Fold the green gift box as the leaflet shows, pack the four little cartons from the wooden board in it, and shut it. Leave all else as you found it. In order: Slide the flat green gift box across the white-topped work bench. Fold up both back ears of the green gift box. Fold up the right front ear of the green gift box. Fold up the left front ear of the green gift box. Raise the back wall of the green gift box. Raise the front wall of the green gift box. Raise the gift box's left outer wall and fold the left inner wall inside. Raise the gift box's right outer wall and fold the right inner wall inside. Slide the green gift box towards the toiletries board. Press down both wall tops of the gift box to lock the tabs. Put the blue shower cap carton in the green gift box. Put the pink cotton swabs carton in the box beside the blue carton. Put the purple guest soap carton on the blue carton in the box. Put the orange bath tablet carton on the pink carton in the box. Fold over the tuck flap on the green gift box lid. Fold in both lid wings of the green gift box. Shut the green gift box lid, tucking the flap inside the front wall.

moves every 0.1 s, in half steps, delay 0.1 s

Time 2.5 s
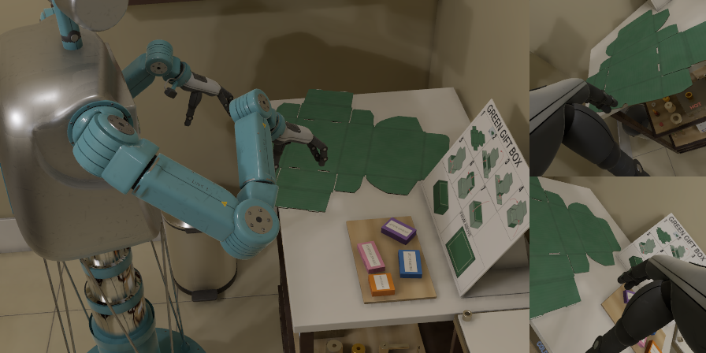C540 R506772581500600500593500536096t515488623i521606624m504606625e483747502 L451785650500600500407500464096t515512623i521394624m504394625e369778651

hold
B503504495
B510513482
B520525466
B528535452
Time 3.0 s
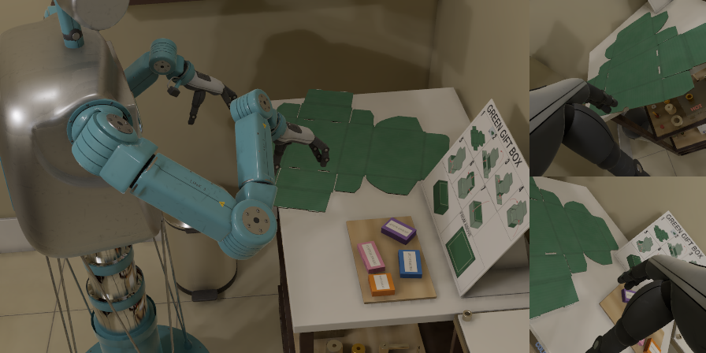C540 R508772581500600500594499533096t515488623i521606624m504606625e482747503 L455785651500600501406500467096t515512623i521394624m504394625e372778654

B533541443
B535542441
B533539445
B528533453
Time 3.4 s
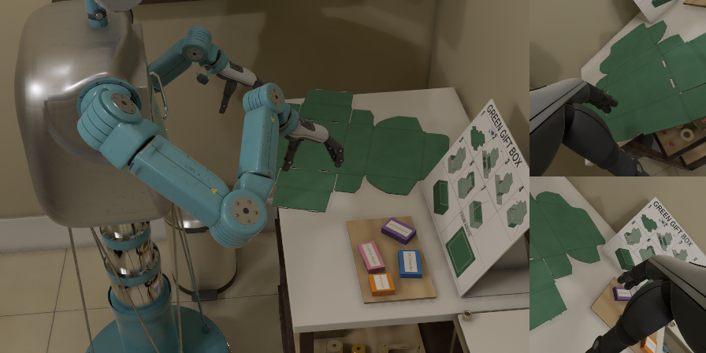C540 R516772583500600500599500516096t515488623i521606624m504606625e477747509 L476785661500600500401500484096t515512623i521394624m504394625e393778676

B519523467
B509511484
hold
hold
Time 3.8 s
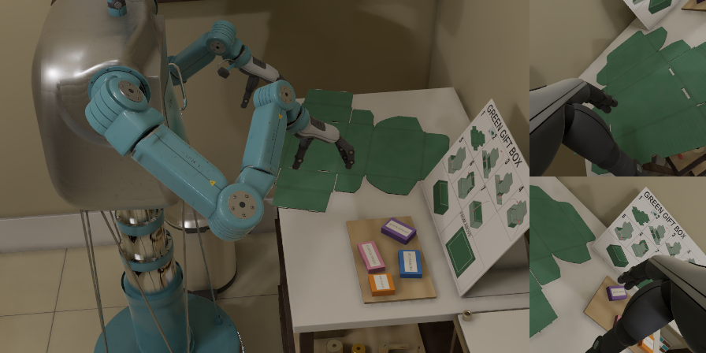C540 R521773583500600500600500508096t515488623i521606624m504606625e475747513 L488786664500600500400500492096t515512623i521394624m504394625e409778688

hold
hold
hold
hold
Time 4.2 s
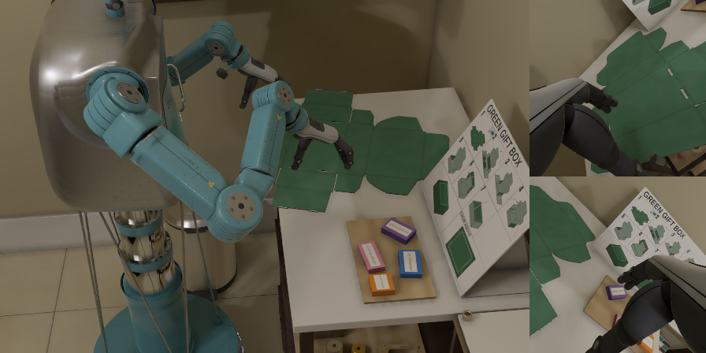C540 R521772582500600500600500508096t515488623i521606624m504606625e475747513 L487785664500600500400500492096t515512623i521394624m504394625e409778688

hold
R500508500e495520507 L500508500e500508497
R501522502e489554518 L500522500e500524494
R500540500e484580524 L503540500e500542487
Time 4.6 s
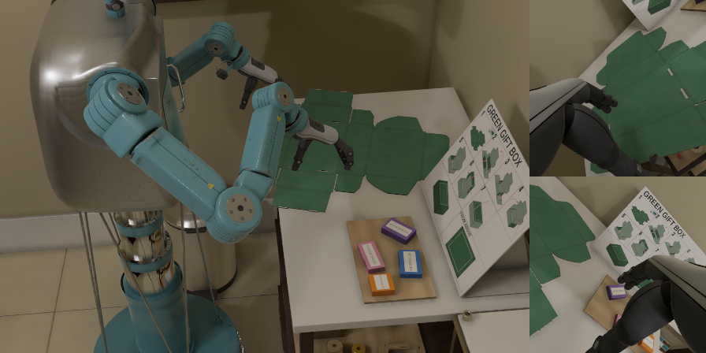C540 R521774582500600500600500508096t515488623i521606624m504606625e475748513 L487787664500600500400500492096t515512623i521394624m504394625e409778688

R502550499e482588526 L503552500500500503500e497548484
R502552499e482586526 L503560500e495546488
R500546500e484580527 L503556500500500503500e497544497
R498534501e491574529 L501542502e507542499
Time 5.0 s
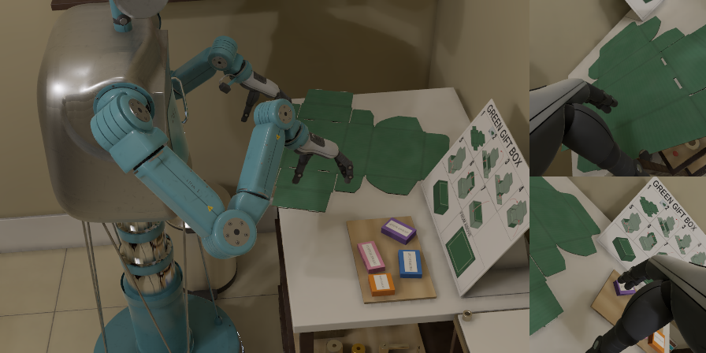C540 R521784582500600500600500508096t515488623i521606624m504606625e471766518 L487798664498600500400498492096t515512623i521394624m504394625e408787685

Re493554529 L500520500e511530501
R500502500 Le506512500
hold
hold
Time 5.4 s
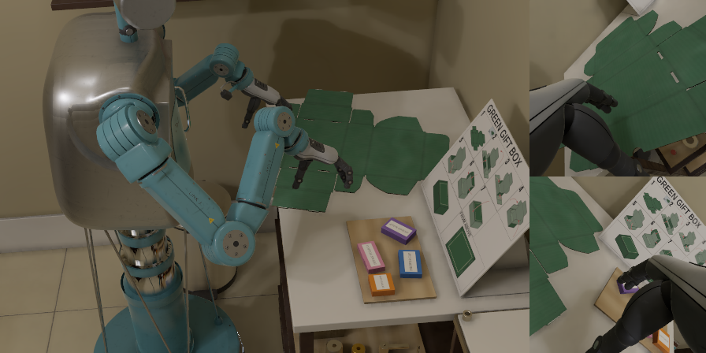C540 R521787582500600500600500508096t515488623i521606624m504606625e470777524 L488802664498600500400498492096t515512623i521394624m504394625e409794685

hold
hold
R503512513500504503500t500504501i500496501m500496500 L535504525500504503500t500496501i500504501m500504500
R506524526500510503500t500510501i500490501m500490500 L569506549500510503500t500490501i500510501m500510500
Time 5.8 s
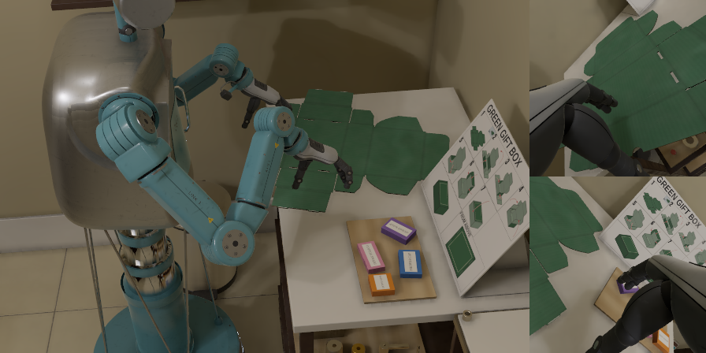C540 R521787582500600500600500508096t515488623i521605624m504606625e469777523 L488802664498600500400498492096t515512623i521395624m504394625e409793685

R511528535500512503500t500511501i500488501m500488500 L586508561500512503500t500489501i500512501m500512500
R511528535501510504500t500513500i500488500m500488500 L585508559500510503500t500487500i500512500m500512500
R509526532501510504500t500512500i500489500m500488500 L582506559500510503500t500488500i500511500m500512500
R509528532501512504500t500512500i500489500m500488500 L583506560501512502500t500488500i500511500m500512500
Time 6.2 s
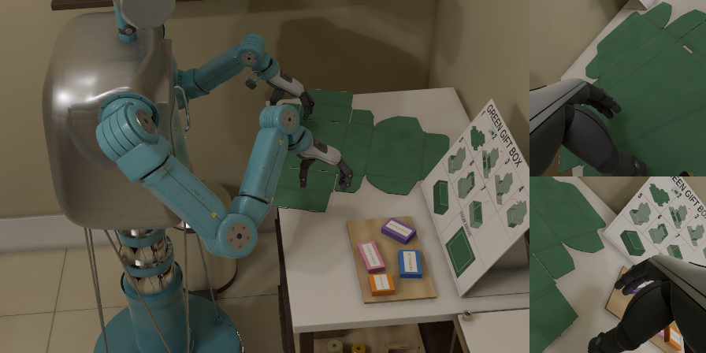C540 R523793589497600500600503500073t515503624i521590626m504592625e470778530 L505804676494600500400494500073t515497624i521410626m504408625e422791692

R510528533500512503500t500502500i500500499m500499500 L585506559501512502500t500498500i500500499m500501500
R510528533500510503500t500509500i500496500m500498500e508498530 L585506559501510502500t500491500i500504500m500502500
R509526532501510504500t500501500i500498500m500497500e515490524 L583506558498510501500t500499500i500502500m500503500
R509526532501512504500t500504500i500494500m500495500e512492526 L582506559498510501500t500496500i500506500m500505500
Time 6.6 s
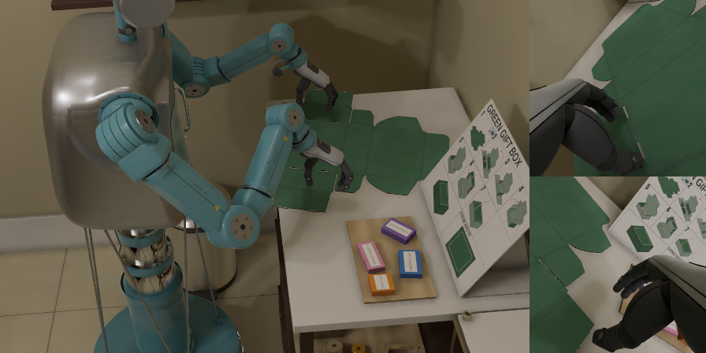C540 R525799596494600500599506492057t515512625i521583625m504585625e471779538 L523805689492600501401492509057t515488625i521417625m504415625e436785697

R510528533501512504500t500499500i500499500m500498500 L582506559501512502500t500501500i500501500m500501500
R510528533501510504500t501512498i500492499m500497499 L583508558501512502500t500488498i500508499m500503499
R509526532500510503500t500501500i500499500m500498500 L583508558501510502500t500499500i500501500m500502500
R509524529500510503500t500506500i500495500m500496500 L578508554501510502500t500494500i500505500m500504500
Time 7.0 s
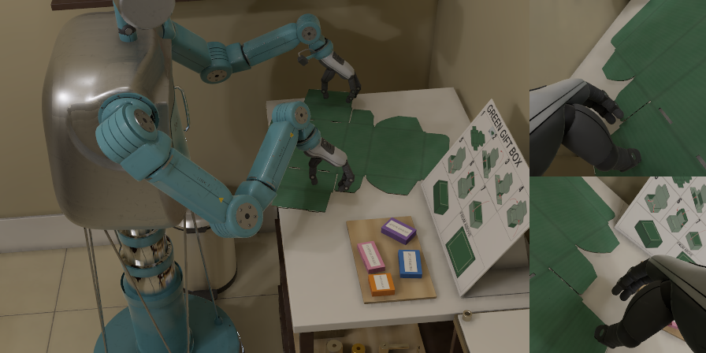C540 R526805603491600501598509483046t516518624i521577625m504581625e473778545 L541807702490599501402490517046t515482624i521423625m504419625e451775700

R506516519501508502500t499496500i500503500m500499500 L550504534t500504500i500497500m500501500
Rt500497500i500502500 L518502511t500503500i500498500
Rm500501500
hold
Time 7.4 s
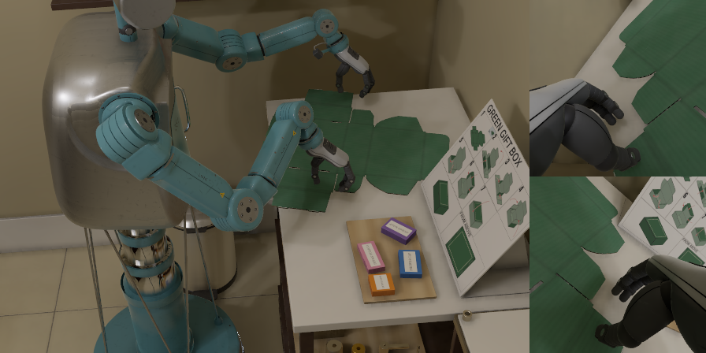C540 R527807606490599502597510479048t515516624i521579625m504579625e473777549 L549807708489599502403489520048t515484624i521421625m504421625e462766700

Rt500499500
hold
R500504500 L500504500
R500524503 L500524500
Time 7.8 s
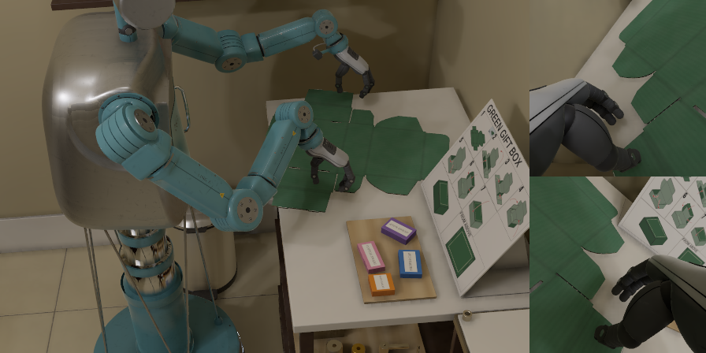C540 R527807606490599502597510479050t515515624i521579625m504579625e473777549 L549807708490599502403489520049t515485624i521421625m504421625e462766700

R501546504 L500546500
R500548506 L496548498
R498534507 L493536498
R489518509 L486520496
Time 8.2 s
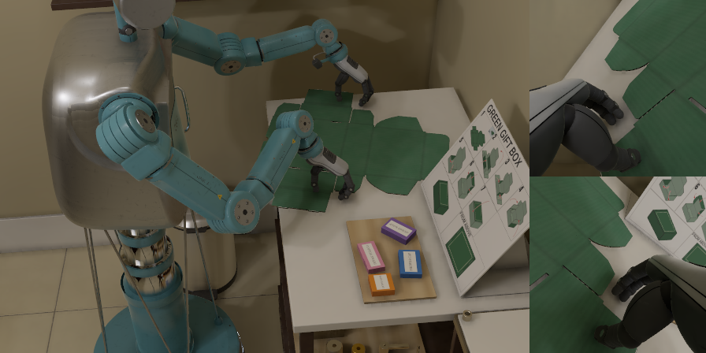C540 R528815607490599502597510479049t515515624i521578625m504579625e471779550 L548815708490599502403489520049t515485624i521421625m504421625e461768699

R480516514 L478512495
R474516519i501500501 L472512495
R472516519500498506500 L468512496
R472516508500494506500i502496501 L458512494501496504500
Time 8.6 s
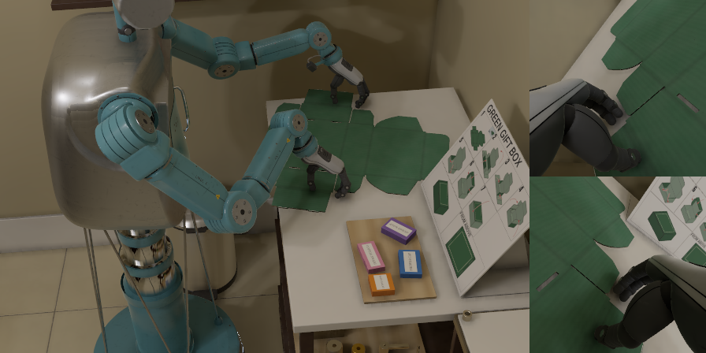C540 R525815610493600502597508478053t515515624i520584625m504580625e469780551 L545816707492600502402491520051t515485624i521418625m504421625e457771700

R476516497498490507500i502493500 L447512493500492506500i501503500
R480516486498486507500i502490500 L438512492500488506500i501504500
R479516479499484508500i501488500 L434512488500486506500i501505501
R479516473499484508500i500488500e495504457 L435512479500486506500i501506501
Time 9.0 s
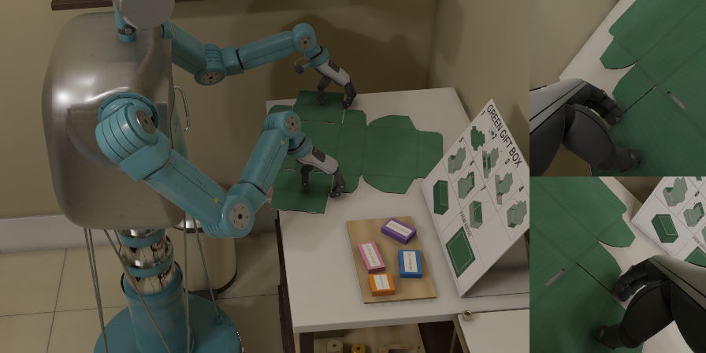C540 R522815609493600502599507485053t515514624i522585625m504580625e468782549 L535816705492600501401492513051t515485624i520418625m504421625e447777701

R478516469498484507500i499489499 L434512472501488507500
R479516463498484507500i499491499 L436512465501488507500i502507500
R482516460498486507500 L436514462500488506500i502507500e448528482
R485514461498488507500i499497500 L441514461500490506500e453526479
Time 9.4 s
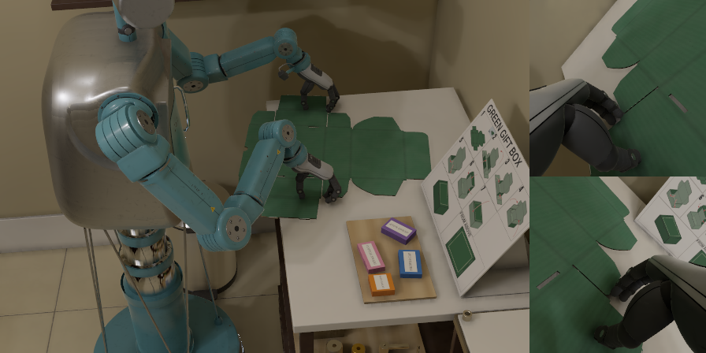C540 R518815602492600501600508496047t515514624i522574625m505579624e466782540 L522815700492600501400492503050t515485624i521420626m504421625e435783701

R486514459498490507500i499500500 L448512460498492507500
R487514461498490507500i500502501m499501502 L455512462499492508500i501505499
R490514461498492504500i500504501m499502502 L459512461501492507500
R490514461498494504500i500505501 L462512462500494506500
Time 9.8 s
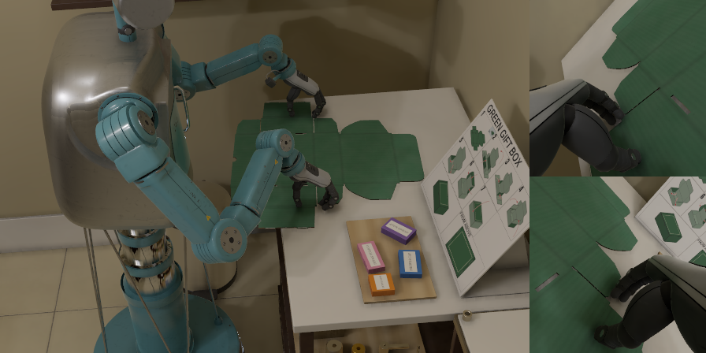C540 R516815595491600500600508504046t515514624i521573625m505578624e464783531 L513816693492600500400492495049t515485624i521423625m504421625e426788697

R490514464497494505500i500506501m499503502 L466512463500494506500i501502500
R492514475i500506501m499503502 L478512474m500500501
Ri500505501m499503502 Li501500501
Ri500505500m499503501 L495512494
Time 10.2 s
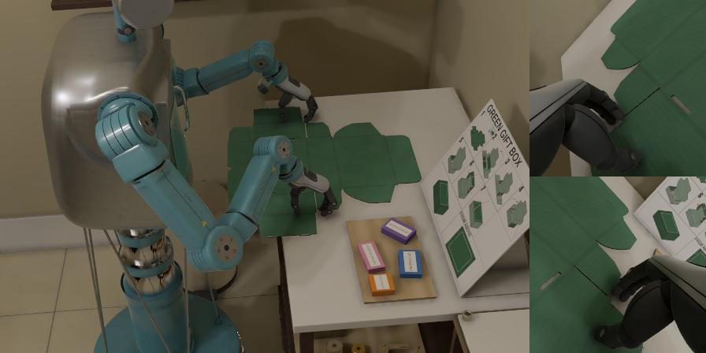C540 R515815590492600500599508508049t515514624i521577625m504579625e463782525 L508816688491600500401491491048t515485624i521424625m504420625e421790694

Li501499501
Ri500505500 Li501498500
R495512491494502505500 L496508498502504506500
R485504489487502503500i500505501 L495502507510506505500i502498500
R485502489485504505500 L493498511512506505500i501498500
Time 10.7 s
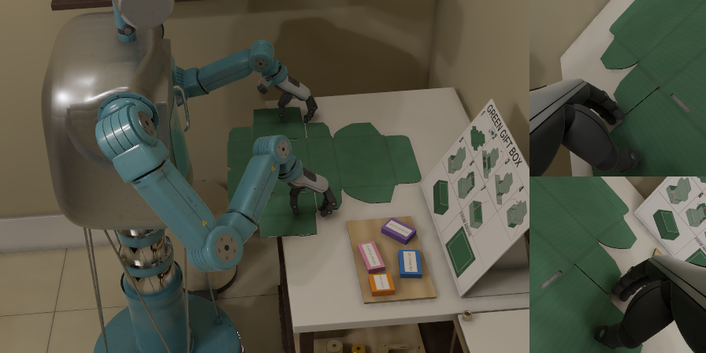C540 R514815590492600498599509508051t515514624i521580625m504580626e462782525 L507815688491600502401491493049t515485624i521422625m504420625e421790694

R489502493 Li500498501
R502504499491500502500i499499500m500498499 L506500500507502502500
R517506504486498502500i499497500m501498499 L520502496513502502500
R522508510486500502500i499497500 L523504490513500502500
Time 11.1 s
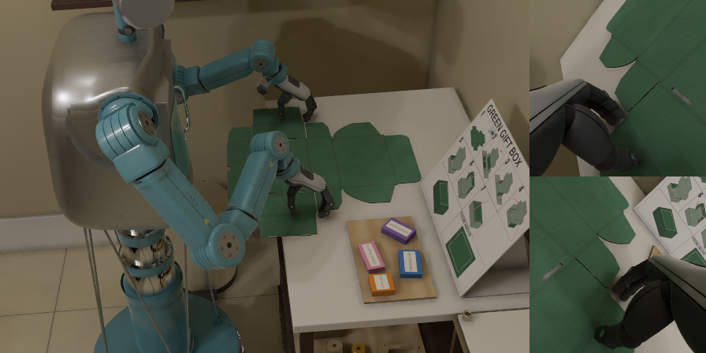C540 R513815589491599491599509506052t515514624i521582626m503580626e463782526 L507815689489599509401490495049t515485624i522422626m504421626e422789696

R514508517 L515506484i499498500
R505508515 L507506484
Ri501505500
R500500503505500503500i502505500 L500500497493500501500i501496500
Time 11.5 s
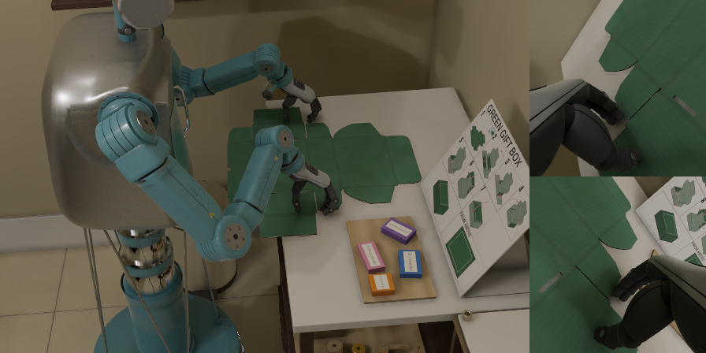C540 R516815591491599486599509505049t515514624i519576625m504580625e467781531 L510815687489598513401490494049t515485624i520423626m504421626e426789694

R499490498518500503500i502506500 L500488500482500500500
R500480497528502502500 L500480503470498499500
R500478497534502503500i503503500e480500462 L500478503465498499500i502498499
R499484498537502503500i503501500e475502458 L498484501463498497500
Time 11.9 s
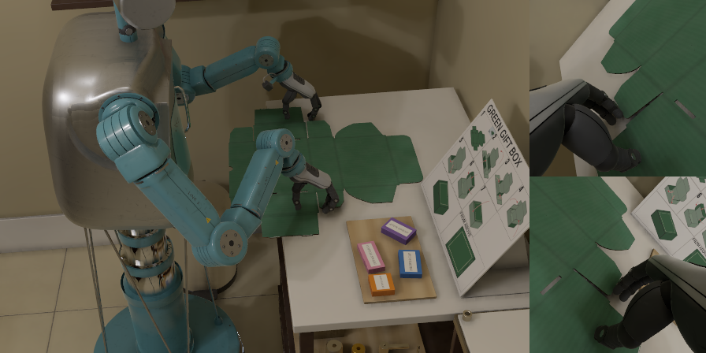C540 R516812591490599499599510505052t515514624i520582625m504580625e465782528 L510812687489599499401489494051t515485624i520419626m504421626e426789695

R500490500539502503500 L500490500462498496500i502500500
R498492501533502501500i503499500 L500494497469498498500
Ri503499501 Li503500500
Ri503498501 Li503501500
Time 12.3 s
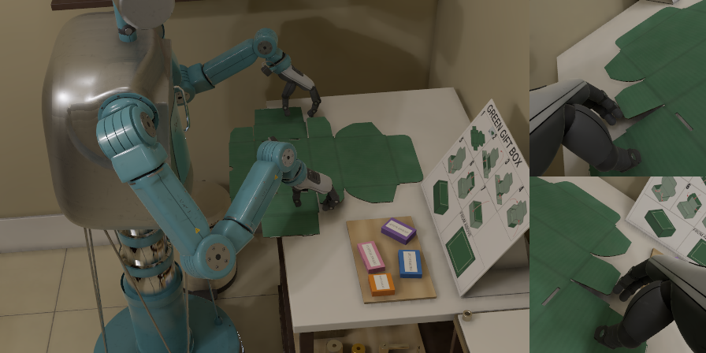C540 R516810591489597522599510505052t515514624i521582625m504580625e459783520 L510810687491597477401489493050t515485624i520419625m504421626e425789695

L499502493497502500500
Ri503498500 Li503501501
R497500508506498500500i503498500 L499500493494502500500
R498492510517498501500i503497500 L499494490482500500500
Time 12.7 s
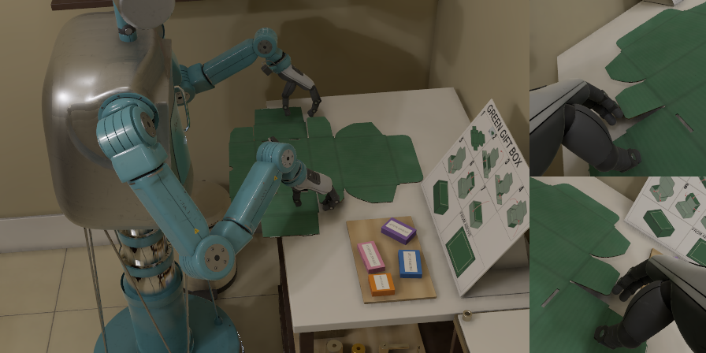C540 R516810591489597523599510504051t515514624i521581626m504580625e458783520 L510810687492597476401490493050t515485624i521420625m504421626e425789695

R497484515531500502500 L498486486469500500500i503501500
R495474531535498501500 L498476470465502499500
R492468549530496501500 L500472450470504499500
R491478582517490504500 L502482419483508502500
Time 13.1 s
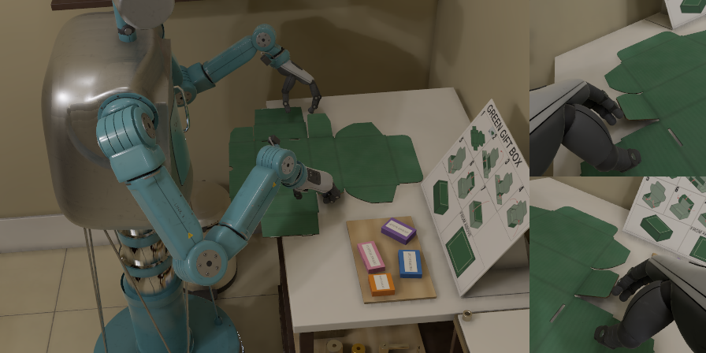C540 R516805594490591541600509504050t515514624i521578625m504580625e455783517 L511804684494591458401491493050t515485624i521421625m504421626e425789694

R489502607502486506500 L504504397497512505500
R488540613492482509500i502502501 L503538392505516509500e512516453
R491566597488484508500 L506558405508516506500i500500501e505514454
R496546566492486499500 L504548434507514502500i500500501e500508469
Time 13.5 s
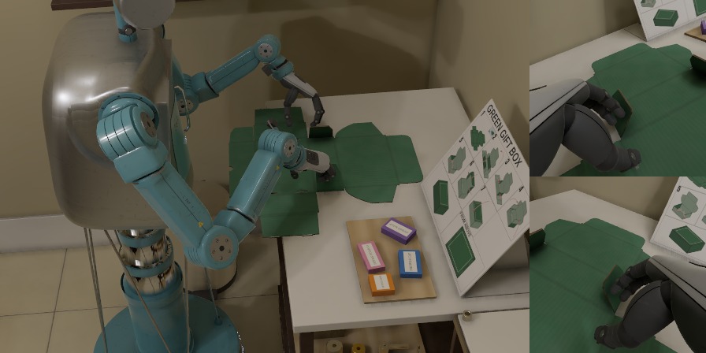C540 R515806614484590541599511513050t515514624i524578626m504580625e460785530 L512806665490590457401489501049t515485624i524421625m504421626e428792686

R496544538493488498500i500501500 L500544460507512499500
R500530516496494498500i498501500 L501530483
R500510503499498498500i497501500 L502508496502502499500i498500499m500499500
R497488490500500497500 L497486508500500497500
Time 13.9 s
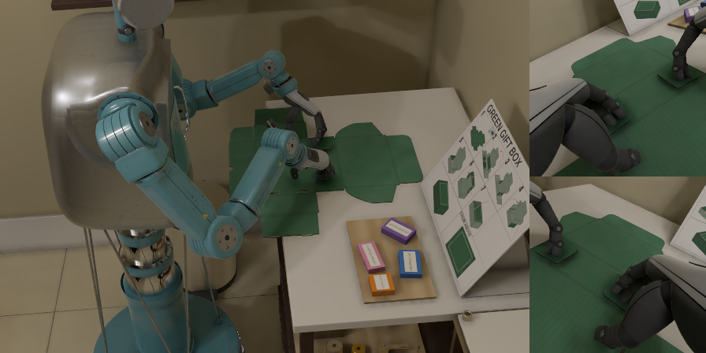C540 R515813621484592536598509518049t515514624i523579626m504576623e461785538 L513813658488592462401490507048t515485624i524421626m504423624e428793682

R497466471502498493500m500504502 L494464526499502493500m500496501
R500454445503498485500m500503501e495492441 L494454555500502484500i499499500m500497501
R499462425502496480500m500501501e484490419 L490462574500504479500m500499500
R494480413501496483500e470488410 L483480585500504482500m500501500
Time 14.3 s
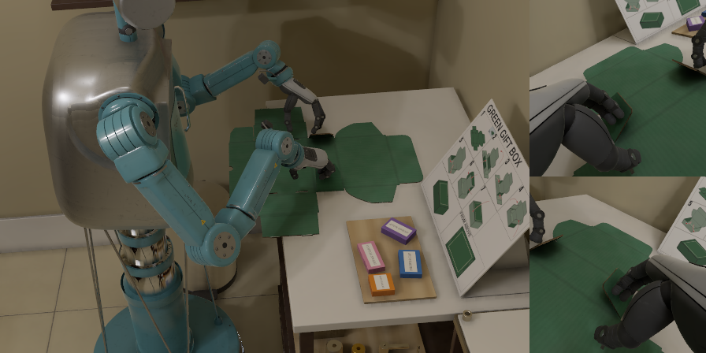C540 R515806613492592537598501519051t515514624i521580626m504580626e461785531 L512806666495593463400498508050t515485624i521421625m504419625e426792686

R489496417501496489500m500499500e464486412 L482494584500504487500
R491500447500498494500e476490444 L489500554
R499500480
hold
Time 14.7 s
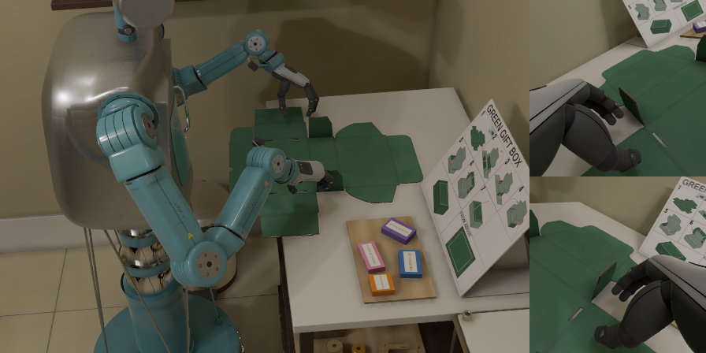C540 R513804599498593538597494522051t515514624i521580626m504580626e455783515 L509804679502593462401506511050t515485624i521420625m504420625e419790693

hold
L500500500
B499500500
B490500500
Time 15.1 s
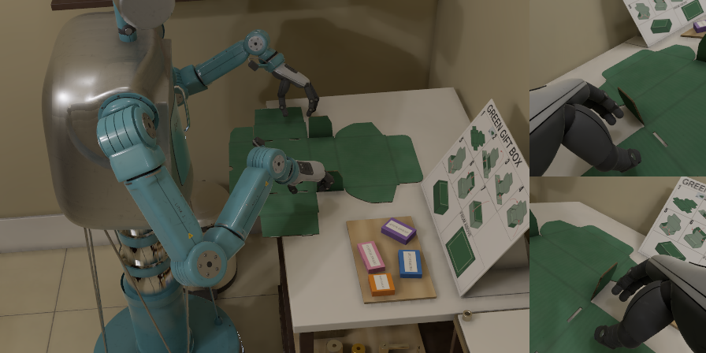C540 R513804599498593537597494522051t515514624i521580626m504580626e455783515 L509804679501593463401506511050t515485624i521420625m504420625e420790694

B475500500
B461500499
L492498499500500497500 B455501499
R497500500 L497500500 B458501499
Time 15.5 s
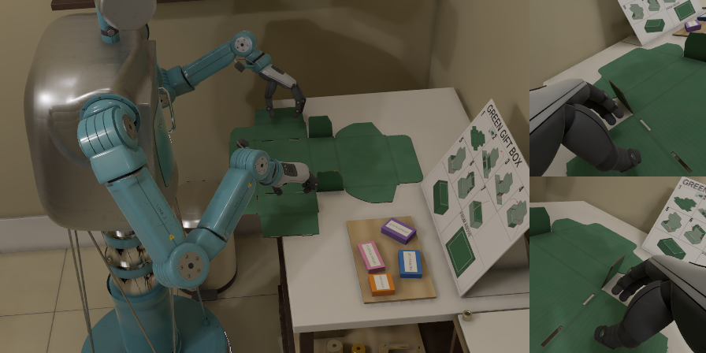C540 R501804598497593537597494521051t515514624i521580626m504580626e445782514 L497804678501593463401506511050t515485624i521420625m504420625e410790693

B470501499
B488500500
hold
hold
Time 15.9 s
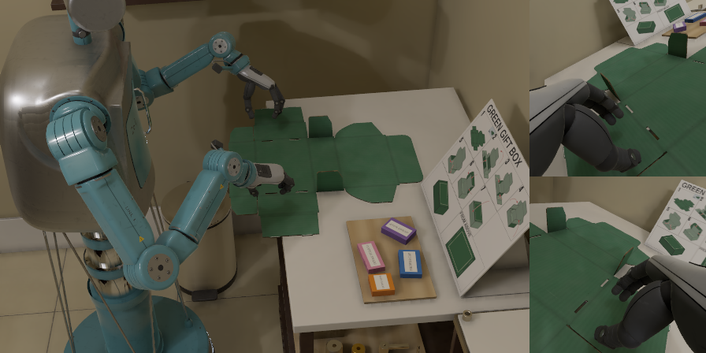C540 R490804597498593537598494521051t515514624i521580626m504580626e431783513 L485804677502593463401507511050t515485624i521420625m504421625e396790692

hold
hold
hold
hold
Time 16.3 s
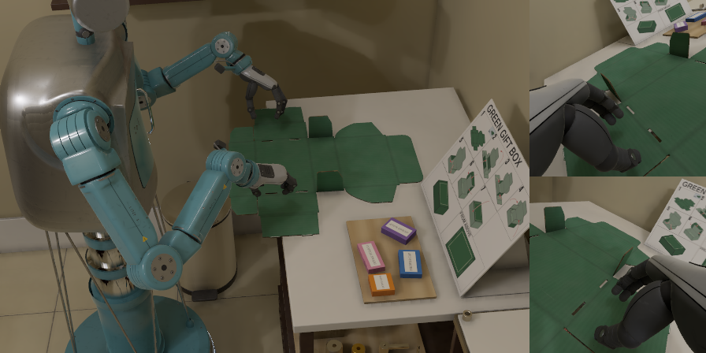C540 R491804597498593537598494521051t515514624i521580626m504580626e432783513 L487804678502593463401507511050t515485624i521420625m504421625e397790692

hold
hold
R489506484505498488500t500494500i500505499m500505499 L518500463507502502500t500506500i500495500m500495500
R478512469512496477500t500493500i500507499m500507499 L538502428515504503500t500507500i500493500m500493500
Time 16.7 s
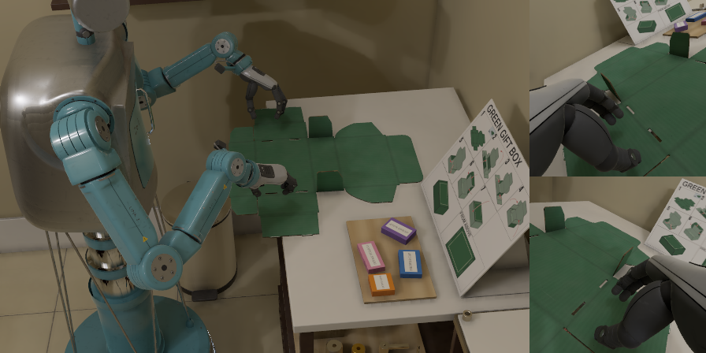C540 R491804597499593538597493521051t515514624i521580626m504580626e432783513 L487805677502593463401506511050t515486624i521420625m504420625e397790692

R475518461515494471500i500505500 L550504410518504503500t500506500
R477518467513494473500 L553508415517502504500
R479520476510496478500 L558518424514502504500
R484522482510496484500 L556526431510502502500
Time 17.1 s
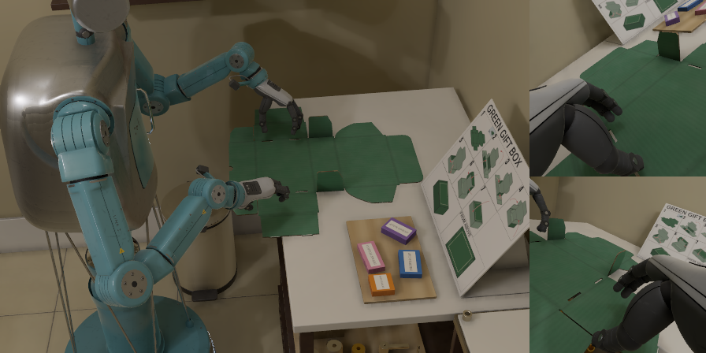C540 R486808590514587547593472524064t515508624i521586625m504587625e418782502 L498806660498597475401502514063t515492624i521414625m504414625e409791685

R490526488511496488500 L541530452506500500500e533496474
R493530495509498492500 L522530476e513496500
R494532502506500495500 L508530493e498498510
R497530508506500498500 L500528500500500500500
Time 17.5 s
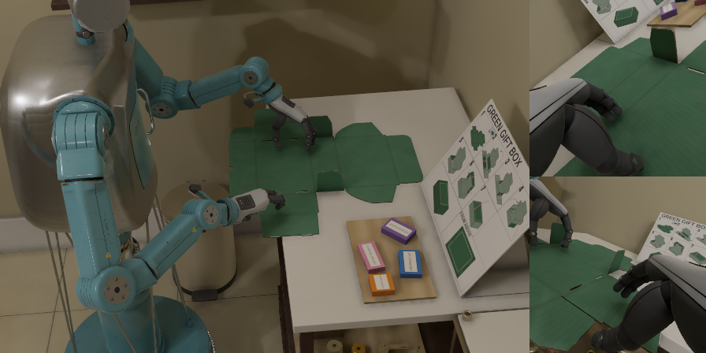C540 R485813588520583553590463523064t515508624i521586625m504587625e409782499 L505812651497598479401500514064t515492624i521414625m504414625e417790681

R499522511 L494524502
R500510516 L493520504
R499490517500498503500 L491520505
R503472516497498505500
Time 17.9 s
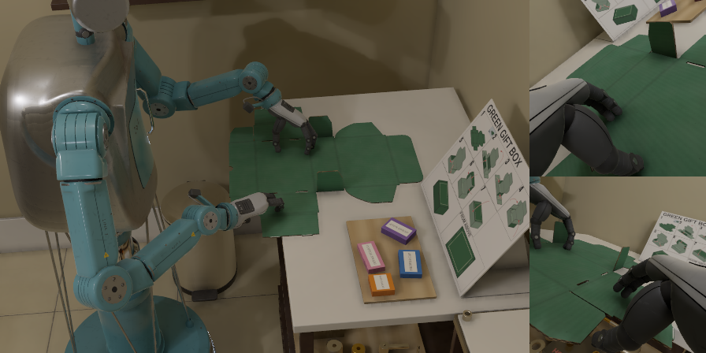C540 R484817591520581555590462523064t515508624i521586625m504587625e407784502 L505815651499598479401502514064t515492624i521414625m505413624e415790681

R505456522491498508500
R506446534485496510500
R505444559482492513500 Lt500502500m498501502
R507450579479492515500t503502501e594510573 Lm498502502
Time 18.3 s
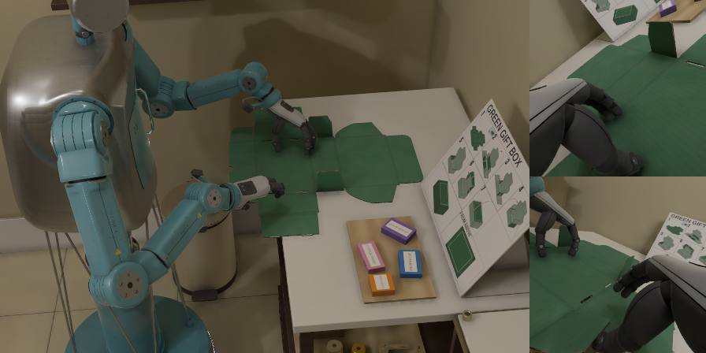C540 R485807596514586548591470528066t513506624i521586625m504587625e415784504 L505815652499598479401502515064t515492624i521414625m505413624e414790682

R506470593480492514500e588514596
R505496598481492511500e567512603
R504526591485492507500t502502500e540510590
R503546574493492504500e518508567 Lt499501500
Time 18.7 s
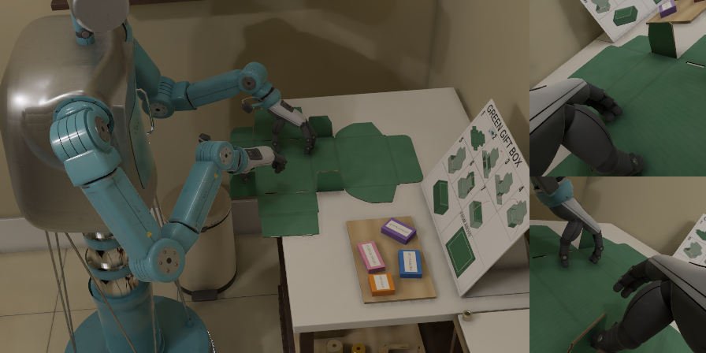C540 R485804615503593536591483537065t515506625i521586625m504587625e432786522 L505815652500598479401503515064t515493624i521414625m505413625e414790682

R500554550497494503500e501508538
R501548528500496503500 Lm498502502
R500530513t501501500
R500508503500498500500
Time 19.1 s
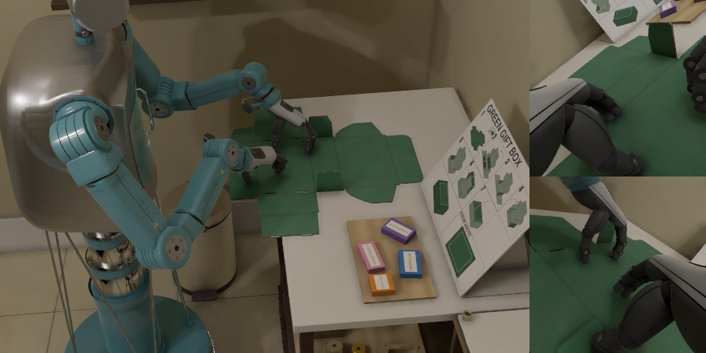C540 R485813624500594534590486541065t515507624i521586625m504587625e434787532 L505815651500598479401503515065t515493624i521414625m504413625e414790682

R499478493498488494500
R498450483497478490500 Lt500499500
R500440463494472490500 Lm498502501
R501450449491470489500 L495518504
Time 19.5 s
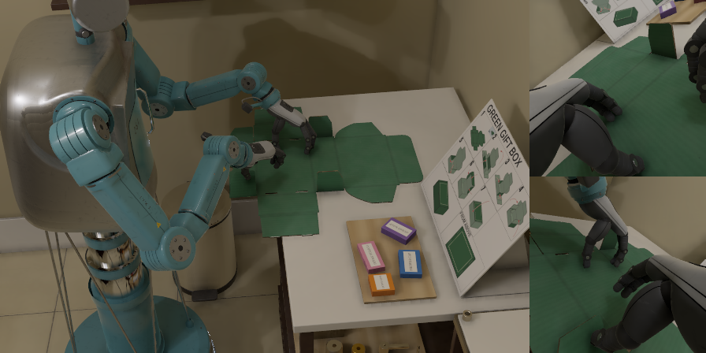C540 R484806621500595532584483551063t516508624i521586625m504587625e437785529 L505815651500598479401504515065t515493624i521414625m504413626e414790682

R504468444491472489500t499499500 L497516503
R514484449491476492500 L497510503t501499500
R541500478491486502500 L495496507500498506500
R570512511493494511500 L493482516497500503500
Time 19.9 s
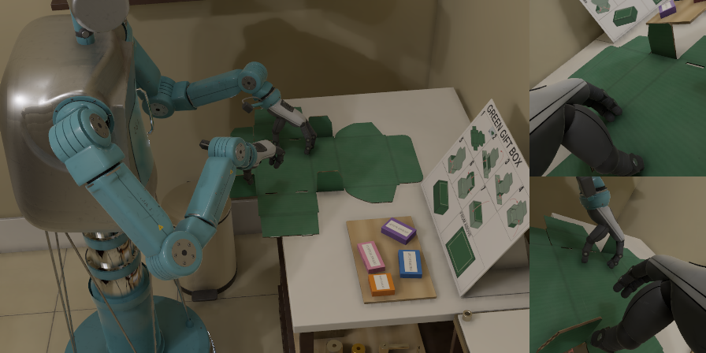C540 R486801610501597525572482567064t516508624i521586625m504587625e442778516 L505815651499598479401502515064t515493624i521414625m504413626e414790682

R574524534493498516500 L477470544490500495500
R563532543494500518500 L459464569485500486500m501499499
R549540545497502515500 L447468585482500482500
R538542541498502513500 L444476588480502480500
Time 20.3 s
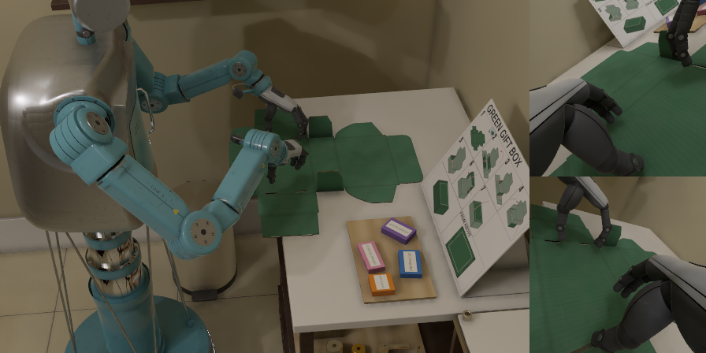C540 R500806617489597521573494568064t516508624i521586625m504587625e452773526 L499809662506596472402510514063t516492624i521414625m503415626e408790688

R526542528498502510500 L439490586480502480500m501499500e403492541
R515536514 L435502584479502479500e401490526
R501532502 L430520578479504479500e401488514
R495528494 L432532568482504479500e418490502
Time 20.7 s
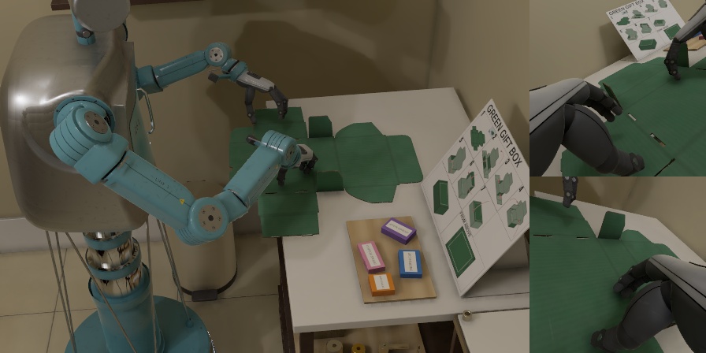C540 R505814622483597520573499568064t516508624i521586625m504587625e455772536 L486807679519589458405527513064t516492624i521414625m504414626e388788696

Rm500500501 L457524542488502486500e451494498
R496520493t499499500 L486510515
Rm499499502
Rm499499502 L502502499
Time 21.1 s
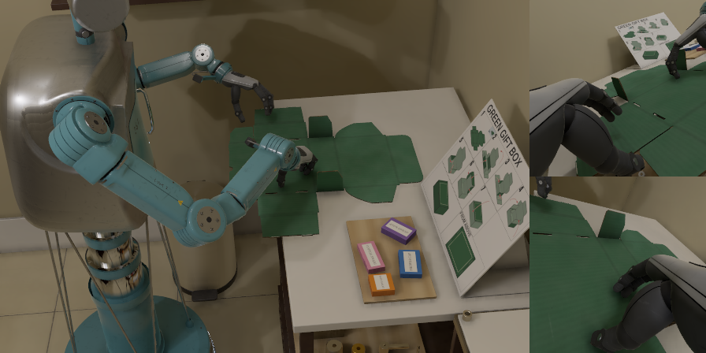C540 R505815622485597521573497568064t516508624i521586625m505587624e454773535 L479810686526583451407536512064t516492624i521414625m504414626e376787697

hold
Rt498499500
Rt498498500m498499502
Rt497498500 L504502499
hold
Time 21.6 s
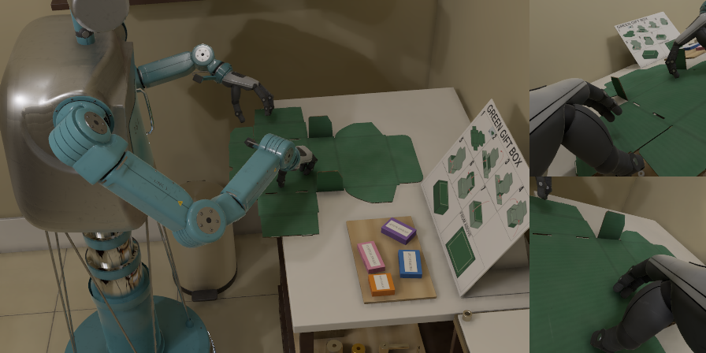C540 R505815622485597521573496568064t516508624i521586625m504586625e454773535 L478811686526584451407536512064t516492624i521414625m504414626e376787697

hold
hold
Rm499500501 L500520497496500498500
L500538494493502495500
L500536487
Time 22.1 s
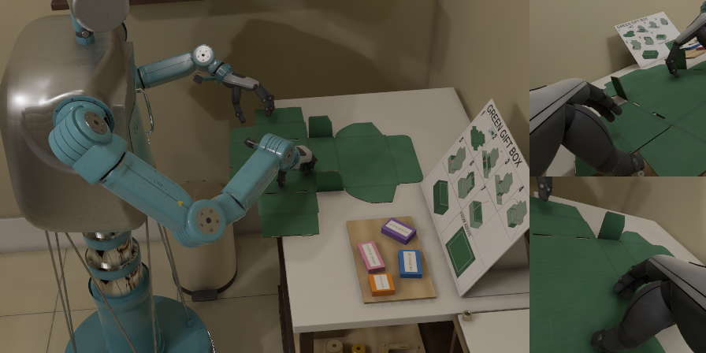C540 R505815622486597522573496568064t516507624i521586625m504586625e454773535 L479812686526583451408536512064t516492624i521414625m504414626e377787696

Rm499500501 L501520483
Rt497498500 L503496482500500503500
L504472483501500507500t500501500
L507454478506504510500
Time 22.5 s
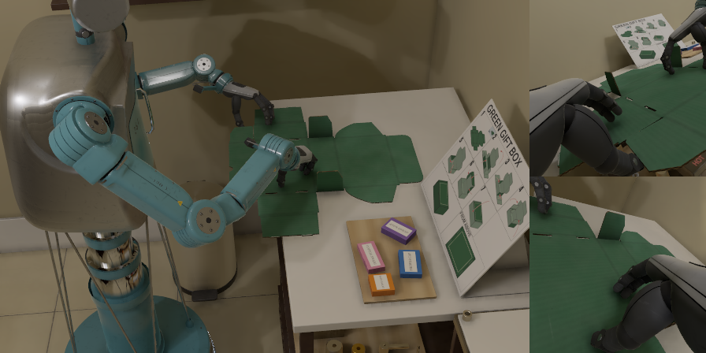C540 R505815622485597522573496568064t516508625i521586625m504586625e454773535 L479816683526582449408537512064t514492624i521414625m504414626e376788693

Rm499501501 L510446465513506512500
L513446444517506514500t503498501e533496517
Rt497498499 L516452423519506516500e548504504
R496522493 L517472409519506516500e556512489
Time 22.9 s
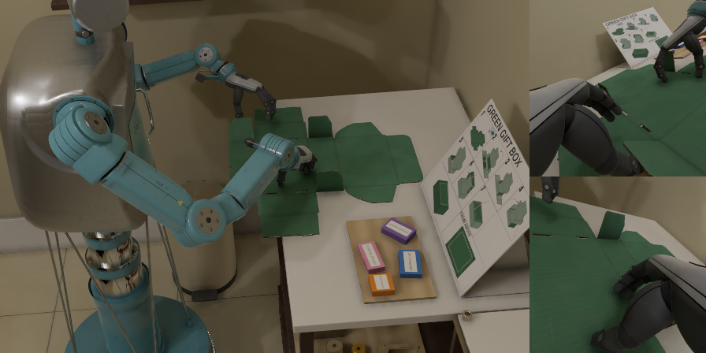C540 R505815622485597521573496568064t515507625i521586625m504586625e454773535 L480806676517588455406528518066t514494624i521414625m504414626e380787698

L516496405516506513500t502498500
L515526413511508509500
L513546429507510505500
Rm499501502 L508554451503508503500t502498500
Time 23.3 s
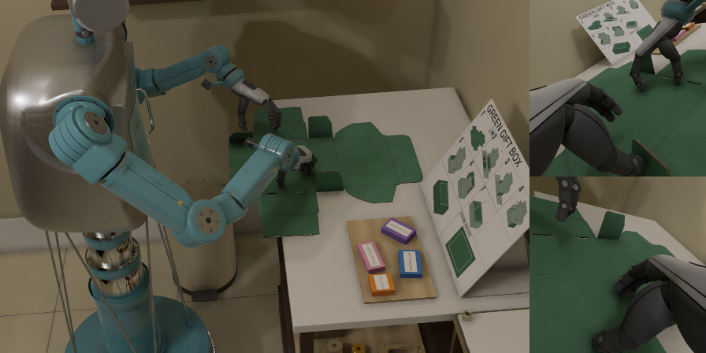C540 R505815622485597522573496568064t515507624i521586625m504586625e454773535 L483805657507593465405517526065t515493625i521414625m504414626e391790694

L504550471
Rt498499500 L502532487t501499500
L500510497500502500500
Rt499500501 L498484504502510499500
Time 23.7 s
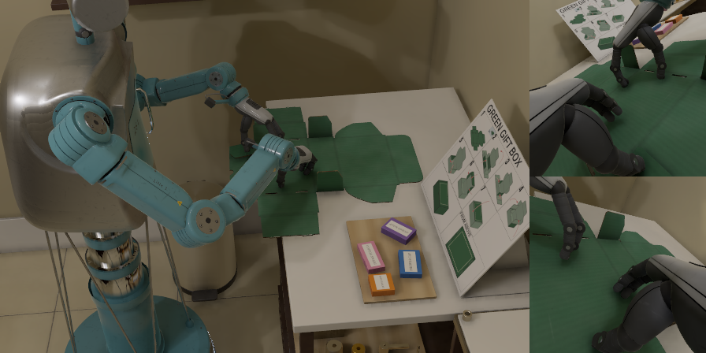C540 R505815622486597522573496568065t514507624i521586625m504586625e454773535 L483813650504594466406515529065t516494624i521414625m504414626e392791690

L498458513503518495500t501498500
L497444527507524489500t500499500
L494448542509528489500e514474551
L493462559509530489500t499501500
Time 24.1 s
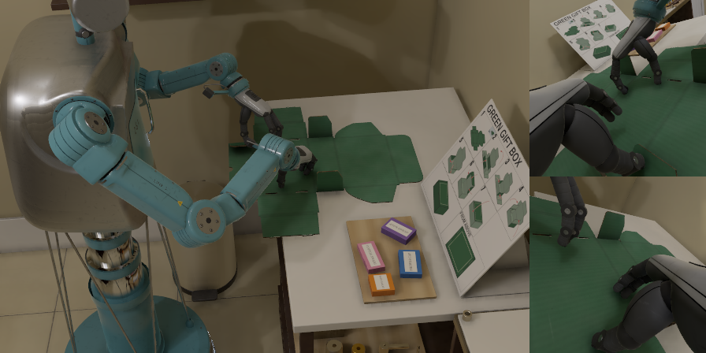C540 R505815622485597521573496568064t514507625i521586625m504586626e454773535 L483806653504595469410517541063t517491624i521414625m504414626e395788696

Rt499500500m498501501 L492476567509526489500
Rt500501500i500498500m499499500 L496488548506516492500
Rt501506500i500496500m500498500 L500498518t499501500
Rt501509500i500494500m500497500
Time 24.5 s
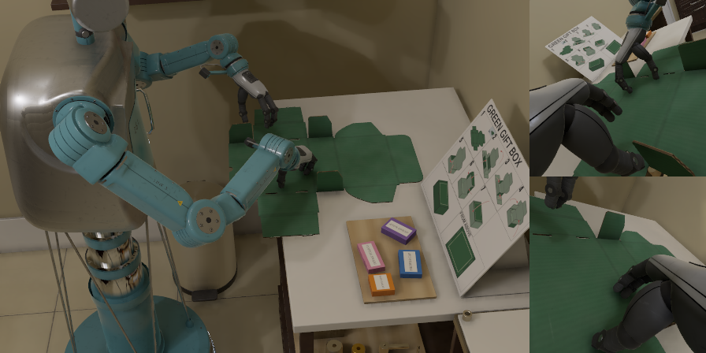C540 R505815622485597521573496568064t514507625i521585625m504586625e454773535 L481800665506596474420520557063t516492624i521414625m504414626e395783706

Rt501507500i500497500
Rt500505500i499500500m499497500
Rt500504500i500502500m499497500
R497518497t500506500i500499500m499495500 L499500498501502502500t500497500i500503500m500503500
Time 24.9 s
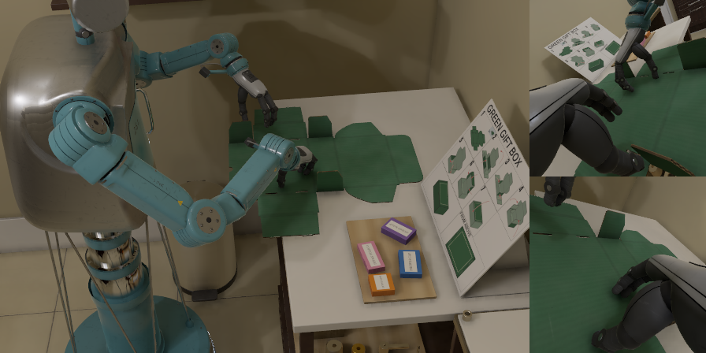C540 R505815622485597521573497568061t515508625i521581625m505587625e454773535 L481800665506596474420520557064t515492624i521414625m504414626e395782706

R498506501498498504500t501515499i500491499m499491500 L484492490504510499500t500492500i500509500m500509500
R498490504500494503500t502527496i500484498m499487499 L467484483506520495500t500499500i500501500m500501500
R496476498499488496500t502530493i500480496m500484498 L459482477509524495500t500491499i500505500m500503499
R492462491500484487500t502525493i500482496m500485498 L458484473509524495500t501480497i500512498m500506498
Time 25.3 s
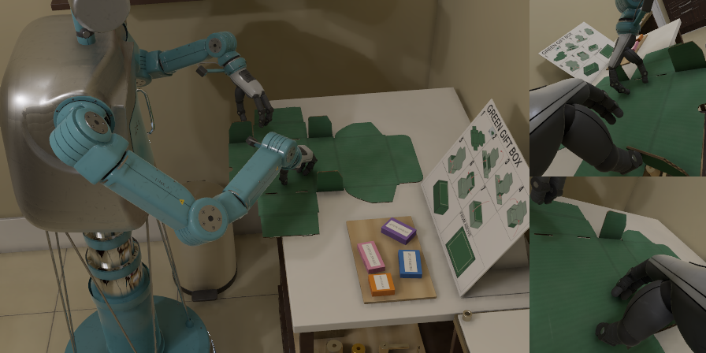C540 R505814622483597520572498570038t516523624i521573625m504579624e455773536 L477799663505597476425519563054t515488624i521419625m504419626e394781708

R489460481500480479500t501514496i500488497m500488499 L459490467509524495500t502469494i499520497m500511498
R486462475500476476500t498480506i500512504m500503503 L460494466509524498500t500502501i500501501m500503501
R485466473501476473500 L463502463507522499500t499506502i500499501m500500501
R489474481500482479500 L474506470506516500500t499514503i500493501m500499501
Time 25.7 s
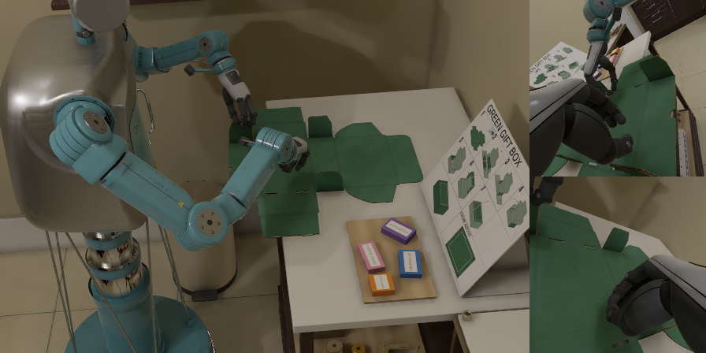C540 R503806619494598518560489579007t517541620i521560623m504566624e455771529 L469796657505598482438517577022t516467622i521432624m504426624e393780710

R494488490499490490500i500504500m500502500 L489504484503508500500m500501500
hold
hold
R500498497500498497500 L496502495500502500500
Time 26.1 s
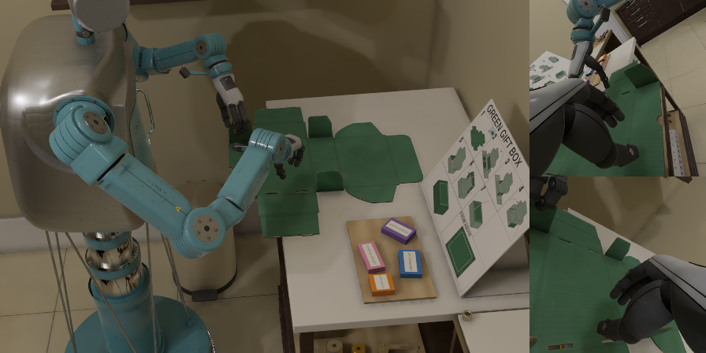C540 R502803616502598518552484584036t515522625i521572625m504572625e455770524 L465797653504599485444515581039t515480625i521426625m504426625e393780710

R498492494499494493500 L490504488503506500500
R494486487500486484500 L478512471504512502500
R493480480499480477500 L470518452507516502500
R496478480498476476500 L466524439508520501500
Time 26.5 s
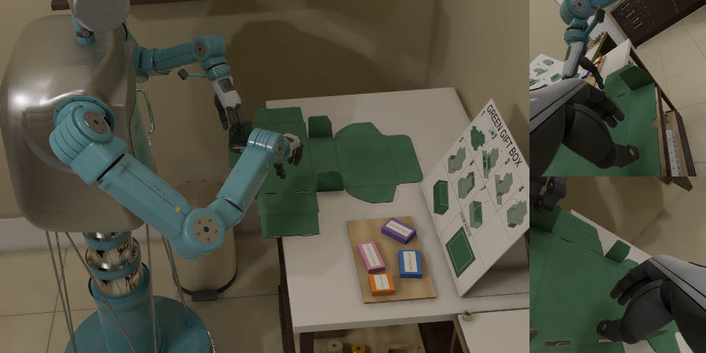C540 R501801615507598518546481586036t515521625i521572625m504572625e454769522 L463798650503599486448513584040t515480625i521425625m504426625e393780709

R504480483495474475500 L467528434510524499500
R518484487492474478500 L472532434508524501500
R531488490487472479500 L480532433508524501500
R543490492486472480500 L487534435508524501500e528524453
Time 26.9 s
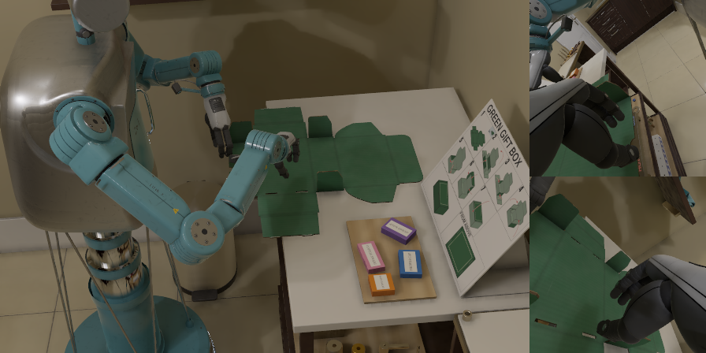C540 R503797611521596517526478594036t515521625i521572625m504572625e456765517 L456804637501600492462507592040t515480625i521425625m504426625e397784704

R551490495484472482500 L491536434507522499500e528524450
R556492497483474483500 L494538434507522499500e528520450
R554494499483476483500 L496536440506520500500
R536496499490484488500 L497522463503512500500
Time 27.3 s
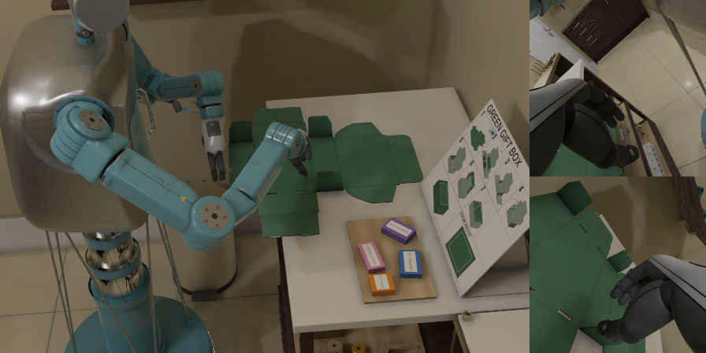C540 R514795610531594511504487599036t515521625i521572625m504572625e462758520 L454811623500600499478501598040t515480625i521425625m504426625e404788694

L500508487
hold
L500500500
hold
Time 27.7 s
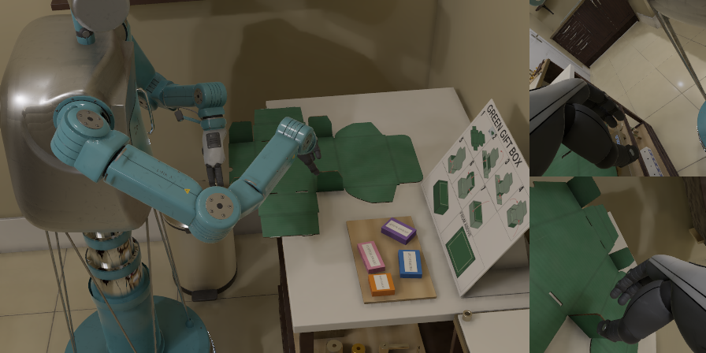C540 R518794609535593509496491600036t515521625i521572625m504572625e464756523 L454814618500600500483500599040t515480625i521425625m504426625e406789690

hold
hold
R501500502 L498500501
hold
R500500500 L498500501
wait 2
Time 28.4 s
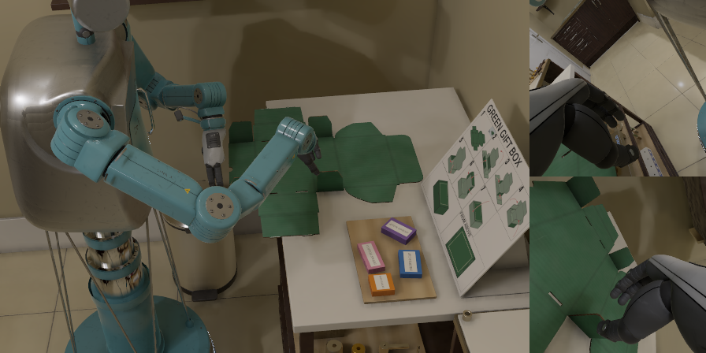C540 R518794609535593509496491600036t515521625i521572625m504572625e464756523 L453814618500600500483500599040t515480625i521425625m504426625e406789690

hold
R510524502t500508500i500496500m500495500 L503516500
R517546504 L503532500
R518554506i500496500m500495500 L506536500
R518546506t500506499i500496500m500495500 L506528500
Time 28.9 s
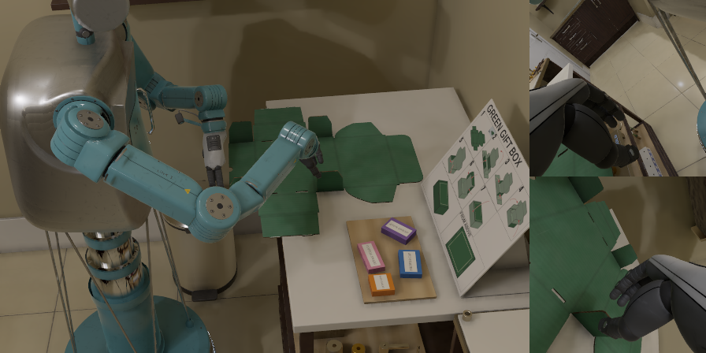C540 R520799610535593509496491600027t515527625i521569625m504569625e464757525 L454817618500600500483500599040t515480625i521425625m504426625e405790690

R514538504t500505500i500496500m500495500 L506518500
R510528502t500504500i500496500m500495500 L507508499
R506516500t500504500i500496500m500495500 L508502501
Rt500505500i500496500m500495500 L508500501
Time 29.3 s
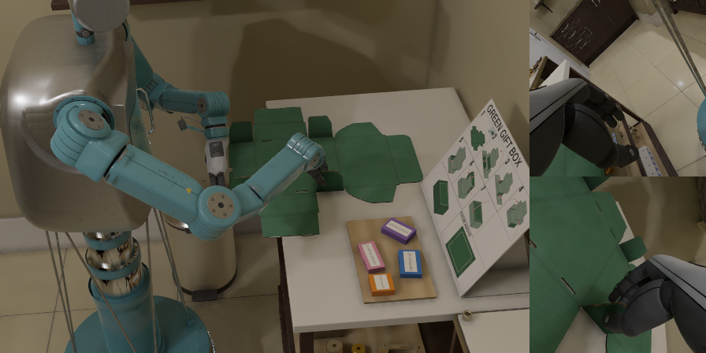C540 R523807611535593509496491600016t515533625i521564625m504563625e463760529 L455822619500600500483500599040t515480625i521425625m504426625e404790690

Rt500505500i500495500m500495500 L506500500
Rt500505500i500495500m500495500
Rt500505500i500495500m500495500
Rt500505500i500495500m500495500
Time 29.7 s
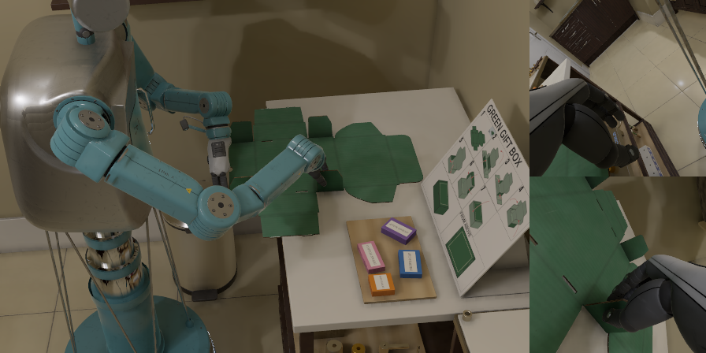C540 R523808611535593509496491600005t515538625i521559625m504557626e463760529 L456822619500600500483500599040t515480625i521425625m504426625e405790690

Rt500500499i500495500m500499499
R498500501i500495500m500500499
R487498500t500509497i500497498m500496498 L503500500
R473496499t502522492i499490495m500492497
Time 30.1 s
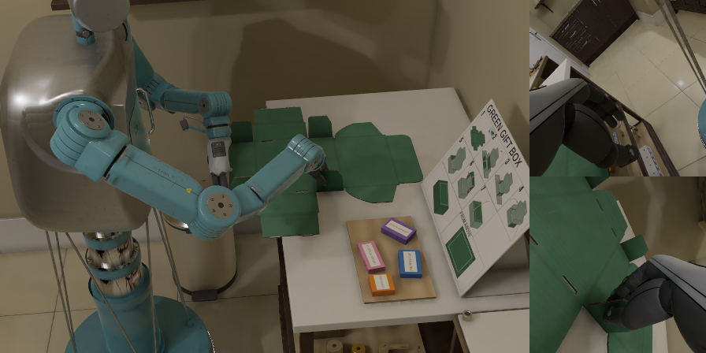C540 R523808611535593509496491600002t515538625i521554626m504555626e463760529 L456822619500600500483500599040t515480625i521425625m504426625e405790690

R461498497t504532486i499484492m501489495 L506500500
R451504498t505532484i499482491m501488494 L508500501
R446514499t506531485 L511498501
R443524498498498504500 Lm498498501
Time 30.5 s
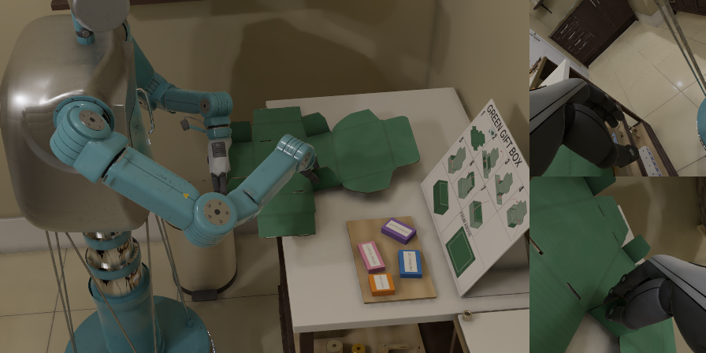C540 R517807610537592510497491600000t513542624i524553625m505554625e461762524 L456822619499600500484500599039t515480625i521425625m506427625e405790690

R446534499t510530486
R455542499t512530486
R470546499 L507500502
R487546498 L501500502
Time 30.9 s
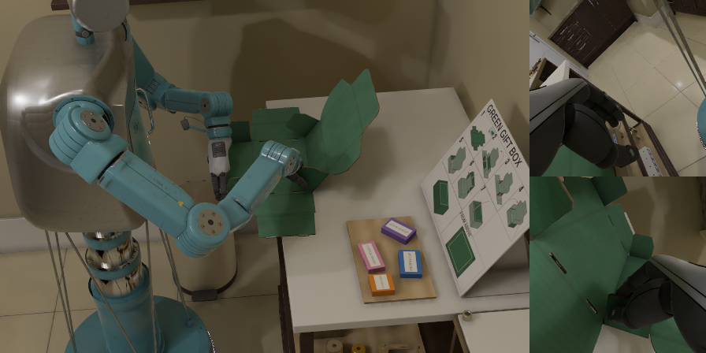C540 R509810610537592510496491600000t509542624i518554625m505554625e457765521 L456822618500600500485500599040t515480625i521425625m506426626e406789690

R497536497 Lm497498500
R500526497 Lm497499499
Rt512530485i501481491m500487494
hold
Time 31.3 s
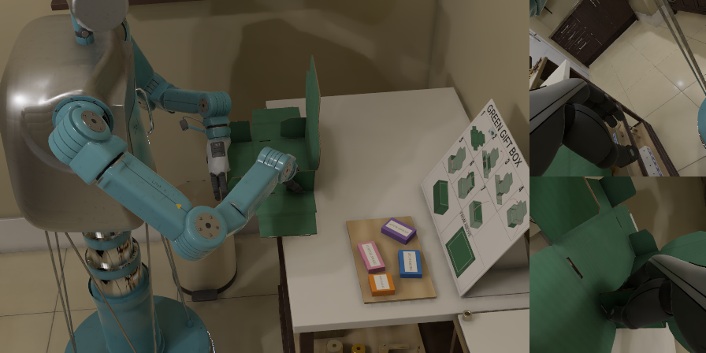C540 R507814610537592510496491599000t511542624i518554625m505554625e456767521 L456822619500600500484500599040t515481625i521425625m504425626e405790690

hold
L490506498501498483500m499500500
L478514495501496467500
L476514497502496462500
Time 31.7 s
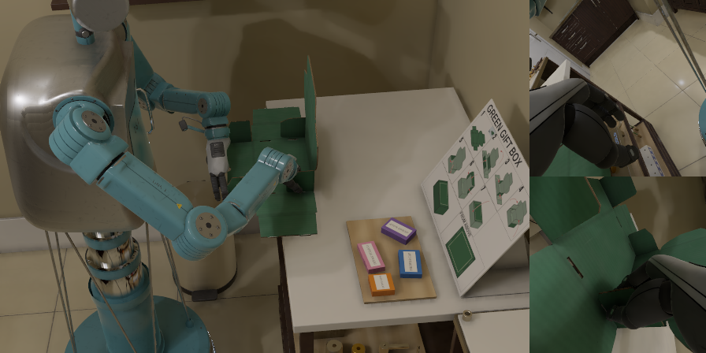C540 R507815610537593510496491599000t512542624i521553625m503554625e456767521 L455822618504600500483500599040t515481625i521425625m503425625e403790691

L486510499502496462500m501500501
L506502500501496467500
L524492500501496473500
Rt512530485 L534470503500498482500m501501500
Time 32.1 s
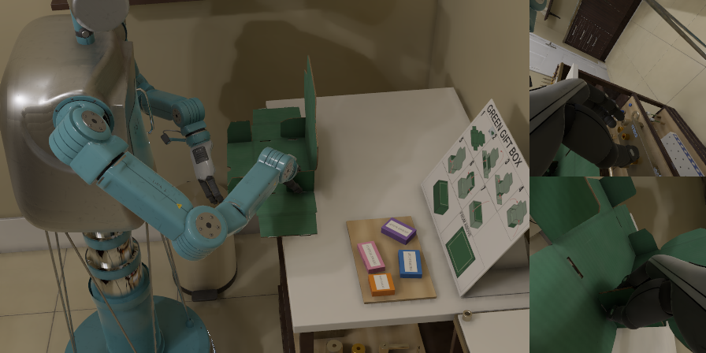C540 R507815610537593510496491599000t512542624i521553625m503554625e456767521 L454824618530595502481504598040t515481625i521425625m503425626e390790693

R497516497 L534452503501500489500e522504492
L542440503501500489500
R493516498 L554438504500498487500
L566448507500496487500m498498500
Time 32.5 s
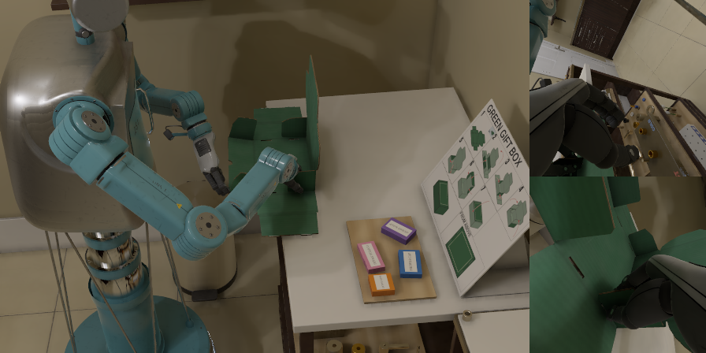C540 R508814610537592510496491599000t512542624i521553625m503554626e456767521 L459815618540592502482506598039t515481625i521425625m506427625e393790693

L566464507502496490500
R489516499497500500500t513530485m502487493 L551482504m498499500
R489516499495502494500 L534492503m497499500
R487518500491504484500 L518498503
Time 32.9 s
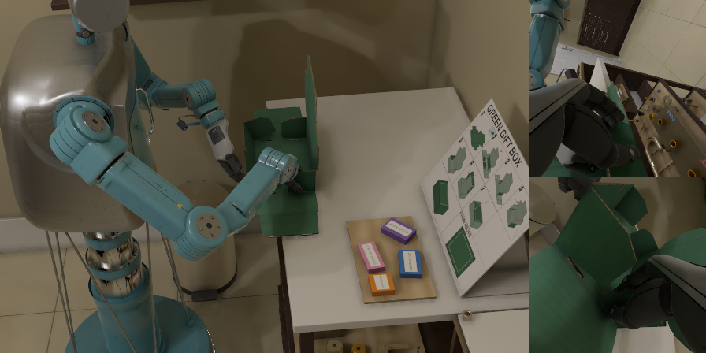C540 R508815610538592510496491600000t512542624i521553625m504554626e456767521 L471807619547588503482506598040t515481625i521425625m505426625e403790691

R486520502488506474500 L510500502
R484522500487506466500t514530484m500486492
R486524499489504465500t506531485i498482491m500488494
R486524499491502465500
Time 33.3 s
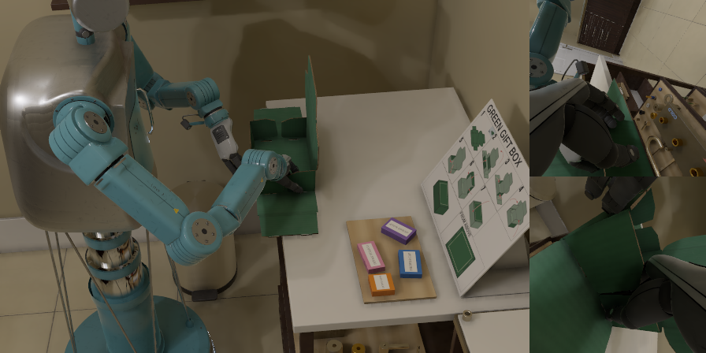C540 R508814610555583503499497600000t514541624i521553625m506554626e452771521 L473807619547588503482506598040t515481625i521425625m504426625e404790691

R487524498494502466500
R492522497495500478500 Lm499499501
hold
R493522495496500498500
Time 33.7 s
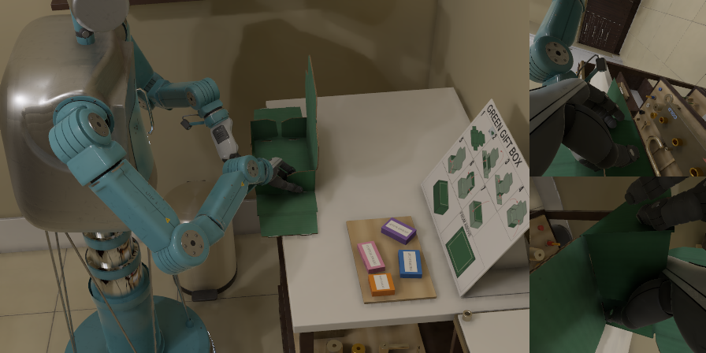C540 R507814611573569501500499600000t513540625i522552624m506553626e445777521 L473807619547588503482506598040t515481625i521425625m504426625e404790691

hold
Lm500498501
L501486510501496507500t500502500i500498501m500496501
L491460523504490523500m500495501
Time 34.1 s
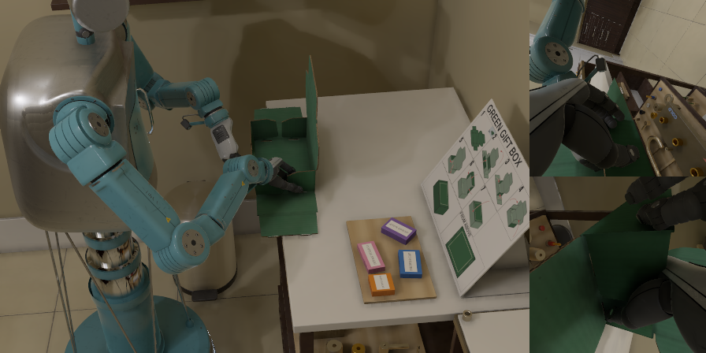C540 R507814611572569500500500600000t513540625i522552624m506553626e446777521 L473807619546589503482506598040t515481625i521425625m504425625e404790691

L487446537503486531500i500499500
L489452552499484533500
L498466568492482528500m500501500e508488525
L511478583483480523500m500502499e478488539
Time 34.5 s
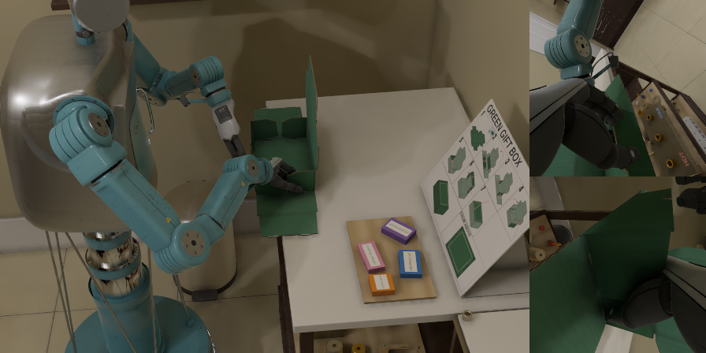C540 R507814611572569500500500600000t513540625i522552624m506553626e446777521 L470797628527596507471502596045t515482625i521424625m504421626e411787692

L518488595476478518500e458484549
L522494602472476513500e448482553
L522498605471474509500e440484546
L521502608471474503500e438486535
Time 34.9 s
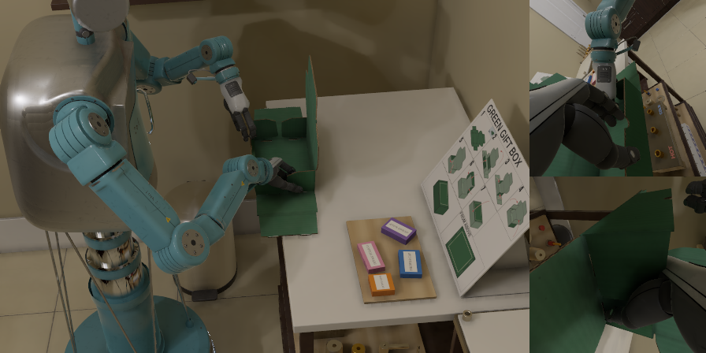C540 R507814611572569500500500600000t513540625i522552624m506553626e446777521 L473795648515598492455514588044t515482625i521424625m504423625e404784702

L521508611472474501500e439490524
L522516612473474499500e448494513
L522518612472474498500e460498503
L520516612471474496500e472502498
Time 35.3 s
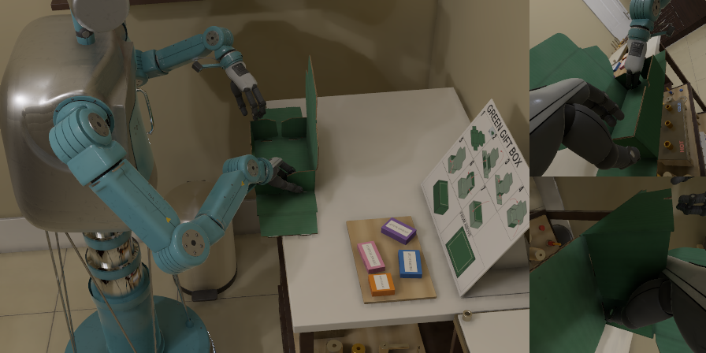C540 R507814611572569500500500600000t513540625i522552624m506553626e446777521 L477797671518595474439531573044t515482625i521424625m504423625e391782707

L518514611469474495500e483502496
L517514609469476495500e496502495
L510518604472480495500e509500498
L501524599476488497500
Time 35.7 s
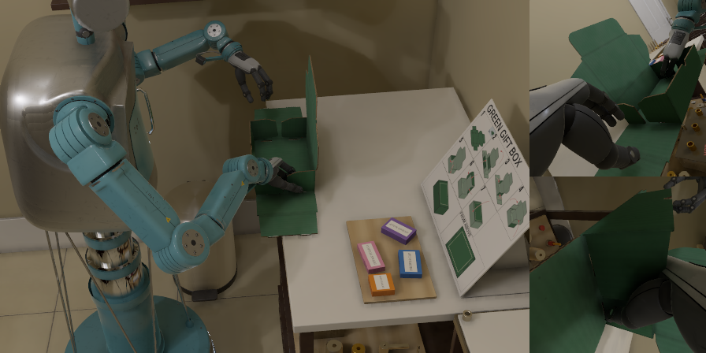C540 R507814611572569500500500600000t513540625i522552624m506553626e446777521 L481799694527586457430548552044t515482625i521424625m504423625e387782706

L483538588480498498500
R496520495 L461558578484508500500
L453574562487514498500
R496518495 L457588542488516495500
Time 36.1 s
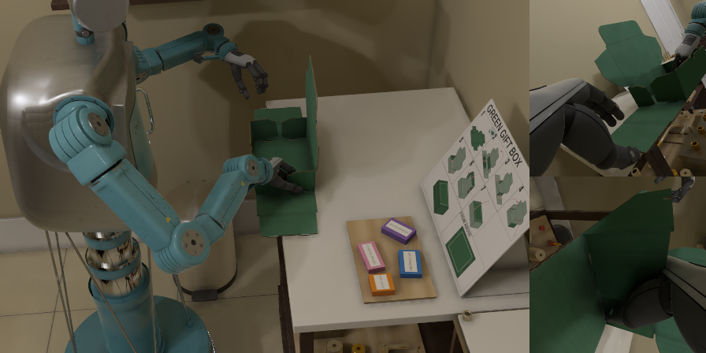C540 R507814611572569500500500600000t513540625i522552624m506553626e446777521 L476809711528578445431557545044t515482625i521424625m504423625e391781709

R496516495 L475592514488514495500
L496586483488508492500
L507554459493506492500
L510502450502508499500
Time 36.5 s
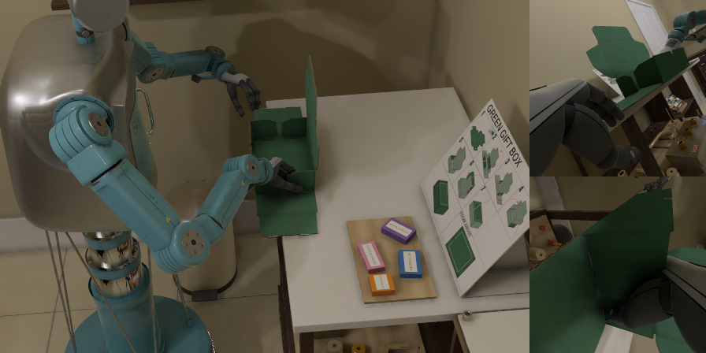C540 R507814611572569500500500600000t513540625i522552624m506553626e446777521 L472826711528570435438565544044t515482625i521424625m504423625e403779709

L511454454511514501500
L516422457517524498500m501496501
R498516501t505533483i498485492m499492495 L523414456520530496500
R497518503 L527422451522532492500i501498500m502492502
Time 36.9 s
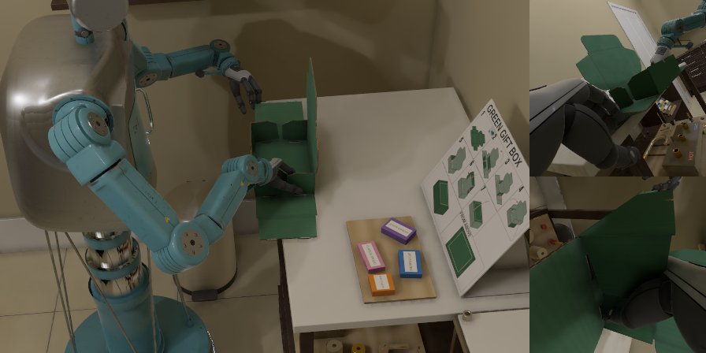C540 R507814610572569499500501600000t514539625i522551624m506551625e445777521 L474814704523575438446563556040t515482625i521426625m503429624e399781707

L531432450524532488500m501492502
R497518503 L535438452521530485500i500499500
R497520503 L539444451520530483500m500495501
L541450449520528480500
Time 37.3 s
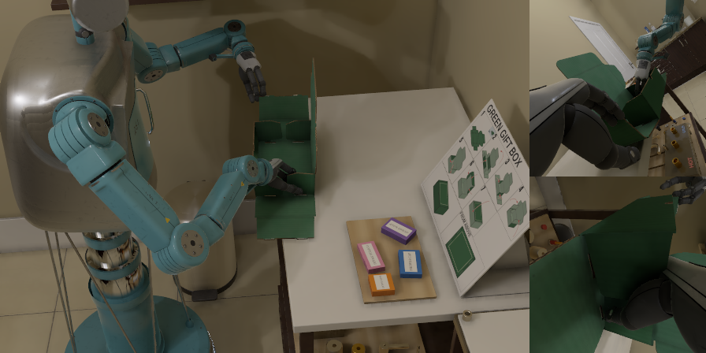C540 R507815610572569499501501600000t513540625i520552624m505551625e445777521 L480801694518582446466556575044t515482625i521424625m505423625e404779709

L540458448520528480500
L536468450520528480500m499500500
L532478449518526482500m499502500
L529486441518520484500m499503500
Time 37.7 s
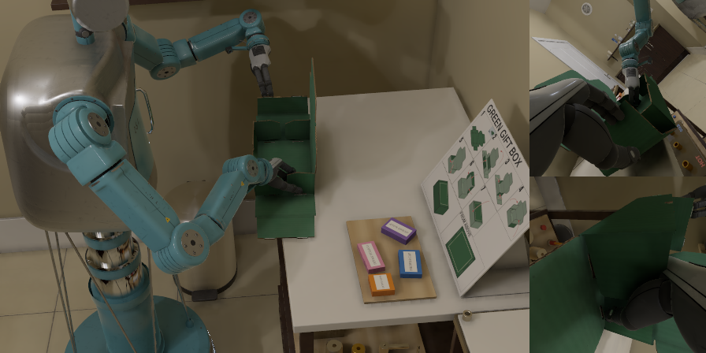C540 R507815610572569500500500600000t513540624i520553624m505551625e445777521 L488792684520587455491547588045t515482625i521424625m504421626e414776709

L522496434518514487500
L517506428518506490500
L512520434519500494500
L509538445522496495500i500498501
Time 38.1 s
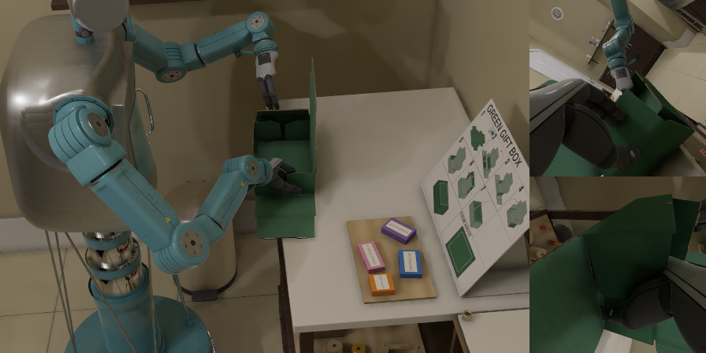C540 R507815610572569500500500600000t513540624i520553624m505551625e445777521 L492792670524591466503535594044t515482625i521424625m504424626e419776705

L504538465517494496500
L503522485509496498500
hold
hold
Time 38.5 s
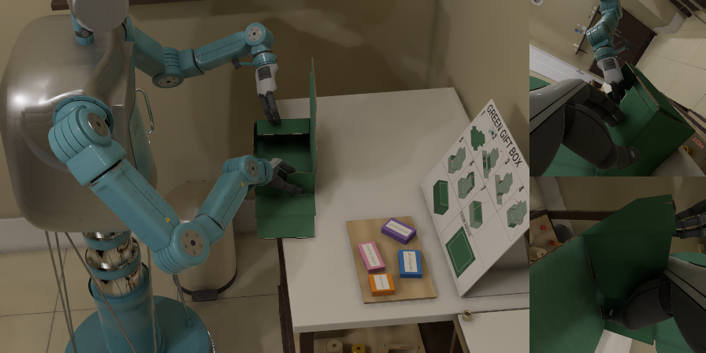C540 R507815610572569500500500600000t513540624i520553624m505551625e445777521 L493797664526593476501525597044t515482625i521423626m504424626e418779702

Li500499500
L503504500502500499500t500497500i500504500m500504500
L509510492505504493500t500495500i500506500m500506500
L518518487508504488500t500495500i500507500m500506500
L518524493513502481500t500495500i500507500m500506500
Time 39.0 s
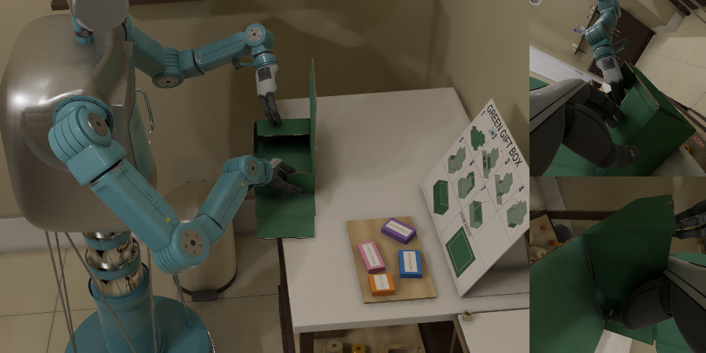C540 R507815610572569500500500600000t513540624i520553624m505551625e445777521 L494798663528593477502524597039t515480625i521426626m504427626e418779702

L511526501515496477500t500495500
L508530503516494476500t500495499i500506499m500502499
L510534502516492473500t500495498i500506498
L515538503518490472500t500493498i500508498m500503499
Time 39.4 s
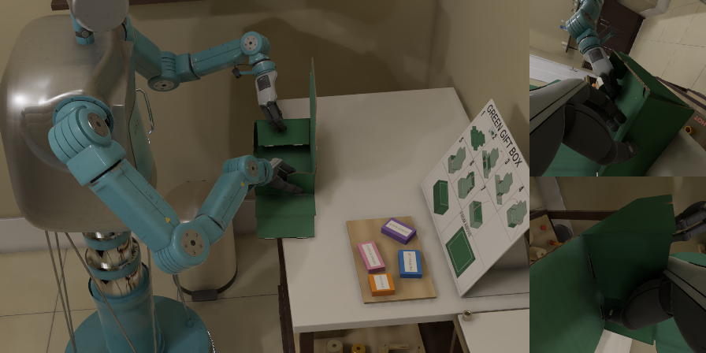C540 R507815610572569500500500600000t513540624i520553624m505551625e445777521 L497803663542590486504513599029t515475625i521431626m504433626e414782701

L520542502519488473500i500506499
L525542502519486476500
L527540503519486479500t501495500m500502500
L520526504512492487500t501494499i500504499
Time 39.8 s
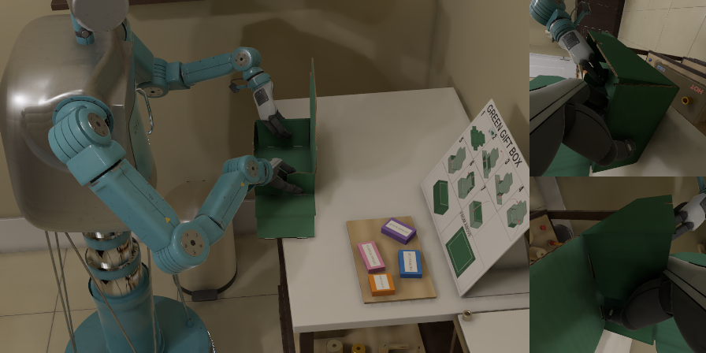C540 R507815610572569500500500600000t513540624i520553624m505551625e445777521 L501810664559581502497500600021t515471623i521436625m504435625e408785698

Lt501493499i500506499m500502500
R497520500497500497500 L505508506502498499500t500495499m500501500
Lt500497500i500504500
Lt500499500i500503500m501500500
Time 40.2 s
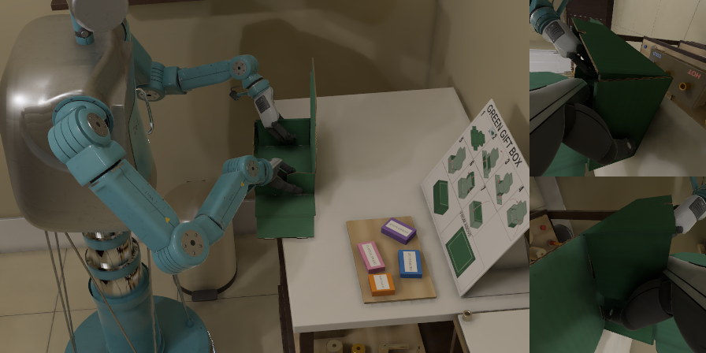C540 R507815610572569500500500600000t513540624i520553624m505552625e445777521 L503812664564576508494495600020t515471624i521435625m504436625e406786696

Rt504525489i499487494m500493496 Lt500498500i499504499
Rt501509497i500495498m500498499 L505506506t501488497i499511497m500503499
R498518501t500499500i501500500m500501500 L505502506t501486496m500504498
R497516500i501501500m500501500 L504500505t501484495i500513496m500506498
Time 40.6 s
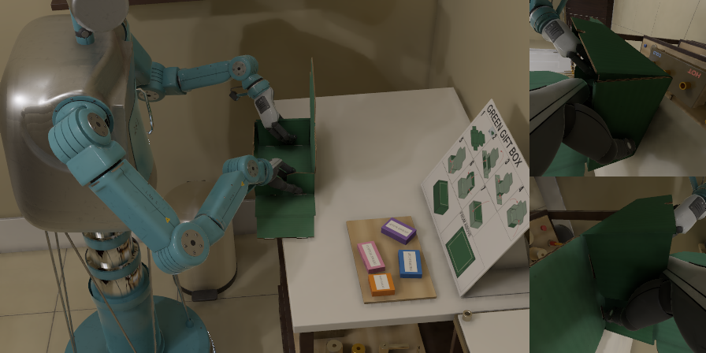C540 R507815610572570500500500600000t513539625i520553624m505552625e446777521 L503812664564576508493495600019t515470624i521435625m504437625e406787696

R499514498t500499500i500503500m500502500 L504498505i500514496
R499508498t501499499i500504500m500503500 L503498503502500499500t501484495m500506498
R493498498t501495499i500508501m500507500 L503496503t501483494i499514496
R470474499t502489499i501516501m500512500 L500498503500500497500t502482494i499513496m500506498
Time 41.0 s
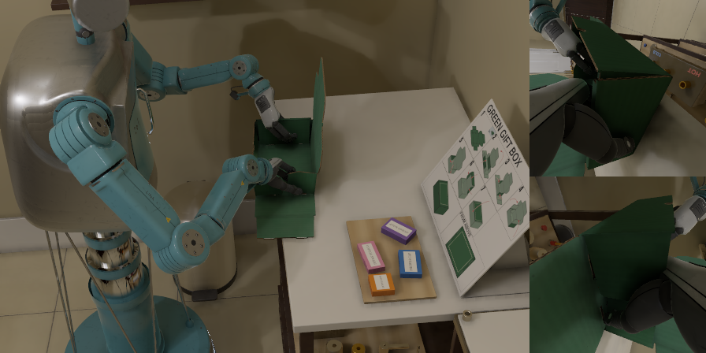C540 R507815610572569499500501600004t513536624i520555624m505555625e446777521 L504812664564576508494495600015t516468623i521438625m504439624e406786697

R448450500t502485500i501522501m500513500
R441428495500506503500t501485500i501518500m500515500e498496486 L497502500500500497500t502483494
R447418487499512511500i500508500m500512500 L500504500500500494500i499511496m500505498
R459416480500518521500i500500501 L500508500500500487500m500506498
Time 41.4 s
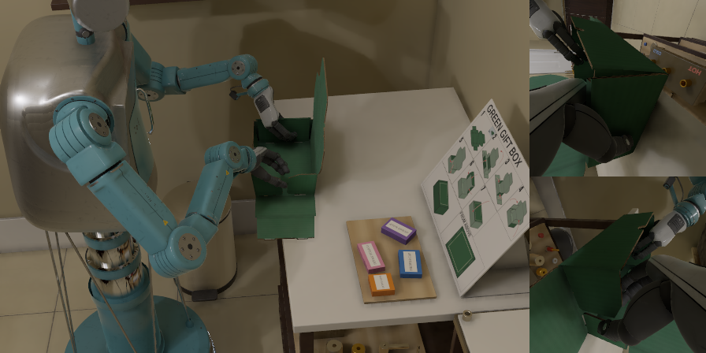C540 R497803609571570497503501600040t515520624i521578625m505571625e444777518 L503812664566575508493495600010t516465623i521441624m504441624e405787697

R467418473499522527500 L497512500501500483500
R474428470502524530500 L497514500501500486500
R481442466503524531500i500499500 L497514500
R490468464506522532500 Lt503481493i500513496m501507497
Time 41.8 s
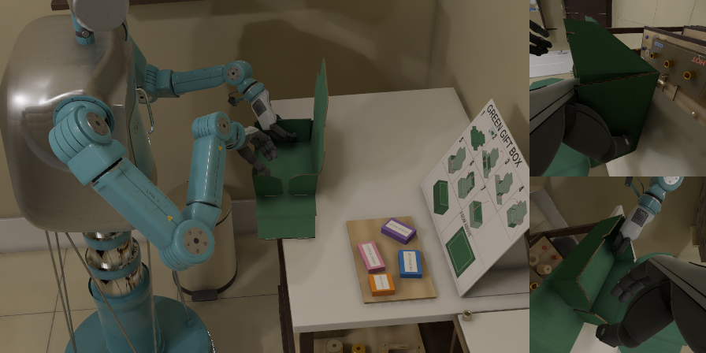C540 R489787603555582488518502598045t514517624i521576626m505577625e449774520 L503813664573568508493495600008t515465622i521442624m504442624e401788696

R496490461512516529500 L500512500500500500500t504478492i500514495m501508497
R498506457516512528500 Lt504475490i499516494m500508496
R501512455522510529500 Lm500508496
R504518455525508529500 Lt504475490m500509496
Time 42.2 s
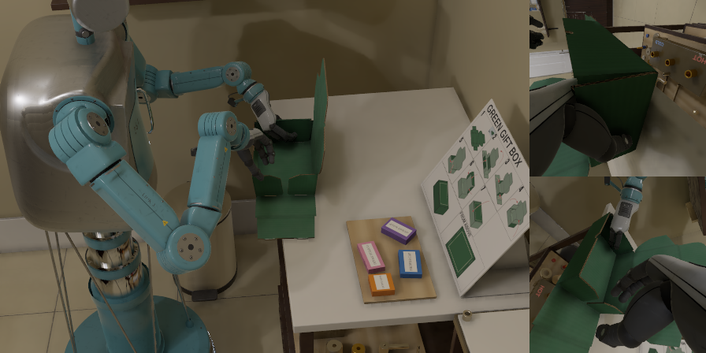C540 R487786595535593492529498596045t514517624i521576626m505577625e448772515 L503813664574567508493496600005t514464622i520444624m504443624e400788696

R504520455526508528500 Li500514494
R502522456528506526500
R502524456529506525500
R502526453531506524500
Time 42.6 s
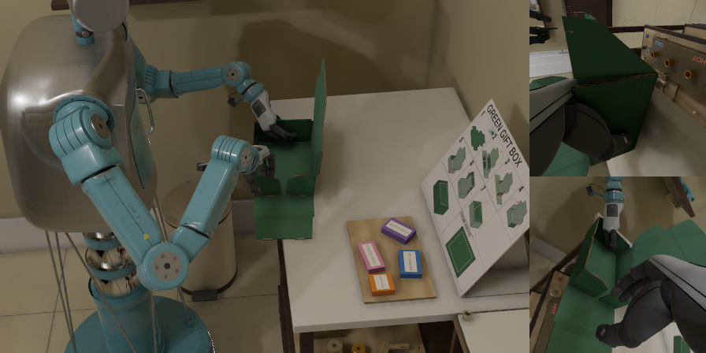C540 R486790586516598510535485593045t514517624i521576626m505577625e439772503 L503813664574567508493495600004t514463623i521445624m504444624e400788696

R501528452531508521500
R501532449533508520500
R501534449533508517500
R498536449532512512500
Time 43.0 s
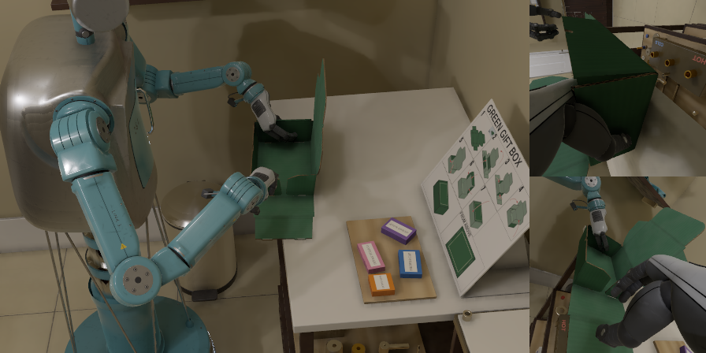C540 R486796576502595532543470585045t514517624i521576626m505577625e427771493 L503813664574567508493495600004t514463623i521445624m504444624e400788696

R491540450528514508500
R481546447525520502500 Lt506476490i499514495
R473550447525526495500e398514495
R467558449523528490500m499500500
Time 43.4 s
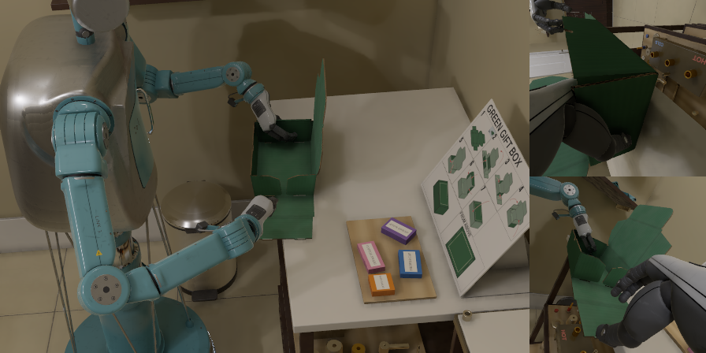C540 R483804566503586551554456571045t514517624i521576626m505577625e412771487 L503813664574567508493495600004t514463623i521445624m504444624e400788696

R467566452522526489500
R476580468521520487500
R487588490519512489500
R498576523515502490500 Lt506475489m501509495
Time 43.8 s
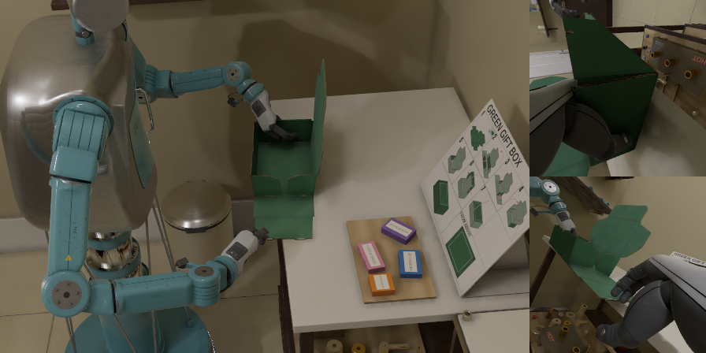C540 R478819558520575563561440553045t514517624i521576626m504577625e391779495 L503813664574567508493495600004t514463623i521445624m504444624e400788696

R505550546509496492500
R507500552499492496500
R511454543490486498500
R516422544483476496500i501504500
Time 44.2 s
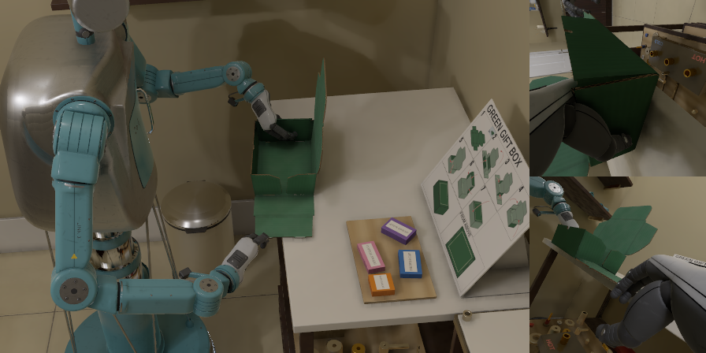C540 R479822565521572566555436553040t514517624i520570625m503573624e392786505 L504813666574567509493495600004t514465623i521446624m504445623e400788696

R523414549481470493500i501508500m501504501 Lt504473488i499514493m500505498
R531422552478468490500i501509500m501505502e591470456
R542428546477470485500
R543434545479470484500i500499500
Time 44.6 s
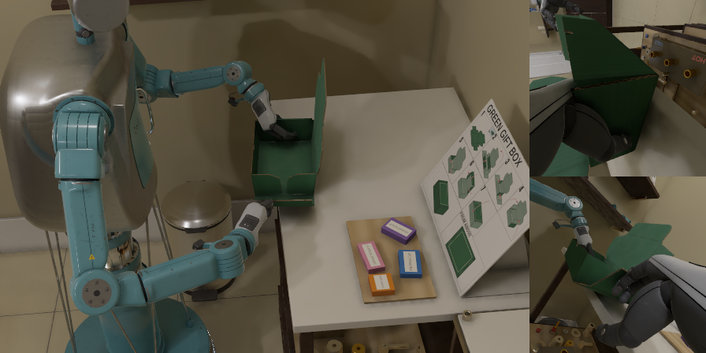C540 R484808574514579560540440569046t514517624i521578625m504576625e404781498 L504813665574567508493495600004t513464623i519446624m504445623e400788696

R542442549480472483500
R540450550480472480500
R539456551482472479500 Lt506474489m501506497
R536466551483472480500
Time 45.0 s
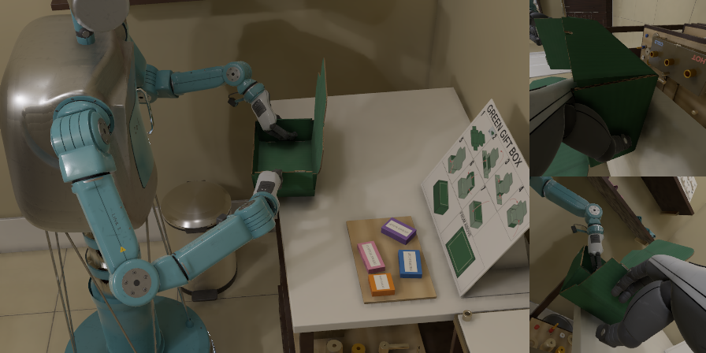C540 R493796584514585551516448584045t514517624i521576625m504577626e424778499 L504813665574567509493495600004t513464623i519446624m504445623e400788696

R531474552483474480500
R525482557484478482500
R518490564484484485500
R512502569482492489500
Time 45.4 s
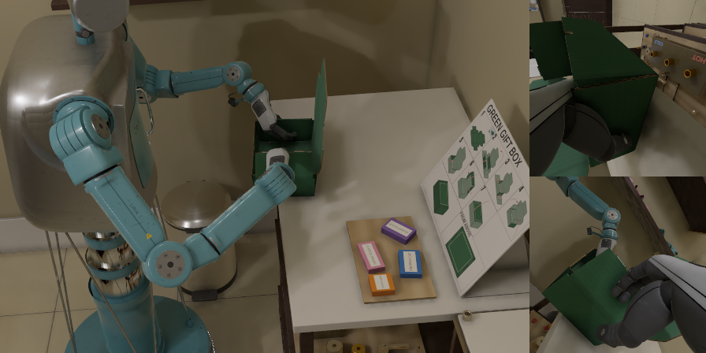C540 R499791595517589543494457590045t514517624i521576625m504577626e440775508 L504813665574567509493495600004t513464623i519446624m505445623e400788696

R507512570482498492500
R504528560481502493500
R502538546481504493500
R501530526486504496500i500504501m500499499
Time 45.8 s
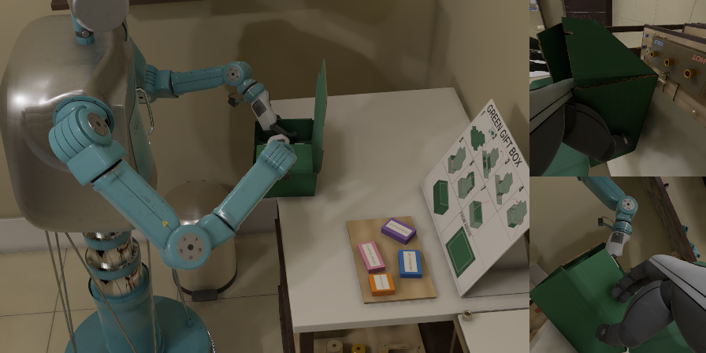C540 R500795608523592531490471595044t514517624i521573625m504577626e448774519 L504813665574567509493495600004t513464623i519446624m505445623e400788696

Ri500505501
Ri500504501
hold
hold
R510510502495504494500t501505501i500495500m500495501
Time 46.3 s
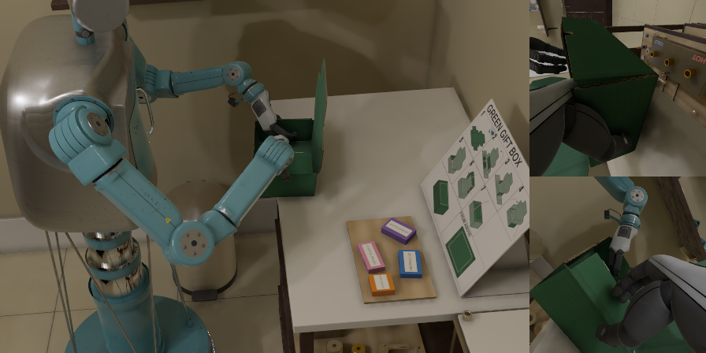C540 R500797610524593527491475596045t514517624i521577626m504576625e449774521 L504813665574567509493495600004t513464623i519446624m505445623e400788696

R517518504490508485500t501510501m500491501
R514524501487508479500t500505500i500494499m500495500
R506528498485508476500t500505500i500494500m500495500
R502534496484508475500t500503500i500494500
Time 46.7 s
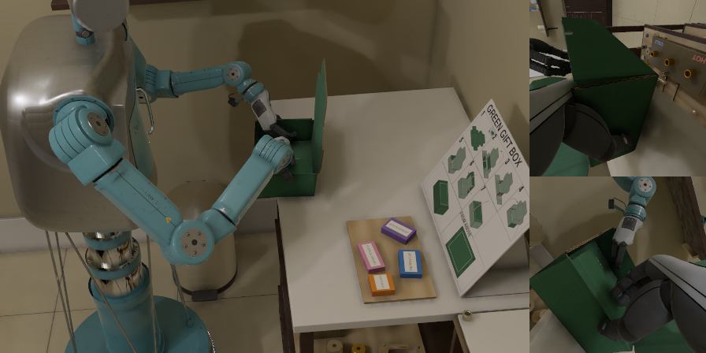C540 R503800610533592521493481598033t515524625i521574626m504569626e449775522 L504813665574567509493495600004t513464623i519446624m505445623e400788696

R502536496482508473500t500505499i500497499m500499499
R505538496482510473500t500505498i500497499m500499499
R509540498482512473500
R513542497481514474500
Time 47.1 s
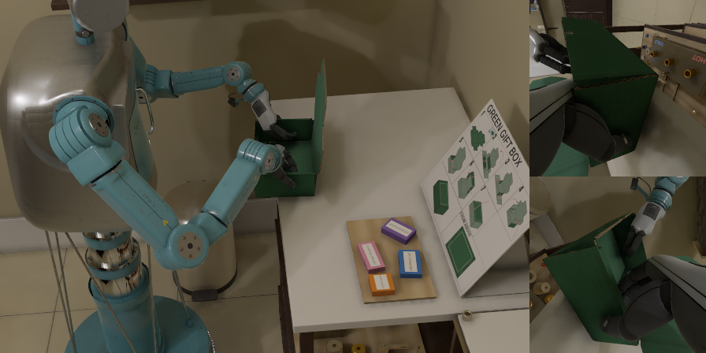C540 R504806609551586508496493600026t515528624i521571625m504567625e445779523 L504813665574567509493495600004t513464623i519446624m505445623e400788696

R515540495480514477500t501504500i500495500m500498500 Lm500507496
R510528497485508486500i500495499m500497499
Rt500505499i500495499
Rt500507499i500495499m500496500
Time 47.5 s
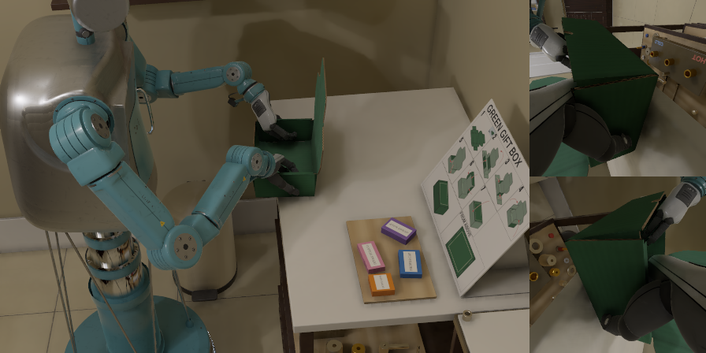C540 R506813609564576493505505600020t516532623i521568625m504565624e441782527 L504813665574567509493495600004t513464623i519446624m505445623e400788696

Rt500507498i500495499
Rt501508498i500494499m500496500
hold
Rt500505499i500496500m500497499
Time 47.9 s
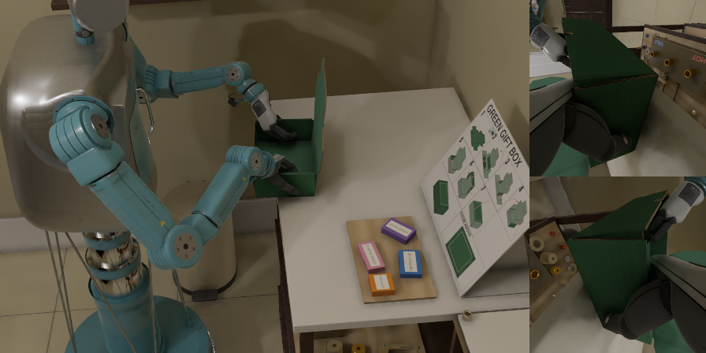C540 R506813609564576493504505600018t516533623i521567625m504564625e441782527 L504813665574567509493495600004t513464623i519446624m505445623e400788696

Rt500502500i500498500m500498500
R502502499t500506498i500496499m500497499
R502498499t501515495i500491497m500494498 L497508497
R503496497t501516495i500490497 L497508497500500503500
R502494499t501517494i500489497m500493497 L499506498
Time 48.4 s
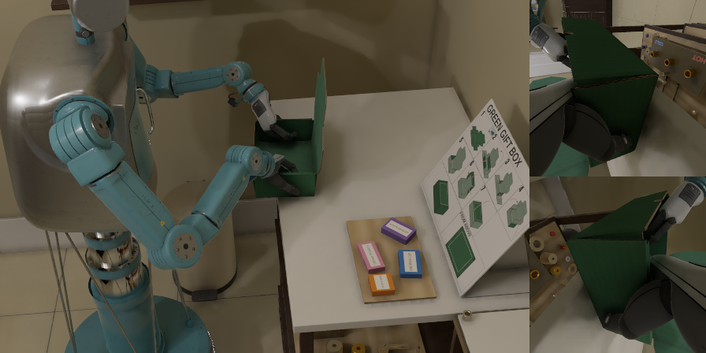C540 R506813609564576493504506600017t516533623i521566625m504564625e441782527 L504813665574567509493495600004t513464623i519446624m505445623e400788696

R501494502500500497500t501517494 L499504498500500503500
Ri499490497m500493498 L499502498501500504500
R498498504502500496500t502517493 L499500498500500506500
R498498504502500496500t502518493m501494498 L500498497499500508500
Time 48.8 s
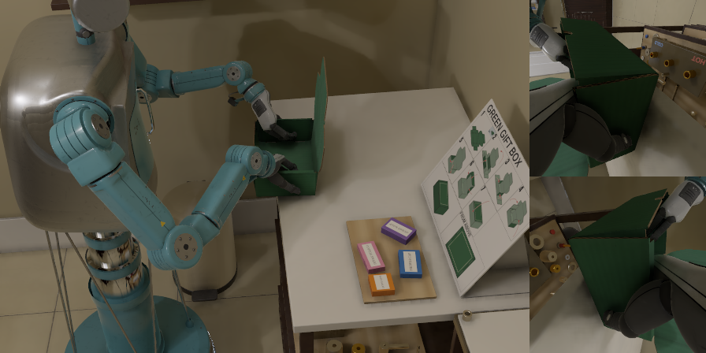C540 R507812608565576492505506600009t515537622i521561624m504560624e441782527 L504813665573568509493495600004t514464623i519446624m505445623e401788696

R500498500502500496500t503519493i500492498m501494498 L502496493
R509500489500498497500t503519493m500493498 L509498479500498506500
R520500475500494497500t503520492i500491497m500492497 L514498464498496504500
R534498460502492496500t503522490i499490496m500491496 L522498449500494503500
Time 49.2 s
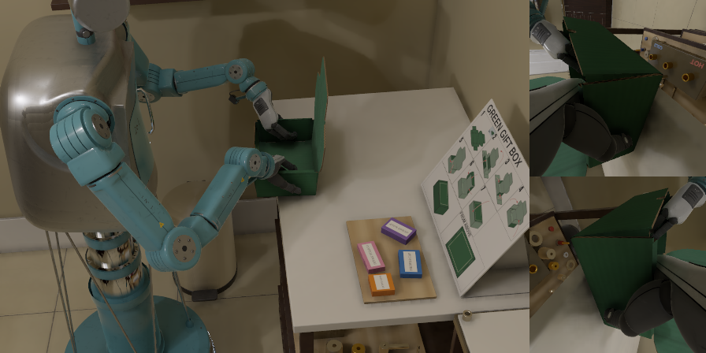C540 R508812607567574492505506600005t516539622i521558623m504559624e440782525 L504813664570571509492495600004t514464623i519446624m505445623e403788696

R544498449503492497500t503524489i499489496m500491496 L526498438500492503500e532514449
R551498440502490499500t503525489i499488496m500490496 L533498427500490503500e536514438
R548498443502490499500m501490496 L531498429498490501500e533510440
R528498465t504526488 L519498455e520506465
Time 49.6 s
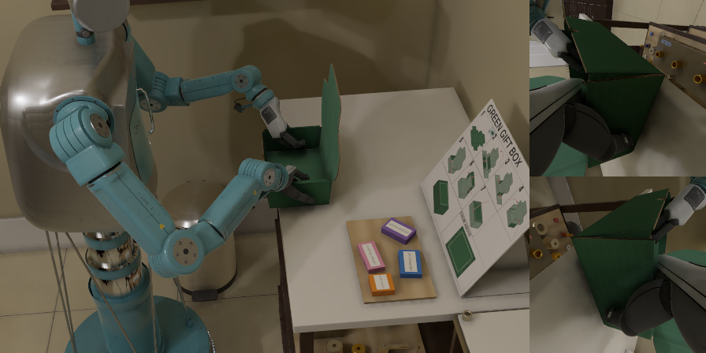C540 R516812596568573497499506600004t515539623i520557624m503558624e444776516 L510812653568572513486495599004t514464623i519446624m505445623e410790687

R508498491
L499498496
R500498506
hold
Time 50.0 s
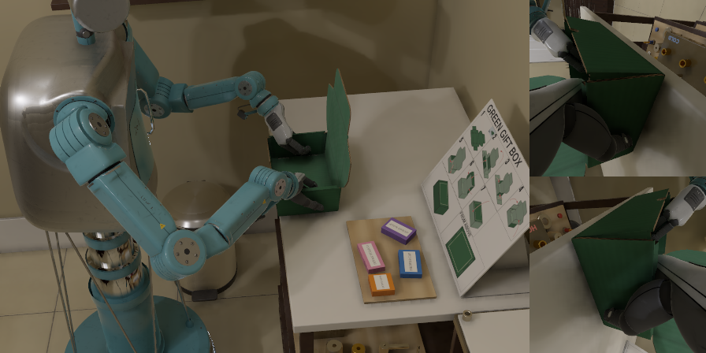C540 R520812591569573499496505600004t515539623i520557624m505558625e445774512 L512812648568572515484495599004t514464623i519446624m505445623e412791682

B501495505
B504485516
B509471529
B513459541
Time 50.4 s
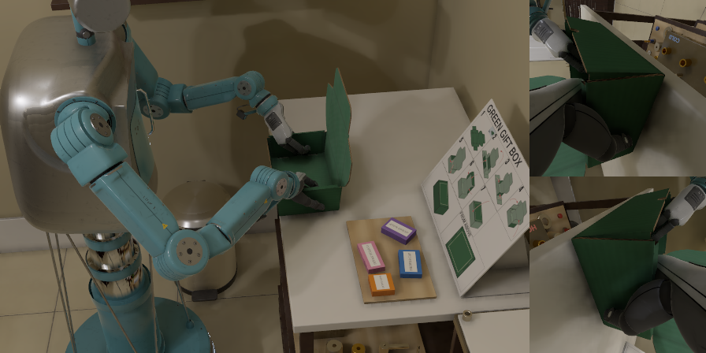C540 R521812592569573500494505600004t515539623i520557624m505558625e448774511 L512812648567572516482495598004t514464623i519446624m505445623e411791680

B515450551
B517445557
B518444558
B518446556
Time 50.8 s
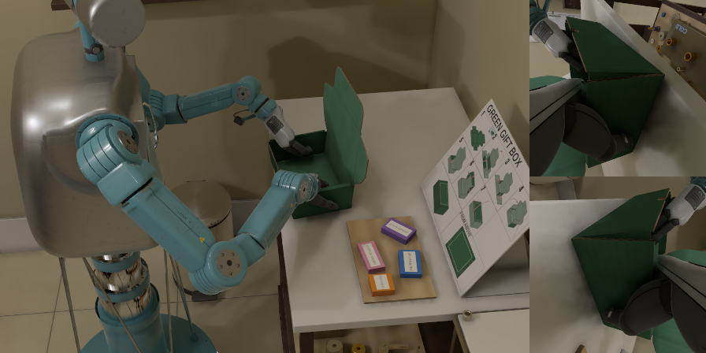C540 R530812592568573510480505598004t515539623i520557624m505558625e469774502 L512812646564572526468495594004t514464623i519446624m505445623e408791664

B516452550
B512461541
Lt504475489 B508472530
B504485516
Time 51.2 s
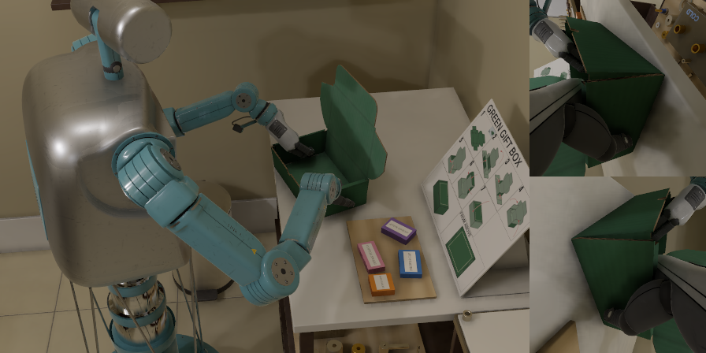C540 R539812594565573521465505594004t515539623i520557624m505558625e493774496 L514812645559572536453495588004t514464623i519446624m505445623e407791646

hold
hold
hold
hold
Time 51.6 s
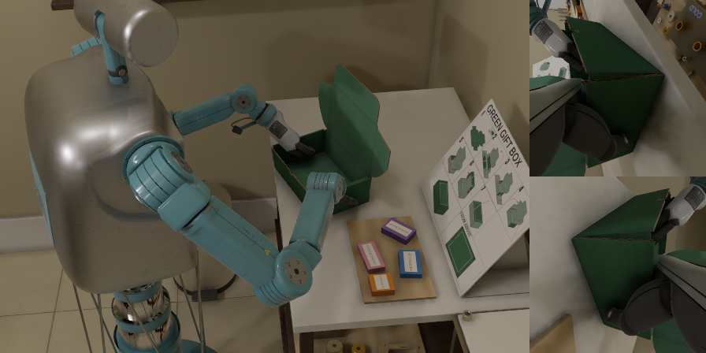C540 R540812595565573522462505592004t515539623i520557624m505558625e497774495 L513812645558572537451495587004t514464623i519446624m505445623e407791643

hold
Ri500490496m500490495
hold
hold
R497514503505500490500t503523489i500491496 L500514494503500492500t503477491i501513494m500506497
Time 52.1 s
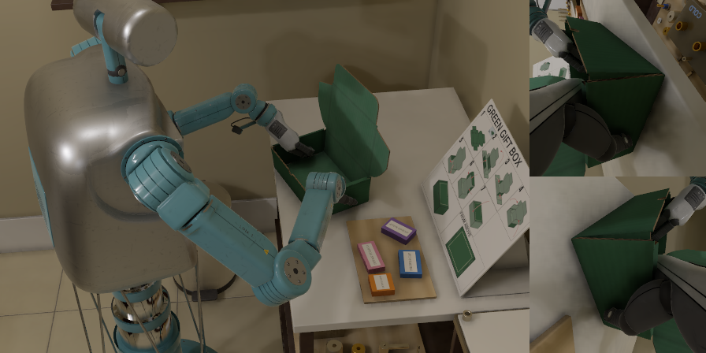C540 R540812595565573522462505592004t515539623i520557624m504558625e497774495 L513812645558572537451495587004t514464623i519446624m505445623e407791643

R495528504508500482500t503520492i500494498m500492496 L499526496508500485500t502481493i501511495m500505498
R493528504507500486500t502517493i500496498 L496528495507500489500t502483494i500508496m500504498
R494534502t501515494i500494498m500495498 L499532496t503485495i500506497
Rt501515494i500495498m501496498 L499532496498502501500t504485495i499506497m500501500
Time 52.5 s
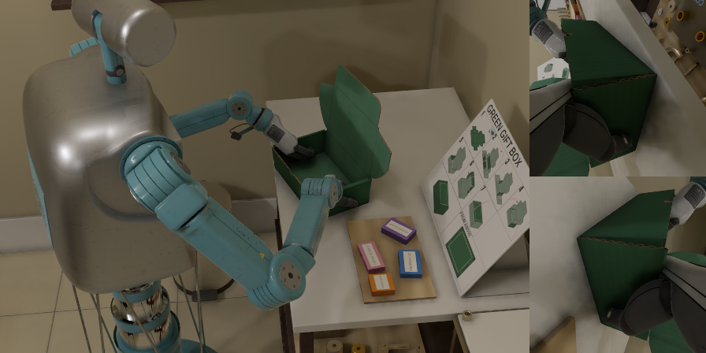C540 R541813595569568524464504593005t515537623i521557623m504557624e495775495 L514813645564566540450496586004t513465623i521446624m505445623e404792642

Rt502514495i500496498 Lt504486496i500506498
Rt502513496i499497499m500497499 Lt504486496i499505498
Lt505487496
Rt502513496i500498499 Lt505487496
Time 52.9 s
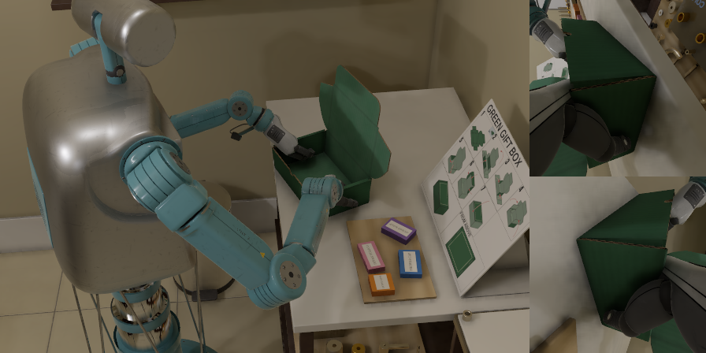C540 R540813595569569524463504593005t514536623i521556623m504557624e495775495 L513814645563567540450496586005t512466623i521446624m504445623e405792642

Li500504499m500501500
R497530500
Rt503513496 Lt505488497
Rt502508498i500499500m500498499 Lt503492498i500503499m500501500
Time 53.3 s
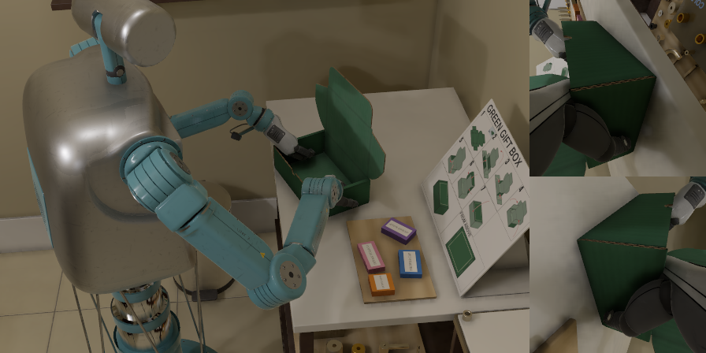C540 R540813595569569524463504593006t514536623i521556623m504557625e495776495 L513814645563567540450496586005t511465623i520446624m504444624e405792642

Rt500502500m500499500 Lt501498500i500501500m500500499
Rt500499500i500501500m500501500 L500530497t500501500i500499500m500499500
Rt500499500i500502500m500502500 Li500498500m500498500
R499528498t501499499i500503500m500503500 L500528500t501501500i500497500m500497501
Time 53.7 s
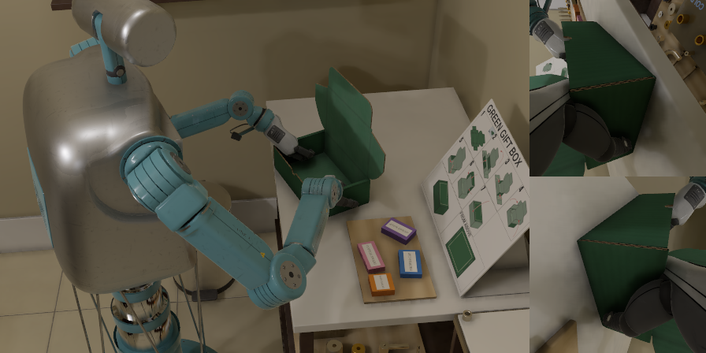C540 R540814596568569524463504593008t513534624i521556623m504557625e495776495 L513814645562568539450496587008t511468624i520446624m504444623e405792642

R500528497502498490500t501499499i500503500m500503500 Lt501501499i500497500m500497500
R500528497504498489500m500503500 L498526501506502492500t501502499i500497500m500497500
R500528497504500489500i500499500 Lt501502499
R502530496504500489500 L500528503507500489500t500502500
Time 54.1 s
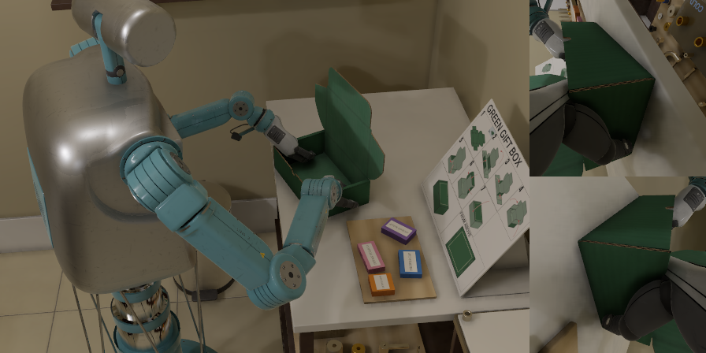C540 R540814596569568525462504593015t513531624i521560623m504560624e495776495 L513814645562568539451496587013t511470623i520442624m504441624e405792642

R502530496502500487500 Li500499500m500499500
R502528496502500490500 L498526501505502493500
R502522496497500500500 L501518502500502503500
R503514497494500508500 L503510503496502511500
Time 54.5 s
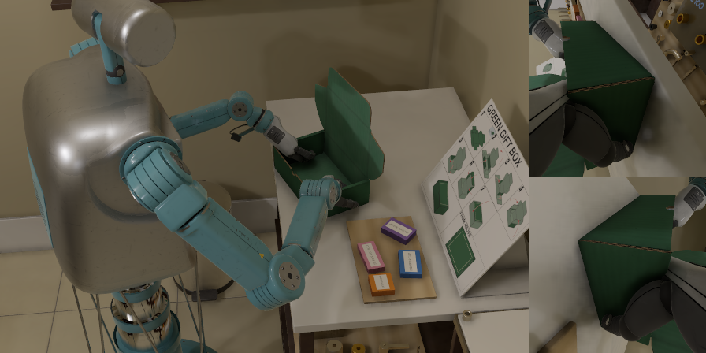C540 R540814596569567525463504593014t514531623i521558623m504561625e495776495 L513814645562568539450496587017t511472623i520441624m504439624e405792642

R507506499492500515500t501502500 L505502503493502516500
R508498501491500521500 L507494502490500519500
R507496502490500525500 L507494502488500523500t500499500e542486506
R504496502490500522500t499500500 L504496502488500523500
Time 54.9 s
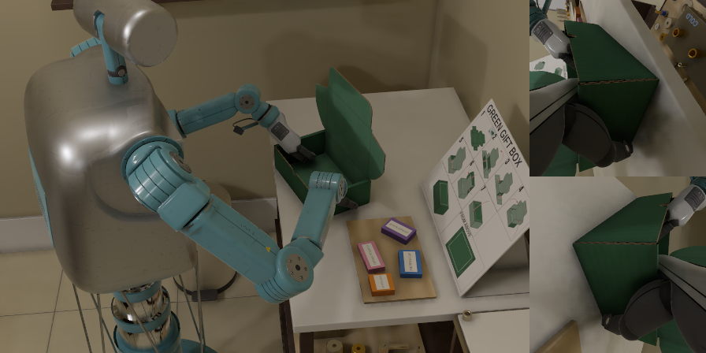C540 R540814595560578520462505592013t514532623i521558623m504561625e499772497 L513815645553578534452495587017t511472623i520441624m504439624e410790645

R501498502495500512500 L501498502493500514500t501499500i500498500m500498500
Rt499499500 Lt502500501i500497501m500497501
Rt500498500i500503501m500503500 Lt503500501i500496501m500497501
L500500500500500500500
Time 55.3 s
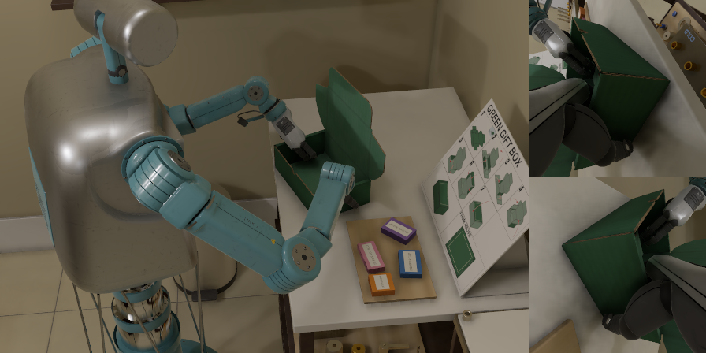C540 R540814596551584516461506592013t514532623i521558623m504561625e502770500 L514814645544585530452494588018t512471623i520439624m504438624e416788646

Rt501498501i500504502 Li501498501
Ri500503501m500501501
R500502500i500503501 Lt501500500
hold
hold
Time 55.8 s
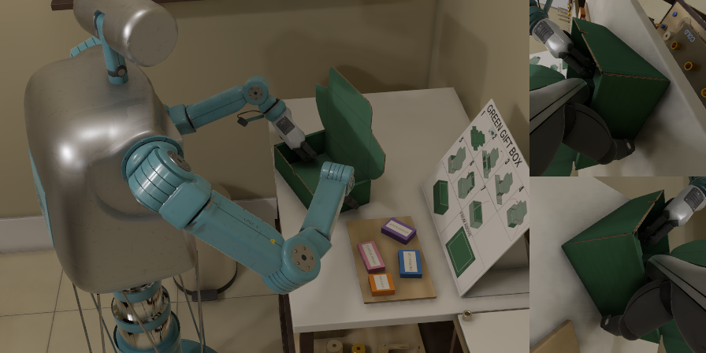C540 R540814596551584516461506592020t514529624i521563625m504565625e502770500 L514814645544585530452494588020t515471624i521436626m504436625e416788646

R478464493t501497500i500506500m500503500 L481464487t500504501i500496500m500495501
R457426487t501491500i500513500m500509500 L464428476t500510501i500490500m500490501
R451410479t500486500i500515500m500514500 L458422475t500511500i500489500m500489500
R461420476500500503500t500483500i500516500m500516500 L464436483
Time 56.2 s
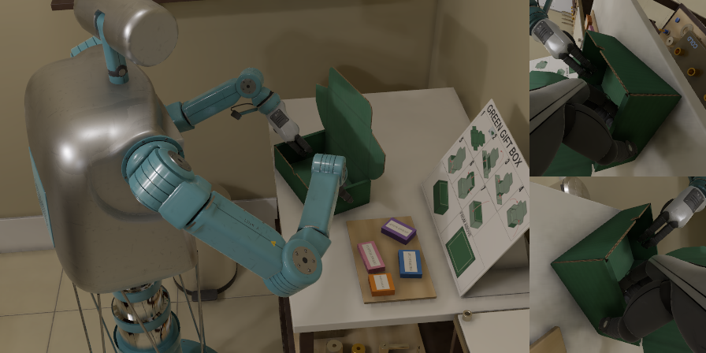C540 R534804594552584517461506592033t515524624i521572625m504570626e502769497 L509804642545584530452494588033t515477625i521429626m504429626e414788646

R482448473504506507500t500484500i500514500m500516500 L474448491
R502476472508512512500 L483454496497498500500e510496502
R513492466513518515500 L491460505493496501500e511496501
R517494462517522520500 L498466513490494501500
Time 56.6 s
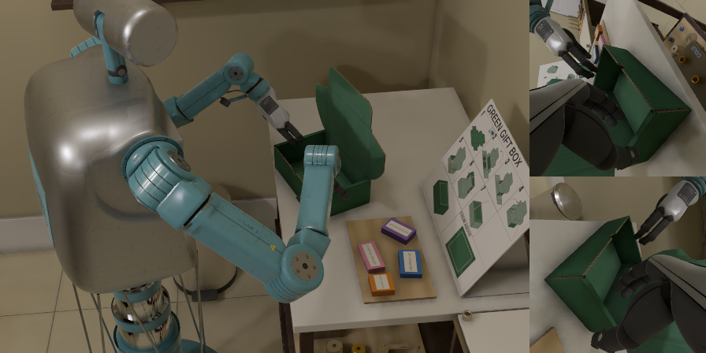C540 R531795588547586517467500594067t515506625i521588625m504588626e503766491 L504794640544585529451496587044t515482624i521424626m504424625e414787648

R519494457518524521500t500499500 L498470520487492500500
R519496457518526521500 L498474523484490500500
R520498459518528521500 L498476525483490499500
R520498459518528521500 L498480525483490499500
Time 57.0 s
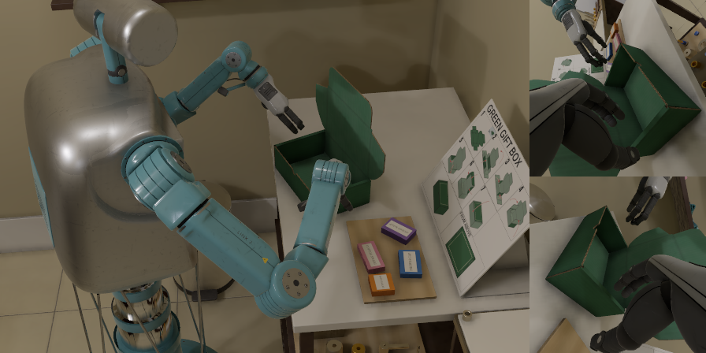C540 R535794579537590521486483598069t515505625i521588625m504589626e499766481 L503787644543588523446504584044t515482624i521424626m504424625e416786649

R519498460517528523500 L498480525482488500500
R519498460515528521500 L497480527482486500500
R518498463514530520500 L496480529480486498500
R517500467511530519500 L498478531477484498500
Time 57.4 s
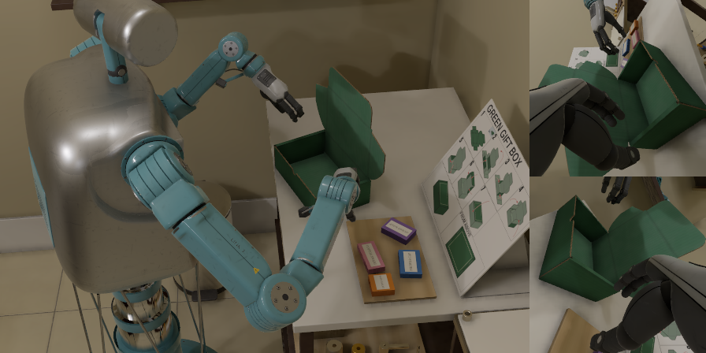C540 R539793571527593525510471595069t515505625i521588625m504589626e494765473 L503783649541590515439516577044t515482624i521424626m504424625e416785651

R516500476507530518500 L498478531477484498500
R516502481503532516500 L498478528480484498500
R514504488502534517500 L498478523485482497500e505502493
R515504490502536517500 L499478517488482495500e504504489
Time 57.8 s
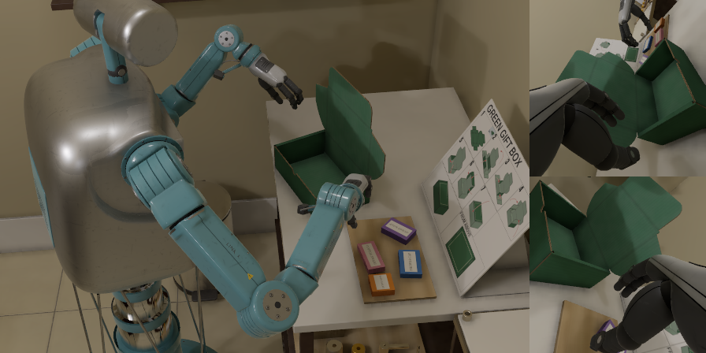C540 R542793566521595525535469588069t515505625i521588625m504589626e491766470 L502778655542591506430528566044t515482624i521424626m504424625e416785651

R515504493502536514500 L499480514490484495500e499506490
R516504494502536514500 L498482513492484494500
R515506495502536514500 L498482513493484492500
R516506497502536514500 L498482510493484492500
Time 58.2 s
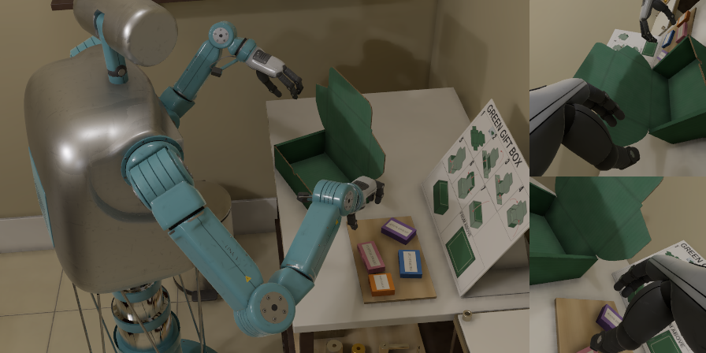C540 R545794564516596521560474575069t515505625i521588625m504589626e489771473 L502774658545589504424535555044t515482624i521424626m504424625e417786649

R516506497500536513500 L499482508495484494500
R519506497500536513500 L501484510495482494500
R519506497499536514500 L501484510495482491500e489506496
R519508497499536514500 L499484508495482491500e480504504
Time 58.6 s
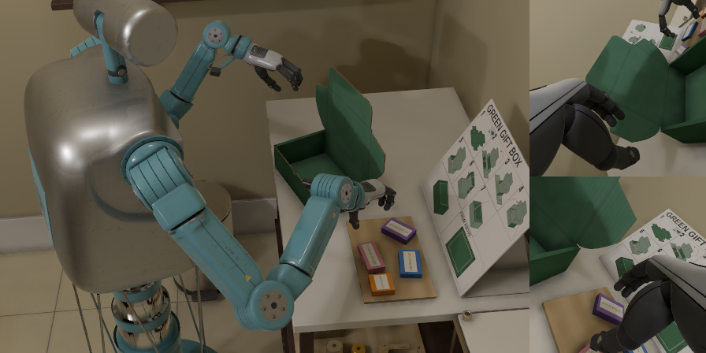C540 R548795563511598518580480556069t515505625i521588625m504589626e489775480 L502770660549587507420542543044t515482624i521424626m504424625e416787647

R519508497500536513500 L497484508495482491500e483506499
R520508496499536511500 L498482507497480490500
R522510492498536513500 L498484507497480490500
R523510490496536511500 L501484507497480490500e488508489
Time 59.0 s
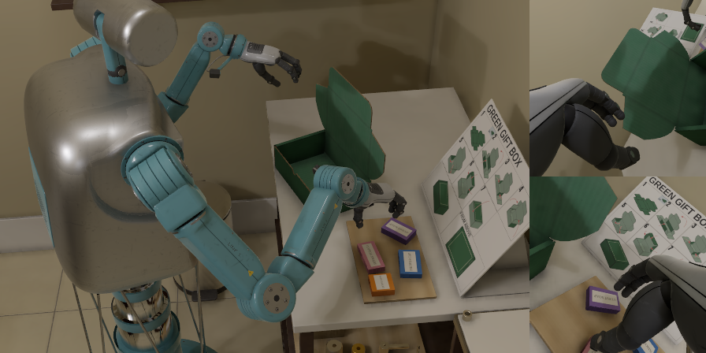C540 R552797562506599516594489533069t515505625i521588625m504589626e490778488 L502766662554584511418548531044t515482624i521424626m504424625e413788646

R525510489498534510500 L501484507498478489500e480506496
R525512484497530508500 L500484506498476489500e484508490
R535516467492528507500 L498484504498478489500e485508486
R544524449487524506500 L500484503500478487500e485508489
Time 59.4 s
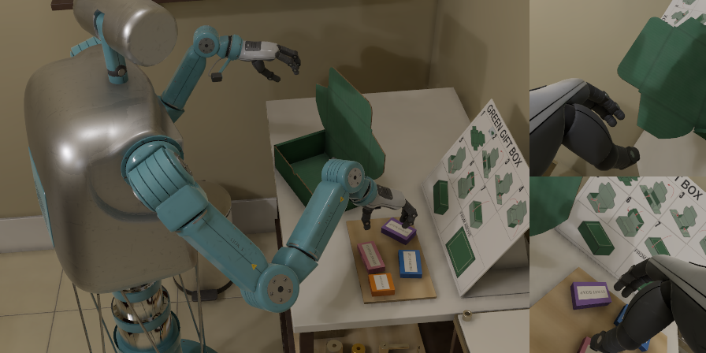C540 R558800559502599512599497510069t515505625i521588625m504589626e491779495 L502762664558579519419556516044t515482624i521424626m504424625e411790644

R552528432483520504500 L501488502501478489500e484506493
R553528423481518503500 L500490500502480490500e486504496
R537518448487512500500 L500492500500488494500e490502498
R513506481 Le496502498
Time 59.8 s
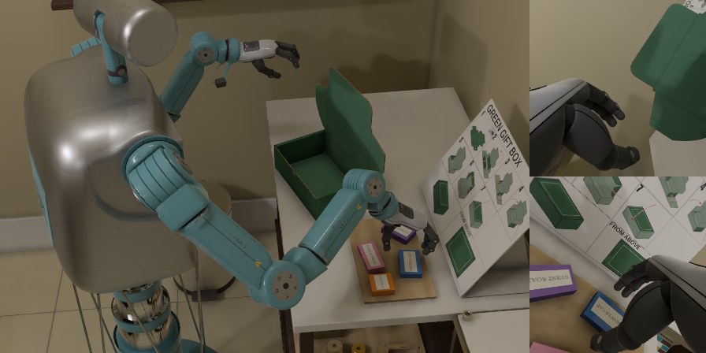C540 R568805545500600501600500495069t515505625i521588625m504589626e494776494 L502760664560575528422562505044t515482624i521424626m504424625e407791642

hold
hold
hold
R502518499t500504500i500494500m501495500
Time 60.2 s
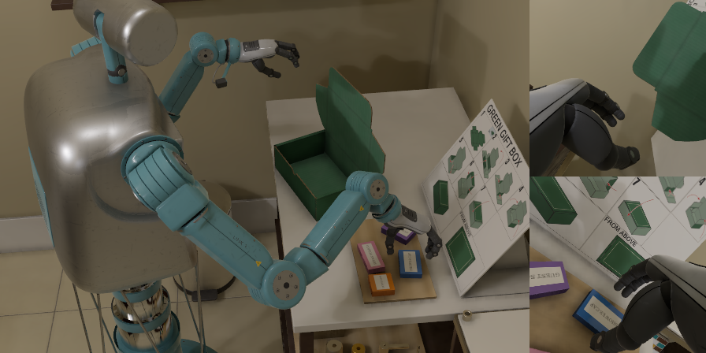C540 R569805544500600500600500494069t515505625i521588625m504589626e495775494 L502759664561574528422562504044t515482624i521424626m504424625e407791642

R502534496501498502500
R500538497t500504500i500494500m500495500
R502530499t500504500i500495500m500495500
R498520501t500504500i500495500m500495500
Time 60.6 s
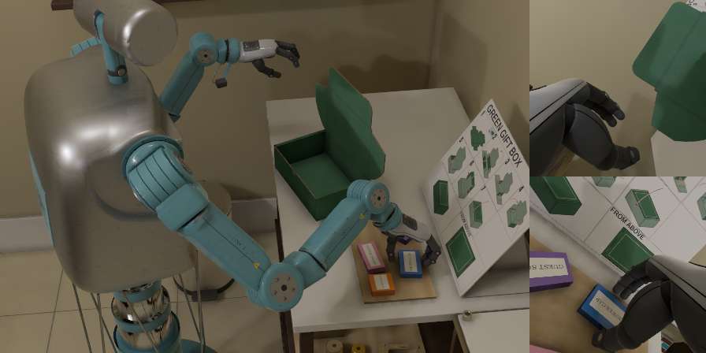C540 R569812543499600500600501495059t515509625i521582625m504584626e493776493 L502759664561574528422562504044t515482624i521424626m504424625e407791642

Rt500504500i500495500m500495500
R500500500t500504500i500495500m500495500
Rt500504500i500495500m500494500
Rt500504500i500495500m500494500
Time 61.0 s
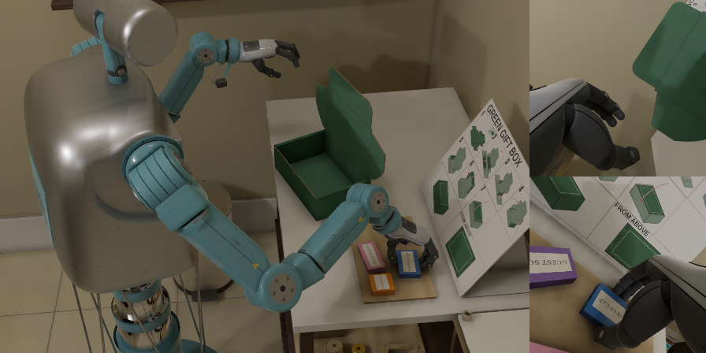C540 R569813543500600500600500495048t515514625i521576625m504577626e493777494 L502759664561574528422562504044t515482624i521424626m504424625e407791642

Rt500499500i500501500m500494500
Rt500503500i500499500m500499500
R500498500t500508499i500497499m500499499
Rt500511499i500495499
Ri500495500m500497499
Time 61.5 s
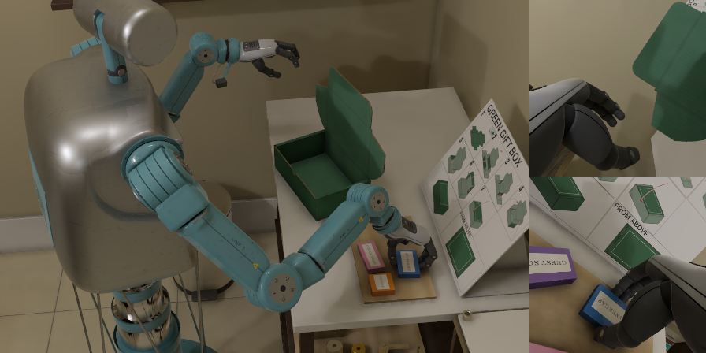C540 R569813543500600500600500495045t515514625i521574625m504574626e493777494 L502759664561574528422562504044t515482624i521424626m504424625e407791642

Ri500494500m500496499
hold
hold
hold
hold
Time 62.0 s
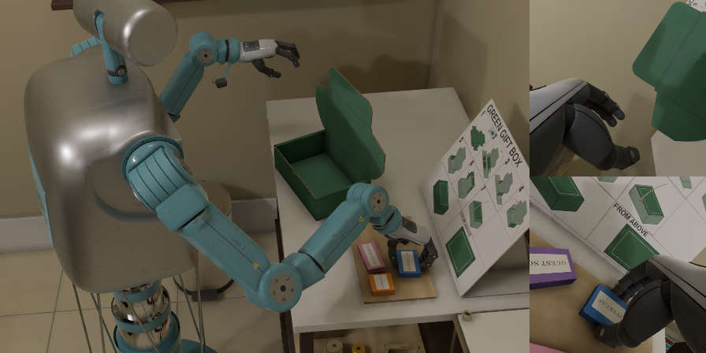C540 R569813543500600500600500495044t515515624i521573626m504574626e493777494 L502759664561574528422562504044t515482624i521424626m504424625e407791642

hold
R500478500
R500460500
R502468499
R500490500
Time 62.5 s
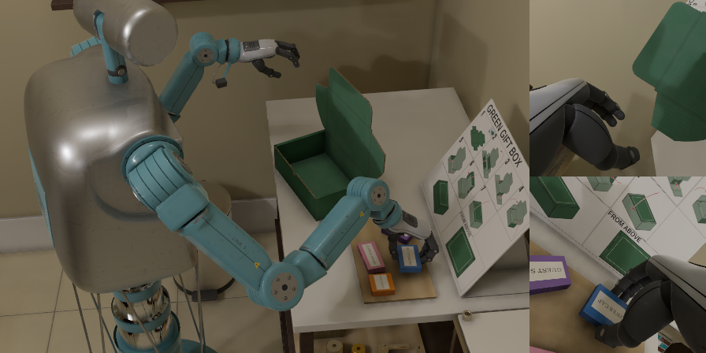C540 R569808543500600500600500495044t515515624i521573626m504574626e494776494 L502759664561574528422562504044t515482624i521424626m504424625e407791642

hold
hold
hold
R479480534506492498500
R457460566513484497500
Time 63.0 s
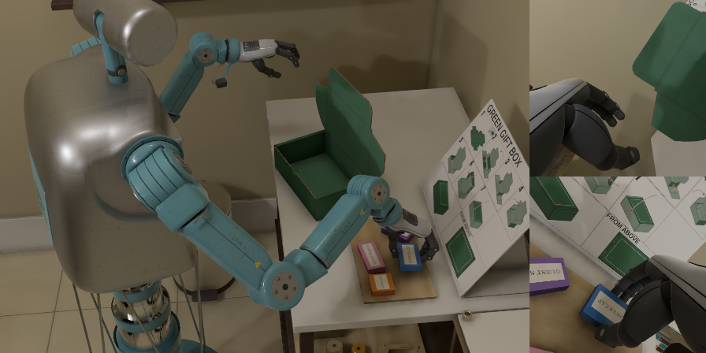C540 R569807544500600501600500495044t515515624i521573626m504574626e494776494 L502759664560574528422562504044t515482624i521424626m504424625e407791642

R444456579516478497500
R442462573516476497500
R442468565517472496500
R445472555519468494500
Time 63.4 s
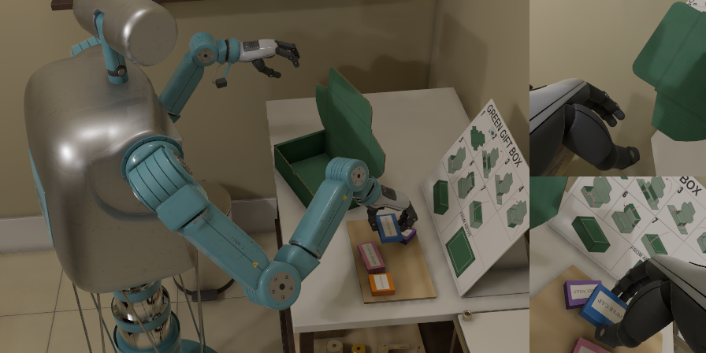C540 R557798560502599512599497512044t515515624i521573626m504574626e492778496 L502759665560574528422562504044t515482624i521424626m504424625e407791642

R444476548519468494500
R445478547517468496500
R443482554517468496500
R444484564515472495500e492508507
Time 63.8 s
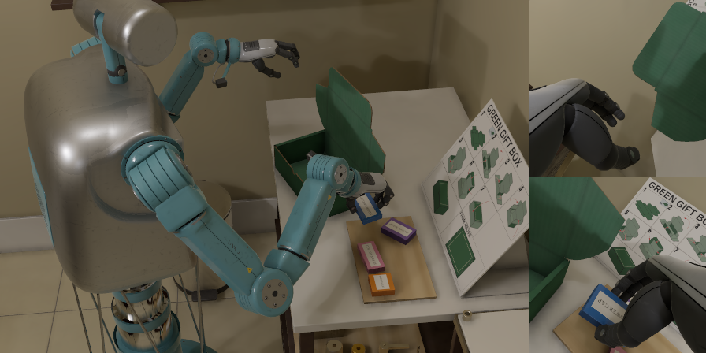C540 R545793571501597525594490534044t515515624i521573626m504574626e488781494 L502759664561574528422562504044t515482624i521424626m504424625e407791642

R447490577509484498500
R454496587504494499500
R454502597
R454504600500498500500
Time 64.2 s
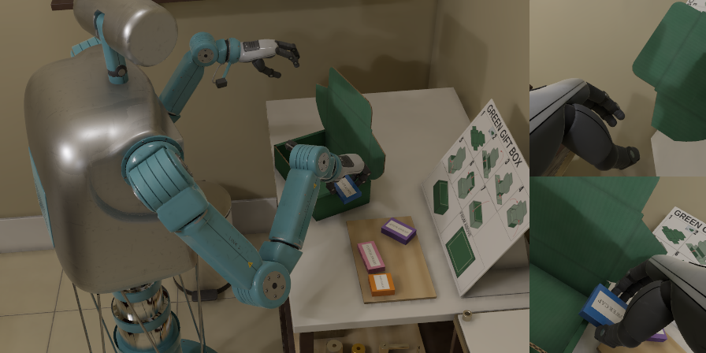C540 R534792588500595531589486543044t515515624i521573626m504574626e487783501 L502759665560575528422562504044t515482624i521424626m504424625e407791642

R454506600496500501500e506494581
R455510601493500501500e527474574
R457516600487502500500e526466580
R460522598483502502500e507470594
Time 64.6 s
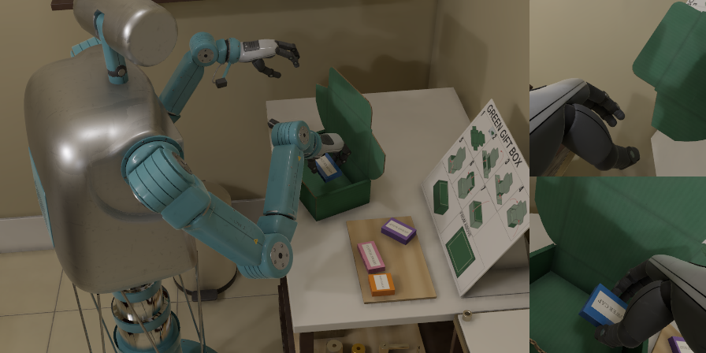C540 R524793610500596527589488543044t515515624i521573626m504574626e488782518 L502759664560574528422562504044t515482624i521424626m504424625e407791642

R462530588480502501500e491474597
R467540573477500501500e495468583
R479560549473500499500e509460560
R491578526473500499500e516458544
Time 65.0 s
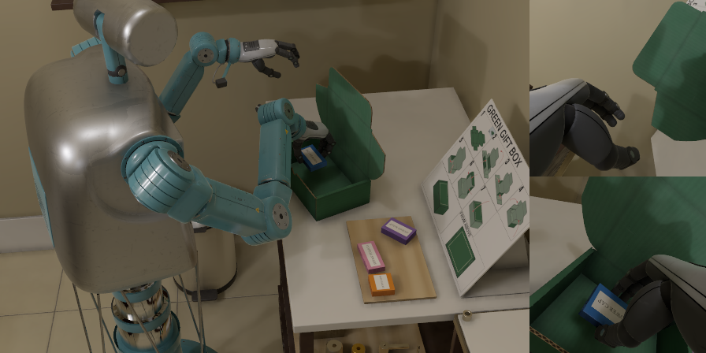C540 R517801626499599511590496544044t515515624i521573626m504574626e489775538 L502759665560575528422562504044t515482624i521424626m504424625e407791642

R499570508483500499500e515472521
R501550502494500500500e511486504
R500526497e506496498
hold
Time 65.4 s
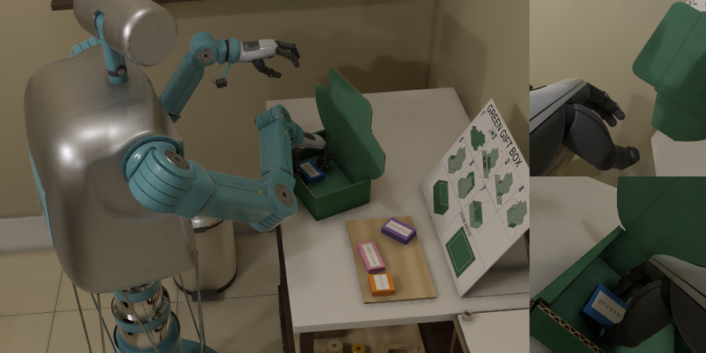C540 R516814628500600500590500544044t515515624i521573626m504574626e491769543 L502759664560574528422562504044t515482624i521424626m504424625e407791642

R500500500t502509499
hold
hold
R500498500t500504500i500497500m500498500
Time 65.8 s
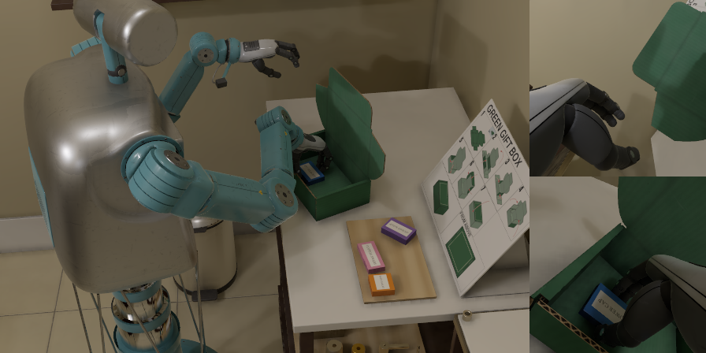C540 R516814628500600500590500544044t516515625i521573626m504574626e492769543 L502759664560574528422562504044t515482624i521424626m504424625e407791642

R500492500t499500500i500499500m500501500e511488501
R500470500503500500500t499499500i500501500e529474494
R502448496508500501500t499499500i500502500m500502500e541466483
R507432481518500503500t500498500i500502500m500502500e543478458
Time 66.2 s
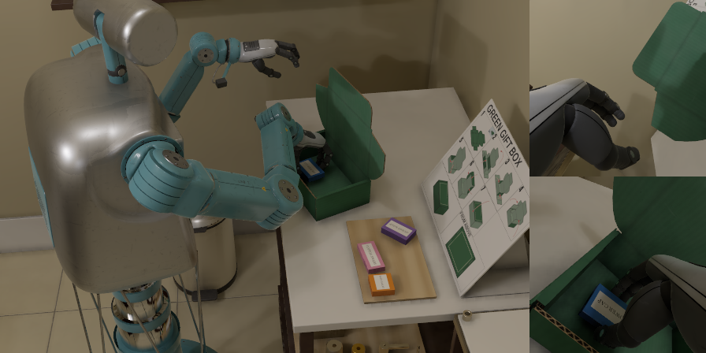C540 R516810628500600502590499544047t515513625i521575626m504575626e494766543 L502759665560575528422562504044t515482624i521424626m504424625e407791642

R513426466527500503500t500497500i500503500m500503500e539494432
R525436437530498501500t500493500i500510500m500509500e533512403
R535454412526498499500t500496500e522522381
R543470397521498497500e514516372
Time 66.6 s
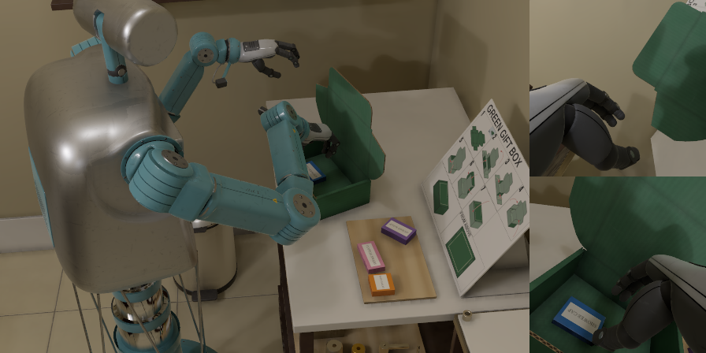C540 R520796619499598521590492544058t515509625i521582626m504582626e503764529 L502760665561575528422562504044t515482624i521424626m504424625e407791642

R545478396517498498500t500501500i500501500e510502373
R548488396510500499500e506490381
R549494397e501482391
R549498397500500500500e495474396
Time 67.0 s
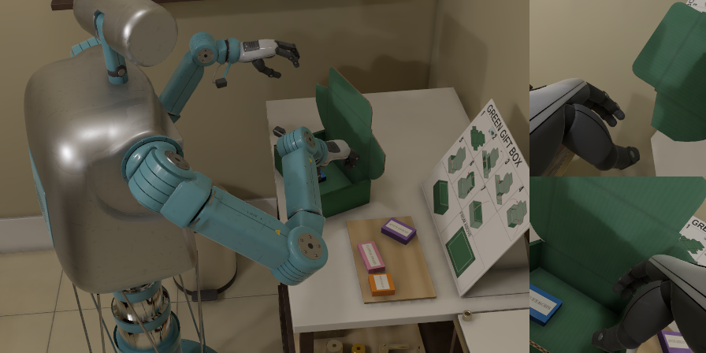C540 R530792597500595531589486543061t515509625i521585626m504585626e505765502 L502759664561574528422562504044t515482624i521424626m504424625e407791642

R546500400e491470403
R538508412496506501500e490474427
R527518427489514502500
R517528443480520504500
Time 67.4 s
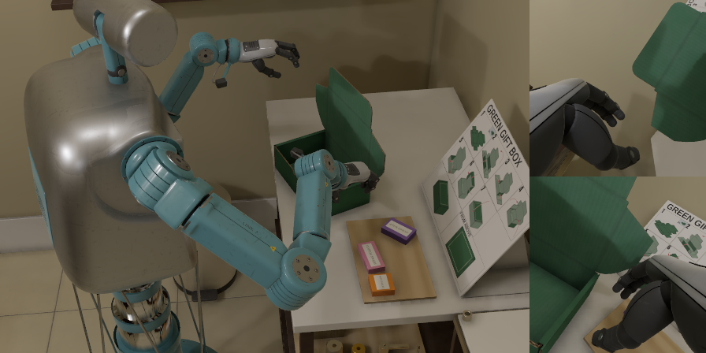C540 R539793577501596529590487541061t515509625i521585626m504585626e504760482 L502759664561574528422562504044t515482624i521424626m504424625e407791642

R512536450474524504500
R515540440473522502500
R523538425474518504500
R531534410477514504500
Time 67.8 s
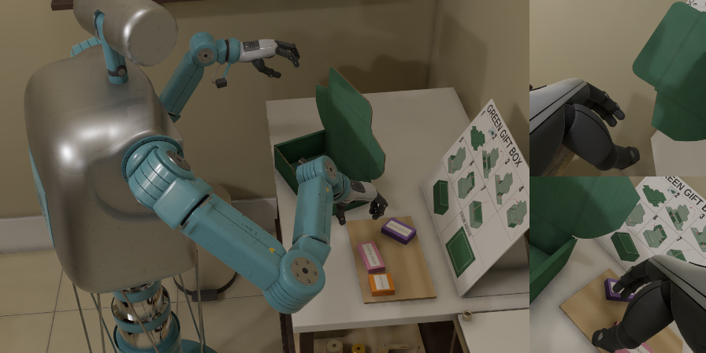C540 R542800564502599512596495528061t515509625i521585626m504585626e503760480 L502759665561575528422562504044t515482624i521424626m504424625e407791642

R531530410481510503500
R522518442489506502500
R507506478
hold
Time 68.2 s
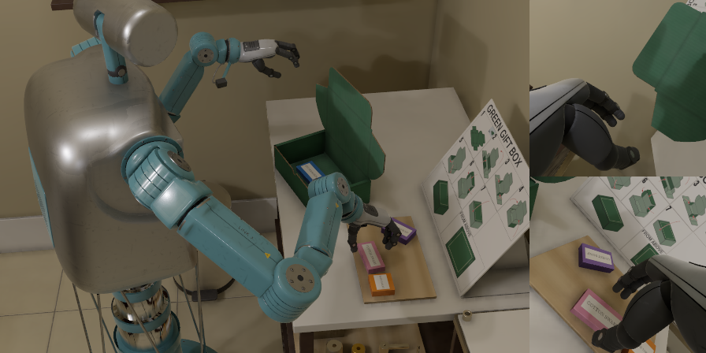C540 R547805549500600500598500522061t515509625i521585626m504585626e501757473 L502759664561574528422562504044t515482624i521424626m504424625e407791642

hold
hold
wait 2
R500500503
hold
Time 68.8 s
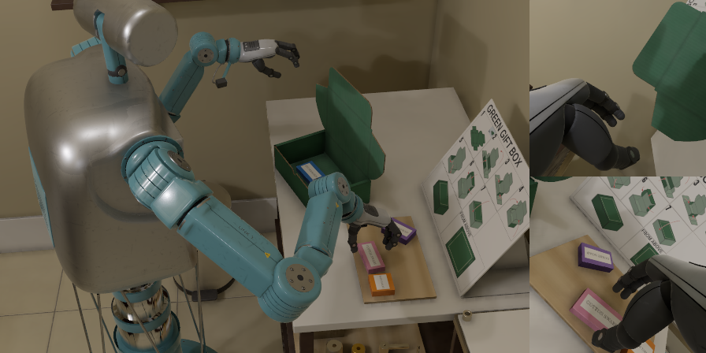C540 R547805549500600500598500522061t515509625i521585626m504585626e501757473 L502759664561574528422562504044t515482624i521424626m504424625e407791642

hold
hold
R500518500t500504500i500498500m500495500e501500502
R500534500
R500536500t500504500m500495500
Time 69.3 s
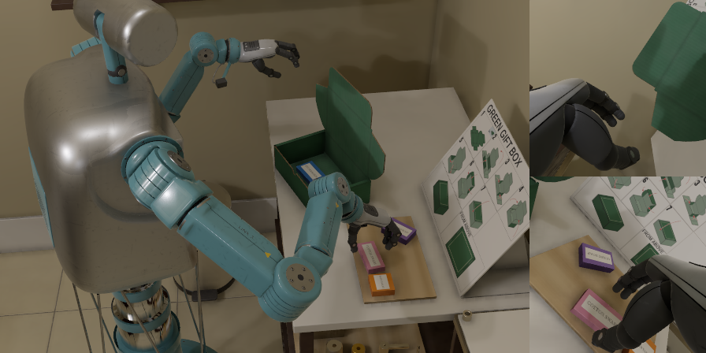C540 R547807549500600500598500522060t515510625i521584626m504584626e501757473 L502759664560574528422562504044t515482624i521424626m504424625e407791642

R498530501t500504500i500497500m500494500
R500518500i500497499m500494499
Rt500504499i500496499m500494499
Rt500504500i500495500m500495500
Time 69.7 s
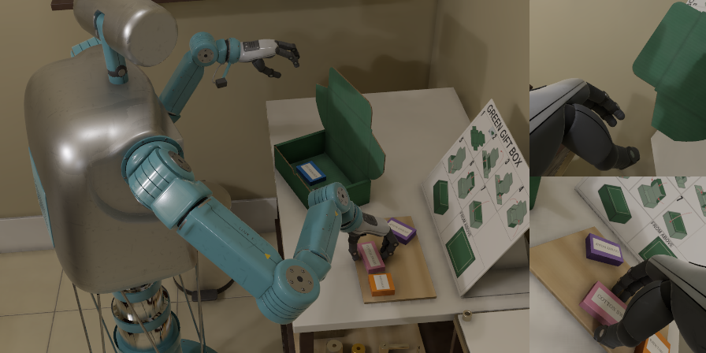C540 R547813549500600500598500522049t515515625i521581626m504576626e500759474 L502759664561574528422562504044t515482624i521424626m504424625e407791642

Rt500504500i500495500m500495500
R500500500t500504500i500495500m500495500
Rt500504500i500495500m500495500
Rt500499500i500495500m500501500
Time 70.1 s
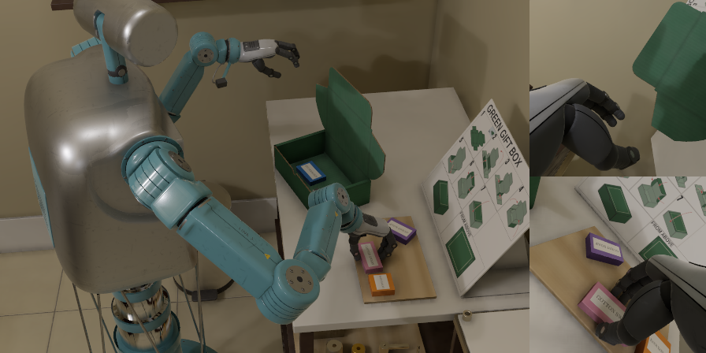C540 R547813549500600500598500522040t516518625i521575625m504571625e500759474 L502759664561574528422562504044t515482624i521424626m504424625e407791642

Ri500495500m500501500
Rt500501500i500499500m500499500
Rt500507499i500498499m500497499
Rt500512498i500496499m500496499
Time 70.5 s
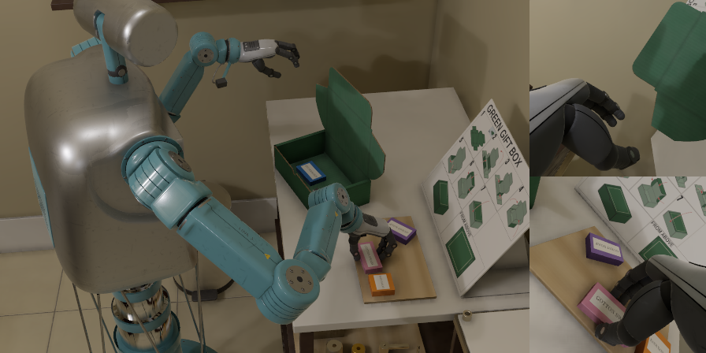C540 R547813549500600500598500522038t515517625i521571626m504570626e500759474 L502759664560574528422562504044t515482624i521424626m504424625e407791642

Rt500510498
Rm500496499
R500488500
R500468500
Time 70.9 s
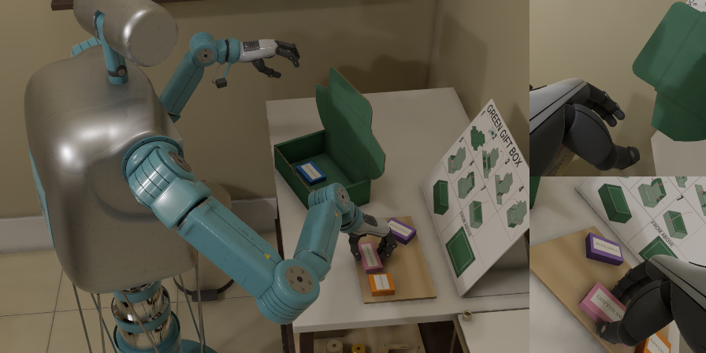C540 R547813549500600500598500522036t515520624i521571625m504570625e500759474 L502759664560574528422562504044t515482624i521424626m504424625e407791642

R500464500
R500480500
hold
hold
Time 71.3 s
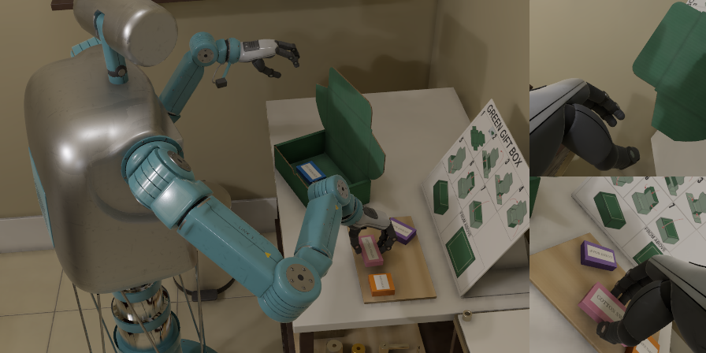C540 R547808549500600500598500522036t515520624i521571625m504570625e501757473 L502759664561574528422562504044t515482624i521424626m504424625e407791642

R487482537506496500500
R472462574511494498500
R468454588516490497500
R472456582519486497500e513504534
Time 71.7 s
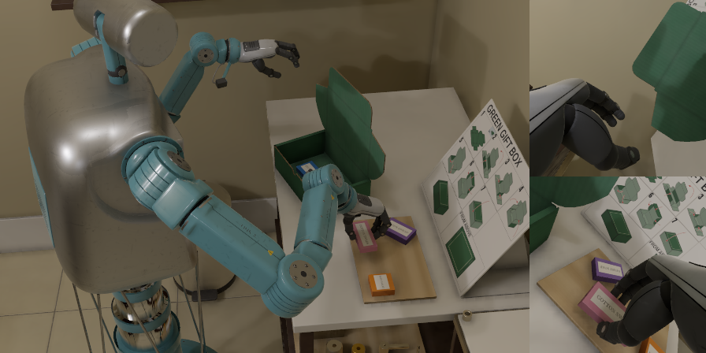C540 R544803559501600506597498525036t515520624i521571625m504570625e502759477 L502759664560575528422562504044t515482624i521424626m504424625e407791642

R481458567524480498500e508496512
R486462554527478495500
R487468553526478496500
R484476561521480497500
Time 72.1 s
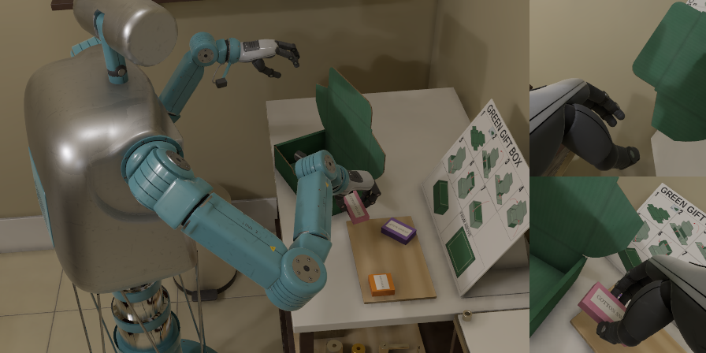C540 R540794574501597523592490537036t515520624i521571625m504570625e504759481 L502759664560574528422562504044t515482624i521424626m504424625e407791642

R474488577510488499500 L500500500
R465500591497496500500
R458508599490500501500e516520610
R458516596486502502500e511512614
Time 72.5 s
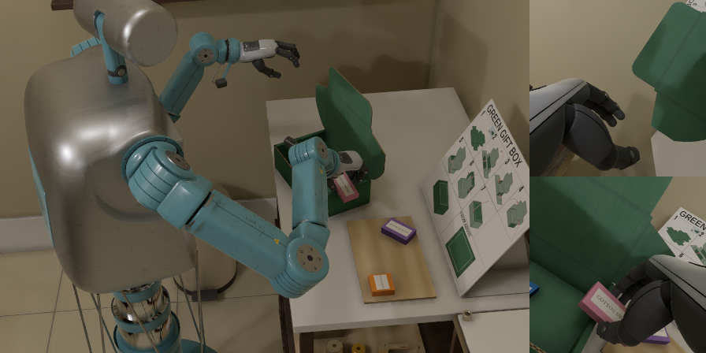C540 R533792591499596527589488544036t515520624i521571625m504570625e505763492 L502759664560575528422562504044t515482624i521424626m504424625e407791642

R467534575479502500500
R477554554473502499500
R484574537470502499500t501508499i499495499
R489582528473500499500
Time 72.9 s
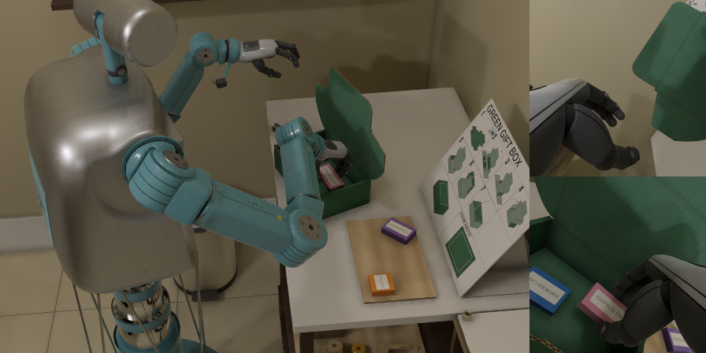C540 R527801605500599511590496544036t515520624i521571625m504570625e506765514 L502759664560574528422562504044t515482624i521424626m504424625e408791642

R495572515483500499500
R498550504
R499526498
R500508500500500500500
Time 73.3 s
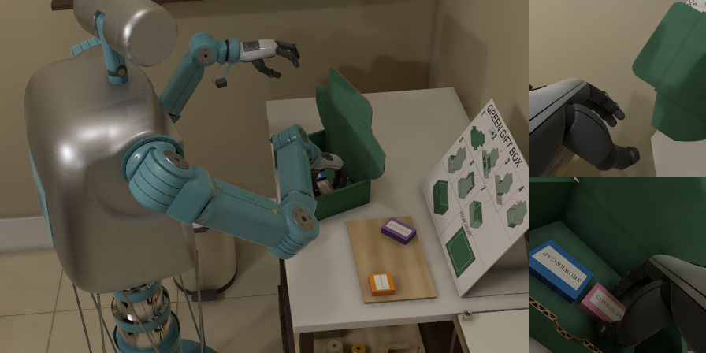C540 R526814607500600500590500544036t516520624i521571625m504570625e502768523 L502759664560575528422562504044t515482624i521424626m504424625e408791642

R500502500
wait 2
R500500500t500504500i500498500m500498500
R500494500t499500500i500499500m500499500
R502472499504500502500t500499500i500501500m500501500e510486494
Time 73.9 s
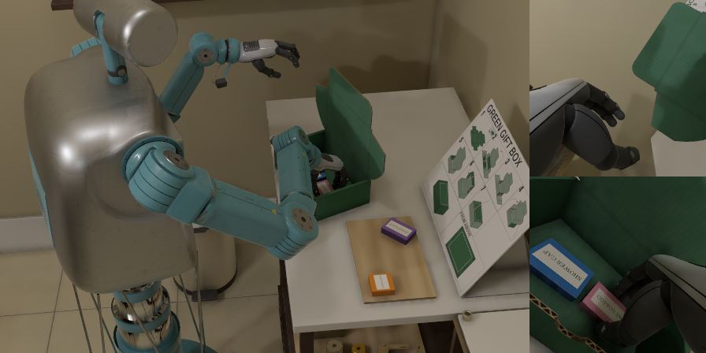C540 R526814607500600500590500544036t516519624i521571625m504570626e502768523 L502759664561574528422562504044t515482624i521424626m504424625e407791642

R502448496508500501500t500499500i500502500m500502500e517482486
R504430489520500502500t500498500i500503500m500503500e518486463
R504424480530498501500t500497500i500503500m500503500
R509432471536498499500t500492500i500508500m500510500
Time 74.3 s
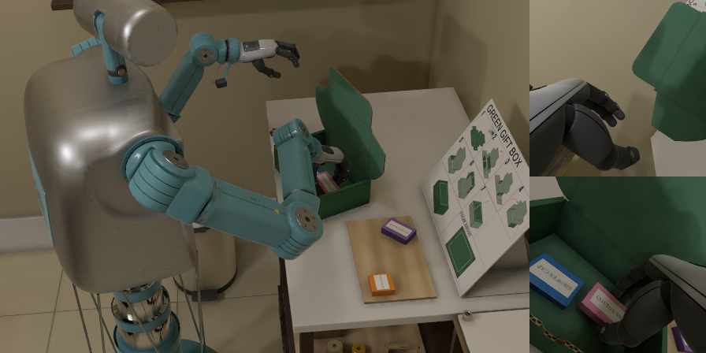C540 R526805607499600507590497544040t515517624i521573625m504572626e505766519 L502760664560575528422562504044t515482624i521424626m504424625e407791642

R512452461534498497500t500488500i500513500m500514500
R520470443523498499500t500492500m500512499
R531482426511498501500
R541490412
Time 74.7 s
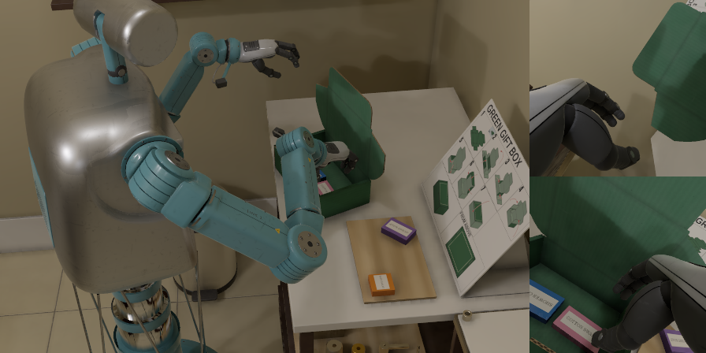C540 R529794599500596529589486543064t515507625i521585625m504585626e505766502 L502759664561574528422562504044t515482624i521424626m504424625e407791642

R544494407500500500500e497466408
R540500418496496498500e496464422
R536506438495490497500e495468441
R530516458488482495500
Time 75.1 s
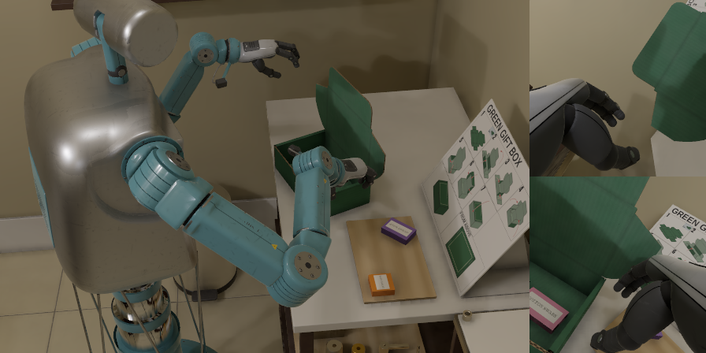C540 R538792581500595530588486545066t515506624i521587625m504588625e504760483 L502759664561574528422562504044t515482624i521424626m504424625e407791642

R528524474482474492500
R530528482481470490500
R532528485481470493500
R548530485480472496500
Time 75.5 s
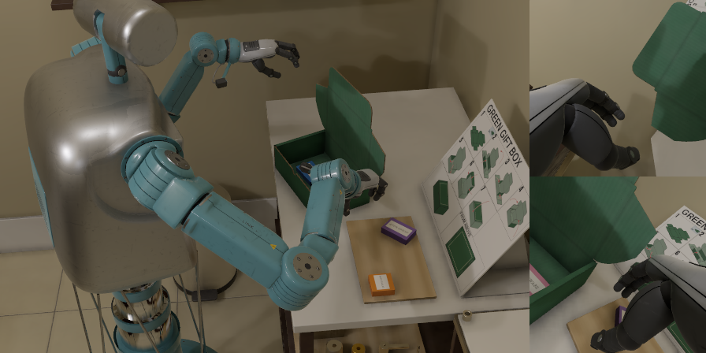C540 R544797574501598520579487560066t515506624i521587625m504588625e505755479 L502759664560574528422562504044t515482624i521424626m504424625e407791642

R568530487480476498500
R587532488480480501500
R593528492482484500500
R563516496489490499500
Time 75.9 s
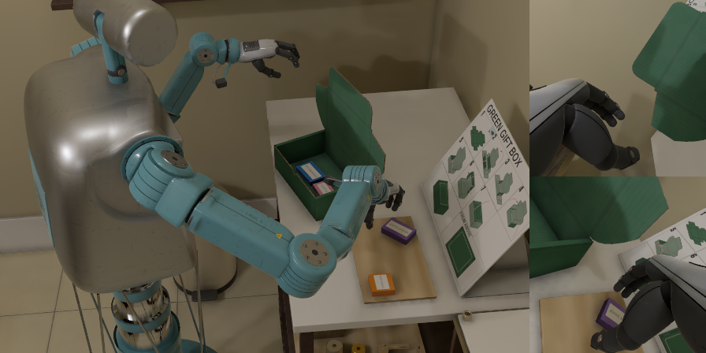C540 R558803570500600505566496575066t515506624i521587625m504588625e509751485 L502759664560574528422562504044t515482624i521424626m504424625e407791642

hold
hold
hold
R500502500
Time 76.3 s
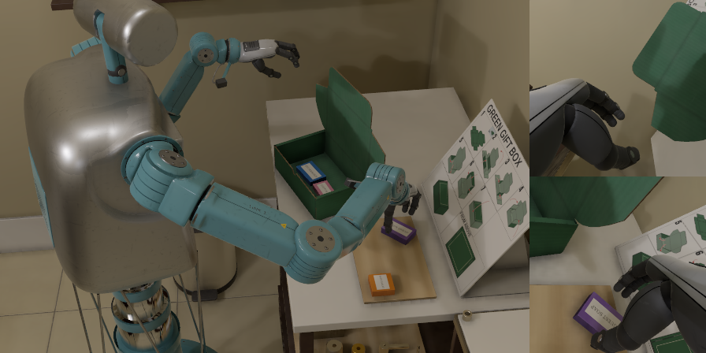C540 R565805570500600501563500578066t515506624i521587625m504588625e512750490 L502759664561574528422562504044t515482624i521424626m504424625e407791642

hold
hold
R500502500
hold
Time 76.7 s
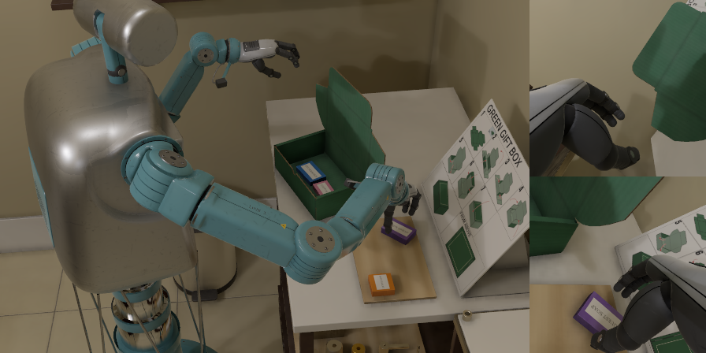C540 R566805570500600500563500578066t515506624i521587625m504588625e512751490 L502759664561574528422562504044t515482624i521424626m504424625e407791642

hold
hold
R500518497t500506500i500495500m500495500
R500534497
R499538498498500501500t500505500i500495500m500495500
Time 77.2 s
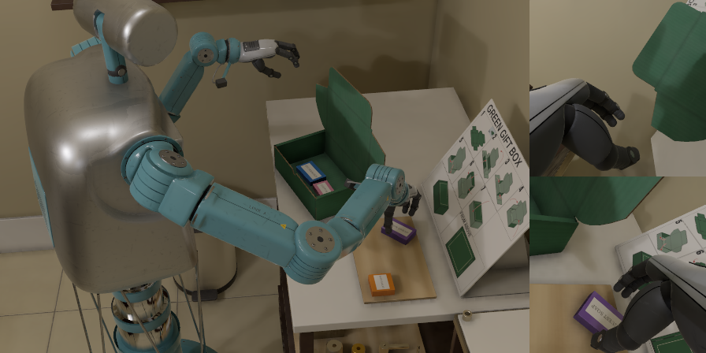C540 R566807570500600501563499578064t515507624i521586625m504587625e511751490 L502759664561574528422562504044t515482624i521424626m504424625e407791642

R500528500t500504500i500495500m500495500
R500518500t500504500i500495500m500495500
Rt500504500i500495500m500495500
Rt500504500i500495500m500495500
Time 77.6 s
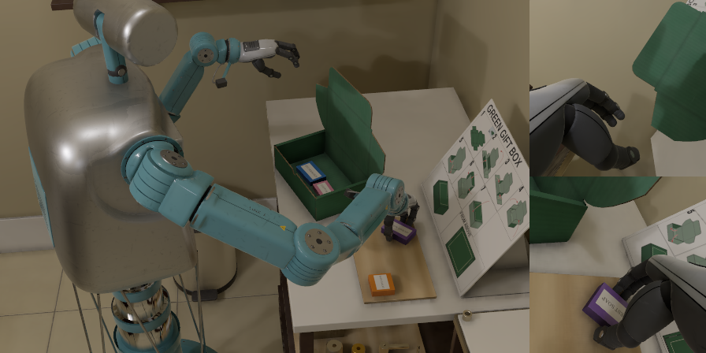C540 R566813569500600500563500578051t515514624i521579625m504580625e511754492 L502759664560575528422562504044t515482624i521424626m504424625e407791642

Rt500504500i500495500m500495500
Rt500504500i500495500m500495500
Rt500499500i501500500m500495500
Rt500503500i500498500m501500500
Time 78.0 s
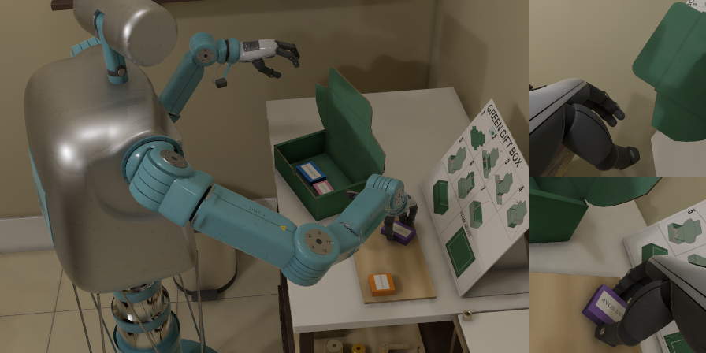C540 R566813569500600500563500578043t515516625i521574626m504574625e511754492 L502759664561574528422562504044t515482624i521424626m504424625e407791642

R500498500t500508499i500496499
Rt500510498i500495499m500500499
Rt500510499i500494499m500497499
Rt501508499m500496499
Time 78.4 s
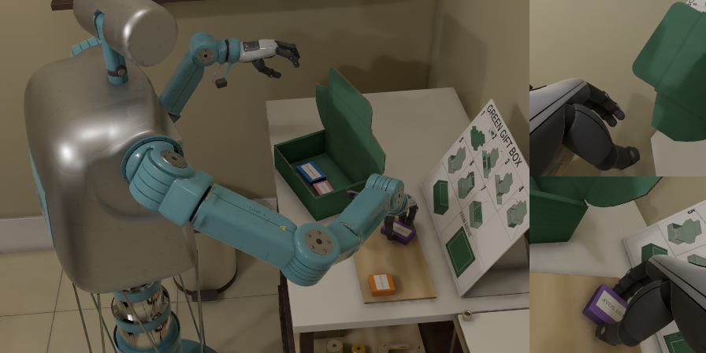C540 R566813569500600500563500578042t515518624i521574625m504575625e511754492 L502759664560574528422562504044t515482624i521424626m504424625e407791642

hold
hold
hold
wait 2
R500478500
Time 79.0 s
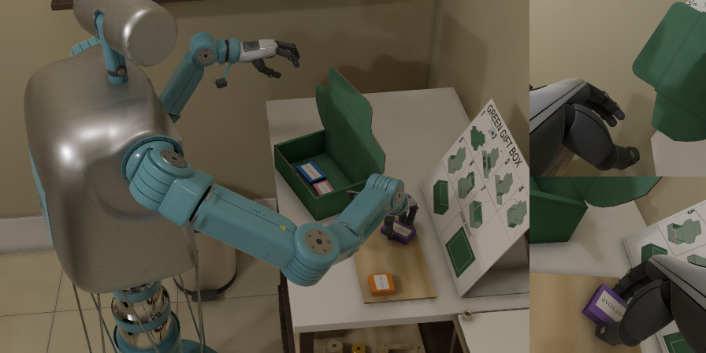C540 R566813569500600500563500578041t515518624i521573625m504574625e511754492 L502759664560574528422562504044t515482624i521424626m504424625e407791642

R500460500
R500466500
hold
hold
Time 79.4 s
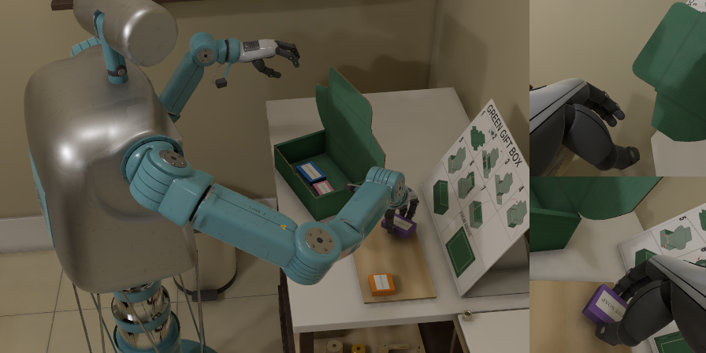C540 R566808569500600500563500578041t515518624i521573625m504574625e511752491 L502759664561574528422562504044t515482624i521424626m504424625e407791642

hold
R457480500507506499500
R416462501513514500500e481496438
R406454504517520498500
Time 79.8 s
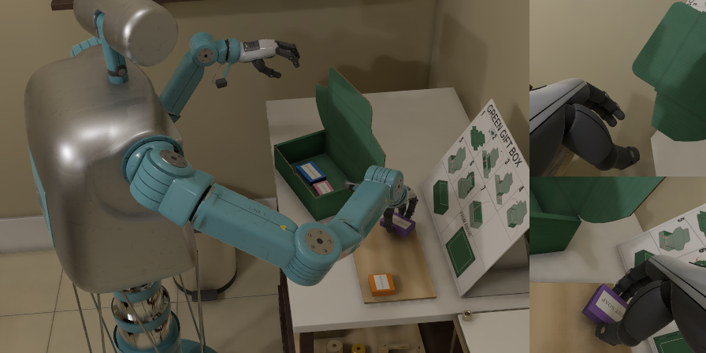C540 R563806570500600502564499577041t515518624i521573625m504574625e510752488 L502760665560575528422562504044t515482624i521424626m504424625e407791642

R421458512518522500500
R442464518520526504500
R459468519522530507500
R469472522523532509500
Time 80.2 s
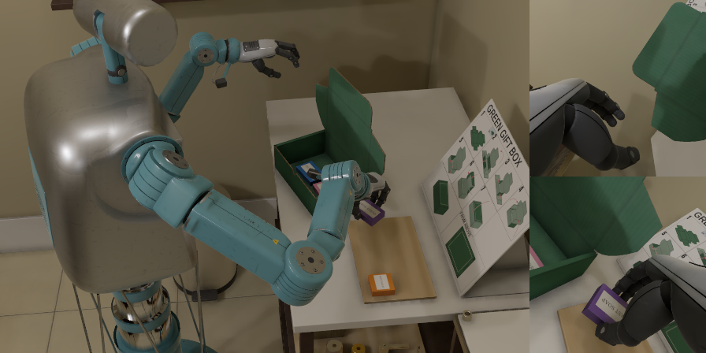C540 R546797572501599515576489564041t516518624i521573625m504574625e506753479 L502759664561574528422562504044t515482624i521424626m504424625e407791642

R469476529521530509500
R467484544514522507500
R465492561510512505500
R460496582504506502500e511526575
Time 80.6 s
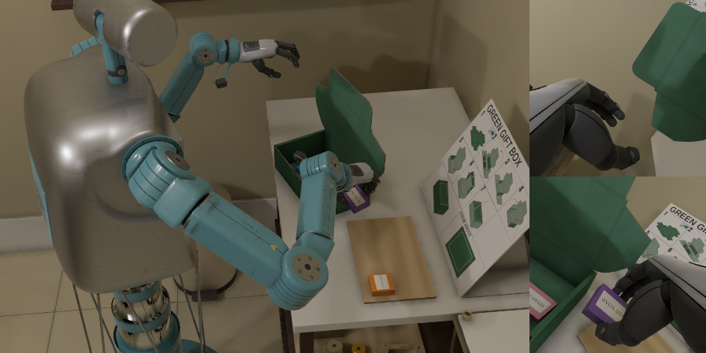C540 R539792579500596529588486546041t516518624i521573625m504574625e505758482 L502759664560574528422562504044t515482624i521424626m504424625e407791642

R454502594
R452504604497500500500
R451510605496500501500
R453512606492500499500
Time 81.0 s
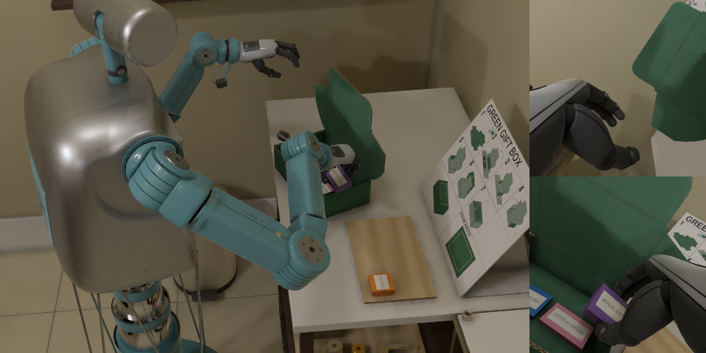C540 R530792598500595530589487543041t516518624i521573625m504574625e506764500 L502759664560575528422562504044t515482624i521424626m504424625e407791642

R454520603486500502500e489500623
R458526599480502501500e485488624
R463534589477502501500
R474546562472500501500
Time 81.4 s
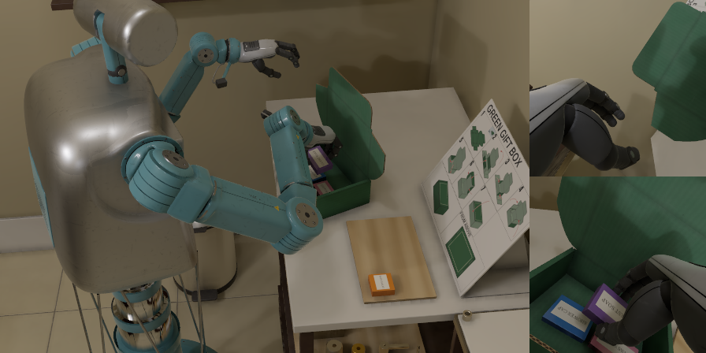C540 R520796619499598520590492543041t516518624i521573625m504574625e503765526 L502759664560575528422562504044t515482624i521424626m504424625e407791642

R486556536469500498500e477478575
R495556515477500498500e490480543
R498544504e495494515
R502526499e497504500
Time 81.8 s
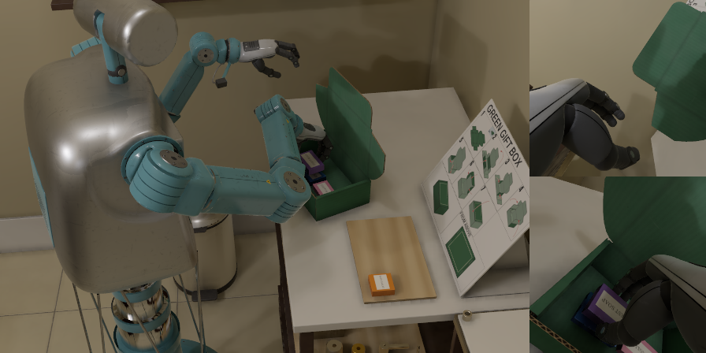C540 R516807628500600500590500544041t516518624i521573625m504574625e499761543 L502759664560574528422562504044t515482624i521424626m504424625e407791642

Re499502498
R500502500
hold
hold
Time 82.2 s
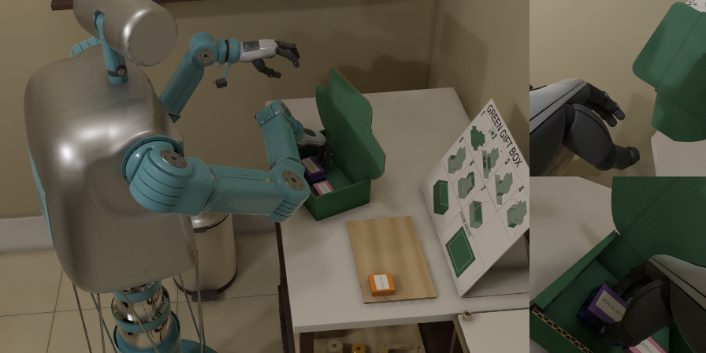C540 R516811628500600500590500544041t516518624i521573625m504574625e498761543 L502759664561574528422562504044t515482624i521424626m504424625e407791642

R500498500t500504500i500497500m500498500
R500492500t501500500i500499500m500499500
R500474497503500500500t500499500i500501500m500501500
R502456493508500501500t500499500i500502500m500502500
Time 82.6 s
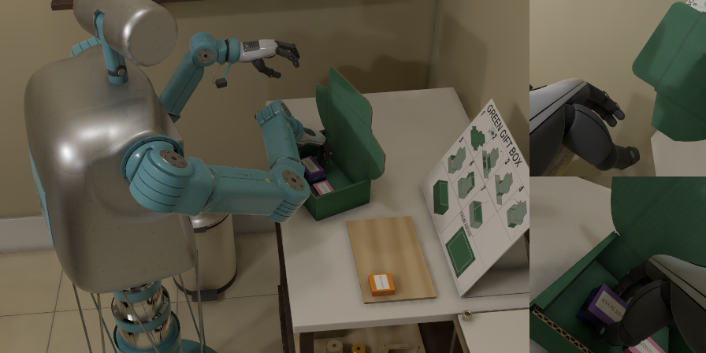C540 R516810628500600500590500544043t516516625i521574626m504574625e498761543 L502759664560575528422562504044t515482624i521424626m504424625e407791642

R507448481520500502500t500498500i500503500m500503500
R515446466528500502500t500497500i500503500m500503500
R526452438528500499500t500492500i500509500m500508500e535508399
R535462415526498499500t500489500i500513500m500513500e532506380
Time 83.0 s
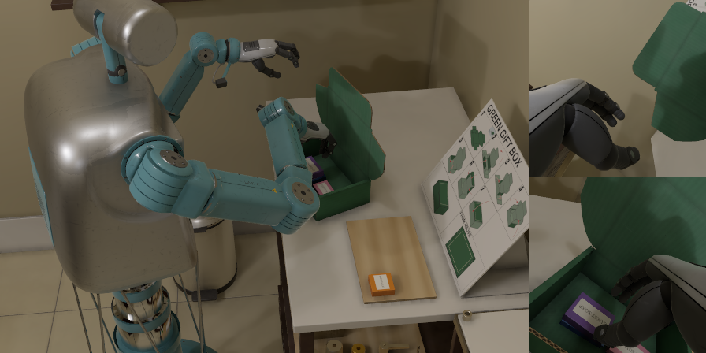C540 R518798623499599516590494544049t516514625i521577626m504578625e503761534 L502759664561574528422562504044t515482624i521424626m504424625e407791642

R540472402521498497500e524502371
R542478398517498498500
R545486399
R546492400503500500500
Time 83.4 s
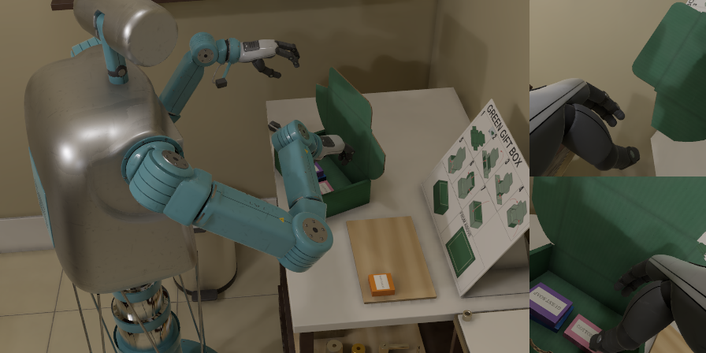C540 R527792603500595530589486543071t516504625i521589626m504590625e508762508 L502759664561574528422562504044t515482624i521424626m504424625e407791642

R546498400t499500500
R546500400e491466400
R546504400498504501500e487462408
R542508401494510502500
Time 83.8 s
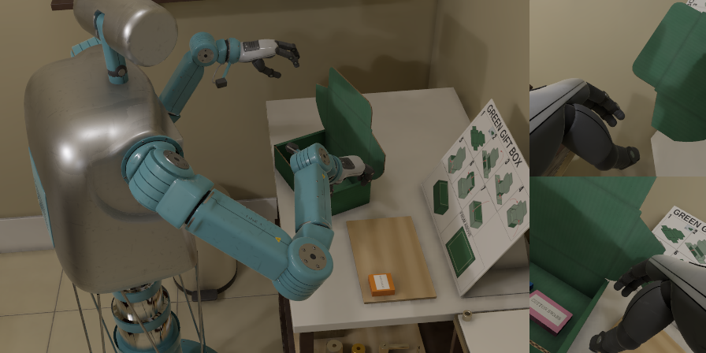C540 R537792582500595531589486543071t515504625i521589626m504590625e507757486 L502759664561574528422562504044t515482624i521424626m504424625e407791642

R532516399490518503500
R526522398485524505500
R524528398481528506500
R521530398478530505500
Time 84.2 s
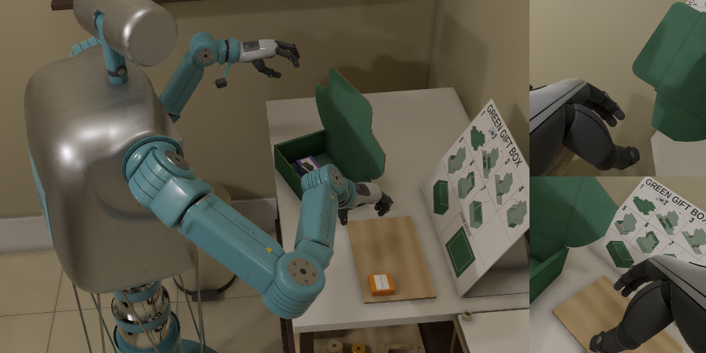C540 R544796560502597523595491531071t515504625i521589626m504590625e503751471 L502759664561574528422562504044t515482624i521424626m504424625e407791642

R522530400478526505500
R523530401480520504500e484474463
R525532400480516504500e484472466
R524530405480514504500
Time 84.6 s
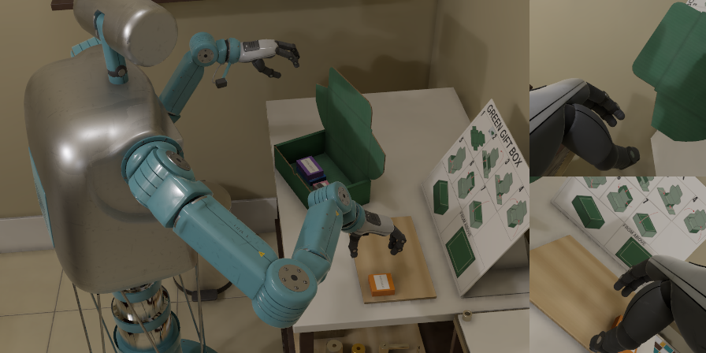C540 R549802538501600508599498515071t515504625i521589626m504590625e499747463 L502759664561574528422562504044t515482624i521424626m504424625e407791642

R515518440486508502500
R506506479494504500500
hold
hold
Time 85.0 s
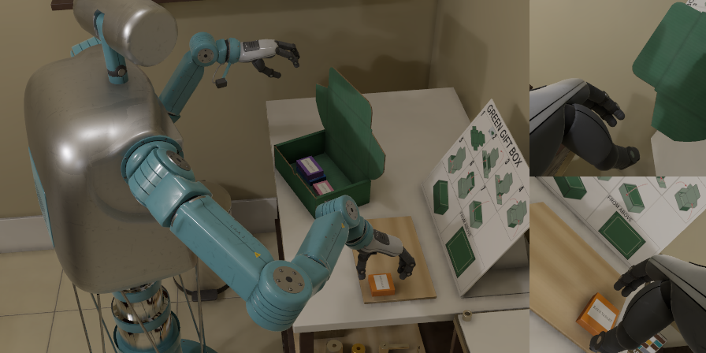C540 R551805527500600500600500509071t515504625i521589626m504590625e497744459 L502759664561574528422562504044t515482624i521424626m504424625e407791642

hold
Re497508500
Re489526502
Re481540503
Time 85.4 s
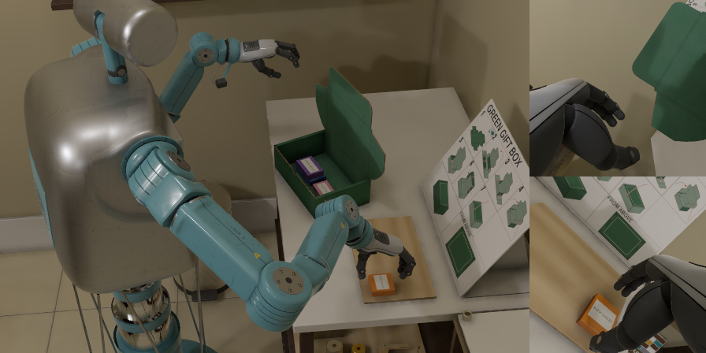C540 R551805528500600500600500509071t515504625i521589626m504590625e497745459 L502759664560575528422562504044t515482624i521424626m504424625e407791642

Re478546505
Re477552510
Re474556512
Re470558518
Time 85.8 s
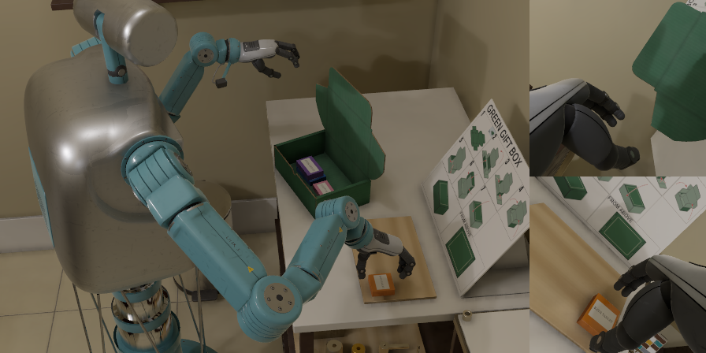C540 R551805528500600500600500509071t515504625i521589626m504590625e492754460 L502759664560575528422562504044t515482624i521424626m504424625e407791642

Re468562524
Re466566531
Re464568538
Re464566547
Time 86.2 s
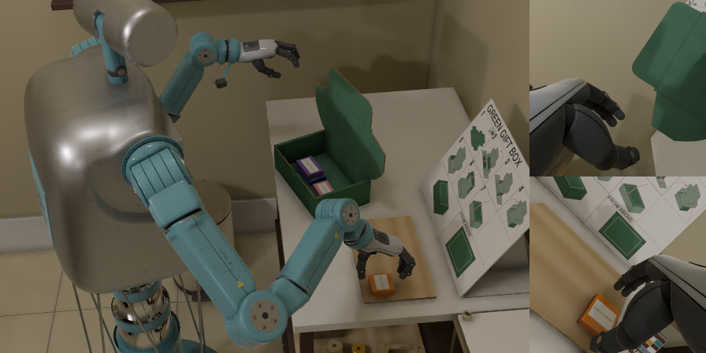C540 R551805528500600500600500509071t515504625i521589626m504590625e486767465 L502759664560575528422562504044t515482624i521424626m504424625e407791642

Re463564555
Re462560564
Re465556570
Re467550575
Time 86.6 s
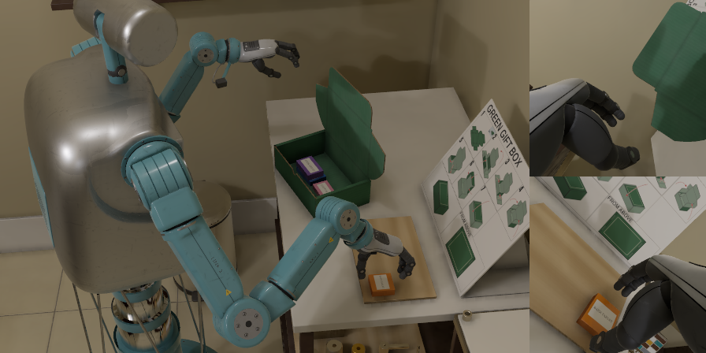C540 R551805528500600500600500509071t515504625i521589626m504590625e478781476 L502759664561574528422562504044t515482624i521424626m504424625e407791642

Re470544581
Re471536586
Re475528587
Re482516562
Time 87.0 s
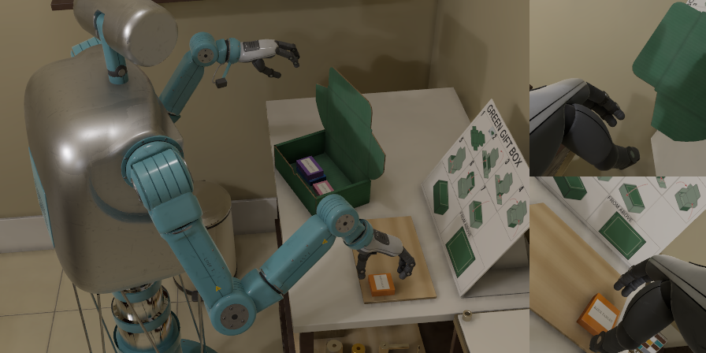C540 R551805528500600500600500509071t515504625i521589626m504590625e471790493 L502759664560574528422562504044t515482624i521424626m504424625e407791642

hold
hold
R500504500t500499500i500501500m500499500
R500518500t500503500i500496500m500495500
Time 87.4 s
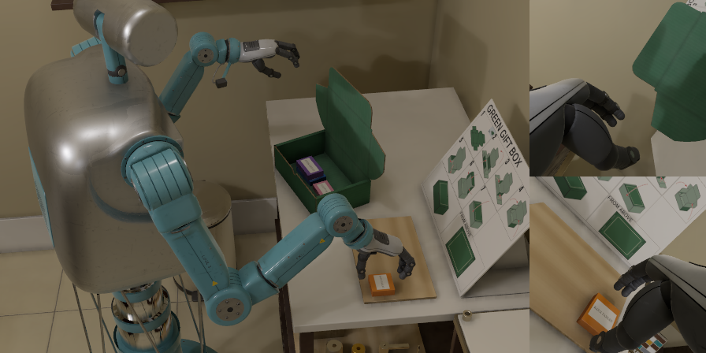C540 R551805528500600500600500509071t515504625i521590626m504590625e469792501 L502759664561574528422562504044t515482624i521424626m504424625e407791642

R500532500i500496500
R498536501m500495500e487502488
R498530501t500503500i500496500m500495500e490502485
R500518500t500503500i500496500m500495500
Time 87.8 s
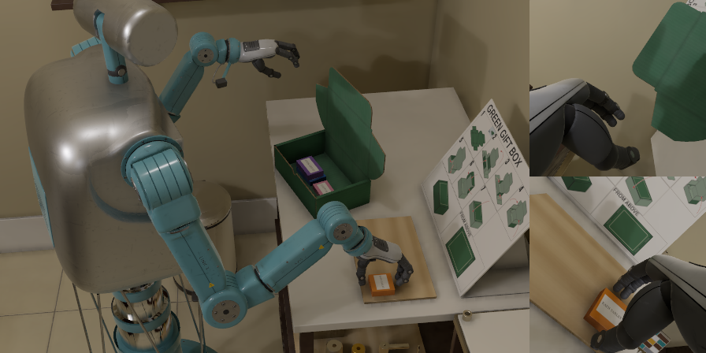C540 R551811528500600500600500509064t515506625i521586626m504584625e467793500 L502759664561574528422562504044t515482624i521424626m504424625e407791642

Rt500503500i500496500m500495500
Rt500504500i500495500m500495500
Ri500495500m500495500
Rt500504500i500495500m500495500
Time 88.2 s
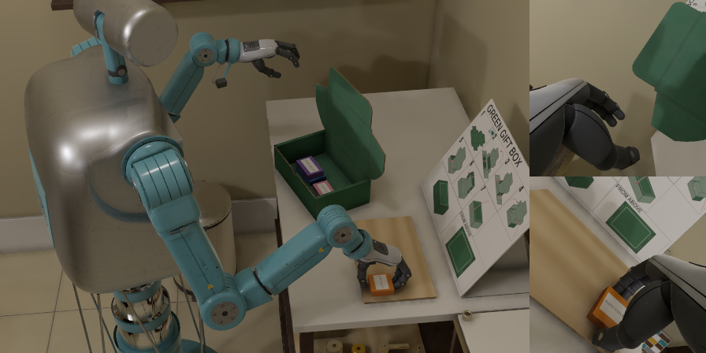C540 R551813528500600500600500509054t515510625i521580626m504578625e466793499 L502759664561574528422562504044t515482624i521424626m504424625e407791642

Rt500504500i500495500m500495500
Rt500504500i500494500m500495500
Rt500499500i500494500m500500499
Rt500502499i500498499m500499499
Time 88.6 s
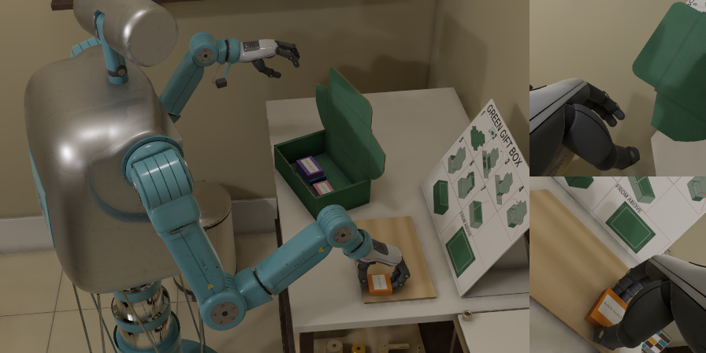C540 R551813528500600500600500509047t515512625i521574626m504574626e466793499 L502759664561574528422562504044t515482624i521424626m504424625e407791642

Rt500508499i500497499m500498499
Rt501511499i500497499m500497500
hold
Ri500495499m500496499
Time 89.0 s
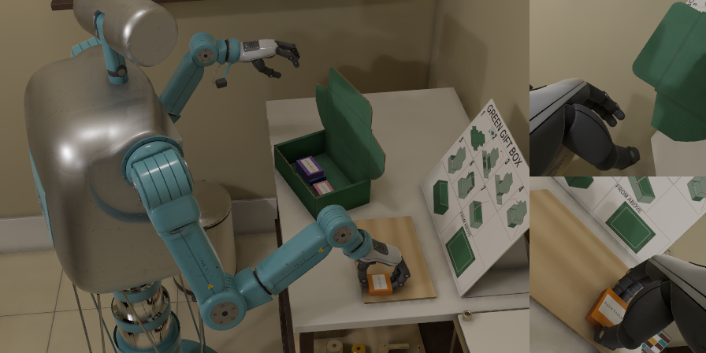C540 R551813528500600500600500509046t515513624i521574625m504574625e466793499 L502759664561574528422562504044t515482624i521424626m504424625e407791642

R500496500
R500476500
R500462500
R500472500
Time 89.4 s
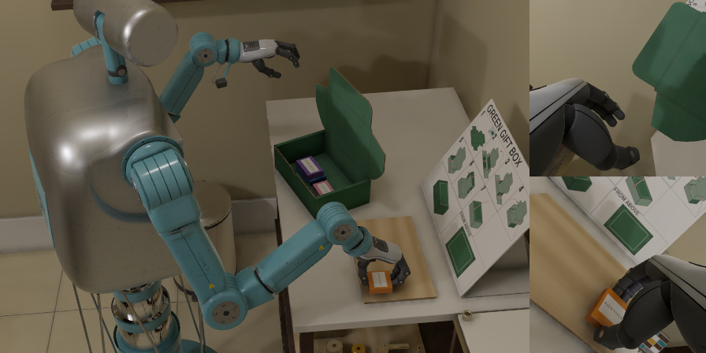C540 R551810528500600500600500509046t515513624i522574625m504573625e467793499 L502759664560574528422562504044t515482624i521424626m504424625e407791642

hold
hold
R500496506501498502500 L500498497500498500500
R490480535507494499500 L507488486497494497500e509498498
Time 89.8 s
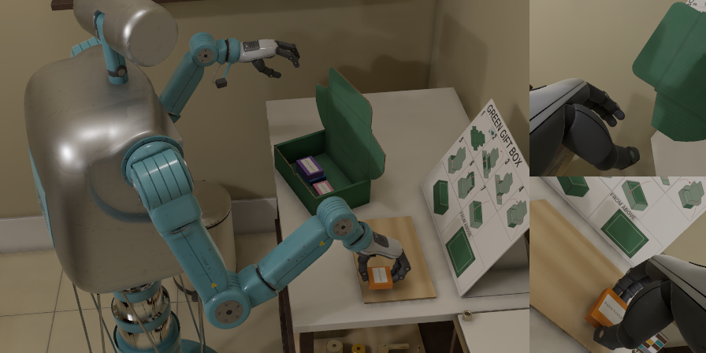C540 R551807528500600500600500509046t515513624i522574625m504573625e468792499 L502759664560575528422562504044t515482624i521424626m504424625e407791642

R480462569513490497500e510498515 L515476474493490495500e518496500
R475458590516486497500e516496513 L517472470492488494500e527494501
R476462595516482497500e521492506 L518472469492488494500e530494498
R478466595519478497500e521492506 L521474469492488494500e531492500
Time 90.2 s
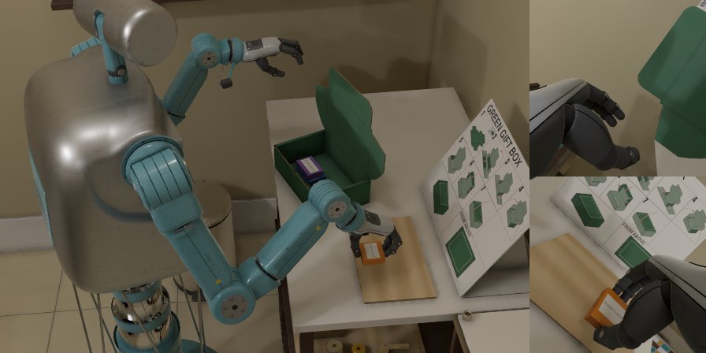C540 R547800543501600509598497518046t515513624i522574625m504573625e470792501 L505755659561574529424565496044t515482624i521424626m504424625e411790642

R478470595520476496500e514496517 L522474468492490494500e533490501
R478472598520474496500e516496515 L522478468492490494500e533490501
R478476598520474496500e519492513 L521478469492490494500e530488501
R478480598517476496500e514494520 L521482469493492495500e528486502
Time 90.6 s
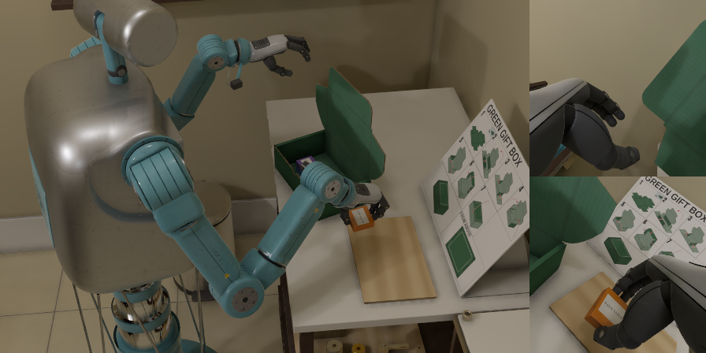C540 R542794564501597523594491534046t515513624i522574625m504573625e474790504 L509749653562572530428568486044t515482624i521424626m504424625e418788642

R473486597513482497500e517492523 L522484468495494494500e529486504
R465494601504490499500e525488526 L525486471496494495500e528486505
R461500599497496500500e536482530 L526486472496494495500e528484508
R460506598493500501500e546474535 L528488471496494495500e528484508
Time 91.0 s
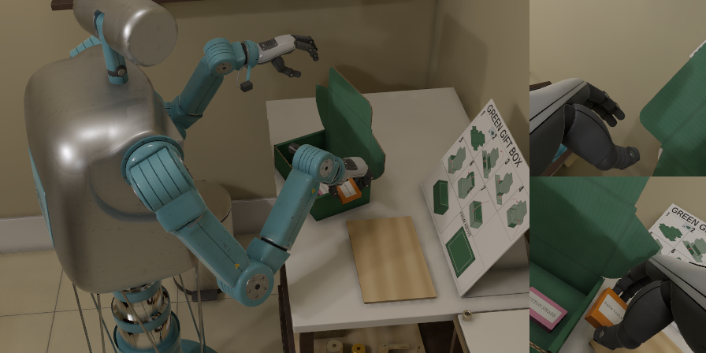C540 R536792585500596528589487543046t515513624i522574625m504573625e478788509 L514746646563571531431570480044t515482624i521424626m504424625e424786643

R460512592489502502500e551468541 L528490471498494494500e526484506
R467526575480502501500e547464546 L529490470498496494500e526482506
R476542558474500501500e540464547 L529492472495496494500e528480508
R483558541470500499500e520476548 L529492472496496495500e528478508
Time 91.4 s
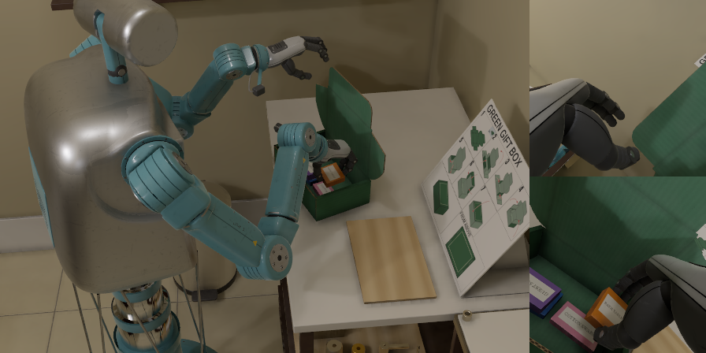C540 R528796602500599517590493543046t515513624i522574625m504573625e488782518 L521744640565569532435572475044t515482624i521424626m504424625e430782644

R489568530470502499500e502488548 L532492473498496494500e529476507
R493560516482502500500 L533492471498496494500e529476507
R497544505493500501500 L532494473498498494500e528476505
R500524500 L520496480e517486501
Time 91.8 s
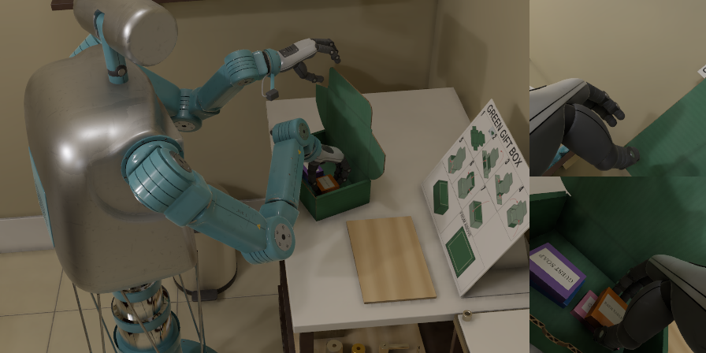C540 R526809607500600500590500543046t515513624i522574625m504573625e490779527 L527742634566567533439574472044t515482624i521424626m504424625e437777645

Le506496500
R498500501 L500500500500500500500
hold
hold
R500498500t500504500i500498500m500498500 L511510507t500494500i500506500m500505500e500492516
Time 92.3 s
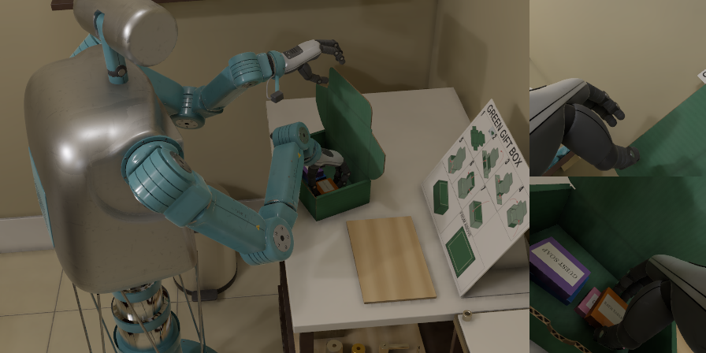C540 R526811607500600500590500543046t515513624i522574625m504573625e489779527 L529742633567567532440574471044t515482624i521424626m504424625e439775646

R500494500t499500500i500499500m500499500 L523520512e499484527
R500478500503498500500t500499500i500501500m500501500 L526524515i500506500m500505500e497488521
R500462497504494499500t500499500i500502500m500502500 L522522510t500496500i500506500m500505500e497498508
R501454492507482499500t500498500i500503500m500503500 L512522505t500496500i500506500m500505500e494504502
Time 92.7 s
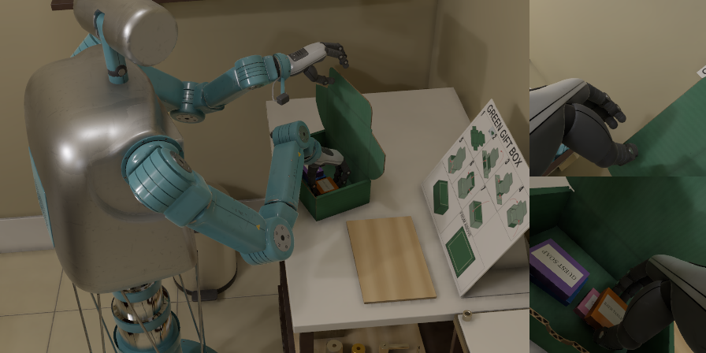C540 R526809607500600501590500544048t515511624i522574625m504574625e489779526 L533745635567567533440574471033t515477624i521430626m504429625e439773649

R498450489510472497500t500497500i500503500m500503500 L507522502t500496500i500506500m500505500
R500450484515468493500t500496500i500508500m500508500 L504522502t500496500i500506500m500505500
R498452483515468490500t500499500 L501522502t500496500i500506500m500505500
R502456480514470485500t500501500m500505500 L501518502t500496500i500507499m500505500
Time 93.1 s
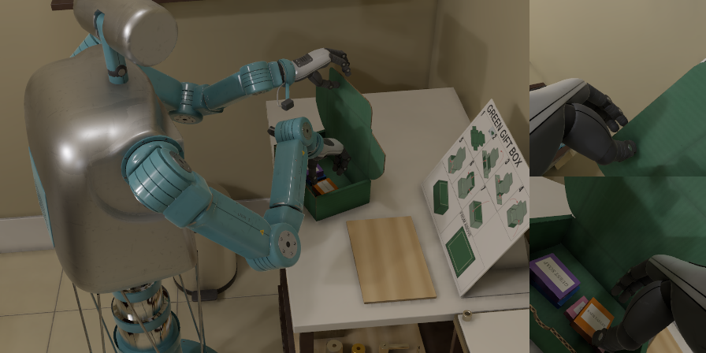C540 R526799605502600508581493559056t515508624i522579625m504579625e493778519 L535750636567567532440574471022t515473624i521437626m504435625e437774650

R502458480513470484500m500502500 L503514500t500496500i500507499m500505500
R502466480510470484500 L503508500t500496500i500506500m500505500
R503474479508468485500 Lt500501500i499500500m500505500
R505492478504466489500 L501506502500500500500i499501499m500505500
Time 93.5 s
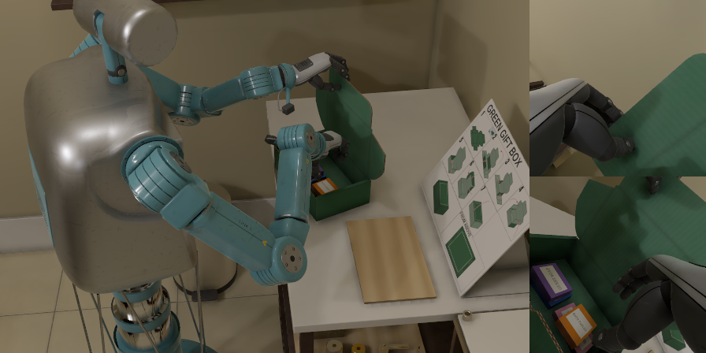C540 R526790602511598518564479574060t515509624i522584625m504584625e496776508 L535752636567567532440575472013t515469625i522442626m504441625e436775649

R506508476498466491500 Lm500505500
R505520478496468493500 L501504502502500499500m500505500
R503528479496472495500 L501504502502500496500t500493498i500506498m500501499
R502532487497482497500 Lt502481494i499513495m500503497
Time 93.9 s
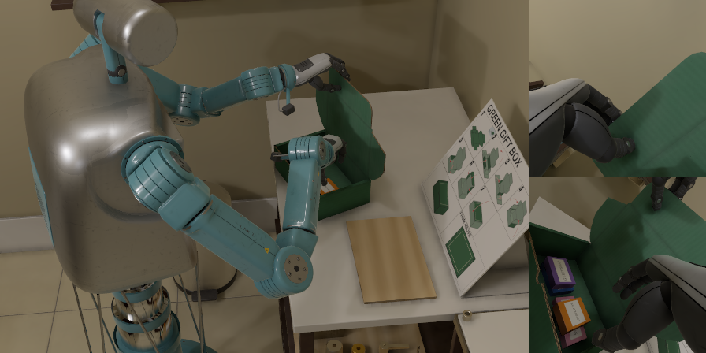C540 R527790597513597522543475587060t515509624i522584625m504584625e498773498 L535752636567566533440575472011t515470624i521441626m504447626e436776649

R502532496499492498500 L504508502502498496500t503471489i499520492m500507495
R500522500 L510520505505498488500t503471488i499520491m500508495
L514534507509500479500i498518492m501508495
L518550508512500477500i496515494m501508496
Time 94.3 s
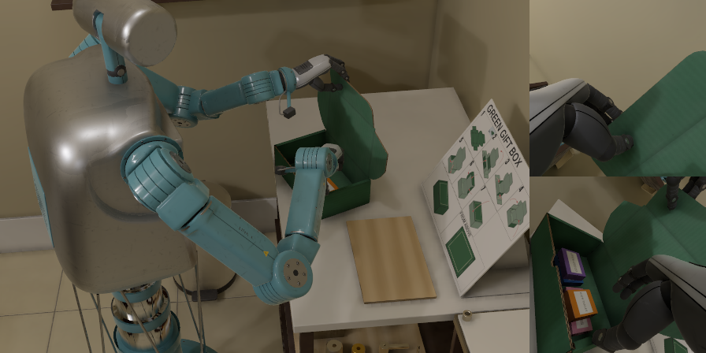C540 R527794595513597522534475591059t515510624i522584625m504584625e498773495 L536753636571562534444578473002t516465623i523447624m504448624e434777649

L519558510513500478500m501509496
L519562510512500480500t502481492i496516493m500512494e476518494
L518564511510500484500t503485493i500519491m500514492
Rt500498500 L518566511507500486500
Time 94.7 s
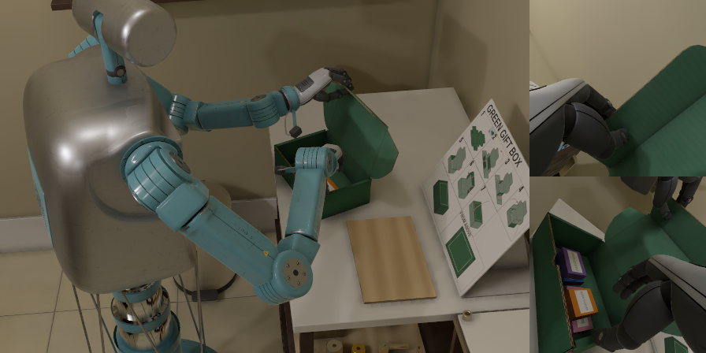C540 R527795595513597521534476591058t515511624i522584625m504584625e498772495 L539761637580546539459589480000t515456620i521445625m504445625e429781647

L516560510505500488500
Rt500497501 L509542511t504481492i502516493
hold
L500520506
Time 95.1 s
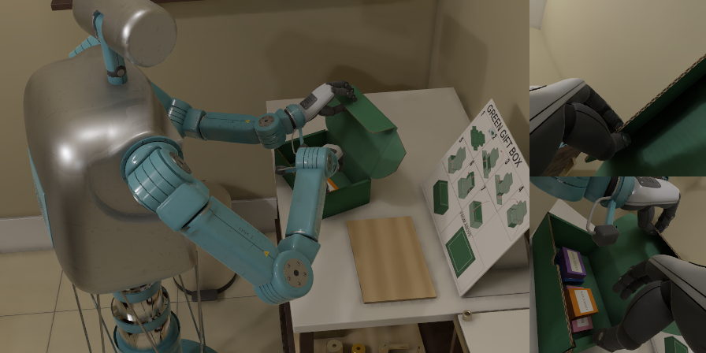C540 R527795595512597521534476591058t515511624i522584625m504584625e498772495 L542769638584536540467593485000t514461622i517448624m501446624e427783645

hold
Lt502479491i500515493
Rt500497500
hold
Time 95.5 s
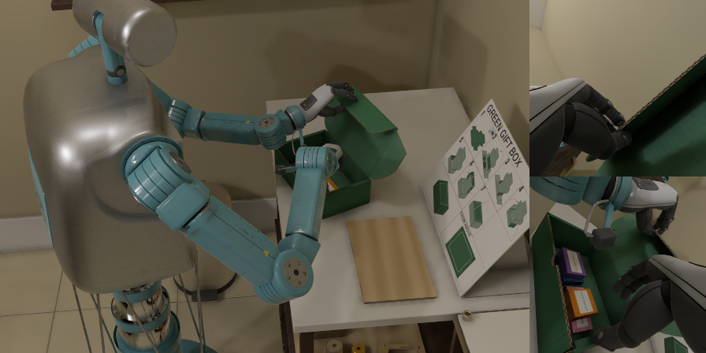C540 R527794595513597521534476591059t515510625i522584625m504584625e498772495 L542770639584536540468593485000t515461623i521447624m501446624e427783645

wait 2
Rt500497499 Lt500479490m504514492
hold
L500514500498500504500
Rt500497500
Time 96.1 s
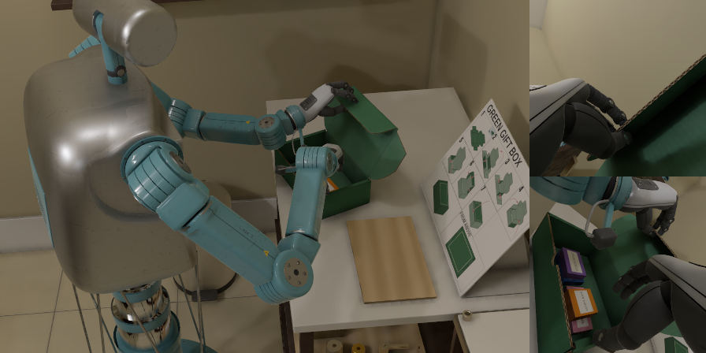C540 R527795595513597521534476591059t515510624i522584625m504584625e498772495 L542770639584536541468593485000t516461623i523448624m501446624e427783645

Rt500503501i499496500m500497500 L497508500497500505500t500485494i497511495m504512494
Rt500506501i499495500m500495500 L492490497493500511500t500496499i499503499m501503499
Ri500495500m500495500 L484468493492500515500t500501500i501500500m499499500
Rt500505500i500496500m500495500 L472448489488500520500t500501500i501499500m498498500e501494510
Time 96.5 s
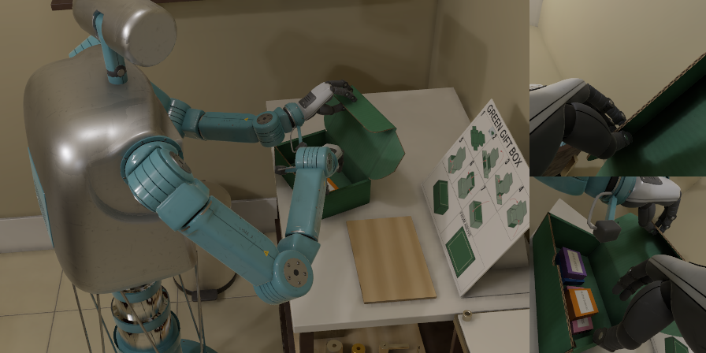C540 R527795595512597521534476591054t515511624i521580625m504580625e498772495 L541768638582540541464592483000t516462623i523447625m502446624e427783645

R503508500i500497500m500497500 L464438486488500526500t500502500i501498500m499497500e509488516
R504486499t500505500 L457440487488504532500t500503500i500498500m499497500
R506460492i500497500m500499500 L453452488490506535500t499507500i500492500m499492500
R511444482502500499500t500509499i500493499m500496499 L454466489496510535500t499513501i499486501m501487501
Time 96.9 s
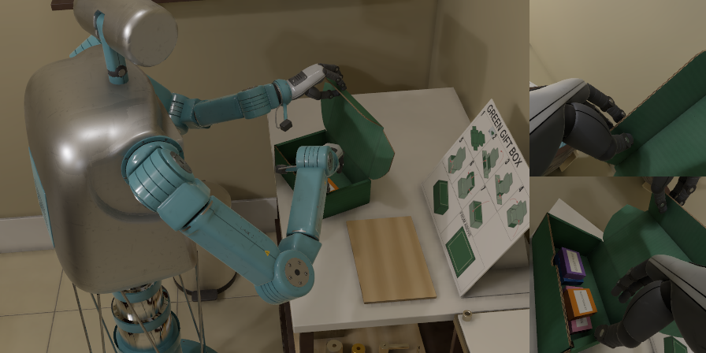C540 R528793595512597521535476591046t515516624i521577625m504576625e498772495 L532756636573558535447581476006t516465623i524444625m500443624e428781648

R516442473502496499500t501515498i500490499m500495499 L458480494500514534500t499517501i499482501m501485501
R522448468503488497500t500499500i500503500m500501500 L465488499503518534500i498486501m502487501
R530454467506482495500 L467492502505520533500m503493500
R534460469506476492500 L469494503506522532500i499497500m502497500
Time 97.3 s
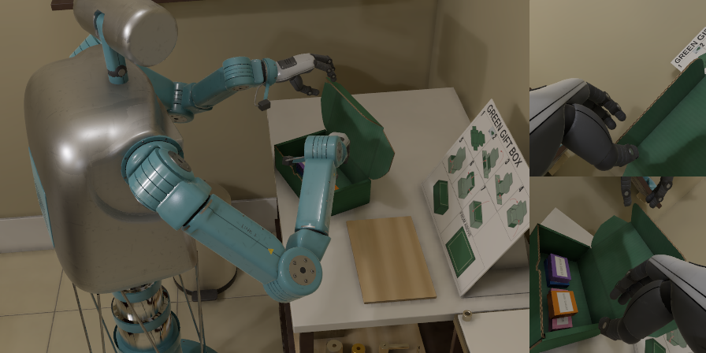C540 R532781589513596523529474592035t516523624i521572625m504574625e502766491 L523753634560575529426565483040t515481624i522426626m502426625e431776654

R535464473506474492500i500502500 L470494508505522530500
R530476480505476490500 L472496513505522527500
R525486486504478489500 L475500516505526522500e485470544
R519492492502478487500 L477504522506530516500e469474550
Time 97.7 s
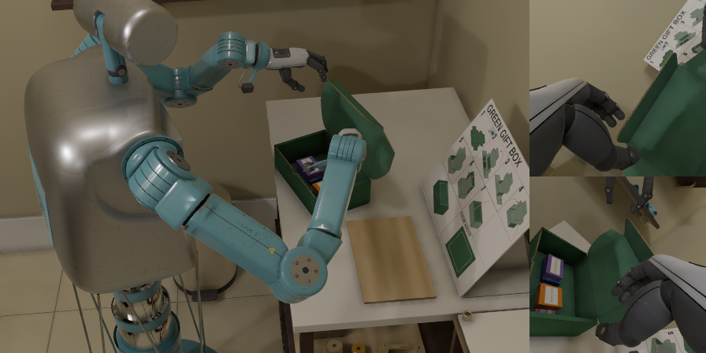C540 R538774584515594530510469594044t515518624i521576625m504576625e505760485 L517752636547585523413549499044t515483624i521424626m504424625e431770662

R516496494500480487500 L479506528505532512500
R516498497500480487500 L479512531505534512500
R516498497502480487500 L478516532506536510500
R516498497502482487500 L479516534507538508500
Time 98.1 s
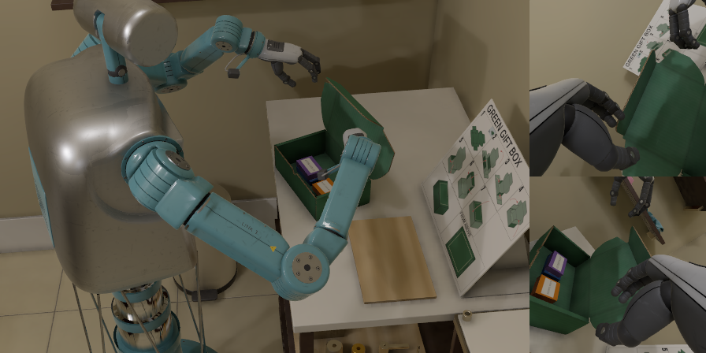C540 R542773583518593533493468594044t515518624i521576625m504576625e506758485 L512754642544588516411540522044t515483624i521424626m504424625e423765672

R515498495501482486500 L480516533507538508500
R516498497501482486500 L480518533507536508500
R516500497503482485500 L482518531505536506500
R514500498501480483500 L487518527505536503500
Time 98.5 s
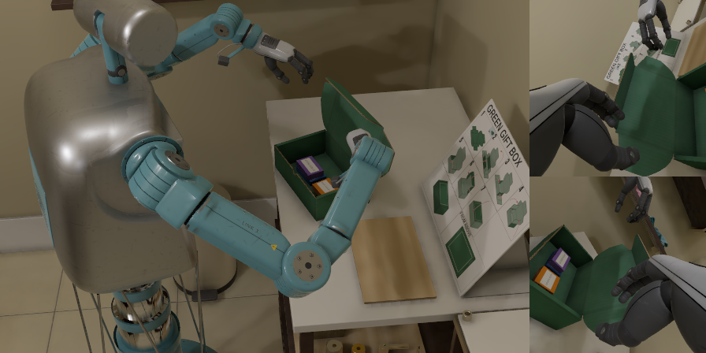C540 R546773582523590537477468592044t515518624i521576625m504576625e507757485 L507757649543590509419534547044t515483624i521424626m504424625e413760680

R514500498501480483500 L490516525508534501500
R514498498501480483500 L495516522510532497500m501499500
R514498498503482482500 L500516521512532492500
R514500498503482482500 L504516520513532491500
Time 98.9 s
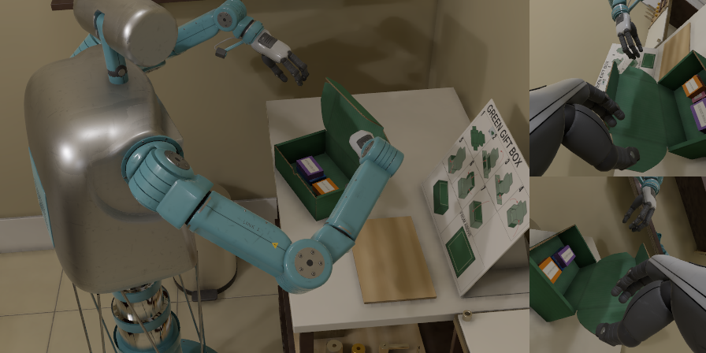C540 R549772582528586542460471587044t515518624i521576625m504576625e507757487 L506761654545589504433531568044t515483624i521424626m504424625e408757683

R514500498503480482500 L507518520514532488500
R513500500503480482500 L510518521515532487500
R513500500503482482500 L511518522517530486500
R513500500504482480500 L513518521517530486500
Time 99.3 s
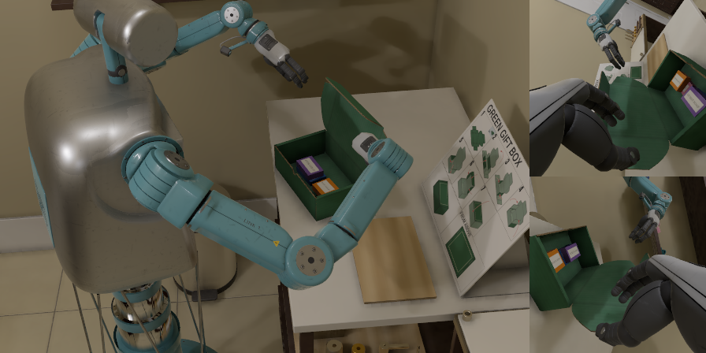C540 R552772582533581549444475579044t515518624i521576625m504576625e508757489 L507764658553585502454528584044t515483624i521424626m504423625e408757682

R511500498504482480500 L514518522517530483500
R510500499506484482500 L517518523516530481500
R511502501504484480500 L518518521517528480500
R511502501504484480500 L520518520516528479500
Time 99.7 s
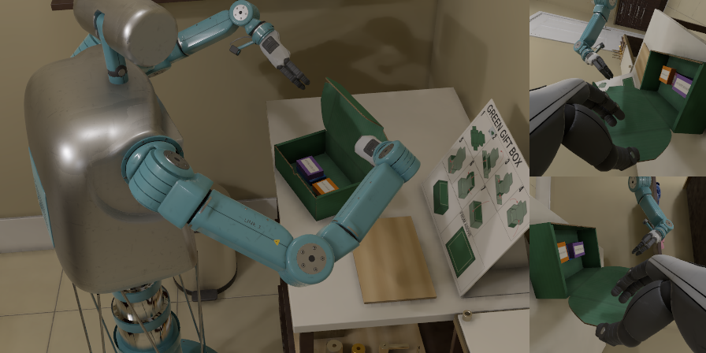C540 R555772582537574556432481570044t515518624i521576625m504576625e508757491 L511768663563577498477522595044t515483624i521424626m504423625e412759681

R511502501504484480500 L521518519516528479500
R510502499504486483500 L523516520516526479500
R508500501504488483500 L523514517514524480500
R506500500504492489500 L513510510510514487500
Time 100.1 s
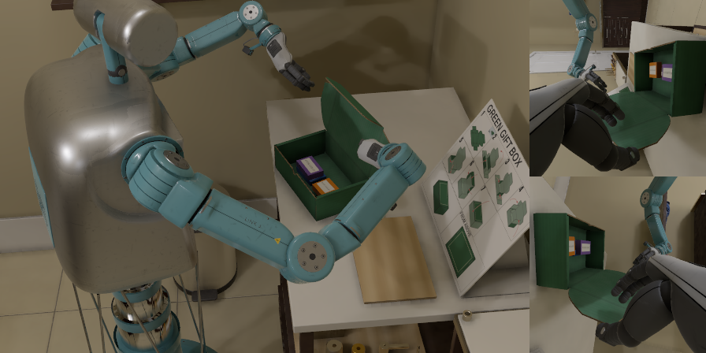C540 R557772583540567563422489562044t515518624i521576625m504576625e509758493 L516771667574567492499513599044t515483624i521424626m504423625e417759679

hold
hold
L498500501500500500500
R500500500
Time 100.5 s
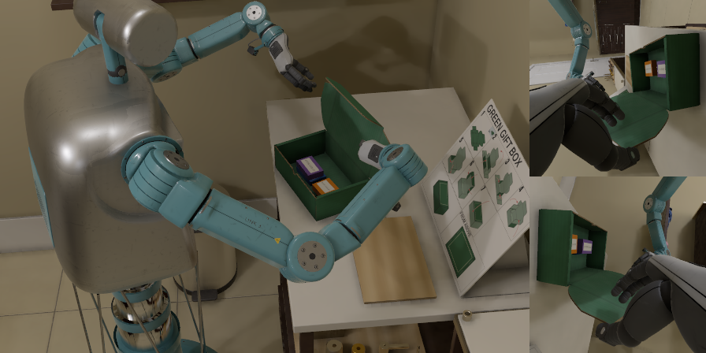C540 R557772583541564565420491560044t515518624i521576625m504576625e509758494 L517772667576564491503510599044t515483624i521424626m504423625e419759678

Rt500501500 Li500502499
R509510508500496503500t500505500i500496500m500495500 L513510502498504501500t500495500i500506499m500505500
R521524519500490503500 L529524504497508503500i500505500
R523530527501488504500t500504500i500496500m500495500 L538530502497512503500i500504500m500505500
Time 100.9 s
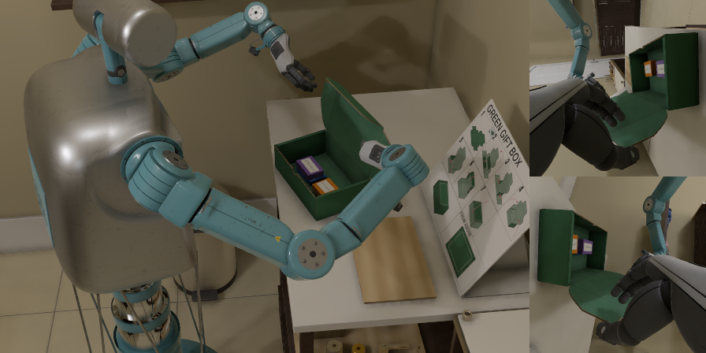C540 R559773584539565565419490558039t515520624i521574625m504573625e509758495 L518773667576565489506511599039t515480624i521428625m505426625e420759678

R518526527501490504500t500504500i500496500m500495500 L533526495497510503500t500497500i500504500m500505500
R505514525500492503500i500496500m500496500 L522514489497508500500t500497500i500504500m500505500
R495504525t500503500i500496500m500495500 L514504480t500497500i500504500m500505500
R490502525500498500500t500503500i500496500m500501500 L510500478500502500500t500497500i500504500m500505500
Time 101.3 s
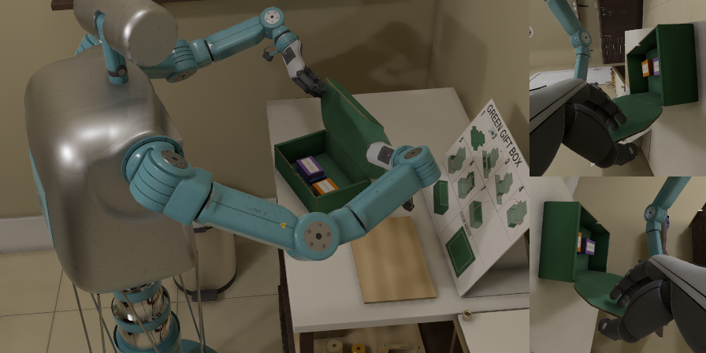C540 R561777590532566568415487552029t516525624i521569625m504568625e512756505 L525778666574565482512513598029t515477624i521433625m505432625e430757674

R487500522t500504500i500496500 L509500477500502500500t500497500i500504500m500505500
R488500513t499499500i500496500 L504498480500500500500t500496500i500504500m500505500
R488498508500502500500i500496500 L497498484500498500500t500501500i500504500m500499500
R487498500499506498500i500496500e496504480 L492498488501496502500i500504500
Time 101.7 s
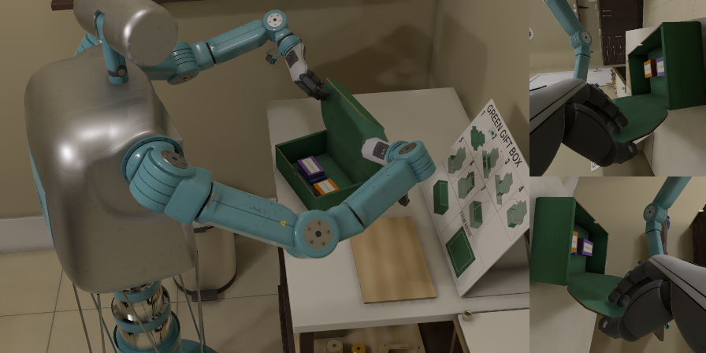C540 R559777593532565569415487551027t515525624i521564625m504569625e511756507 L526777662574565482513513598023t515476624i521438625m505438625e431758672

R485496497499508498500i500496500e495506473 L488498489501492502500i500504500
R480496498497512500500t500501500i500496500 L487496488503488500500i500505500
R477496501494516500500i500496500 L486496483503484503500i500505500
R471494506492522499500i500495500 L486494475505478506500i500505500
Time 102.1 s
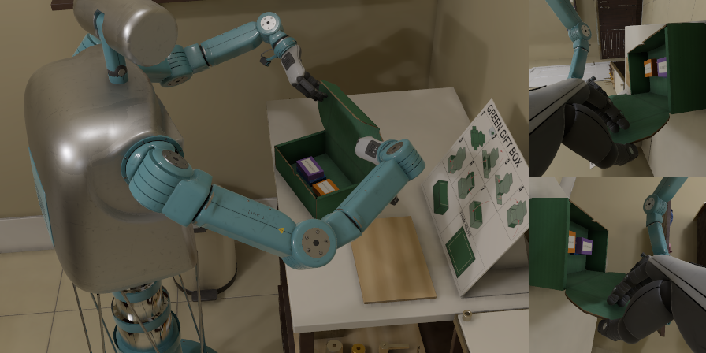C540 R555777593537566565419489558027t515523625i521559625m504569625e510758502 L524777659574566488506511599025t515479624i521443625m505435625e427760673

R467492510490530501500i500495500 L487494466508470509500i500505500
R465492517489534502500i500495500 L492494462506466510500t500495500i500501500
R465494524487534503500i500495500 L497494460505466512500t501482497i499507497m500504499
R472496532487534503500t500512498i500496498m500498499 L506496458505466512500t502470492i498513493m500508497
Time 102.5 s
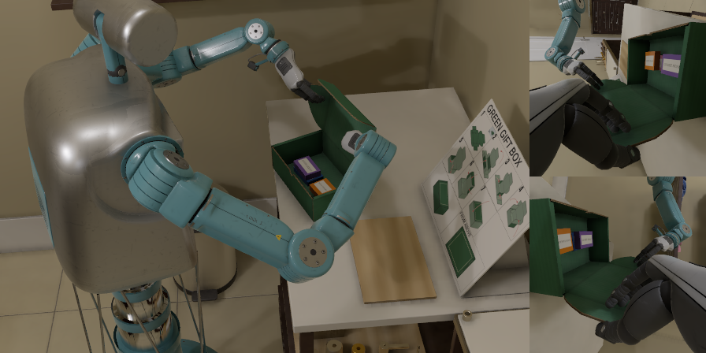C540 R549776594550571550434494575028t516519625i521554626m504569625e508759496 L521776654570571507483506598025t516481625i521448625m505435625e419763675

R477496535487534503500t501523495i499490495m500494499 L510496460505464512500t502467489i498516491m500509496
R481498540488534505500t502531490i499486492m500491497 L517498459503464513500t502477491i500510494
R485498541487536506500t502527490i499488493 L523500462503466513500t502478492i499514494m500505499
R492498533491528505500t502523491i498487494m500493498 L521500472503474510500i499516493m500504500
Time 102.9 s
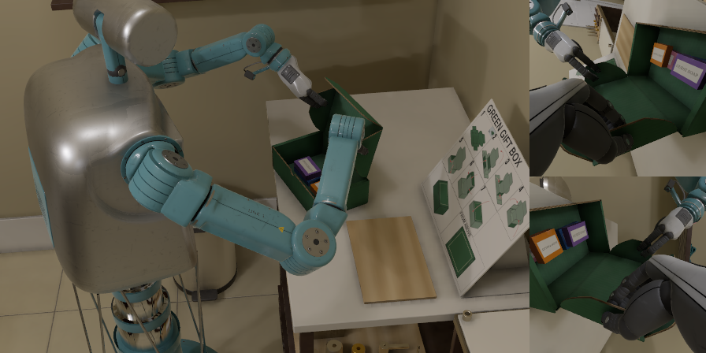C540 R545775601557577529454500589005t517534622i522546622m504562623e510759501 L523775646559576526459501591001t516464622i519452623m505445621e422763674

Ri497485493 Li501519491m500504500
Ri498482492m500496500 Lt501478491i499522489m500505499
Rt501523491i497480490m500496499 L502502499t501477491i498522489
Rt501524491i498479490
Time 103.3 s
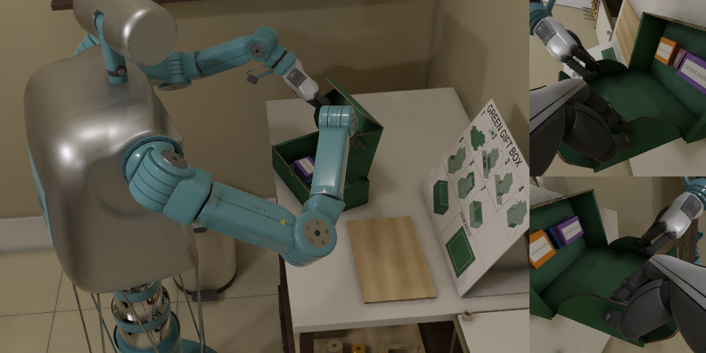C540 R544775603558578522463502593002t517535622i520547624m504556622e510758507 L525775644554577532451498587000t517465622i520452624m505450621e427763671

Rt502525490i498479489m500497500 L502502499498500501500
hold
R502502499t501513496i499489495m500499500 L500502500t500487496i499511495
R503502495500496500500t500500499i500501500m500501500 L497502503500504500500t500499500i500499500
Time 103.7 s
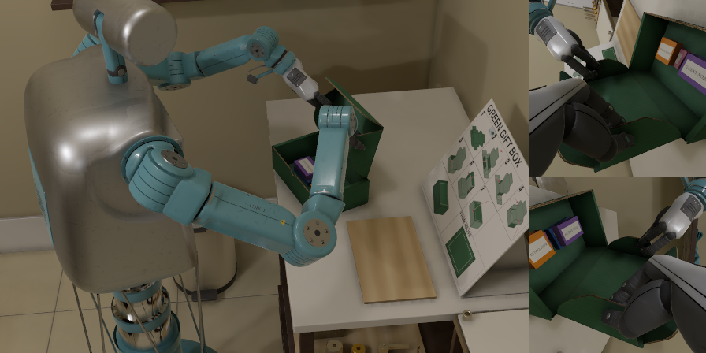C540 R544775604558578522463501593000t517535623i521547624m504553622e510758507 L525775644554578532451499587000t517465623i521453624m505451621e427763671

R504502489500494500500t500499500m500503500 L494502508500508500500t500501500i499499500m500499500
R507500484501492502500i500502500m500504500 L492504515498508501500i498498500m500498500
R509500479500494503500t500499500i500503500m500504500 L490502519497506503500t500501499i500498500m500497500
R510500478498494504500t500499499i500503500m500503500 L490500522497506503500t500502499i500497500m500496500
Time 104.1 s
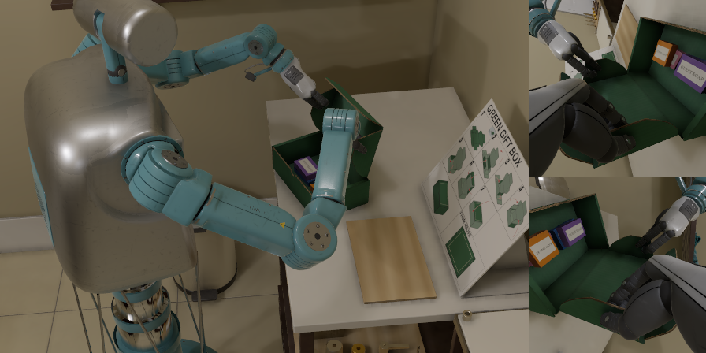C540 R545775601557578525459501591006t517531624i521548624m504556621e510758504 L523775646555578529454499589002t517468623i521452625m505450620e425763672

R506496476498496507500t499492500i500514501m500510502 L484496521497504505500t499508500i499484501m500489502
R501488473495500510500t499485500i500523501m500517503 L479490518495500510500t498516501i499479501m500482504
R487476469492508515500t499482501i500518501m500517503 L469476510493492516500t498519501i500478501m500484504e494476518
R473464465490518522500t499490501i500514500 L457464502491484521500t499511501i500486500m500486503
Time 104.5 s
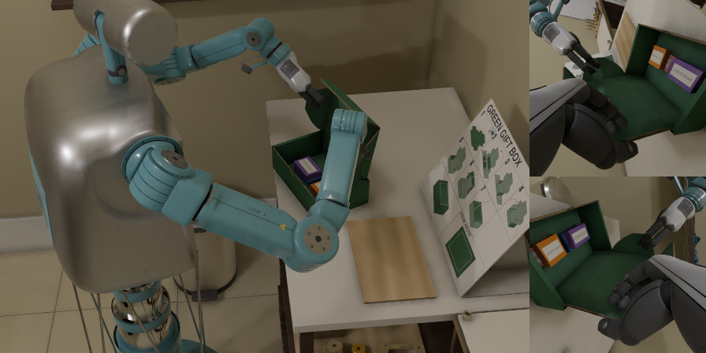C540 R545773596552582524458501591033t516521624i521566625m504570624e511756501 L519774650552582526456500590030t516480624i521434626m505435624e423761675

R472458461492524525500t500498501i500507500m500504501 L452458502485478523500t500503500m500491501
R482460457498524528500t500503500 L454460513477476520500t500497500
R492468454505524530500i500502500 L460468524473474515500t500496500
R501476455508524530500t500502500 L465476530473474515500
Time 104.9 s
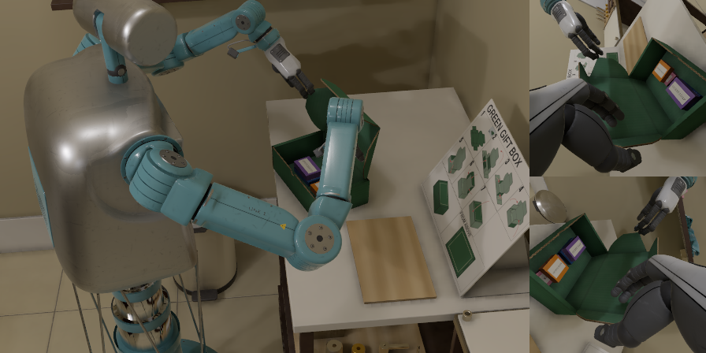C540 R540766587538591513473497596046t515516624i521575625m504577625e512752497 L509766652535591521442504581046t515485624i521424625m505424625e421756679

R510484460506526529500 L478484532473474515500
R522494471506528529500 L492492536475474514500
R533502480503528529500 L504500539476472515500
R539504485502530527500 L513504539478470514500
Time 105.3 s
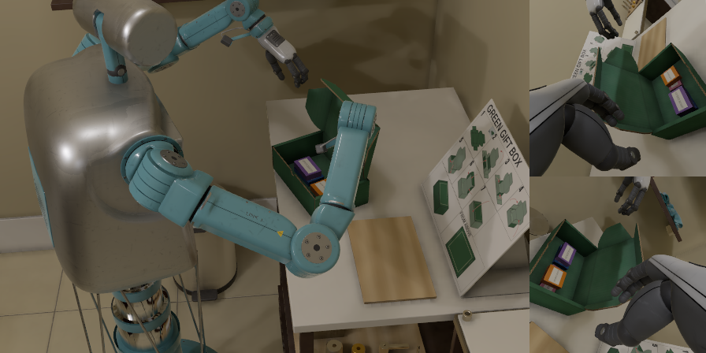C540 R542763579521597512494489599045t515517624i521576625m504577625e511752492 L504763658523597509426511567044t515483624i521424625m505424625e417754681

R542504490501530526500 L520504538479470515500
R541504496501530526500 L523506536479470515500
R541506505501530526500 L529506528480472517500
R540508513498530525500 L537508521483470517500
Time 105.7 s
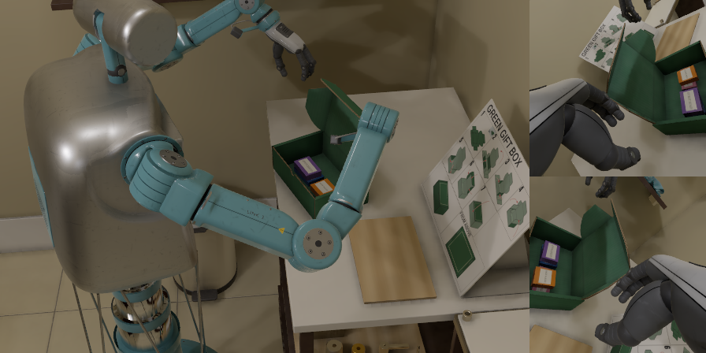C540 R550764577503599510518489598045t515517624i521576625m504577625e512750494 L508764666511599496412511547044t515483624i521424625m505424625e420753681

R539510522497530524500 L544510515484470519500
R540514529495530522500 L549514514484470519500
R541516536495530522500 L553514510484470519500
R542516540494530524500 L558516506484468519500
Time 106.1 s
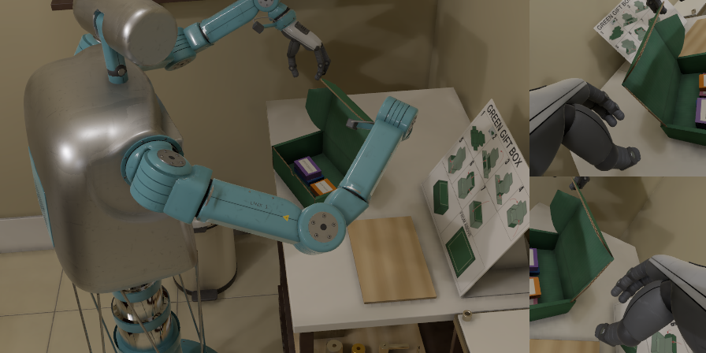C540 R559767583485599509543498590045t515517624i521576625m504577625e515747506 L518767669498599483403502523044t515483624i521424625m505424625e432749676

R531512534494524518500 L547514502489476515500
R514506517497512508500 L523506502
R503500503 L503500500501498502500
hold
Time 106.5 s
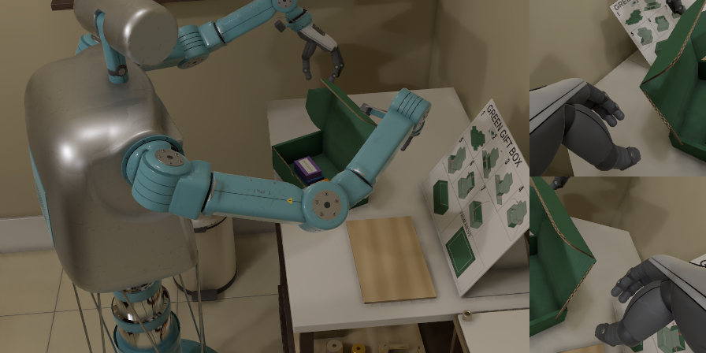C540 R563769588477597508552505585045t515517624i521576625m504577625e516744513 L524769669493597478401496512044t515483624i521424625m505424625e439746673

L500500500
hold
hold
R496512511497510505500 L494506490498490501500
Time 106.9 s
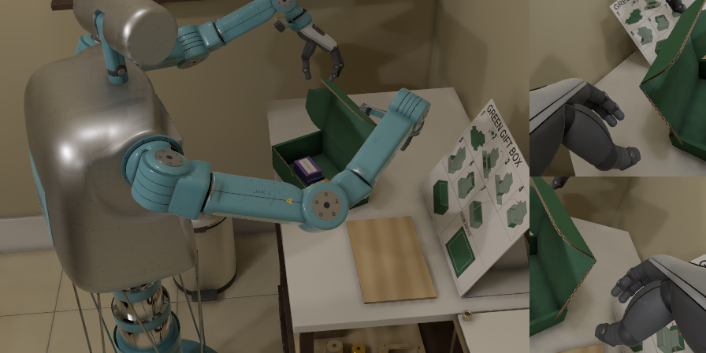C540 R563768588478597508552505585045t515517624i521576625m504577625e516744513 L524769669493597478401495512044t515483624i521424625m505424625e438746673

R490522525493518511500 L492514478498482504500
R482526534493518511500 L504524468496478511500
R477522538495512507500 L520528459493482514500
R467516547498506504500 L524522442495488510500
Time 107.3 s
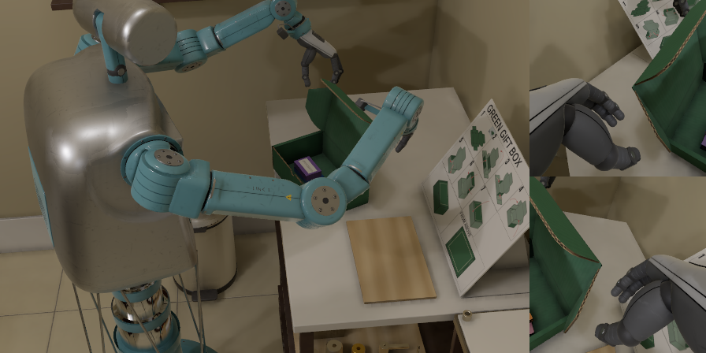C540 R560773593473596507561511579045t515517624i521576625m504577625e516745517 L524772664491596475400490500044t515483624i521424625m505424625e438749673

R459510554 L521514432498496504500
R456504551 L513506436
R460500539502500499500 L507500447502500499500t500499500
R465500517507500489500t501501500e497518481 L490498461507500489500
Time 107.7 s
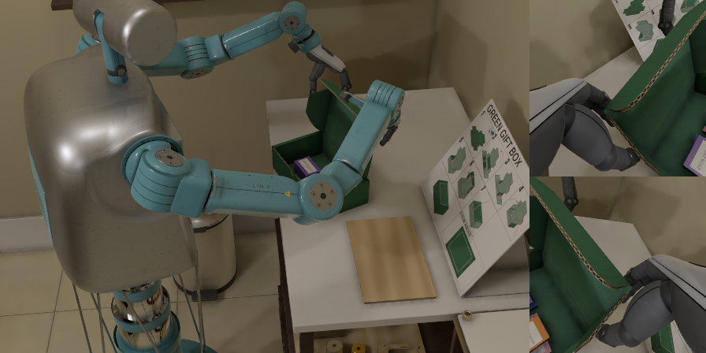C540 R552774603472596507562512578045t514516624i521576625m504577625e514747522 L528775651489596474401487497045t514484624i521424625m505424625e442751667

R463500497510500478500 L475500474510500478500
R462502483514502470500 L463502482514500470500t502499500
R463504482517500467500t502502500 L462504483515500466500t503499500
R464506483517500467500 L463506482515500466500
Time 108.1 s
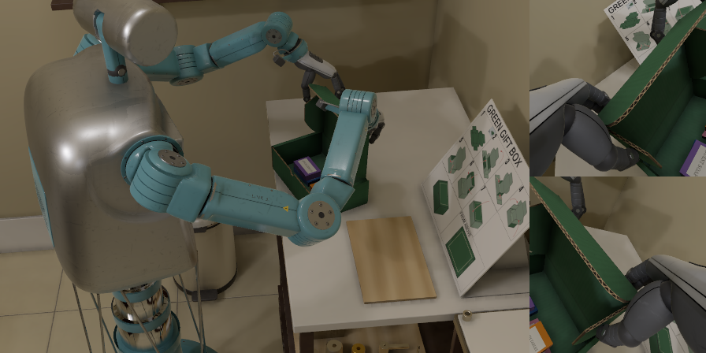C540 R545775602489598515563495578045t514517624i521576625m504577625e513753514 L523775646505598482400505497044t513483624i521424625m505424625e435758669

R464510483517500467500t503502500 L466510482517500467500
R464514483517500467500 L467514483517500467500t503499501
R466516485517500467500t503501500 L467516483515500466500t503499501
R467518486517500467500 L467518483515500466500
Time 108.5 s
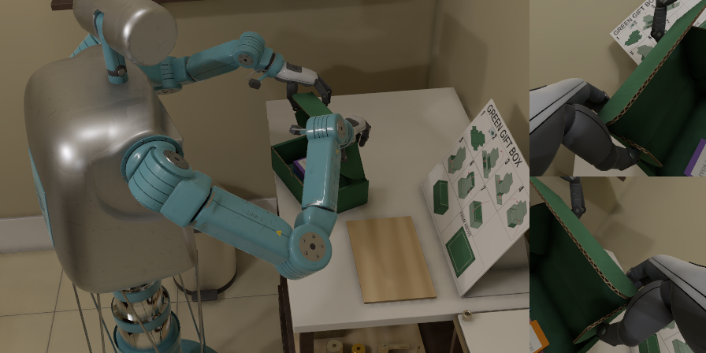C540 R538777599515595529558468575044t514518624i521576625m504577625e505764499 L516777642533594496405533499044t515483625i521424625m505424625e417769672

R468520488515500466500t503500500 L469520485515500466500t503499500
R470524486517500464500 L471524485517500467500
R473526487518500466500 L473526487517500467500
R475528487517500467500 L475530487515500466500
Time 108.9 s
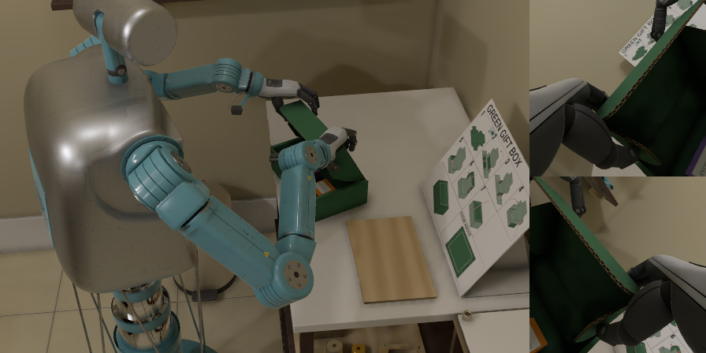C540 R533780596535585539548448570044t515518624i521577625m504577625e498771492 L511780640552585505415552504044t515482625i521423625m505424625e406775669

R477532488515500466500t502499500 L477532488517498464500
R478542487515500466500 L477542491517498467500t502500500i501501500
R480548486515502469500 L476548494515500471500
R488536489507502481500 L485538497510500481500
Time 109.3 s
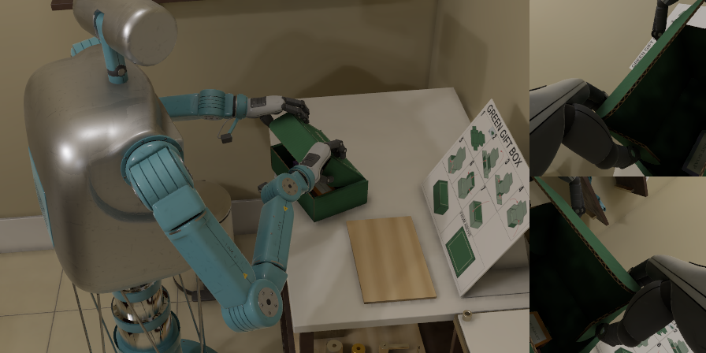C540 R528786594554569549533430563045t516517624i521577625m504577625e483782485 L507786637571569514430570511044t516482625i521423625m505424625e390784659

R496518495502500493500i500498500 Le483510480
L503506503t501500499
hold
hold
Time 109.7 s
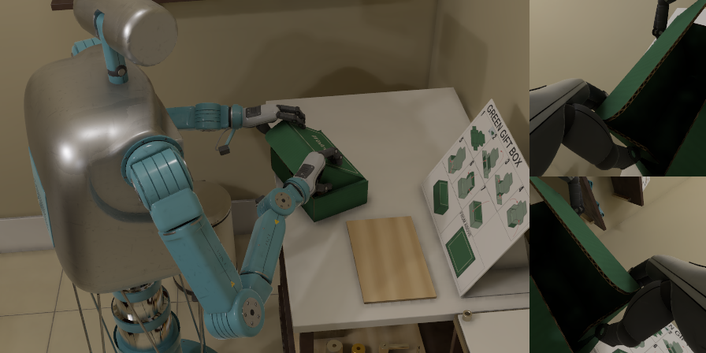C540 R527789593558564550529426561045t516517624i521577626m504577625e474786484 L506789637575564516434574514044t516483624i522423626m505424625e384787653

Li499501500
Rt501501500i501497499
R500502500t501497500i501501499m500504500 L500500500500500503500t500504500i499497499m500496500
R496502498t500490500i500508500m500509500 L501498502496502511500t500507500i500494499m500494500
R490502495t500489500i500509500 L500496503493506519500t500507501i500494500
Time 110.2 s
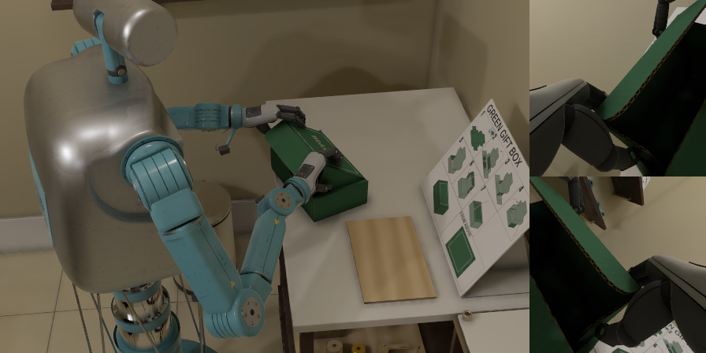C540 R527789593558564550529426561046t516516624i522577625m504577625e474786484 L506790637575565516434573514046t516484624i521423625m505423625e385787654

R490502495t501490500i500508500e498498491 L498496504492508525500t501505501i500497501
R490504495i500504500 L497496503492508525500
R493504495 L497494503491506523500
R495508497 L496492501490506525500
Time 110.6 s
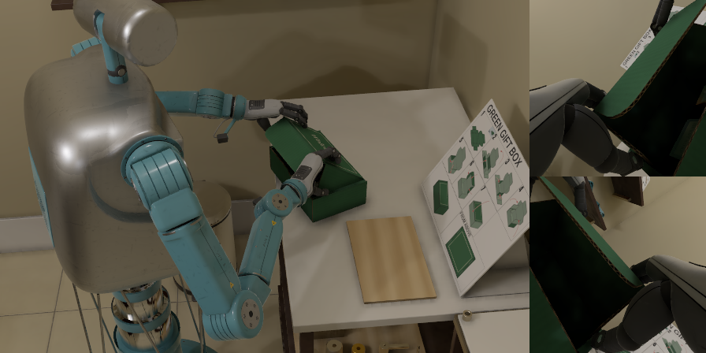C540 R526790592558564550529426561066t515506624i521588625m504585625e473786483 L505789638564576509423563513058t515491625i521417626m505418625e390779666

R497512500t501497500i500498500 L498492501488506526500t500499500
R499516498 L497492500488506526500t500493500i500504500m500502500
R500518500i500496500 L493488498487504527500t500488499i500507499m500504499
Rt503495500 L489484496482502528500t500499500i500501500m500501500
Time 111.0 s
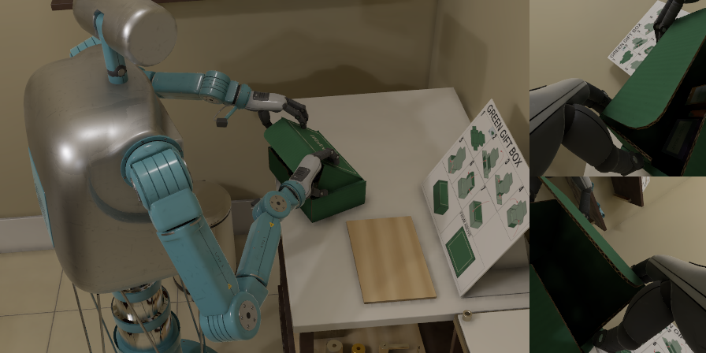C540 R525790592558564550529426561063t514509624i521589625m504585625e472786482 L504788638549587500414549512056t516490625i521418626m505418625e396771674

R503514500i500495500 L486480493481500530500t500498500i500502500m500501500
Rt504493500i500495500 L482474489479498531500
Rt504492500i500494500 L478472490479498531500t500496499i500505499m500503500
Rt505491501i500494501 L478472490479496531500t500504500i500497500m500497501
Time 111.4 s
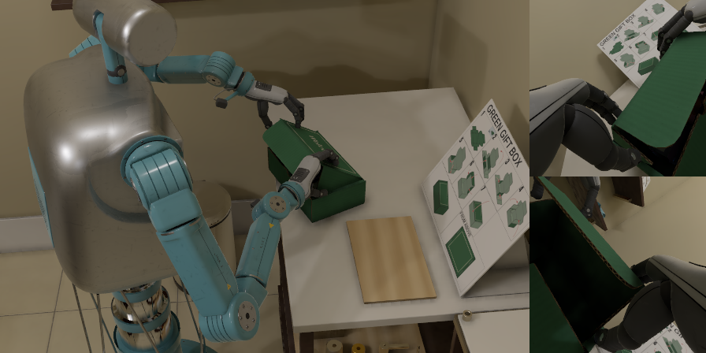C540 R525791591558564550529426561061t513511624i521588625m504585625e472786482 L500784636530595488405531507049t515485625i521421626m505421625e401765679

Ri500493501 L478472490481494530500i501495500m500496500
Rt505490500 L481476484484492527500
Rt505490500i500493500 L494486468488486520500i500499500
Rt506489500 L512494450493480514500
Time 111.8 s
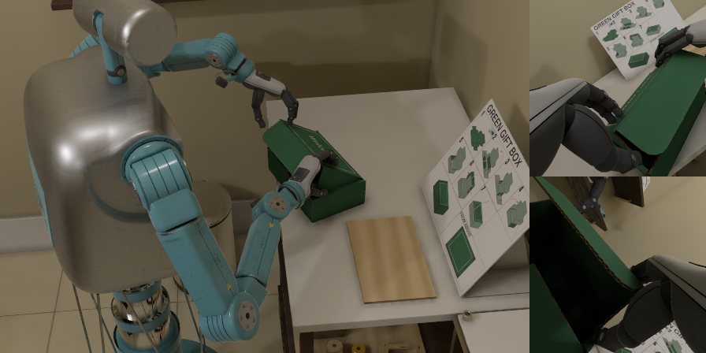C540 R525790591558564550528426561060t514511625i521587626m504585625e472786482 L494778633510596475401511499055t515488624i521417625m505418625e407761681

L534500429498476507500
Rt506489500 L549506416500476500500
Rt506488499 L556512415503480495500
L555516426507486489500
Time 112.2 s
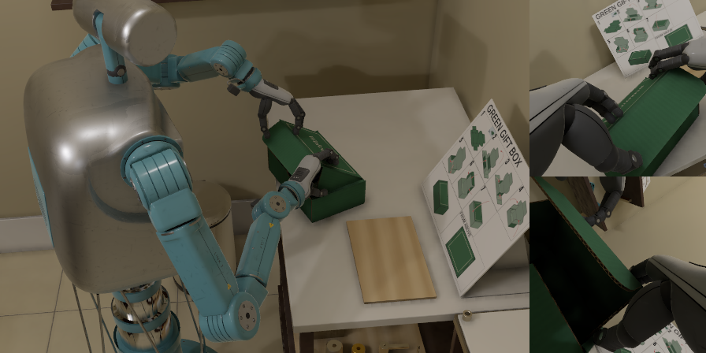C540 R525790592558564550528426561060t514511625i521585626m504585625e472786482 L500778619509596474402504483056t515488625i521418625m504417625e422766671

Rt506487499 L545522448510494478500
L533526474514498470500
Rt506487499 L526530496513500473500
Rt506486499 L524532506510500478500e479512503
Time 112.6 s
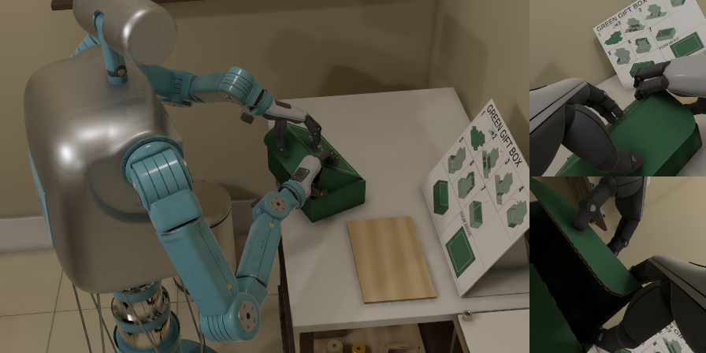C540 R525790591558564550528426561060t515510624i521584626m504585625e472786482 L510782608524595482404519478057t515490625i521418625m505417625e430771661

L522534510507500486500
Ri500498499 L516536510503500492500t501497500
Rt506485500i500503500 L503540503503500492500
Ri500505500 L490538498503500492500t500496500
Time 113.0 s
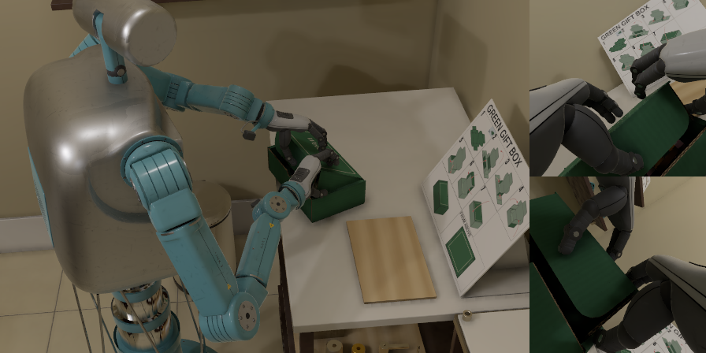C540 R525790591558564550528426561058t515510624i521580625m504585625e472786482 L514788609534593487407531479059t515491624i521418625m505417625e426773661

R503512500t506484499 L481528493498500504500
R505506496 L479520491491500521500t499495500
R508494491 L485514495486500530500m499505501
R508480482 L490512495483500533500t499495500i500503500m499507500
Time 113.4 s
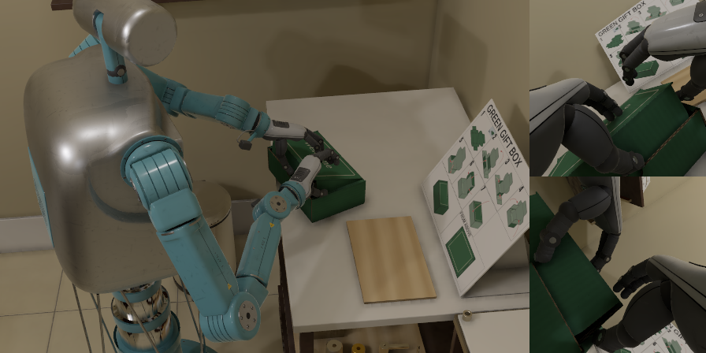C540 R525790591558564550528426561061t516509625i521585625m504585625e472786482 L511794608532594486407529479061t516490624i521416626m504412625e423776661

R510476475 L492520497483500533500i500501500m499509500
R512476471t498500500 L495524497485502529500t500501500m500509499
R512478468t495510501 L496520498492502518500m500508499
R513480466t495511501 L495500504m500505500
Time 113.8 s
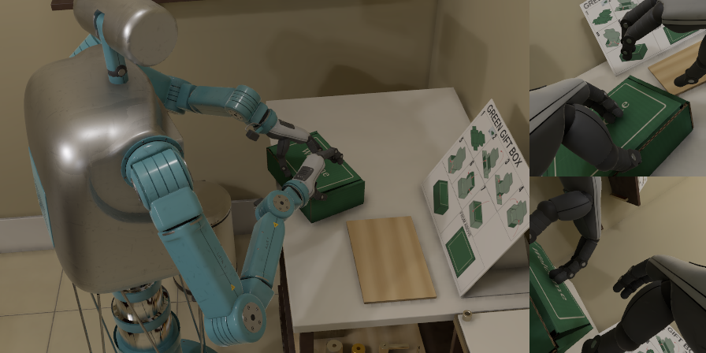C540 R527786587558565550529427561074t520496624i521585625m504585625e475782477 L509797607513596476403507477053t515486625i521418626m504418625e427774660

R512482468t497508500 L487466519502500496500t500502500
R510484475 L480436538505500488500m501500500e484476540
R509484479 L470440560505500485500m500496500e462470557
R509486479 L463460579505502485500
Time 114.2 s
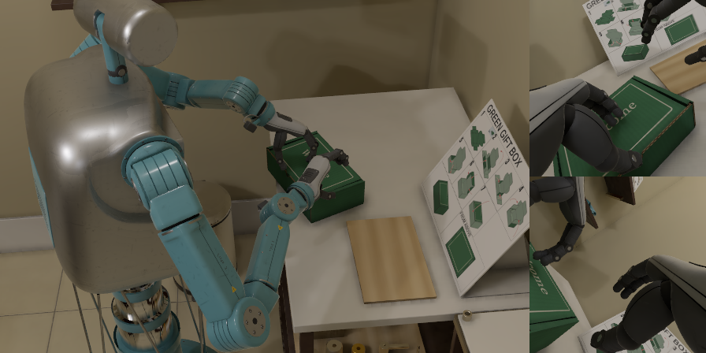C540 R530782580558565550529427561063t516507624i521585625m504585625e477778471 L507791611514596476403509478053t515488624i521418626m504422625e425772664

R509486479 L457474592505502485500m500497500
R507488481 L454480600504504486500
R507490484 L455486604504504489500
R505492488 L460490598502504490500
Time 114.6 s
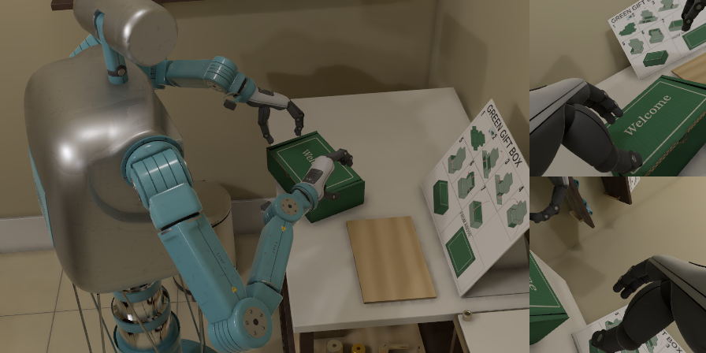C540 R531779576558565550529426561063t516508624i521585625m504585625e478774467 L498784629524595480404520480056t515489624i521418626m504418625e408765678

L476494558502502493500
hold
hold
hold
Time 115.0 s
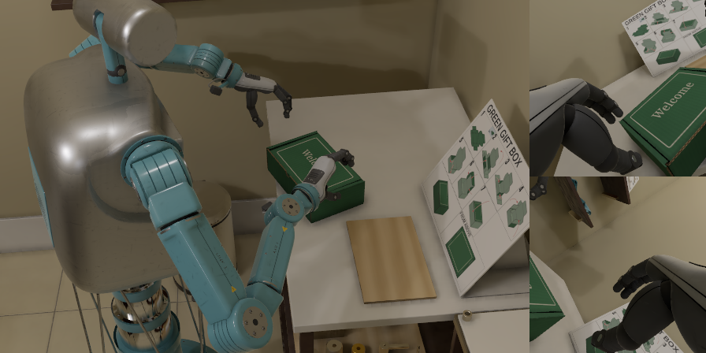C540 R532778574558564550529426561063t516508624i521585625m504585625e478773465 L493782642529594481405526482056t515489624i521418626m504418625e393757684

R500500500
hold
hold
hold
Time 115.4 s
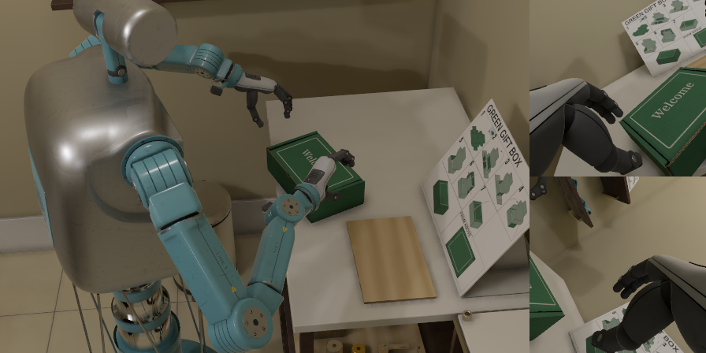C540 R532778574558564550529426561063t516508624i521585625m504585625e478773465 L493782642529594481405525482056t515489624i521418626m504418625e394757684

hold
hold
hold
hold
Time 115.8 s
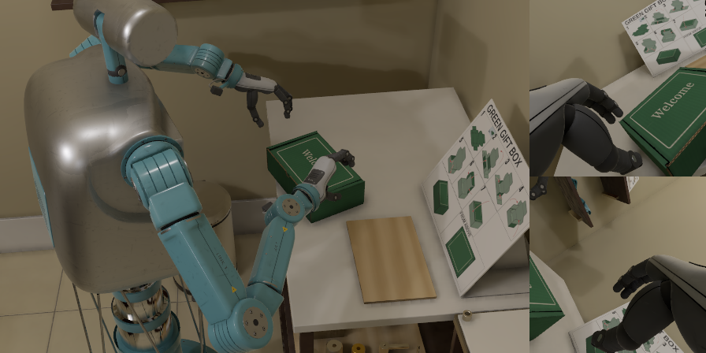C540 R532778574558565550529426561063t516508624i521585625m504585625e478773465 L493782642529594481405525482056t515489624i521418626m504418625e394757684

hold
hold
hold
hold
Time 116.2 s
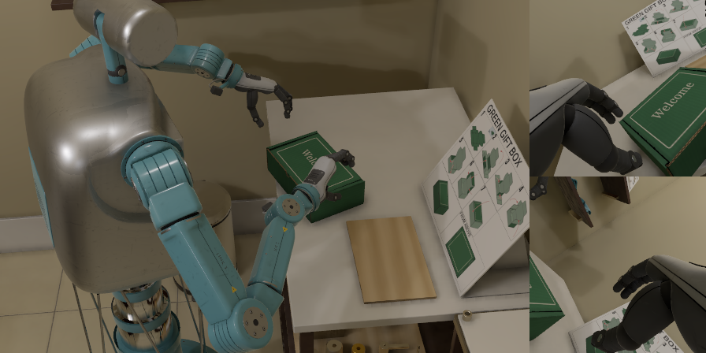C540 R532778574558565550529426561063t516508624i521585625m504585625e478773465 L493782642529594481405525482056t515489624i521418626m504418625e394757684

done
